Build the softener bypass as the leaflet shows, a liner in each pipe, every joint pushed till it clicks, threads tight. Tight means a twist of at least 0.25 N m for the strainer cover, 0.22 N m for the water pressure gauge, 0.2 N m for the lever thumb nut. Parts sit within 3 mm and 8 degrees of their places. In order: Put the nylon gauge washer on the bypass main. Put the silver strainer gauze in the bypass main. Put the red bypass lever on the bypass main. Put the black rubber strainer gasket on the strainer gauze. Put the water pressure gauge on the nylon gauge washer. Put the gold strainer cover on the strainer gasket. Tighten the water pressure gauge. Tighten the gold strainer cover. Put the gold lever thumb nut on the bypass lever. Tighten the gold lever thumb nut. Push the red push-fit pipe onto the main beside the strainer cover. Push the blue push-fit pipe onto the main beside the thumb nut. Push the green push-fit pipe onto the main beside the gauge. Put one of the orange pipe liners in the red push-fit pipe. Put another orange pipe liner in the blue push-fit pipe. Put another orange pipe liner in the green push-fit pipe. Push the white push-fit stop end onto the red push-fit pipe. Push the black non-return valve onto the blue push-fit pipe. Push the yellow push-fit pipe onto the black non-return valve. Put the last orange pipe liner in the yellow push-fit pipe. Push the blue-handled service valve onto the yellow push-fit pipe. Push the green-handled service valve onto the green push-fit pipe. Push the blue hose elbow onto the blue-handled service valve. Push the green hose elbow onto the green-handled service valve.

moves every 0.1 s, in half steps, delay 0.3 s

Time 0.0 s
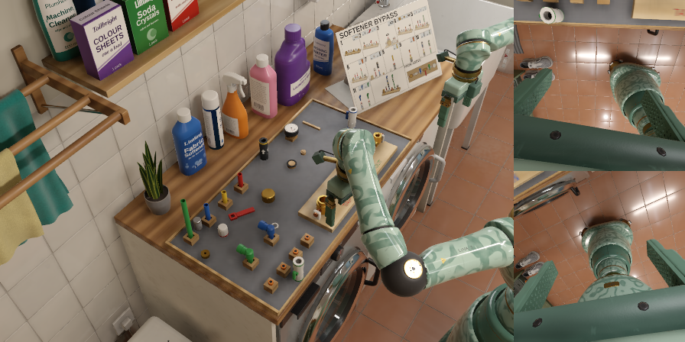C546 R623747537500600500573500568110e689696567 L543761465500600499574501568110e563733401

hold
B501501500
B503504501
R500500500 L500500500 B506509503
B509514505
B512517506
B515521507
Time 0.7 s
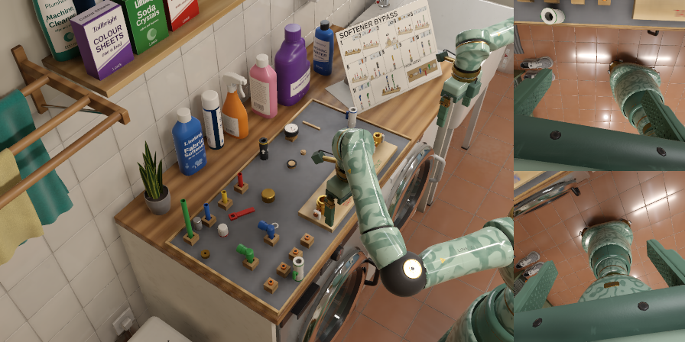C546 R623747537500600500573500568110e688696567 L543760465500600499573501568110e562733401

B517525508
B519529509
B521533511
B524536512
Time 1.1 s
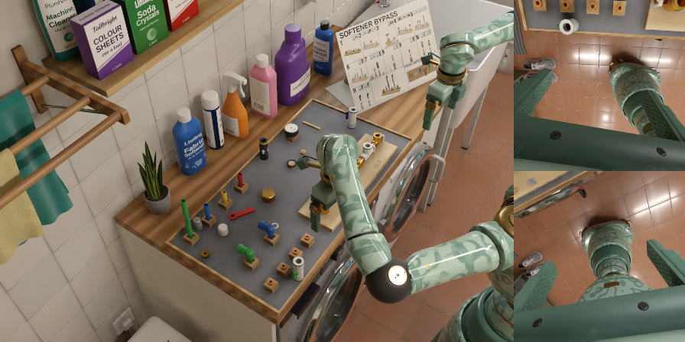C546 R611747534500600500572500570110e678696566 L533760461500600499572501569110e554733398

B525537512
B526539512
B528541513
B528542514
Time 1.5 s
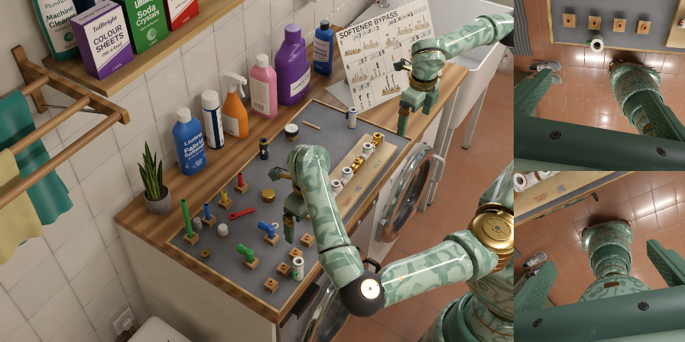C546 R591747528500600500569500572110e658696563 L515761452500600499570501572110e540733391

B528542514
B528542513
B527541513
B527540513
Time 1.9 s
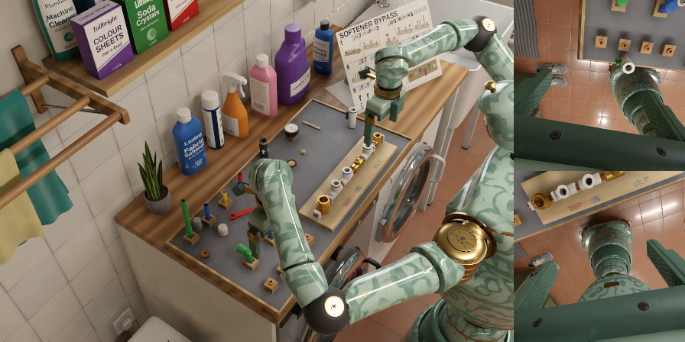C546 R571747522500600500567500574110e634696558 L498761444500600499567501574110e522733382

B526538513
B524536512
B523534511
B521531510
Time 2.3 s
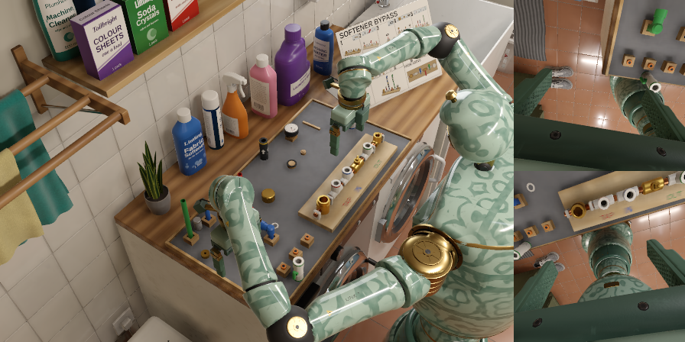C546 R545747513500600500563500577110e609696552 L475761431500600499564501577110e505733372

B519528509
B516524508
B514520507
B511516505
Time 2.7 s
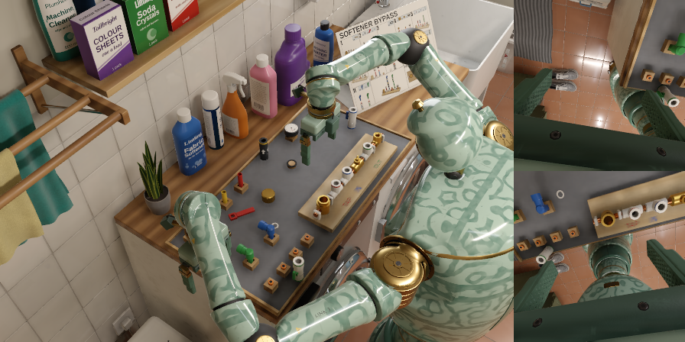C546 R526748505500600500561500579110e589696547 L459761422500600499561501579110e490733363

B508512504
B504507502
hold
hold
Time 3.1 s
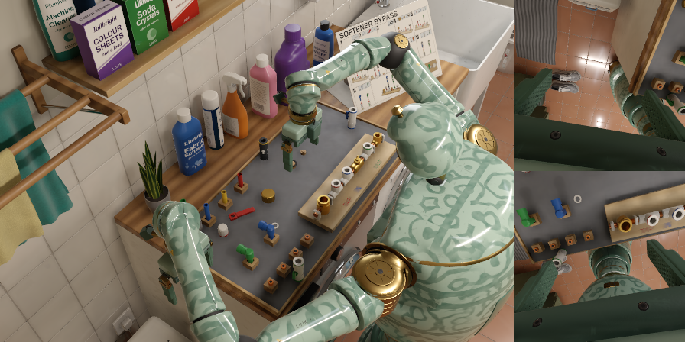C546 R516748501500600500560500580110e576696543 L450761416500600499560501580110e482733357

hold
hold
hold
hold
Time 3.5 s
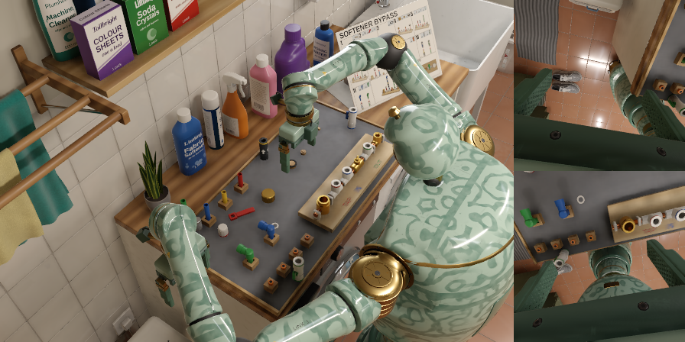C546 R515747500500600500559500581110e574696542 L450760415500600499560501580110e480733356

L502498500
hold
hold
E497502
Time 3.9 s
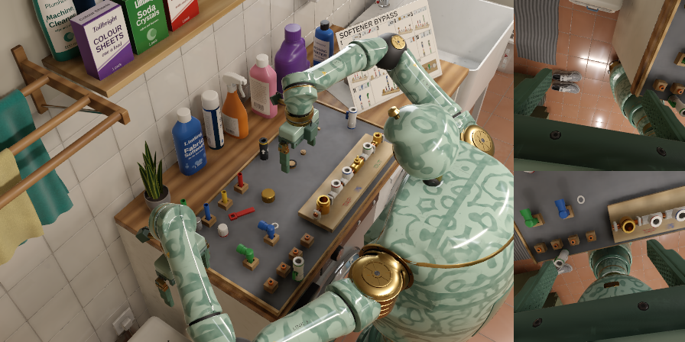C546 R515747500500600500559500581110e574696542 L449761415500600499560501580110e480733356

E479512
E451529
E425544
E416549
E430541
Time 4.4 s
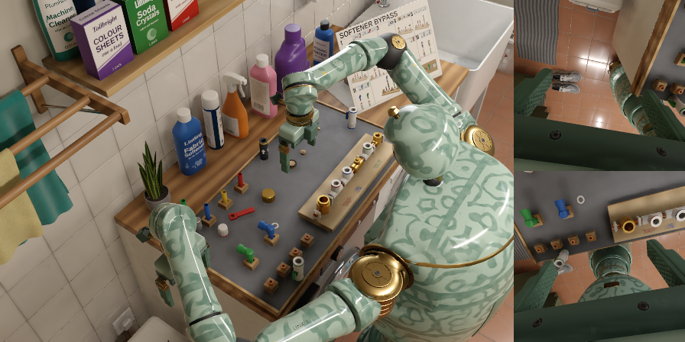C546 R515747500500600500559500581110e574696542 L449760415500600499560501580110e480733356

hold
hold
hold
hold
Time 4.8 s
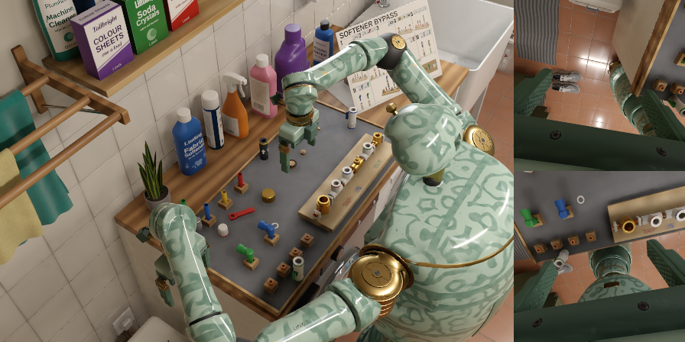C546 R515747500500600500559500581110e574696542 L449760415500600499560501580110e480733356

hold
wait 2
R494516499502494503460
R487538499504488505460
R476564501506480508460
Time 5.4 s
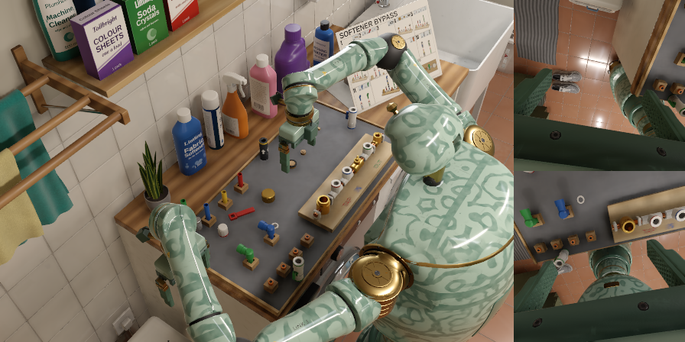C546 R515747500500600500559500581110e574696542 L449760415500600499560501580110e480733356

R468584501507474512461
R463600500507470517500
R462606498509468518500
R460608497507466520500
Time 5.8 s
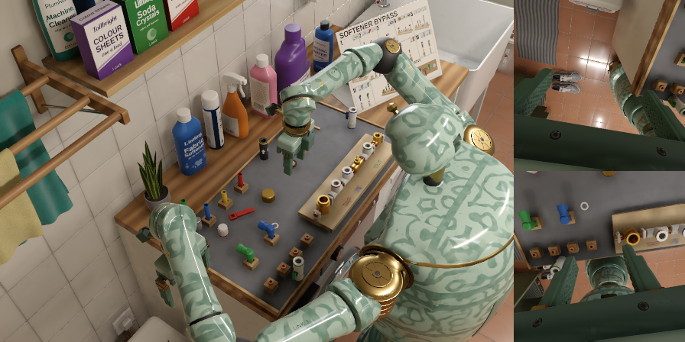C546 R512755500496600503552500585056e572700543 L449760415500600499560501580110e480733356

R460606497504468519500
R460606497504468519500
R464604499503472518500
R476594498502480513500
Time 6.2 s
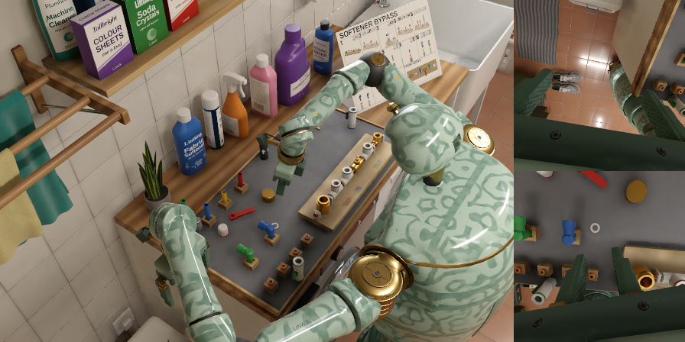C546 R502780500482598506528500596031e566712545 L449760415500600499560501580110e480733356

R487580499500490507500
R494560499
R500544500
R501522502
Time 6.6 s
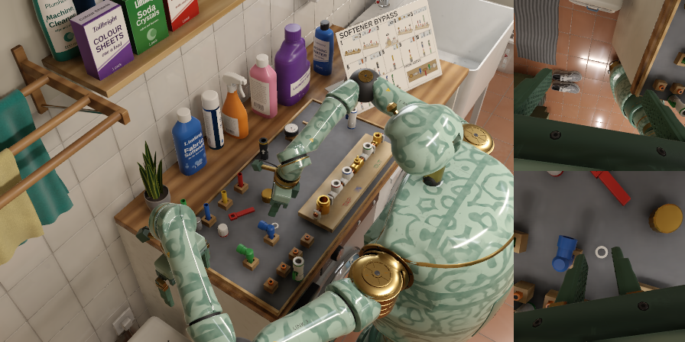C546 R496799499472596504512500599031e562725546 L449761415500600499560501580110e480733356

R501508502
hold
hold
R502514499501498502500
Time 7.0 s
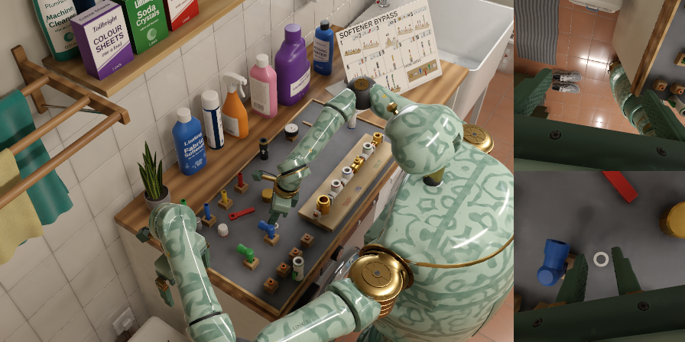C546 R496809499471596503510500599031e561732545 L449760415500600499560501580110e480733356

R503530498
R504536495e497530500
R502530496
R502518499
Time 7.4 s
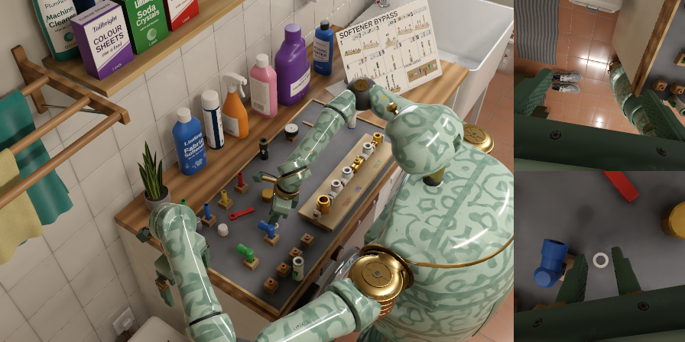C546 R496812499470595503509499600031e561732545 L449760415500600499560501580110e480733356

hold
hold
R502500499500500500497 L502500499500500500497
hold
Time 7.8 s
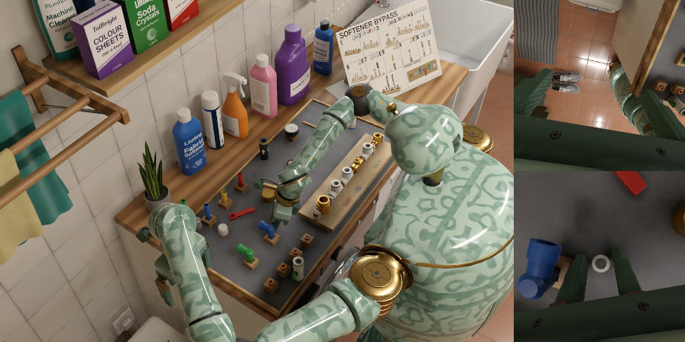C546 R496817499470595503510500600031e560737545 L449760415500600499560501580110e480733356

R500500500500500500497 L500498500500500500497
R500500500500500500497
R500500500500500500497 L501500502500500500497
R500500500500500500497
R500500500500500500497 L502498499500500500497
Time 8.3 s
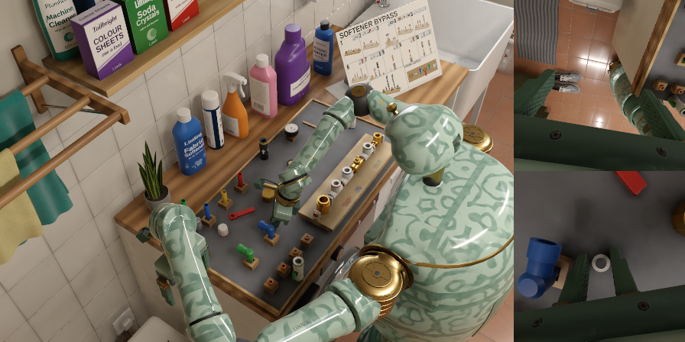C546 R496817499470595503510500600026e560737545 L449760415500600499560501580104e480733356

R502500499500500500497 L502498499
L502498499500500500497
R502500499500500500497
L500500500500500500497
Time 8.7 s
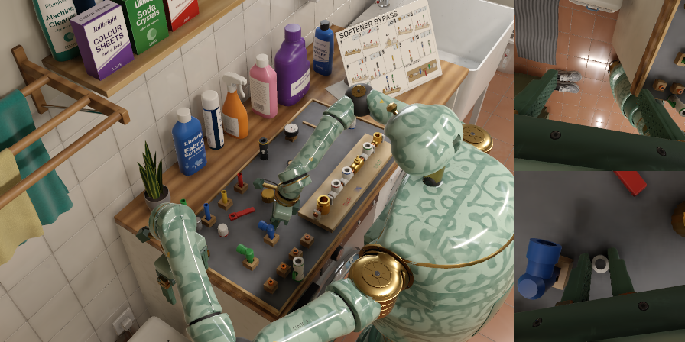C546 R496817499470595503510500600022e560737545 L449761415500600499560501580098e480733356

hold
L500500500500500500497
hold
L502498499500500500497
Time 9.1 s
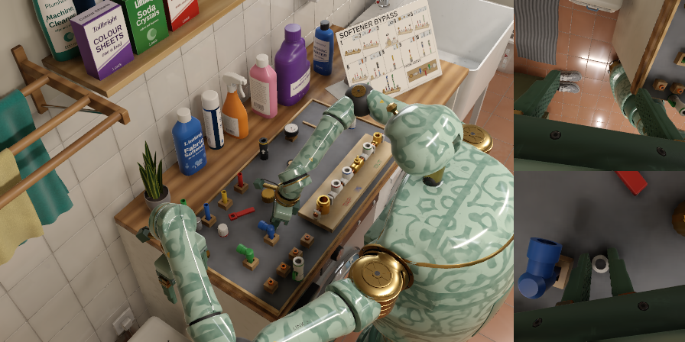C546 R496817498470595503510500600021e560737545 L449760415500600499560501580092e480733356

hold
L502498499500500500497
L501500502
L501500502500500500497
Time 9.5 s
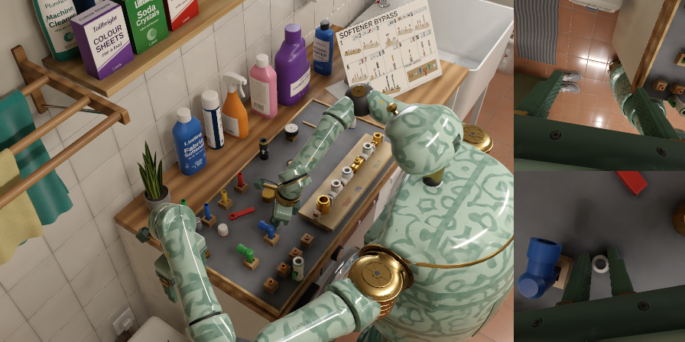C546 R496817498470595503510500600021e560737545 L449761415500600499560501580086e480733356

hold
L502498499500500500497
hold
L500500500500500500497
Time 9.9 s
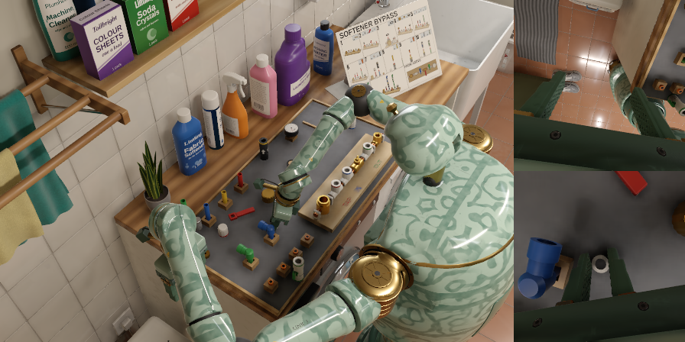C546 R496817498470595503510500600021e560737545 L449761415500600499560501580080e480733356

L500500500
L500498500500500500497
hold
L502500499500500500497
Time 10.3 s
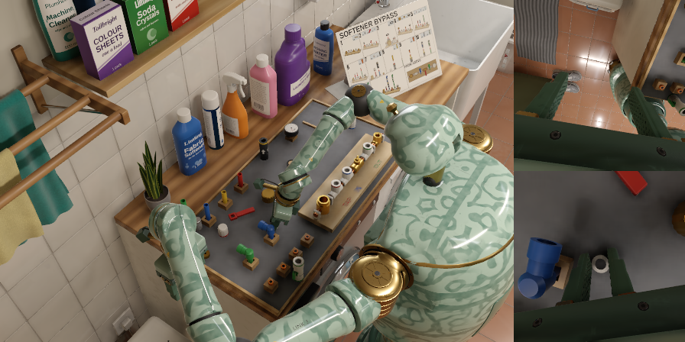C546 R496817498470595503510500600021e560737545 L449761415501600499560501580074e480733356

hold
L500498500501500502497
L501498502
L503500500500500500497
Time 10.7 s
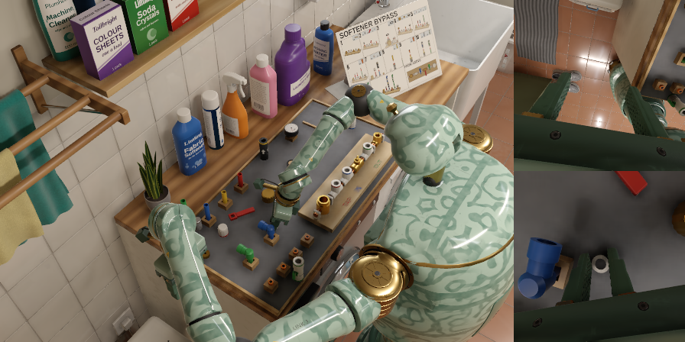C546 R496817498470595503510500600021e560737545 L449761415501600499560500580068e480733356

L502500499
L500498500500500500497
hold
L502500499500500500497
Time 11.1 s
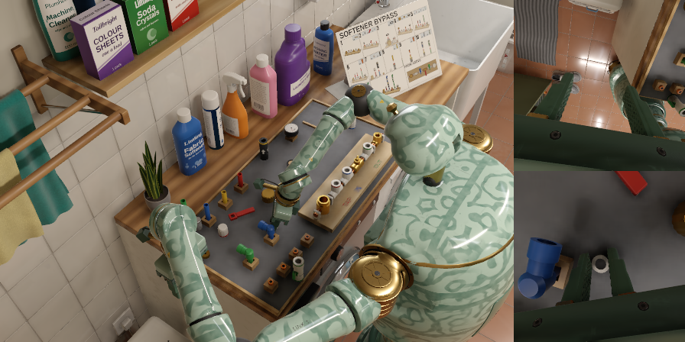C546 R496817498470595503510500600021e560737545 L450761415500600499560500580062e480733356

L502500499
L500498500500500500497
hold
L502500499500500500497
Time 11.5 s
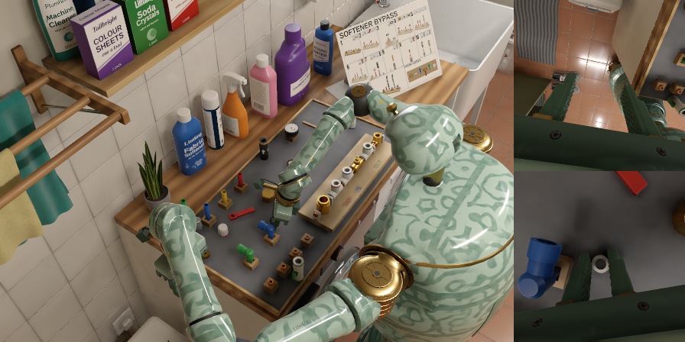C546 R496817498470595503510500600021e560737545 L449761415500600499560500580056e480733356

L502500499
L500500500500500500497
L501498502
L503498500500500500497
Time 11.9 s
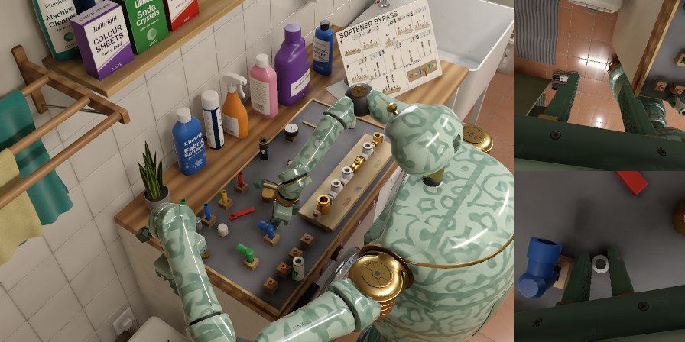C546 R496817498470595503510500600021e560737545 L449760415500600499560500580050e480733356

hold
L500500500500500500497
L500500500
L500500500500500500497
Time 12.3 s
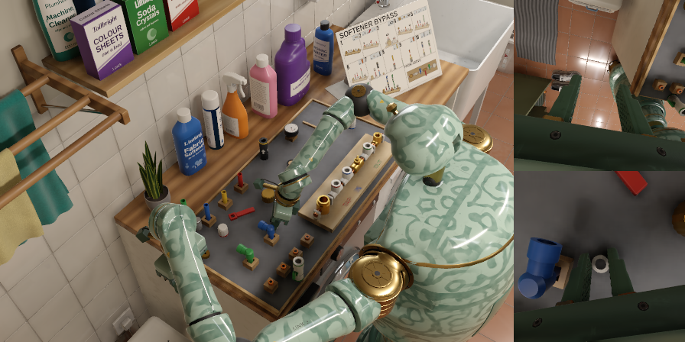C546 R496817498470595503510500600021e560737545 L450760415500600499560500580044e480733356

hold
R501496502 L501498502
R504480505 L500494520501494502500
R513464511500502500500 L496492545501486502500e483482530
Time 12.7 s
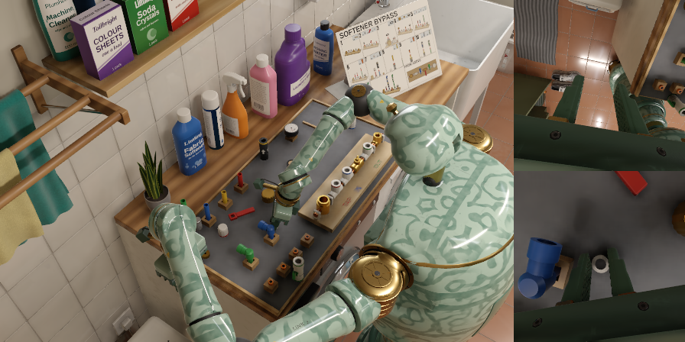C546 R496817498470595503510500600021e560737545 L449761415500600499560500580038e480733356

R538454534500510500500 L494486579502476503500e473468555
R564454560500516500500 L493480605503468508497e467466576
R578458576500522500500 L492478620504462509500
R586464580500524500500 L490478624504460509500
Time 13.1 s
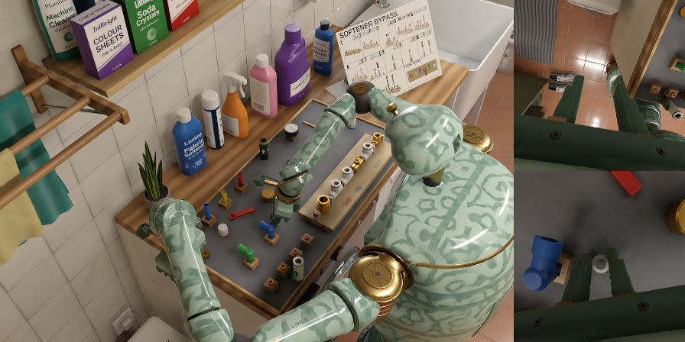C546 R497813499470595503510500599021e562735546 L449760420500600500556500583038e478732359

R588468582500524500500 L488478625506460508500
R589470584500524497500 L488478625504462509500
R592472584500524497500 L489478627502462509500
R592472584500524500500 L491480626502460509500
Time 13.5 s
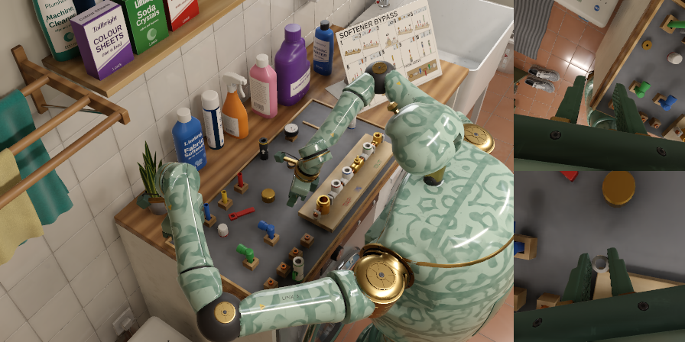C546 R510805512470595507522500598021e577727558 L447756440495600501536501593035e472725378

R592474584500524500500 L490482624502460509500
R589476581500524497500 L490484622503462510500e531486636
R583478576500522497500 L490488612502464509500e543496637
R577482570500520500500 L492496600500468507500e558502633
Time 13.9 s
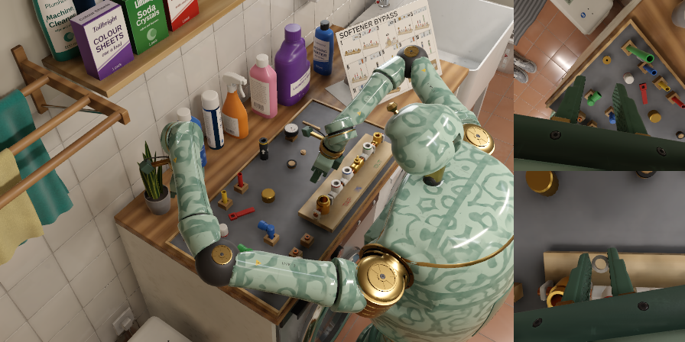C546 R529799529472595512538500592021e601723568 L444752466489599499508502600035e471717404

R577482570500522500500 L496518572499478506500
R584482577500524497500 L500552537501488504500
R589484581500524497500 L497566510
R590490583502524499500 L496560498
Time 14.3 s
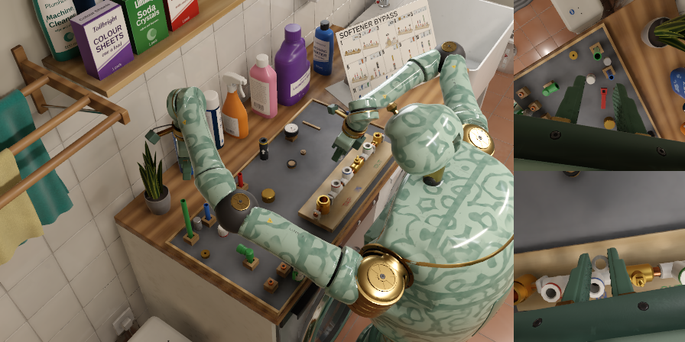C546 R549793548474595517554500584021e626723570 L442748493483598495477501597035e481715433

R588500582502524499500 L499538498
R585514579499524498500
R568524562500518500500 L503504500500500500500
R541532539502512499500
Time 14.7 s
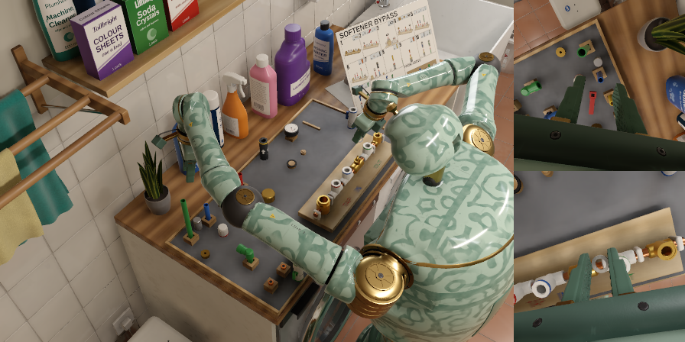C546 R565790562477595520566500575021e651732565 L441759498481598494472500596035e482721437

R519526519
R508514507
hold
hold
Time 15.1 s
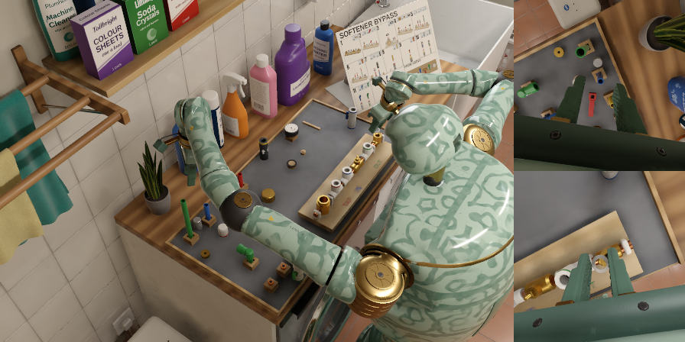C546 R581795577480595523577501564021e664741558 L442762498481598495473500596035e481722436

hold
hold
R502504499491498512500 L498522501
R504510499484496519500e534516475 L498548501
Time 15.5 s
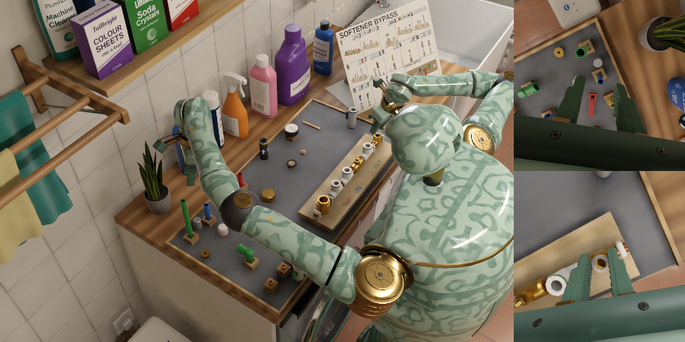C546 R582796578481595524577500564021e665741557 L442762498481598495473500596035e481722436

R506512501489498515500e523510481 L497584500498500501500
R503510500e510498493 L497608500500500503500
R499510498498500501500 L494624499
R499506498 L496616501
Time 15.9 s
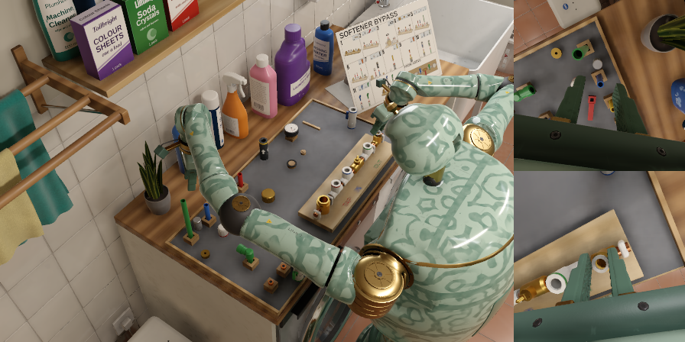C546 R583798578473595517576510565021e668743555 L441769499481598495473500596035e480725436

L498592501
L498562501
L500530500
R499508498
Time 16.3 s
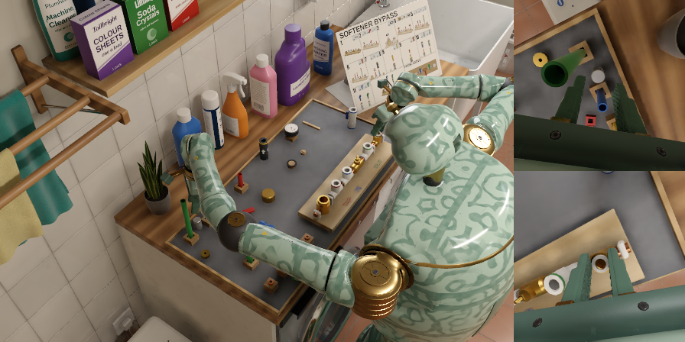C546 R583799578472595516576512564021e669743554 L440794499480598494473500596035e478738435

L500498500
hold
hold
hold
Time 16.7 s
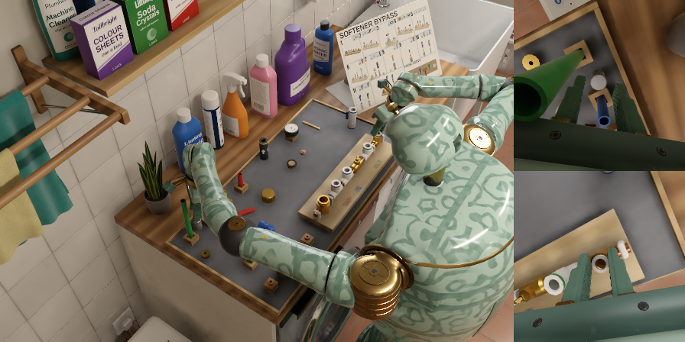C546 R583799578472594516576512564021e669743554 L440800499480598495473500596035e478743435

R500492497
R500478497
R500480500
R500490500
hold
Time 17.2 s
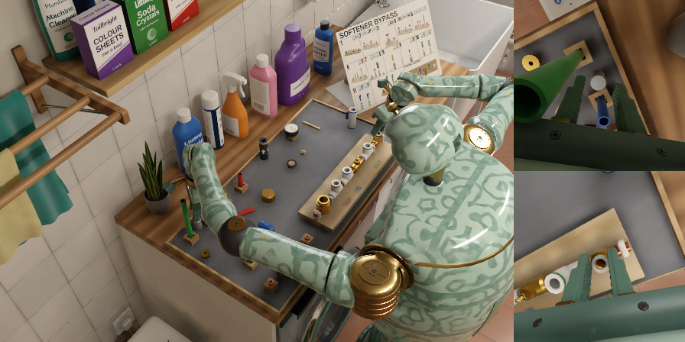C546 R583799578472595516576512564021e669743554 L440800499480598495473500596035e478743435

hold
R500506500498498504500 L503518500498500501500
R500512500496498508500 L506536501
R502514499 L506544501
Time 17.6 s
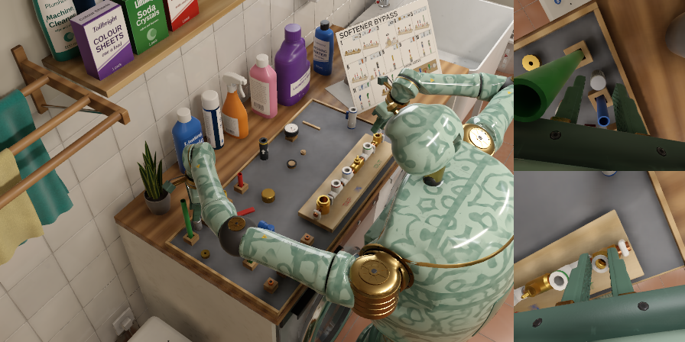C546 R583796578472595516576512564021e669743554 L440800499480598495473500596035e478743435

R502510499 L503538500
R502508499 L500522500
R500508500 L500508500
hold
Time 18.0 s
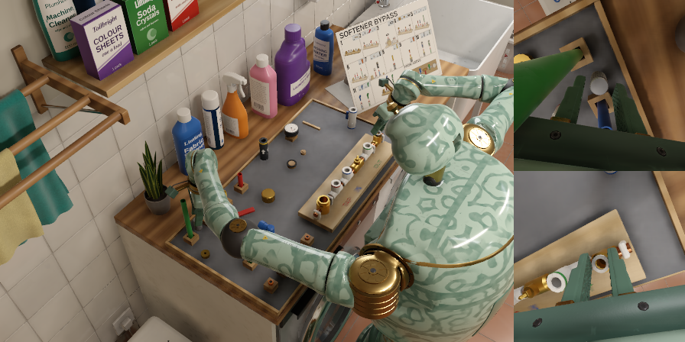C546 R583798578468594514575516565021e670744553 L441807499480598494473500596035e479746435

hold
R502506499498500501497
hold
hold
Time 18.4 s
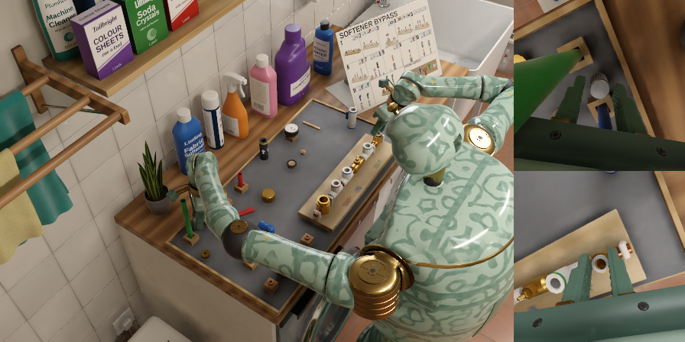C546 R583799578468594514574515565021e670743553 L441809499480598494473500596035e480747436

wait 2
R502492499
R502480499
R500480500
R499490498
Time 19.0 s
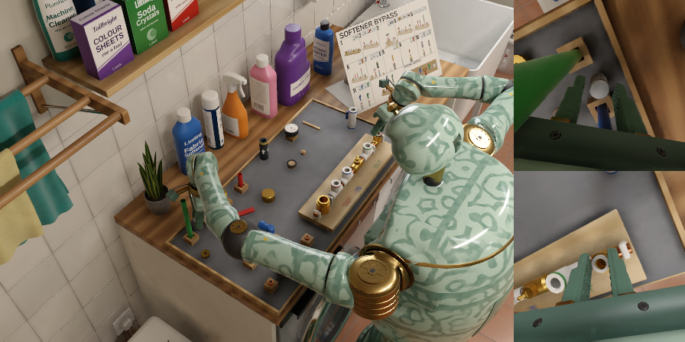C546 R583799578467593514574516565021e671744552 L441809499480598494473500596035e480748436

hold
hold
R502510499
R502520499499500498500
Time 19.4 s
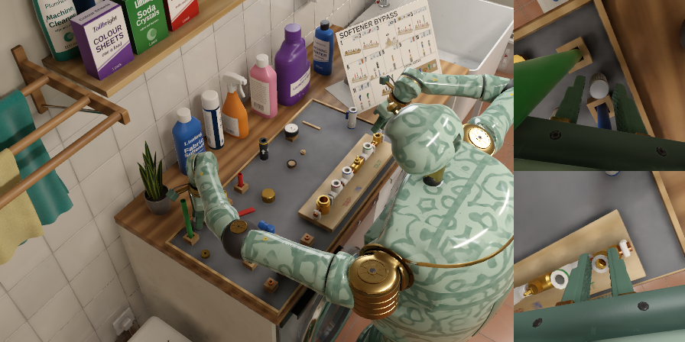C546 R583796578468594514574516565021e671743552 L441809499480598494473500596035e480747436

R502520499
R502512499
R502508499
hold
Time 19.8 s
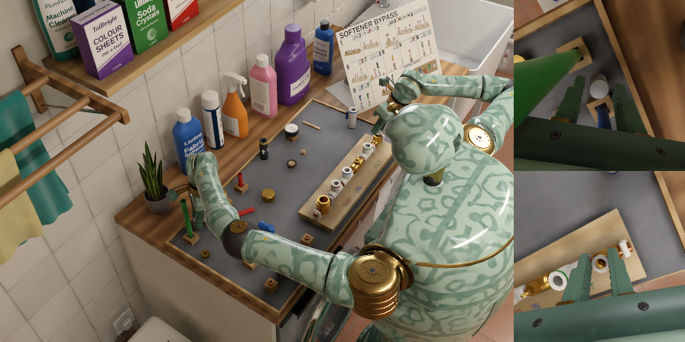C546 R583798578468594513574516565021e671743553 L441809499480598494473500596035e480747436

hold
R502492499
R502478499
R500478500
R500490497
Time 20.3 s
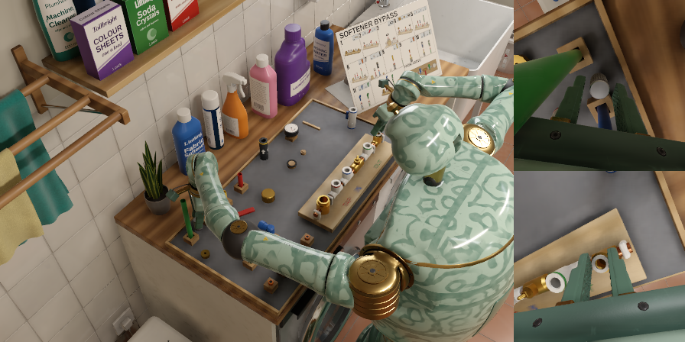C546 R583799578468594514574516565021e670743553 L441809499480598494473500596035e480747436

hold
hold
R500510500
R498520501500500503500e500510497
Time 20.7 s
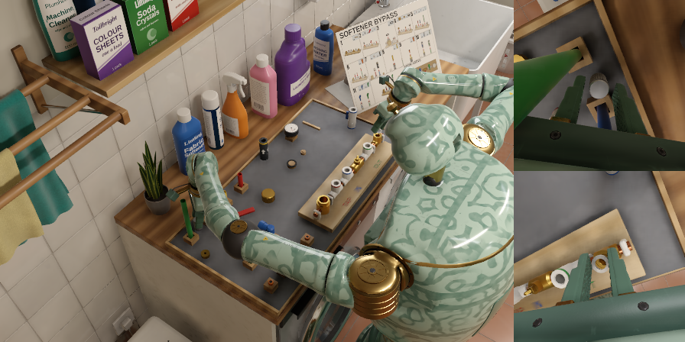C546 R583796578468594513575516565021e671743553 L441809499480598494473500596035e480747436

R500520500
R500512500
R502508499
hold
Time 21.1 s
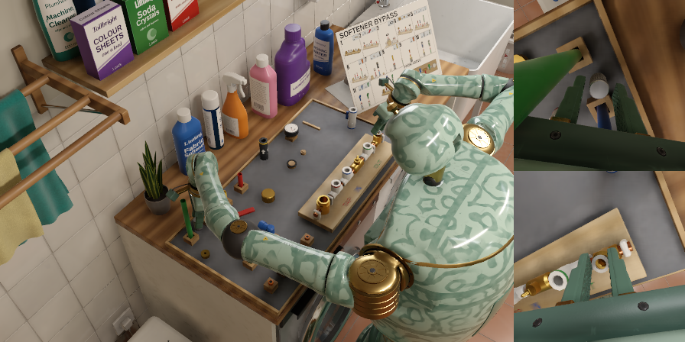C546 R583798578468594513574517565021e671744552 L441809499480598494473500596035e480747436

hold
R502492499
R502478499
R500478500
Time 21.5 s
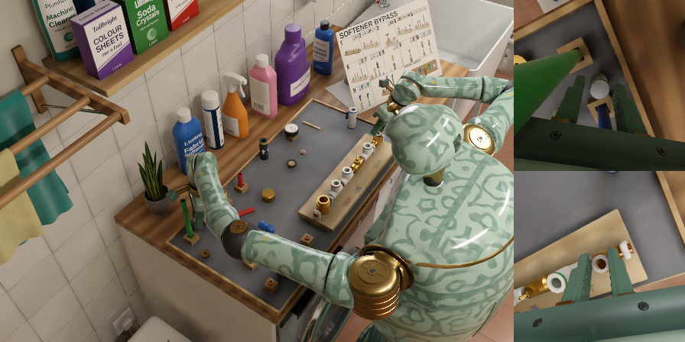C546 R583799578467593513574517565021e671744552 L441809499480598494473500596035e480747436

hold
R499498498
hold
R502500499502500499500
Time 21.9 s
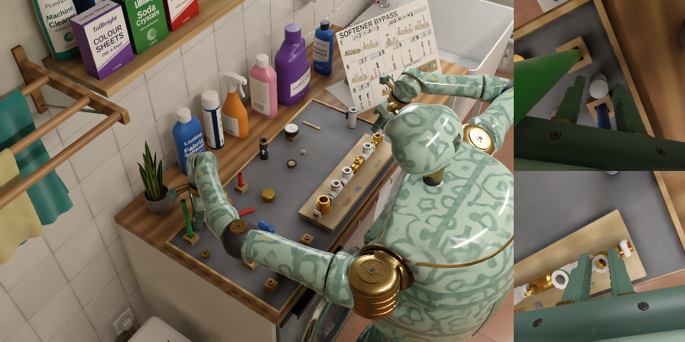C546 R583796578467594513574517565021e671744552 L441809499480598494473500596035e480748436

R502502499507502492500
R502504499514502485500
R500504500516504481500
R500502500514504482500
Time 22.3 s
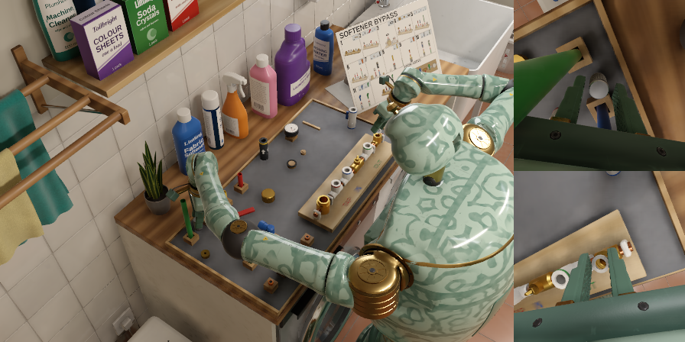C546 R583796578468594514575516565021e671744552 L441809499480598494473500596035e480747436

R502502499509502488500
L502498499
hold
hold
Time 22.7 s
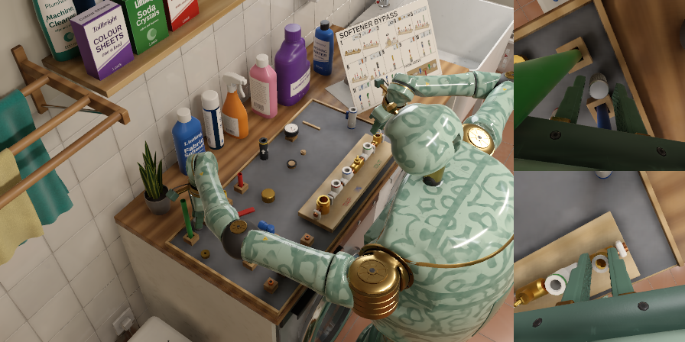C546 R582797578479595523577501564021e666741556 L441809499480598494473500596035e480747436

R502506499
R502512499
R502512499
R502508499
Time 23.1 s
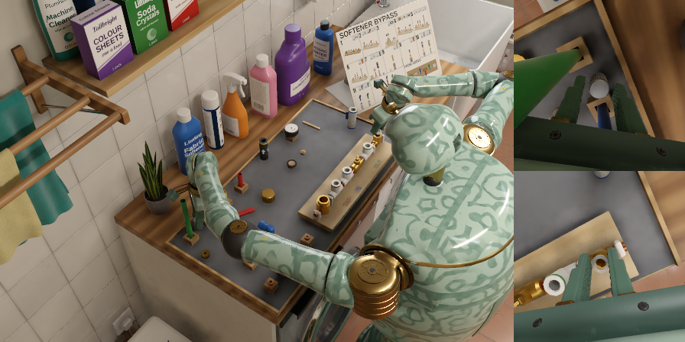C546 R583797578481595525577499564021e665741557 L441809499480598494473500596035e479747436

hold
hold
R500502500500500500497
hold
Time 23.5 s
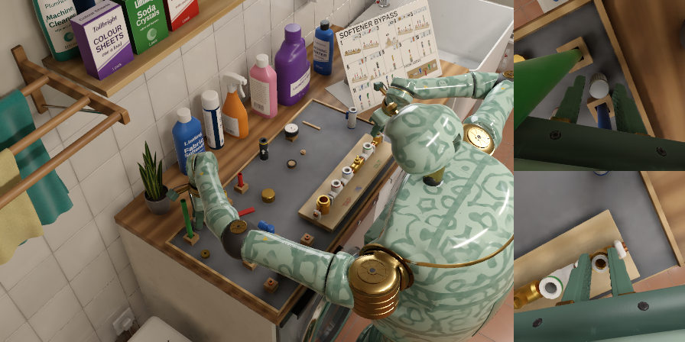C546 R583799578481595525577499564020e665741557 L441809499480598494473500596035e479747436

R499502498500500500497
R499502498500500500497
R499504498500500500497
R499504498499500498497
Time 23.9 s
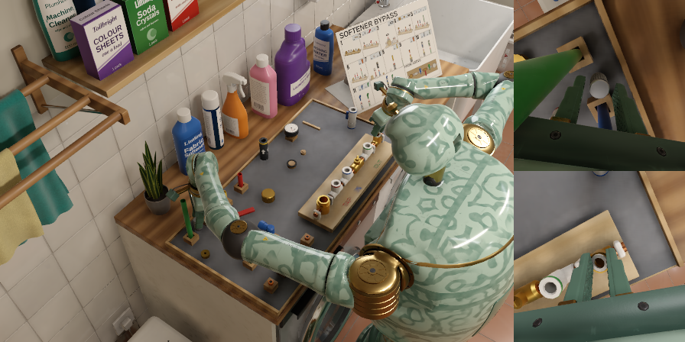C546 R583799578481595525577499564017e665741557 L441809499480598494473500596035e479747436

R499504498499500498497
R498504497500500500497
R498504497500500500497
R498504497498498501497
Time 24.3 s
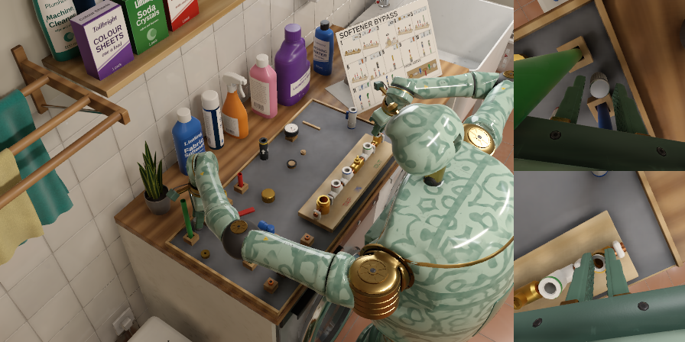C546 R583799578482595525577498563015e665741557 L441809499480598494473500596035e480747436

R498504497498498501497
R498504497498500501497
R496502495500500500517
R496502495
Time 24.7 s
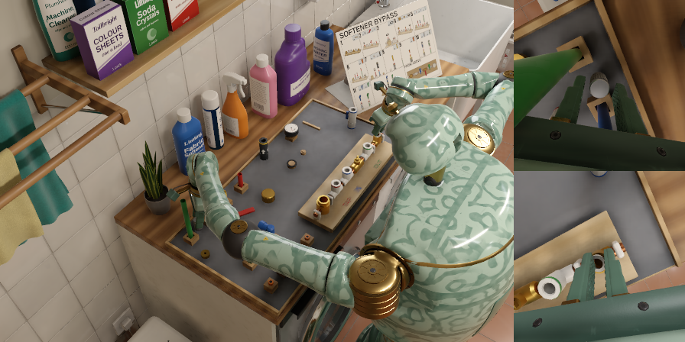C546 R583799578481595525577498564013e665741557 L441809499480598494473500596035e480747436

hold
hold
hold
R502496499
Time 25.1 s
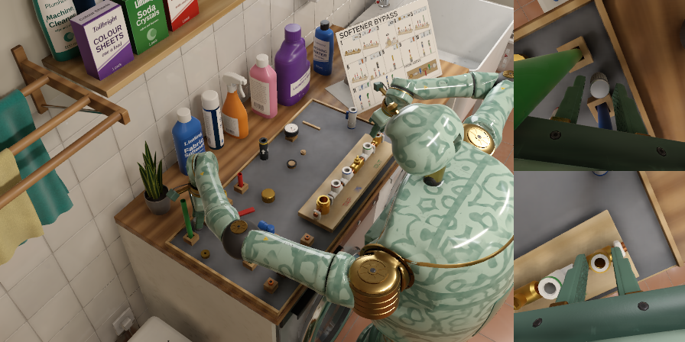C546 R583799578482595525577498564030e665741557 L441809499480598494473500596035e480747436

R500494500
hold
hold
hold
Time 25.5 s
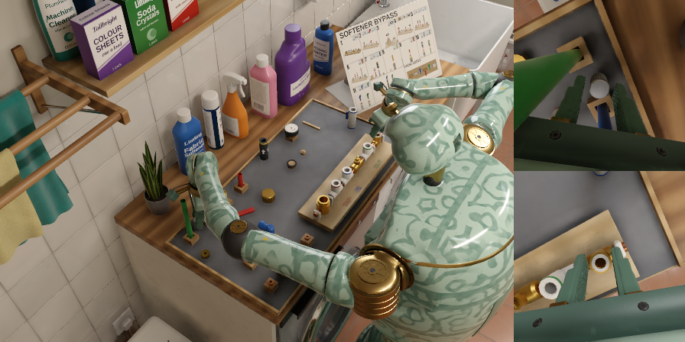C546 R583799578481595525577498564030e665741557 L441809499480598494473500596035e479747436

hold
L500500500498500501482
hold
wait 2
R500496497 L502496499
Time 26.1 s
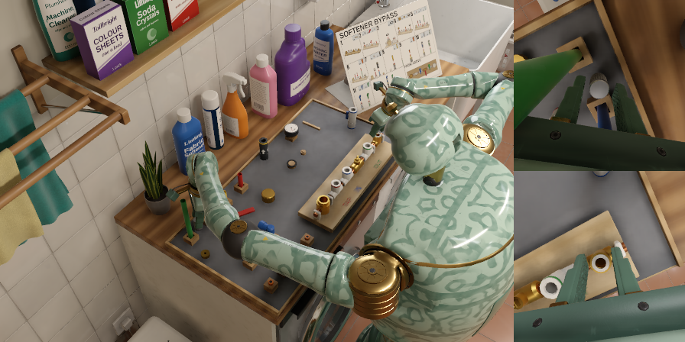C546 R583799578481595525577498564030e665741557 L441809499479598494473500596023e480747436

R495478496497500500500 L502476499
R484460495495502496500 L505452496502502499500
R449454485487508489500 L523424488502508499500
R415458473480512483500 L547414476500514500500
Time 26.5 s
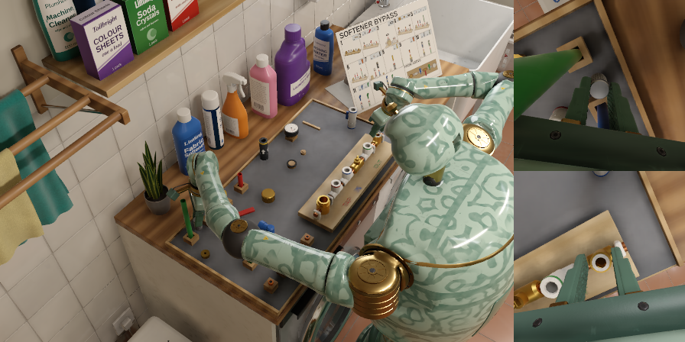C546 R583798578481595525577498564030e665741557 L441808499479598493473501596022e480747436

R395464468474514482500e356432554 L573436461498522501500e470454428
R396474467474514482500 L589470452499528498500
R418488473481512487500 L579496459499524498500
R446502480487508492500 L554508473499514498500
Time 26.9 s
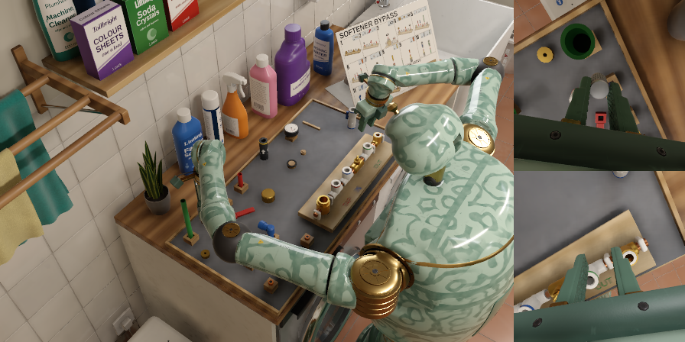C546 R570789574491598515581499559030e651734565 L448793496478597496481499598022e475740429

R474504492493504498500 L528508487
L509504496499502498500
R500500500498500501500
R502500499
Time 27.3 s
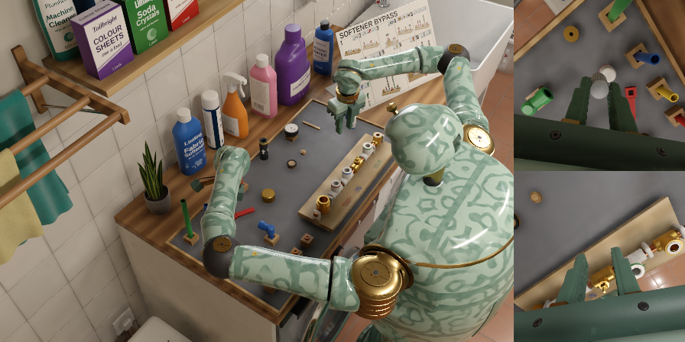C546 R554788569501600502585498552030e627725570 L462793488478598499495499600022e471737417

L502500499
hold
hold
R503498500
hold
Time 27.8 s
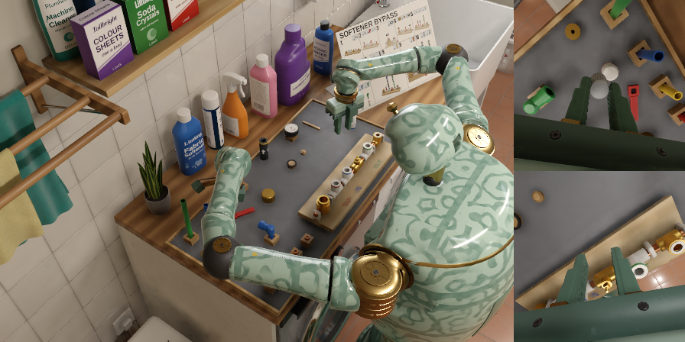C546 R554788569500600501585499552030e626725571 L463793488479598499495500600022e471737416

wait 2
B500498500
B500490500
B499480501
B499470501
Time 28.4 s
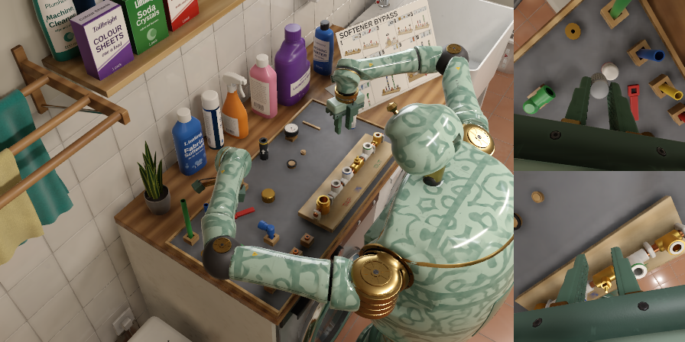C546 R554788570500600501585499552030e626725571 L463793488479598499495500600022e471737416

B499462501
B499455501
B499450501
B498447501
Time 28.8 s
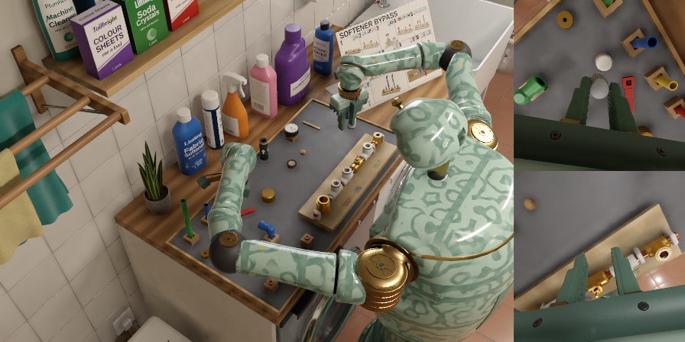C546 R558788575500600501585499552030e631725577 L467793494479598499495500600022e476737422

B498447501
B499449501
B499454501
B499461501
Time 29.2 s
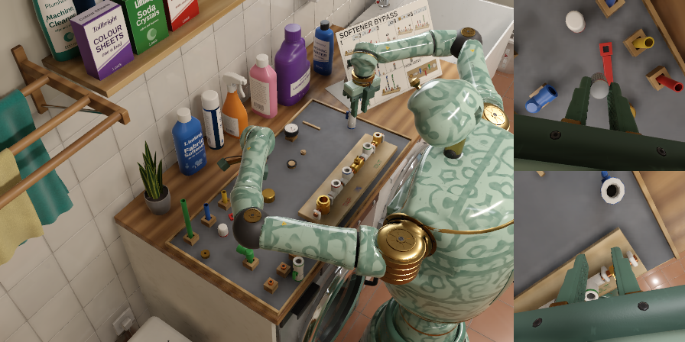C546 R571788592500600501585499553030e643725593 L480793510479598499495500600022e489737438

B499470501
B499480501
B500490500
hold
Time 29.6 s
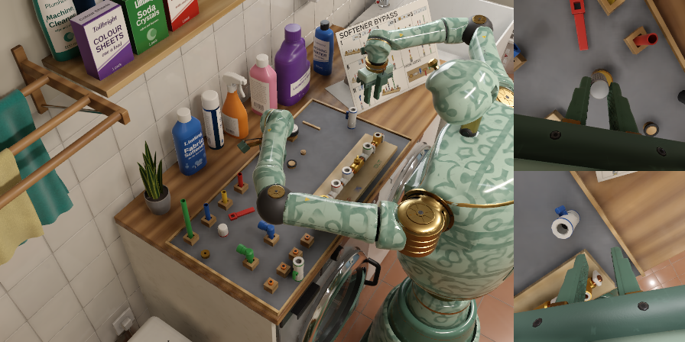C546 R583788607500600501585499553030e655725608 L492793525478598499495500600022e501737453

hold
hold
hold
hold
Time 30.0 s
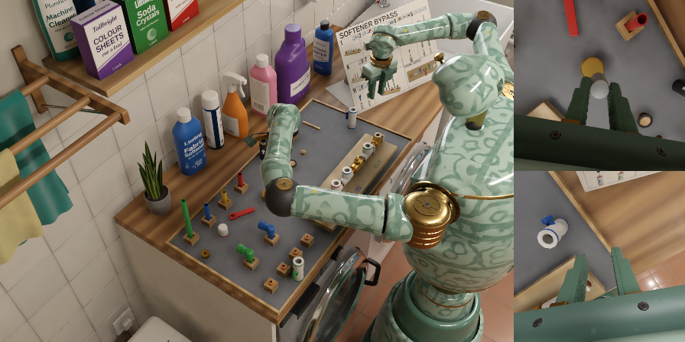C546 R586788611500600501585499553030e658725613 L495793529478598499495500600022e504737457

hold
L517496490500506500500
L538492480500512500500
L563486467500520500500
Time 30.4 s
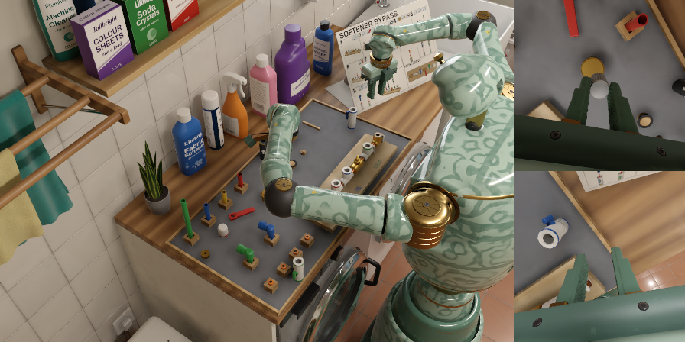C546 R586788611500600501585499553030e658725613 L495793529478598499495500600022e504737457

L584484459500526500500
L596482453500530500500
L601482449499532498500
L600484450497532500500e499486481
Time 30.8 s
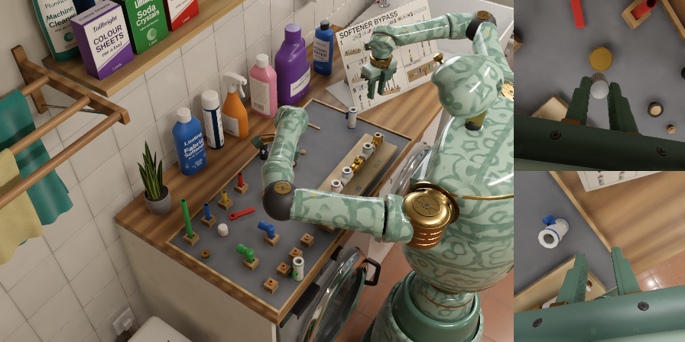C546 R586788611500600501585499553030e658725613 L503792525478598501503500600022e503735453

L593490455497530500500
L570498467499522498500
L544506478499514498500
L522506489
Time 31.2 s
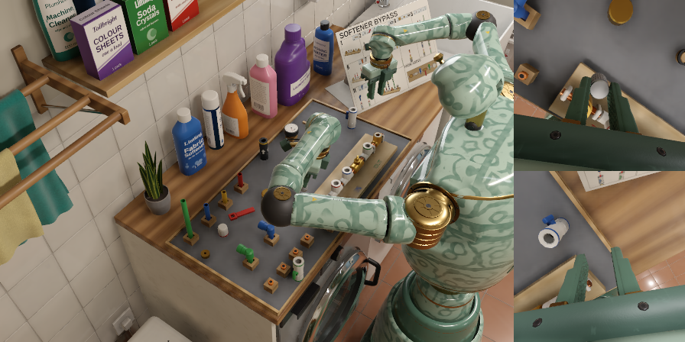C546 R586788611500600501585499553030e658725613 L523788514479598506526500597022e502732446

L508502497499502498500
hold
hold
hold
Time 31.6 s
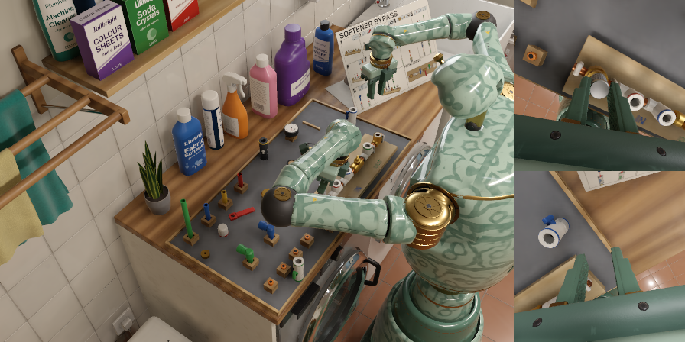C546 R586788611500600501585499553030e658725613 L533789509480598508537500593022e502731446

hold
L502498499
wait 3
L506506498
L509512496500500497500
L506514495
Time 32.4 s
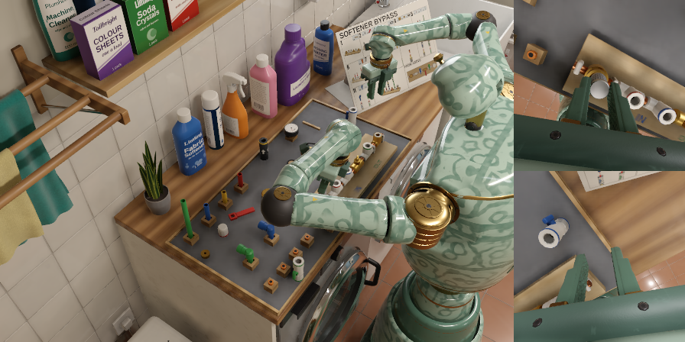C546 R586788611500600501585499553030e658725613 L534789509481598507537500593022e502731446

L500512497
L502518499
L502522499
L500524500
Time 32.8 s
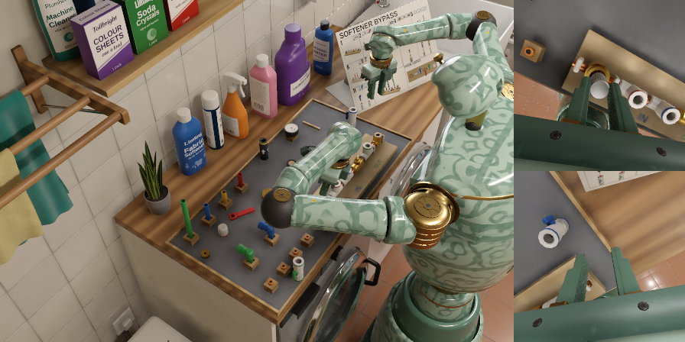C546 R586788611500600501585499553030e658725613 L535791508482598507537500593022e502733446

L500528500
L500526500
L502522499
L502512499
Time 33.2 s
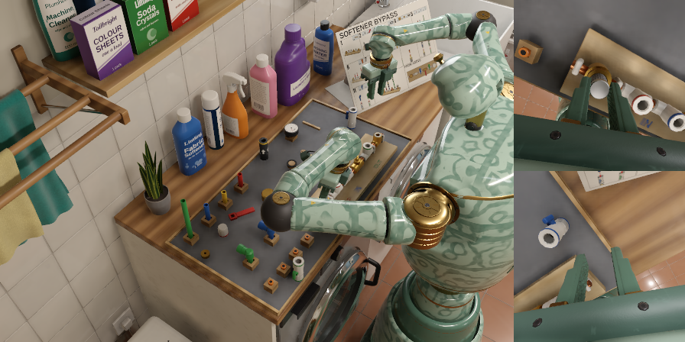C546 R586788611500600501585499553030e658725613 L535795508482598507537500593022e502736446

hold
hold
L500500500500500500515
L500500500500500500513
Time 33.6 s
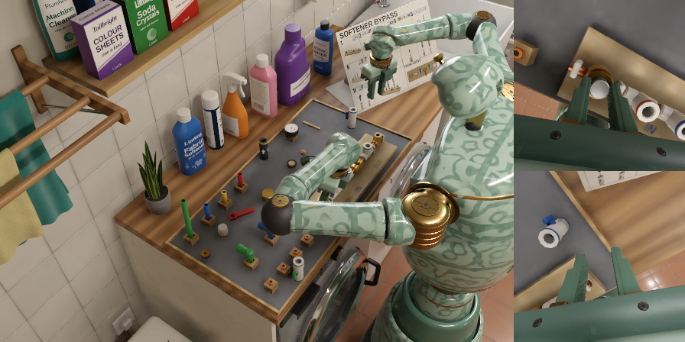C546 R586788611500600501585499553030e658725613 L535800508482598508537500593022e502739446

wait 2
L502496499
L502478499e500490500
L494462499500498500500e499478496
L460466499499488498500e498482477
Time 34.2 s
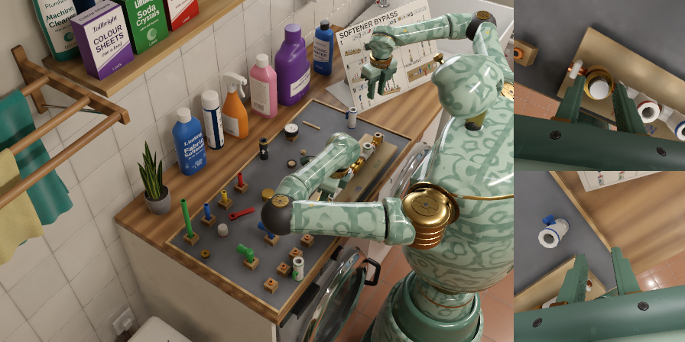C546 R586788611500600501585499553030e658725613 L535800508482598508537500593035e502739446

L423484496498476494500
L392504494497466490500
L378518495497460490500
L374524497499458491500
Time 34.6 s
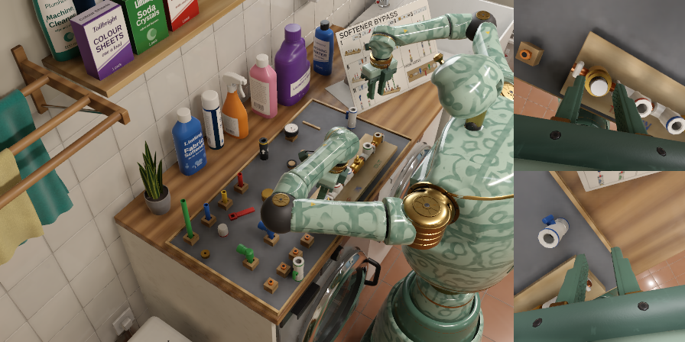C546 R586788611500600501585499553030e658725613 L532794508482598507534500594035e502736444

L374526497500460490500
L376528496500460490500
L377530497501460492500
L381532499503460493500
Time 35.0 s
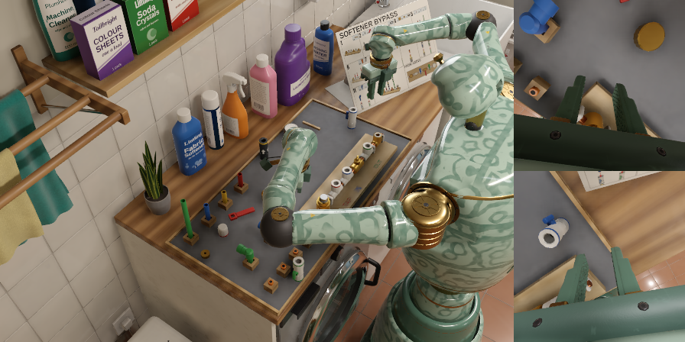C546 R586788611500600501585499553030e658725613 L507797508489599501507500600035e502739436

L388534499503464493500
L416530499502472496500
L446524500503482498500
L476514500503492500500
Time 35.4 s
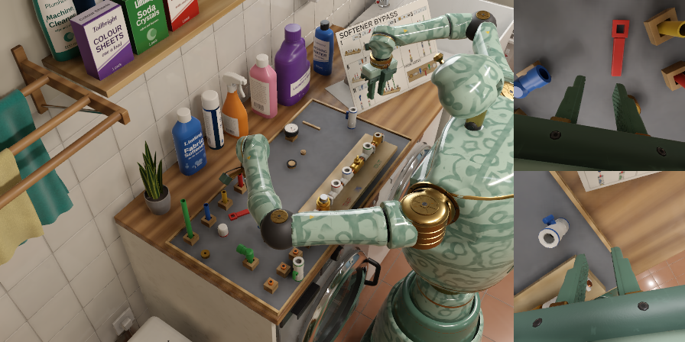C546 R586788611500600501585499553030e658725613 L481803508496600499477501597035e502743439

hold
hold
hold
hold
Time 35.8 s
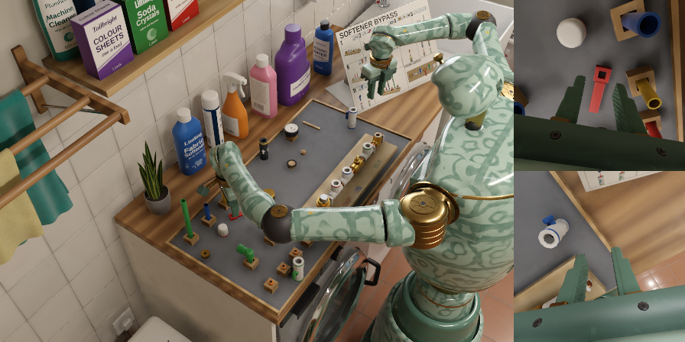C546 R586788611500600501585499553030e658725613 L468808508500600499464501593035e503746445

hold
L498518501500498500500
L497536502
L498542501500498500500
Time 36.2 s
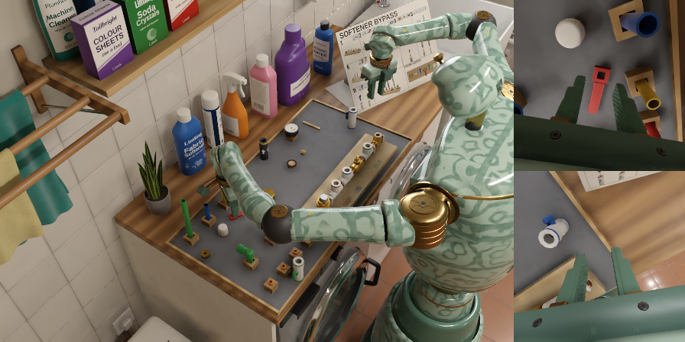C546 R586788611500600501585499553030e658725613 L467808508499600500464500593035e502746445

L500534500
L502520499
hold
hold
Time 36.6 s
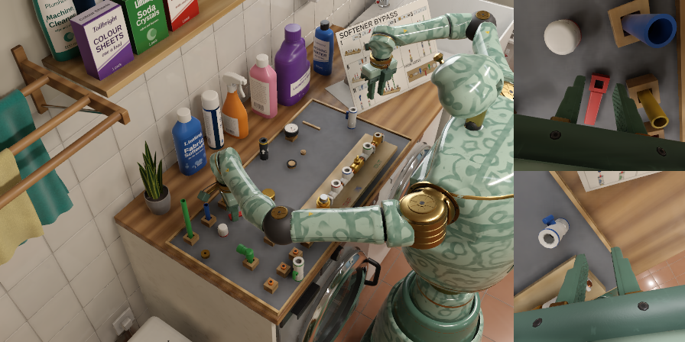C546 R586788611500600501585499553030e658725613 L467815509499600500462500593035e503749446

L500498500498500501481
hold
L500500500500500500500
L502500499
L503496500
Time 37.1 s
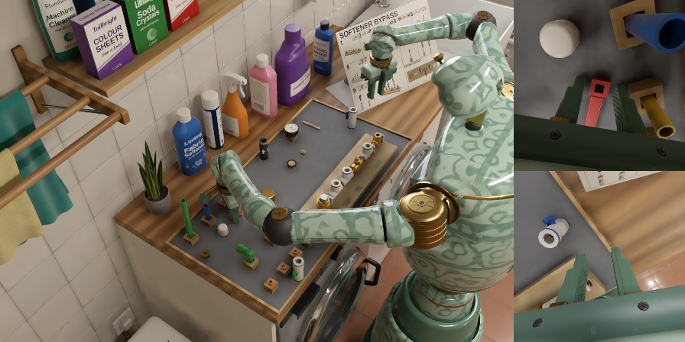C546 R586788611500600501585499553030e658725613 L467817509499600499462500593027e503750447

L506480501500502500494
L514460505500504500500
L543446518500514500500
L575444532500524500500
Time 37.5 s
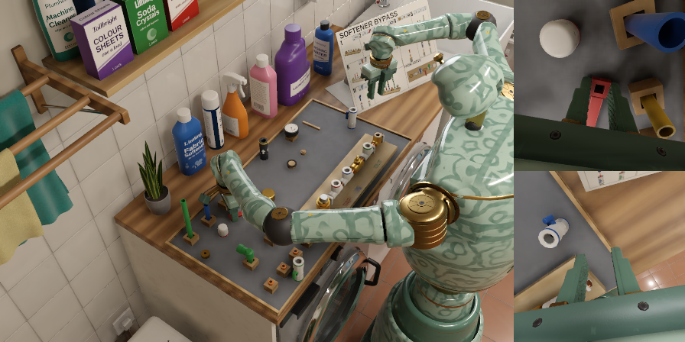C546 R586788611500600501585499553030e658725613 L467817509499600499462500593021e503750447

L596450541500530500500
L607458546499532498500
L613466547499534498500
L614468548499534498500
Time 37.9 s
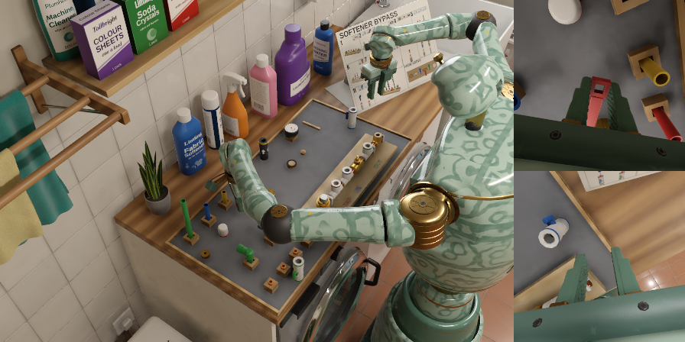C546 R586788611500600501585499553030e658725613 L473809511498600500469500595021e502746445

L613470547499534498500
L614472548499534498500
L614476548502534499500
L617476549502534499500e517490564
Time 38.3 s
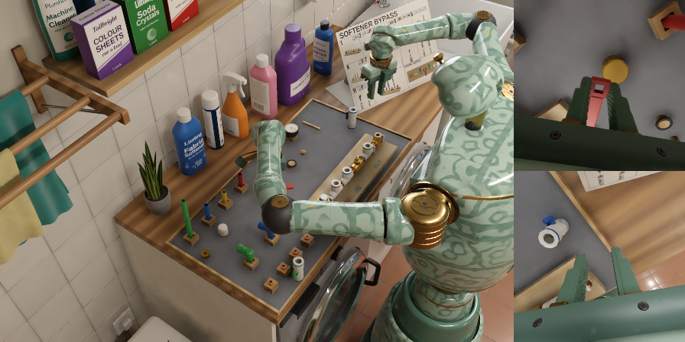C546 R586788611500600501585499553030e658725613 L499800522498600500495500600021e503741450

L616478547499534498500e523492572
L616478547499536498500
L614482548502536499500
L616486547502534499500
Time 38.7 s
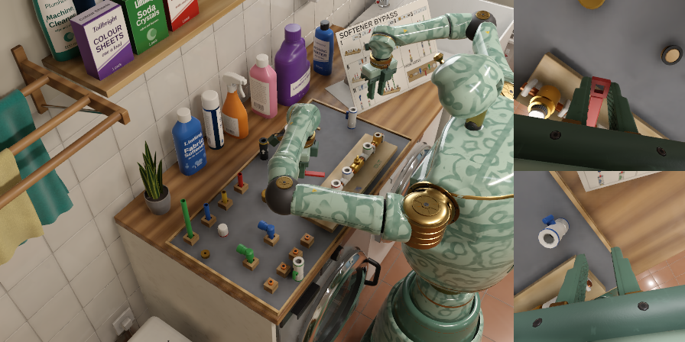C546 R586788611500600501585499553030e658725613 L523795532498600500520500598021e505738462

L612492545500532500500e547500579
L602498542499530498500
L573510529500522497500
L544518517502514499500
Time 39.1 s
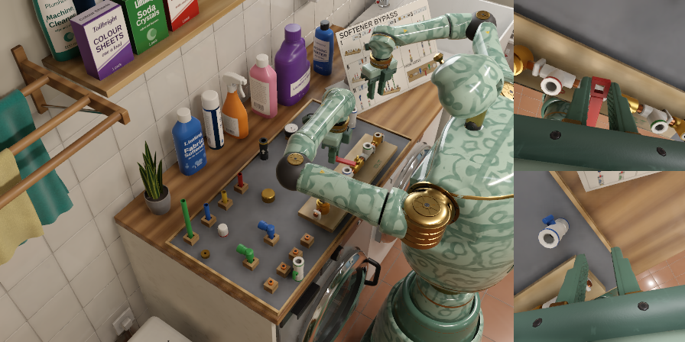C546 R586788611500600501585499553030e658725613 L547791542498600500544501590021e513735478

L519514506
hold
hold
hold
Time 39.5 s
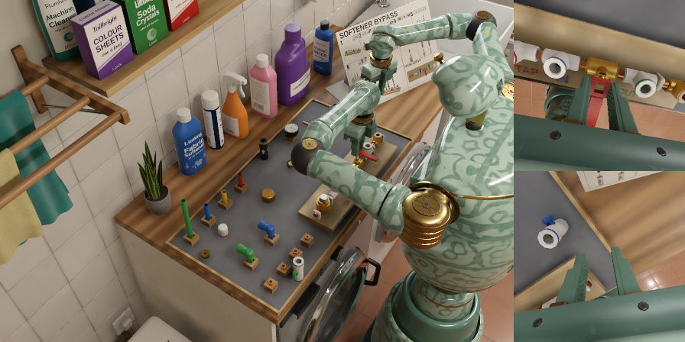C546 R586788611500600501585499553030e658725613 L564793548499600499559501581021e521737490

L499508498501500502500
L499516498
L502522499501500502500
L502526499
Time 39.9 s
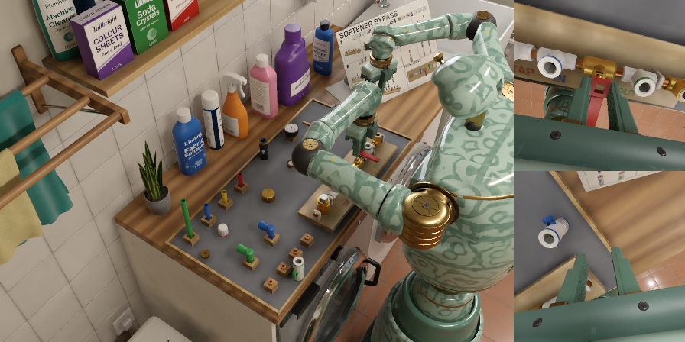C546 R586788611500600501585499553030e658725613 L564794548499600500559501580021e522738490

L500526500
L499524498
L500514497
L502504499
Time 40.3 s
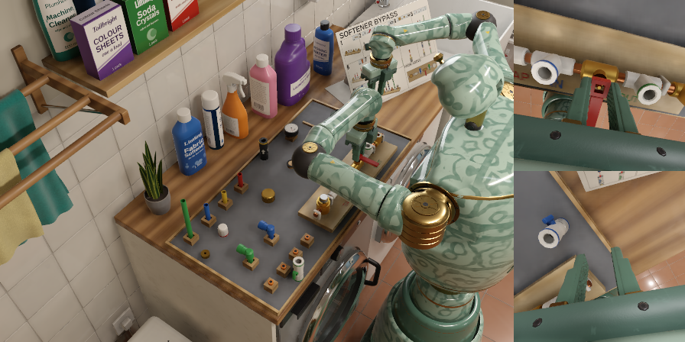C546 R586788611500600501585499553030e658725613 L564798548498600500560501580021e522740490

hold
hold
L500502500500500500524
hold
hold
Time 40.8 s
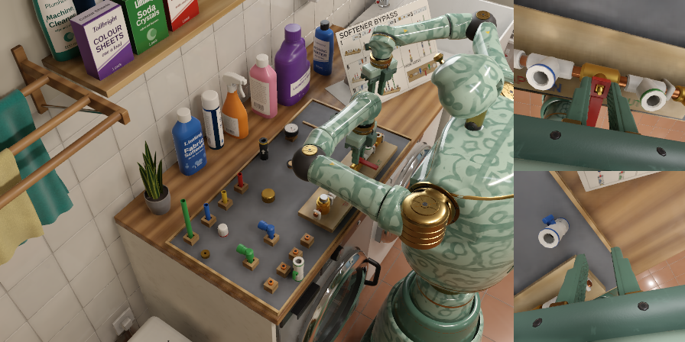C546 R586788611500600501585499553030e658725613 L564801548498600500560501580021e522743490

hold
L502486499
L502466499e499482498
L481462504e493482493
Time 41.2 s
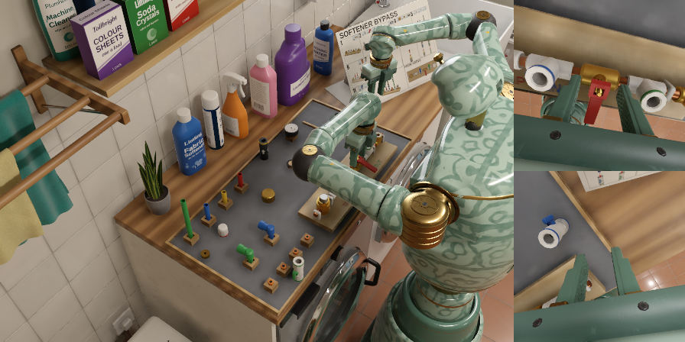C546 R586788611500600501585499553030e658725613 L564802548498600500560501580045e522743490

L444476511e486494483
L411496520
L390512525
L383524525
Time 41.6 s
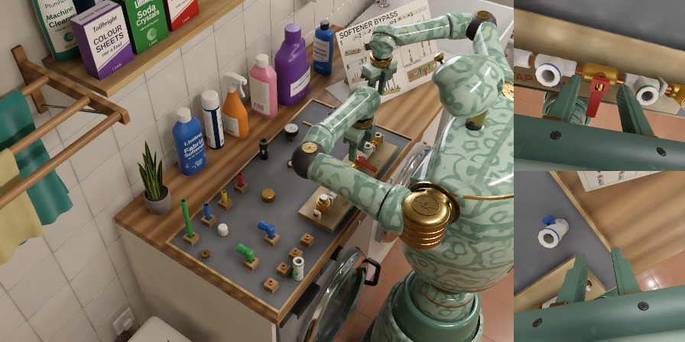C546 R586788611500600501585499553030e658725613 L561796549498600501560501580045e521740490

L380530525500500500500
L383532525
L390534525500500500500
L411534520
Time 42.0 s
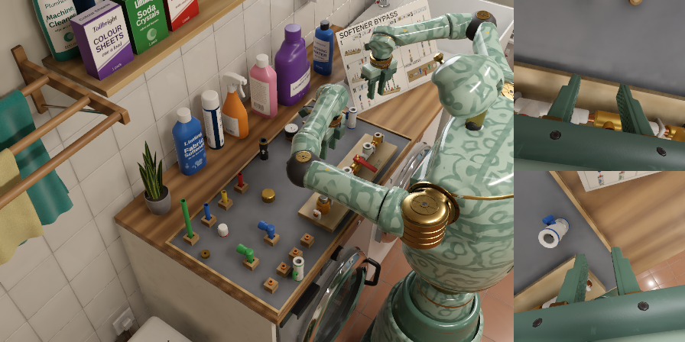C546 R586788611500600501585499553030e658725613 L538799555498600500560501580045e518743486

L438530513
L465522506
L487510502
hold
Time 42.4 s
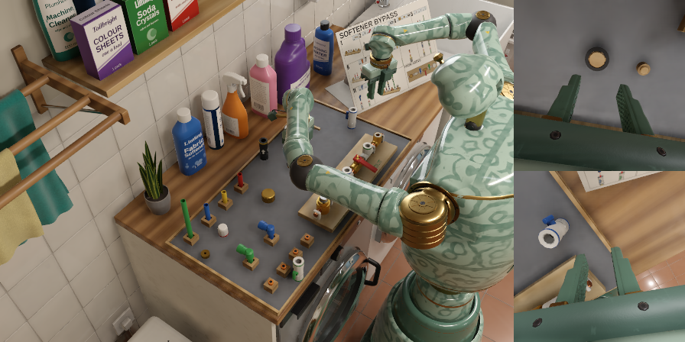C546 R586788611500600501585499553030e658725613 L517805560499600499560501580045e520748488

hold
hold
L498514501
L498528501
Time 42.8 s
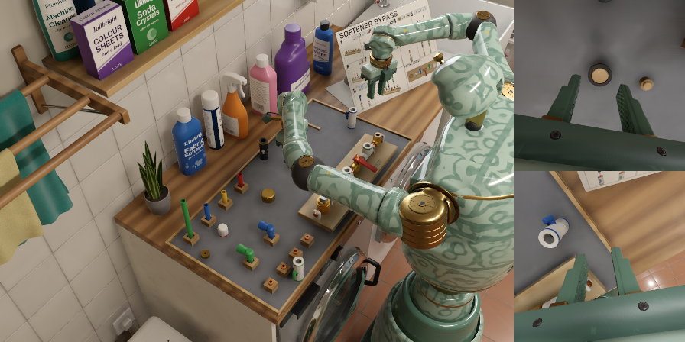C546 R586788611500600501585499553030e658725613 L514807561498600500560501580045e522750489

L501536502
L501530502
L500518500
hold
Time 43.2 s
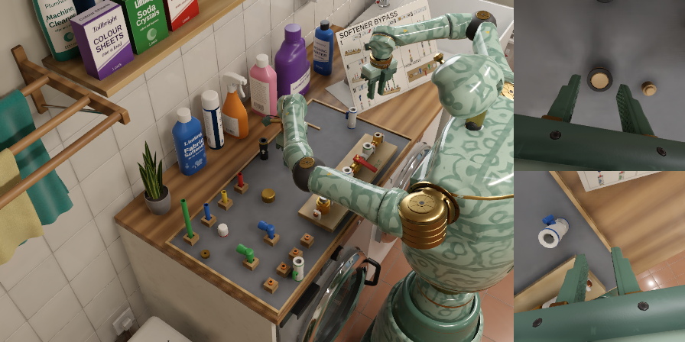C546 R586788611500600501585499553030e658725613 L513811561498600500560501580045e522752489

hold
hold
R502500499500500500530 L500498500500500500497
hold
L502500499500500500497
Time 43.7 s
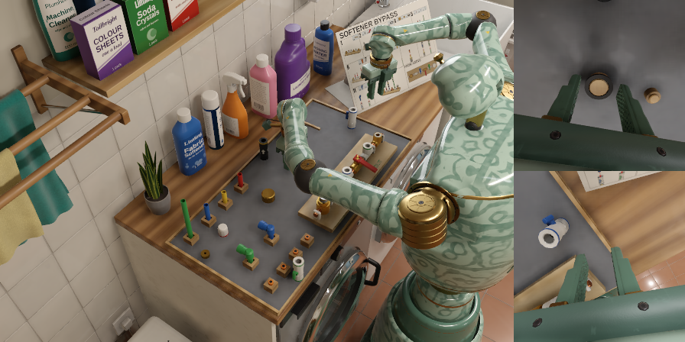C546 R586788611500600501585499553030e658725613 L513815561498600500560501580045e523754490

R500498500
L500500497500500500497
L500498500
L500498500500500500497
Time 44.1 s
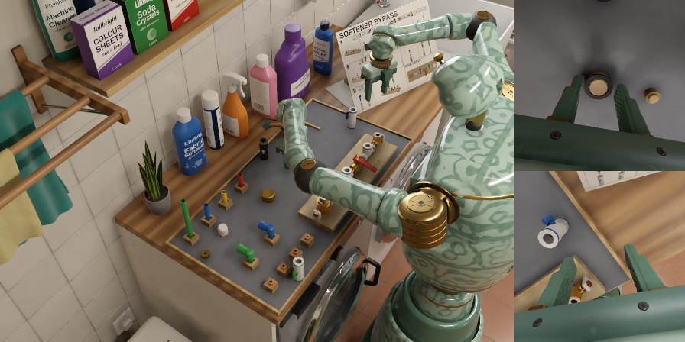C546 R586788611500600501585499553060e658725613 L514815561498600500560501580039e523754490

hold
L502498499500500500497
hold
R492500496 L502488496500500500497
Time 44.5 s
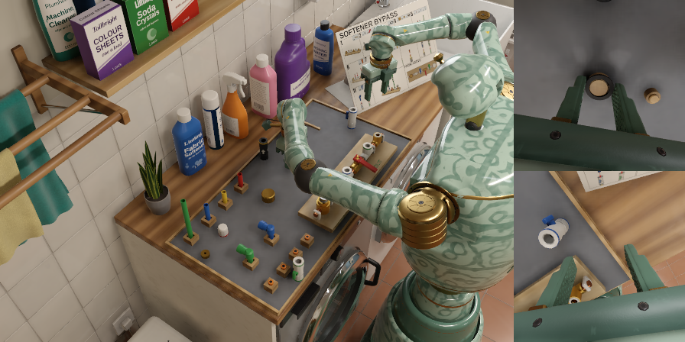C546 R586788611500600501585499553060e658725613 L513815561498600500560501580033e523754490

R474504492500502500500 L505470489
R447508484500504500500 L514452468
R420510479500504500500 L527444431500500500500
R400514474500506500500 L537446401
R390514471501506502500 L544452387499500498497
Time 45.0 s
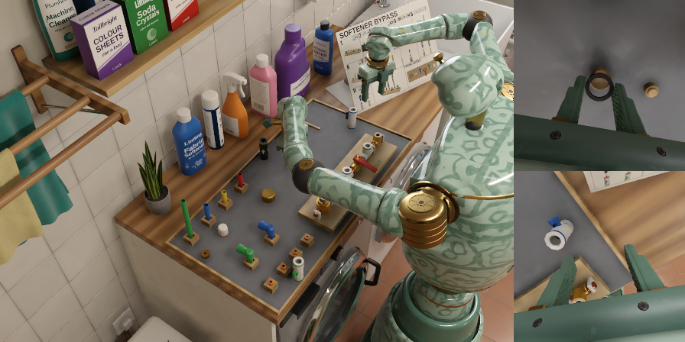C546 R582789610500600501585499552060e655725613 L514811560498600500560501580033e522753488

R387516470501506502500 L547456384
R388516472501506502500 L549458383
R386518472501506502500 L549462383e473470411
R385518470501506502500 L548470386e481476415
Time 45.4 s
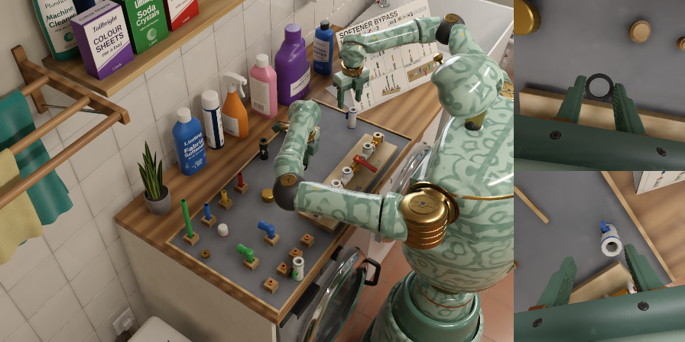C546 R560792605501600501587499549060e635726611 L522801539497600501560501580033e509747470

R386518472501506502500 L541484404
R387520473502506503500 L530500432
R396524476502506503500 L516508461
R416528482 L507506485
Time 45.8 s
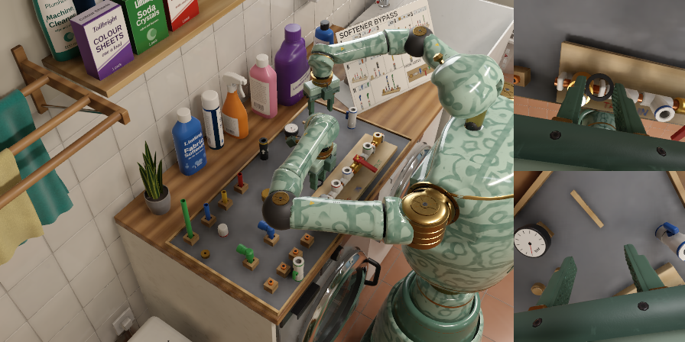C546 R536796599502600500590498545060e610729601 L532793515498600501560500580033e503741451

R446532487 L502502496
R476540495502502503500
R494542502
R500538503501500502500
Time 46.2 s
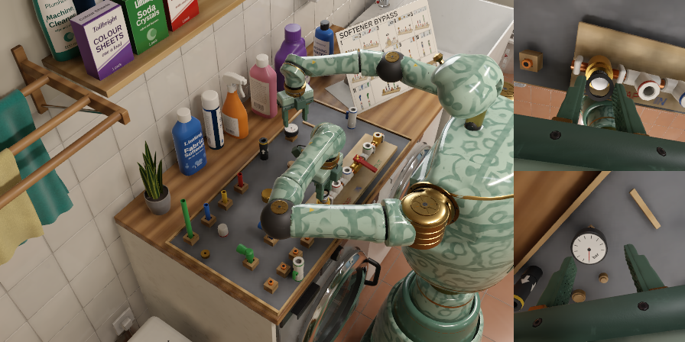C546 R517802594502600500591498541060e588736581 L535794508499600500560501580033e502740444

R498526501
R499512498
R500502500
hold
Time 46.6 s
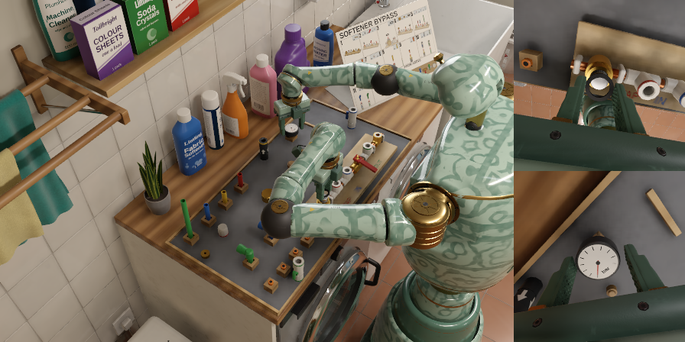C546 R515810594501600501591499541060e584743574 L535794508499600499560501580033e502740444

hold
L502502499507500513500
L503506500512500523500
L503508500510500517500
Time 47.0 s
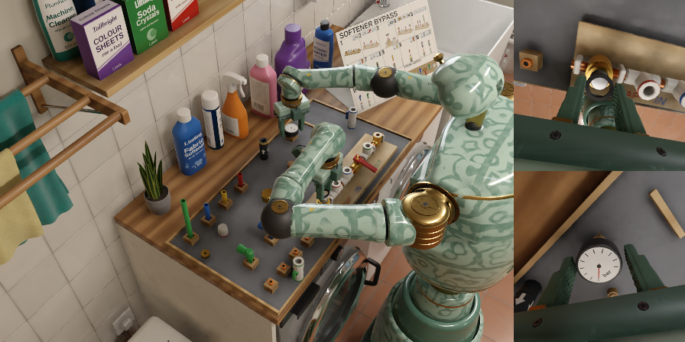C546 R515811594500600501591499541060e583744573 L535794508499600499560501580033e502740444

L503510500
L500520500501500502500
L499526498
L500518497
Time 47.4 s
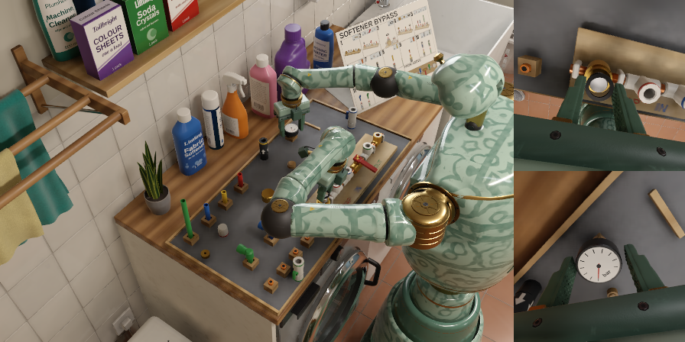C546 R515811594500600501591499541060e583744573 L535796508489599506560502580033e502740444

L502506499
hold
hold
R502498499500500500483 L500500500500500500520
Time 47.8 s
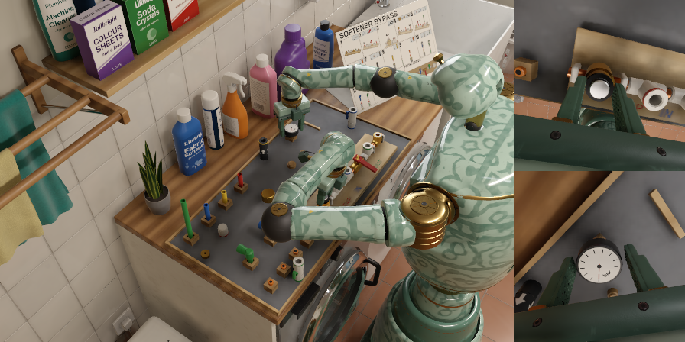C546 R515811594500600501591499541060e583744573 L535800508488599506560502580033e502743444

hold
hold
L502498499
R500496500500500500493 L500496500
R502480499500500500504 L494480502
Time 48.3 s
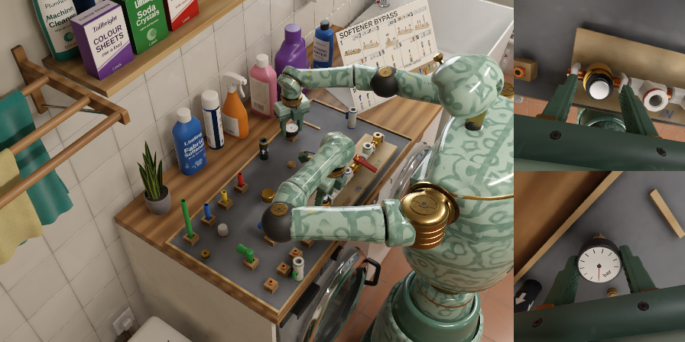C546 R515811594501600501591499541049e584744573 L535800508488599506560502580052e502743444

R503462498 L483468507499500498500
R524460495500494500500 L460478516498500497500e499496496
R545466490500486500500 L437494526496500495500e500514497
R561468486497480500500 L421506535495500494500
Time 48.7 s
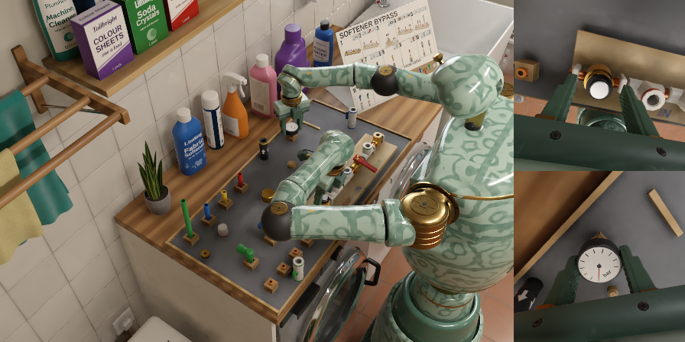C546 R515809594501600501591499541049e584743574 L534798509489599506560502580053e502742444

R584468479497474500500 L404514542497500492500
R604470474499468498500 L392522546497500492500
R615472471499464498500 L392526546497500492500
R615474471498464497500 L405528539496500495500
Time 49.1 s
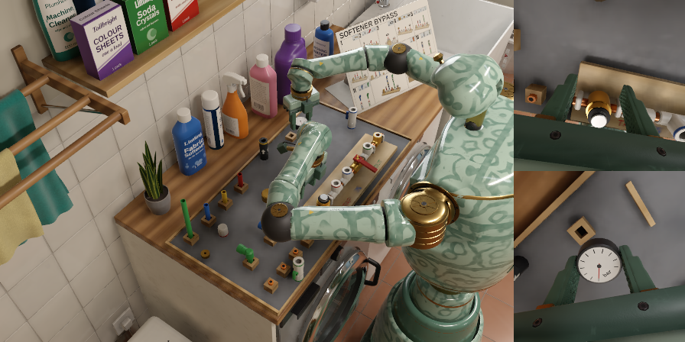C546 R524801592500600502586500551049e594735588 L520797515493600503560502580053e502743444

R615478471498464497500 L429528529498500497500
R614478470500464497500 L458524518
R614478470500462497500 L481512508
R612480471499462498500 L496502501501500502500
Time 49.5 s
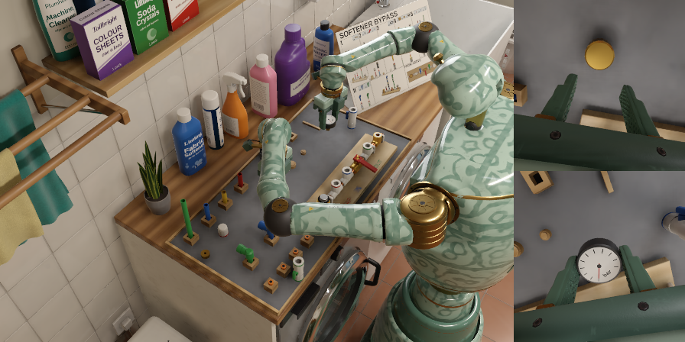C546 R547796586499600501570500571049e615727604 L498802525498600499560501580053e503748451

R606484473499466498500
R596488475499470498500
R570496481500478497500
R543502488500486497500
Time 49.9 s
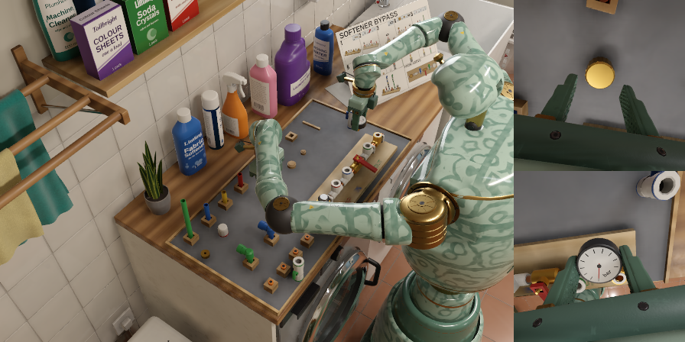C546 R571791580498600501549500587049e633723610 L494805526499600499560501580053e504750455

R519502496
R506500498499498498500
hold
hold
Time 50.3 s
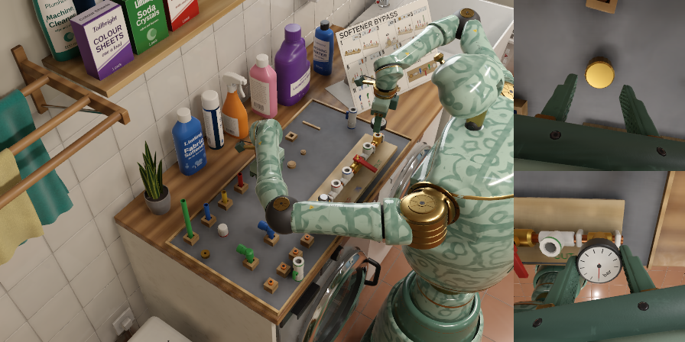C546 R583791576499600501536499593049e645722612 L494805526499600500560501580053e504750455

R502506499501500502500 L500512500
R502514499 L501528502
R500522500500500503500 L501540502
R500524500498508501500 L500542500
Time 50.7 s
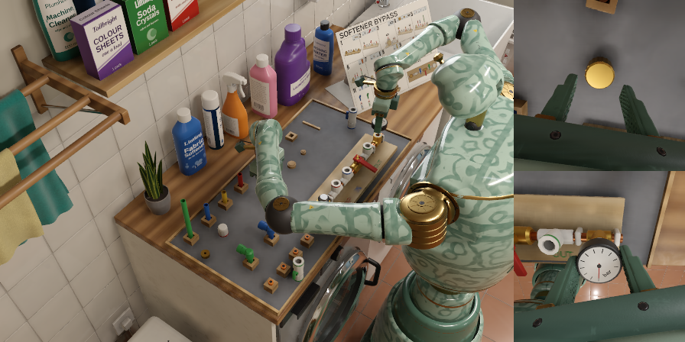C546 R584791576499600501536499593049e646722612 L494805526499600500560501580053e504750455

R501516502500548500500 L499536498
R501506502502592499500 L500528497
R501506502502616499500 L500514500
R503506500502620499500
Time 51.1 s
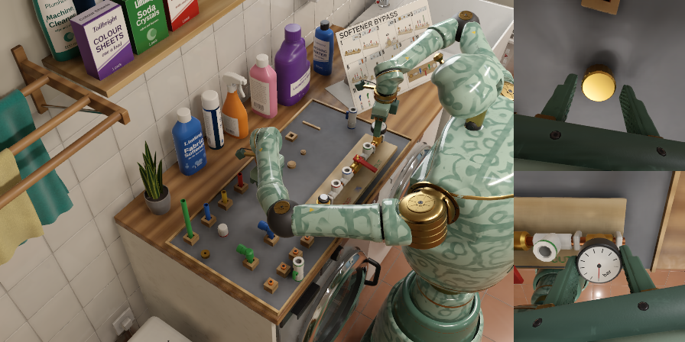C546 R584795576498600501541500591049e646725612 L494813527499600499560501580053e505754455

R503506500502620499500
R503504500502620499500
R503504500499620498500
R503504500499620498500
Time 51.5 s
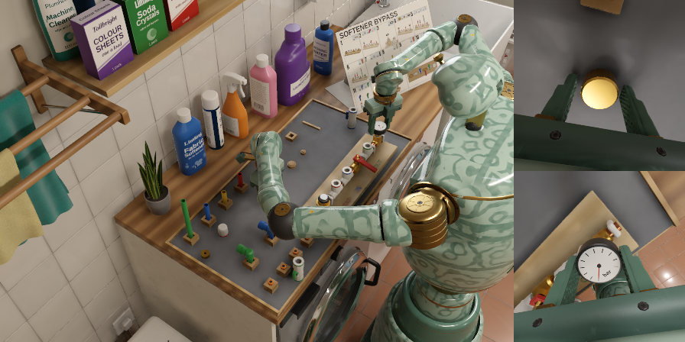C546 R584795576499600502595500532049e645728613 L494816527499600500560501580053e506756455

R503504500499620498500
R503504500500620497500
R503504500499620498500
R503504500499620498500
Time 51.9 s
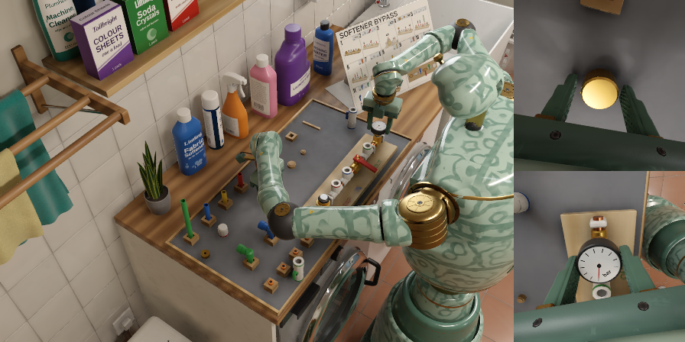C546 R583795576500600502590501457049e645732613 L494816527498600500560501580053e506756455

R504504499499620498500
R504504499499620498500
R503504498499620498500
R503504498499620498500 L503500500
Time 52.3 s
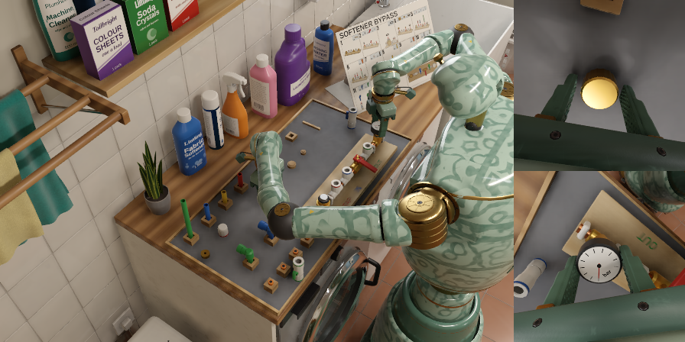C546 R583795576501600501513500401049e645737613 L494816527498600500560501580053e506756455

R503504498497620500500
R503504498497620500500
R503504498497620500500
R503502498500618500500
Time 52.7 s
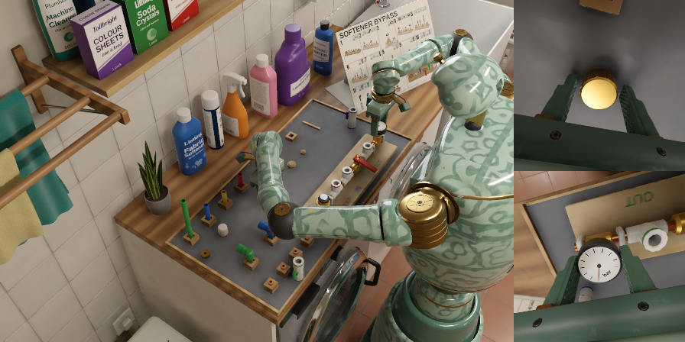C546 R583795576501600499433500426049e645742613 L494816527498600500560501580053e506756455

R502502499500620500500
R502502499500620500500
R502502499500620500500
R502502499500620500500
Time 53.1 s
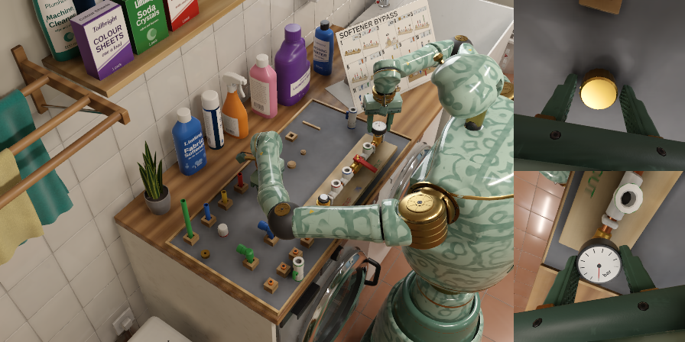C546 R584795576500600499400500505049e646747613 L494816527499600500560501580053e506756455

R502502499500620500500
R502502499500610500500
R502502499500572500500
R502502499500528500500
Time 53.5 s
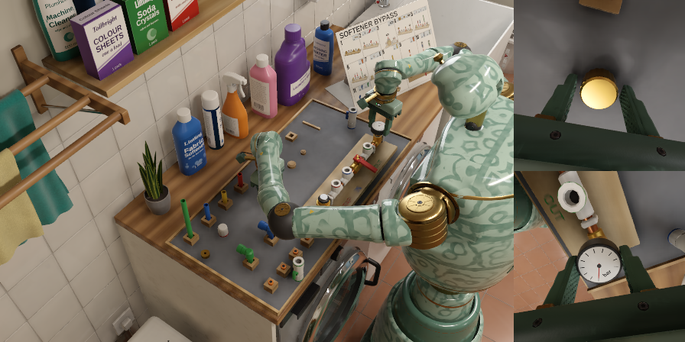C546 R584795576498600499432499573049e647752612 L494816527499600500560501580053e506756455

hold
hold
R500502500500500500515 L500500500500500500478
R500502500500500500511
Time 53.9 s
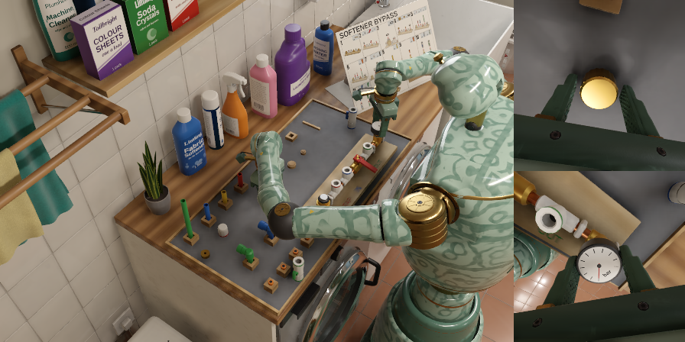C546 R584795576498600500478500598049e646756611 L494816527498600500560501580053e506756455

hold
L502498499
R502500499500496500500 L502496499
R502498499500476500500 L502480499
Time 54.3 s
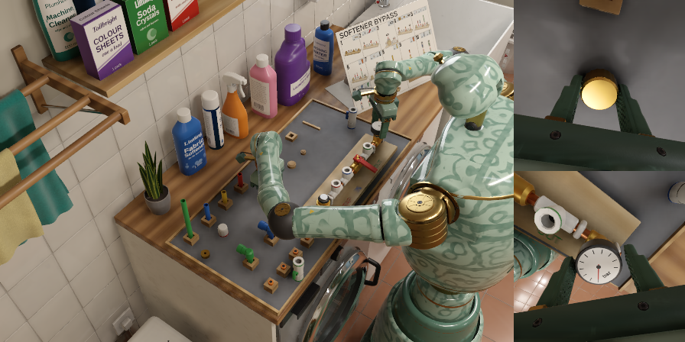C546 R584796576498600500479500598060e646756611 L494816527499600500560501580041e506756455

R502498499500450500500 L508460497500494500500
R502498499500418500500 L531446485500470500500
R502498499502394499500 L560438474500442500500
R502496499503384500500 L582438463500424500500
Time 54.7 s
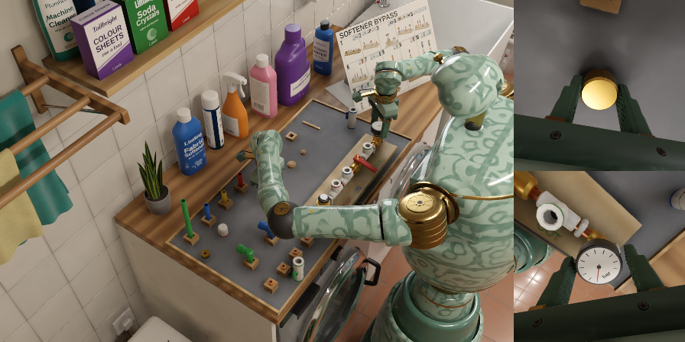C546 R584796576498600500472500596060e646756612 L494815527499600500560501580041e506755455

R502496499500382500500 L593440458499416498500e490446465
R502498499500382500500 L597444457499412498500
R500500500500386500500 L596450458499412498500
R502500499500408500500 L576464465499430498500
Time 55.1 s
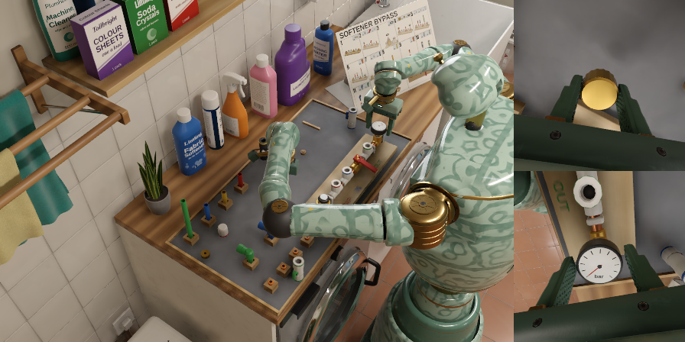C546 R584795576499600500411499545060e646751613 L508802520498600500520500598041e503746449

R502498499500430500500 L557476476500450497500e504440495
R500498500500442500500e501492502 L550482484499460496500e519380509
R500498500498442501500 L548484485499462498500e544326527
R503500500498424501500 L538494485500466500500e558340532
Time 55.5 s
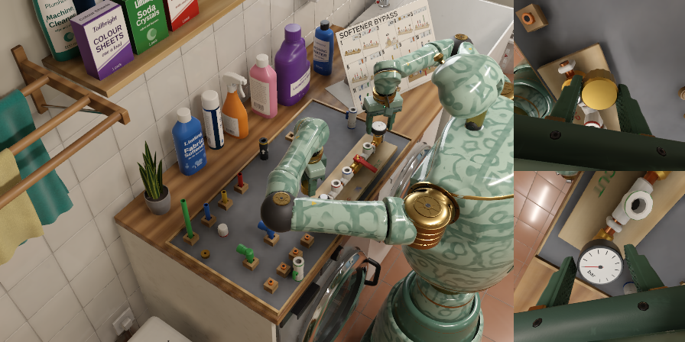C546 R584795576500600499404500472060e646746613 L525793512498600500465500594041e502734444

R503500500501400502500 L528510487500472500500e556388536
R499498498501386502500 L514512492500484500500e537438527
R499498498500382500500 Le515476511
R500498500500382500500
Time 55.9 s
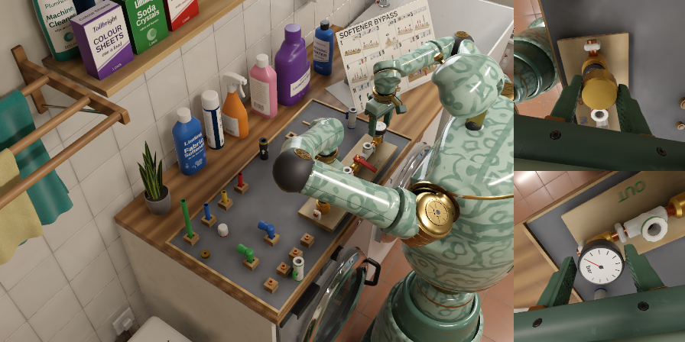C546 R584796576500600499431500428060e646743613 L534792508499600499441500581041e509705448

R502498499498382501500
R502500499498382501500
R500500500500380500500
R500498500500382500500e493472497
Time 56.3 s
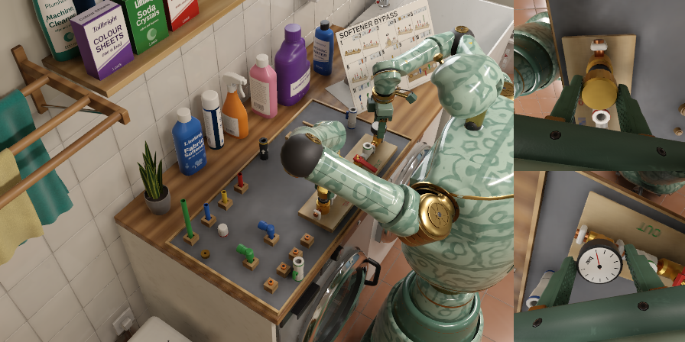C546 R584795576501600500510500401060e646739614 L534793508499600499438500578041e514697452

R500498500500382500500
R502498499500382500500
R502498499500382500500
R500500500500380500500
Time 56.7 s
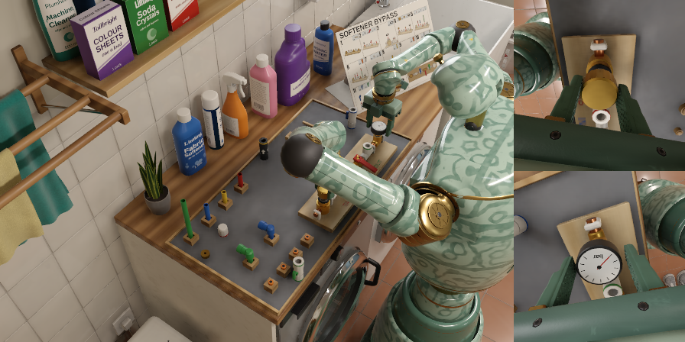C546 R584795576501600501583500444060e645734613 L534793508499600499438500578041e514698452

R500500500500380500500
R502498499500382500500
R502498499500382500500
R502500499499382498500
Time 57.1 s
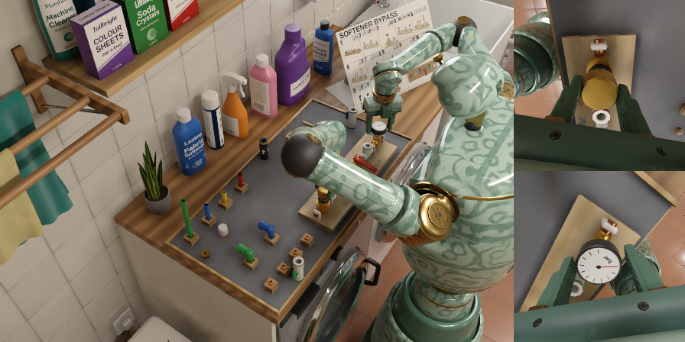C546 R584795576500600501598500518060e645730613 L534793508499600499438500578041e514698452

R500500500500386500500
R500498500500422500500
R500498500500468500500
hold
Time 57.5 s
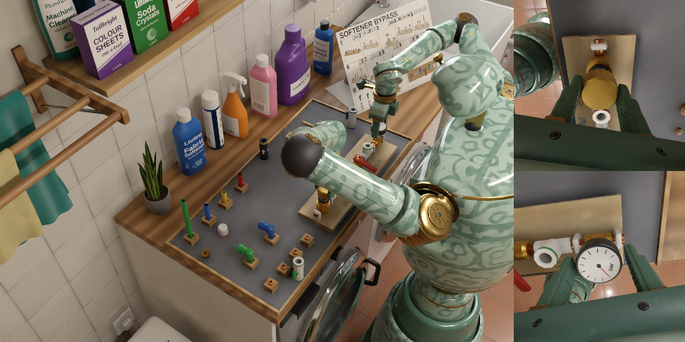C546 R584796576500600501540499592060e645726613 L534793508499600499438500578041e514698452

R502500499500500500500
R502500499500502500483
R502498499500520500500 L499506498
R500498500500544500500 L499514498e500500507
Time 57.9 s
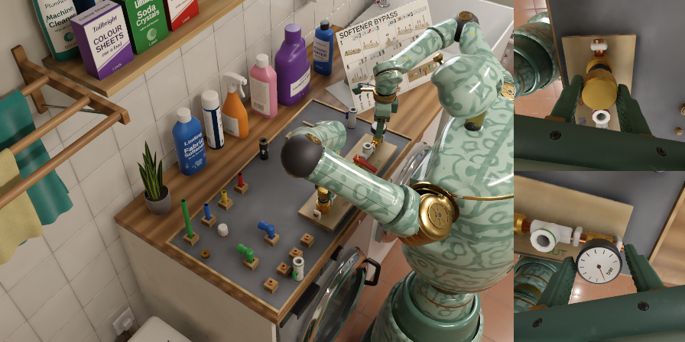C546 R584795576499600501516499599060e645725612 L534793508499600499438500578041e514698452

R500498500500576500500 L499520498501500502500e501500512
R500498500500602500493 L499522498e502500513
R500498500500614500504 L500524500e502504516
R501498502500618500500 L500524500500502500500e502504516
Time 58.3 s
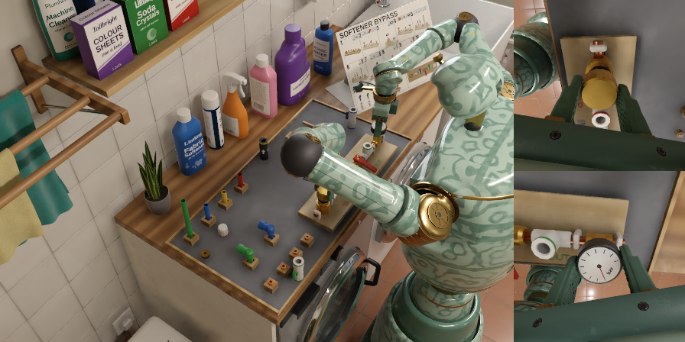C546 R584795576499600501531499595049e645726613 L534795508499600499438500578041e514698453

R501498502502620499500 L501516502500538500500e492512503
R503498500502618499500 L500506500500584500500
R503498500502618499500 L500504500500610500500
R503498500499620498500 L498504501501618502500
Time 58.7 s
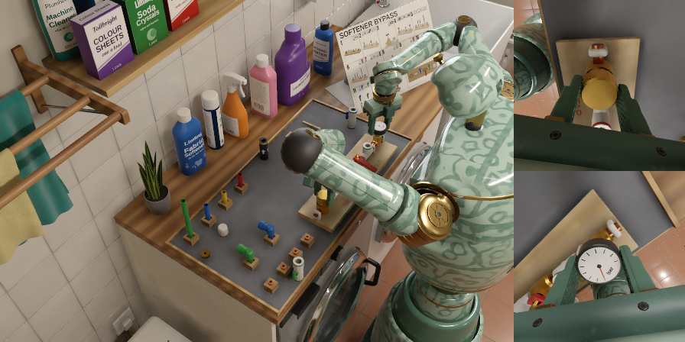C546 R584796576500600501594500534049e645729613 L534800507499600499441500580041e514699456

R503498500499620498500 L500504503503620500500
R503498500500618497500 L500504503502620499500
R503498500500618497500 L500504503500618500500
R504498499499618498500 L500504503503616500500
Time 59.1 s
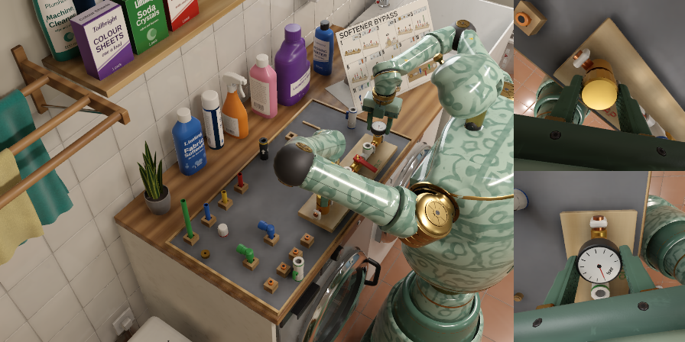C546 R583796576500600500586500449049e645733613 L534800508499600500516500599041e510705453

R504498499499618498500 L502502503503618500500
R504498499499618498500 L502502503503620500500
R504498499499618498500 L502502503503620500500
R503498498499618498500 L502502503502618499500
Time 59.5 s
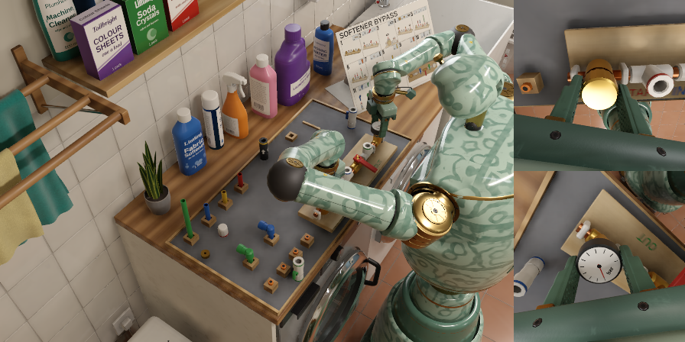C546 R583796576500600500516500401049e646737614 L534800508500600500585500552041e507713449

R503498498499618498500e503514500 L502502503500618500500
R503498498499618498500 L504502502503620500500
R503498498499618498500 L504502502502620499500
R503498498500618500500 L504502502502618499500
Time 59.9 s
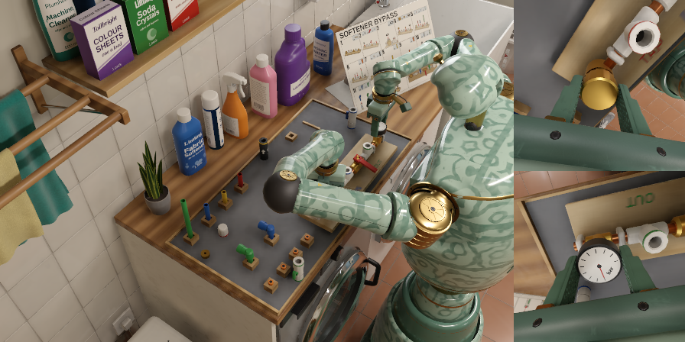C546 R583796576500600500435500424049e646742613 L535800508501600500595499468041e504720447

R503498498500618500500 L504502502502618499500
R502498496500618500500 L503502500502618499500
R500498497500618500500 L503502500502620499500
R500498497498618501500 L503500500502620499500
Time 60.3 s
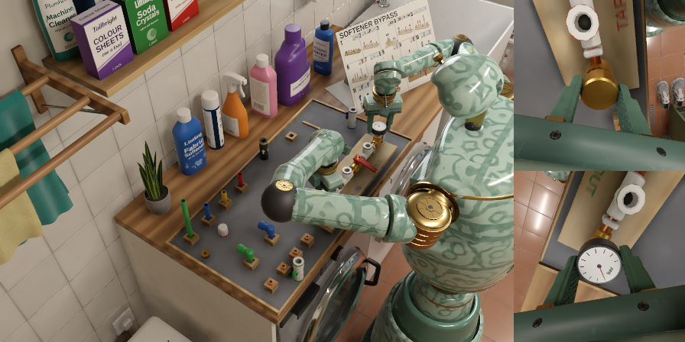C546 R584796576499600500400499501049e646746613 L535800508501600499537499407041e503727446

R500498497498618501500 L503500500502618499500
R500498497500616500500 L503500500500620500500
R502498499500580500500 L503500500500620500500
L502500499502618499500
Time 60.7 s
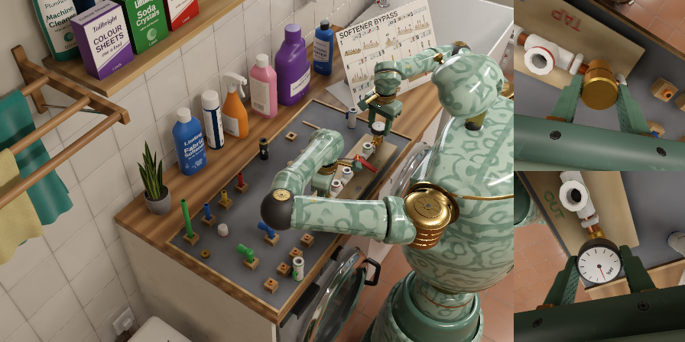C546 R584796576499600500437499578049e646752612 L535800508501600499453499412041e502733445

R500498500500506500500 L502500499502618499500
L502500499500620500500
L500500500500618500500
L500500500500618500500
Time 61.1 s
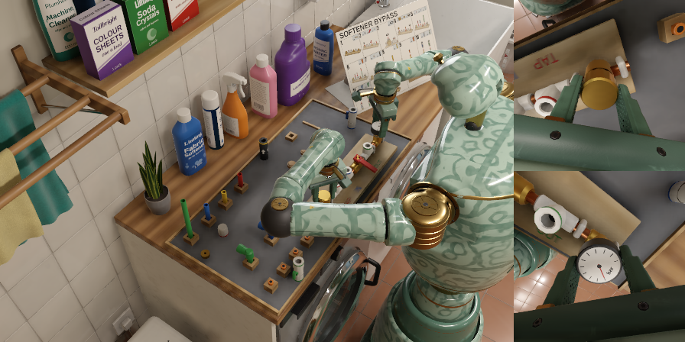C546 R584796576499600501478499598049e645755611 L535800508500600498405499468041e502740445

L500500500500618500500
L500500500500614500500
L501500502500578500500
L500500500500534500500
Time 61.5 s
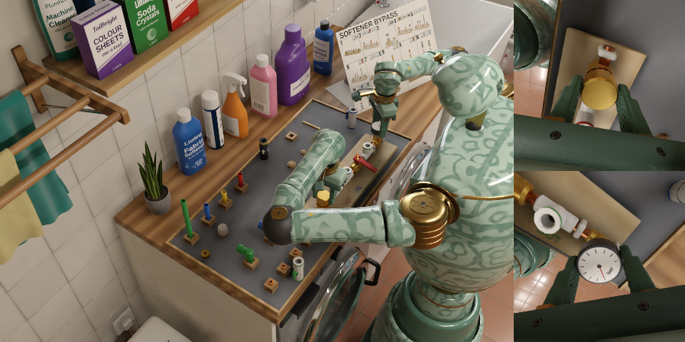C546 R584796576500600501479499598049e645755611 L535800508499600499421499561041e503747444

hold
hold
R499498498498476501514 L500500500502474499514
R499498498498446501511 L500500500502446499511
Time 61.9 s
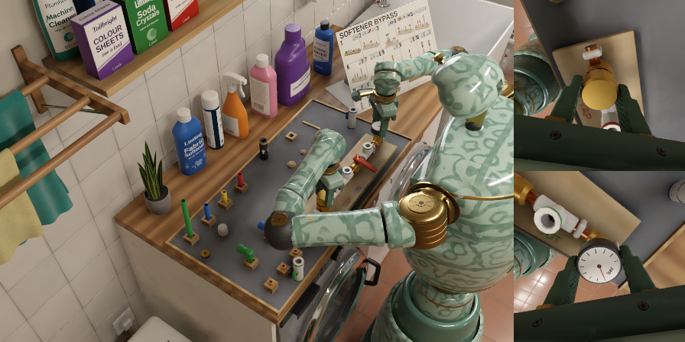C546 R584796576500600501479499598049e645755611 L535800508498600500457500590041e503751444

R502498499500416500500 L500500500499416498500
R502500499500394500500 L502498499499392498500
R502500499500384500500 L502496499500380500500
R502498499500382500500 L500496497500378500500
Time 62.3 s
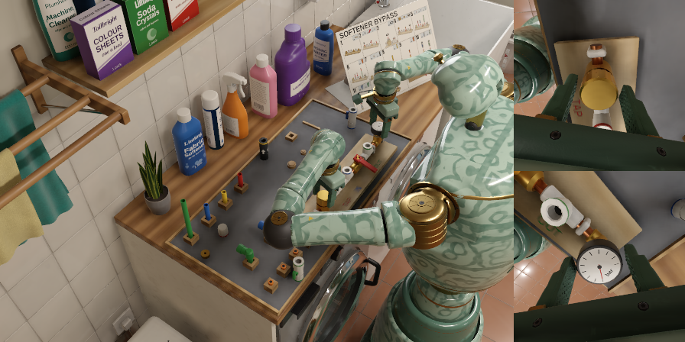C546 R583796576499600500454500589060e646754612 L535801508499600500435499576052e503750444

R502498499498382501500 L500498497502380499500
R500500500498382501500 L500498500500380500500
R500500500500382500500 L500498500500380500500
R503498500500382500500 L500498500500380500500
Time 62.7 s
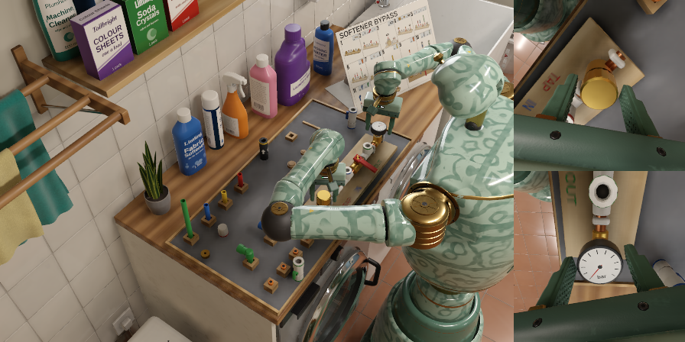C546 R584796576500600500403500524060e646749613 L535800508500600499400500499052e502743444

R502498499498382501500 L502498499500382500500
R502498499498382501500 L502498499500380500500
R500498500501384502500 L502498499500380500500
R500498500501382502500 L500498500499380498500
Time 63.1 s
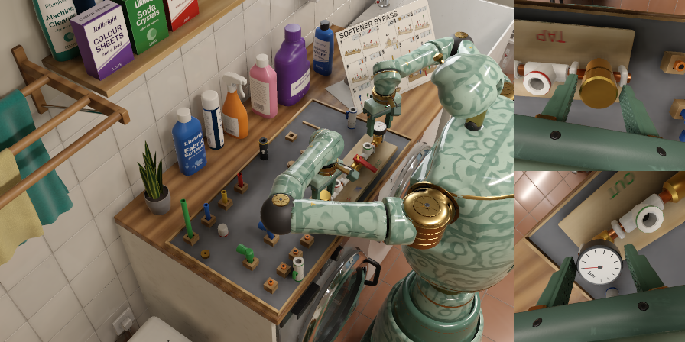C546 R584796576500600499419500441060e646744613 L535800508500600500438500422052e502736444

R500498500500382500500 L500498500499380498500
R502498499500382500500 L500500500500380500500
R500500500498382501500 L502500499500382500500
R502500499498382501500 L502498499500380500500
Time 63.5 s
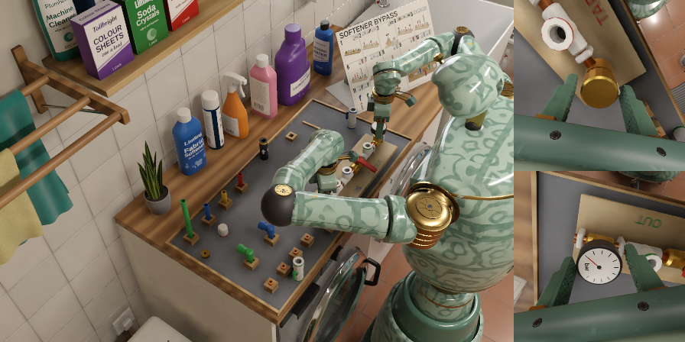C546 R584796576500600500482500402060e646739614 L535800508501600500510500401052e502729445

R502498499500384500500 L500498500500380500500
R500498500500382500500 L500498500500380500500
R500500500500382500500 L500498500500382500500
R500500500500382500500 L500498500499380498500
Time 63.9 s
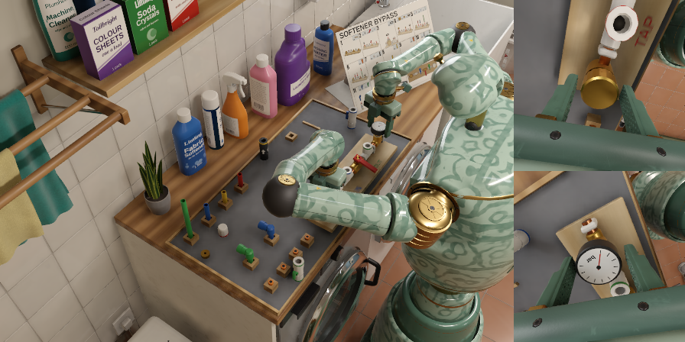C546 R584796576500600500572500431060e645735614 L534800508500600500589500455052e504723446

R502498499500382500500e498472497 L500498500500380497500
R500498500500382500500 L502500499502380499500
R500498500500382500500 L500500497500380500500
R500498500500382500500 L502498499500380500500
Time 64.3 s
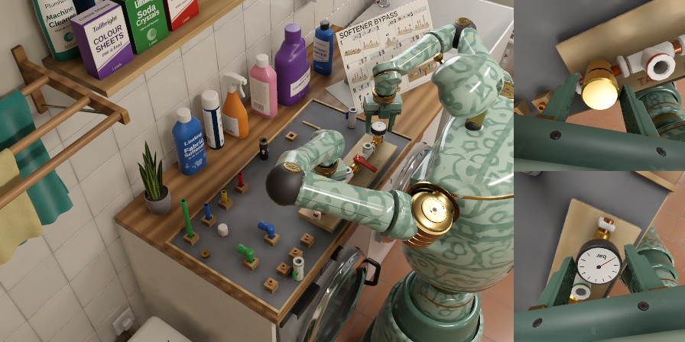C546 R584796576500600501599500511060e645731613 L534800508500600500591500541052e506715448

R502498499500382500500 L500498500500382500500
R502500499500390500500 L502500499499380498500
R502500499500430500500 L502500499499380498500
L500498500500388500500
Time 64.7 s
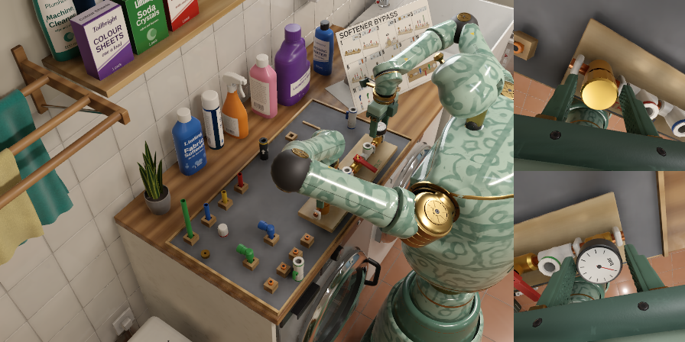C546 R584796576499600501555499584060e645726613 L534800508499600500525500597052e509708451

L500498500500430500500
L502498499500474500500
hold
hold
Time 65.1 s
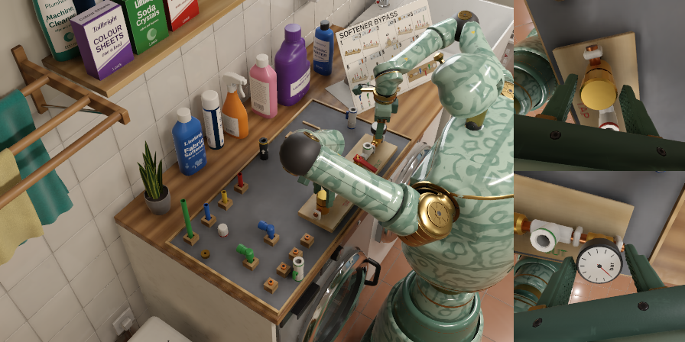C546 R584796576499600501516499599060e645724612 L534800508499600499446500584052e514700455

R500498500500524500483 L501500502500524500478
R500498500500552500500 L501500502500552500500
R500500500500582500500 L500500500503582500500
R500500500500604500500 L498498501503602500500
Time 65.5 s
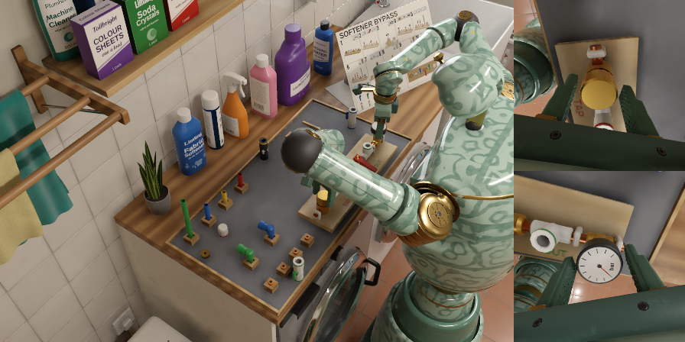C546 R584796576499600501518499598060e645724612 L534800507499600499444500583052e514699456

R500500500500616500500 L498498501501612502500
R501500502500620500494 L500498503501616502500
R503500500500620500500 L500498503501616502500
R503500500500618500500 L500498503501616502500
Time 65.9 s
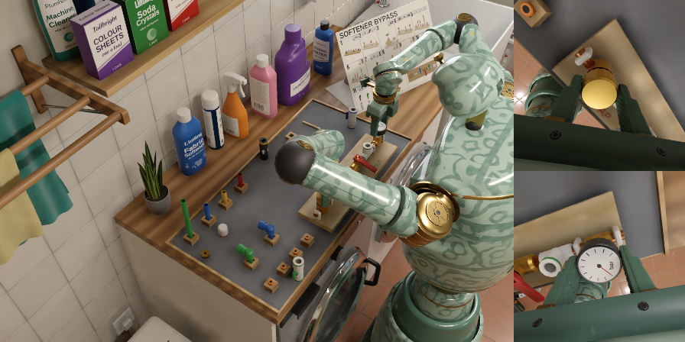C546 R584796576500600501574500568048e645727613 L534800508500600500504500600041e511704453

R503500500499618498500 L500498503501616502500
R503500500499618498500 L501498502500616500500
R503500500500620500500 L502498503500616500500
R503500500500618500500 L502498503503616500500
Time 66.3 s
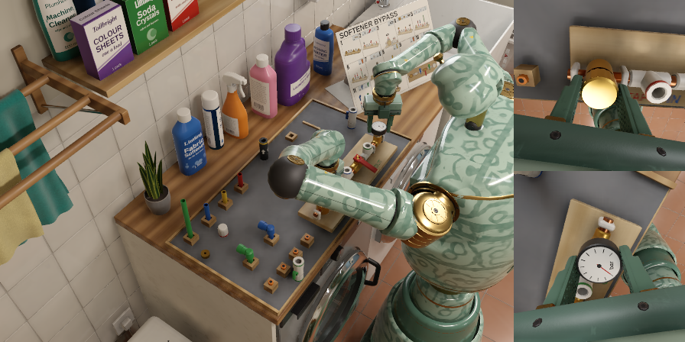C546 R584796576500600501599500487048e645731613 L534800508500600500578500562041e507711450

R503500500499620498500 L504498502503616500500
R504500499499618498500 L503498500502616499500
R504500499499618498500 L503498500500616500500
R503500498499618498500 L504498499500616500500
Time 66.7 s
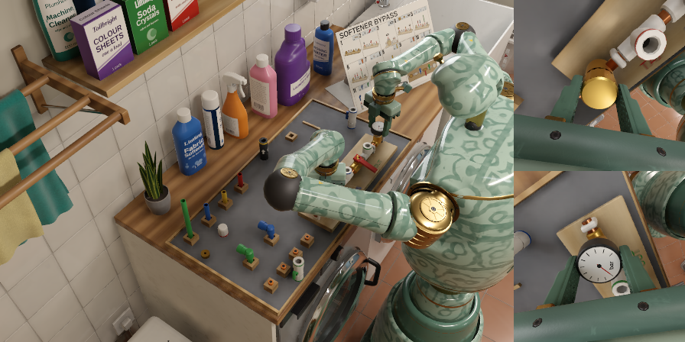C546 R583796576500600500553500415048e646735613 L534800508500600500598500482041e505719448

R503500498499618498500e500514500 L504498499500614500500
R503500498499618498500 L504498499502616499500
R503500498499618498500 L504498499502616499500
R503500498499618498500 L503498498500616500500
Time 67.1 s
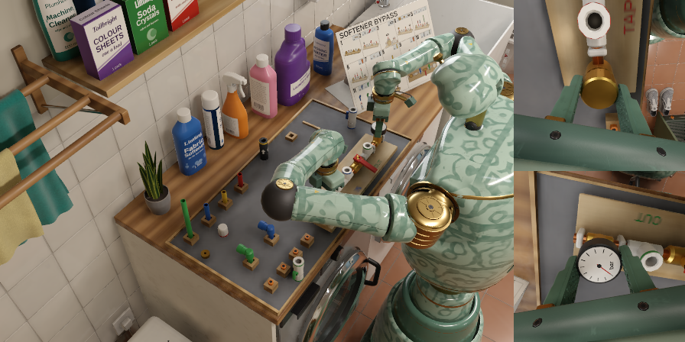C546 R583796576500600500479500402048e646740614 L535800508501600500559499419041e503726446

R503500498500618500500 L503498498500616500500
R503500498500618500500 L503498498500616500500
R503500498500618500500 L502498496500616500500
R500500497500618500500 L502500496500614500500
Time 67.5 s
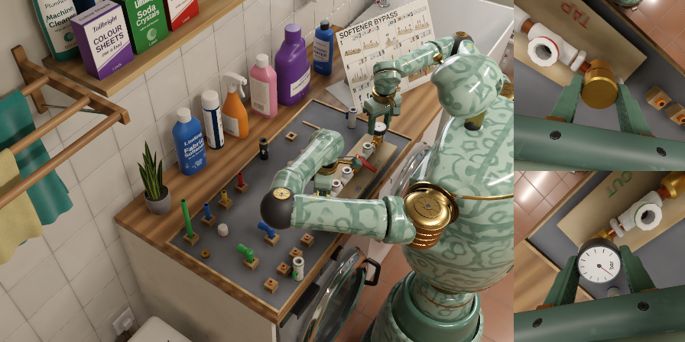C546 R583796576500600499407499463048e646744613 L535800508500600499468499405041e502732445

R500500497500618500500 L500500497500616500500
R500500497500618500500 L500500497500616500500
R500500497500616500500 L500500497500616500500
R500500497500610500500 L499500498500616500500
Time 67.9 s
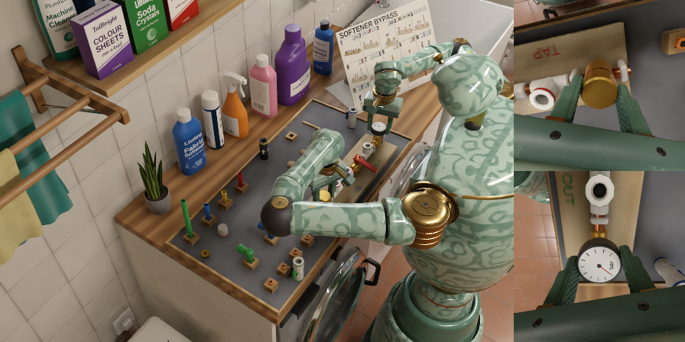C546 R584796576499600500412499548048e646749613 L535800508500600499407499462041e502739444

R502500499500570500500 L499500498500614500500
L499500498500606500500
R500500500500504500500 L499500498500570500500
hold
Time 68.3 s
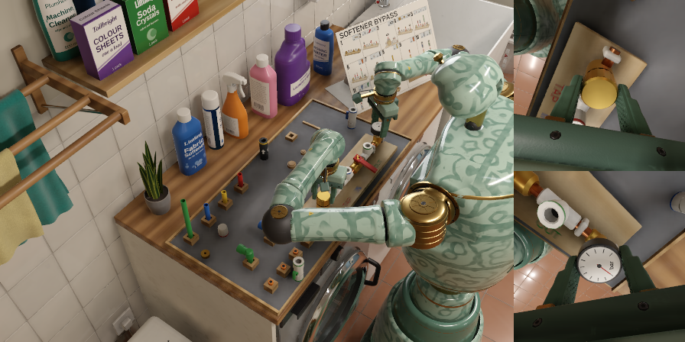C546 R584796576499600501474499597048e646755612 L535800508499600499411500545041e502745444

L499500498500504500500
hold
hold
R499500498500476500514 L499500498500474500515
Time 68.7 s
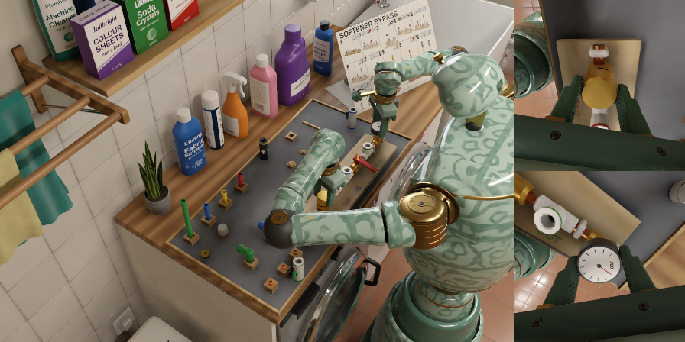C546 R584796576499600501479499598048e645755612 L535800508499600500437500577041e503749444

R499500498500446500512 L499500498500446500511
R499500498500416500500 L500500500500414500500
R502498499500394500500 L502500499500392500500
R503498500500384500500 L503498500500382500500
R503498500500384500500 L502498499500380500500
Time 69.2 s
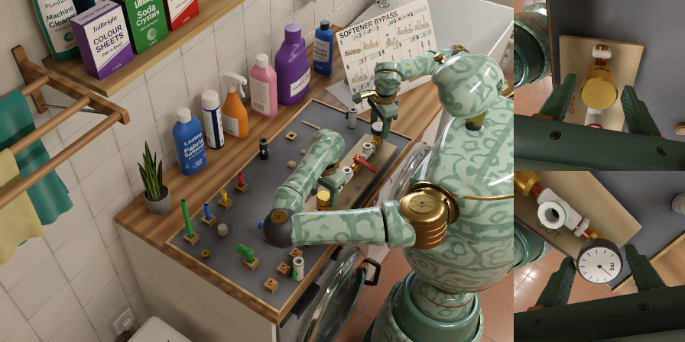C546 R583796576499600501461499592061e645754612 L535800508499600500424500564056e503748444

R502498499500382500500 L502500499500380500500
R499500498498382501500 L502500499502380499500
R500500500498382501500 L502498499502380499500
R502498499500382500500 L500498500500380500500
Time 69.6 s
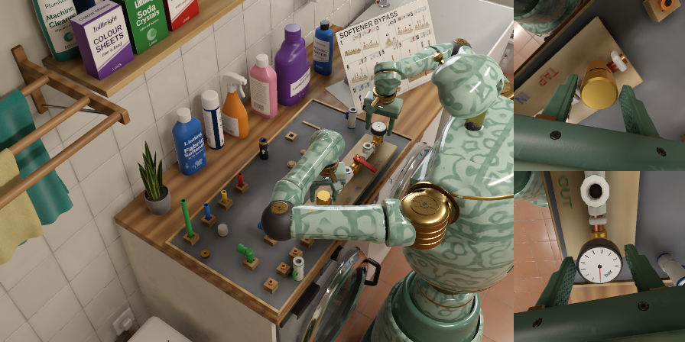C546 R584796576499600500406499535060e646749613 L535801508500600499401500486052e502741444

R502498499500382500500 L500498500499380498500
R500498500500382500500 L500498500499380498500
R500498500500382500500 L502498499500380500500
R502498499500382500500 L502498499500380500500
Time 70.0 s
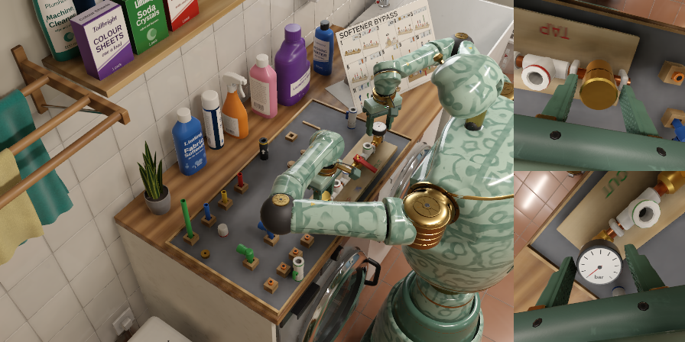C546 R584796576500600499408499460060e646744613 L535801508500600500439500421052e502735444

R502498499498382501500 L500500500500380500500
R502498499498382501500 L500500500500382500500
R501500502498382501500 L501498502500380500500
R500500500500384500500 L502498499499380498500
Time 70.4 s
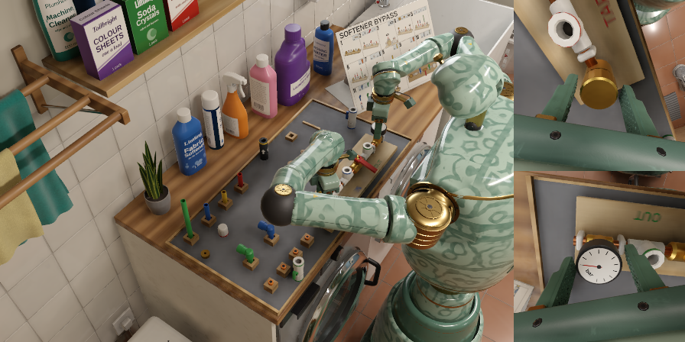C546 R584796576501600500483500401060e645739614 L535801508500600500534500406052e503728445

R500498500500382500500 L502498499499380498500
R500498500500380500500 L500498500500380500500
R500500500498382501500e502472499 L500498500500380500500
R502500499498382501500 L502498499502380499500
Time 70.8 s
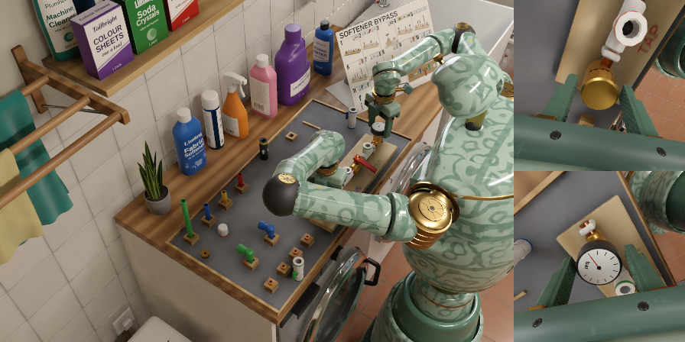C546 R584796576501600500564499423060e645735614 L535801508500600500594500467052e504722447

R502498499500382500500 L502500499502380499500
R502498499500382500500 L502500499500380500500
R500498500500382500500 L500498500499380498500
R500498500500382500500 L500498500499380498500
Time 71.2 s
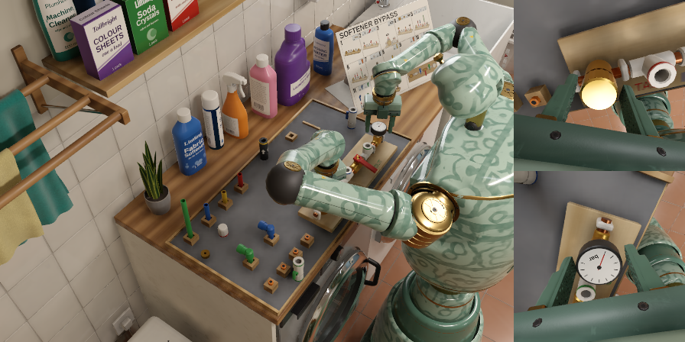C546 R584796576500600501600500500060e645730613 L534801508499600500585500552052e506714449

R500498500500382500500 L502498499500380500500
R500500500500390500500 L502500499500388500500
R502500499500430500500 L502500499500430500500
L500498500500474500500
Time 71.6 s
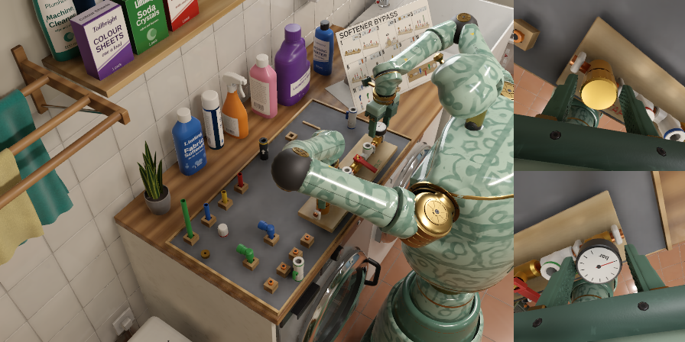C546 R584796576500600501564499577060e645726613 L534801508500600500513500599052e509707452

R499498498500496500500
hold
L502500499
R503500500500506500482 L502500499500504500478
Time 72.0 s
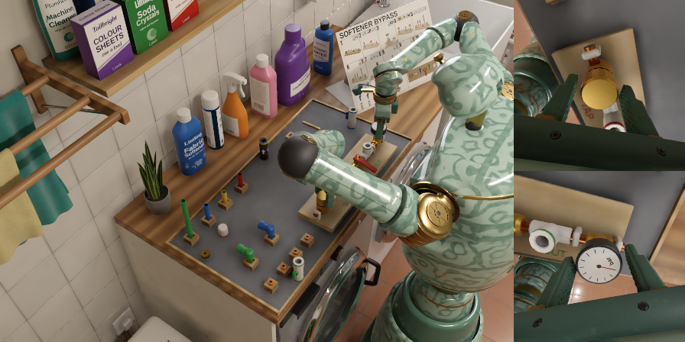C546 R584796576499600501516499599060e645724612 L534801508499600499460500592052e513702455

R503500500500526500500 L502500499500524500500
R502500499500550500500 L500500500500552500500
R502500499500580500500 L500500500500582500500
R502500499500606500493 L500500500500608500500
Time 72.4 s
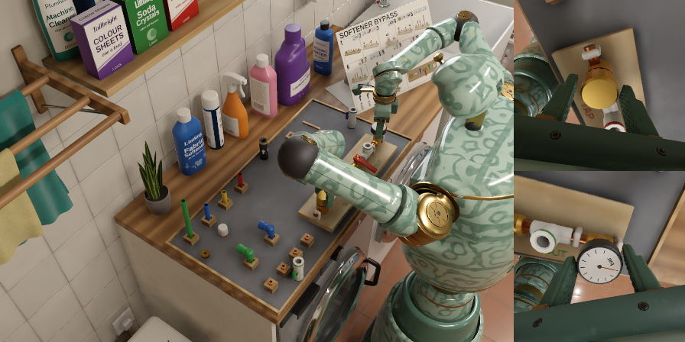C546 R584796576499600501516499599056e645724612 L534801508499600499460500592052e512702455

R502500499500616500504 L500500500500618500500
R502500499500618500500 L500500500501620502500
R502500499500618500500 L500500500501618502500
R502500499500620500500 L500500500502620499500
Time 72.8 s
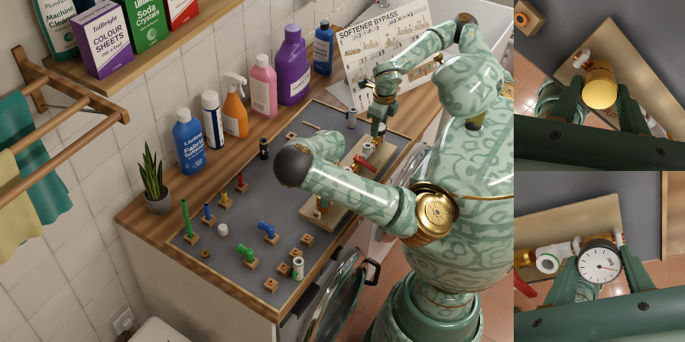C546 R584796576499600501558500582049e645727613 L534801508499600499505501600041e509707452

R502500499499618498500 L500498500500620500500
R502500499499616498500 L500498500500620500500
R502500499499618498500 L501500502500620500500
R502500499499618498500 L501500502502620499500
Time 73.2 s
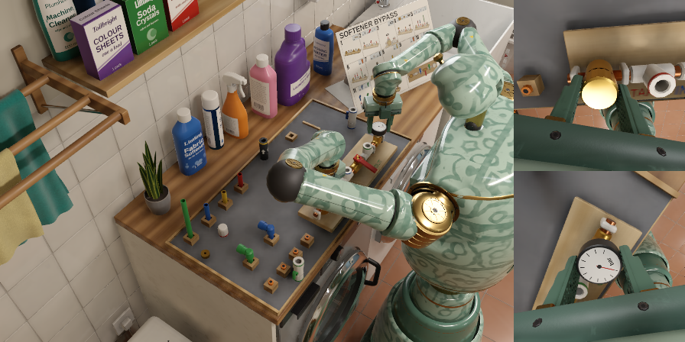C546 R584796576500600501600500496049e645731613 L534801508499600500587500549041e506715449

R502500499499618498500 L501500502502620499500
R502500499499618498500 L502500499500620500500
R502500499499618498500e503514500 L502500499500620500500
R502500499499618498500 L502500499500620500500
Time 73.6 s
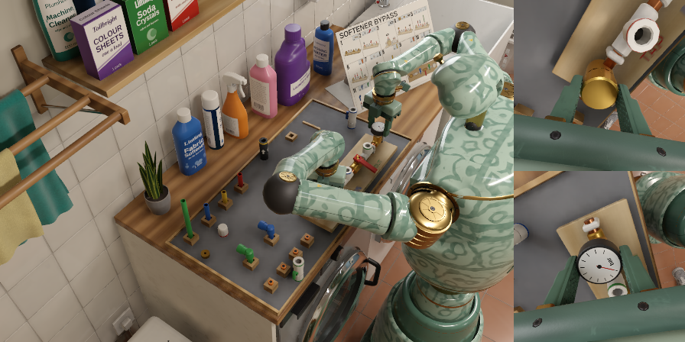C546 R584796576500600500562500421049e645735614 L534801508500600500593500464041e504722447

R502500499500618500500 L502500499500620500500
R502500499500618500500 L502500499500620500500
R502500499500618500500 L502500499500620500500
R502500499500618500500 L502500499500620500500
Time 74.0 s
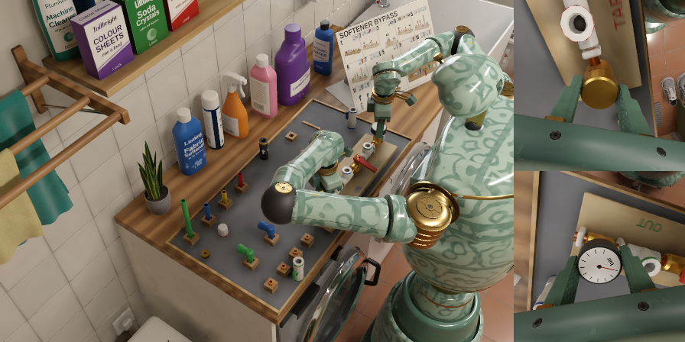C546 R584796576500600500479500402049e646739614 L535801508501600500530500405041e503729445

R502500499500618500500 L502500499500620500500
R502500499500618500500 L502500499500620500500
R502500499500618500500 L502500499500620500500
R502500499500618500500 L500500497500622500500
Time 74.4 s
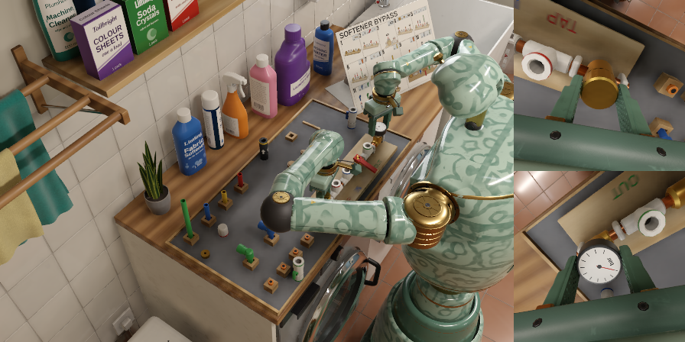C546 R584796576500600499417500444049e646744613 L535801508500600499455500411041e502736445

R502500499500618500500 L500500497500620500500
R502500499500618500500 L500500497500618500500
R502500499500618500500 L500500497502620499500
R502500499500610500500 L500500497502614499500
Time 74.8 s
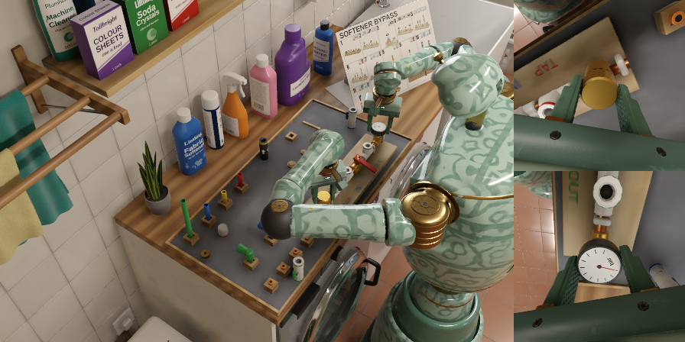C546 R584796576499600500407499538049e646749613 L535801508500600499400500490041e502742444

R502500499500568500500 L499500498500570500500
R502500499500526500500 L499500498501526502500
hold
hold
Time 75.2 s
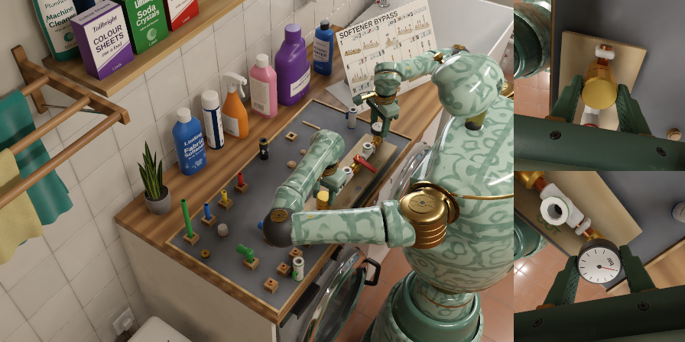C546 R584796576499600501467499595049e646755612 L535801508500600500428500569041e503749444

hold
R502500499500476500514 L499500498500476500514
R502500499500446500511 L499500498500448500511
R500498500500416500500 L502500499500416500500
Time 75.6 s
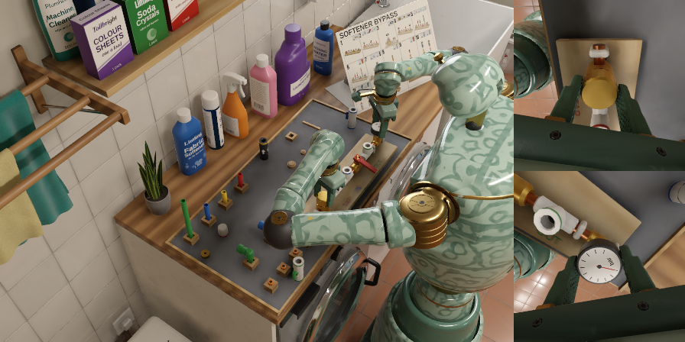C546 R584796576499600501479499598049e646756611 L535801508500600500436500577041e503750444

R500498500500394500500 L502498499498394501500
R502498499500382500500 L500498500500384500500
R502498499500382500500 L500498500500382500500
R502498499500382500500 L502498499500382500500
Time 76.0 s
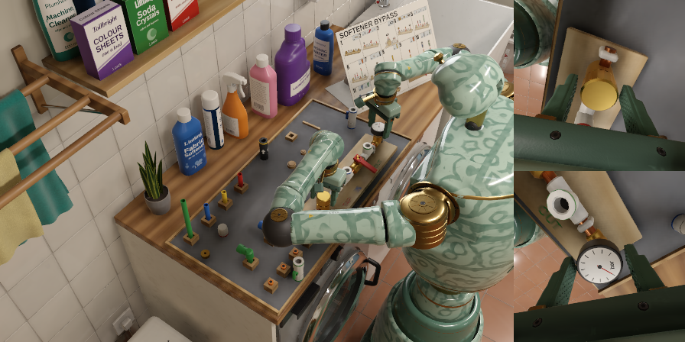C546 R584796576499600500438499579060e646753612 L535801508500600499409500542052e503747443

R500500500500382500500 L502498499500382500500
R500500500500382500500 L502498499500384500500
R502498499498382501500 L502498499500382500500
R502498499498384501500 L500500500500384500500
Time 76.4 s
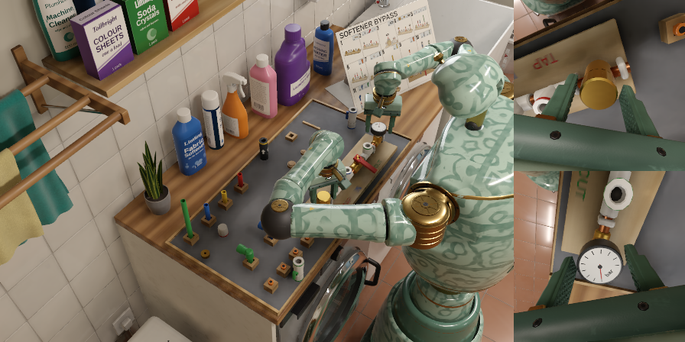C546 R584796576499600500401499513060e646748613 L535801508500600499406500467052e502740444

R502498499500382500500 L501500502500384500500
R500498500500382500500 L501498502500382500500
R500498500500382500500 L500498500500382500500
R500498500498382501500 L502498499499384498500
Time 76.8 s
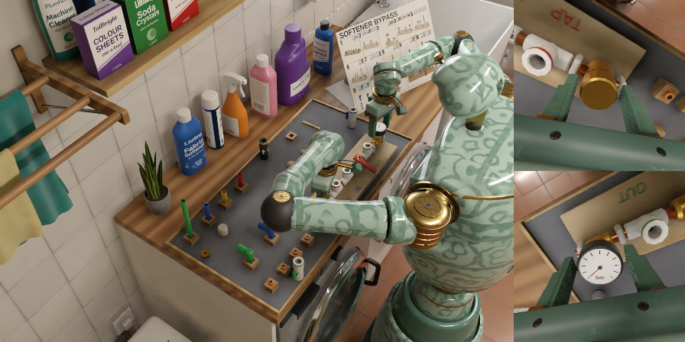C546 R584796576500600499434499425060e646743613 L535801508500600500474500403052e502734444

R502500499498382501500 L502498499500382497500
R500500500498382501500 L500498500500382500500
R500498500500382500500e497472500 L500498500500382500500
R500498500500382500500 L500498500500382500500
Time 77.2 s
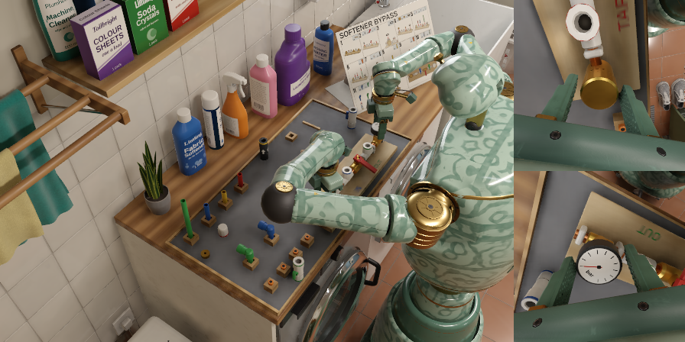C546 R584796576501600500515499401060e645738614 L535801508500600500557500418052e503728446

R502498499500380500500 L502500499500382500500
R502498499498380501500 L502500499500382500500
R500498500498382501500 L502498499500382500500
R500500500500382500500 L502498499500382497500
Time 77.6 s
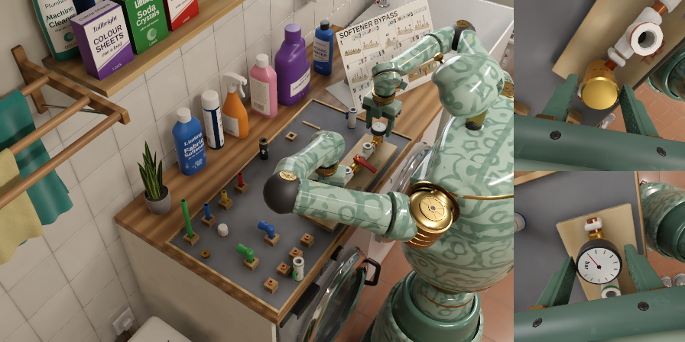C546 R584796576501600501585499448060e645733613 L534801508500600500600501491052e504721447

R500500500500382500500 L502500499500382497500
R500498500500382500500 L500500500500382500500
R502498499500382500500 L500498500500392500500
R502500499498380501500 L502498499500432500500
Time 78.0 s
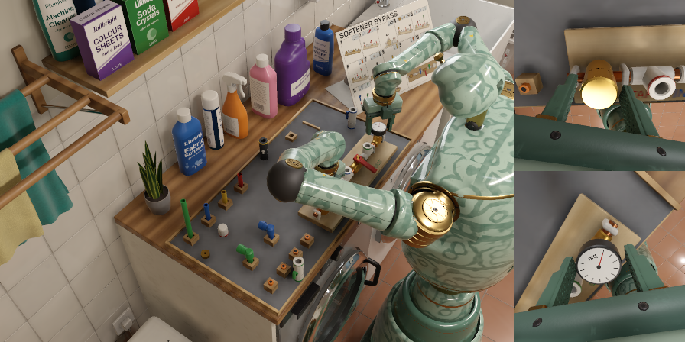C546 R584796576500600501598499522060e645729613 L534801508499600500579500562052e506714449

R502500499500390500500 L502498499500474500500
R500498500500430500500
hold
hold
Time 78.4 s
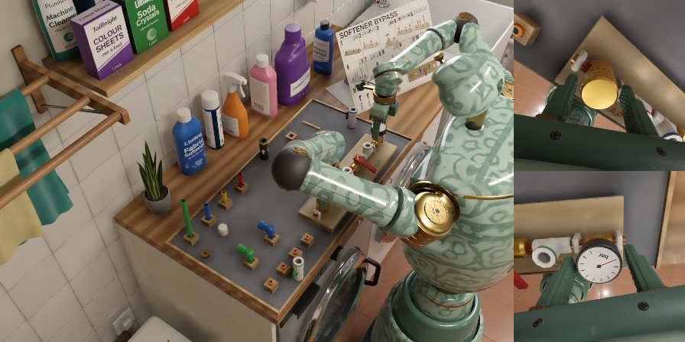C546 R584796576499600500536500593060e645726613 L534801508499600500516500599052e509708452

R502500499500500500500
hold
hold
R500500500500526500483 L500500500500522500478
R500500500500552500500 L500500500500546500500
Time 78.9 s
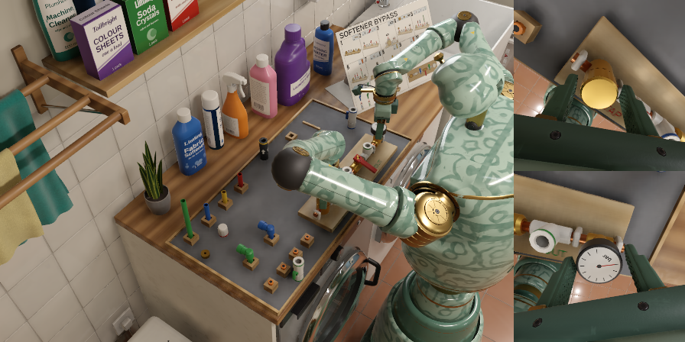C546 R584796576499600500516500599060e645725612 L534801508499600500515500599052e509708452

R500498500500582500500 L500500500500570500500
R500498500500604500500e497506500 L500500500500588500500
R500498500500614500493 L500500500500598500500
R500498500499618498504 L500500500500600500500
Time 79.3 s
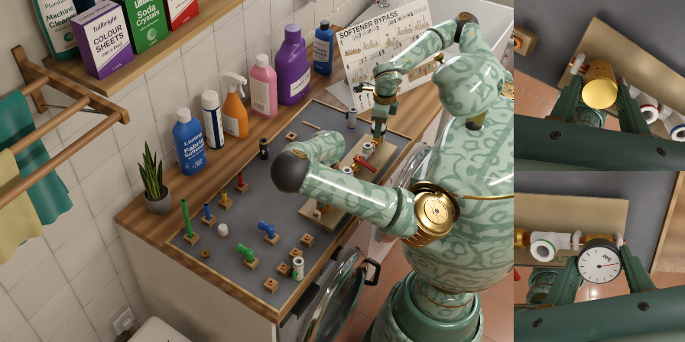C546 R584796576499600500540500592049e645726613 L534801508499600500537501593042e508709452

R500498500499618498500 L502500499500602500500
R502498499500616500500 L502500499500604500500
R502498499502618499500 L502500499500606500500
R502498499500616500500 L501500502500602497500
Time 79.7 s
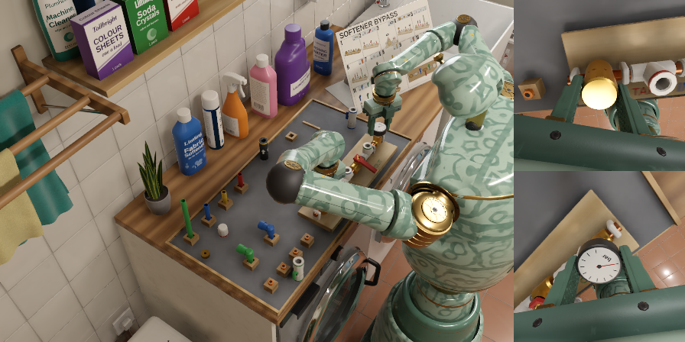C546 R584796576500600500595500531049e645728613 L534801508500600500588500548041e506715449

R500498500500616500500 L503500500500604500500
R500498500500616500500 L502500499500596500500
R500498500500618500500 L502500499500566500500
R500498500500620500500 L502500499
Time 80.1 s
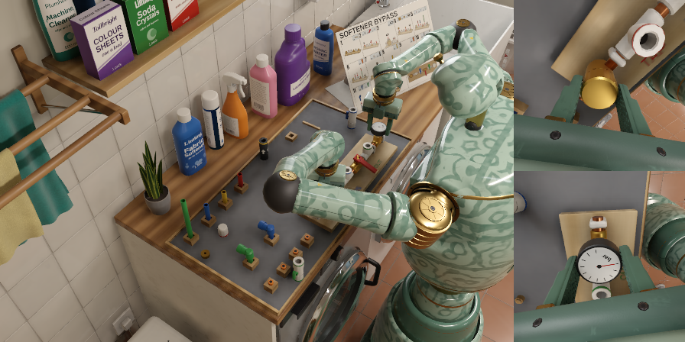C546 R584796576500600500585500448049e646732613 L534801508500600500597500475041e504721447

R503500500500620500500
R503500500500624500500
R500500500500622500490
R500500500502614499500
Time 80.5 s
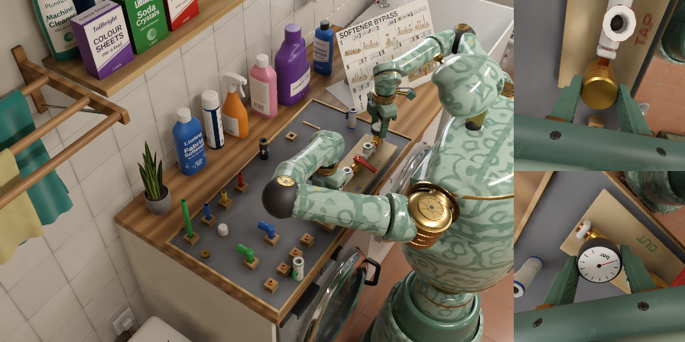C546 R584796576500600500518500402050e646737614 L534801508500600500581500442041e503724447

R502500499503576500504
R502500499
hold
hold
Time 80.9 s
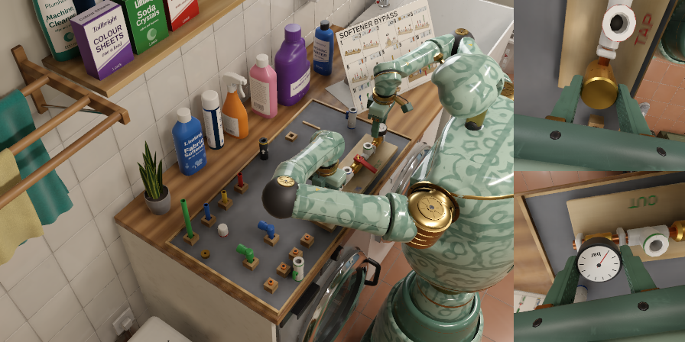C546 R584796576499600501442500418049e646741614 L534801508500600500581500441041e503724446

hold
hold
R502500499500504500514
R502500499500504500510
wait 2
R502492499 L502500499500512500500
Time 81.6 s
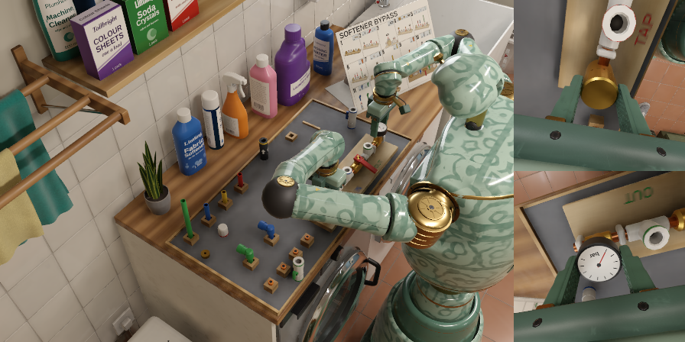C546 R584796576499600501437500422060e646742613 L534801508500600500581500441041e503724446

R502482499 L502500499500536500500
R502472499 L502500499500544500500
R500464500
R502462513500484500500 L502500499500510500500
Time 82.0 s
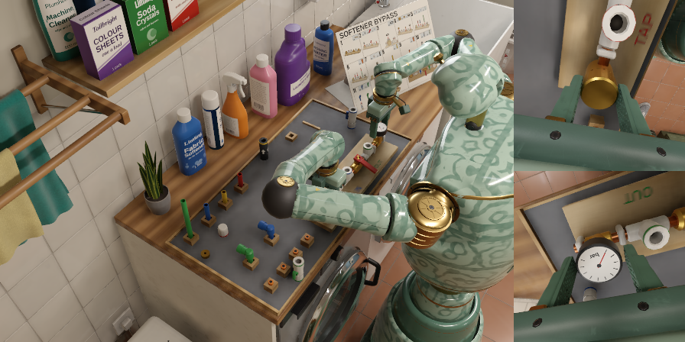C546 R584796576499600501436500423059e646742613 L534801508500600500581500441041e503725446

R508466539499454498500
R514476564499426498500
R517484582500408500500
R520492589500398500500
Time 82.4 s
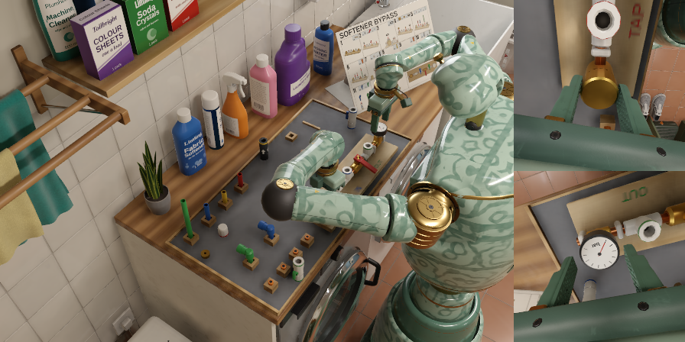C546 R584789577499600501439500421059e647738614 L534801508500600500568500426042e503726446

R520496589500396500500
R520498592500394500500
R518498590501396502500
R519502588503398500500
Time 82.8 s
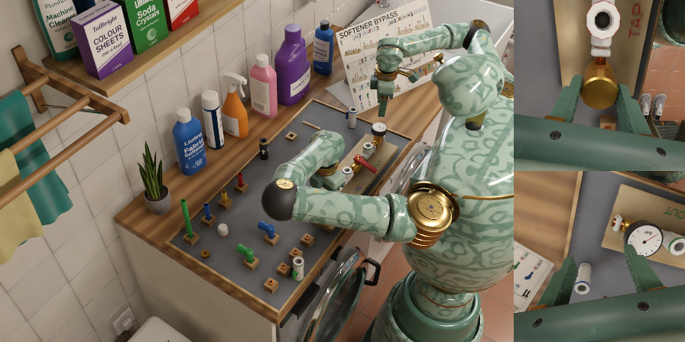C546 R587786593500600500498500400059e657733613 L534801508500600500567500426042e503726446

R519504585503402500500
R515506573503418500500
R511510549503442500500
R505510528503466500500
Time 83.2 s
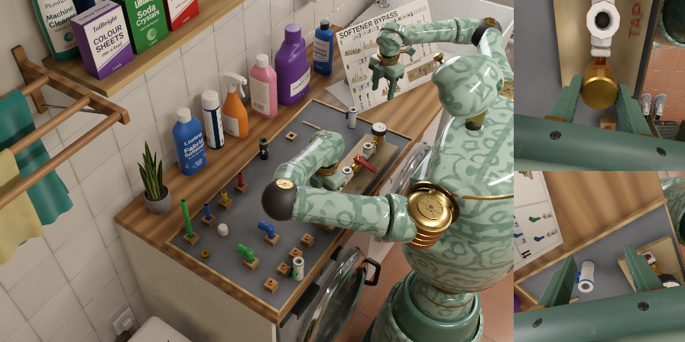C546 R592786613500600500568500426059e664731613 L534801508500600500567500426042e503726446

R503504510502486499500
R501500502
hold
hold
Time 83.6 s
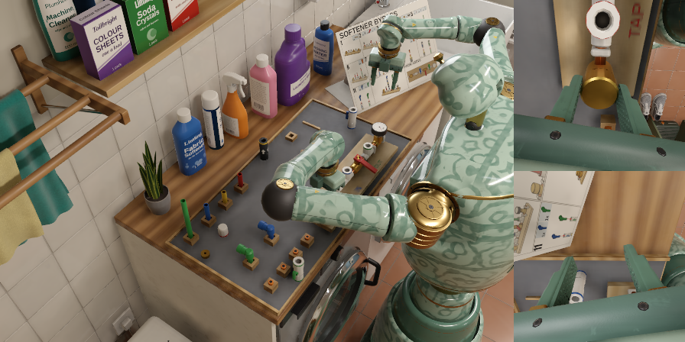C546 R594788625500600501593500464059e666731612 L534801508500600500567500426042e503726446

L502500499500504500514
L502500499500502500510
hold
hold
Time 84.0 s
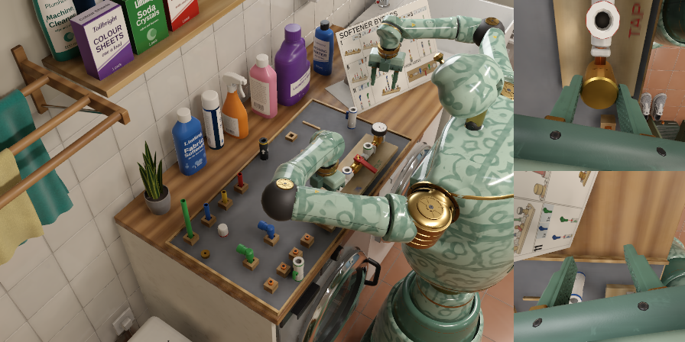C546 R594788625501600501594500465059e666731612 L534801508500600500567500426042e503726446

L500492500
L502482499
L502472499
L500464500
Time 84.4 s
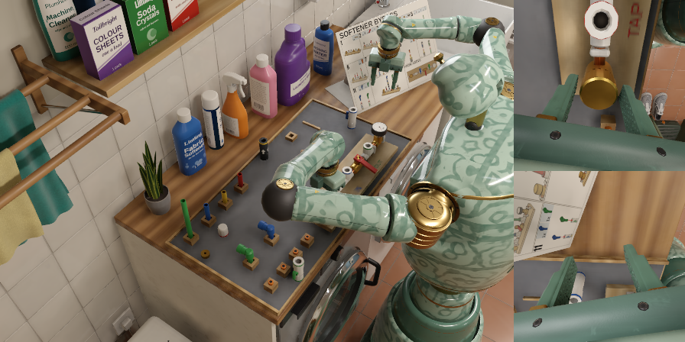C546 R594788625501600501594500465059e666731612 L535801508500600500567500425052e503726446

L481464491500496500500
L445474475500488500500
L413486462500480500500
L393498454500474500500
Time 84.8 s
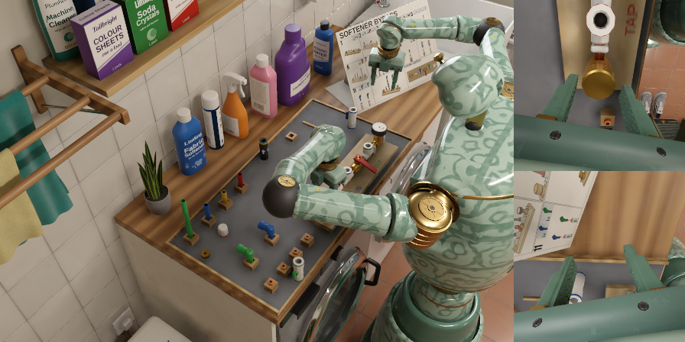C546 R594788625501600501594500465059e666731612 L535796508500600500567500425052e504723445

L383504451498470501500
L380508451498470501500
L379510449498470501500
L381512448500472500500
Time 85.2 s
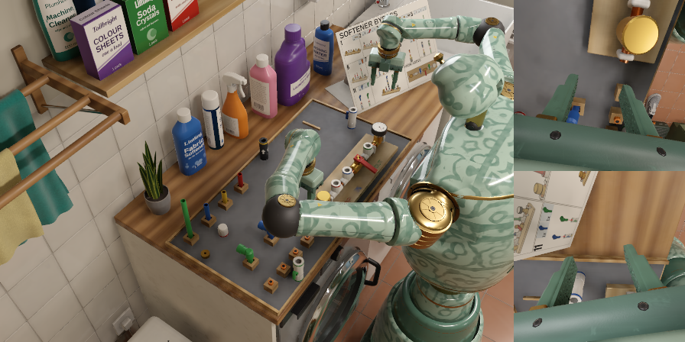C546 R594788625501600501594500465059e666731612 L515793500500600500578500437052e503723432

L382514449501472502500
L382516449500470503500
L383518451498470501500
L382522452498470501500
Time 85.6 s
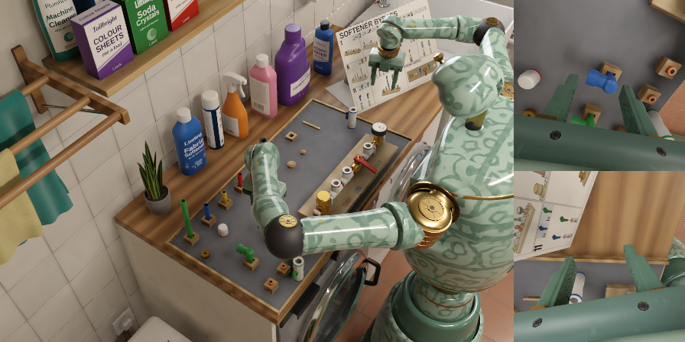C546 R594788625501600501594500465059e666731612 L490795490500600500589499455052e504727421

L387532453500472503500e494518522
L395540457500474503500e492522533
Re502494499 L417544466500480503500e493530535
L449544480500488503500e494528529
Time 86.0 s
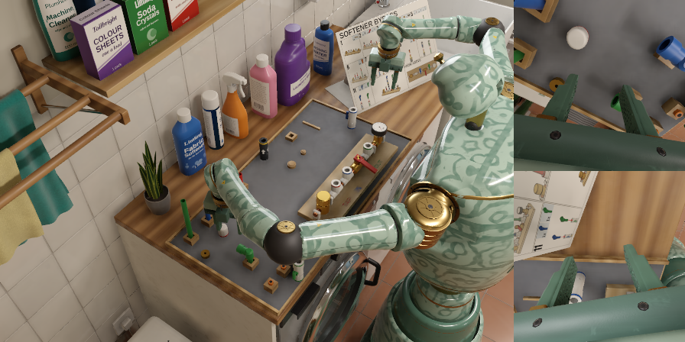C546 R594788625501600501594500465059e666731612 L464799480501600499597499475052e504731421

L477532492500494503500
L493516497
hold
L501500502501500502500
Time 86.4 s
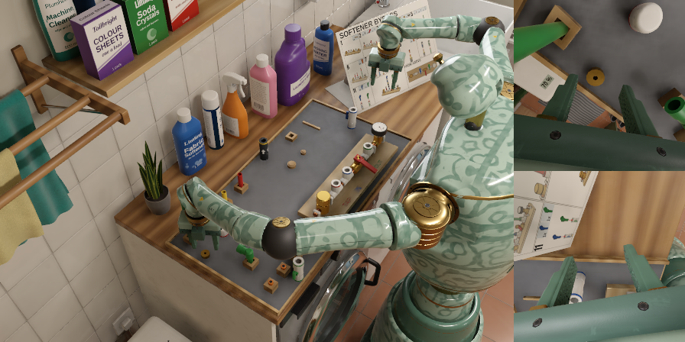C546 R594788625501600501594500465059e666731612 L449808474500600499599500488052e502737428

hold
hold
L499514498500500500484
L499530498
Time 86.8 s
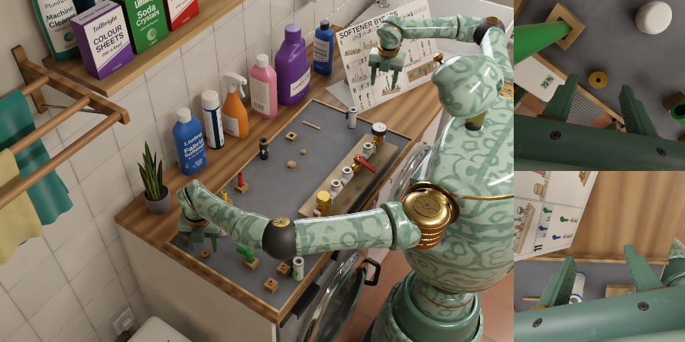C546 R594788625501600501594500465059e666731612 L449809474499600499599501488052e502738428

L499536498
L500532500
L500518500
hold
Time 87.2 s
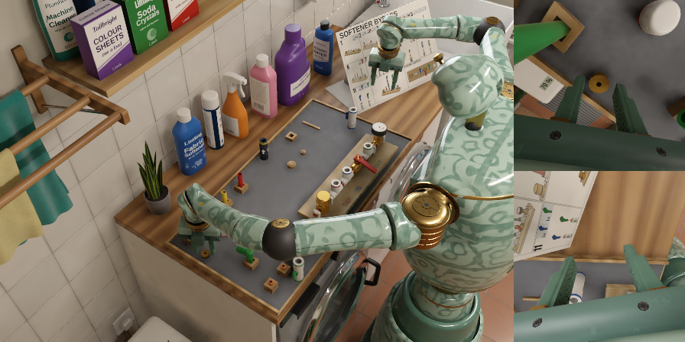C546 R594788625501600501594500465059e666731612 L448814474499600499599501488036e502739429

hold
L502498499500500500477
hold
hold
hold
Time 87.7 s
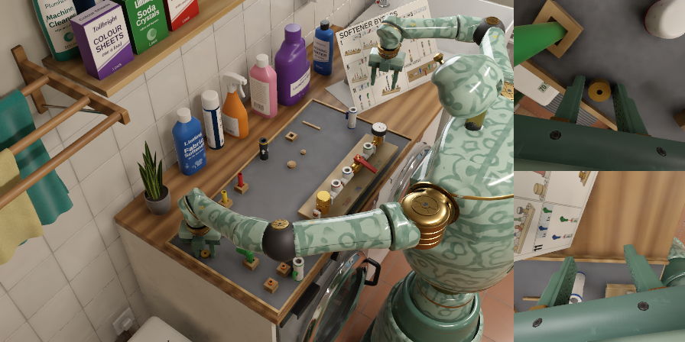C546 R594788625501600501594500465059e666731612 L448817474499600499599501488036e502742430

L502496499
L504478502500498500500
L513456508500494500500
L540444525500480500500
L568440547500464500500e503452483
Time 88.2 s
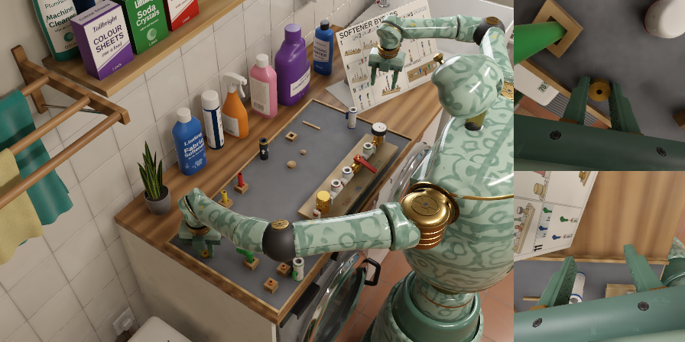C546 R594788625501600501594500465059e666731612 L448817474499600499599500488025e502742430

L588448560499452498500e504450492
L601458568500448497500e502458503
L606468572500446497500e502462513
L606474572500444497500e502460526
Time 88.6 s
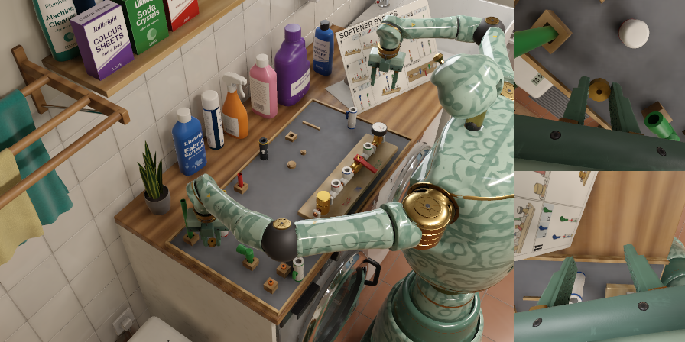C546 R594788625501600501594500465059e666731612 L454808477499600499600501499025e503734426

L609480572500444497500
L610482574500444497500
L609484572500444497500
L610486574502444499500
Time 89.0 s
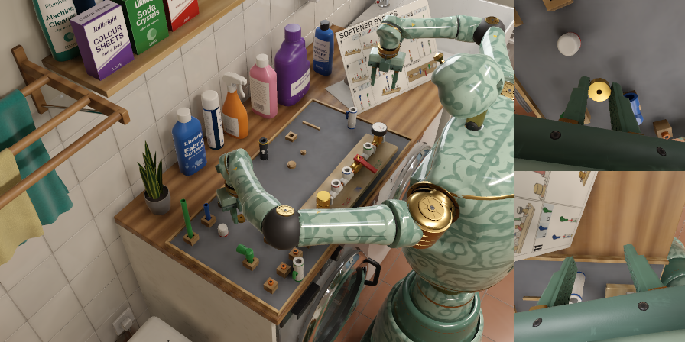C546 R594788625501600501594500465059e666730612 L477799493499600499591501541025e503726428

L610488574502444499500
L609490572502444499500
L611488572502442499500e531452594
L610488571502444499500
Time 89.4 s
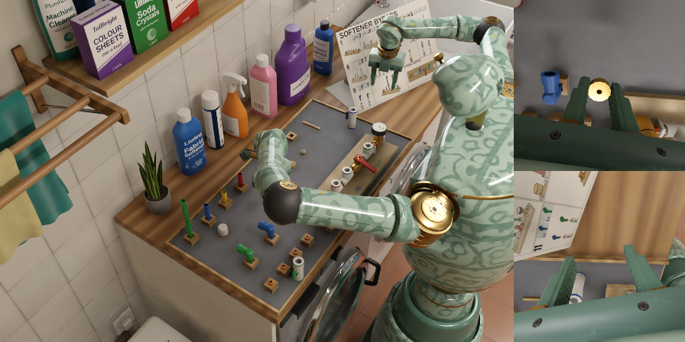C546 R594788625501600501594500465059e666730612 L500796508499600500567501574025e504717440

L610490571502444499500
L611490572502444499500
L610492571500444497500
L610492571502444499500
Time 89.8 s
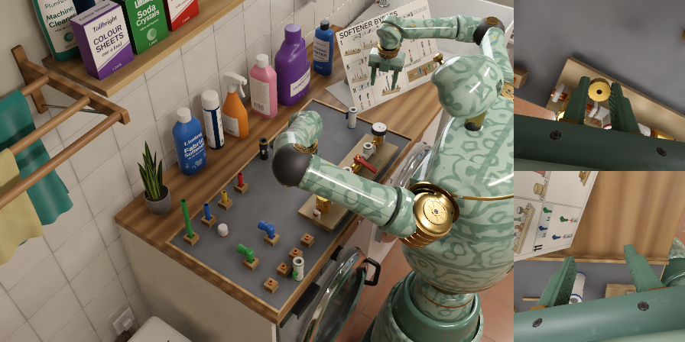C546 R594788625501600501594500465059e666731612 L523794522498600500531500595025e511708458

L606494569502446499500
L600496563502450499500
L578500550502462499500
L552504531500474500500
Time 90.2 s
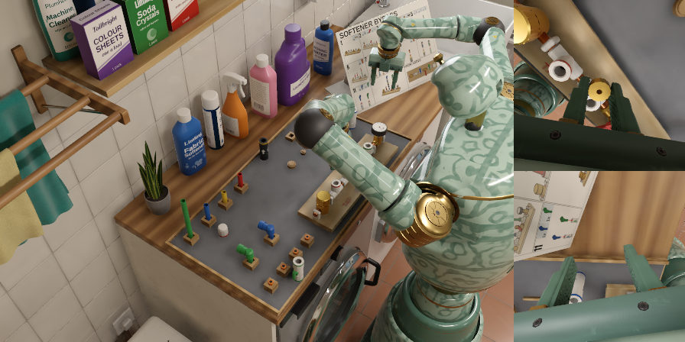C546 R594788625501600501594500465059e666731612 L545793537498600500489500599025e525700479

L526502516
L508500504502496499500
hold
hold
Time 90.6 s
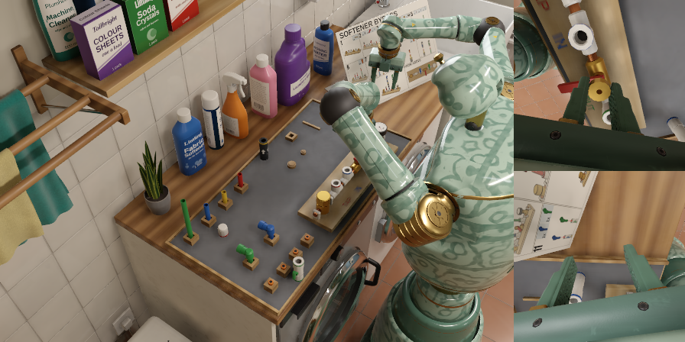C546 R594788625501600501594500465059e666731612 L561793548498600499461500592025e539699492

L502504499
L500508497
L500510497499500498500
L500512497
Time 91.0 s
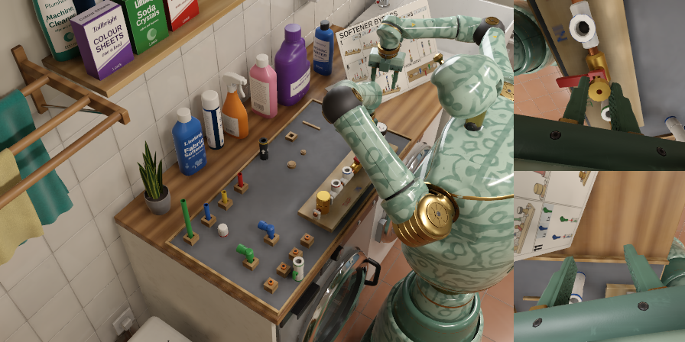C546 R594788625501600501594500465059e666731612 L562793548498600500459499591025e539699492

L500518500
L500524500500508500500
L500516500503548500500
L500504500503592500500
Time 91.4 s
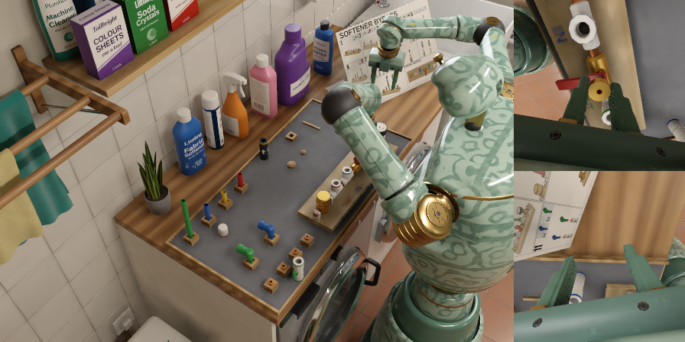C546 R594788625501600501594500465059e666731612 L562795548499600500459500591025e539700493

L498504501503612500500
L498502501503618500500
L498502501503618500500
L498502501503620500500
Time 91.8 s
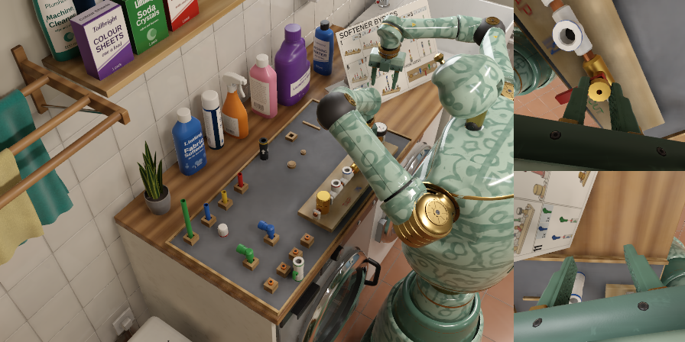C546 R594788625501600501594500465059e666731612 L563798548499600500492500600025e535705493

L498502501503620500500
L500502500503618500500
L500502500502618499500
L500502500502618499500
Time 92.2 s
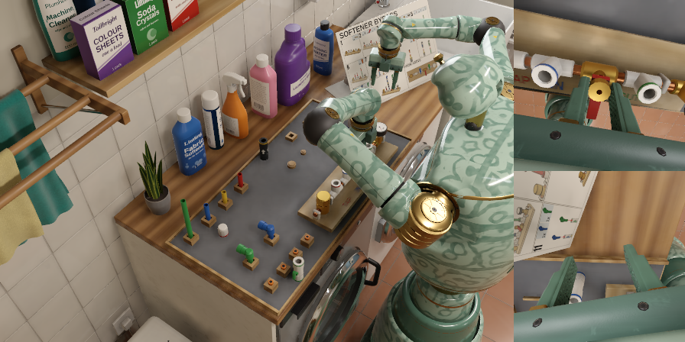C546 R594788625501600501594500465059e666731612 L563798548499600501563500578025e528715492

L500500500502618499500
L500500500502618499500
L500500500503618498500
L500500497503618498500
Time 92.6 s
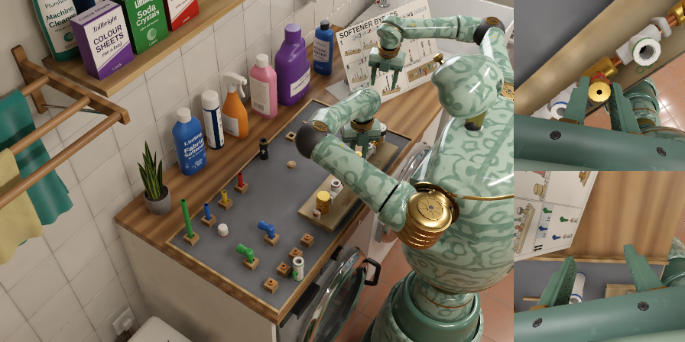C546 R594788625501600501594500465059e666731612 L564798548500600500600500492025e523725491

L500500497502618499500
L500500497500618500500
L500500497503618500500
L500500497503618500500
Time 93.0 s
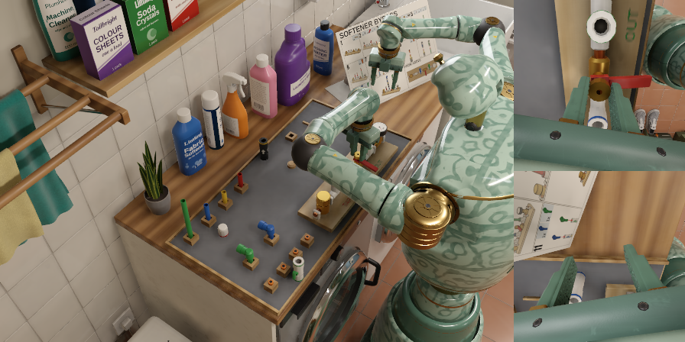C546 R594788625501600501594500465059e666731612 L564798548501600500558500419025e521734490

L499500496502618499500
L499500496502618499500
L499500496503616500500
L499500496503616500500
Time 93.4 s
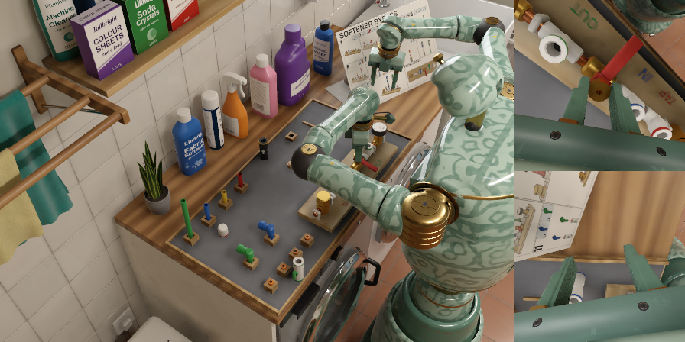C546 R594788625501600501594500465059e666731612 L564798548501600499475499403025e521743490

L498502497502618499500
L498502497502618499500
L498502497502618499500e513548498
L498502497502618499500
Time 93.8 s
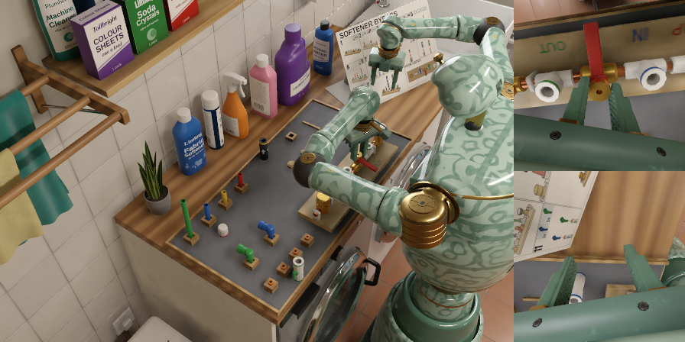C546 R594788625501600501594500465059e666731612 L564798548499600499410499456025e523750490

L498502497502618499500
L498502497502618499500
L499502498502618499500e522546499
L499502498502610499500
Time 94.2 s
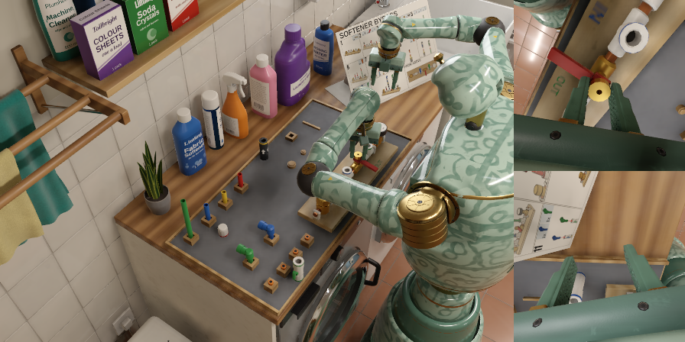C546 R594788625501600501594500465059e666731612 L565798548499600499409499540025e525759490

L499502498500570500500
L499502498500526500500
hold
hold
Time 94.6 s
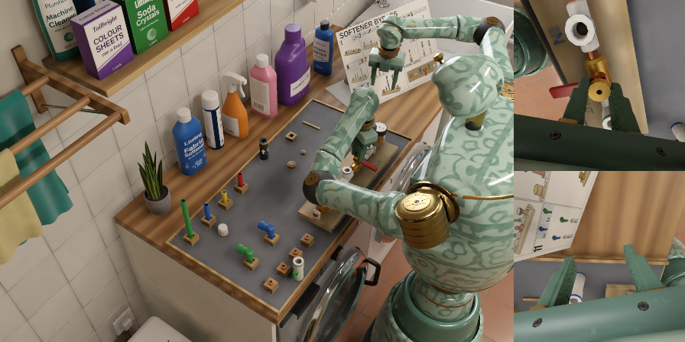C546 R594788625501600501594500465059e666731612 L565798549499600500470499595025e529767490

L499502498500474500514
L499500498498444501510
L499498498498414501500e486472501
L502496499498392501500
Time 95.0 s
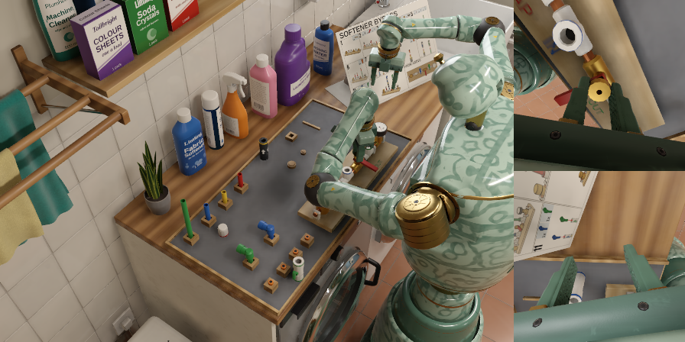C546 R594788625501600501594500465059e666731612 L565798549499600500482500598025e530768490

L502496499500382500500
L500496497500380500500e482458498
L500496497500380500500
L500496500497380500500
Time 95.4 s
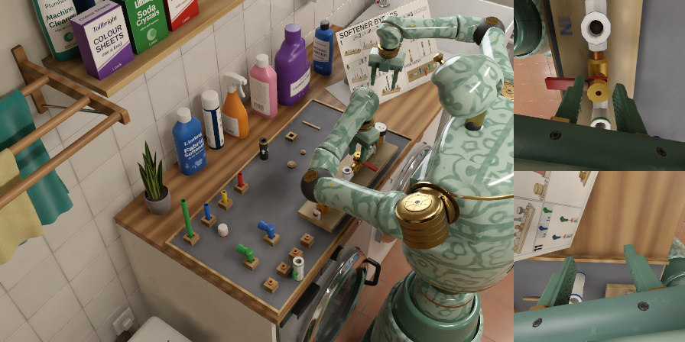C546 R594788625501600501594500465059e666731612 L564798548499600499439500579035e527762490

L500498500497380500500e490462500
L500498500500380500500
L502498499500382500500
L502498499500382500500
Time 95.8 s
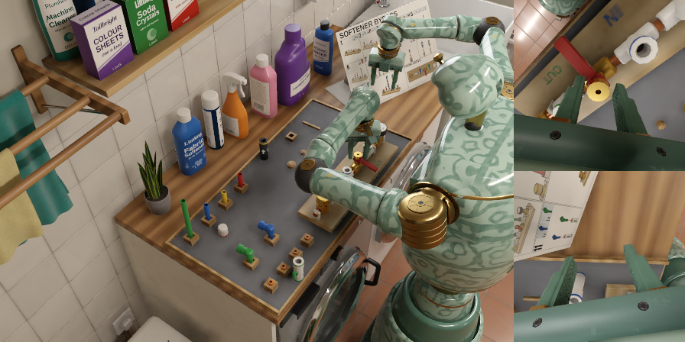C546 R594788625501600501594500465059e666731612 L564798548499600498400499492035e523753490

L502498499497380500500
L500498500497378500500e497462500
L500498500499380498500
L500498500500382500500
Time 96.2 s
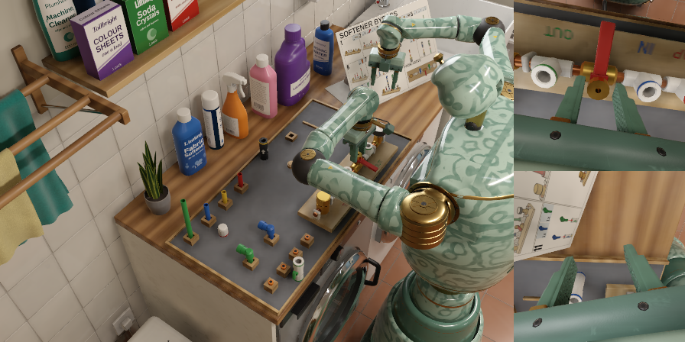C546 R594788625501600501594500465059e666731612 L564798548501600499443500418035e521744490

L500498500498380501500
L502498499497380500500
L502498499499380498500
L500498500499380498500
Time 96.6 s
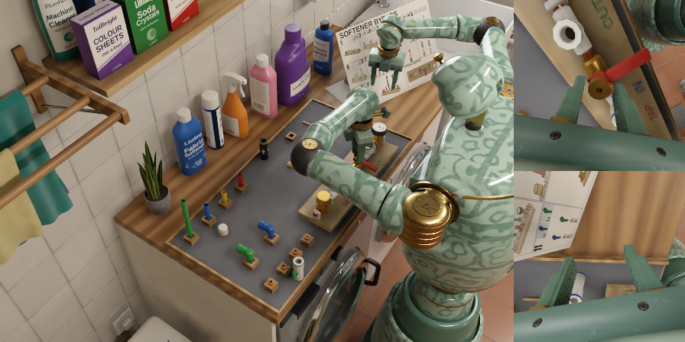C546 R594788625501600501594500465059e666731612 L564798548501600500528500404035e521736490

L500498500500382500500
L500498500500382500500
L502498499499380498500
L502498499499380498500
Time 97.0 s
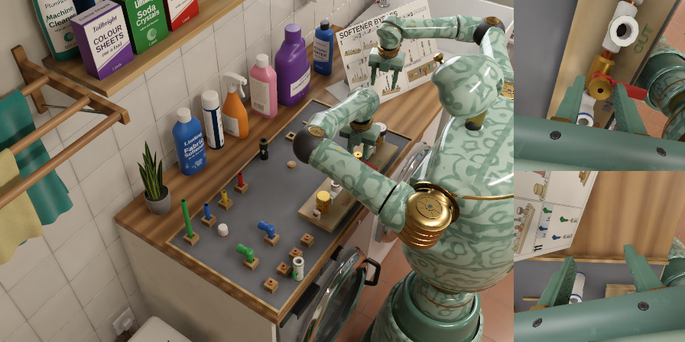C546 R594788625501600501594500465059e666731612 L563798548501600501593499462035e523726490

L502500499497380500500
L499500498497380500500
L502498499499380498500
L502498499499382498500
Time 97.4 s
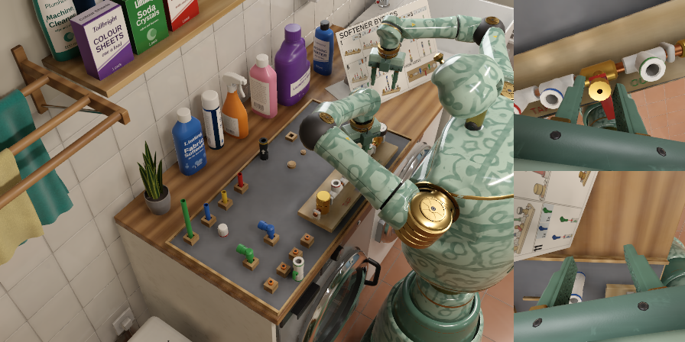C546 R594788625501600501594500465059e666731612 L563798548500600502593500538035e527715491

L500500497499382498500
L500500497498388501500
L502498499498430501500
L500498500500474500500
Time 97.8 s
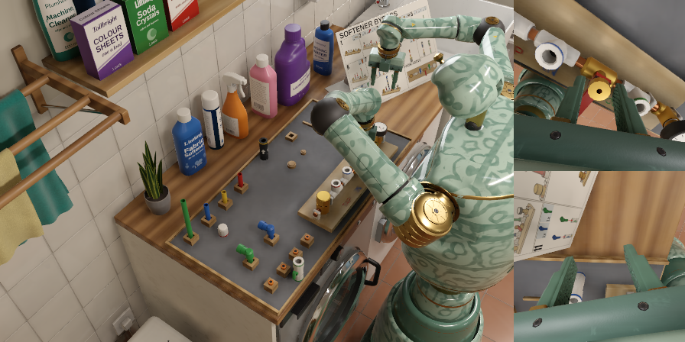C546 R594788625501600501594500465059e666731612 L563798548499600501518500598035e534706493

hold
hold
L502498499500526500478
L502498499500554500500
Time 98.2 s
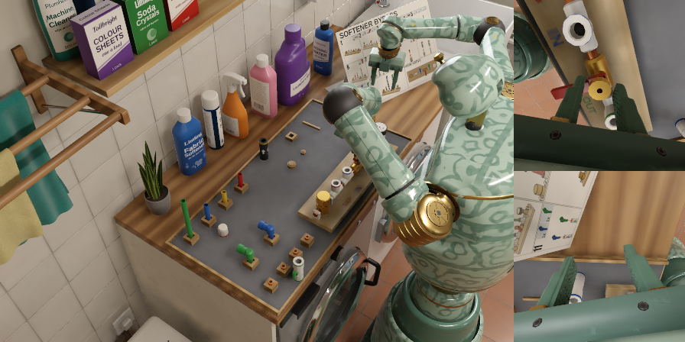C546 R594788625501600501594500465059e666731612 L563798548498600500465500594035e540701494

L500500500503584500500
L500498500503606500500
L500498500503618500500
L500498500502618499500
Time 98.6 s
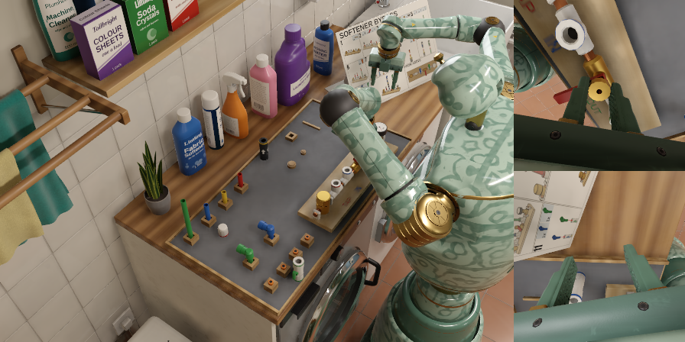C546 R594788625501600501594500465059e666731612 L562798548498600500483500599025e537703494

L500498500502620499500
L502498499503618500500
L502498499503620500500
L502498499502620499500
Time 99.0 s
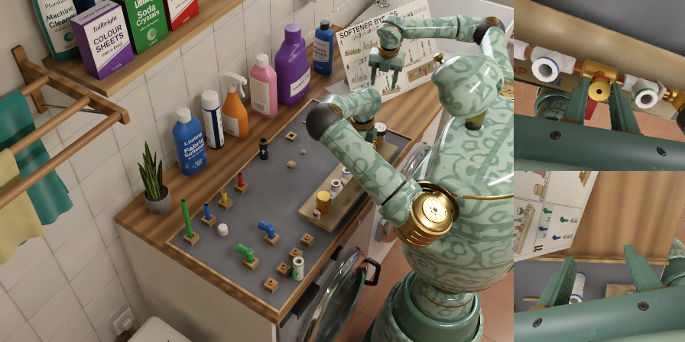C546 R594788625501600501594500465059e666731612 L563798548499600501562500579025e529712492

L500498497502618499500
L500498497502620499500
L500498497502620499500
L500498497502618499500
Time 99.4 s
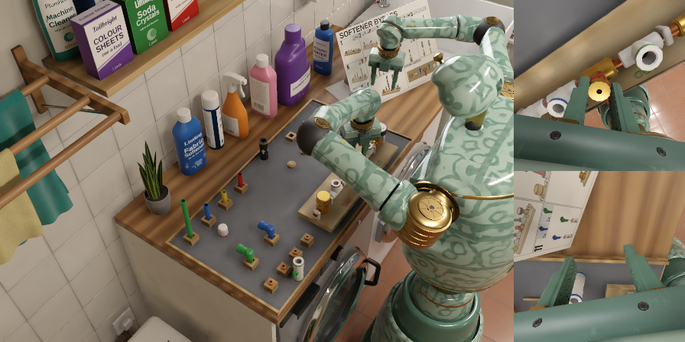C546 R594788625501600501594500465059e666731612 L564798548500600501600500503025e524722491

L498498497502618499500
L498498497500618500500
L498498497501620502500
L498498497503620500500
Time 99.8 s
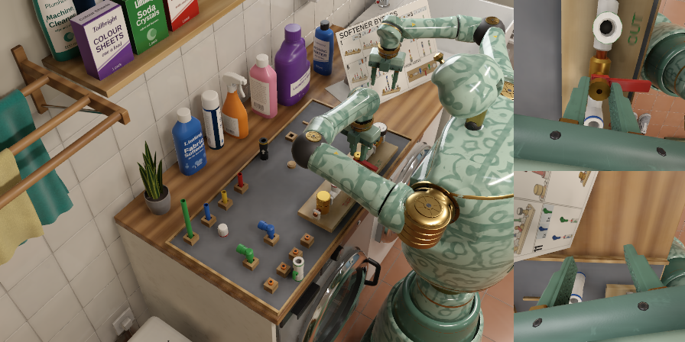C546 R594788625501600501594500465059e666731612 L564798548501600501573500432025e521732490

L498498497503618500500
L498498497503618500500
L498498497503620500500
L499500498503620500500
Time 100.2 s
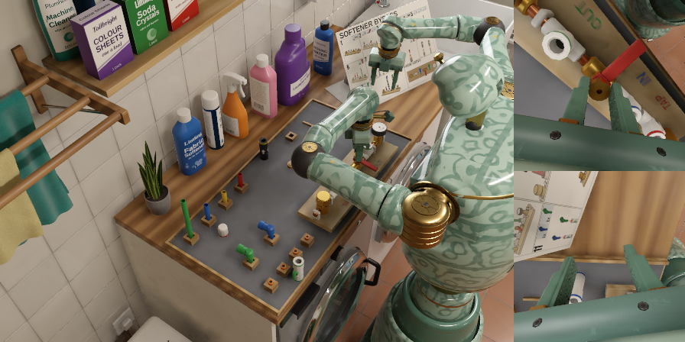C546 R594788625501600501594500465059e666731612 L564798548501600499483499401025e521741490

L499500498503620500500e510546500
L499500498502620499500
L499500498502620499500
L499500498502620499500
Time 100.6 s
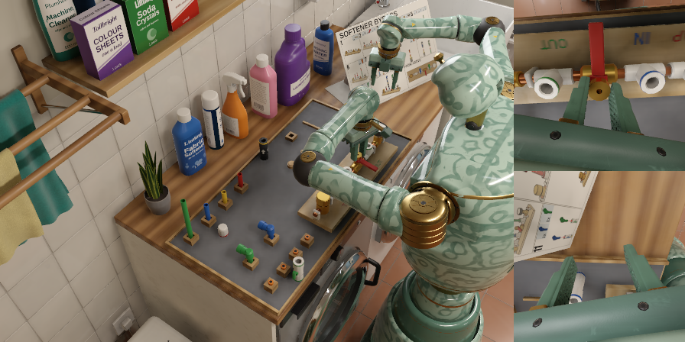C546 R594788625501600501594500465059e666731612 L564798548500600498420499441025e522749490

L499500498502620499500e516548498
L500502500502620499500
L500502500502620499500
L500502500502610499500
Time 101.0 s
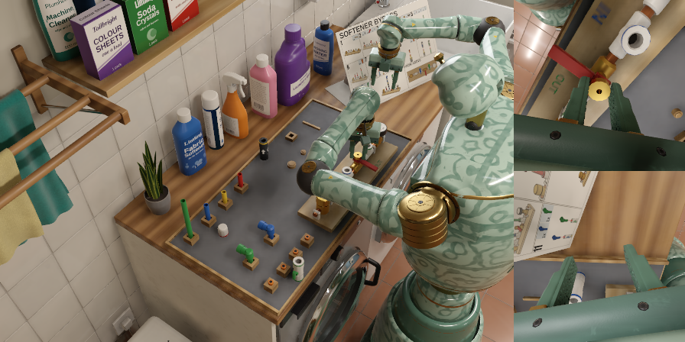C546 R594788625501600501594500465059e666731612 L564798548499600498403499525025e525757490

L500502500502570499500
L502502499502526499500
hold
hold
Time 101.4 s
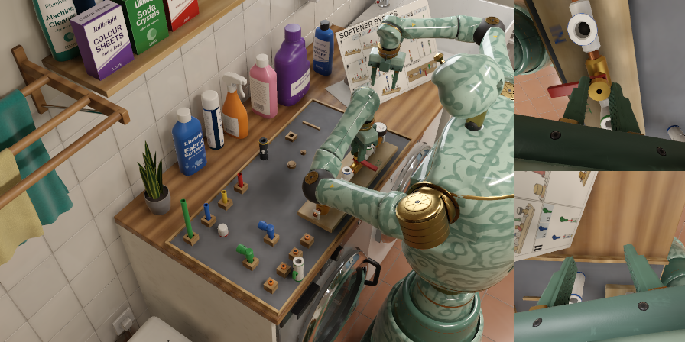C546 R594788625501600501594500465059e666731612 L564797549498600500466500594025e529766490

L502502499500474500515
L502502499500446500511e493490500
L502500499500414500500
L502498499500392500500
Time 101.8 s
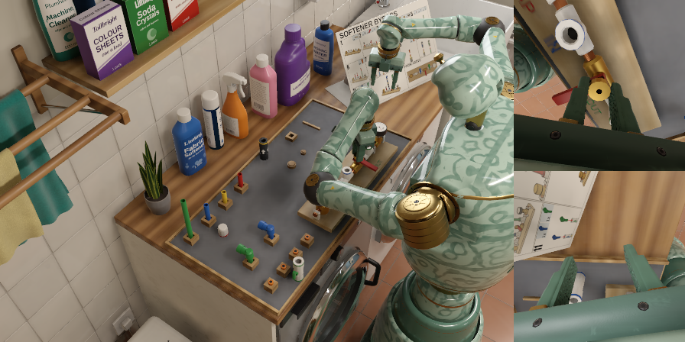C546 R594788625501600501594500465059e666731612 L564797549498600500478499597025e529767490

L502496499500382500500e482460498
L500498497499380498500
L502498499499382498500
L500498500498380501500e487460499
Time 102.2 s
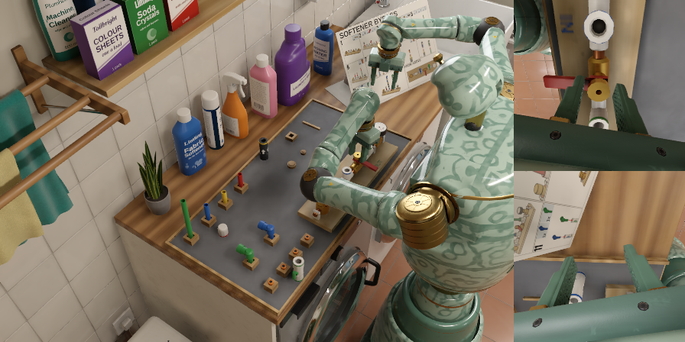C546 R594788625501600501594500465059e666731612 L564798549498600500436499577036e527762490

L500498500498380501500
L502498499499382498500
L502496499499380498500
L500496500500380500500e493462497
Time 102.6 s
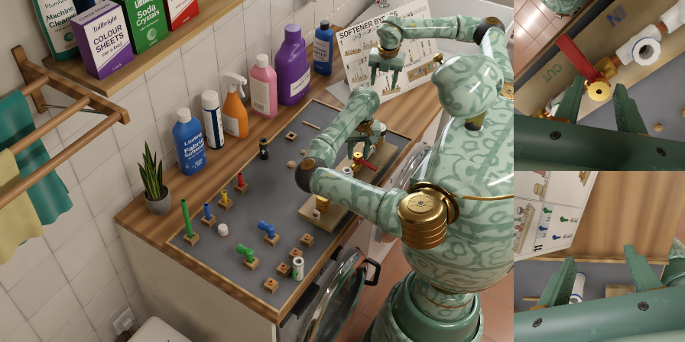C546 R594788625501600501594500465059e666731612 L564798548499600499400499499036e523753490

L500498500498380501500
L502498499497380500500
L500498500499380498500
L500498500500382500500
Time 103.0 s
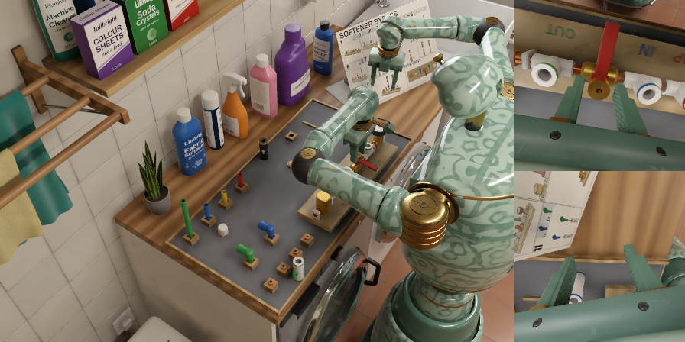C546 R594788625501600501594500465059e666731612 L564798548501600499447500415036e521744490

L500498500498380501500
L502498499497380500500e503464500
L502498499499380498500
L500498500499380498500
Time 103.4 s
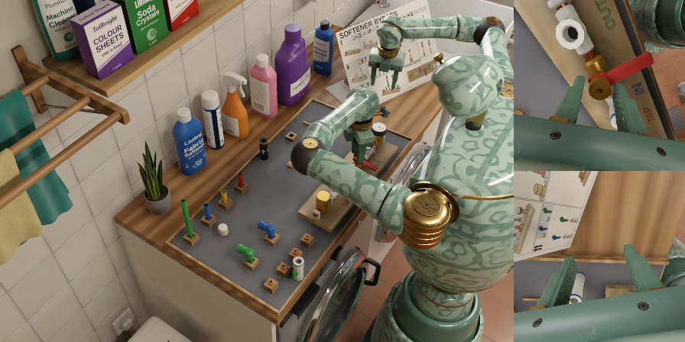C546 R594788625501600501594500465059e666731612 L564798548501600500532500405036e521735490

L500498500499380498500
L502498499500380500500
L502498499498380501500
L500498500497380500500
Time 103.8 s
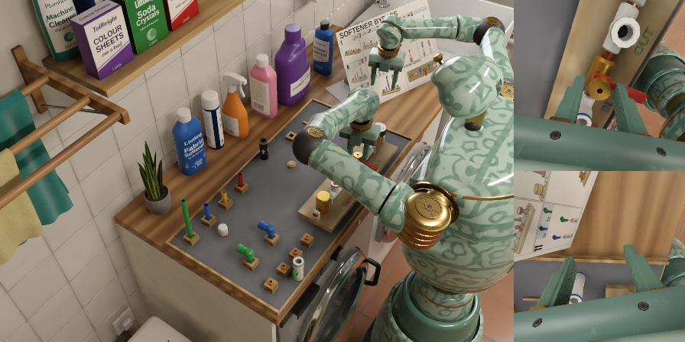C546 R594788625501600501594500465059e666731612 L563798548501600501594499465036e522727490

L500500500499380498500
L500500497499382498500
L500498497499380498500
L502498499500380500500
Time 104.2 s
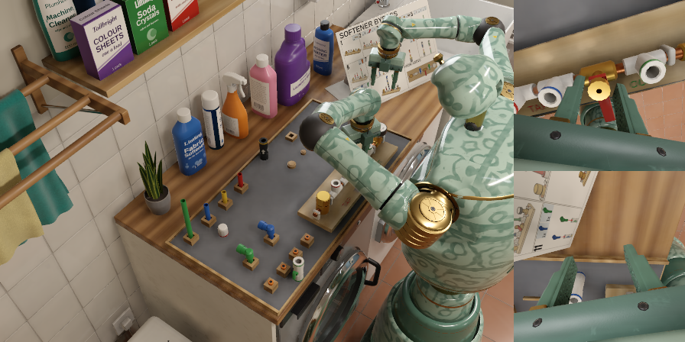C546 R594788625501600501594500465059e666731612 L563798548499600501586500552036e527716491

L502500499498380501500
L502500499497390500500
L500498500499430498500
hold
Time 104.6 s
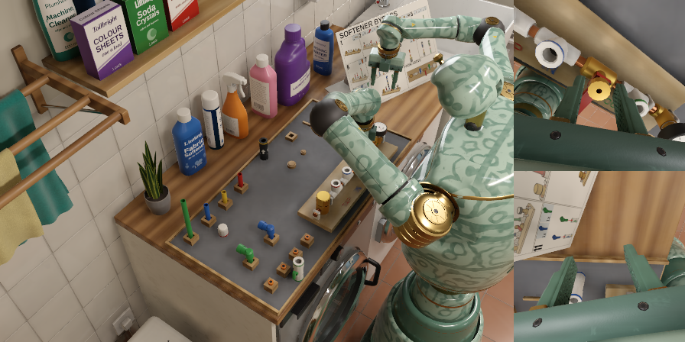C546 R594788625501600501594500465059e666731612 L563798548499600501514499599036e533706493

L500500497500496500500
hold
hold
L500498500500526500477
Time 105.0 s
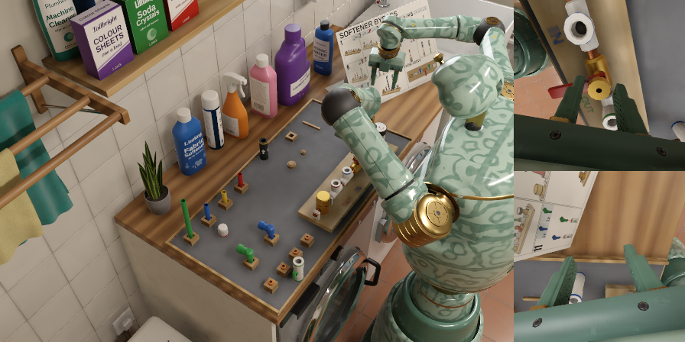C546 R594788625501600501594500465059e666731612 L562798548499600500462500592036e539702494

L500498500503554500500
L500498500503584500500
L500498500503606500500
L500498500503618500500
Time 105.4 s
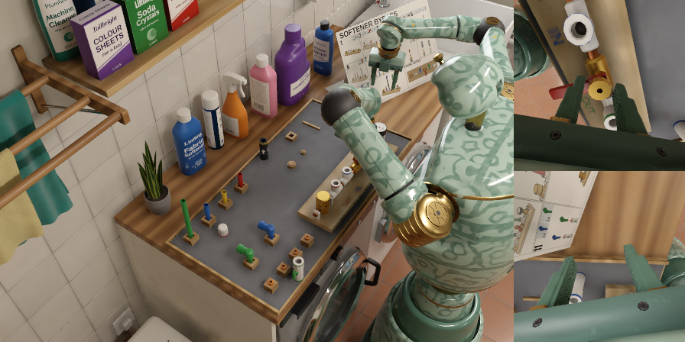C546 R594788625501600501594500465059e666731612 L563798548498600500463500593035e538702494

L498498501503622500500
L498498501502620499500
L498498501502618499500e473542490
L501498502503618500500
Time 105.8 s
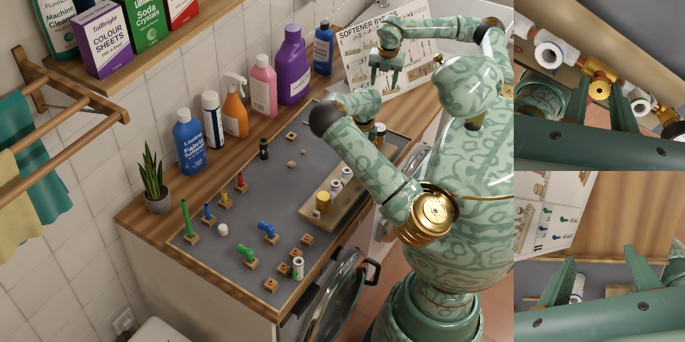C546 R594788625501600501594500465059e666731612 L563798548499600501539500592024e531710492

L501498502504620499500
L501498502502620499500
L501498502502620499500
L500498500502620499500
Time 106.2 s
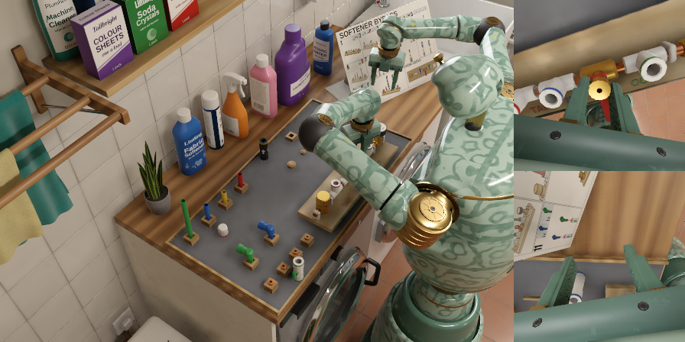C546 R594788625501600501594500465059e666731612 L563798548500600501596500528024e525719491

L502498499502620499500
L502498499502620499500
L502498499502620499500
L502498499502620499500
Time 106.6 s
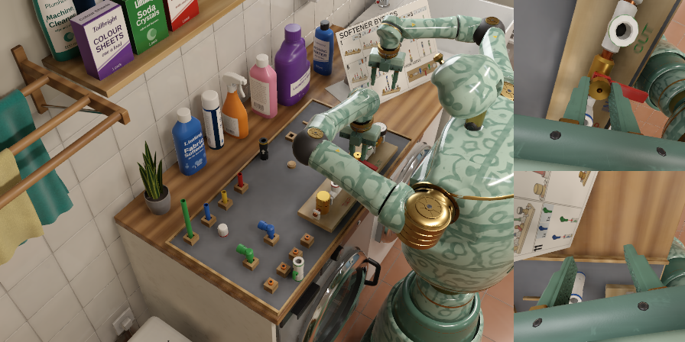C546 R594788625501600501594500465059e666731612 L564798548501600500582500443024e522730490

L502498499502622499500
L502498499502620499500
L500498497503620500500
L500498497504620499500
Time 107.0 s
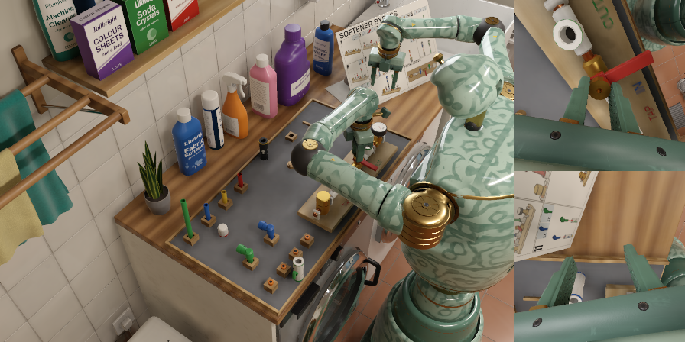C546 R594788625501600501594500465059e666731612 L564798548501600499507499400024e521739490

L500500497502620499500
L500500497502620499500e510546500
L500500497502620499500
L500500497502620499500
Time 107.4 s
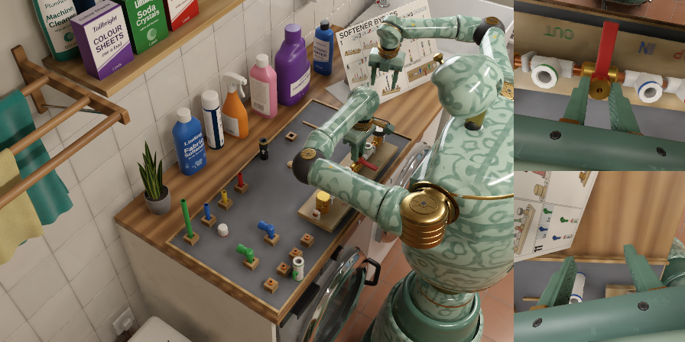C546 R594788625501600501594500465059e666731612 L564798548500600498427499432024e522747490

L499500496502620499500
L499500496502620499500e516546498
L500502497500620500500
L499502498500620500500
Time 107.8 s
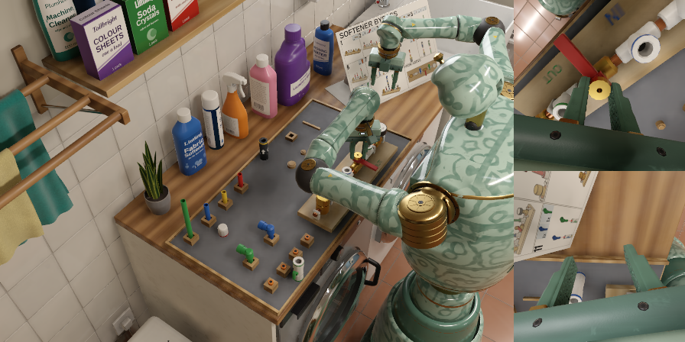C546 R594788625501600501594500465059e666731612 L564798549499600499401499513024e524756490

L499502498502612499500
L499502498502572499500
L500502500500526500500
hold
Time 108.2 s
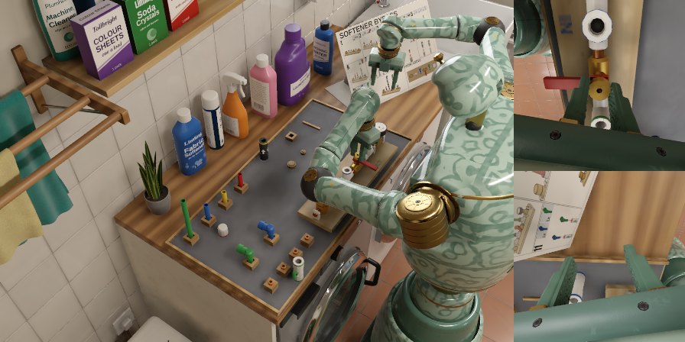C546 R594788625501600501594500465059e666731612 L565798549498600500448499585024e528764490

hold
L499502498500474500515e499500498
L499502498500446500512
L502500499500414500500
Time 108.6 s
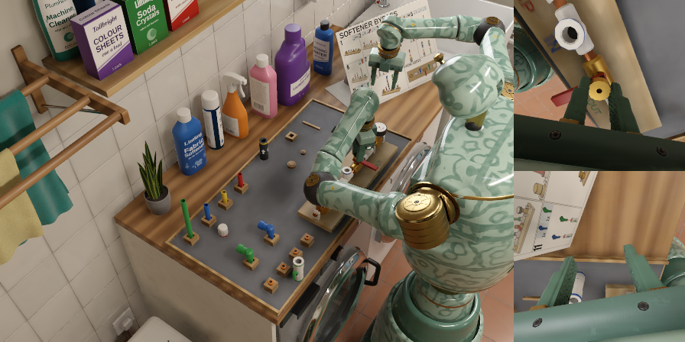C546 R594788625501600501594500465059e666731612 L565798549499600500478499597024e529767490

L502498499498392501500e481462501
L502498499497382500500
L500498497499380498500
L499498498500378500500e484460499
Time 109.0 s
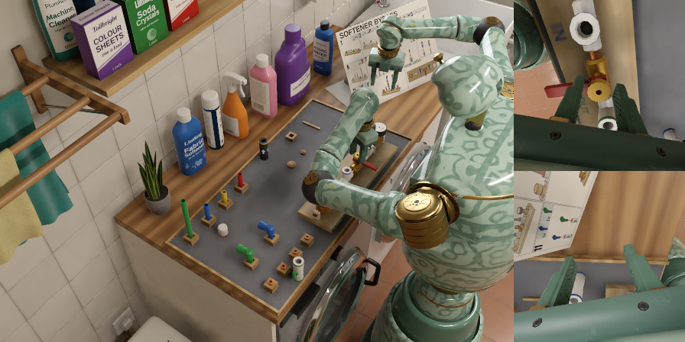C546 R594788625501600501594500465059e666731612 L564798549498600500445499583036e528764490

L502498499498380501500
L502498499498380501500
L500496500500382500500e490462497
L500496500499380498500
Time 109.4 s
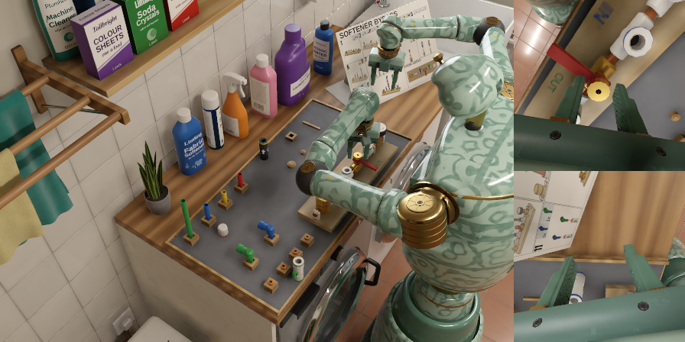C546 R594788625501600501594500465059e666731612 L564798548499600499401499510036e524756490

L502498499499380498500
L502500499497382500500
L500498500498380501500e494462499
L500498500500380500500
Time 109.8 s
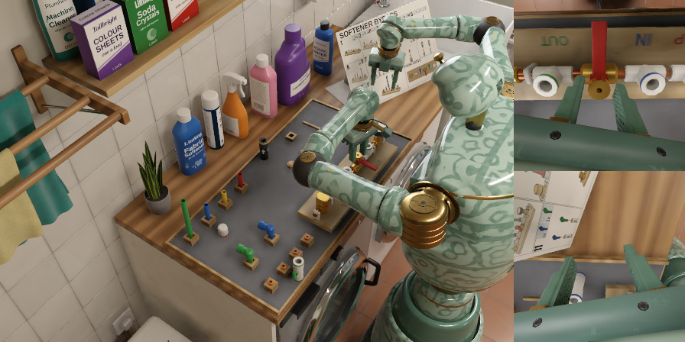C546 R594788625501600501594500465059e666730612 L564798548500600499422499437036e522747490

L500498500500380500500
L500496500499380498500
L502498499499382498500
L502498499497380500500
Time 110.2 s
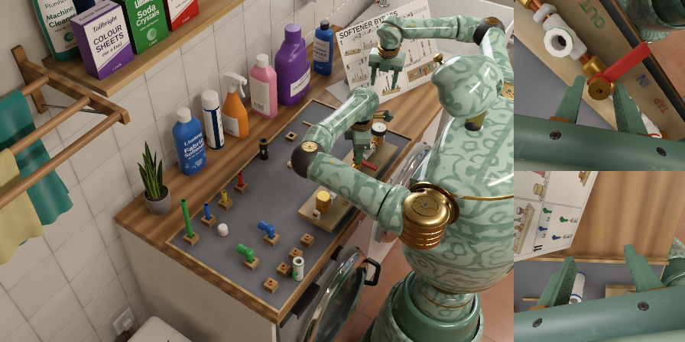C546 R594788625501600501594500465059e666731612 L564798548501600500511500401036e521738490

L502498499497380500500
L500498500499382498500
L500498500499380498500
L499498498499380498500e514460502
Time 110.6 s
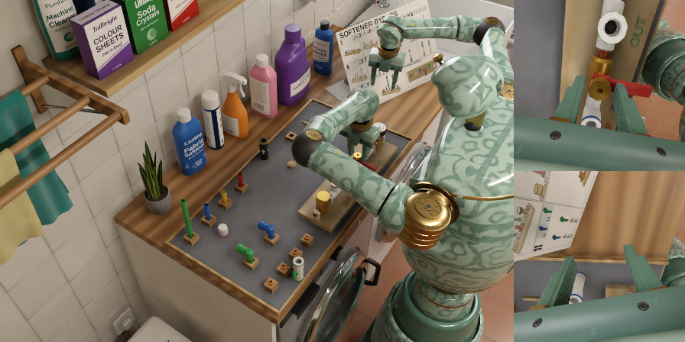C546 R594788625501600501594500465059e666731612 L564798548501600501584500446036e522728490

L500500500498378501500
L502500499497380500500
L502500499499380498500
L500498497500380500500
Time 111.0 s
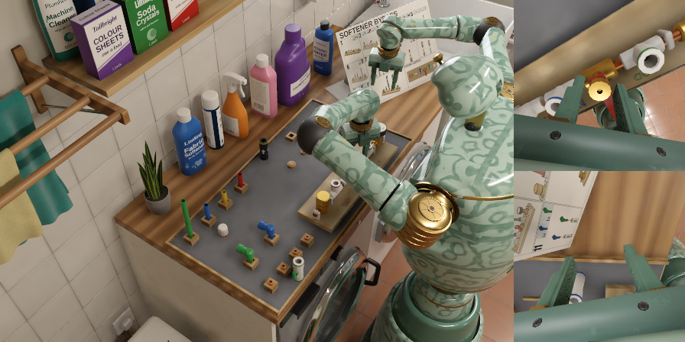C546 R594788625501600501594500465059e666731612 L563798548500600502595499531036e525719491

L500498497498380501500
L502498499497382500500
L502500499499388498500
L502500499500430500500
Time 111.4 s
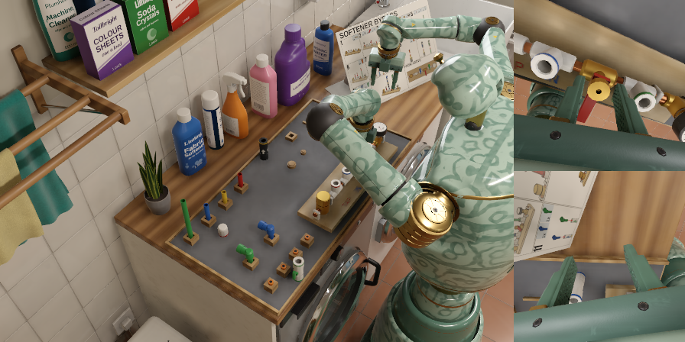C546 R594788625501600501594500465059e666731612 L563798548499600501546499589036e531709492

L502500499500474500500
hold
L499498498
L499498498500506500477
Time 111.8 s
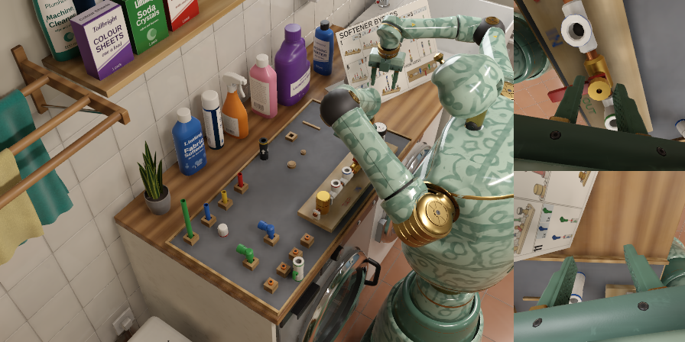C546 R594788625501600501594500465059e666731612 L562798548498600500463499593036e539702494

L500498500500526500500
L500500500500550500500
L500500500503582500500
L500498500503606500500
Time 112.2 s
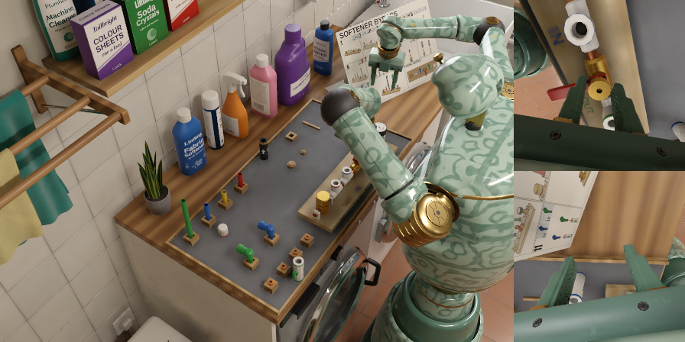C546 R594788625501600501594500465059e666731612 L562798548498600500462500593024e539702494

L501498502503618500500
L501498502503618500500
L501498502502618499500
L501498502503620498500
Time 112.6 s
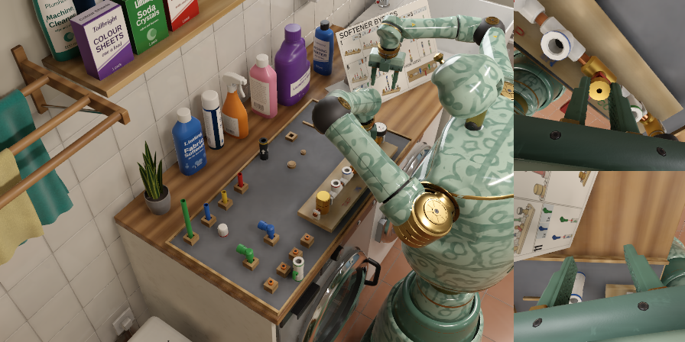C546 R594788625501600501594500465059e666731612 L563798548498600500518500598023e533708493

L501498502503618498500
L501498502503618498500
L501498502503620498500
L502498499503620498500
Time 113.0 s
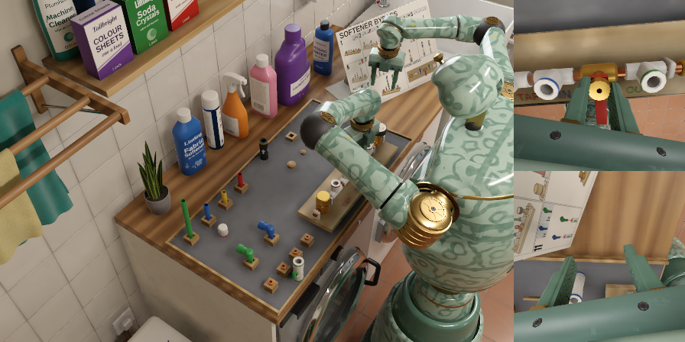C546 R594788625501600501594500465059e666731612 L563798548499600500581501558023e526718491

L502498499503618498500
L502498499502620499500
L502498499502620499500
L502498499502618499500
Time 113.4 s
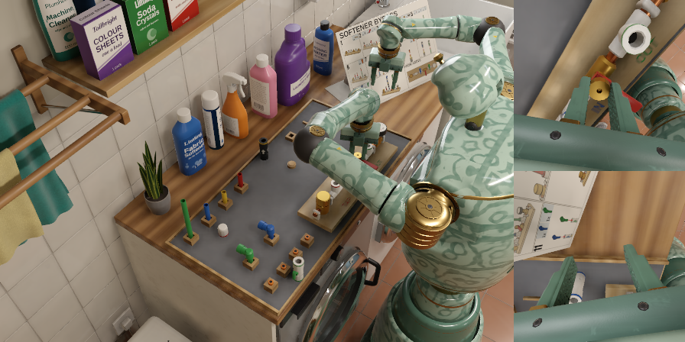C546 R594788625501600501594500465059e666731612 L564798548500600500593500464023e522728490

L502498499502620499500
L500498497502620499500
L500498497502620499500
L500498497502618499500
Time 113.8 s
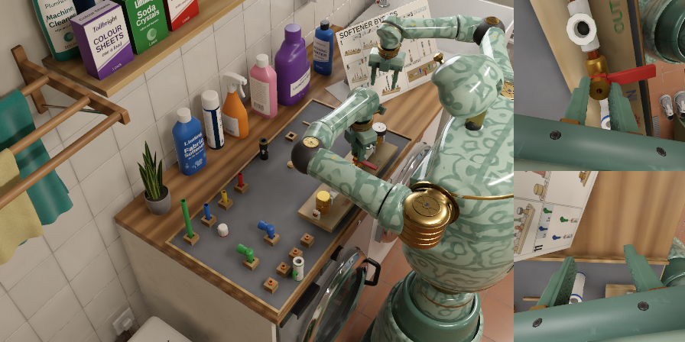C546 R594788625501600501594500465059e666731612 L564798548501600499531499405023e521737490

L500498497503620498500
L500500497503620498500
L500500497502620499500
L500500497502620499500
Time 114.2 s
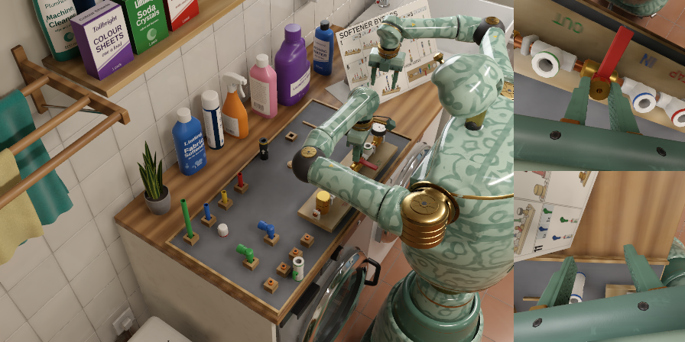C546 R594788625501600501594500465059e666731612 L564798548500600498447498415023e522745490

L500500497502618499500e512546499
L499500498502618499500
L499500498503620498500
L499502498503620498500
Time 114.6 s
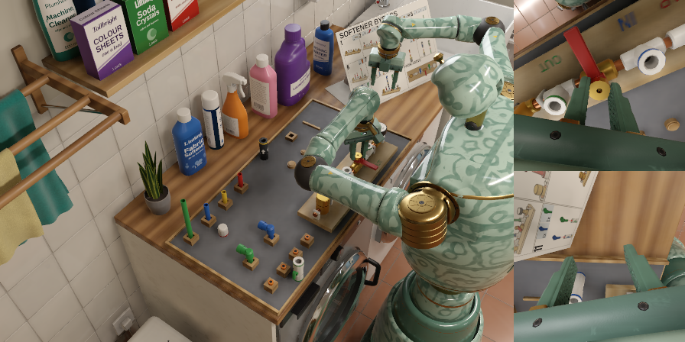C546 R594788625501600501594500465059e666731612 L564798548499600498401499488023e524753490

L500502500502620499500e522546499
L500502500502612499500
L500502500502572499500
hold
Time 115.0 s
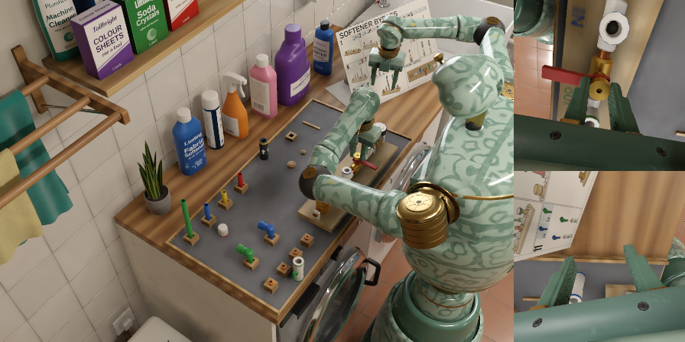C546 R594788625501600501594500465059e666731612 L564798548498600500428499569023e527762490

L500502500500508500500
hold
hold
L502502499500504500514
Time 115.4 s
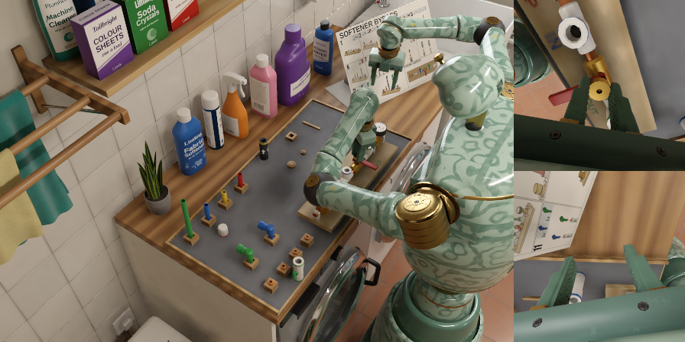C546 R594788625501600501594500465059e666731612 L564798549499600501471499596023e529767490

L502502499500504500510
hold
hold
L502494499
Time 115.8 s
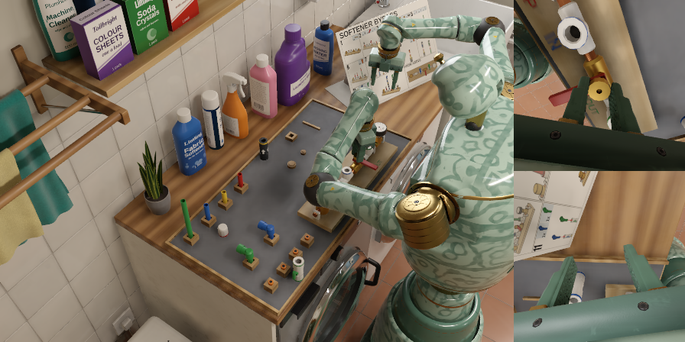C546 R594788625501600501594500465059e666731612 L564798549499600500473499596035e529768490

L502478499
L497462500500494500500
L473462497500470500500
L447474491500440500500e465464479
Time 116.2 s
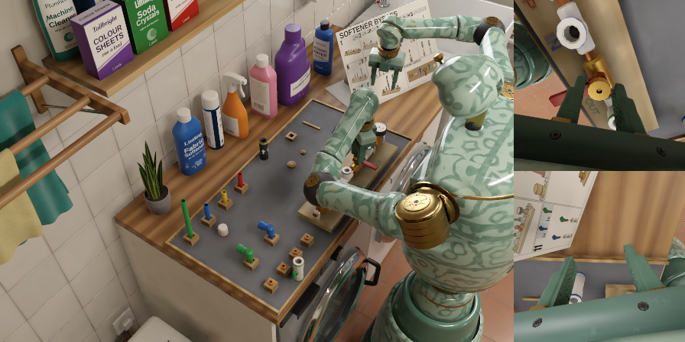C546 R594788625501600501594500465059e666731612 L565797549499600500474499597033e529768490

L425484488499418498500e458470466
L415492485499408498500e458470459
L411494486499402498500e460470458
L411496486500400500500e465474459
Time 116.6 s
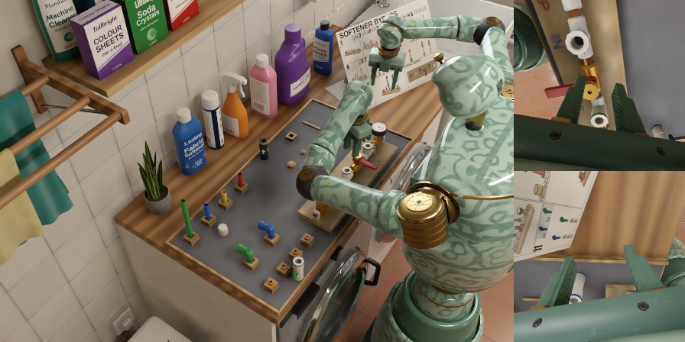C546 R594788625501600501594500465059e666731612 L557791548499600500446499584033e524760489

L411500486500400500500
L412500487500402500500
L412500487500400500500
L412500487500400500500
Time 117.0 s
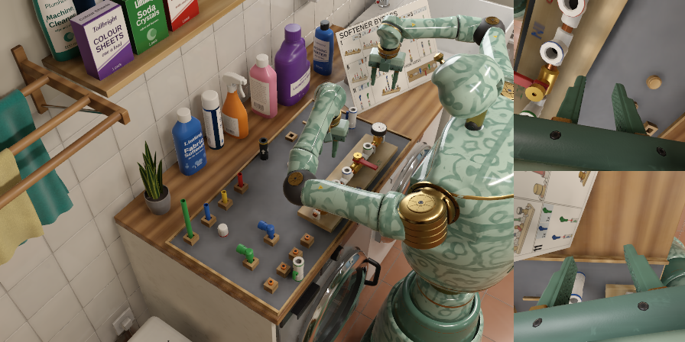C546 R594788625501600501594500465059e666731612 L538790545500600500404500528033e516754480

L411500486500402500500
L411502486500402500500
L412502487500400500500
L412502487498400501500
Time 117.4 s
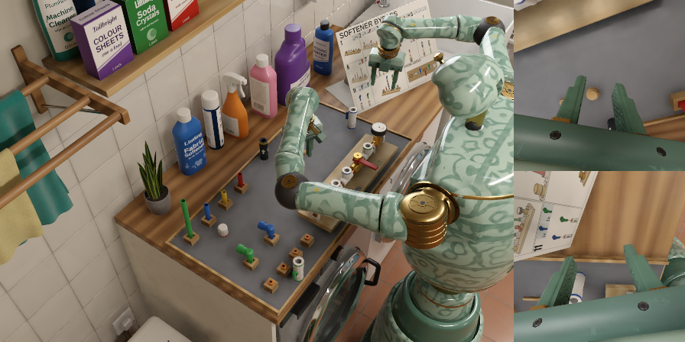C546 R594788625501600501594500465059e666730612 L519791543500600500410500455033e510748472

L412502487498402501500
L413504486500402503500
L413506486500402503500
L415506488500404500500
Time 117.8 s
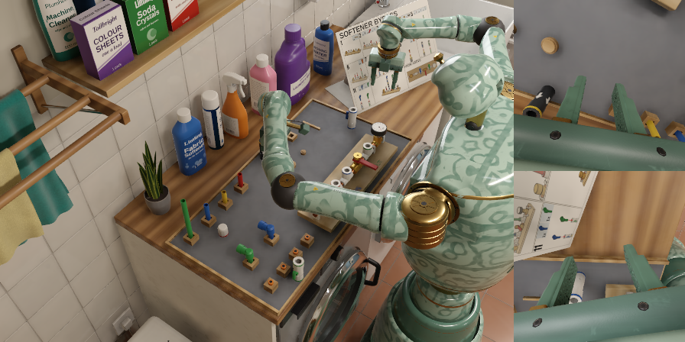C546 R594788625501600501594500465059e666730612 L499791541500600500464500407033e508744469

L420510489498410501500
L431514490498422501500
L458526493500452503500
L483540497500478503500
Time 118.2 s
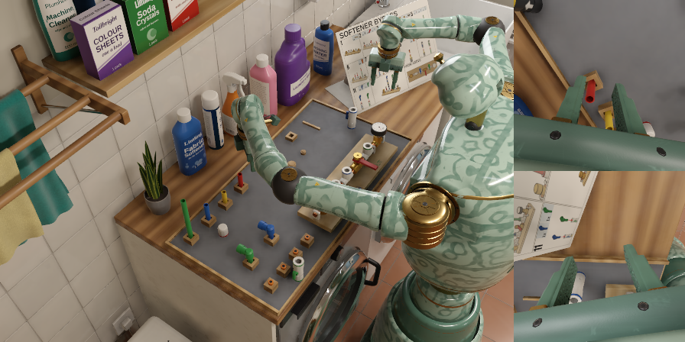C546 R594788625501600501594500465059e666730612 L482792538499600500527500404033e509741471

L497554500
L503558500
L503550500
L502538499
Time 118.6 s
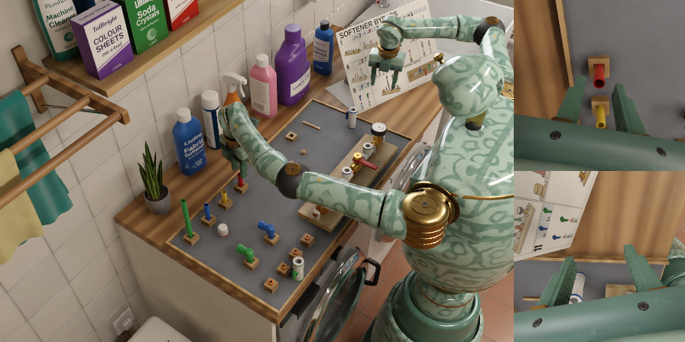C546 R594788625501600501594500465059e666730612 L472799537498600499562501422033e511742476

L500518500
hold
hold
hold
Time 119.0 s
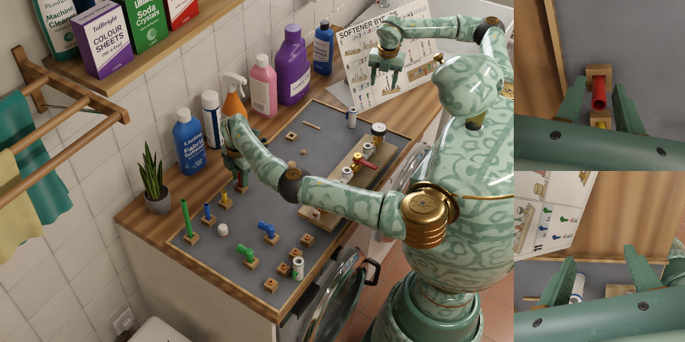C546 R594788625501600501594500465059e666730612 L472809537498600499562501421033e513748477

L502500499500500500473
hold
hold
hold
L499492498
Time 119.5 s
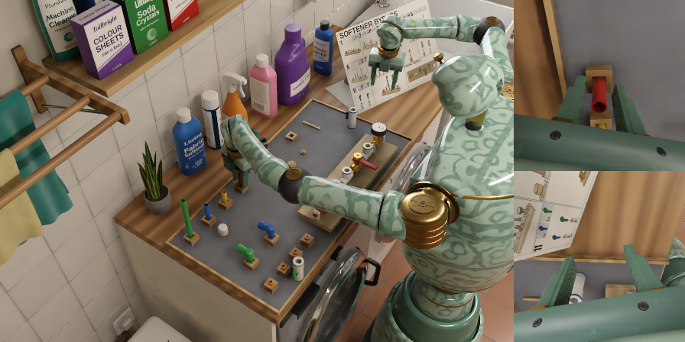C546 R594788625501600501594500465059e666730612 L472809537497600499562501421022e513748477

L499478498
L502464499
L502454499
L516450498500490500500
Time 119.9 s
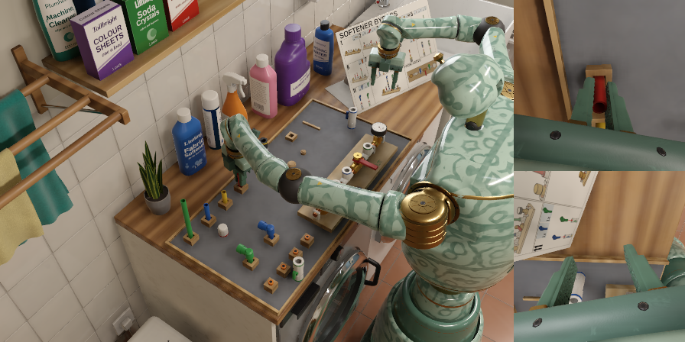C546 R594788625501600501594500465059e666730612 L472808537497600499562501421014e513748477

L544452493500472500500
L573458485500454500500
L596464480499438498500e474466437
L614472477499430496500e480458445
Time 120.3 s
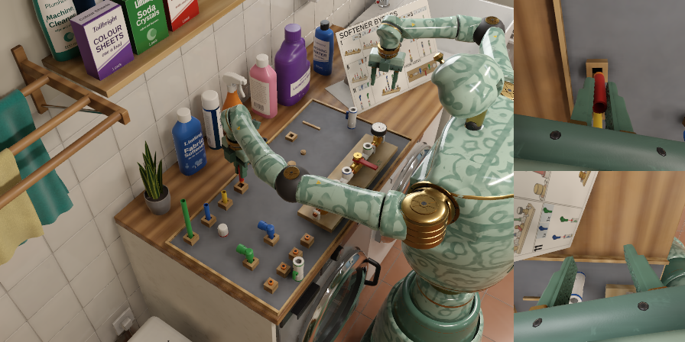C546 R594788625501600501594500465059e666730612 L473800537497600500564501423014e511744474

L618478476499428496500
L620480478499428496500
L620480478498426497500
L620482478498426497500
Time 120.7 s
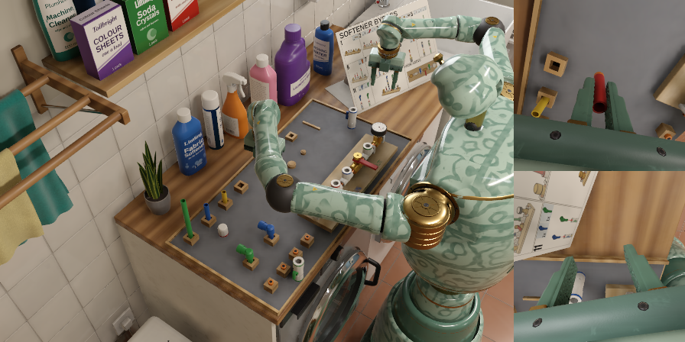C546 R594788625501600501594500465059e666731612 L495792532497600500592503462014e505738461

L620484478500426497500
L617486477500428497500
L612488478500430497500
L593494482499442498500
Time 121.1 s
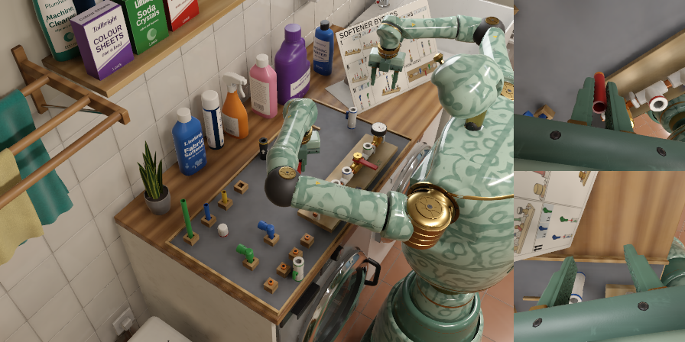C546 R594788625501600501594500465059e666731612 L520789527498600499599502514014e505727457

L567502486499460498500
L539504492499476498500
L518502497
hold
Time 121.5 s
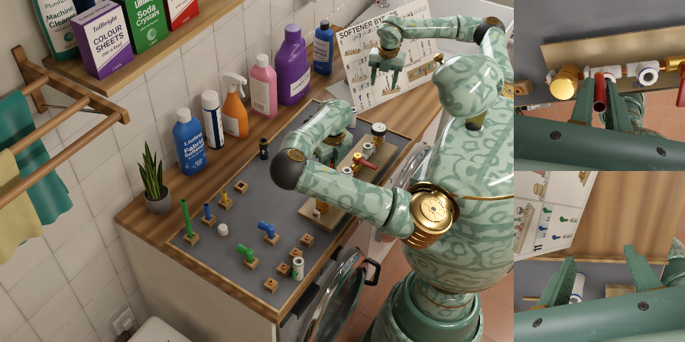C546 R594788625501600501594500465059e666731612 L541787523498600499582502557014e508717460

hold
hold
L500506500502500499500
L500514500
L500522500
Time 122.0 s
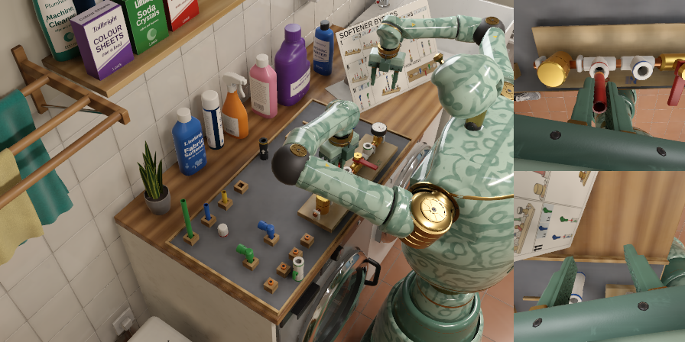C546 R594788625501600501594500465059e666731612 L544788522499600499578501562014e509715462

L500528500501500502500
L500530500
L502530499
L500530500
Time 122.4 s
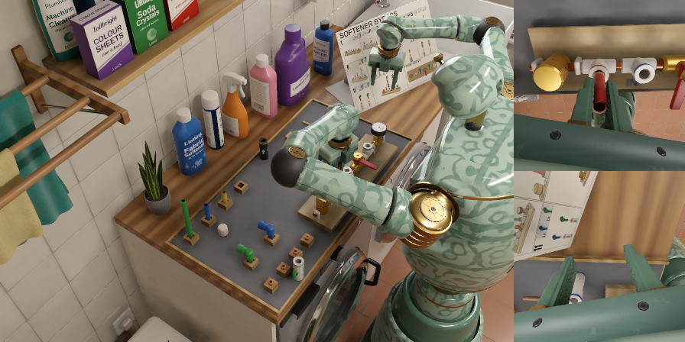C546 R594788625501600501594500465059e666731612 L544791522500600500578500562014e509717462

L500526500
L502516499
hold
L500506500
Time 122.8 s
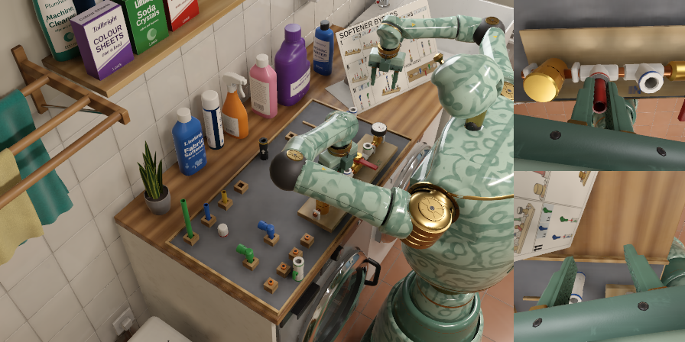C546 R594788625501600501594500465059e666731612 L544797522499600500578501562014e508721463

L502496499
L502494499
hold
hold
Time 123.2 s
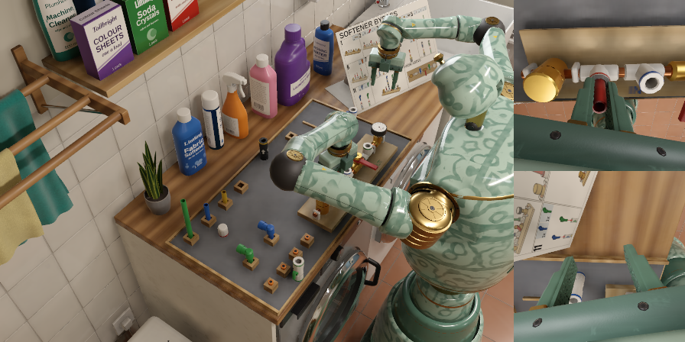C546 R594788625501600501594500465059e666731612 L544797522499600500578501562014e508721463

hold
L502494499500500500514
hold
hold
hold
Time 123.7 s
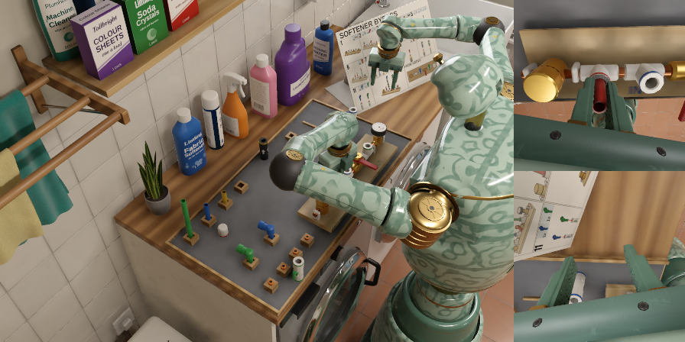C546 R594788625501600501594500465059e666731612 L544797522499600500578500562014e508721463

L500498500
L500482500
L502464499
L502448499
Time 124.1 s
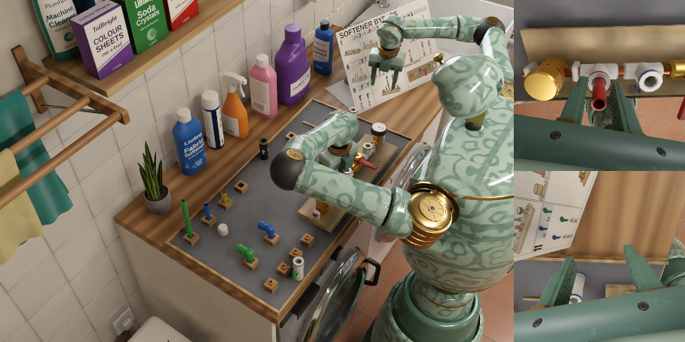C546 R594788625501600501594500465059e666731612 L544796522499600500578500562028e508720463

L495444496
L463456493500496500500
L426474487501488502500e485502449
L399490479501484502500
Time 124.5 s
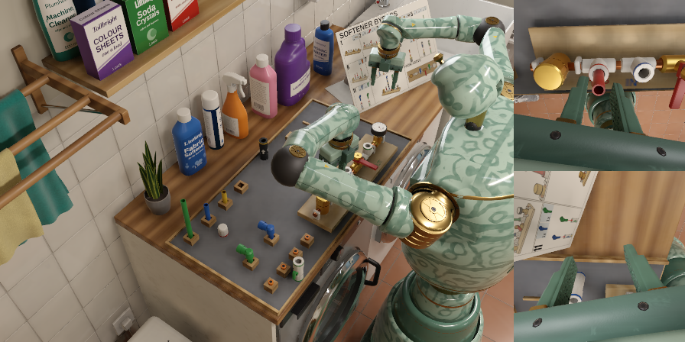C546 R594788625501600501594500465059e666731612 L544788522499600500578501562028e509716462

L384500475502482503500
L380506473502482503500
L378506475502480503500
L378508475501480504500
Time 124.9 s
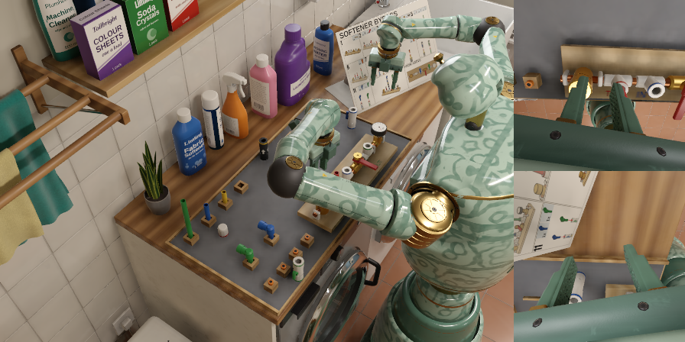C546 R594788625501600501594500465059e666731612 L531783520499600501573500568028e507715453

L378510475502480506500
L378510475504480505500
L378510475504482505500
L378512475501482504500
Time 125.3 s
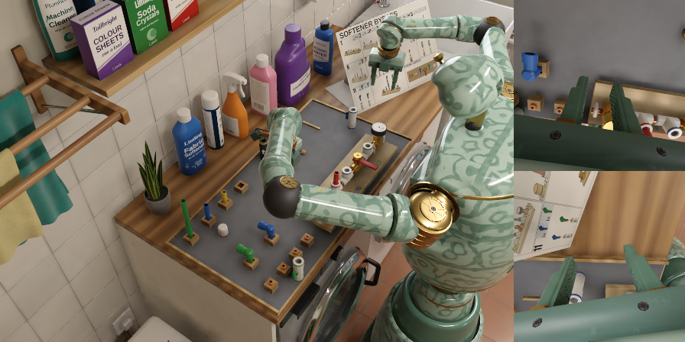C546 R594788625501600501594500465059e666731612 L502785514496600502562501579028e504719442

L381512475501480504500
L379514476502480506500
L383516478502482506500
L399520479501484504500
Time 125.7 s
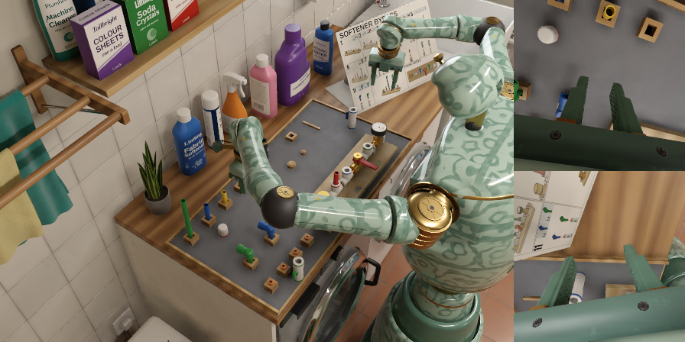C546 R594788625501600501594500465059e666731612 L479787510494600503552500585028e503724439

L419524484501486504500
L454536491
L484546499
L498560501
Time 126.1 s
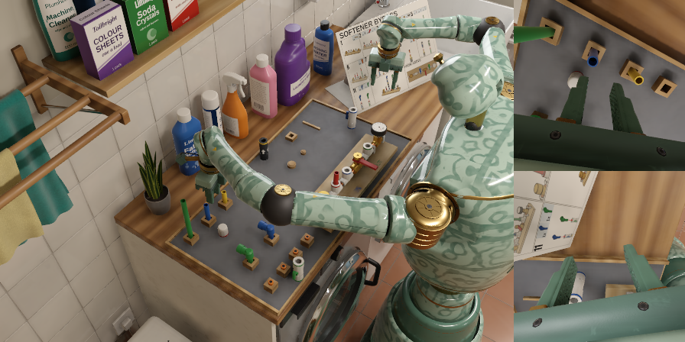C546 R594788625501600501594500465059e666731612 L452791505491600502539501592028e502730446

L501564502
L501556502
L501538502
L501518502
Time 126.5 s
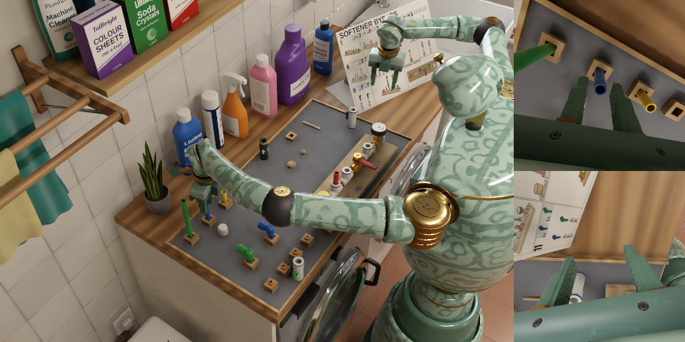C546 R594788625501600501594500465059e666731612 L449802504490599503537501593028e503736450

L502506499
hold
hold
L500498500500498500479
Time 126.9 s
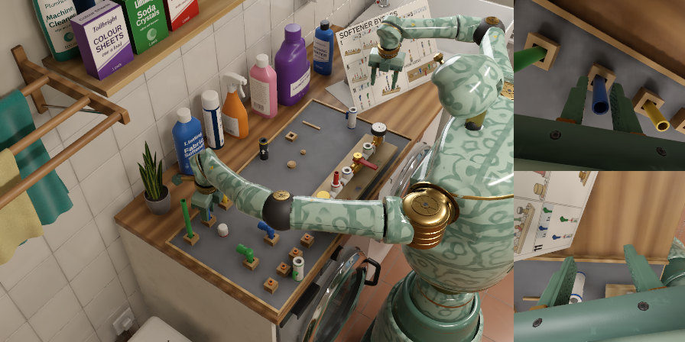C546 R594788625501600501594500465059e666731612 L449809505490599503537501593028e503741451

hold
hold
hold
hold
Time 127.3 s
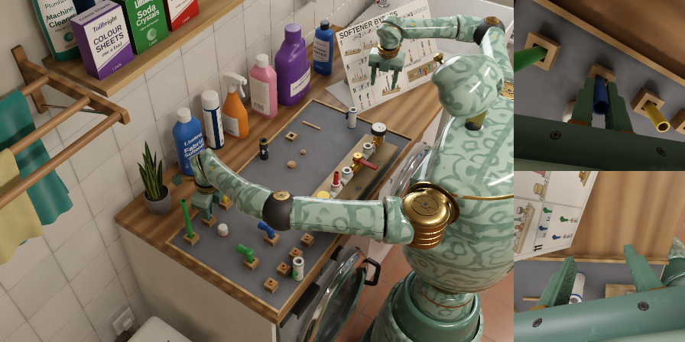C546 R594788625501600501594500465059e666731612 L449809504489599503537501593014e503741451

L502486499
L502470499
L502458499e499472496
L506454501
L530454511500502500500
L557458518
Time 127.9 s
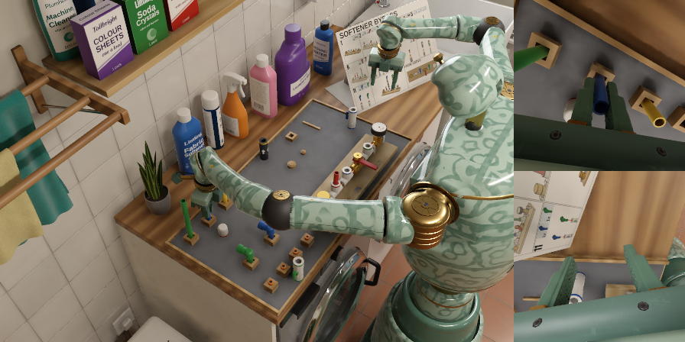C546 R594788625501600501594500465059e666731612 L449806505489599503537501593014e503740450

L585462525500500500500
L604468531
L611474534
L613478534
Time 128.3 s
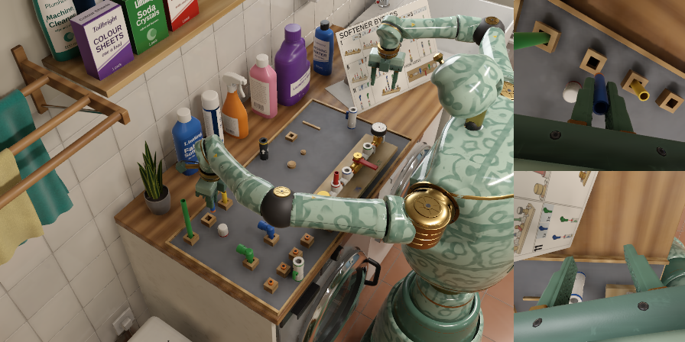C546 R594788625501600501594500465059e666731612 L453798506489599503537502593014e502733446

L613480534
L613480534e507464517
L616480535
L615482536
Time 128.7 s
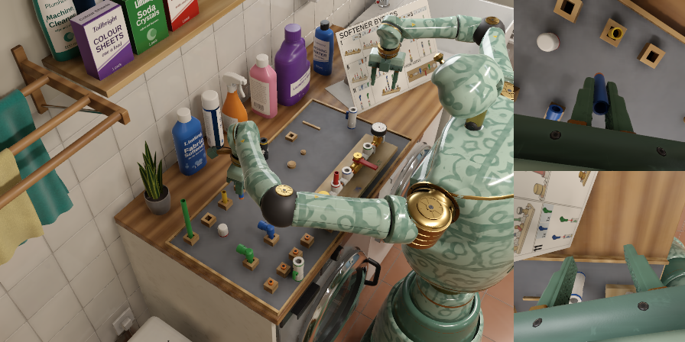C546 R594788625501600501594500465059e666731612 L477791513489599503537501593014e503726442

L617482536
L616482535
L616484535
L615486536
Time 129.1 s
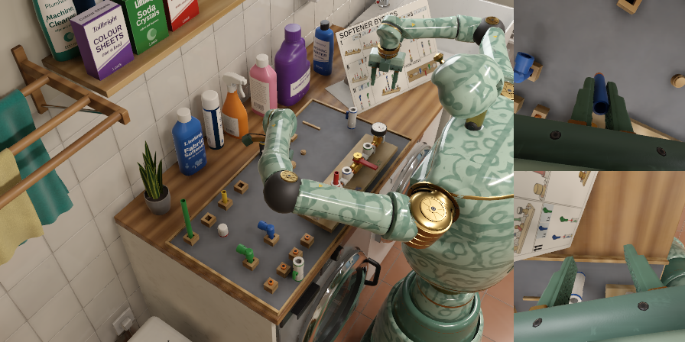C546 R594788625501600501594500465059e666731612 L501788520489599503537501593014e505719447

L615490536
L613494534
L611498531
L602504528
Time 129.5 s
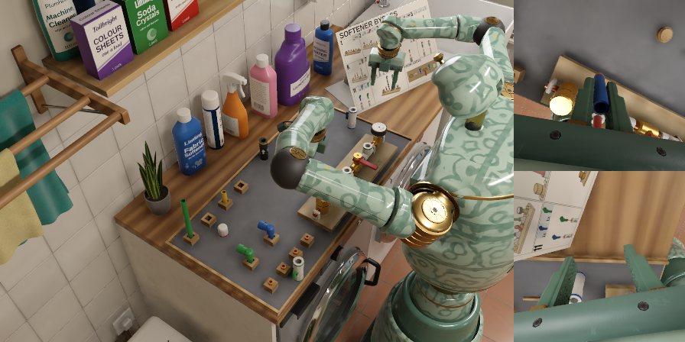C546 R594788625501600501594500465059e666731612 L525784527489599503536501593014e509711459

L572514522
L542520514
L518514504
hold
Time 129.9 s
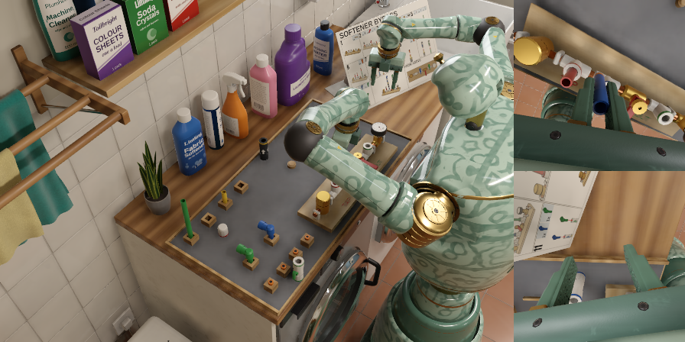C546 R594788625501600501594500465059e666731612 L548784533489599503536501593014e518706473

hold
hold
L500508500
L500516500
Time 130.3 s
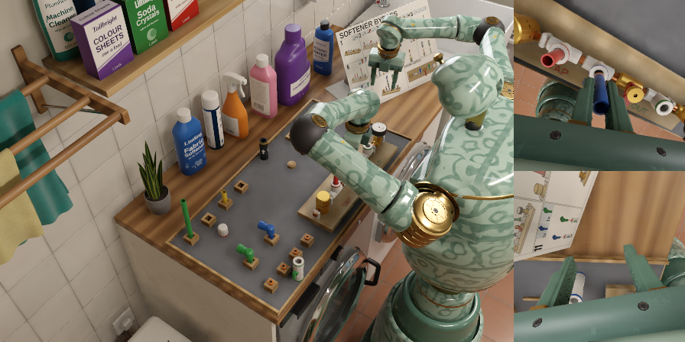C546 R594788625501600501594500465059e666731612 L554787535490599503536501593014e520707478

L500522500
L502526499
L500528497
L499530498
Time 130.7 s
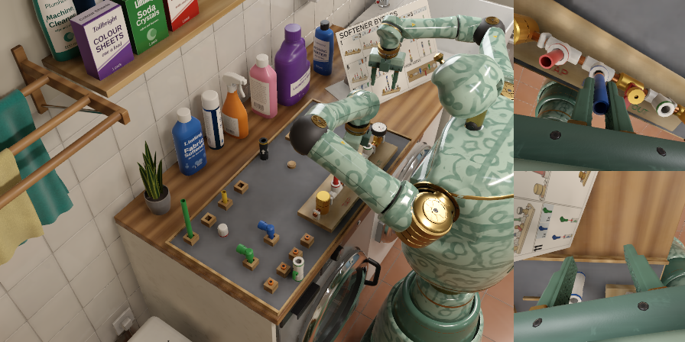C546 R594788625501600501594500465059e666731612 L554788535490599503536501593014e520708478

L500530500
L500528500
L500516500
hold
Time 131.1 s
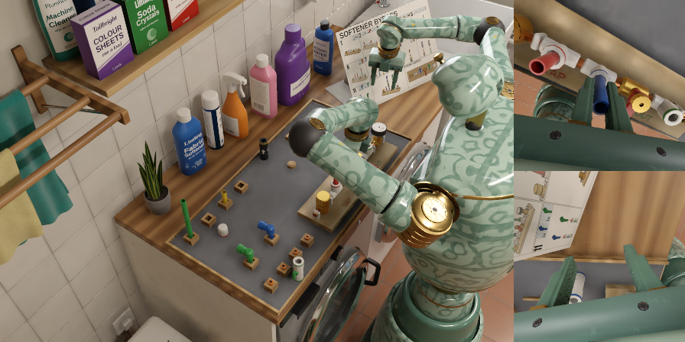C546 R594788625501600501594500465059e666731612 L554795535490599503537501593014e519712480

L499506498
L499496498e499502498
L499494498e498500497
hold
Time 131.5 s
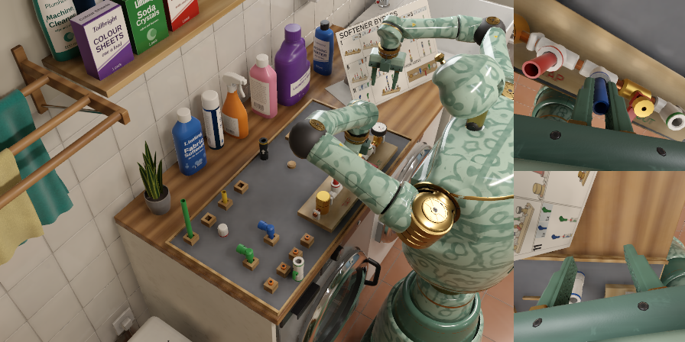C546 R594788625501600501594500465059e666731612 L554797535490599503537501593014e519713481

hold
hold
L500494500498500501515
L500494500500500503514
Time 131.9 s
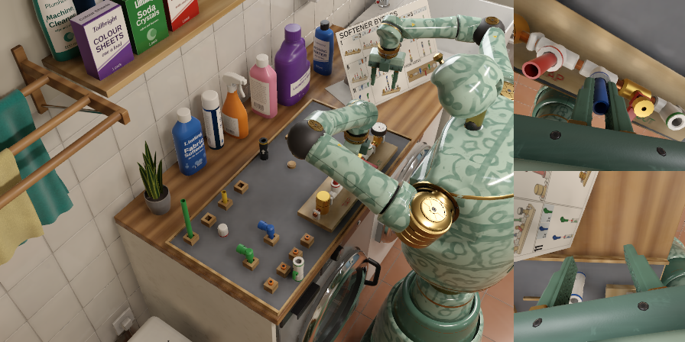C546 R594788625501600501594500465059e666731612 L554797535490599503537501593014e519713480

hold
L500500497500500500500
L499496498
L500480500
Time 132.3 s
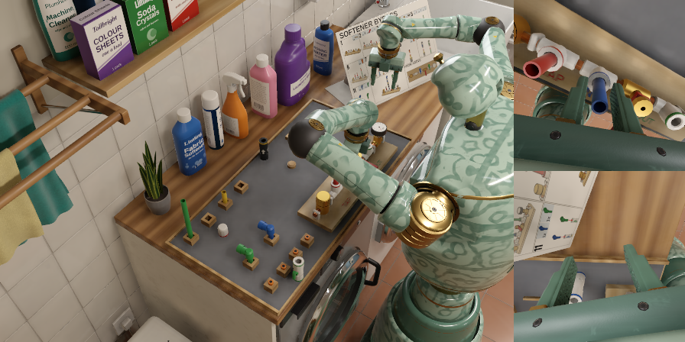C546 R594788625501600501594500465059e666731612 L554796535489599503537501593028e519712481

L502458499
L502438499
L496430495
L467442485
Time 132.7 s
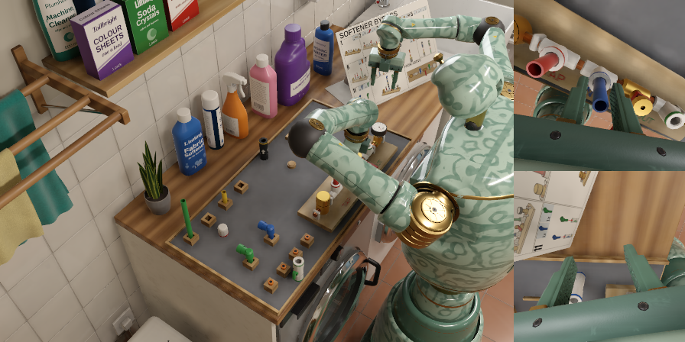C546 R594788625501600501594500465059e666731612 L553794535489599503537501593028e519711480

L433460472
L405474460
L391480455e458514414
L386480452e460522410
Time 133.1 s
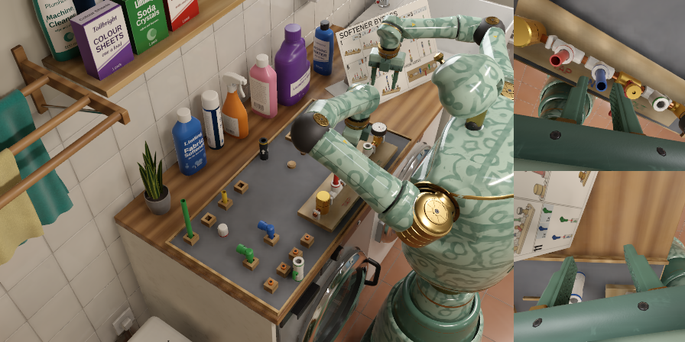C546 R594788625501600501594500465059e666731612 L552783534489599503536501593028e519704474

L386482451
L383484451
L386486452
L385486450
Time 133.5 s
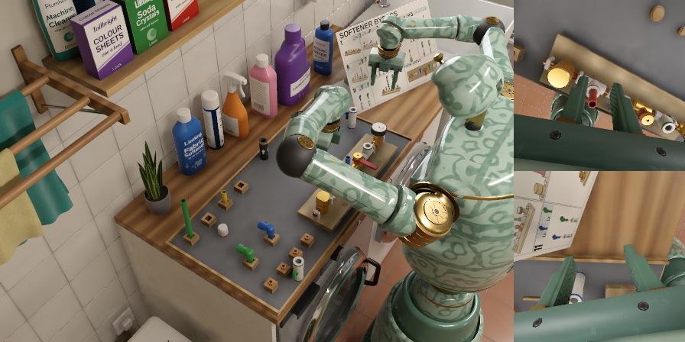C546 R594788625501600501594500465059e666731612 L529776525490599503536501593028e511706457

L386486452
L383486451
L384486453
L386488452
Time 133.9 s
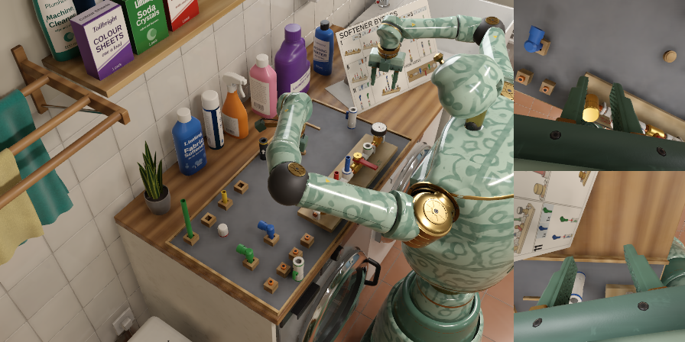C546 R594788625501600501594500465059e666731612 L505773515490599503536501593028e507711442

L386488452
L384488453
L384490453501500502500
L384492453
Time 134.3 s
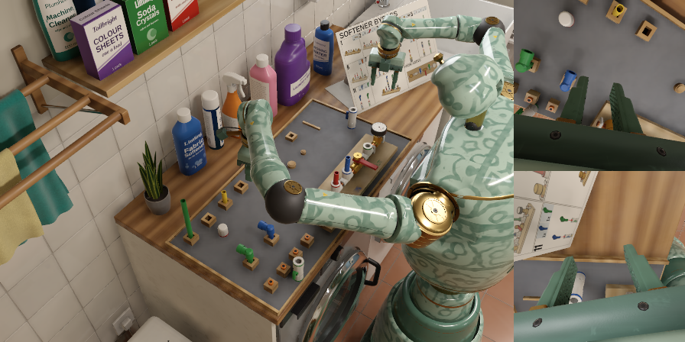C546 R594788625501600501594500465059e666731612 L480770506490599503537501593028e505715434

L389494452
L398496458
L411504466
L446522480
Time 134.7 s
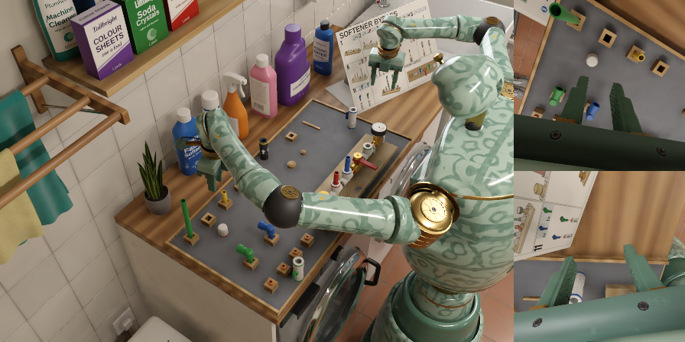C546 R594788625501600501594500465059e666731612 L456768496490599503537501593028e504719436

L477540492
L493556497
L497566500
L498574501500500500500
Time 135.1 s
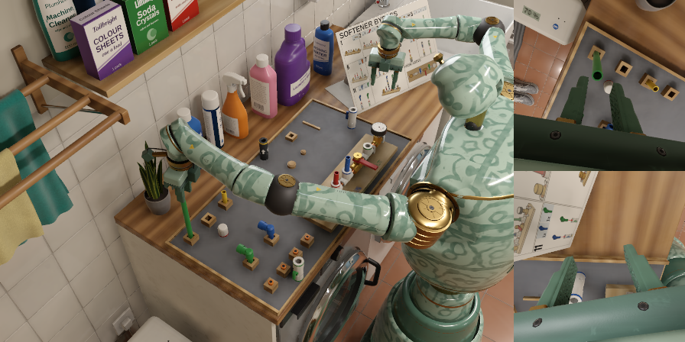C546 R594788625501600501594500465059e666731612 L438768488490599503537501593028e504724448

L500570500
L501556502e499520496
L502538499
L500518500
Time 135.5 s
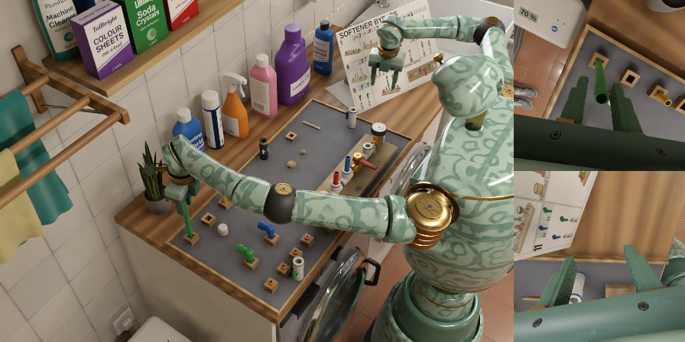C546 R594788625501600501594500465059e666731612 L437781488489599502537502593028e503730446

hold
hold
L502498499
hold
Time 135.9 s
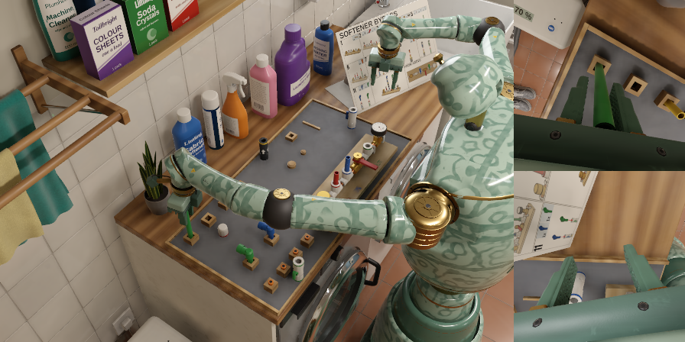C546 R594788625501600501594500465059e666731612 L437792488490599502537502593028e502734446

hold
L500498500500500500479
hold
hold
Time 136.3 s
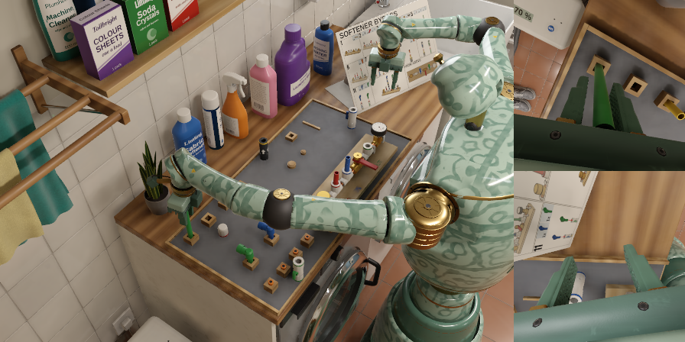C546 R594788625501600501594500465059e666731612 L437792488489599503537502593028e502734446

L502500499
L502498499
L502486499
L500472500
L502458499
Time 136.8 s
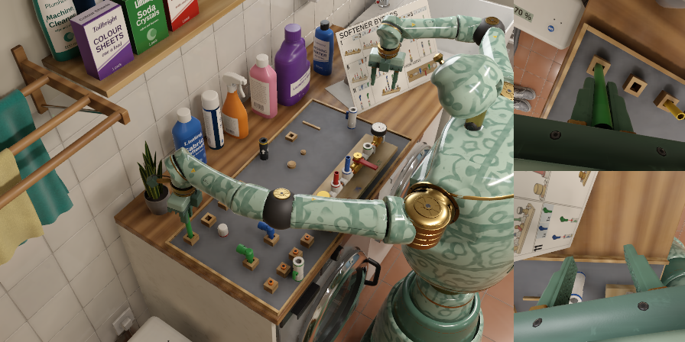C546 R594788625501600501594500465059e666731612 L436792488489599502537502593014e502734446

L507452503
L531454515500504500500
L559460534500510500500
L584466545500514500500
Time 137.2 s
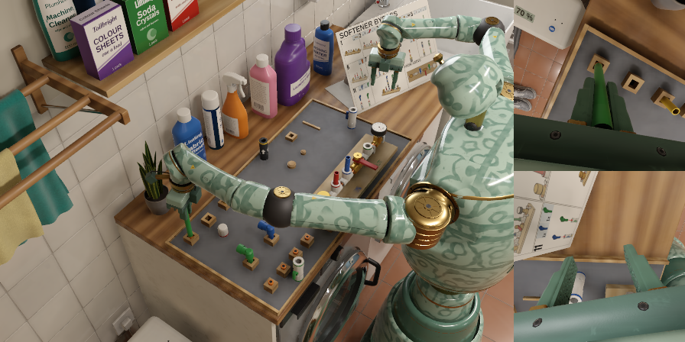C546 R594788625501600501594500465059e666731612 L436787488489599503537502593014e502731446

L601472555500516500500e505466466
L608478558499518498500
L609480559500518497500
L608480560500518497500
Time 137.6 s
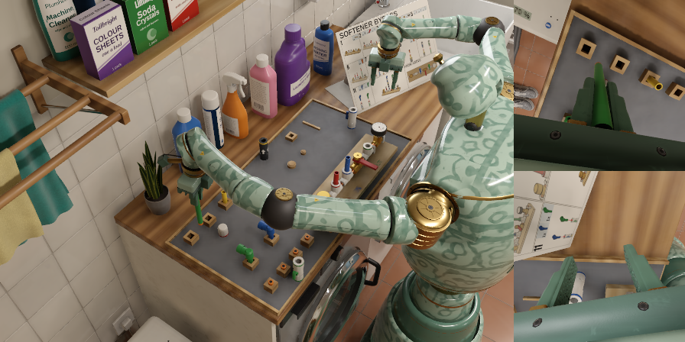C546 R594788625501600501594500465059e666731612 L447779494489599503542502591014e503726439

L611482561499520498500
L611482561499520498500
L611482561502518499500
L610482561502518499500
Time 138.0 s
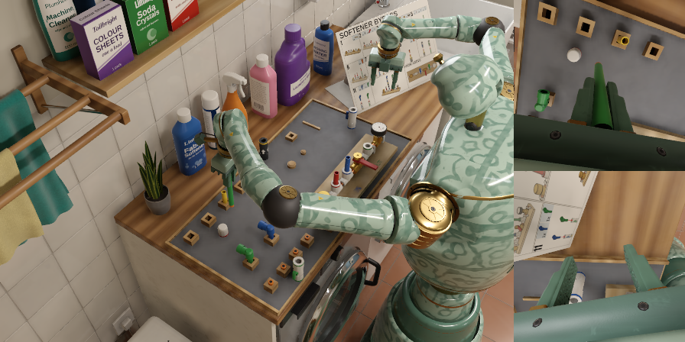C546 R594788625501600501594500465059e666731612 L470775506489599505553502584014e504720437

L611484561499518498500
L611484561499518498500
L611486561502518499500
L609486559502518499500
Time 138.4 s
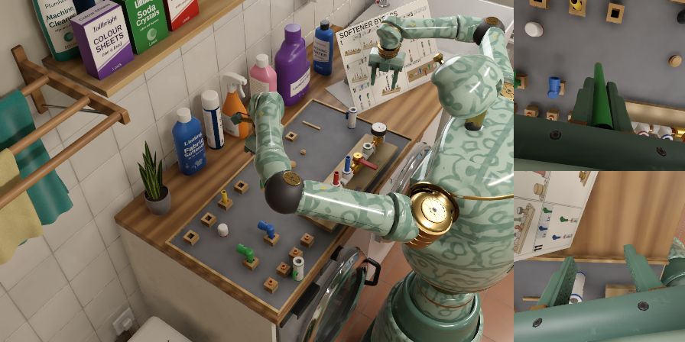C546 R594788625501600501594500465059e666731612 L493771519490599506564502576014e505715443

L609486559502518499500
L609488559502518499500
L612488560499518498500
L611488558499518498500
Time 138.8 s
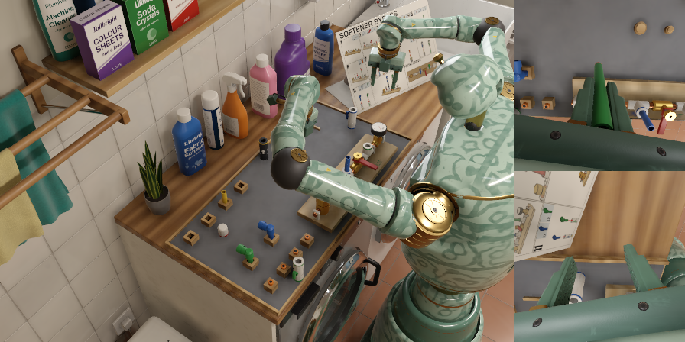C546 R594788625501600501594500465059e666731612 L514769530491599507573502569014e509709456

L609492559502518499500
L608496558502518499500
L608500558502518499500
L605506557502518499500
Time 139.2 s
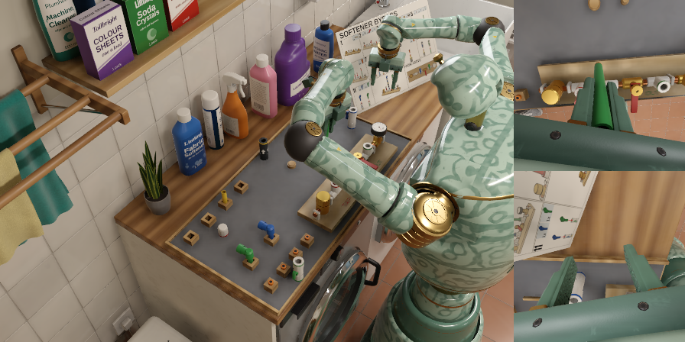C546 R594788625501600501594500465059e666731612 L540766544492599507582502557014e518705473

L596512551502516499500
L567520535502512499500
L538526519
L513518508502502499500
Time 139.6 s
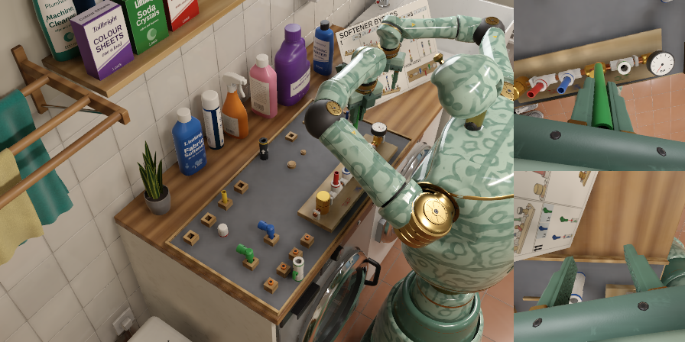C546 R594788625501600501594500465059e666731612 L560766555493599508588502547014e531704489

hold
L500498500
L502498499
L502500499
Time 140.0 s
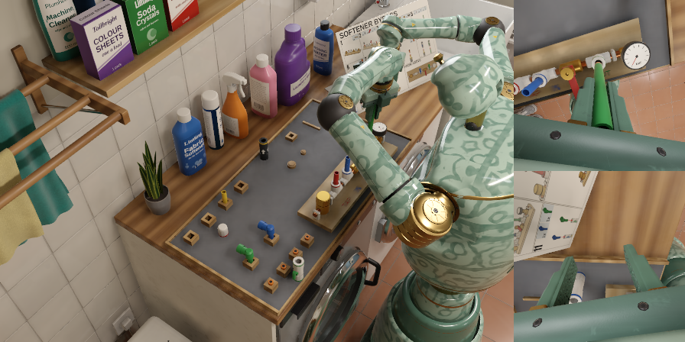C546 R594788625501600501594500465059e666731612 L573771562494599509591502541014e537707496

L500506497499500498500
L500514497498500497500
L500522500
L500526500
L500528500
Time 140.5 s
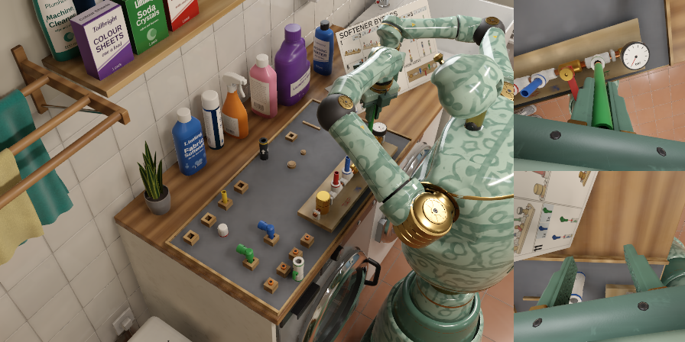C546 R594788625501600501594500465059e666731612 L573771562495599509591501541014e537708496

L502530499
L502530499
L502528499
L502518499
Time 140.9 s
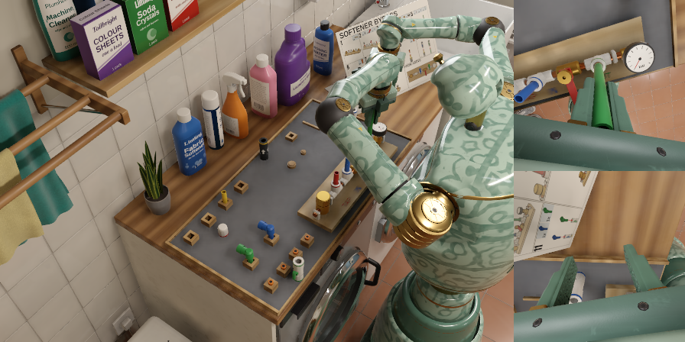C546 R594788625501600501594500465059e666731612 L573776562495600508591501541014e536711497

L502514499
L500504500
L502496499
L502494499
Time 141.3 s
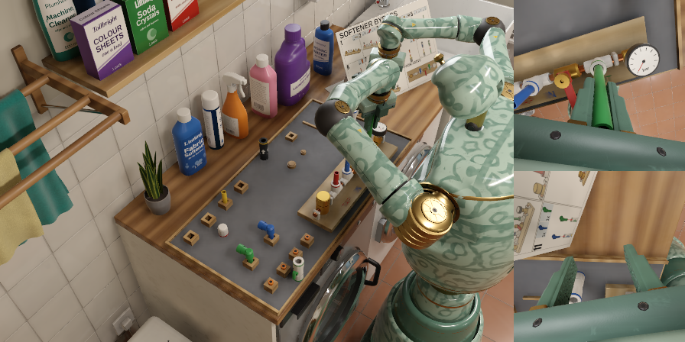C546 R594788624501600501594500465059e666731612 L573780561494599509591501541014e536713498

hold
hold
hold
L502494499499500498514
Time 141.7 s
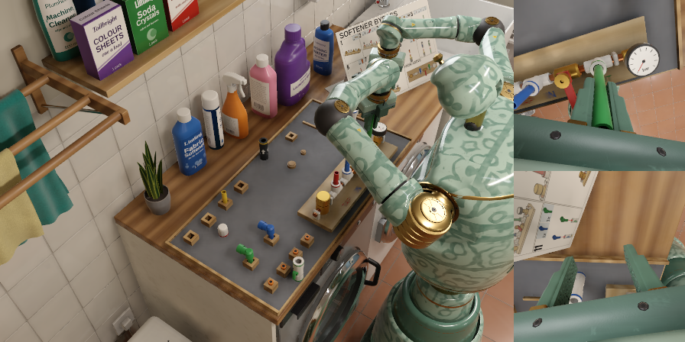C546 R594788625501600501594500465059e666731612 L573780561495599509591501540014e536713498

L502494499499500498512
hold
hold
L499490498
L499472498
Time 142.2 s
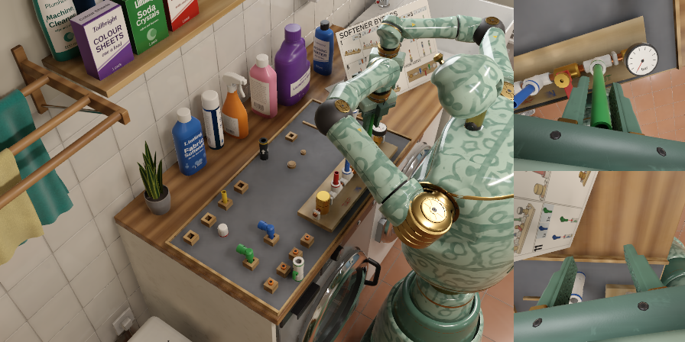C546 R594788625501600501594500465059e666731612 L573779562495599509591501540026e536712498

L502454499
L503440498
L500430497
L499422498499502498500
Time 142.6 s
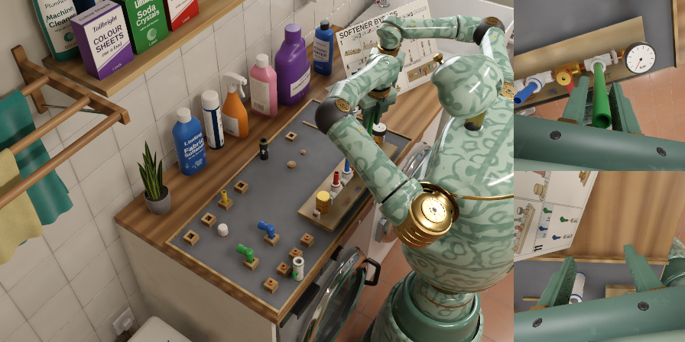C546 R594788625501600501594500465059e666731612 L573777562495600508591501541026e536711497

L490436483499498498500
L473462453497492500500
L453496425497486500500
L440524407497482500500
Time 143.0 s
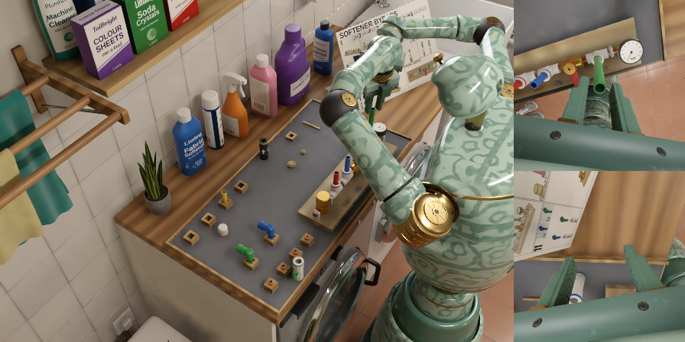C546 R594788625501600501594500465059e666731612 L573760561496600508592500540026e538704495

L435542399497482500500
L435552399496482498500
L437556400496480498500e433526410
L437560400496480498500e441532412
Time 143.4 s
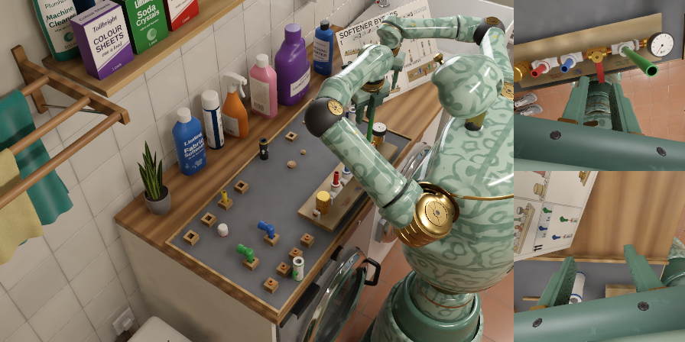C546 R594788625501600501594500465059e666731612 L564760548496600507587500548026e528699483

L436560401494482499500e449534409
L439562401494482499500
L439564401496480498500
L439564401496482498500
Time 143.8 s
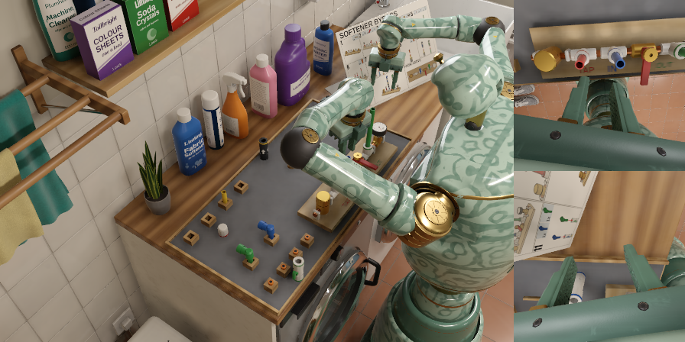C546 R594788625501600501594500465059e666731612 L550771527497600505580500560026e514704464

L439564401496482498500
L439568401496482498500
L441570405497482500500
L446570411497484500500
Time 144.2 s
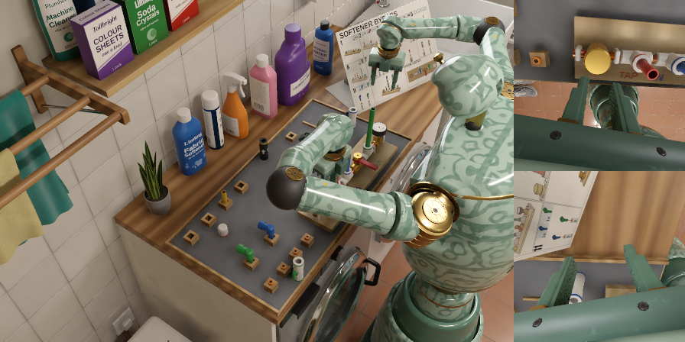C546 R594788625501600501594500465059e666731612 L536786504499600502571499571026e506712442

L458566432497488500500
L476560460497492500500
L491554484
L499546496
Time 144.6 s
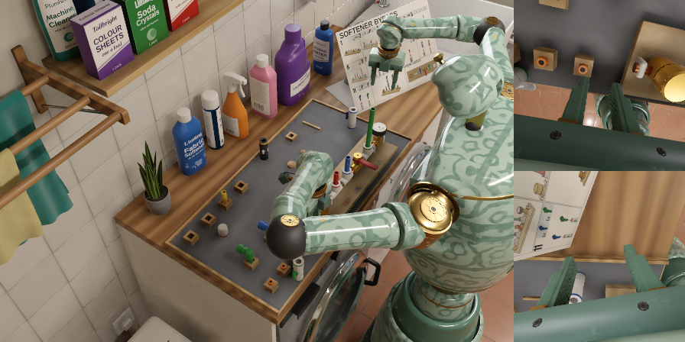C546 R594788625501600501594500465059e666731612 L524800485501600501561499579026e505725419

L500530497
L499514498
L500502500
hold
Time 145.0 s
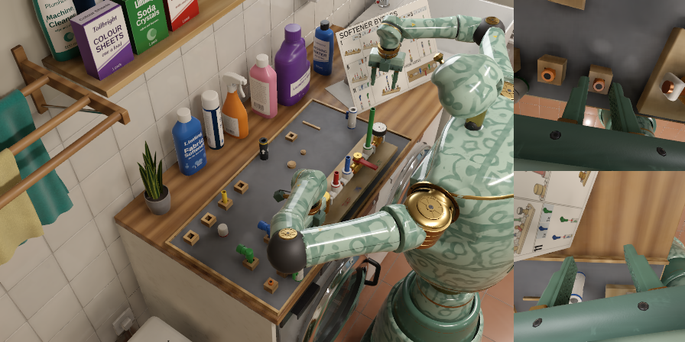C546 R594788625501600501594500465059e666731612 L522811482501600500560499580026e505732415

hold
L500500500500500500482
hold
hold
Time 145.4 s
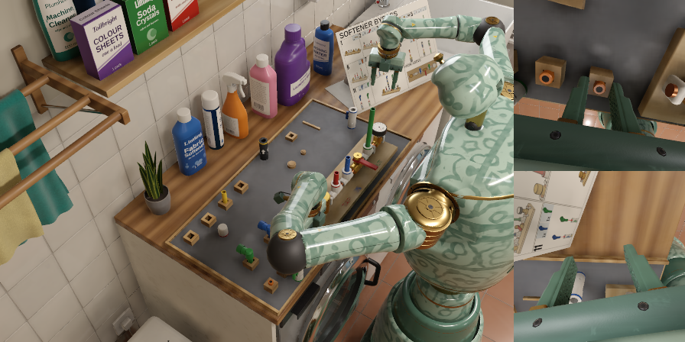C546 R594788625501600501594500465059e666731612 L522812482501600500560500580026e505732416

hold
L500492500
L502478499
L502464499500500500504
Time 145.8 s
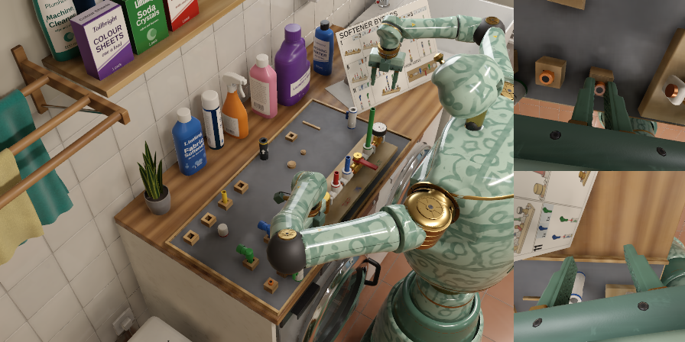C546 R594788625501600501594500465059e666731612 L522812482501600500560500580013e505732416

L502456499
L506444508
L516430525500500500500
L529426551
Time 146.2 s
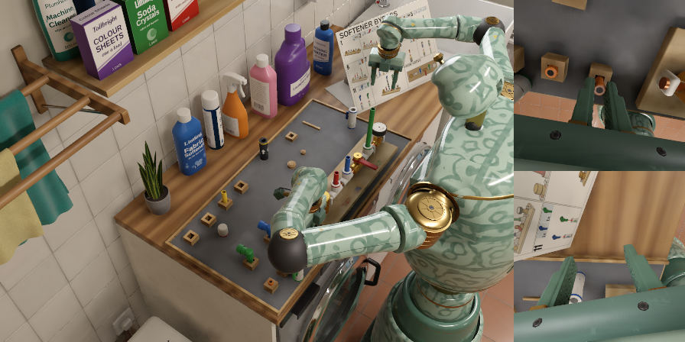C546 R594788625501600501594500465059e666731612 L522806482501600500560500580013e506730415

L543432577
L553440595
L559448603
L559456603
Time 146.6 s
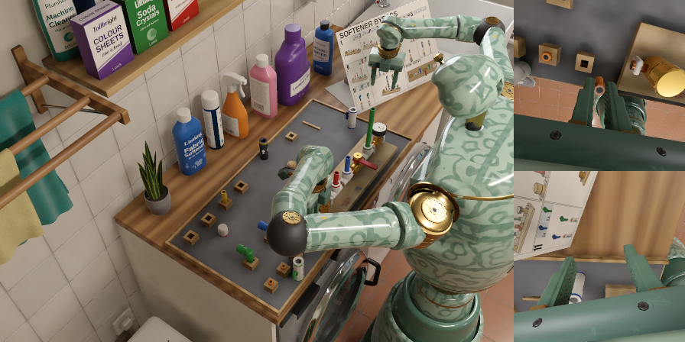C546 R594788625501600501594500465059e666731612 L526792489500600500559500580013e506722420

L558462601
L549474585
L534488561
L519496533
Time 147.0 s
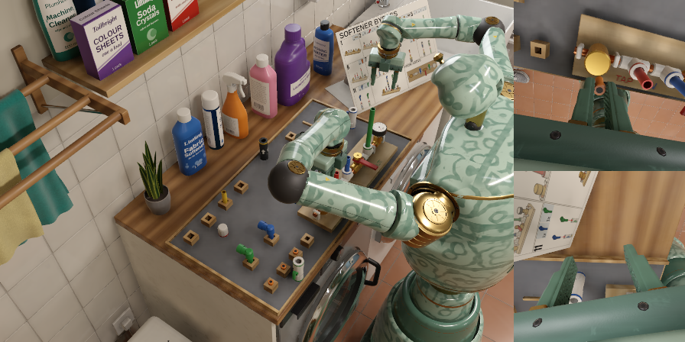C546 R594788625501600501594500465059e666731612 L538782511499600499559501581013e507710445

L507500513
hold
hold
hold
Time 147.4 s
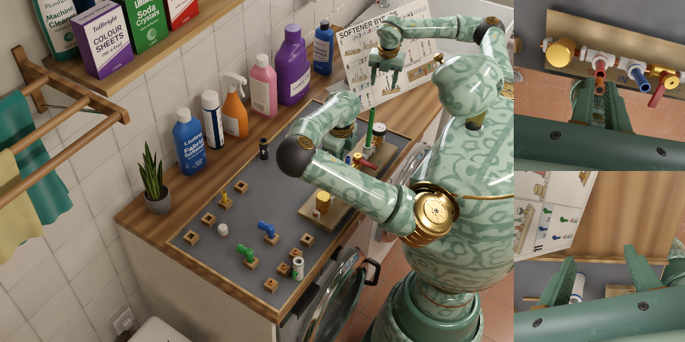C546 R594788625501600501594500465059e666731612 L544779522499600499559501581013e512706460

L500508500
L500516500500500497500
L500522500
L500526500502500499500
L502528499
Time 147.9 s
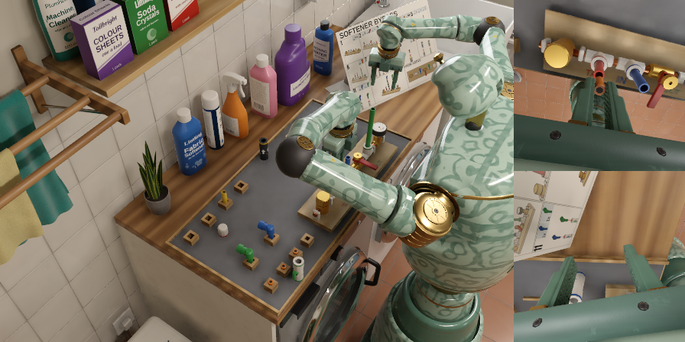C546 R594788625501600501594500465059e666731612 L544780522499600500559501581013e511707460

L500532497
L500520500
hold
hold
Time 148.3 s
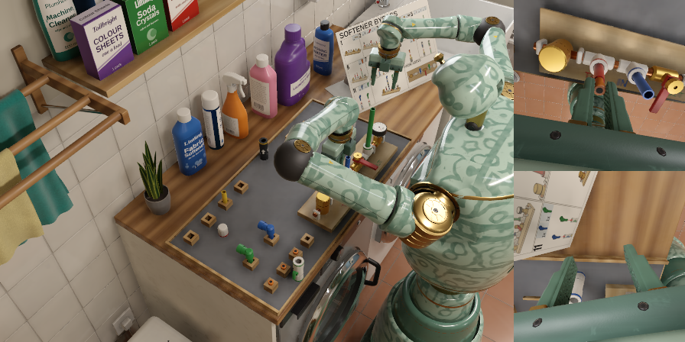C546 R594788625501600501594500465059e666731612 L544784522501600500559499581013e510711461

hold
L500502500500500500515
L500502500500500500513
hold
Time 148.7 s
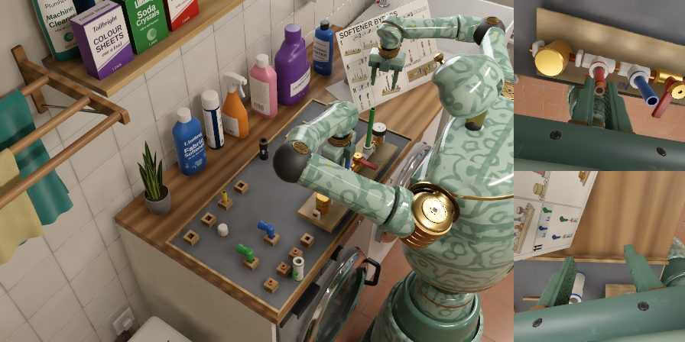C546 R594788625501600501594500465059e666731612 L544788522501600500559499580013e510712461

hold
L502494499
L502478499
L498464494
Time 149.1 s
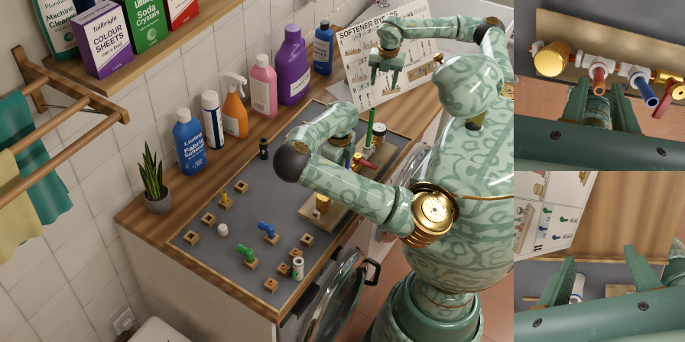C546 R594788625501600501594500465059e666731612 L544788522501600500559499580026e510712462

L481470467
L462486436
L446510411
L439530398498500501500
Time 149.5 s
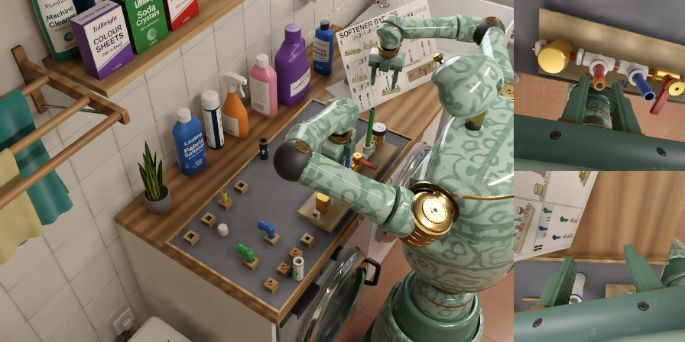C546 R594788625501600501594500465059e666731612 L544784522501600500559499580026e510710460

L438542394e483552381
L440546396e494556379
L440550396498500501500
L439552396
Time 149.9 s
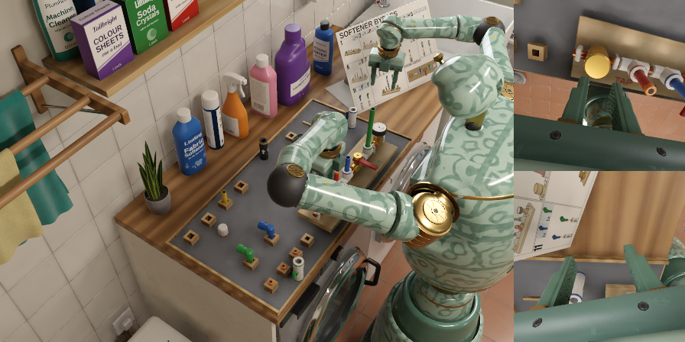C546 R594788625501600501594500465059e666731612 L534785505501600501559499580026e506712440

L443552401
L449554409
L466554436
L481550467
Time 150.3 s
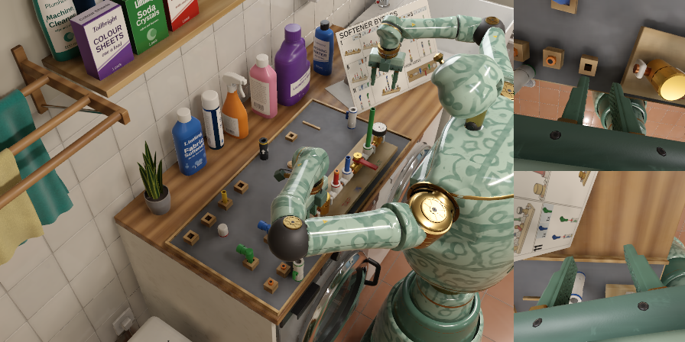C546 R594788625501600501594500465059e666731612 L523794486501600501560499580026e507724414

L492544489
L498538497
L500522500500500503500
hold
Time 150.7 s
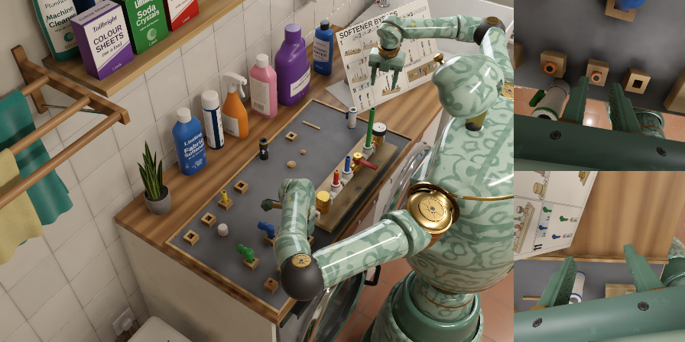C546 R594788625501600501594500465059e666731612 L514806470501600501560499580026e512733400

hold
L502498499500500500482
hold
hold
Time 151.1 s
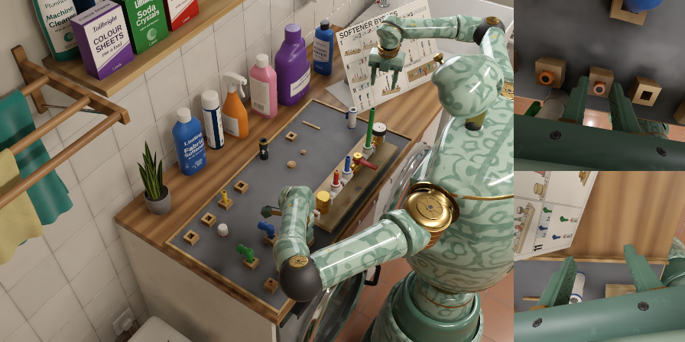C546 R594788625501600501594500465059e666731612 L513812470500600500560500580026e511735401

L500500500
L500498500
L500486500
L500470500
L502460499
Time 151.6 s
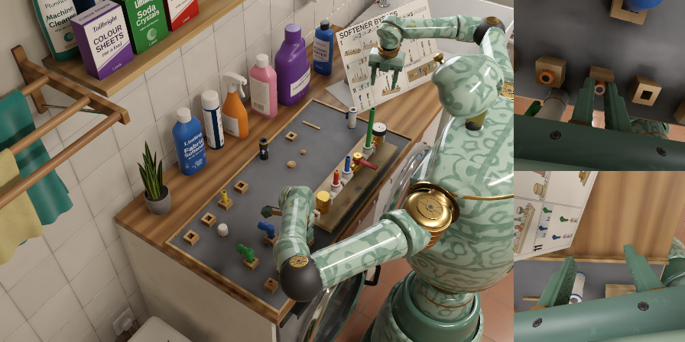C546 R594788625501600501594500465059e666731612 L513812470500600500560500580013e511735401

L504452502
L514444519
L525440541
L540440565e474450570
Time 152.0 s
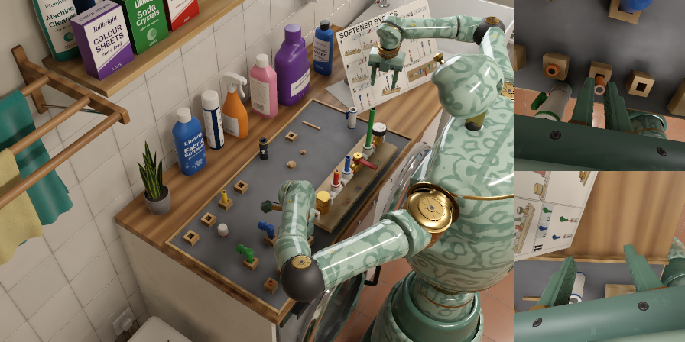C546 R594788625501600501594500465059e666731612 L513805470500600500560500580013e512733400

L551444584e471440593
L557448589
L558452591
L560454593
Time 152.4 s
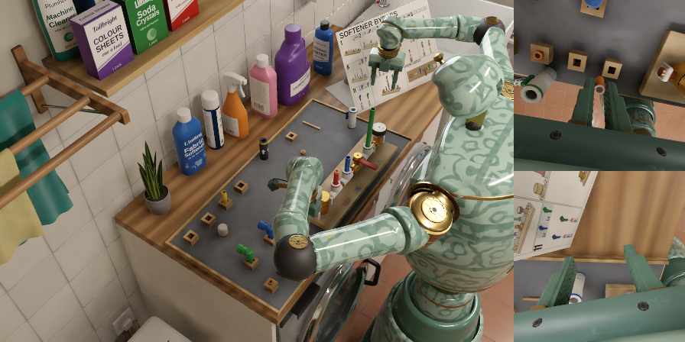C546 R594788625501600501594500465059e666730612 L518794478500600500560500580013e509726408

L561456594
L561458594
L559460596
L559464596
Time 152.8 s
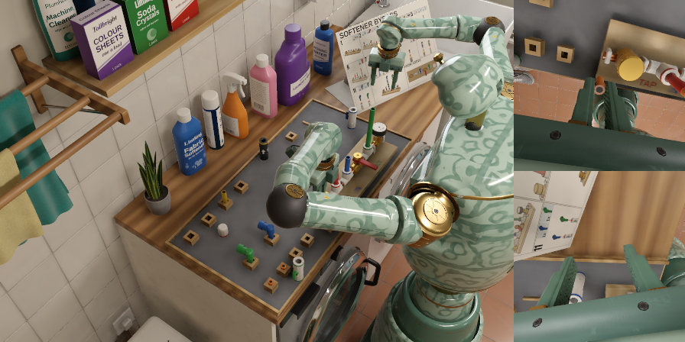C546 R594788625501600501594500465059e666731612 L531783499499600499559501580013e506713431

L560468597
L560480593
L554494585
L538512559
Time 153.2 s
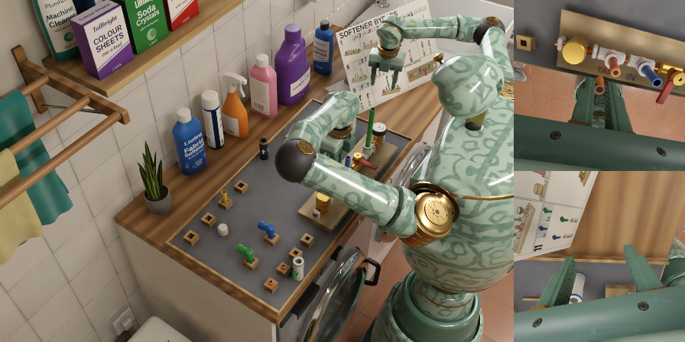C546 R594788625501600501594500465059e666731612 L544775519499600499559502581013e511704454

L519522533
L505518511
hold
L500500500
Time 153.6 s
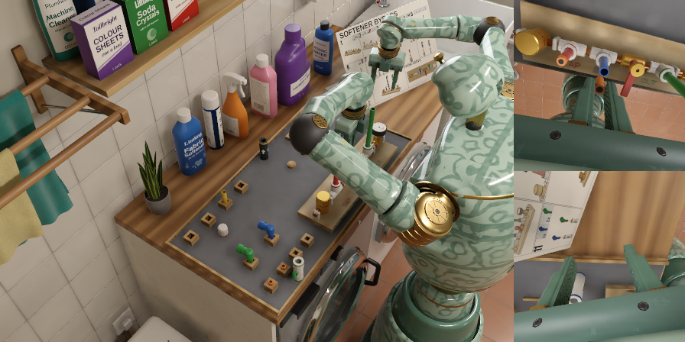C546 R594788625501600501594500465059e666731612 L553775534499600499559502581013e519702473

hold
L500502500
L500508500
L502516499498500501500
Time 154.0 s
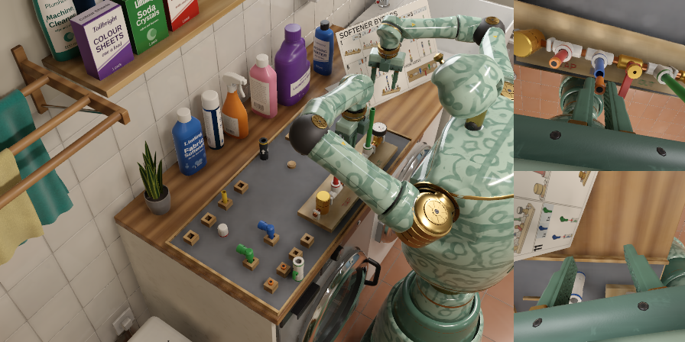C546 R594788625501600501594500465059e666731612 L554777535499600500559501581013e519704474

L502524499e493522507
L500528500e493522507
L499528498e495518506
L502528499
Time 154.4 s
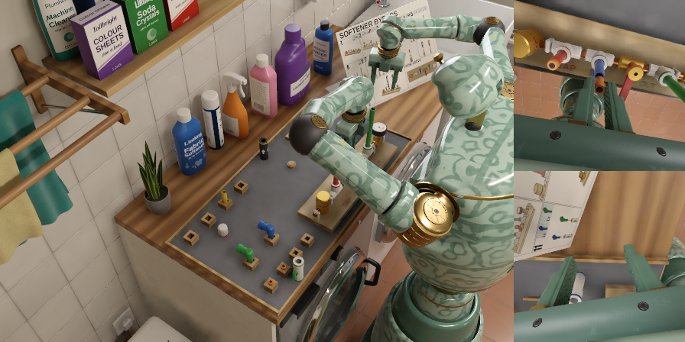C546 R594788625501600501594500465059e666731612 L554779535498600499559502581013e519705475

L502518499
hold
hold
L500500500500500500515
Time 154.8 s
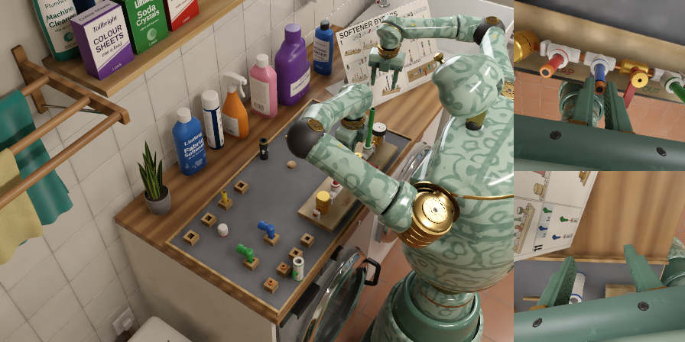C546 R594788625501600501594500465059e666730612 L554785535498600499559502580013e518709477

L500500500500500500513
hold
hold
L502490499
L502472499
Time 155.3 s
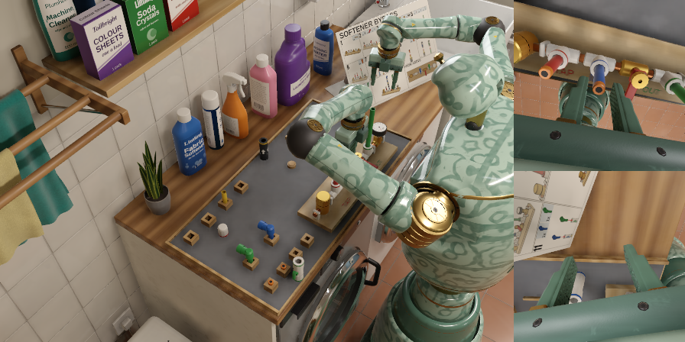C546 R594788625501600501594500465059e666730612 L554785535498600499559502580026e518709477

L491462484
L475462459
L456478433
L445500414
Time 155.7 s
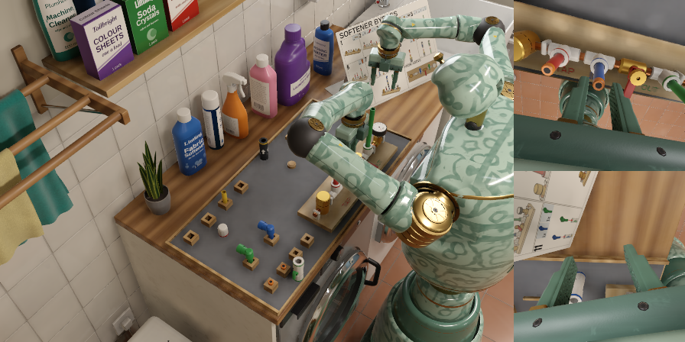C546 R594788625501600501594500465059e666730612 L554782535498600499559502581026e518708476

L438518404
L436526401
L437532402
L437536400
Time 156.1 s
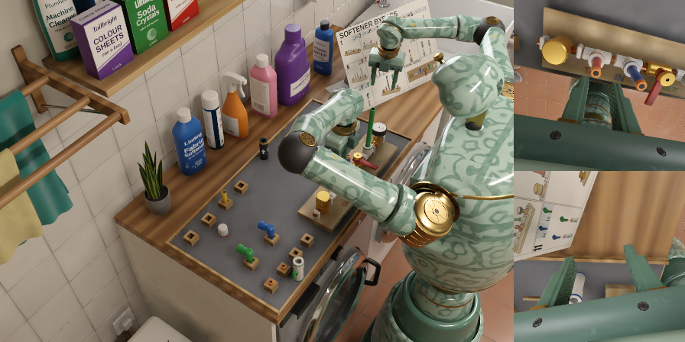C546 R594788625501600501594500465059e666730612 L544779520499600500559501581026e513705462

L437536400
L439536401
L439538401
L439540401
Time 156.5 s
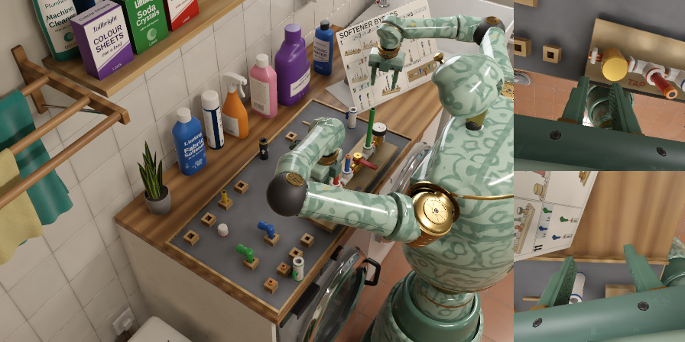C546 R594788625501600501594500465059e666730612 L533785502499600500559501580026e506712437

L439540401
L437542400500500500500
L442542406
L447542413
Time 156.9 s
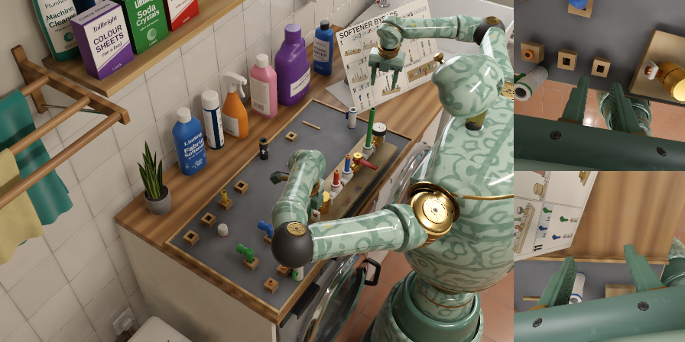C546 R594788625501600501594500465059e666730612 L520792482500600500560500580026e508722412

L461542432
L477544462
L491544484
L496538495
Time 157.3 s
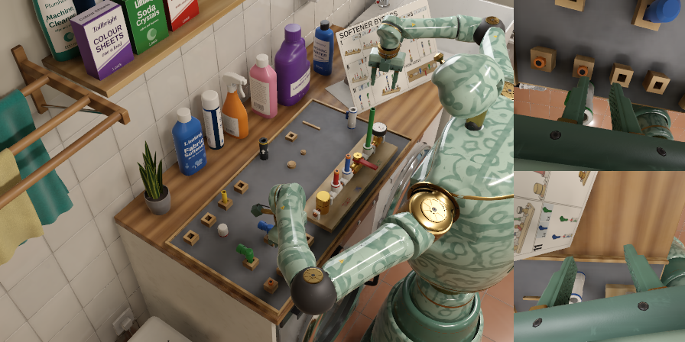C546 R594788625501600501594500465059e666730612 L506802462501600501560499580026e517733392

L499526498
L500512500
hold
hold
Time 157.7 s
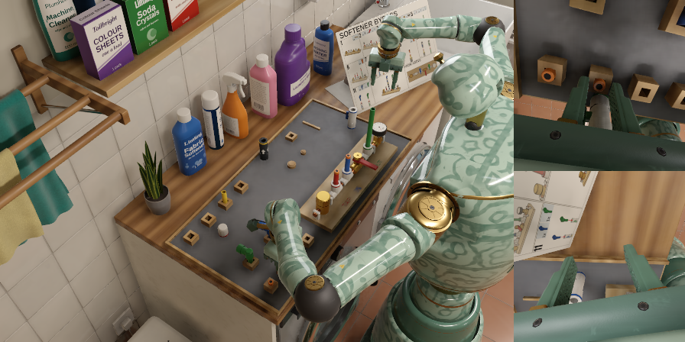C546 R594788625501600501594500465059e666730612 L505811458501600500560499580026e519736390

L502500499500498500482
hold
L502500499500500500500
hold
L500496500
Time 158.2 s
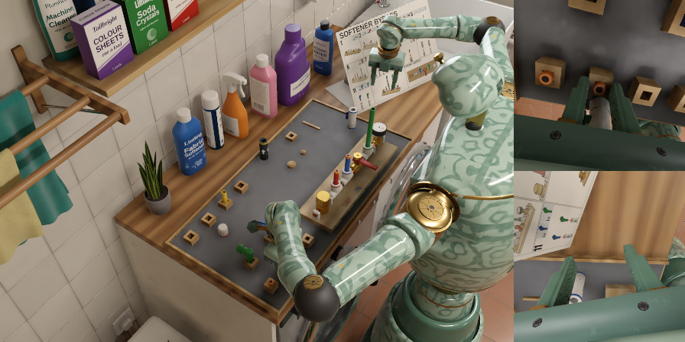C546 R594788625501600501594500465059e666730612 L504812458500600500560500580015e518736390

L500486500
L502472499
L502460499
L505452504500502500500
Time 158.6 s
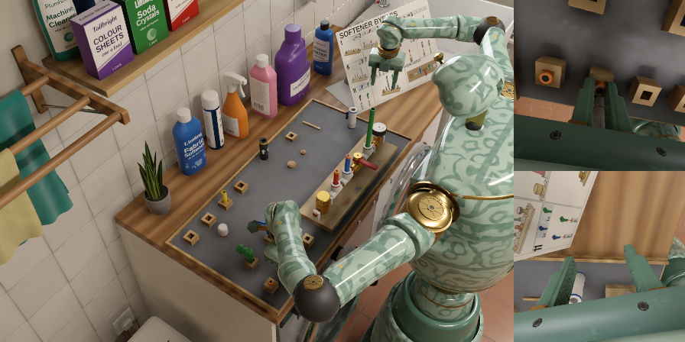C546 R594788625501600501594500465059e666730612 L505812458500600500560500580013e518736390

L517448527500510500500
L534446554499518498500
L549446578497526500500
Re501500502 L558448591500532500500e453448588
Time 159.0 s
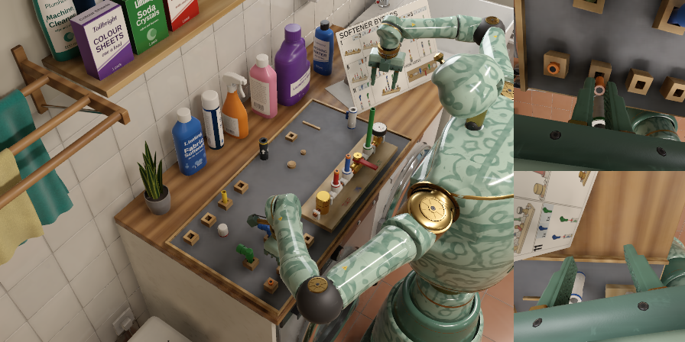C546 R594788625501600501594500465059e666730612 L505804459500600501560500580013e520735389

L564448599500536500500
L566448598502536499500
L567450600502536499500
L567452600502536499500
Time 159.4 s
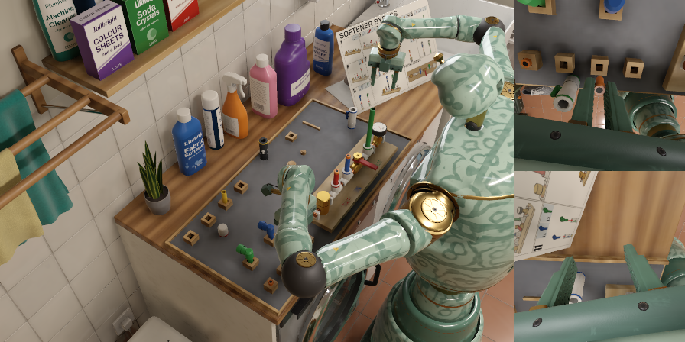C546 R594788625501600501594500465059e666730612 L514793473500600499573501568013e511727402

L567452600502536499500
L567454600502534499500
L567454600502536499500
L566454598502536499500
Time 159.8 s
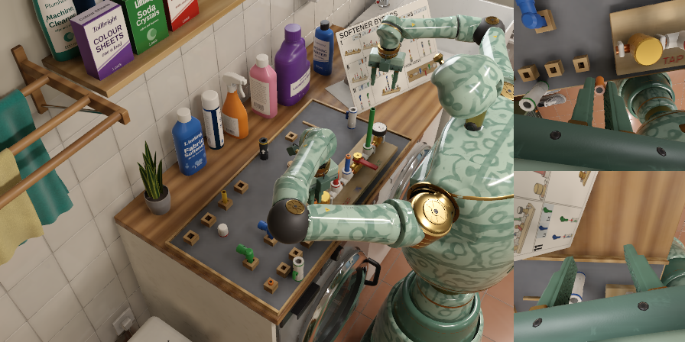C546 R594788625501600501594500465059e666730612 L528782494499600499588502547013e506715427

L566454598502536499500
L567452600502536499500
L567454600502536499500
L565454601502536499500
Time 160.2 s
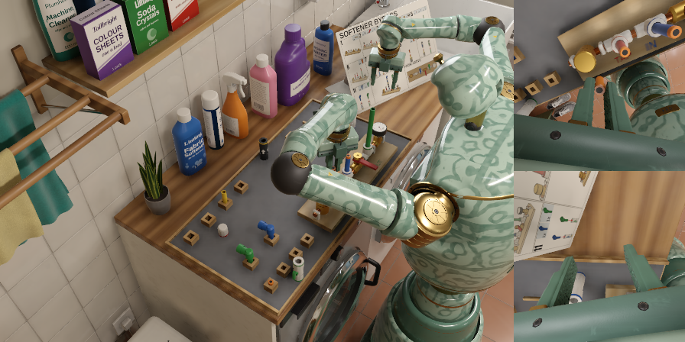C546 R594788625501600501594500465059e666730612 L542773514498600499597502523013e509707451

L565456601502536499500
L564456599502536499500
L562460596504534499500
L559466588504532499500
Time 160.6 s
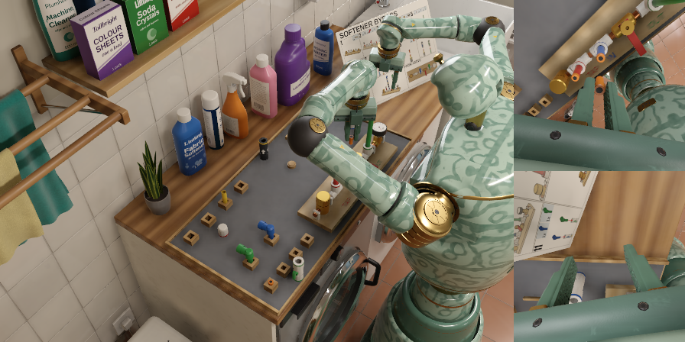C546 R594788625501600501594500465059e666730612 L554764533498600498600502500013e520702474

L546476570503524500500
L530488548503516500500
L513496525
L500498507502504499500
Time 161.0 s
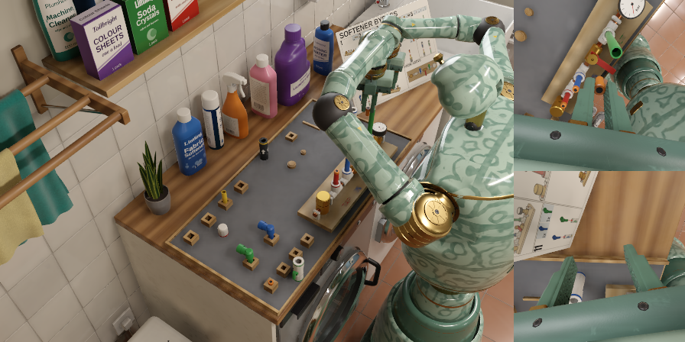C546 R594788625501600501594500465059e666730612 L567755553498600499597502475013e536702492

hold
hold
L500504500500500503500
L499510498498500504500
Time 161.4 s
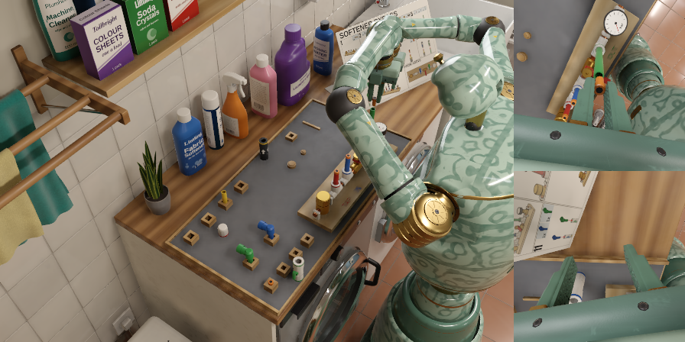C546 R594788625501600501594500465059e666730612 L573753562498600500593502464013e542703497

L499512498498500504500
L500512500
L500512500
L500514500
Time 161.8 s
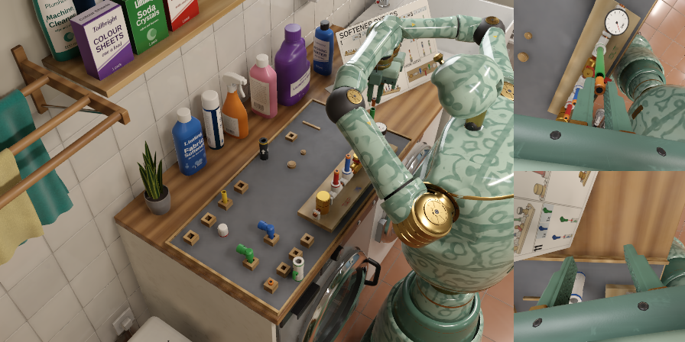C546 R594788625501600501594500465059e666730612 L573754562497600499593503464013e542704498

hold
L500506497
hold
hold
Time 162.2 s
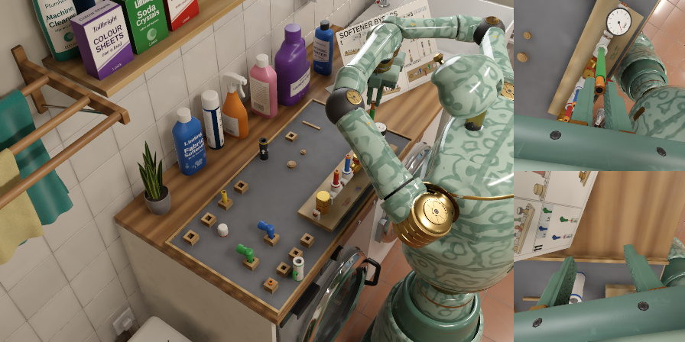C546 R594788625501600501594500465059e666730612 L573757562496600499593503464013e542705498

L500506500
L500514500
L500518500
L499516498
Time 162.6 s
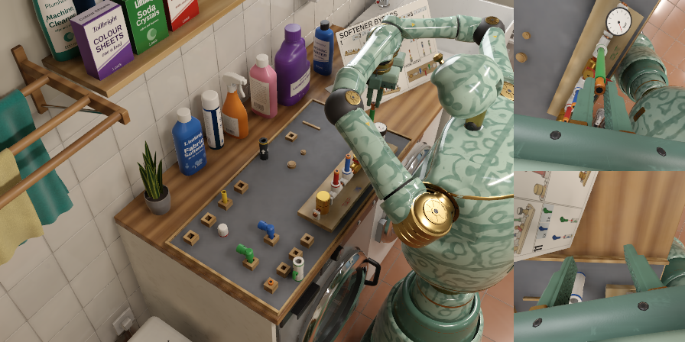C546 R594788625501600501594500465059e666730612 L573758562496600499593503464013e541705498

L499510498
hold
hold
hold
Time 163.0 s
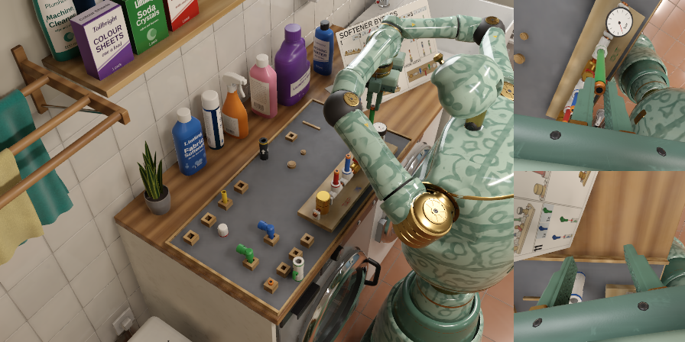C546 R594788625501600501594500465059e666730612 L573761562496600499593503464013e541707499

R500500500500500500483 L500502500500498500528
hold
hold
hold
R493498493500506500500 L500488497
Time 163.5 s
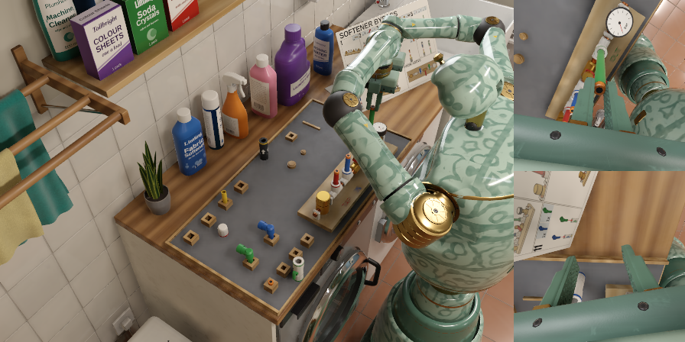C546 R594788625501600501594500465054e666730612 L573761562496600499593503464013e540707498

R477500482500518500500 L500470497
R453502465500536500500 L483468490500496500500
R429504450500556503500 L455480471500486500500
R413506442500566503500 L427500454500476500500
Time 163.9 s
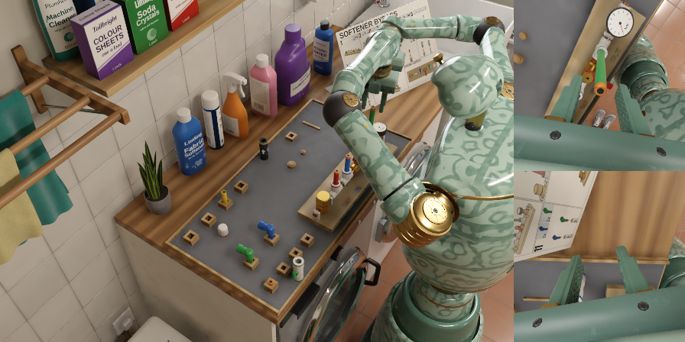C546 R594788625501600501593500463042e665730612 L573761562496600499593503465041e541707498

R410508437500568500500 L409518442500470500500
R424512446500558500500 L404530439500468500500e425516433
R449516463501542502500 L404536439500468500500e429520428
R473514480501524502500 L405536440500468500500e439520428
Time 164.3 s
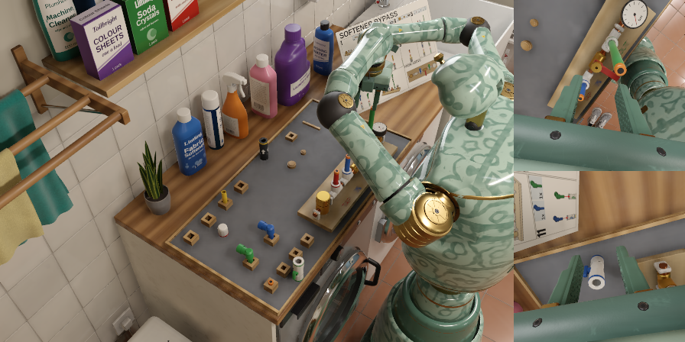C546 R580789615500600501574501432042e653731614 L564757557496600499596503474041e534704492

L405538440500468500500
L405540440500468500500
L404542439498468501500
L405540440498468501500
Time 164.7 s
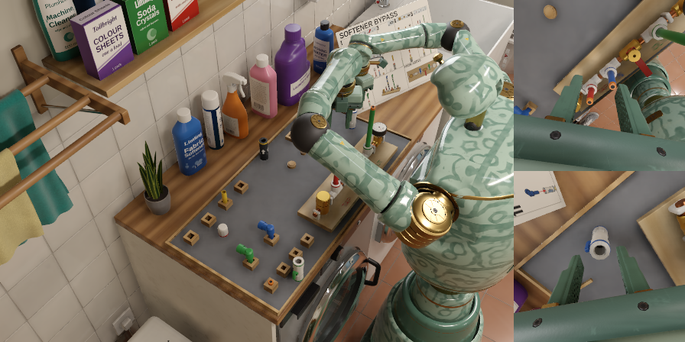C546 R568792607500600502548501412042e640733613 L543764544497600499600503497041e519707477

L405540440500468500500
L405542440500468500500
L404544439500468500500
L407542439500468500500
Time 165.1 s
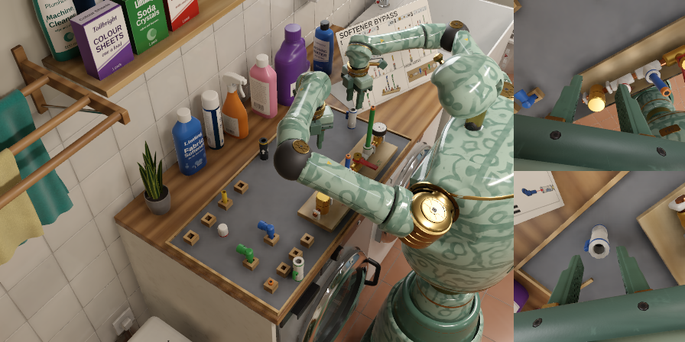C546 R568792607500600501548501412042e640733613 L523773531498600498598503521041e510713461

L404542439500468500500
L408542441501468502500
L405544440501468502500
L405546440498468501500
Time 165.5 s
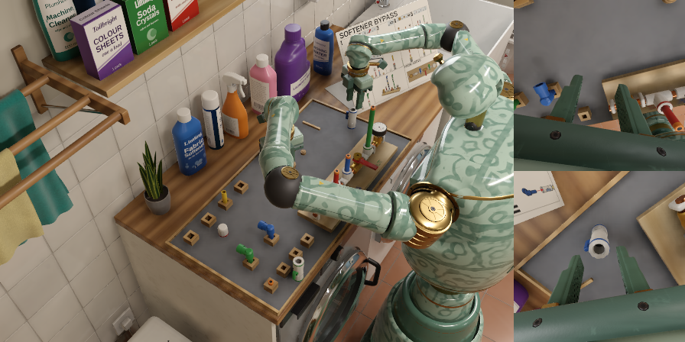C546 R568792607500600501548501412042e640733613 L502782519499600498590502543041e504720447

L407544439500468500500
R500500500 L409544442501470502500
L414544446501472502500
L431538456501476502500
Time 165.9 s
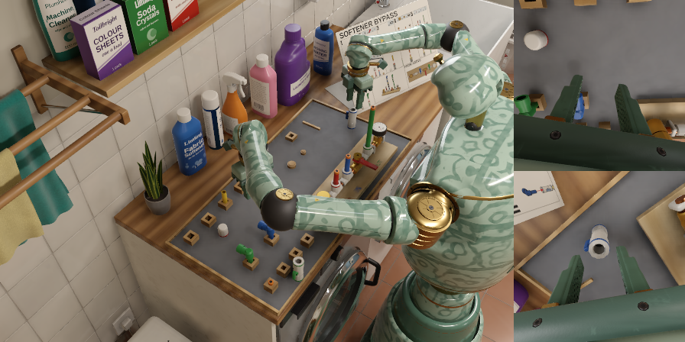C546 R568792607500600501548501412042e640733613 L482792506499600498578502563041e502727438

L452530468501482502500
L474518484500490503500
L489506495
hold
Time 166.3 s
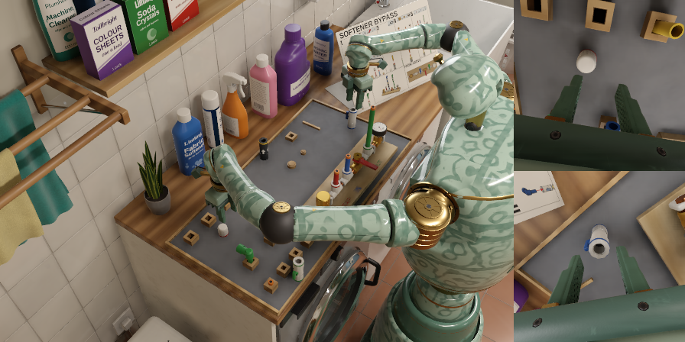C546 R567793607500600502548501412042e640733613 L464801495500600499563501578041e502733435

hold
hold
hold
L502514499
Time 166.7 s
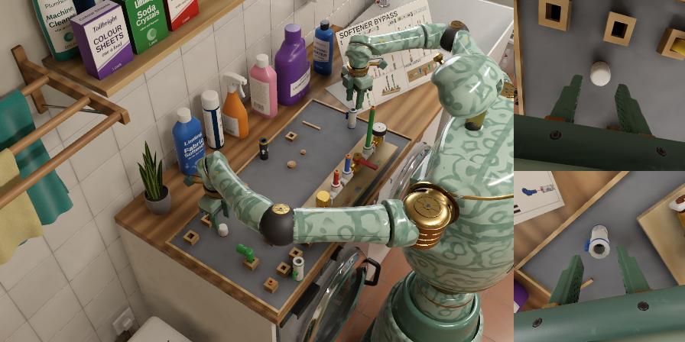C546 R568793607500600501548501412042e640733613 L460804493499600499559502580041e502735435

L500530500
L500542500
L500544500
L503538500
L502528499
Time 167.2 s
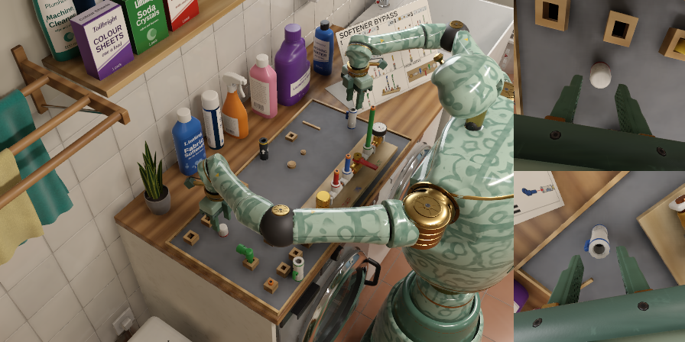C546 R568793607500600501548501412042e640733613 L460806493499600498559502580041e502737436

L500514500
hold
hold
hold
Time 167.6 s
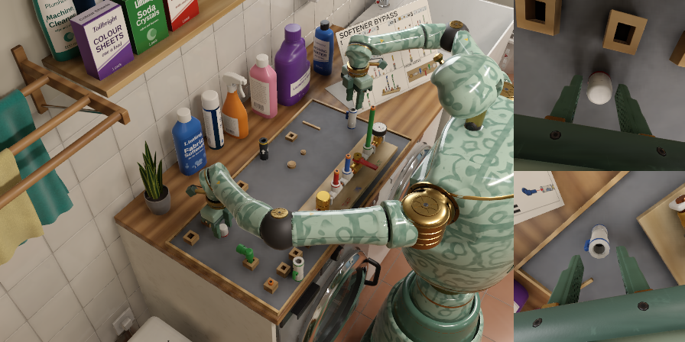C546 R568793607500600501548501412042e640733613 L460814493499600499560502580041e502741437

L502498499500500500476
hold
hold
hold
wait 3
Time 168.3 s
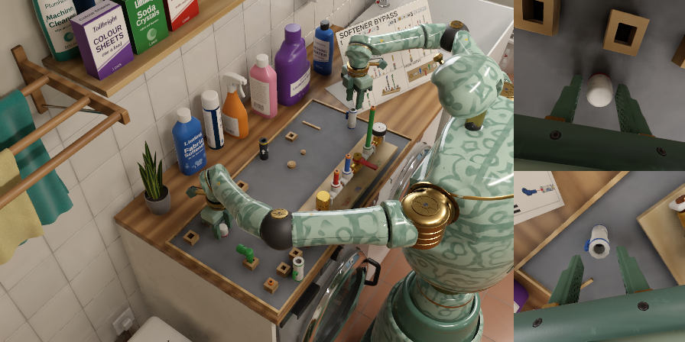C546 R568793607500600501548501412042e640733613 L460816493499600499560502580041e502741437

hold
L503490500
L508472501e501478492
L530456511
L564448523
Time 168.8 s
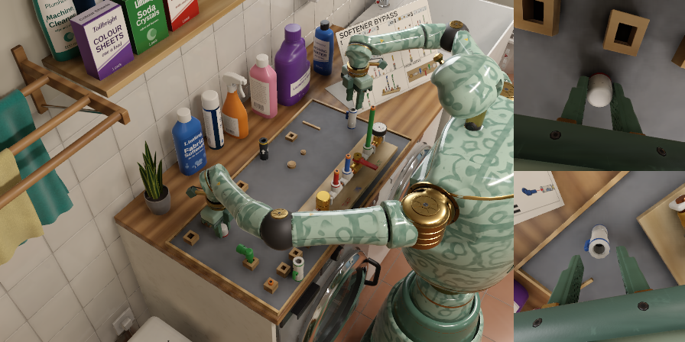C546 R568793607500600501548501412042e640733613 L460815493499600499560502580027e502741437

L589446532
L603448537
L607450539
L608452540
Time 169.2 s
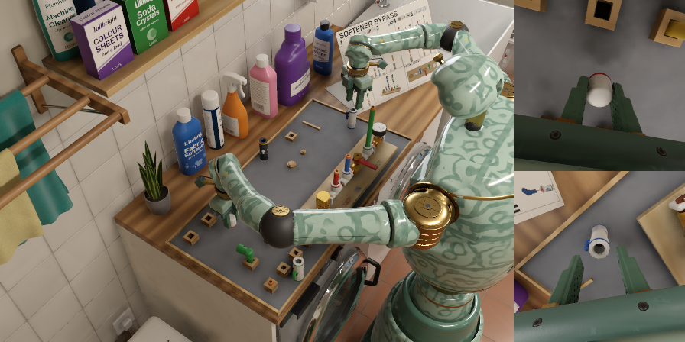C546 R568793607500600501548501412042e640733613 L469807496498600499559502580027e502735434

L610454539
L611456538
L612456540
L612456540
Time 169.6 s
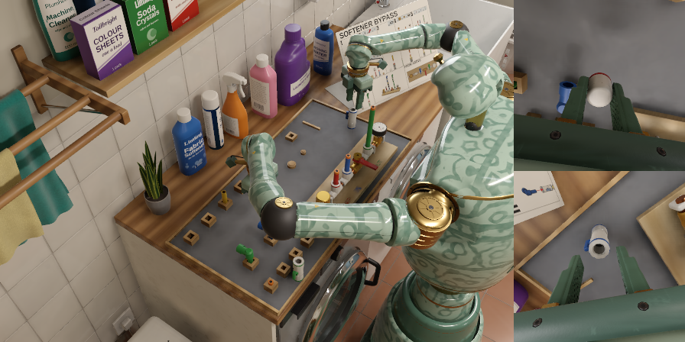C546 R568793607500600501548501412042e640733613 L492796504498600499559502581027e503727434

L614458541
L614460541
L612464540
L609468538
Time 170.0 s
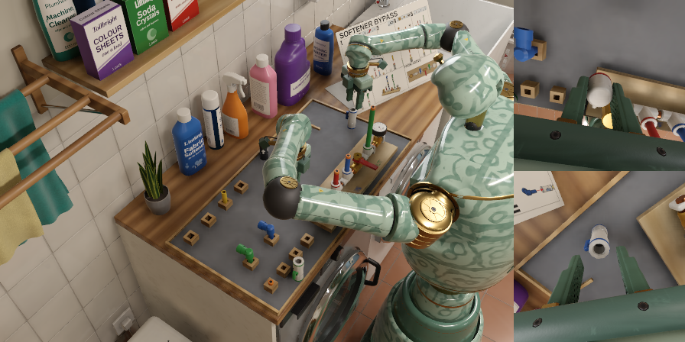C546 R568793607500600501548501412042e640733613 L515787512498600499559502581027e504719441

L592478532
L564494520
L538504512
hold
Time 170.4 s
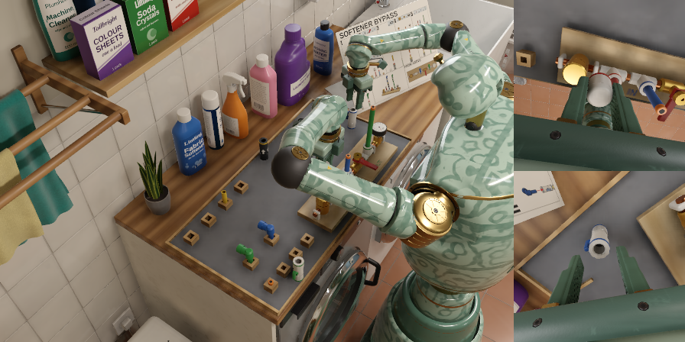C546 R568793607500600501548501412042e640733613 L538780520498600499559502581027e509709455

hold
hold
L504506499503500500500
L506514501
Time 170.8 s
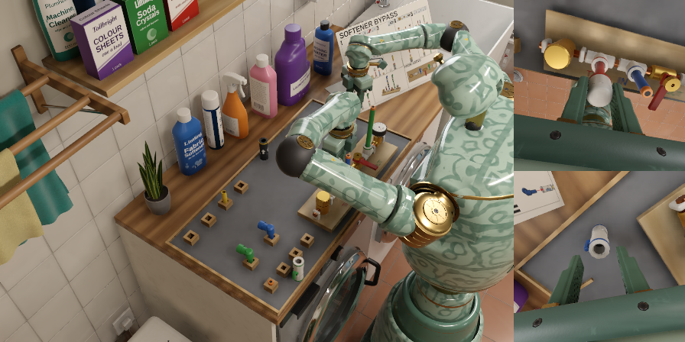C546 R568793607500600501548501412042e640733613 L544781522499600499559502581027e512707461

L504522499
L502526499
L500530500
L502536499
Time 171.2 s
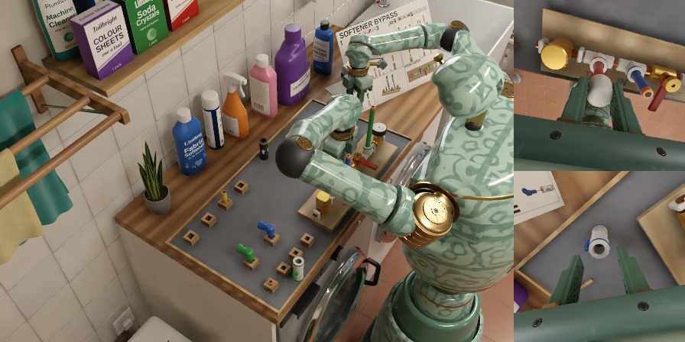C546 R568793607500600501548501412042e640733613 L545783522499600500559501581027e511708461

L502534499502500499500
L503528500
L503518500
L503516500
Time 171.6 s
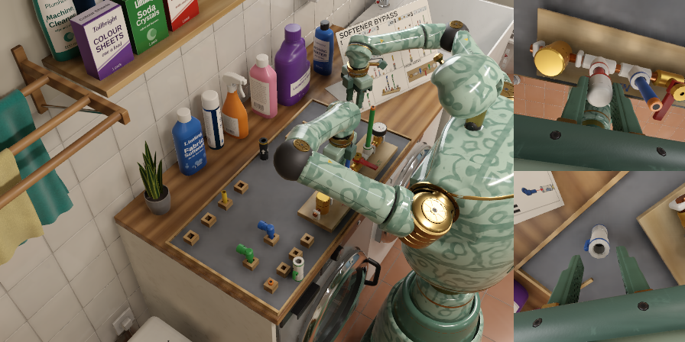C546 R567793607500600501548501412042e640733613 L545789522499600500559501581027e510711462

L503508500
L503498500
L503496500
hold
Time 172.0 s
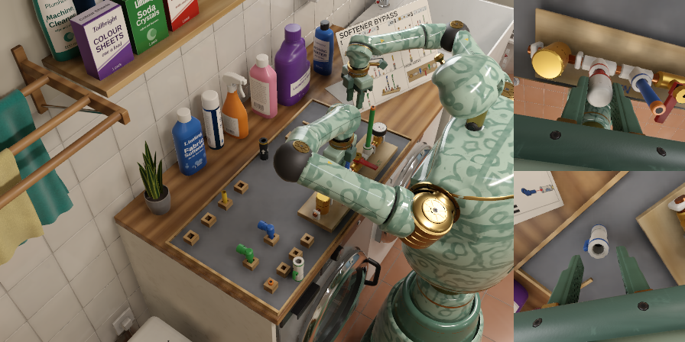C546 R568792607500600502548501412042e640733613 L545790522498600501559501581027e510713463

hold
hold
L503496500500500500515
L503496500500500500514
hold
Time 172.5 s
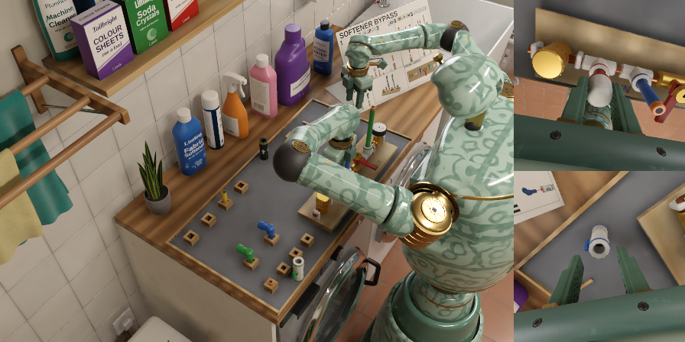C546 R567793607500600502548501412042e640733613 L545790522499600500559501581027e510712463

hold
L500498500
L500488500
L502474499
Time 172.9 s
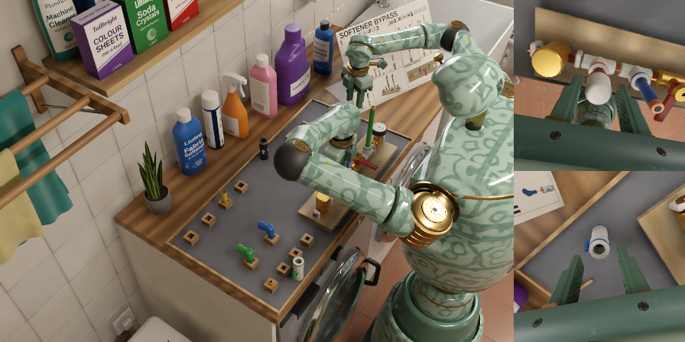C546 R568793607500600501548501412042e640733613 L545790522499600500559501580041e510712463

L502462499
L497460502
L474468522501504502500
L448482545504508505500
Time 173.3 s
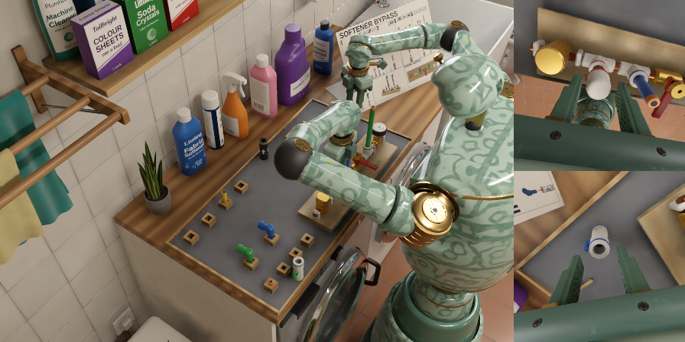C546 R568793607500600501548501412042e640733613 L545786522499600500559500581041e511711462

L428496564505510506500
L418504574506512508500
L413510578506512508500
L411514579506512508500
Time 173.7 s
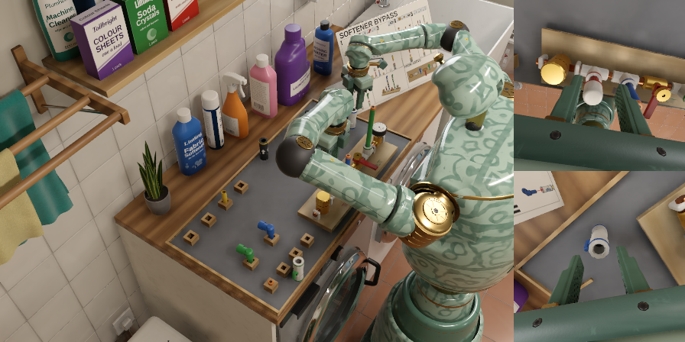C546 R568793607500600502548501412042e640733613 L537781529497600502562501578041e511708462

L413518578506512508500
L413520578509512509500
L411520579509512509500
L413522578509512509500
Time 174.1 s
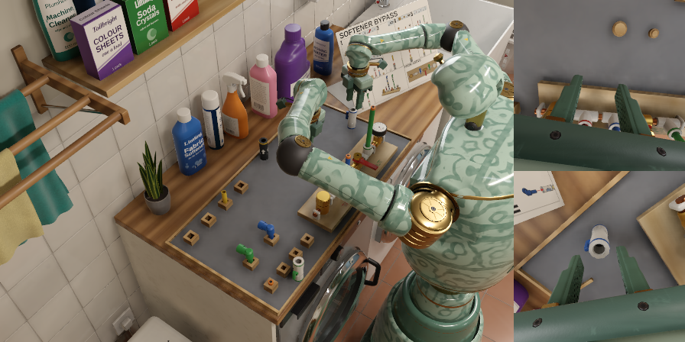C546 R568793607500600502548501412042e640733613 L519783546492600505569501573041e512716470

L419524573509512509500
L426524565509510509500
L446524549506508508500
L468520531
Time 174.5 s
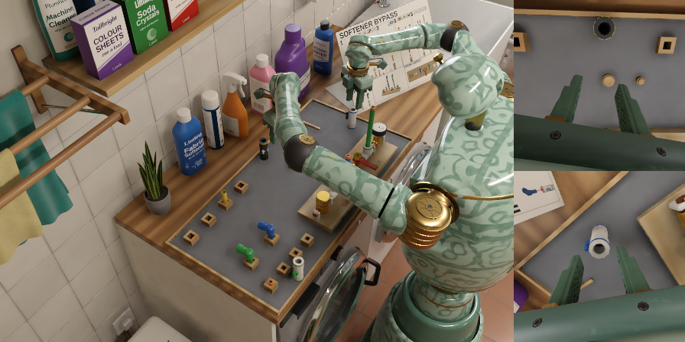C546 R568793607500600502548501412042e640733613 L501787562488599511575501566041e517727483

L483512514
hold
hold
hold
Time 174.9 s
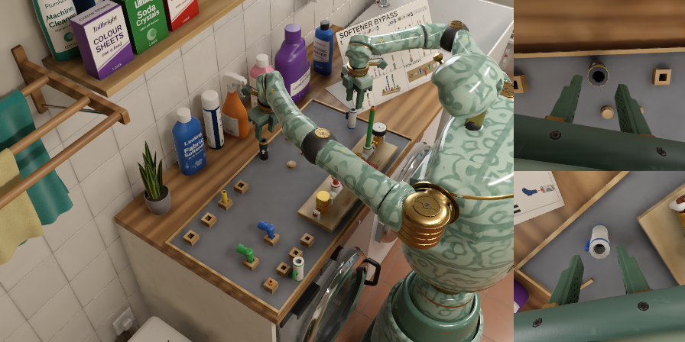C546 R568793607500600502548501412042e640733613 L491790572486598514578502562041e528735497

L500514503
L500532503501500502500
L501550502
L497558500
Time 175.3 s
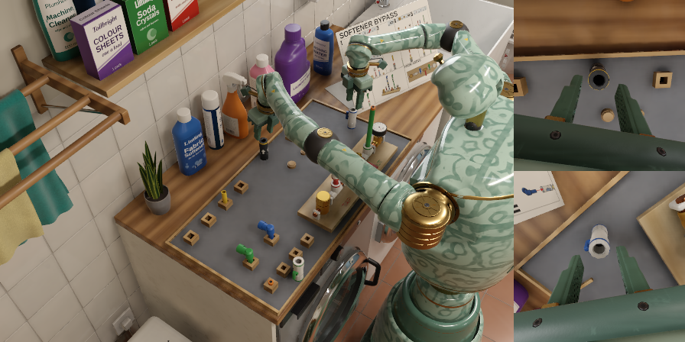C546 R568793607500600501548501412042e640733613 L490791572485598515578503562041e530736498

L499560498
L502556499
L502546499
L500532497
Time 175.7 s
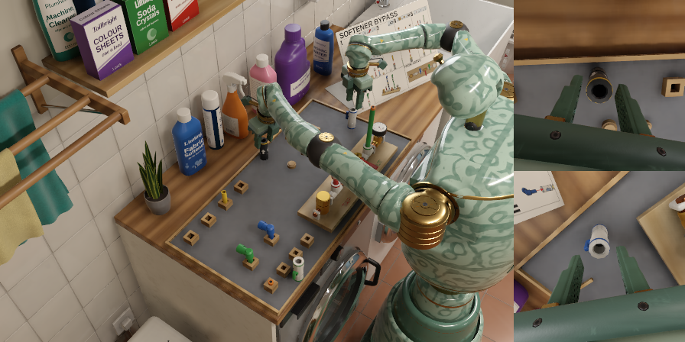C546 R567793607500600501548501412042e640733613 L490800573485598515578503562041e532742500

L502516499
hold
hold
hold
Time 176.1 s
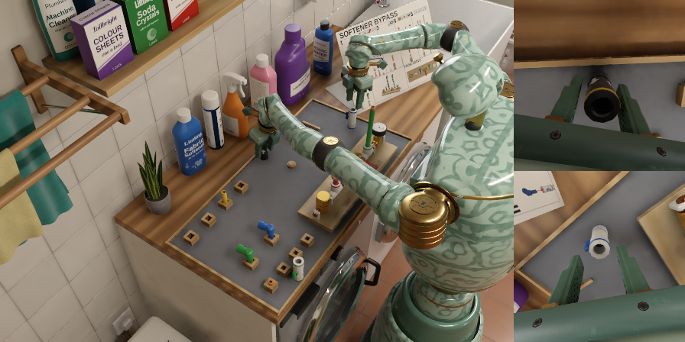C546 R568793607500600501548501412042e640733613 L490811572484598516579503562041e536747502

hold
L500498500500500500475
hold
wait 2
L502496499e491496494
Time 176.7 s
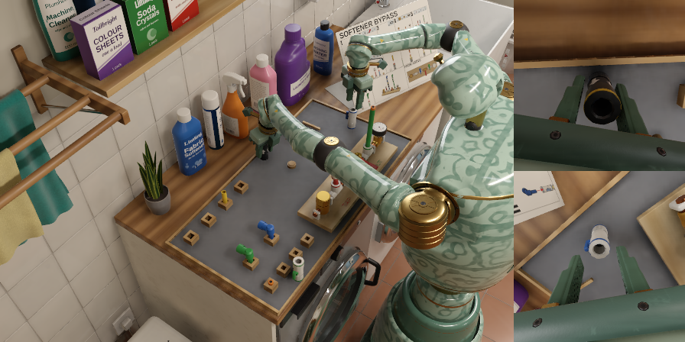C546 R568793607500600501548501412042e640733613 L490811572484597516579503562036e537748503

L503478498e468486479
L508460497e449472463
L523454488e433462445
L540458476
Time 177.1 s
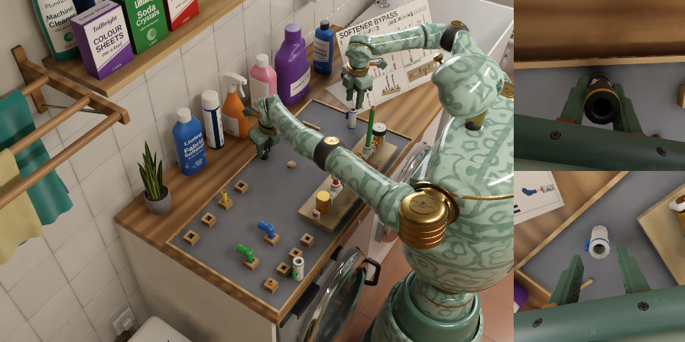C546 R568793607500600501548501412042e640733613 L490811573484597516579503562028e536748502

L548458470
L561454466
L579446455
L593442448
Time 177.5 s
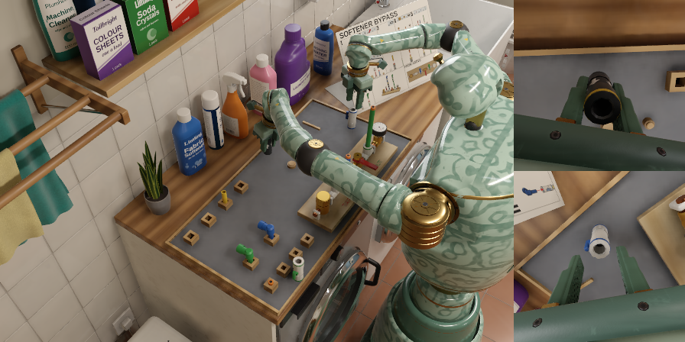C546 R567793607500600501548501412042e640733613 L495803570484597516578503562028e523740492

L598444444e482432454
L599446443
L598446444
L601448445
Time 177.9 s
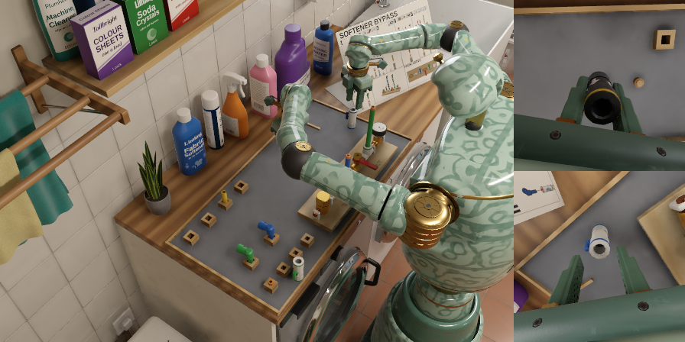C546 R568793607500600501548501412042e640733613 L508795562484597516578502562028e514730480

L601450445
L599454443
L596460445
L579476455
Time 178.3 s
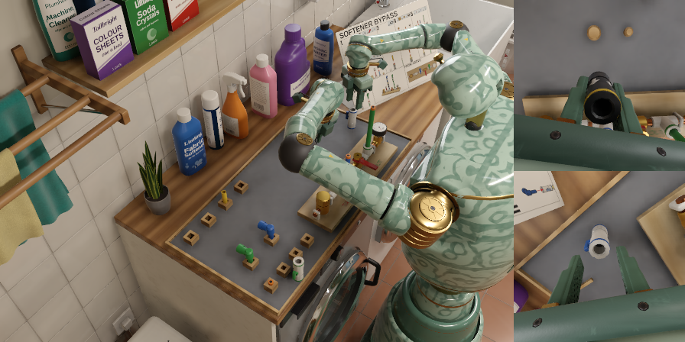C546 R568793607500600501548501412042e640733613 L531782549485598516578502562028e514716473

L557494469
L532502482500500497500
L513502493
hold
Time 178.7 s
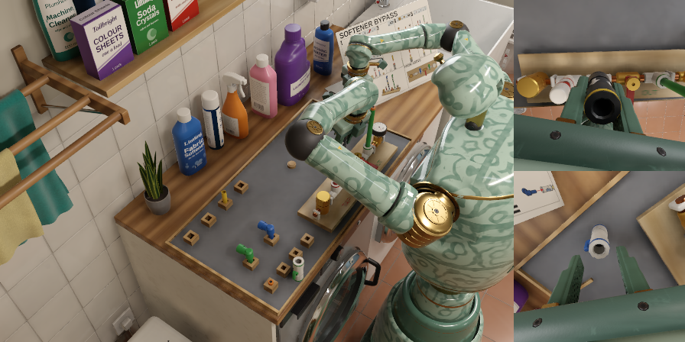C546 R568793607500600501548501412042e640733613 L550775537485598516578502563028e517704471

hold
hold
L502506499
L500514500
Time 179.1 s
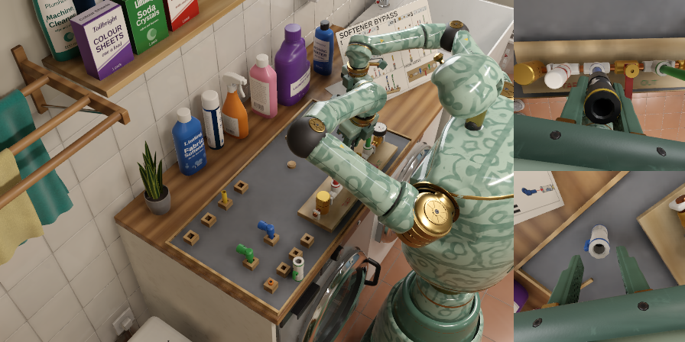C546 R568793607500600501548501412042e640733613 L554775535487598516578501563028e518703471

L500522500
L500526500
L499530498
L500530497
L502528499
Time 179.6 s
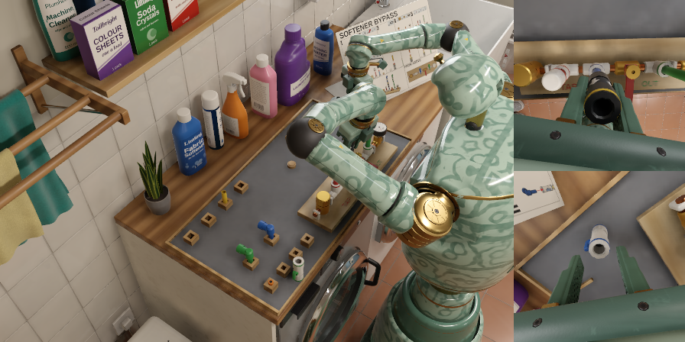C546 R568793607500600501548501412042e640733613 L554778535487598516578501563028e518704472

L500530500
L500526500
L500516500
L500506500
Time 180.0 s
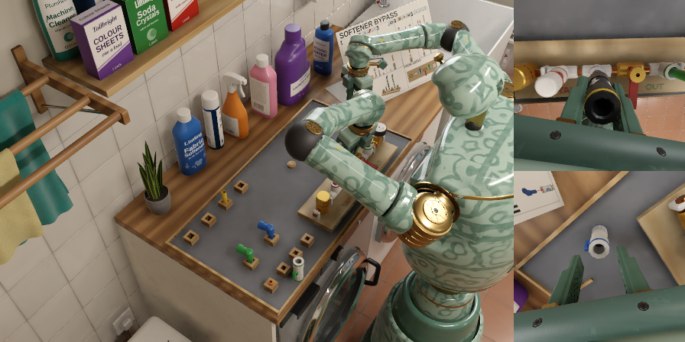C546 R568792607500600502548501412042e640733613 L554783535486598516578501563028e517707473

L500498500
L502496499
hold
L502496499
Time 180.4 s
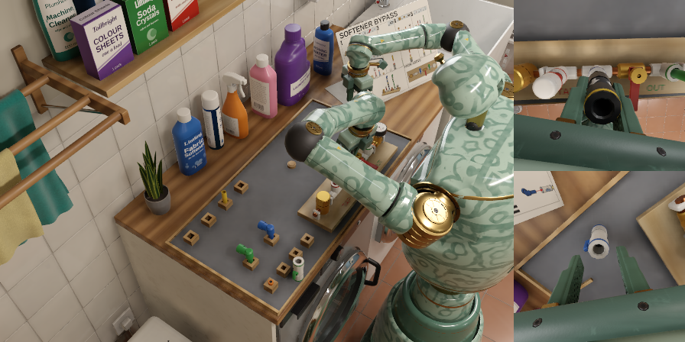C546 R568793607500600502548501412042e640733613 L554784535486598516578501563028e517708474

hold
L500496500500500500515
L502496499500500500509
hold
hold
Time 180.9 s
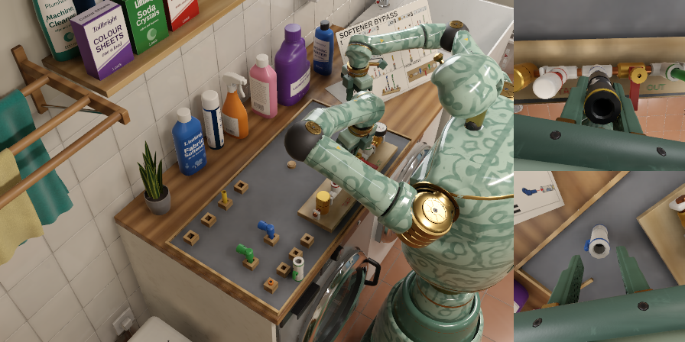C546 R568793607500600501548501412042e640733613 L554784535487598516578501563028e517708474

L500496500
L500474500e500492493
L500448497
L500426497500502500500
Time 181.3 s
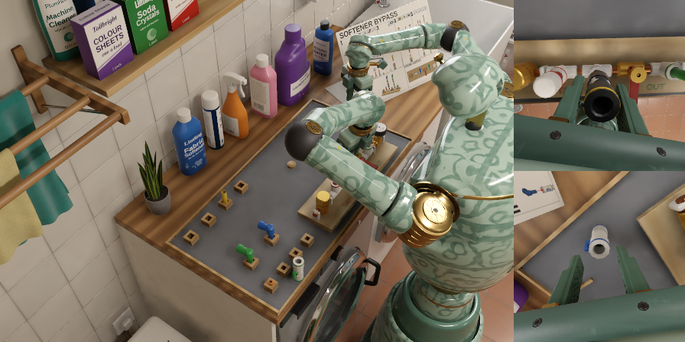C546 R568793607500600501548501412042e640733613 L554784535487598516578501563037e517708474

L496418498
L469436495499498498500
L435464488499494498500
L406496482497492500500
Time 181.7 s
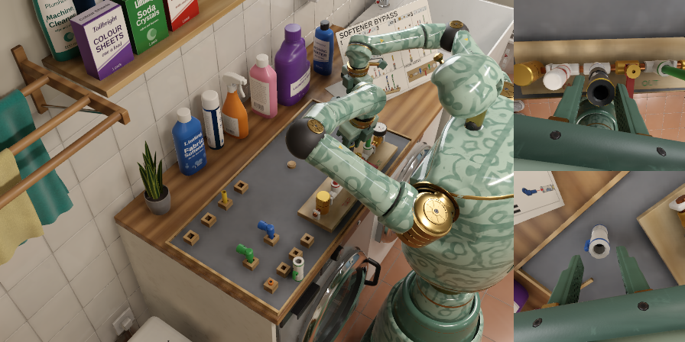C546 R568793607500600501548501412042e640733613 L554774535487598516578501562037e518703471

L390516481496492498500
L386530482496490498500
L384534480497490500500
L386538479497490500500
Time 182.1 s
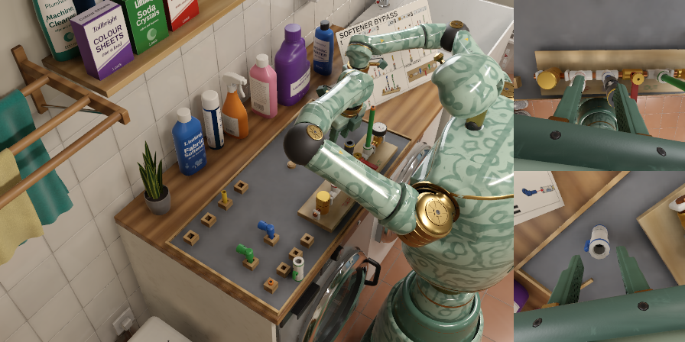C546 R568793607500600501548501412042e640733613 L545765534487598515577500564037e515701462

L387540480497490500500
L387542480497490500500
L387544480499492498500
L390544481499492498500
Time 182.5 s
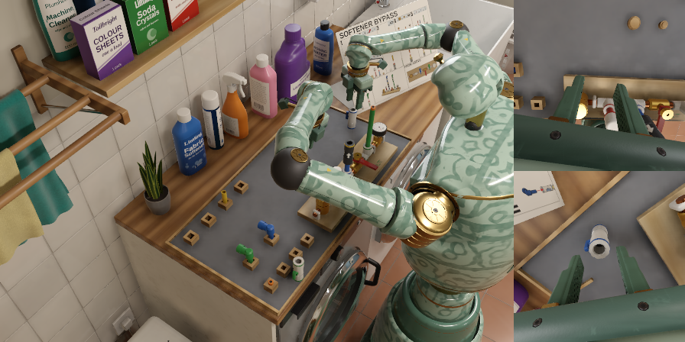C546 R568793607500600501548501412042e640733613 L517773529488599511572501570037e508711453

L389544479497490500500
L390544481497490500500
L391546482499490498500
L397548483499492498500
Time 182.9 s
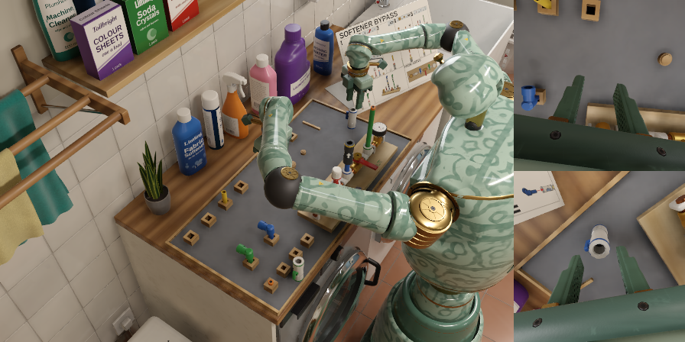C546 R568793607500600501548501412042e640733613 L496781526489599509568501574037e504720449

L408548485498492501500
L436546490498494501500
L466546495
L490550500
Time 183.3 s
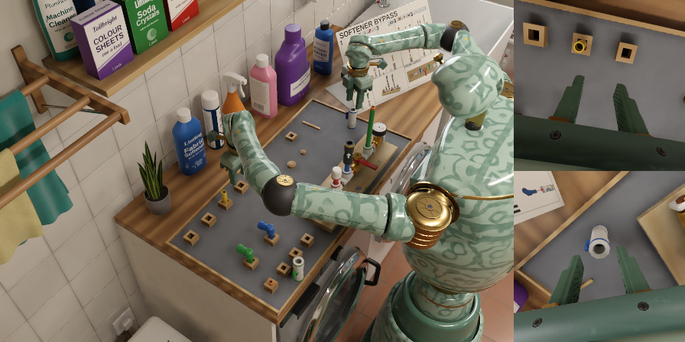C546 R568793607500600502548501412042e640733613 L470791522491599506562501578037e503730452

L498554501
L501548502
L501536502
L501518502
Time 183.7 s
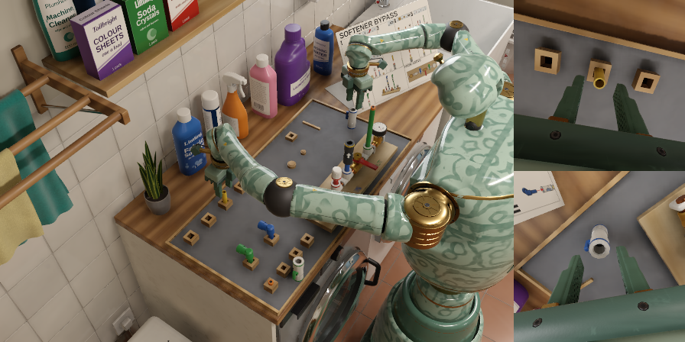C546 R568793607500600502548501412042e640733613 L461802520491599505560502580037e504737457

hold
hold
L502500499500500500470
hold
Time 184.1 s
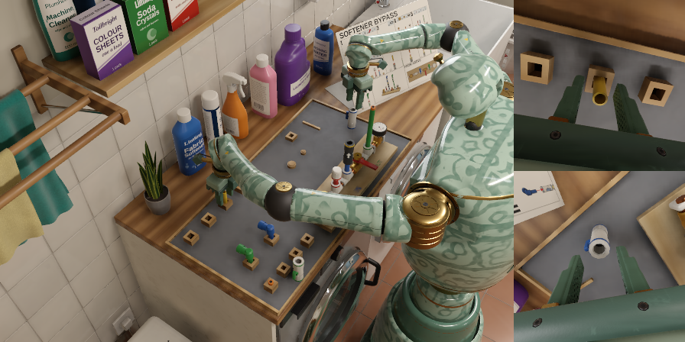C546 R568793607500600501548501412042e640733613 L461810521491599505560502580037e504741458

hold
hold
L500496500
L500484500
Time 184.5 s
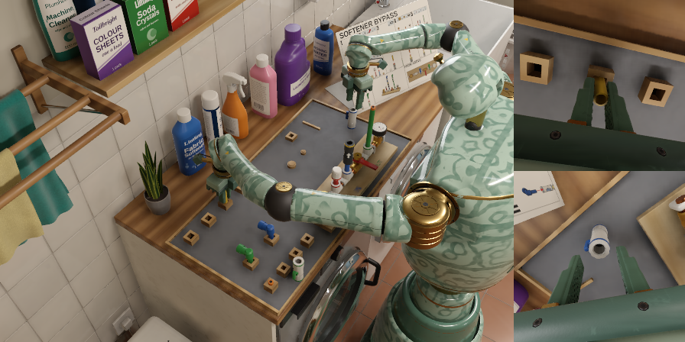C546 R568793607500600501548501412042e640733613 L461810521490599505560502580014e504741458

L501470502
L502460499
L506452498
L528446505
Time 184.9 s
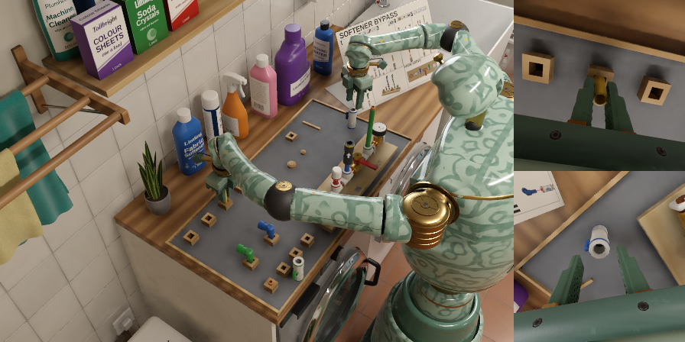C546 R567793607500600501548501412042e640733613 L460808521490599505560502580014e504741458

L556442509
L584440514500500500500e498446474
L601440516e502442479
L610442519e505450486
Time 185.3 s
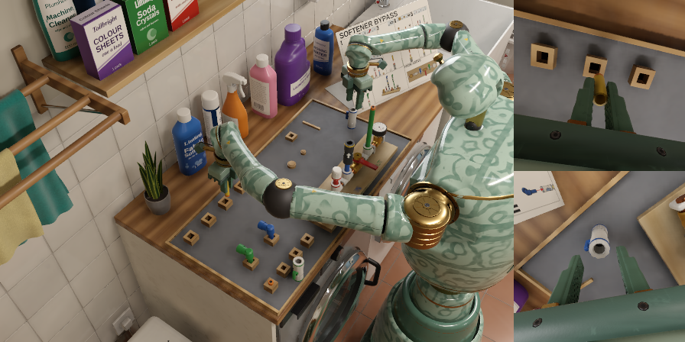C546 R567793607500600501548501412042e640733613 L464798521490599505560502580014e504736455

L612444518e508452497
L612446518
L614446518
L614448519
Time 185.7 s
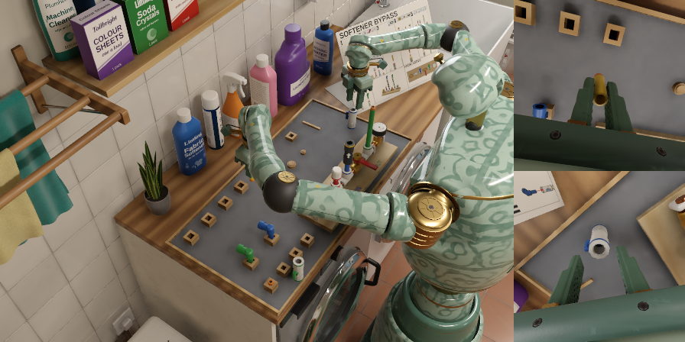C546 R568793607500600501548501412042e640733613 L482787524490599506560501580014e504725451

L614448519
L614450519
L616450520
L616452520
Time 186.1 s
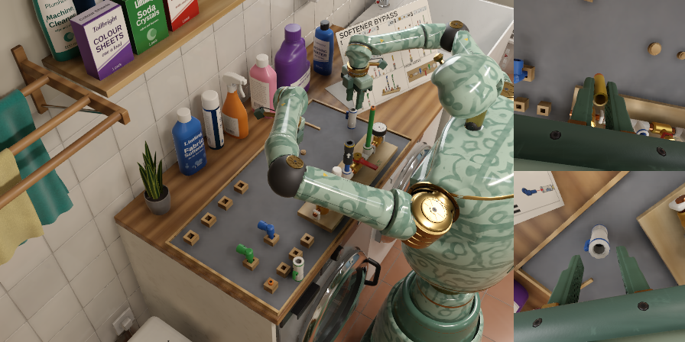C546 R568793607500600501548501412042e640733613 L506776528490599506560501580014e507714453

L617454519
L613458517
L605466516
L581482513500500497500
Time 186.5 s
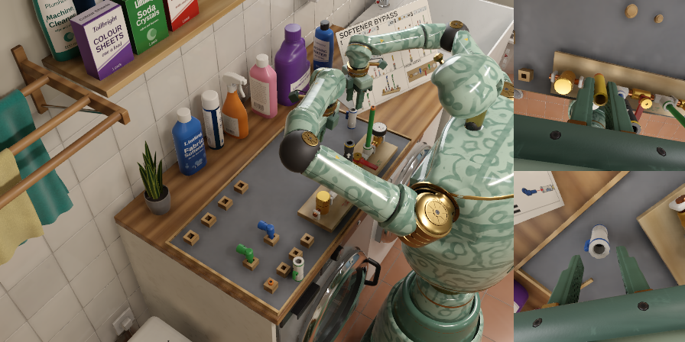C546 R568793607500600501548501412042e640733613 L533764532490599506559501581014e514702460

L553498509
L525502504
hold
L502500499
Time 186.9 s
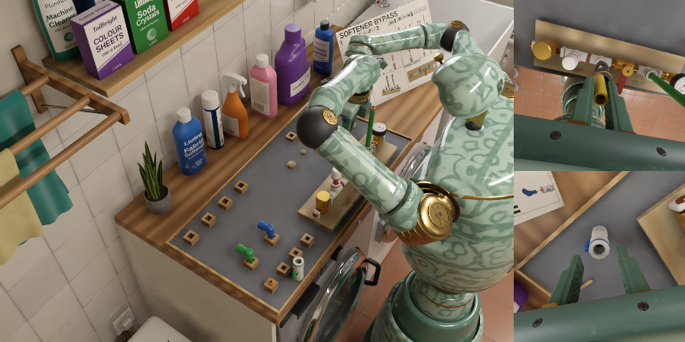C546 R568793607500600501548501412042e640733613 L552759535490599506559501581014e523693468

hold
hold
L499506498
L499516498501500502500
L500524500
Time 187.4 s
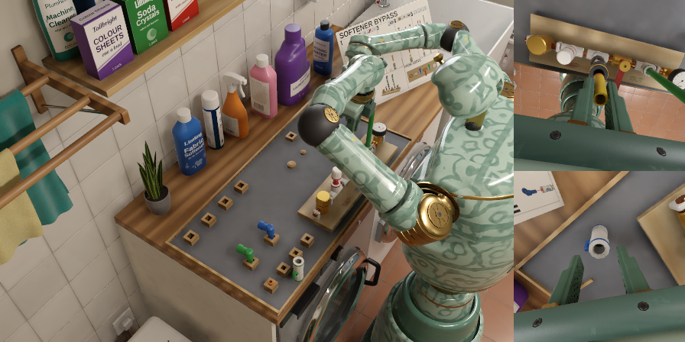C546 R568793607500600501548501412042e640733613 L554760535491599506559501581014e524693469

L502526499
L502528499
L502530499
L500530500
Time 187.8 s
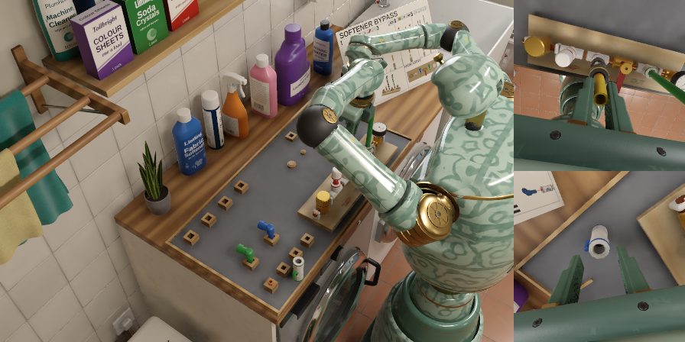C546 R568793607500600501548501412042e640733613 L553763535491599506559501581014e523694470

L500528500
L502516499
hold
L499506498
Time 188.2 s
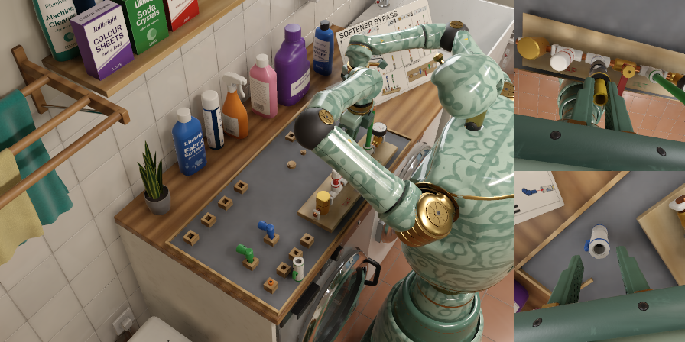C546 R568793607500600501548501412042e640733613 L554769535491599506559501581014e522697472

L499496498
L500494500
hold
hold
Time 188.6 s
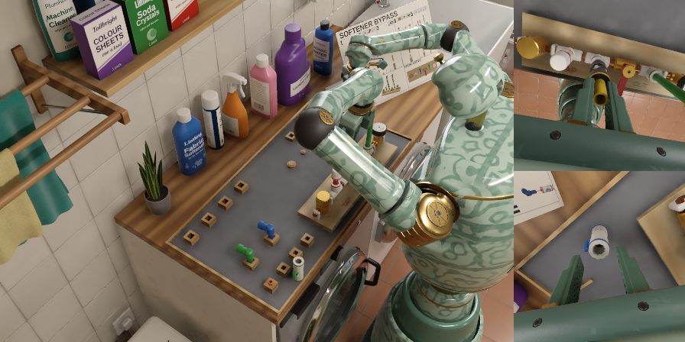C546 R568793607500600501548501412042e640733613 L554769535491599506559500581014e522697472

hold
L502494499501500502514
L502494499501500502512
hold
hold
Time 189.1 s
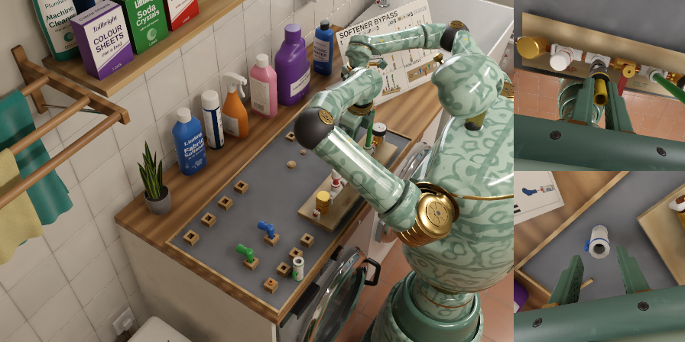C546 R568793607500600501548501412042e640733613 L554769535491599506559501581014e522697472

L499498498
L499486498
L502470499
L502456499
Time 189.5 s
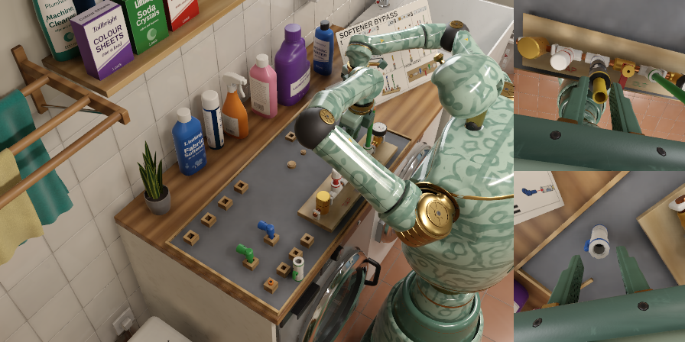C546 R568793607500600501548501412042e640733613 L554768535490599507559501581026e522697471

L498450494
L482462468499500498500e487492462
L462482441
L445510417498500497500
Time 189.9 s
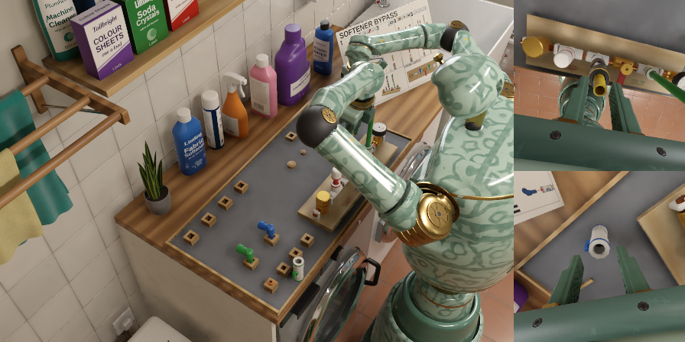C546 R568793607500600501548501412042e640733613 L554764535490599507559501581026e523694470

L435530404
L434544402496500498500
L436550401
L436552401496500498500
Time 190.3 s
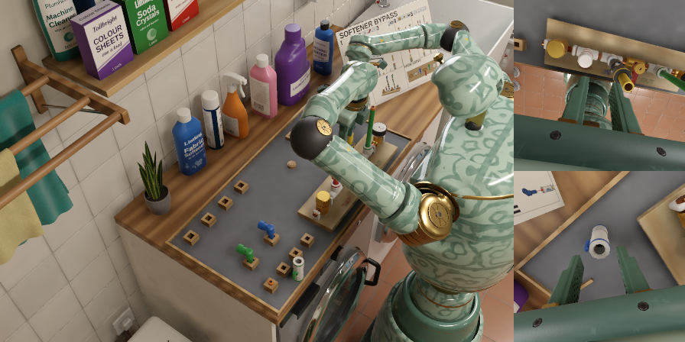C546 R568793607500600501548501412042e640733613 L547759524492599506559500581026e518694457

L436554401
L436556401496500498500
L439556401
L439558401496500498500
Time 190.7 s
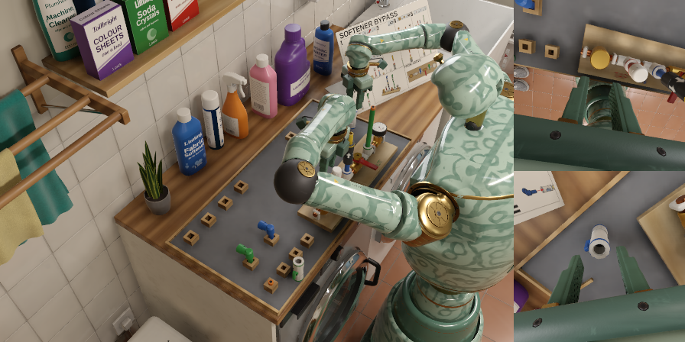C546 R568793607500600501548501412042e640733613 L533769504494600505560500580026e510704435

L439558401496498498500
L437558400496500498500
L439558401496500498500
L440560403496500498500
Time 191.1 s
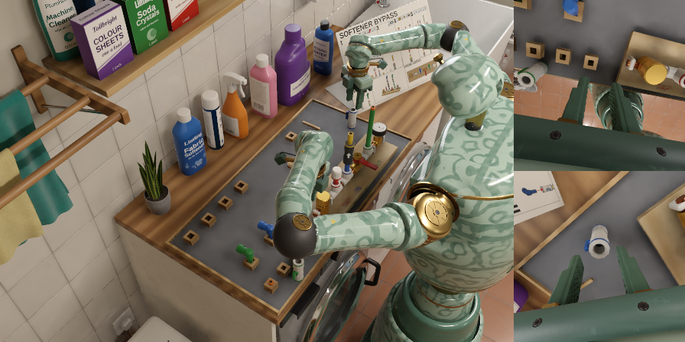C546 R568793607500600501548501412042e640733613 L521779486496600504560499580026e509718411

L440560403496500498500
L442558406496500498500
L450556417
L466554443
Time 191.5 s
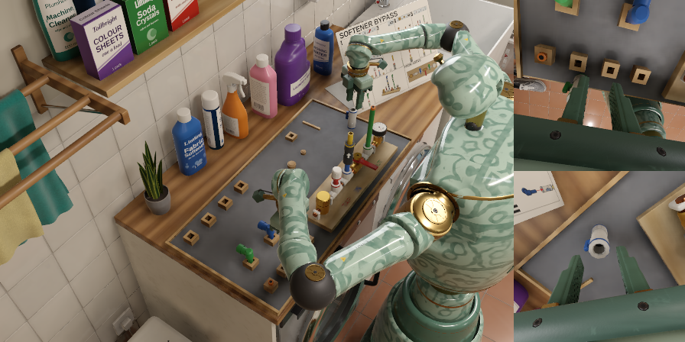C546 R568793607500600501548501412042e640733613 L508791466499600503560499580026e518731391

L483552470
L493546487
L498536497
L500520500500500500500
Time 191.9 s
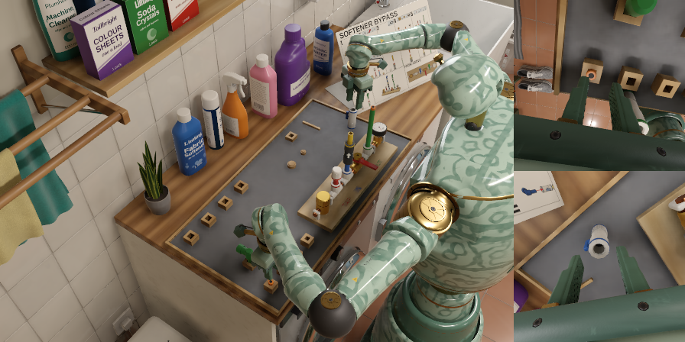C546 R568793607500600501548501412042e640733613 L497803449500600501560499580026e525738382

hold
hold
L500502500500500500482
hold
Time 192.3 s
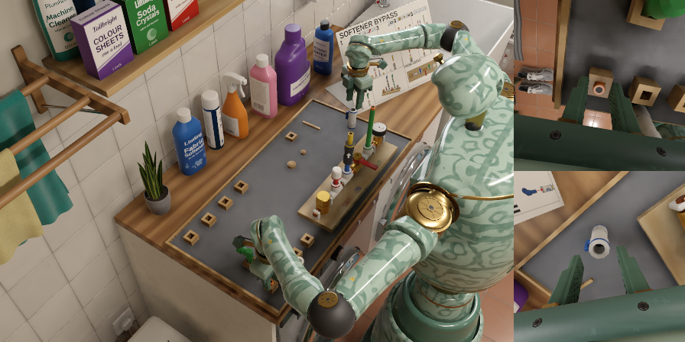C546 R568793607500600502548501412042e640733613 L495812447500600501560499580026e525739383

hold
hold
L503494500
L503480500
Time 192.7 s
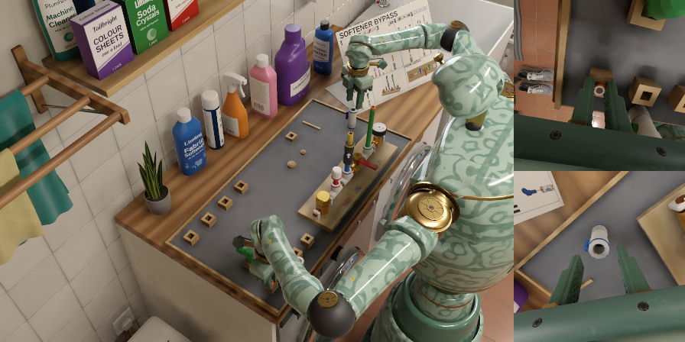C546 R568793607500600502548501412042e640733613 L495812447500600501560499580013e525739383

L500466500
L502456499
L509450513500502500500
L524444537500506500500
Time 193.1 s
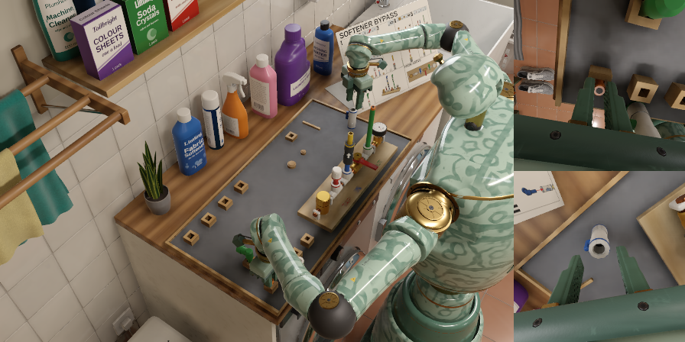C546 R568793607500600501548501412042e640733613 L495809447500600501560499580013e525739382

L539442561497510500500
L551440581500512500500e455464550
Re500498500 L558442591500514500500e450452563
L561444594500516500500e449448576
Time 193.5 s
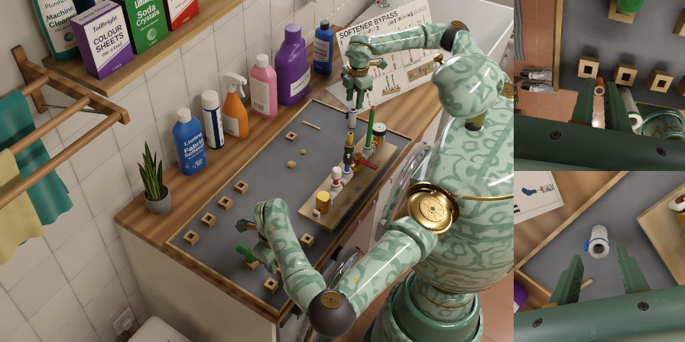C546 R568792607500600502548501412042e640733613 L499798452500600501562499578013e525737383

L561448594502516499500e454446587
L563446598502516499500
L565446596502516499500
L565446596502516499500
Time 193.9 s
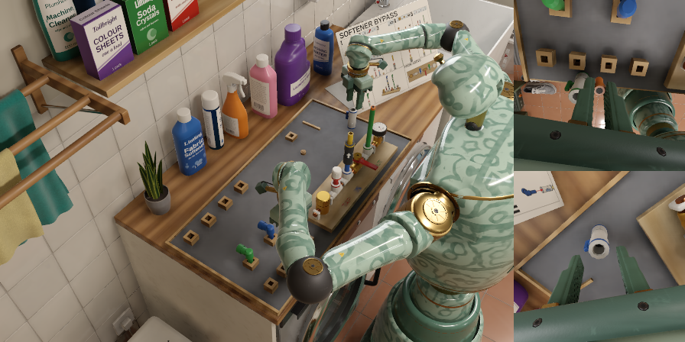C546 R568793607500600502548501412042e640733613 L511786470499600500570501571013e515728396

L563446598502516499500
L562448596502516499500
L565448596502516499500
L565448596502516499500
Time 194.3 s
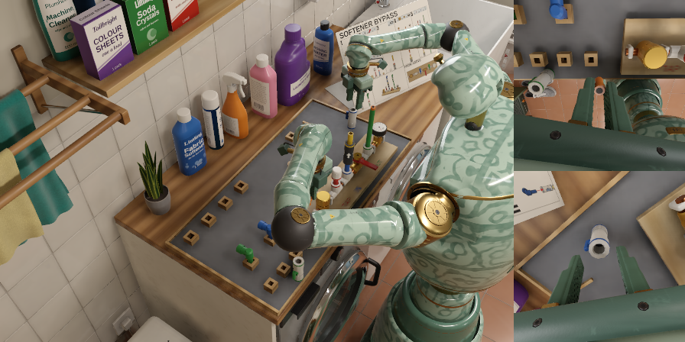C546 R568793607500600502548501412042e640733613 L524775490499600499578501563013e508715417

L565448596502516499500
L565450596502516499500
L563452595503516498500
L561454592503516498500
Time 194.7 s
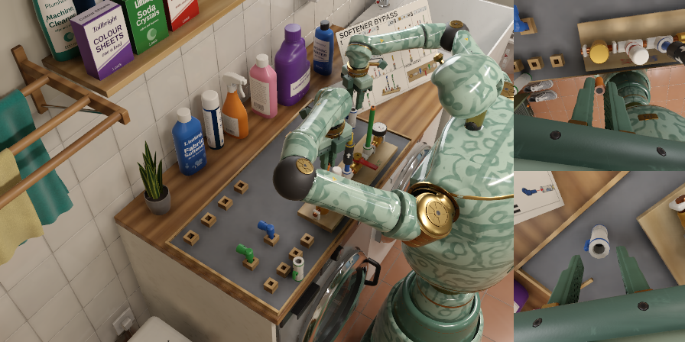C546 R568793607500600502548501412042e640733613 L537764510498600499584502554013e510703441

L551464577502514499500
L537478557503510500500
L522490534
L509496513502502499500
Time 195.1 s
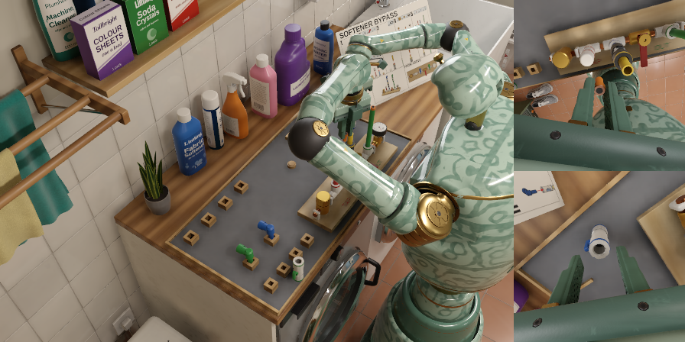C546 R568793607500600502548501412042e640733613 L550755529499600499590502544013e518696462

hold
L500500500
hold
R502502499498506501500 L500504500
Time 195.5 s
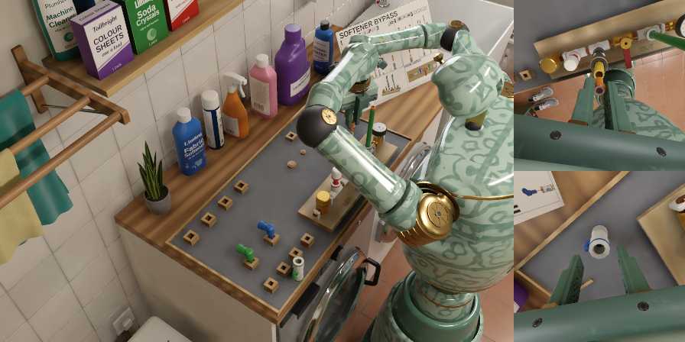C546 R568793607500600502548501412042e640733613 L554753535498600500591501541013e523694470

R502506499498516501500 L499514498499500498500
R500510500500524500500 L500522497
R499512498500530500500 L499526498500500497500
R499522498500526500500 L500528500
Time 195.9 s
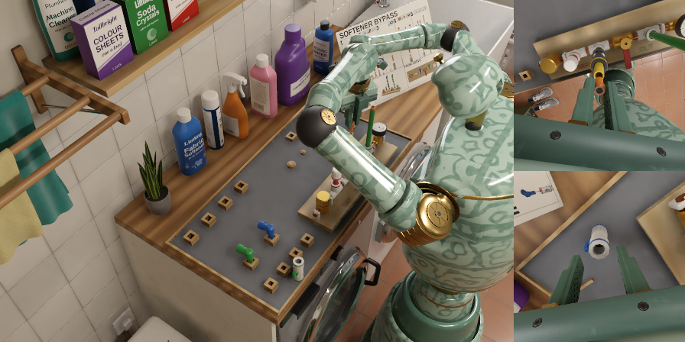C546 R568793607500600501545501411042e640733613 L554754535499600500591501541013e523695470

R500536500500518500500 L500528500
R500542500500510500500 L502520499
R502538499 L502510499
R502524499500502500500
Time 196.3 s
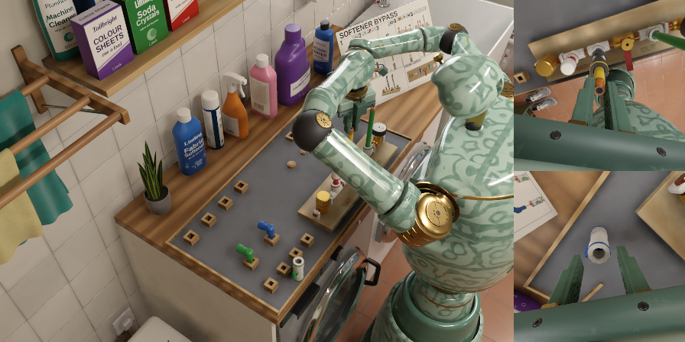C546 R567796607500600501529501404042e640736613 L553759535500600500591500541013e521698471

R500510500
hold
hold
R502500499
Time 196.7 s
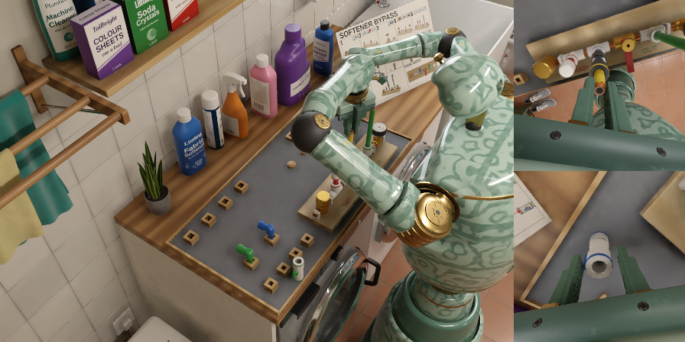C546 R567804607500600501524501403042e639739613 L554761535500600500591500541013e520699471

R502500499500500500475 L500500500500500500528
hold
hold
hold
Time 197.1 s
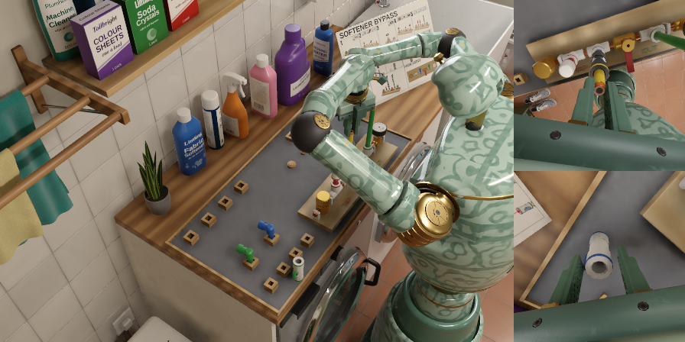C546 R567804607500600501524501403042e639740613 L554761535500600500591500541013e520699471

R500492497500502500500 L502488499
R501474494500506500500 L502472499
R498450477500524500500 L493468483501516502500
R492430451499554498500 L478482456504546502500
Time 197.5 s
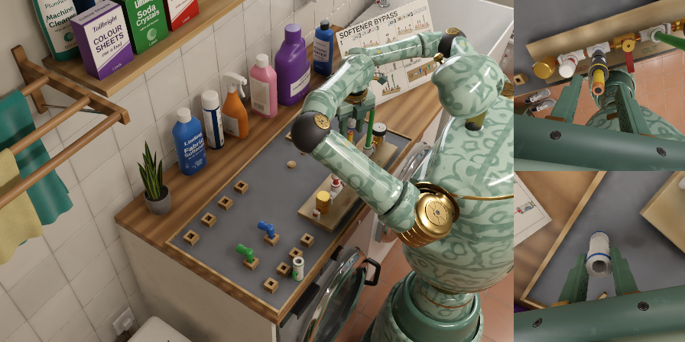C546 R567804607500600501524501403027e639740613 L553761535500600500591500541041e520699471

R487420431499580498500 L464504430506574501500e444550437
R484418420499592498500 L454524415506592501500
R486418416499598498500 L452538409507602503500
R488420415499600498500 L455544407507604500500
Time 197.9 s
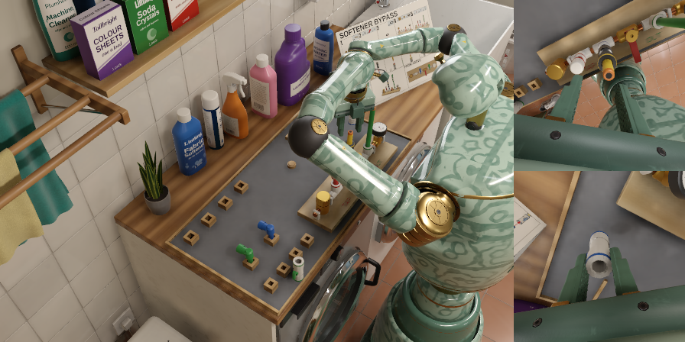C546 R566793600500600501496501400027e638736613 L551757530500600502598500519041e518699466

R488422415499598498500 L454544405506604498500
R486422416499600498500 L453546404504604499500
R486422416499600498500 L454546402503604498500
R486422416500600500500e435480468 L457546403502606496500
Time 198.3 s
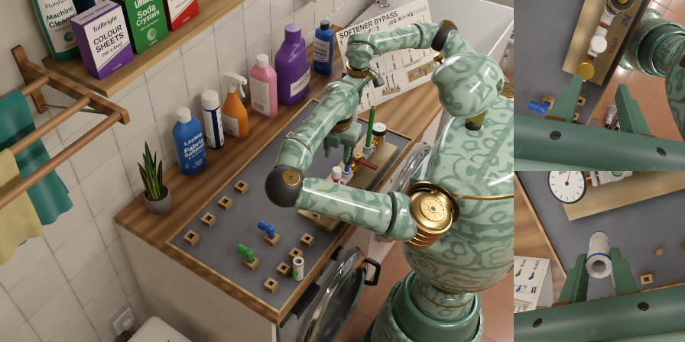C546 R563775583500600500431500427027e631731611 L541764511504600506585500448041e505716447

R486426416500598500500 L457544403501606494500
R486430416499598498500 L456546401499604496500
R485430417499600498500e444454454 L456546398496604495500
R485436417500600500500e448446449 L456546398496604495500
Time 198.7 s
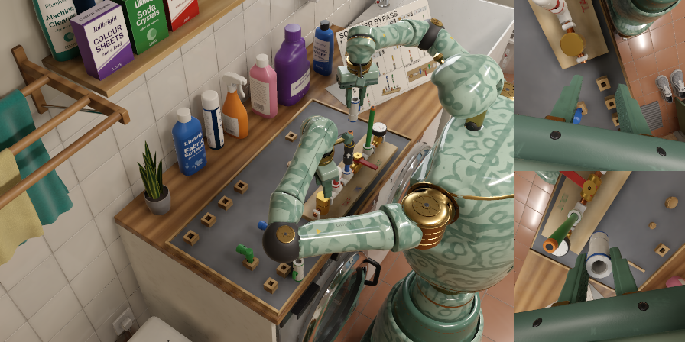C546 R560759565499600500400499493027e618726605 L532774491511599504524501403041e503735424

R487442418501598502500e454450447 L455548400496604495500
R488454422500592500500e455468448 L455548404495598496500
R490474438500576500500 L461542419493584497500
R494500460498550501500 L472534444494560499500
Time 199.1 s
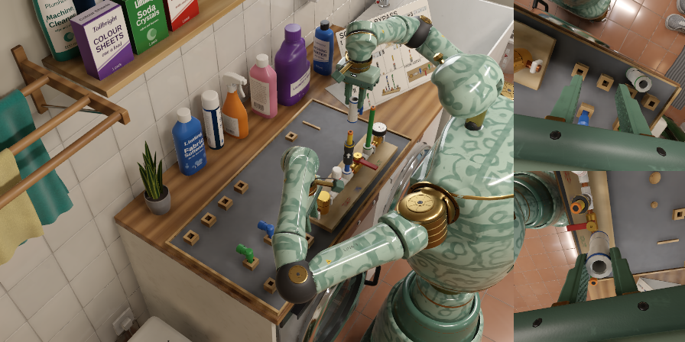C546 R556745548500600500421500562027e606717596 L522783470514599493450501413041e509744405

R497514482498526501500 L485522469496534501500
R499510496 L495508489497514500500
R502502499500502500500
L502500499
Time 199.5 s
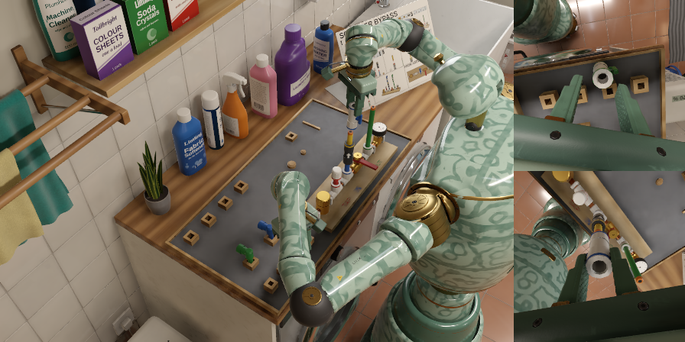C546 R554741536499600500458499591027e598714587 L514792455510598483413501451041e516747394

hold
R500502500500498500500 L500508500
R497508500499496498500 L501520502501502502500
R496518498499496498500 L501534502
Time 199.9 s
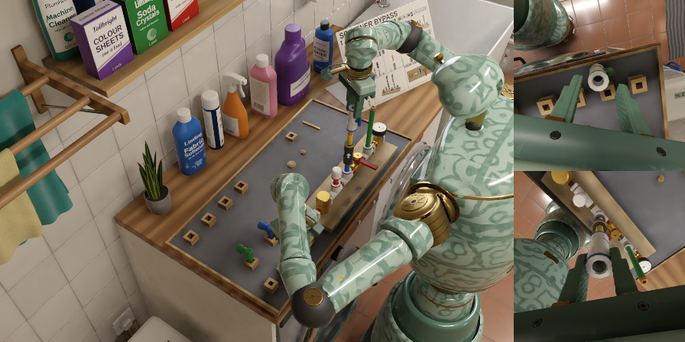C546 R554742536500600500461500592027e597715587 L514792454510598482411500454041e517747393

R499524498 L500544500
R502528499 L502544499
R503530500 L502534499
R504530502 L500520500
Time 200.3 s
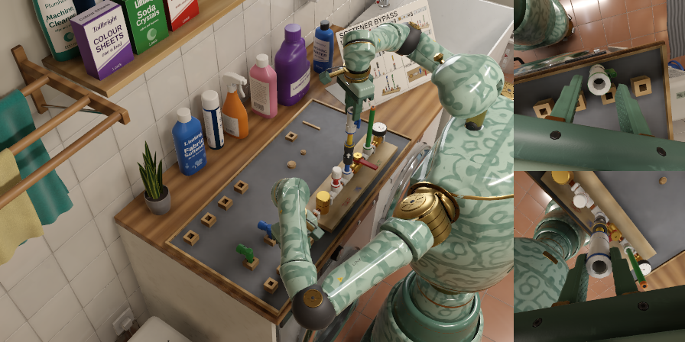C546 R553744536500600500459500591027e596717587 L514796455509598482411500455041e517749392

R504530502 L500508500
R501526502
R501522502500500497500
R501512502
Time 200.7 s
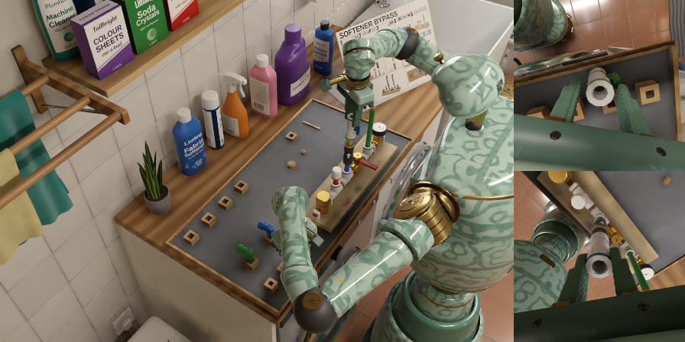C546 R553750535500600500458500591027e596721588 L514804455509598483411500455041e518752392

R500502500
R500496500
hold
hold
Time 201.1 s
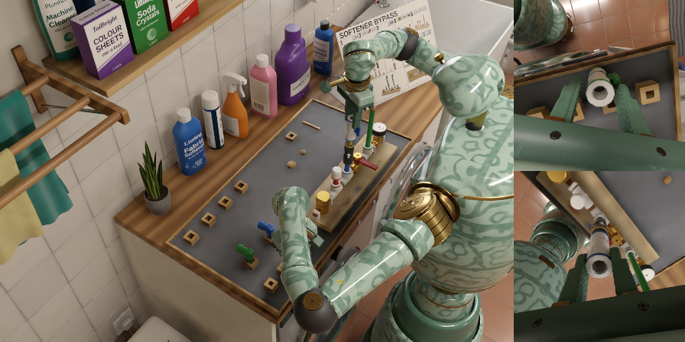C546 R554751536500600500458500591027e596722588 L514804455509598483411500455041e518752392

R503494500
hold
R502492499
hold
hold
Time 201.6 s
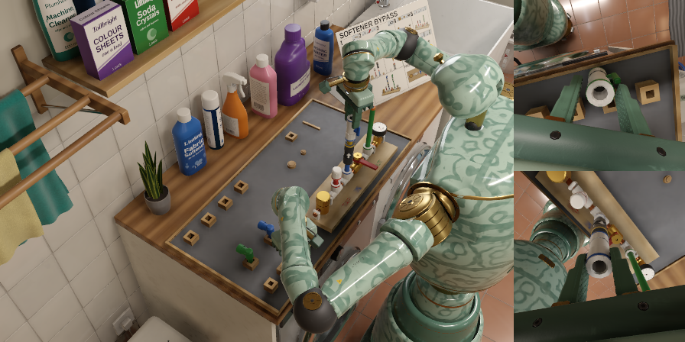C546 R553751536501600500458500591027e596722588 L514804455509598483411500455041e518752392

hold
R502494499500500500515 L503500500500500500475
R502494499500500500510
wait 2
R500486500 L503492500
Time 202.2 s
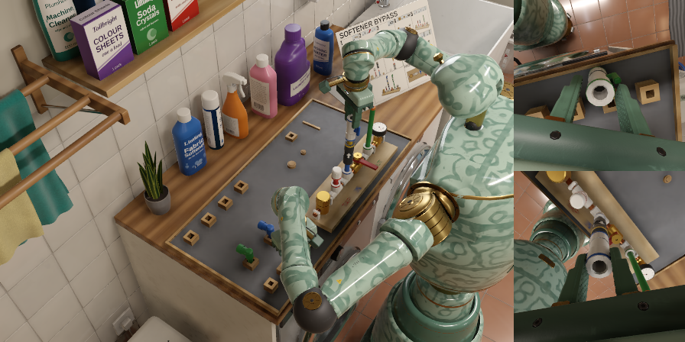C546 R553751536501600500458500591035e596722588 L514804455509598482411500455031e518752392

R500460500 L503474500
R512452513500502500500 L524456510500494500500
R531468539500508500500 L558448525500482500500
R551492567500516500500 L582448542500474500500
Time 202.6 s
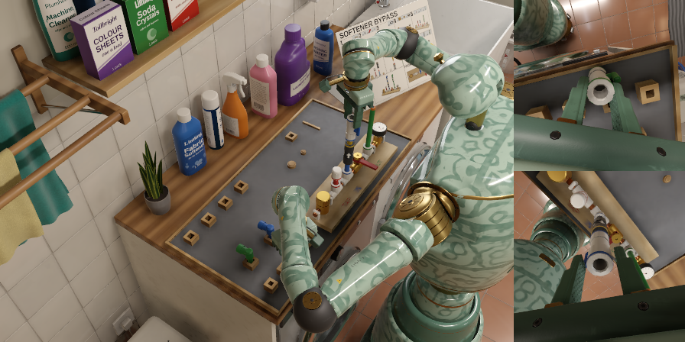C546 R553749536501600500458500591037e596720588 L514803455509598482411500455027e518752392

R562510586501520502500 L595450553502470499500
R566520591501522502500 L599450559500466497500
R567526592500524500500 L593450561500466497500
R554522572499518498500 L560466543500478497500
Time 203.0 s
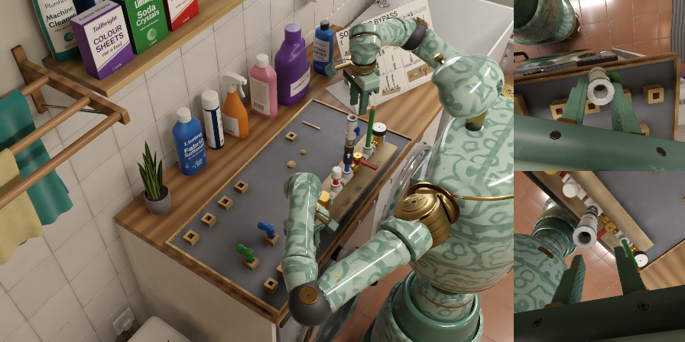C546 R559743543501600500464500593037e603716593 L524793459510598484416500445027e515749396

R529512536 L524486517499490498500
R506502505502502499500
L498500497
hold
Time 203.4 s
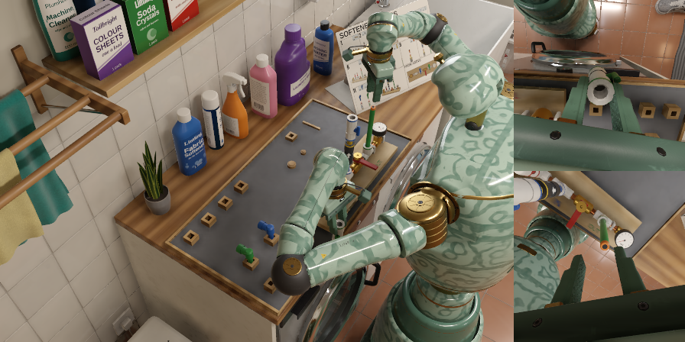C546 R571747560500600500478500598037e621722606 L541785469513598487429500429027e507745412

L506496505
L513492511502496499500e496504515
R514506519500506500500 L511492509
R540516555500514500500
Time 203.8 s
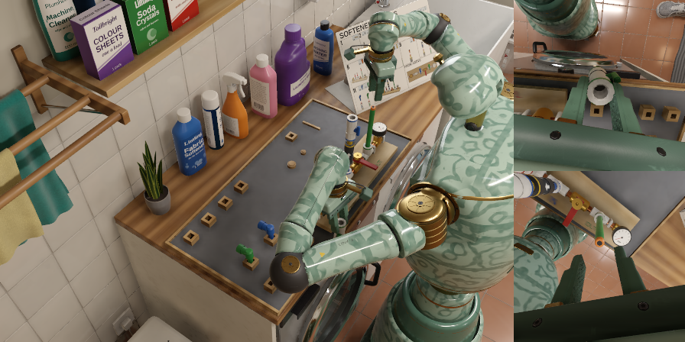C546 R573748562500600500480500598037e622722606 L542784470514598486431500428027e507745412

R548518564500516500500 L504498502
R530510535 L504498502
R507502507
hold
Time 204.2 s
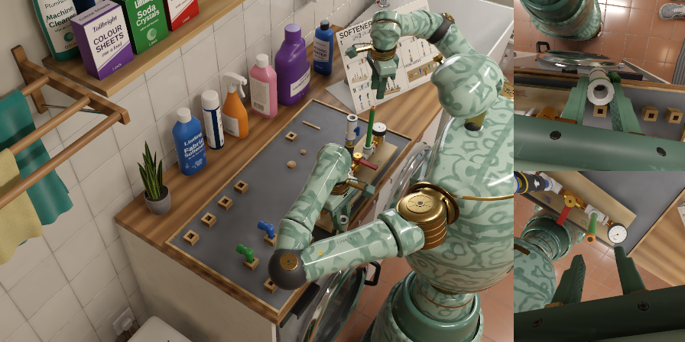C546 R575749565500600500483500598037e629724609 L544783471515598487432501426027e506746415

R499498498
hold
hold
R500500500 L501498502
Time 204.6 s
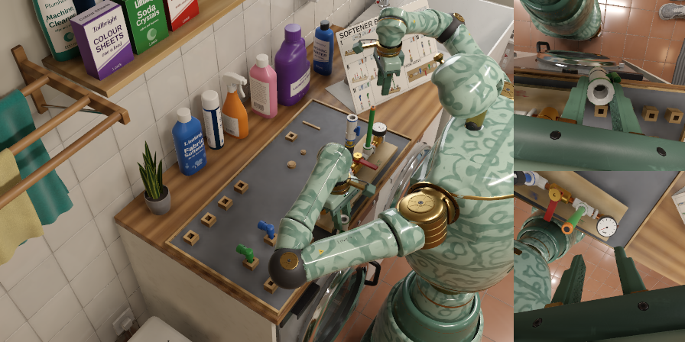C546 R580751572500600500488500599037e634725611 L544783472515598487432501426027e506746415

hold
R501498502
R503498500
hold
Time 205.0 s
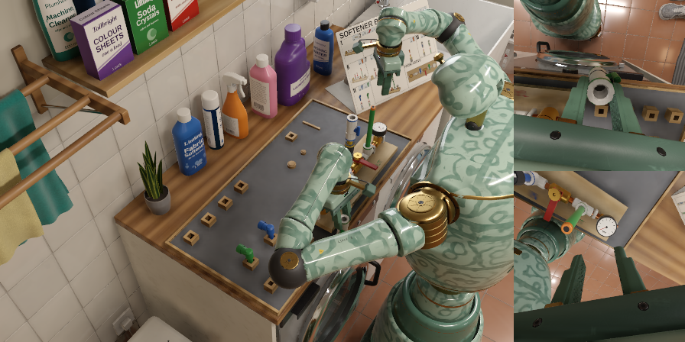C546 R580751572500600500488500599037e634725611 L544783472515598487432501426027e506745415

hold
L502500499e499482496
Le500464493
Le501454492
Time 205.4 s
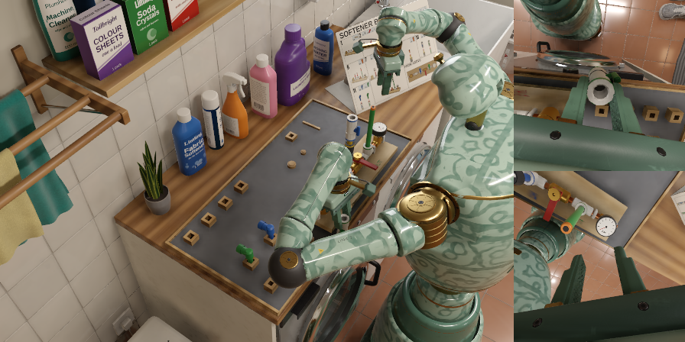C546 R581751572500600500488500599037e634724611 L544783472515598487432501426027e506745415

Le503454490
L500498500500500500500e504454495
Le505452496
L503498500e506450498
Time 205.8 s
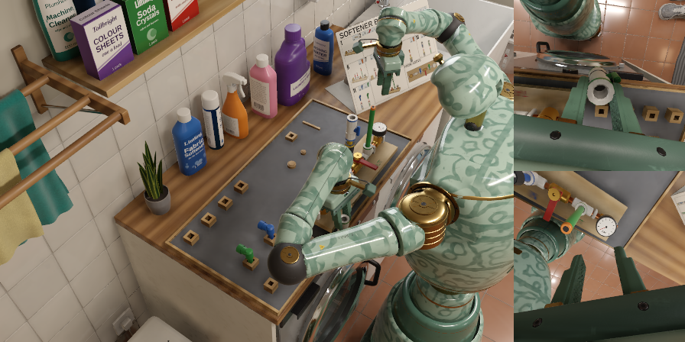C546 R581751572500600500488500599037e634725611 L544783472515598487432501426027e506739414

Le506450495
hold
hold
R500500500 L500498500
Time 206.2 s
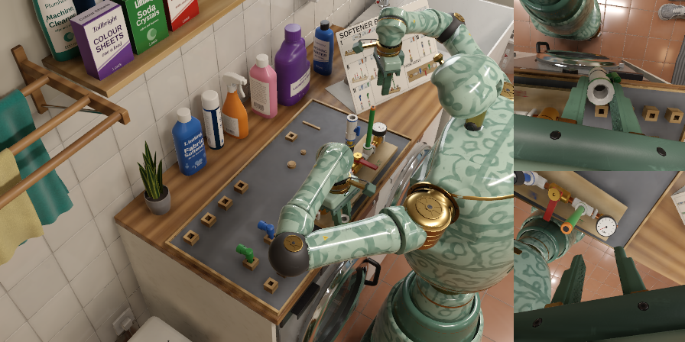C546 R580751572500600500488500599037e634725611 L544783472515598487432500426027e506729413

hold
hold
L534478530500484500500
R506502505500502500500 L571456560500468500500e488438590
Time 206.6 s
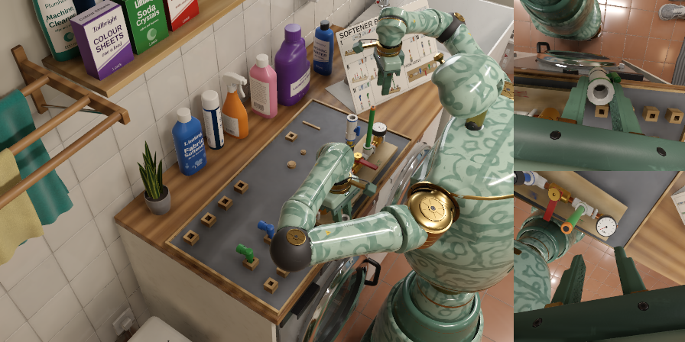C546 R580751572500600500488500599037e634724611 L544783472515598487432501426027e507726413

R529512541500510500500 L585448577500462500500e496426614
R554522575500518500500 L581448585500460500500
R567526590501522502500 L573446591502460499500
R568528591501522502500 L565446594502460499500
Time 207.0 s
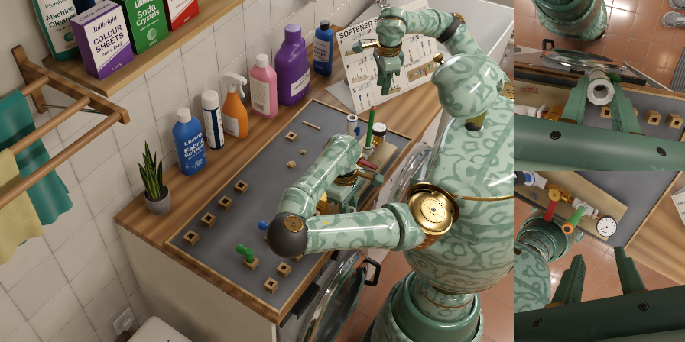C546 R580751572500600500488500599037e635725611 L549780476516598488438500421027e506719422

R566528591500522500500 L554446599502460499500
R564528589500522500500 L546446605502460499500
R562528586501522502500 L538448608500460497500
R556528578502520499500 L531448608502460499500e551458571
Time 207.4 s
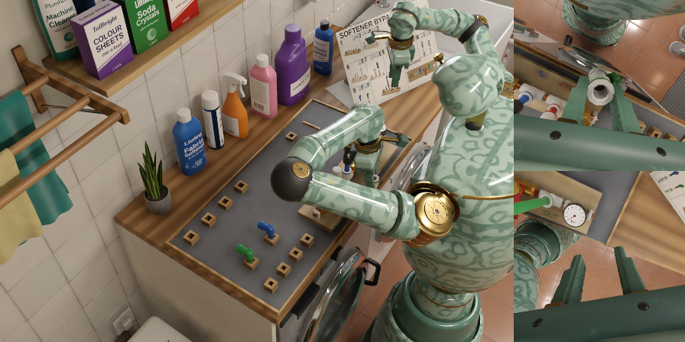C546 R593756590500600501503499600037e656729613 L566768496517598493467499406027e509705445

R541526557502514499500 L522448612502460499500e555460566
R526520536502508499500 L513450614502462499500e554472565
R512510516 L504452615502464499500e541502574
R504502505500502500500 L496454614503464500500e529532581
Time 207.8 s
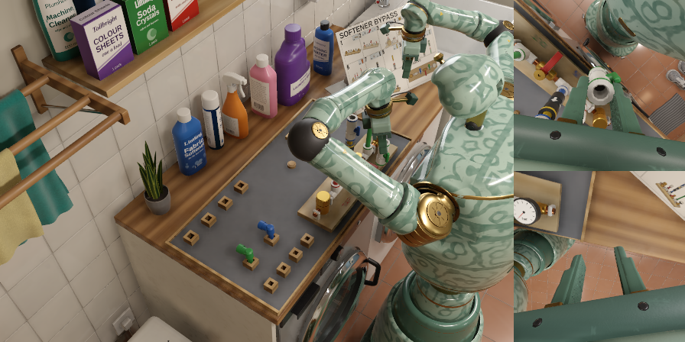C546 R607763608500600500519500598037e675733610 L574757519518598498496499400027e520694463

L491460610503466500500e529542581
L486468604502468499500e535540576
L489482580500476500500e531536559
L490496551501484502500
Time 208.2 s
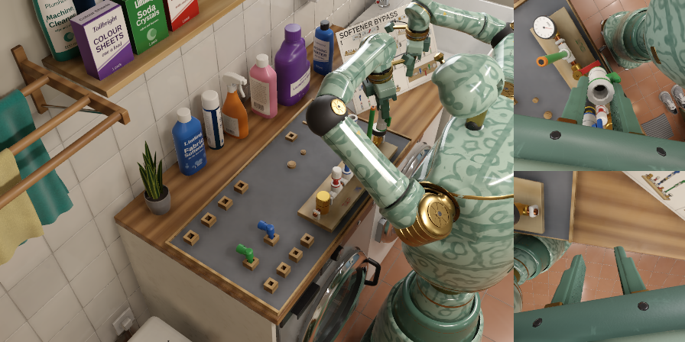C546 R611765613500600501523499597037e679734609 L575747543517598504522500403027e529694479

L493502525
hold
L500500500500498500500
hold
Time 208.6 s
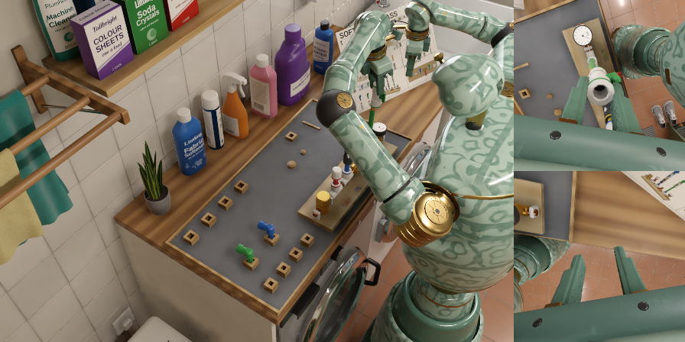C546 R611765613500600501523499597037e679734609 L574743561516599506539500408027e536701491

hold
hold
hold
R499500498 L498498497
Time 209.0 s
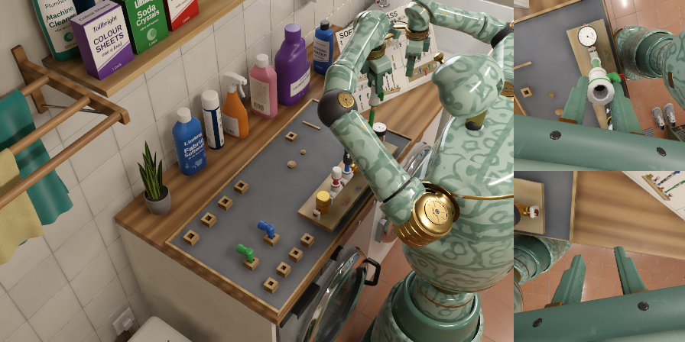C546 R610765613500600501523499597037e679734609 L573743562516599507541500409027e537701492

R498500497
hold
L500500497
hold
hold
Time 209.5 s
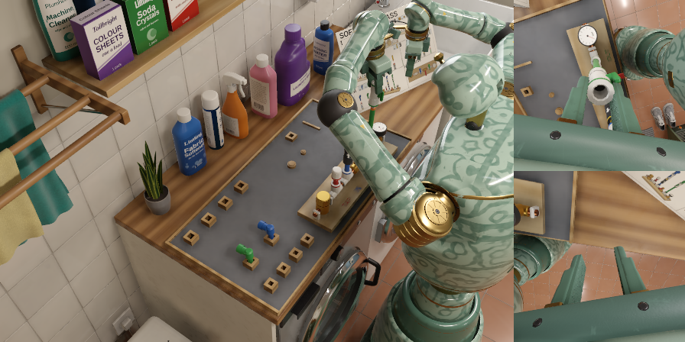C546 R610765613500600501523499597037e679734609 L573743562516599507541500409027e536701492

L500504500502498499500
L502512499
L502520499500498500500
L500526500
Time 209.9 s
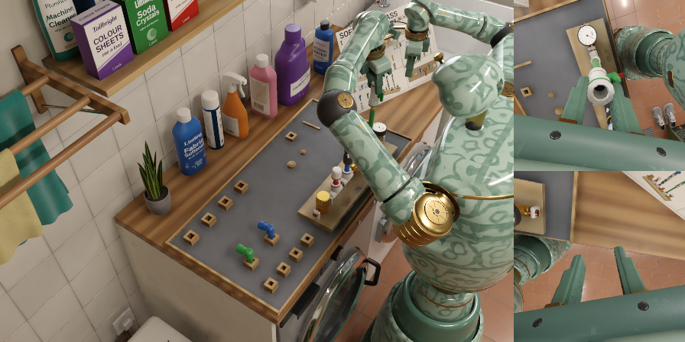C546 R610765613500600501523499597037e678734609 L573743562516599507541500409027e536701492

L500528500
L500530500
L500530497
L499530498
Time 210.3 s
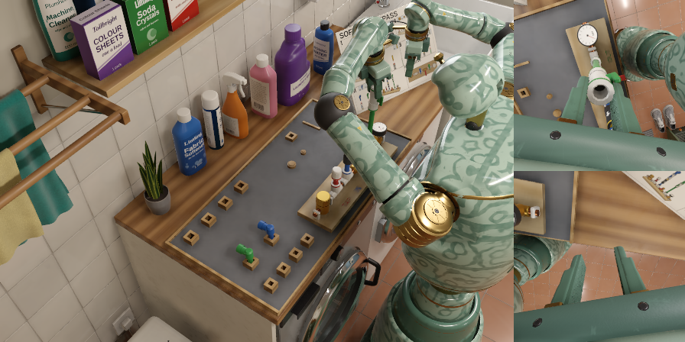C546 R610765613500600501523499597037e678734609 L573748562516598508542500409027e535703492

L500526500
R500500500 L500516500
L500506500
L500498500
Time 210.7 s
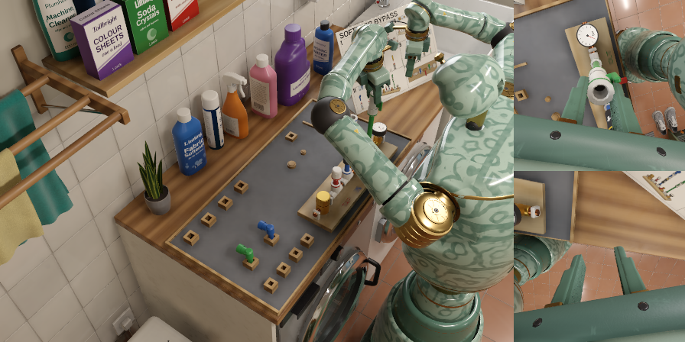C546 R610765613500600501523499597037e679734609 L573752562516598509542501409027e533706492

L500496500
hold
L500496497
hold
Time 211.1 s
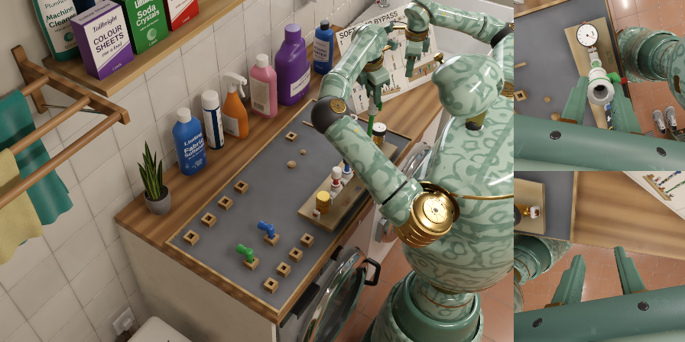C546 R610766613500600501523499597037e679734609 L573752562516598508542500409027e533706492

hold
L500496500500500500514
L502496499500500500510
L500498497
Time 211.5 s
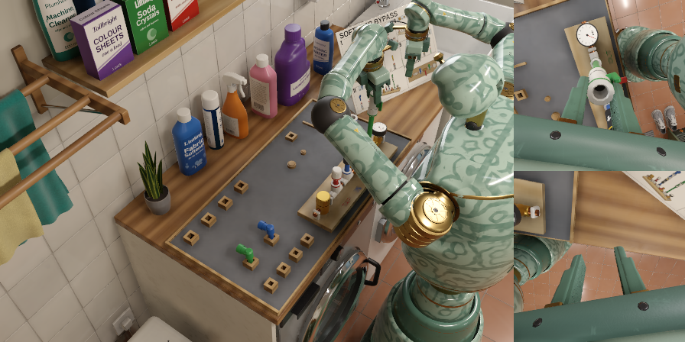C546 R610765613500600501523499597037e679734609 L573752562516598508542500409027e533706492

hold
L500494500
L502482499
L502468499
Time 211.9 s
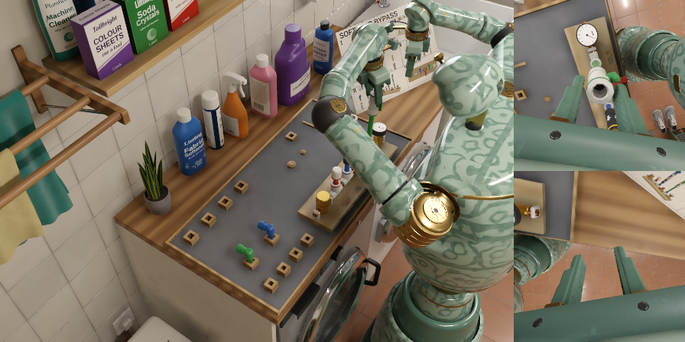C546 R610765613500600501523499597037e679734609 L573752562516598508542500409037e533706492

L500460497
L487454492499492498500
L464450484500480497500e485486476
L434464474503464498500e462490458
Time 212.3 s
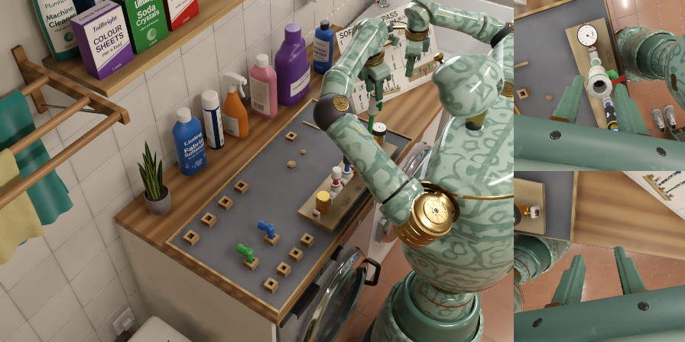C546 R610765613500600501523499597037e679734609 L573747562516598508542500409037e534704492

L409494460502448496500
L398520448502438496500
L397536443502436496500
L403544441500438497500
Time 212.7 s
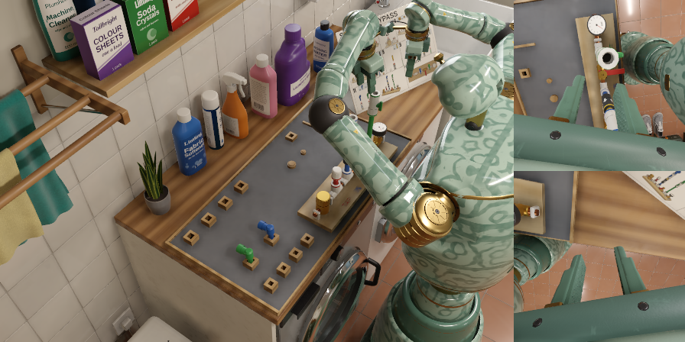C546 R610765613500600501523499597037e679734609 L563739558515598512559501419037e531700487

L407550436502438499500
L412552433503440498500
L416554428503440498500
L419556425503438500500
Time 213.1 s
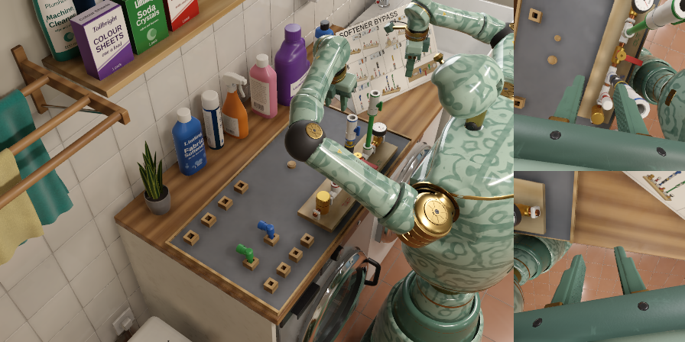C546 R610765613500600501523499597037e679734609 L541747546511597521589500455037e517702468

L424558422503438500500
L429560418503440500500
L432560413504442502500e496520412
L436562411504442502500
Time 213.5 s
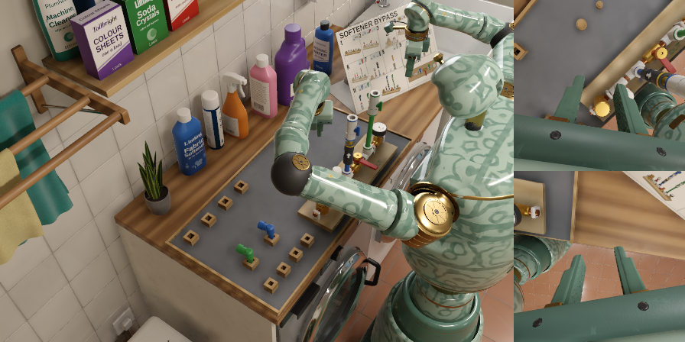C546 R610765613500600501523499597037e679734609 L523759530501596527600500499037e509706447

L442562409504442502500
L445566407501442502500
L448568404502444503500
L456570408501450504500
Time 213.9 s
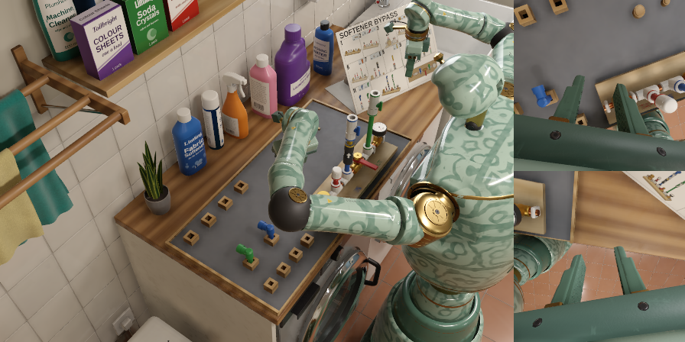C546 R610765613500600501523499597037e679734609 L509773512488595528591499541037e507712427

L464576413501454504500
L475572434500466503500
L487562465500482500500
L495558489
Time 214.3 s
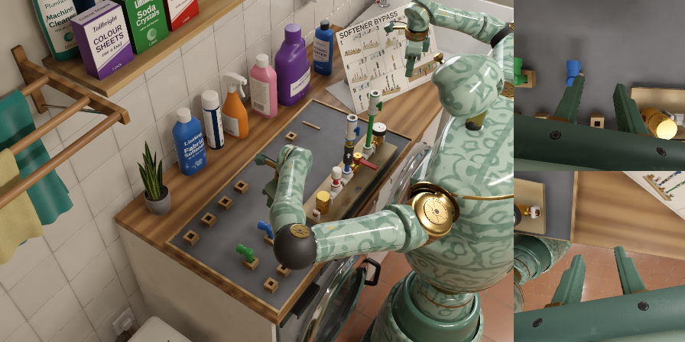C546 R610765613500600501523499597037e679734609 L499787493477594524569499573037e509721410

L498560497498498501500
L500556500
L500546500e493512510
L500530500e495506511
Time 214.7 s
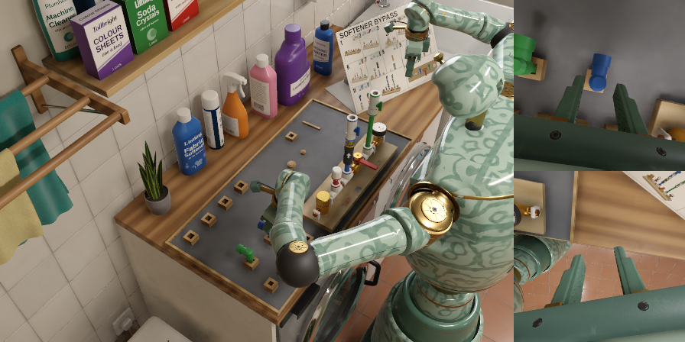C546 R610765613500600501523499597037e679734609 L497800486474594521560499580037e510728405

hold
L502500499
hold
hold
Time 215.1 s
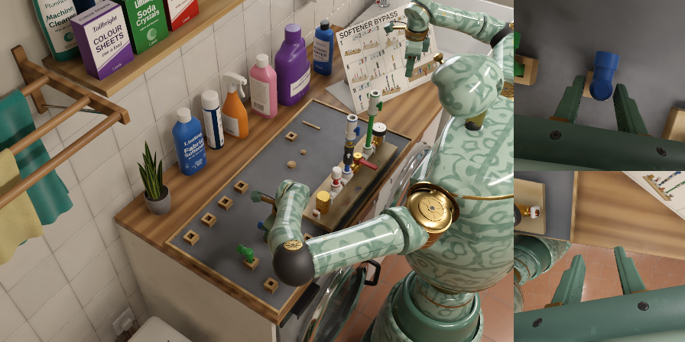C546 R610765613500600501523499597037e679734609 L496810486473594520559499580037e508731408

L500498500500500500474
hold
hold
hold
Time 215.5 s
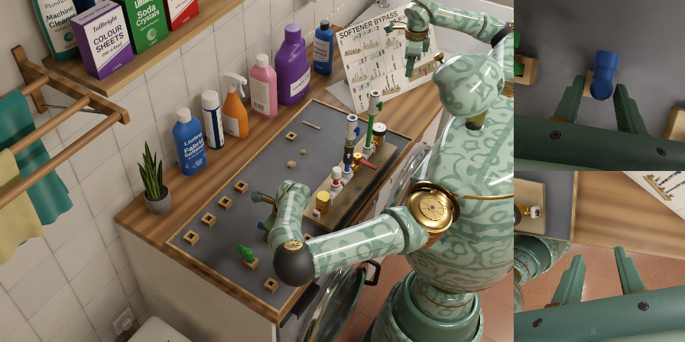C546 R610765613500600501523499597037e679734609 L496810486473594521560499580032e508731407

L500492500
L502478499
L502466499
L502456499
L509444506
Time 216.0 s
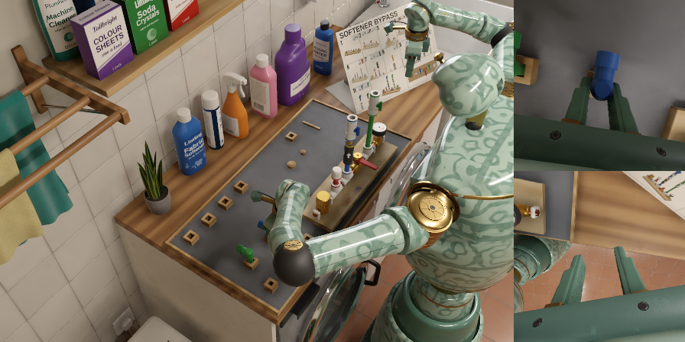C546 R610765613500600501523499597037e679734609 L496809486473594521559499580022e508731407

L519428516
L535416531501500502500
L550412545e496438542
L561412554501500502500
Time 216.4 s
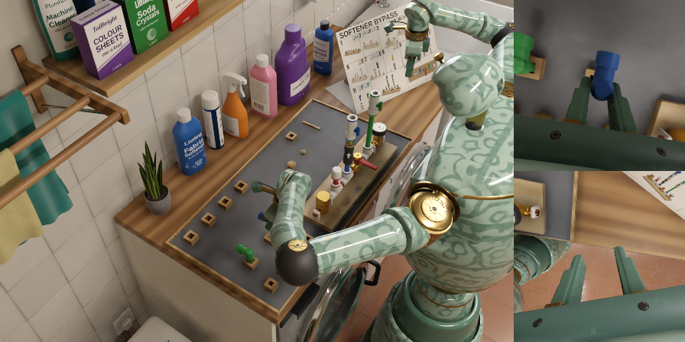C546 R610765613500600501523499597037e679734609 L498798487473594521559499581022e510728406

L565412559
L568414560501502502500
L571416560
L572418562
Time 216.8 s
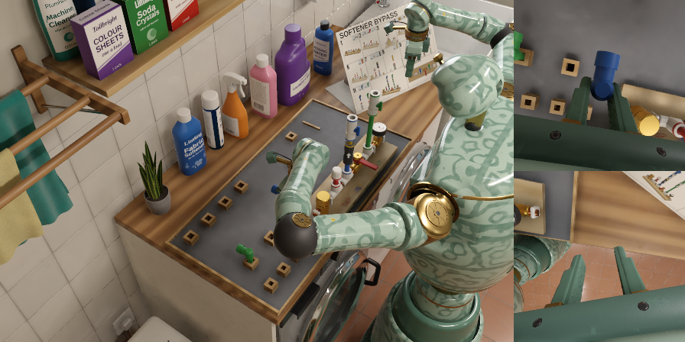C546 R610765613500600501523499597037e678734609 L508780496471593521559500581022e509716413

L572420562
L572420562503502500500
L574420562
L574424562501500502500
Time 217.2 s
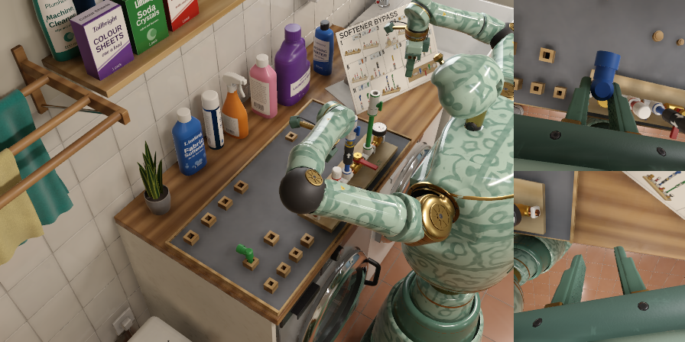C546 R610765613500600501523499597037e678734609 L522762509470593521559500581022e513699428

L576424564501500502500
L574430565
L572438562503502500500
L562456552
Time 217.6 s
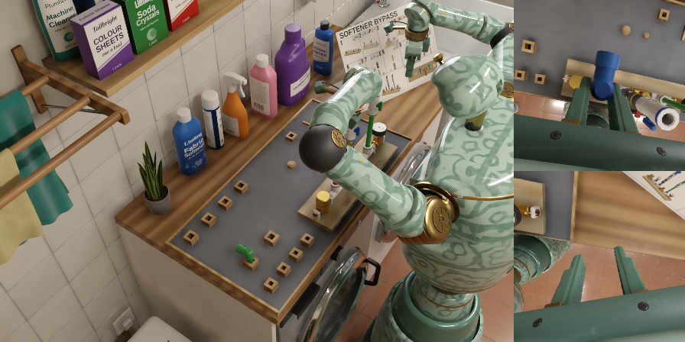C546 R610765613500600501523499597037e678734609 L537746522469592522559501581022e523684443

L545482534
L524500520501500502500
hold
L501500502
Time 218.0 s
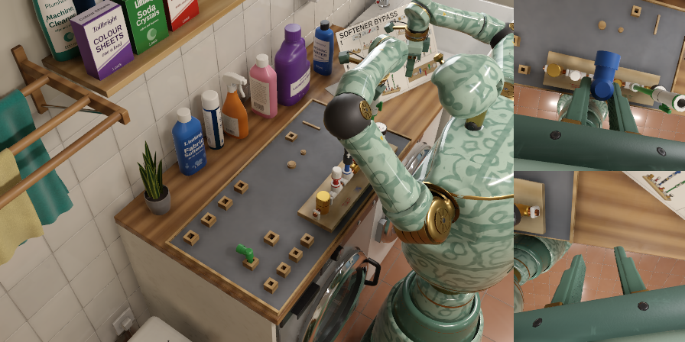C546 R610765613500600501523499597037e678734609 L551735534468592523559501581022e536675456

hold
hold
L499508498501500502500
L499516498502498503500
L499524498
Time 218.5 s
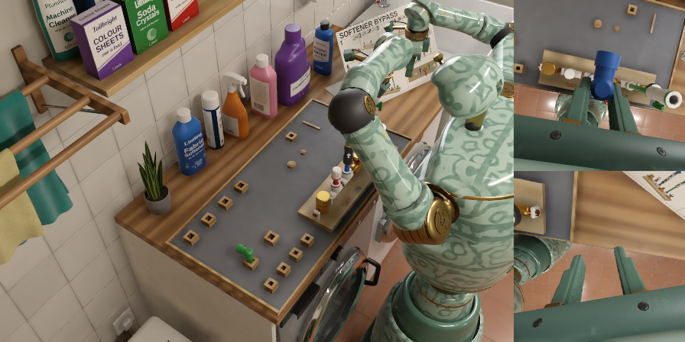C546 R610765613500600501523499597037e678734609 L553735535467592523559501581022e539675459

L500528500501500502500
L500530500
L500530500
L500528500
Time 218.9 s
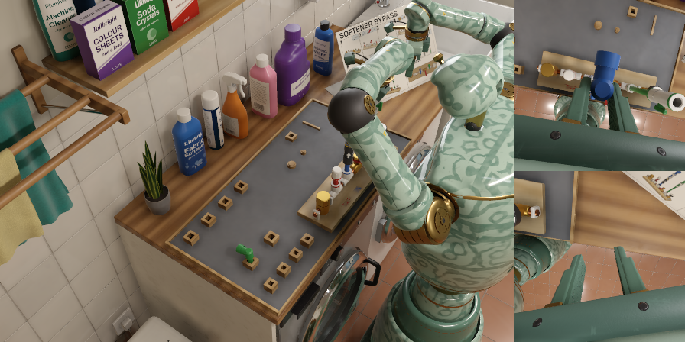C546 R610765613500600501523499597037e678734609 L553738535466591524559501581021e538675459

L502526499
L502518499
L499514498
L497506500
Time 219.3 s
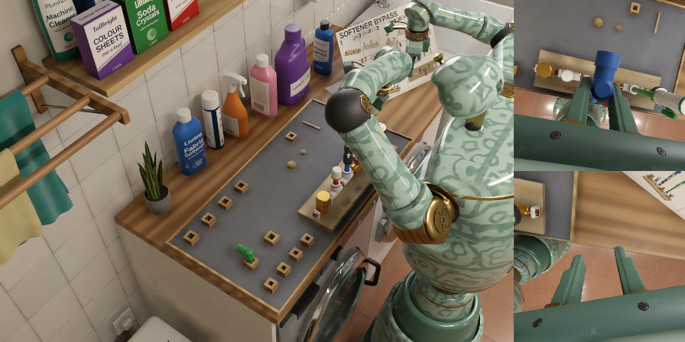C546 R610765613500600501523499597037e678734609 L553744536466591524559501581021e537676461

L497496500
hold
hold
hold
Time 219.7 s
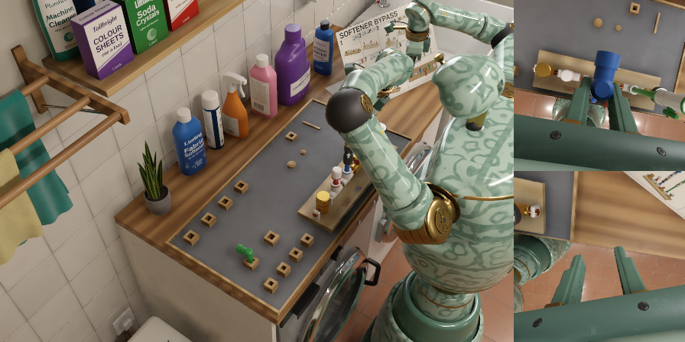C546 R610765613500600501523499597037e678734609 L553745535465590525559500581021e537676461

hold
L500496500500500500514
hold
hold
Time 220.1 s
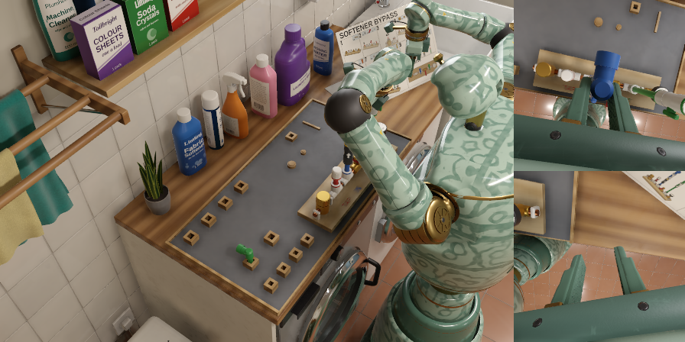C546 R610765613500600501523499597037e678734609 L553745535466591524559501581021e537677461

hold
L502496499
L500482497
L500466497
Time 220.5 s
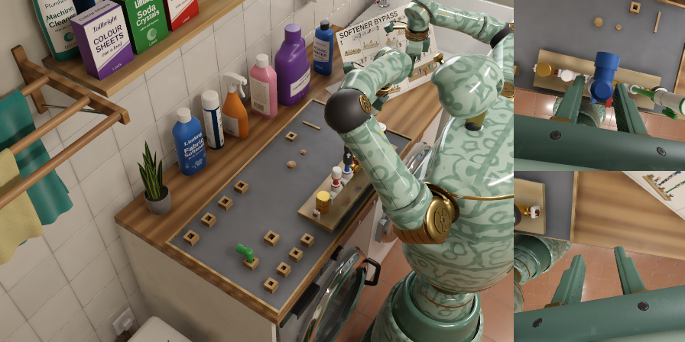C546 R610765613500600501523499597037e678734609 L553744536466591524559501581035e537676461

L502450499
L498444497e496498488
L480452480e472510475
L458470459
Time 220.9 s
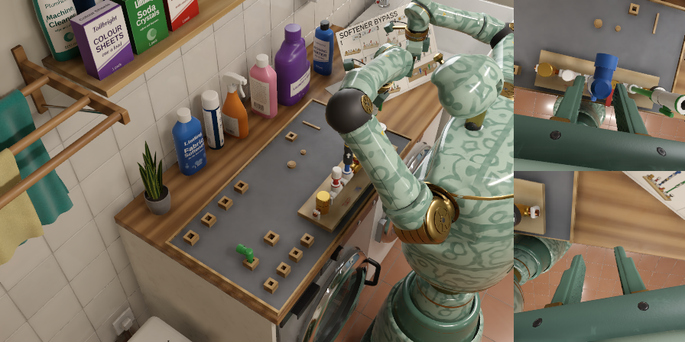C546 R610765613500600501523499597037e678734609 L553741535466591524559500581035e538675460

L438504441499500498500
L427532429
L425552426499500498500
L426560428
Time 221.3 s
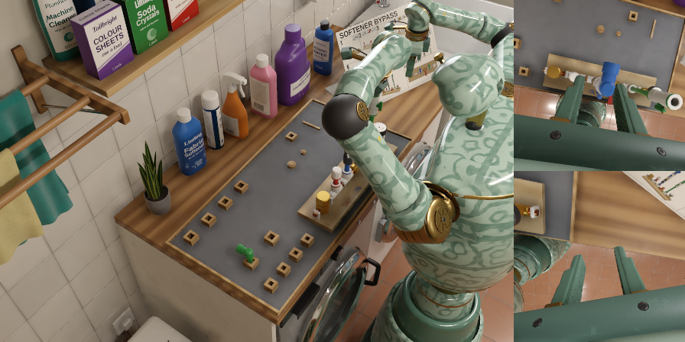C546 R610765613500600501523499597037e679734609 L549731532466591524559500581035e534676454

L427564429497498500500
L430566430
L431568432499500498500
L430570430498500497500
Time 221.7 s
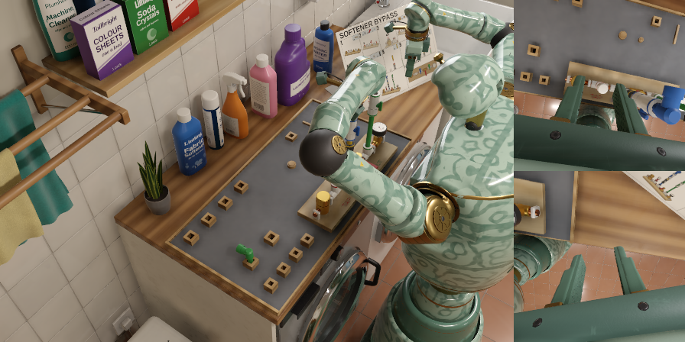C546 R610765613500600501523499597037e679734609 L535739519468591524559500581035e522685437

L430570430
L431568432
L432570433497498500500
L432570430
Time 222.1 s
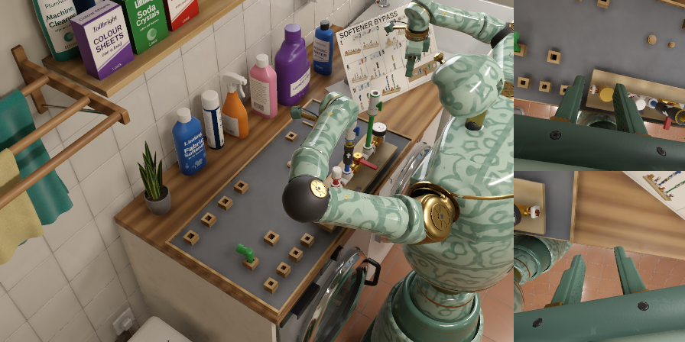C546 R610765613500600501523499597037e679734609 L518755502470592523559499580035e513701420

L432570430497500500500
L432570430497500500500
L432572433
L433572435499500498500
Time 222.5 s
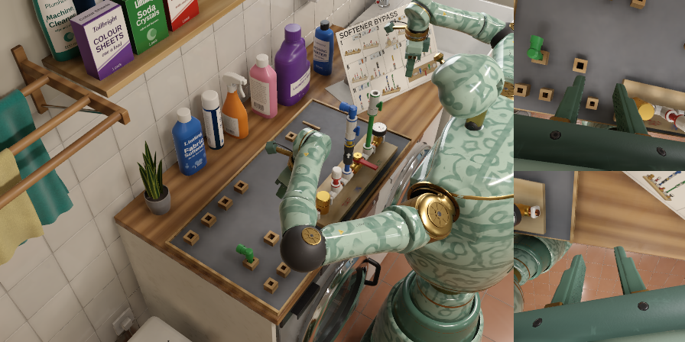C546 R610765613500600501523499597037e679734609 L504770488471593523559499580035e513718404

L438568438499500498500
L446564445
L464556464
L484550485498498501500
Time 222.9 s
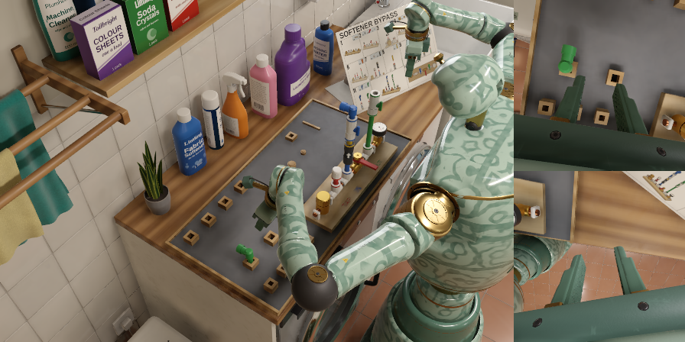C546 R610765613500600501523499597037e679734609 L490786474473594522560499580035e518731391

L495552496
L497556500500500500500
L500548500
L500536500
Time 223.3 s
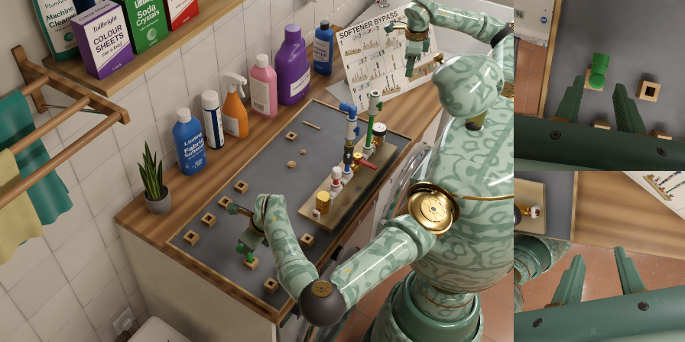C546 R610765613500600501523499597037e679734609 L482799466473594521560499580035e521735387

L500518500
hold
hold
hold
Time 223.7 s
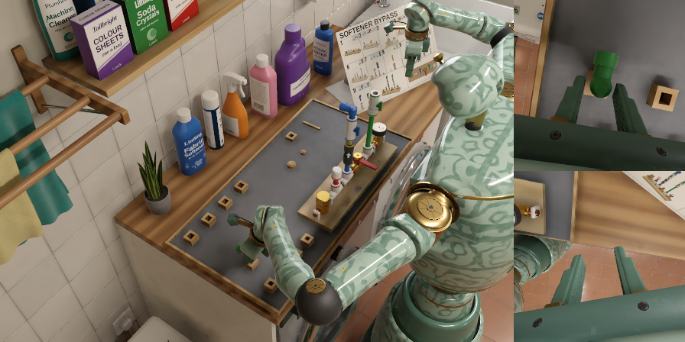C546 R610765613500600501523499597037e679734609 L482809466473594521560499580035e519737389

hold
L500500500500500500475
hold
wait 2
L502492499
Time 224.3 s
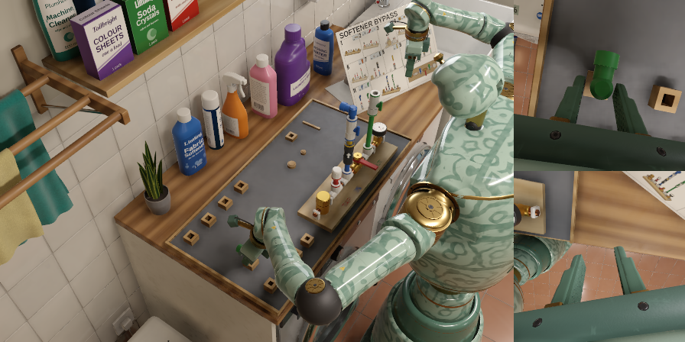C546 R610765613500600501523499597037e679734609 L482810466473594521560499580027e519737389

L502478499
L502464499
L503456500
L505448516
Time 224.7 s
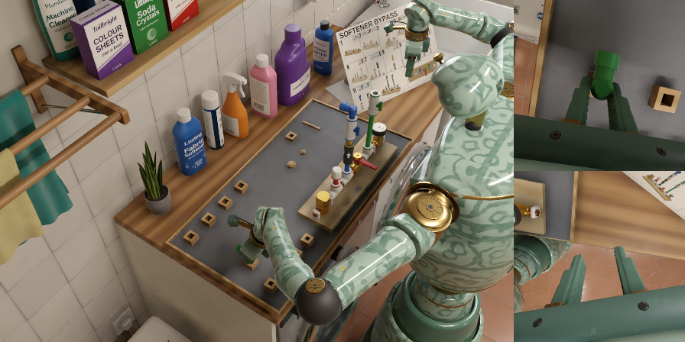C546 R610765613500600501523499597037e679734609 L482808466473594521560499580022e519737389

L507444547e473472532
L512442578e457460560
L517440599501500502500e455456577
L524440608e456450589
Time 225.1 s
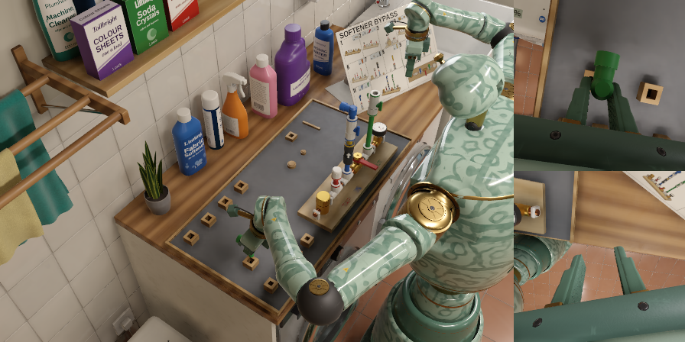C546 R610765612500600501523499597037e679734609 L482799469473594521560499580022e520736388

L531440611
L535440610501500502500
L540440607
L547440602503502500500
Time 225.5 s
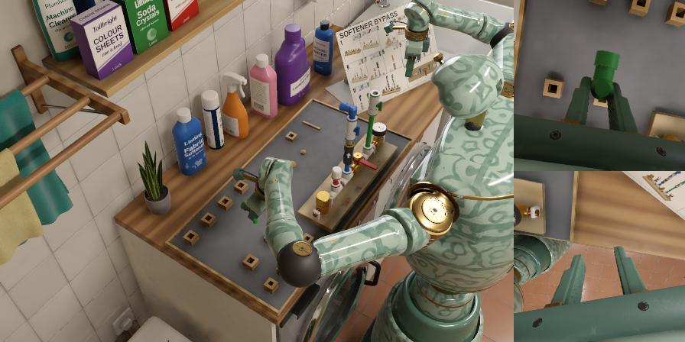C546 R610765613500600501523499597037e678734609 L486786489472594521559500580022e511726404

L551438599
L559440596
L564438592502500503500
L569440588
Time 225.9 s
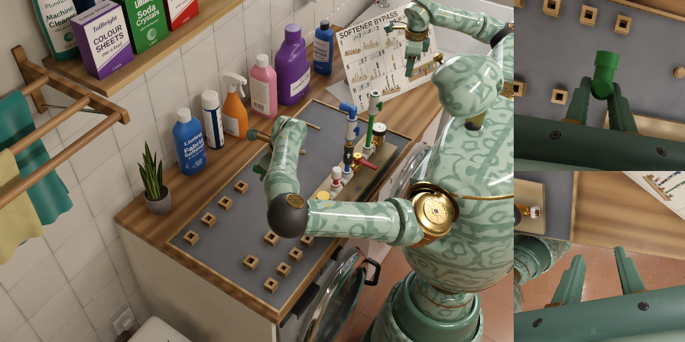C546 R610765613500600501523499597037e678734609 L495774511471593521559500580022e506715426

L574440582
L579438576503502500500
L585440570
L591442565
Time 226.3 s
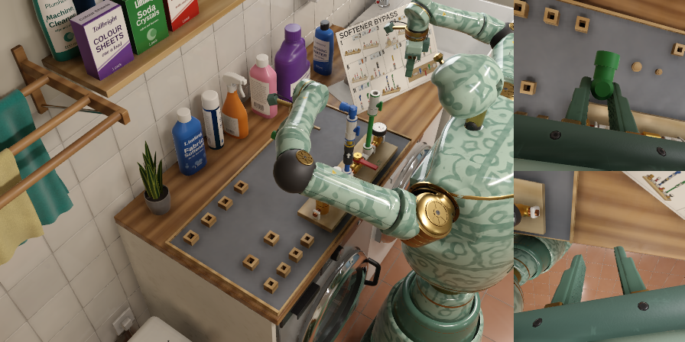C546 R610765613500600501523499597037e678734609 L507763529470593521559501581022e510703446

L596444561
L599446555
L602448549501500502500
L606450544
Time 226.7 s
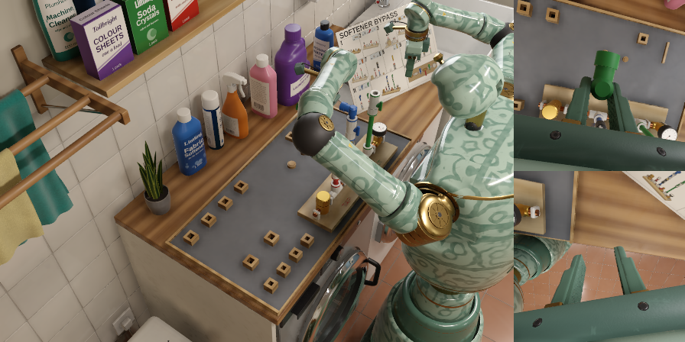C546 R610765613500600501523499597037e678734609 L527749546469592522559500581022e521693463

L611454538501502502500
L612462532
L608472526
L590486519e553498536
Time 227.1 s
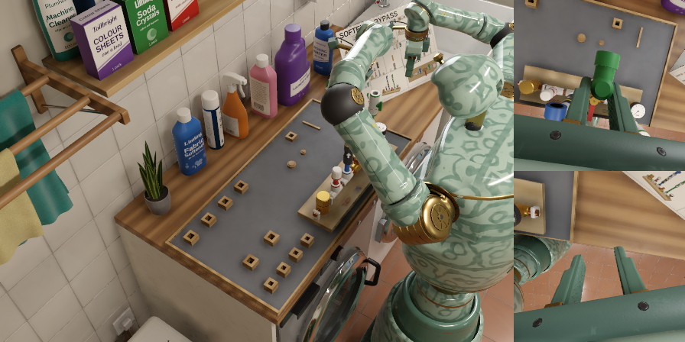C546 R610765613500600501523499597037e678734609 L549738556468592523559501581022e537684476

L563504512e527510530
L532512507501500502500e510510517
L511506502
hold
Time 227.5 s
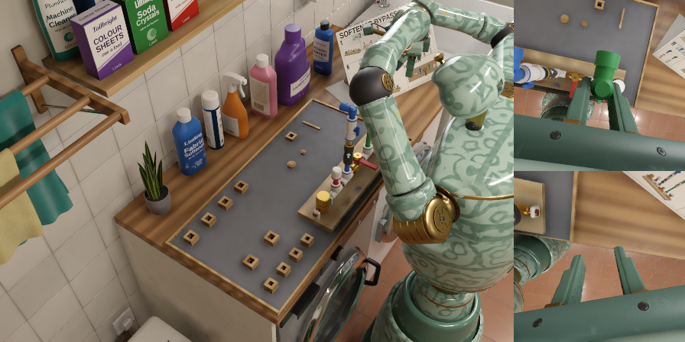C546 R610765613500600501523499597037e678734609 L570733561467592523559501581022e552681484

hold
L502508499501500502500
L502516499502500503500
L502524499502500503500
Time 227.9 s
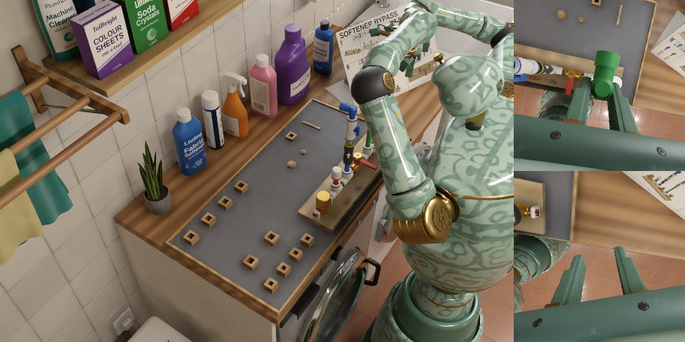C546 R610765613500600501523499597037e678734609 L572734562466591524559501581022e554682487

L500528500
L500530500
L499530498
L499530498
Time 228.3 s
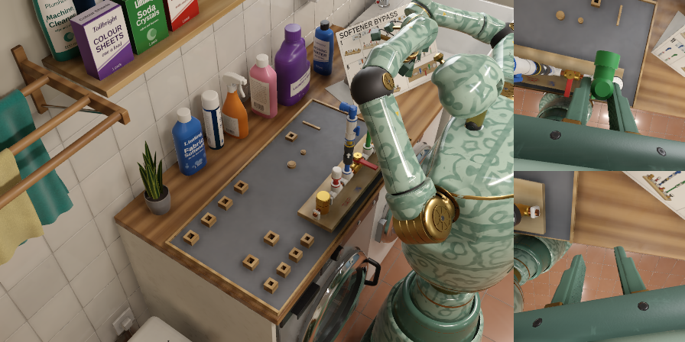C546 R610765613500600501523499597037e679734609 L573738562465590525559501581022e554682487

L500526500
L500516500
L500514500500500500500
L498504501
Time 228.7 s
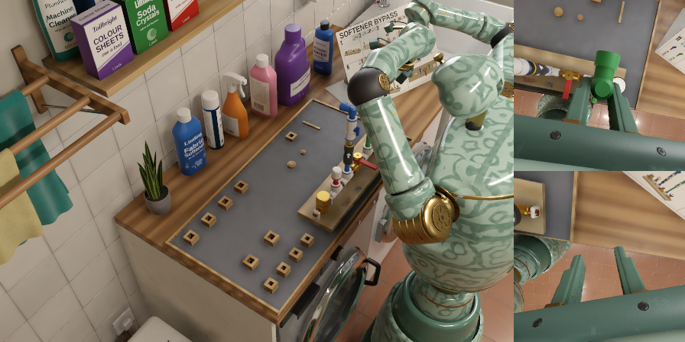C546 R610765613500600501523499597037e679734609 L572744562465590525559501581022e552684488

L498496501
L498494501
hold
hold
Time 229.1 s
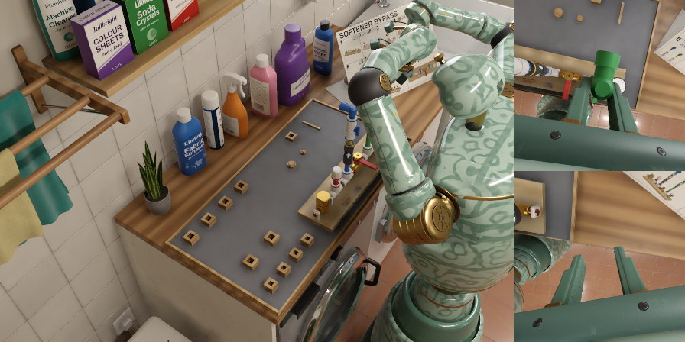C546 R610765613500600501523499597037e679734609 L572744562464590525559501581021e552684488

hold
L500494500501500502515
L499494498501500502510
L500496497
hold
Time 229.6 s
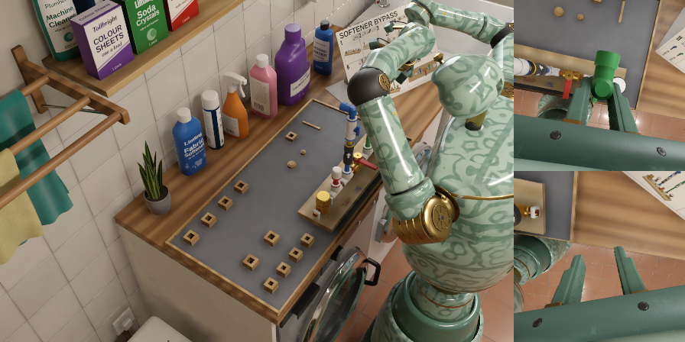C546 R610765613500600501523499597037e679734609 L572744562465590524559501581021e552684488

L502498499
L502484499
L502466499
L500452500
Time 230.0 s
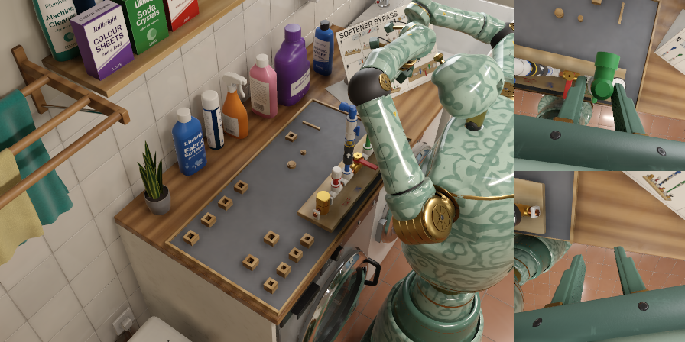C546 R610765613500600501523499597037e679734609 L572744562465590525559501581031e552684488

L500448493500500497500
L496466461496500495500
L491490423494500492500
L484514396493500490500
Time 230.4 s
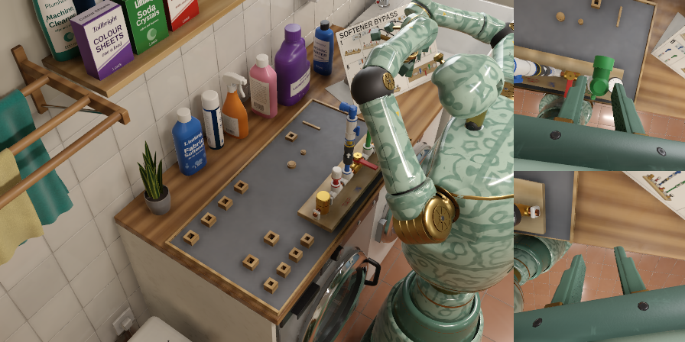C546 R610765613500600501523499597037e679734609 L572736562465590525559501581031e554682487

L475532383491500487500
L467544383489500485500
L459548384487498485500
L448548390487498485500
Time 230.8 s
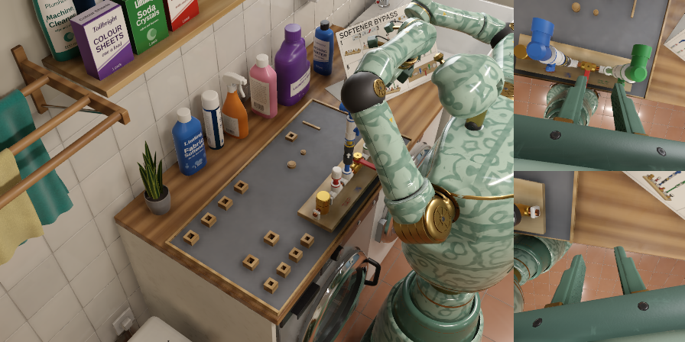C546 R610765613500600501523499597037e679734609 L570735545470593522559500581031e547678476

L441548395487500485500e421542414
L431550402488500487500e424554412
L422550406487500485500e432562406
L415550413487498485500e444568405
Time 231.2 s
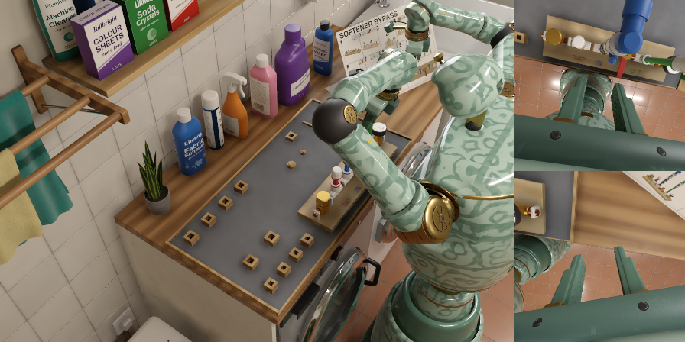C546 R610765613500600501523499597037e679734609 L560745522481597515559499581031e530680458

L413550420488498487500e453574408
L411550431489500488500e465572417
L413546442489500488500
L432540458491500491500
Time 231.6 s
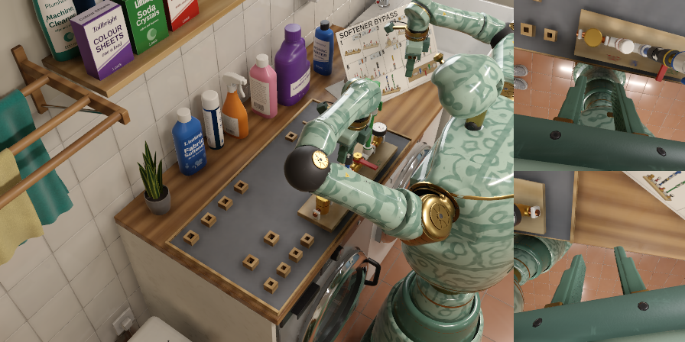C546 R610765613500600501523499597037e679734609 L544756503492599507559499581031e516693438

L456530473495500496500
L478516486
L494506495497498500500
hold
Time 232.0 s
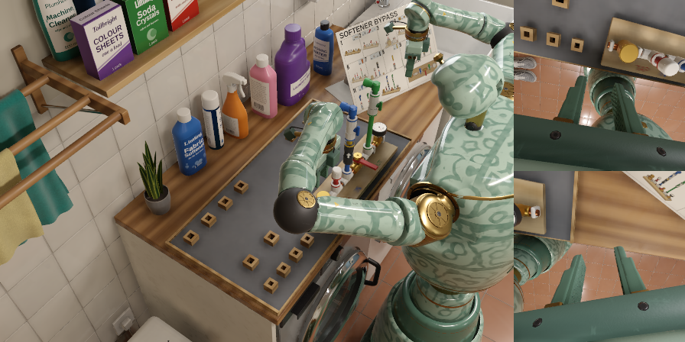C546 R610765613500600501523499597037e679734609 L529764493500600501559499580031e510707423

L500500500498500501500
hold
hold
hold
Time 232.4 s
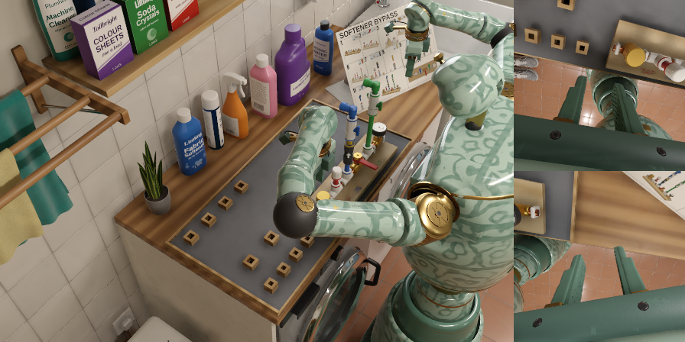C546 R610765613500600501523499597037e679734609 L526766491501600499559500581031e509709421

hold
hold
hold
hold
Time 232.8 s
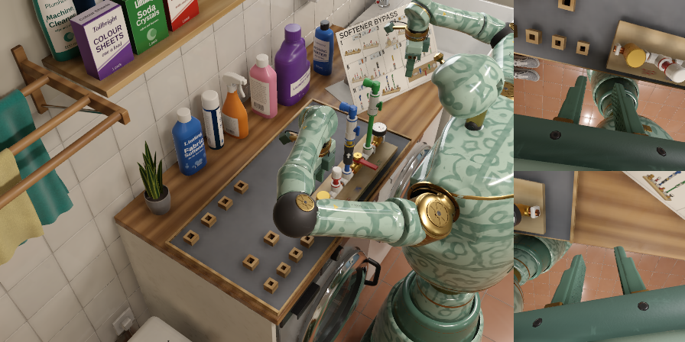C546 R610765613500600501523499597037e679734609 L526766491500600499559501581031e509709421

hold
hold
hold
hold
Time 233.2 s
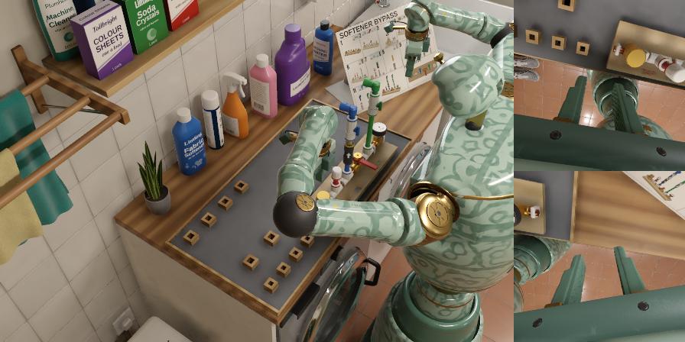C546 R610765613500600501523499597037e679734609 L526766491500600499559501581031e509709421

done
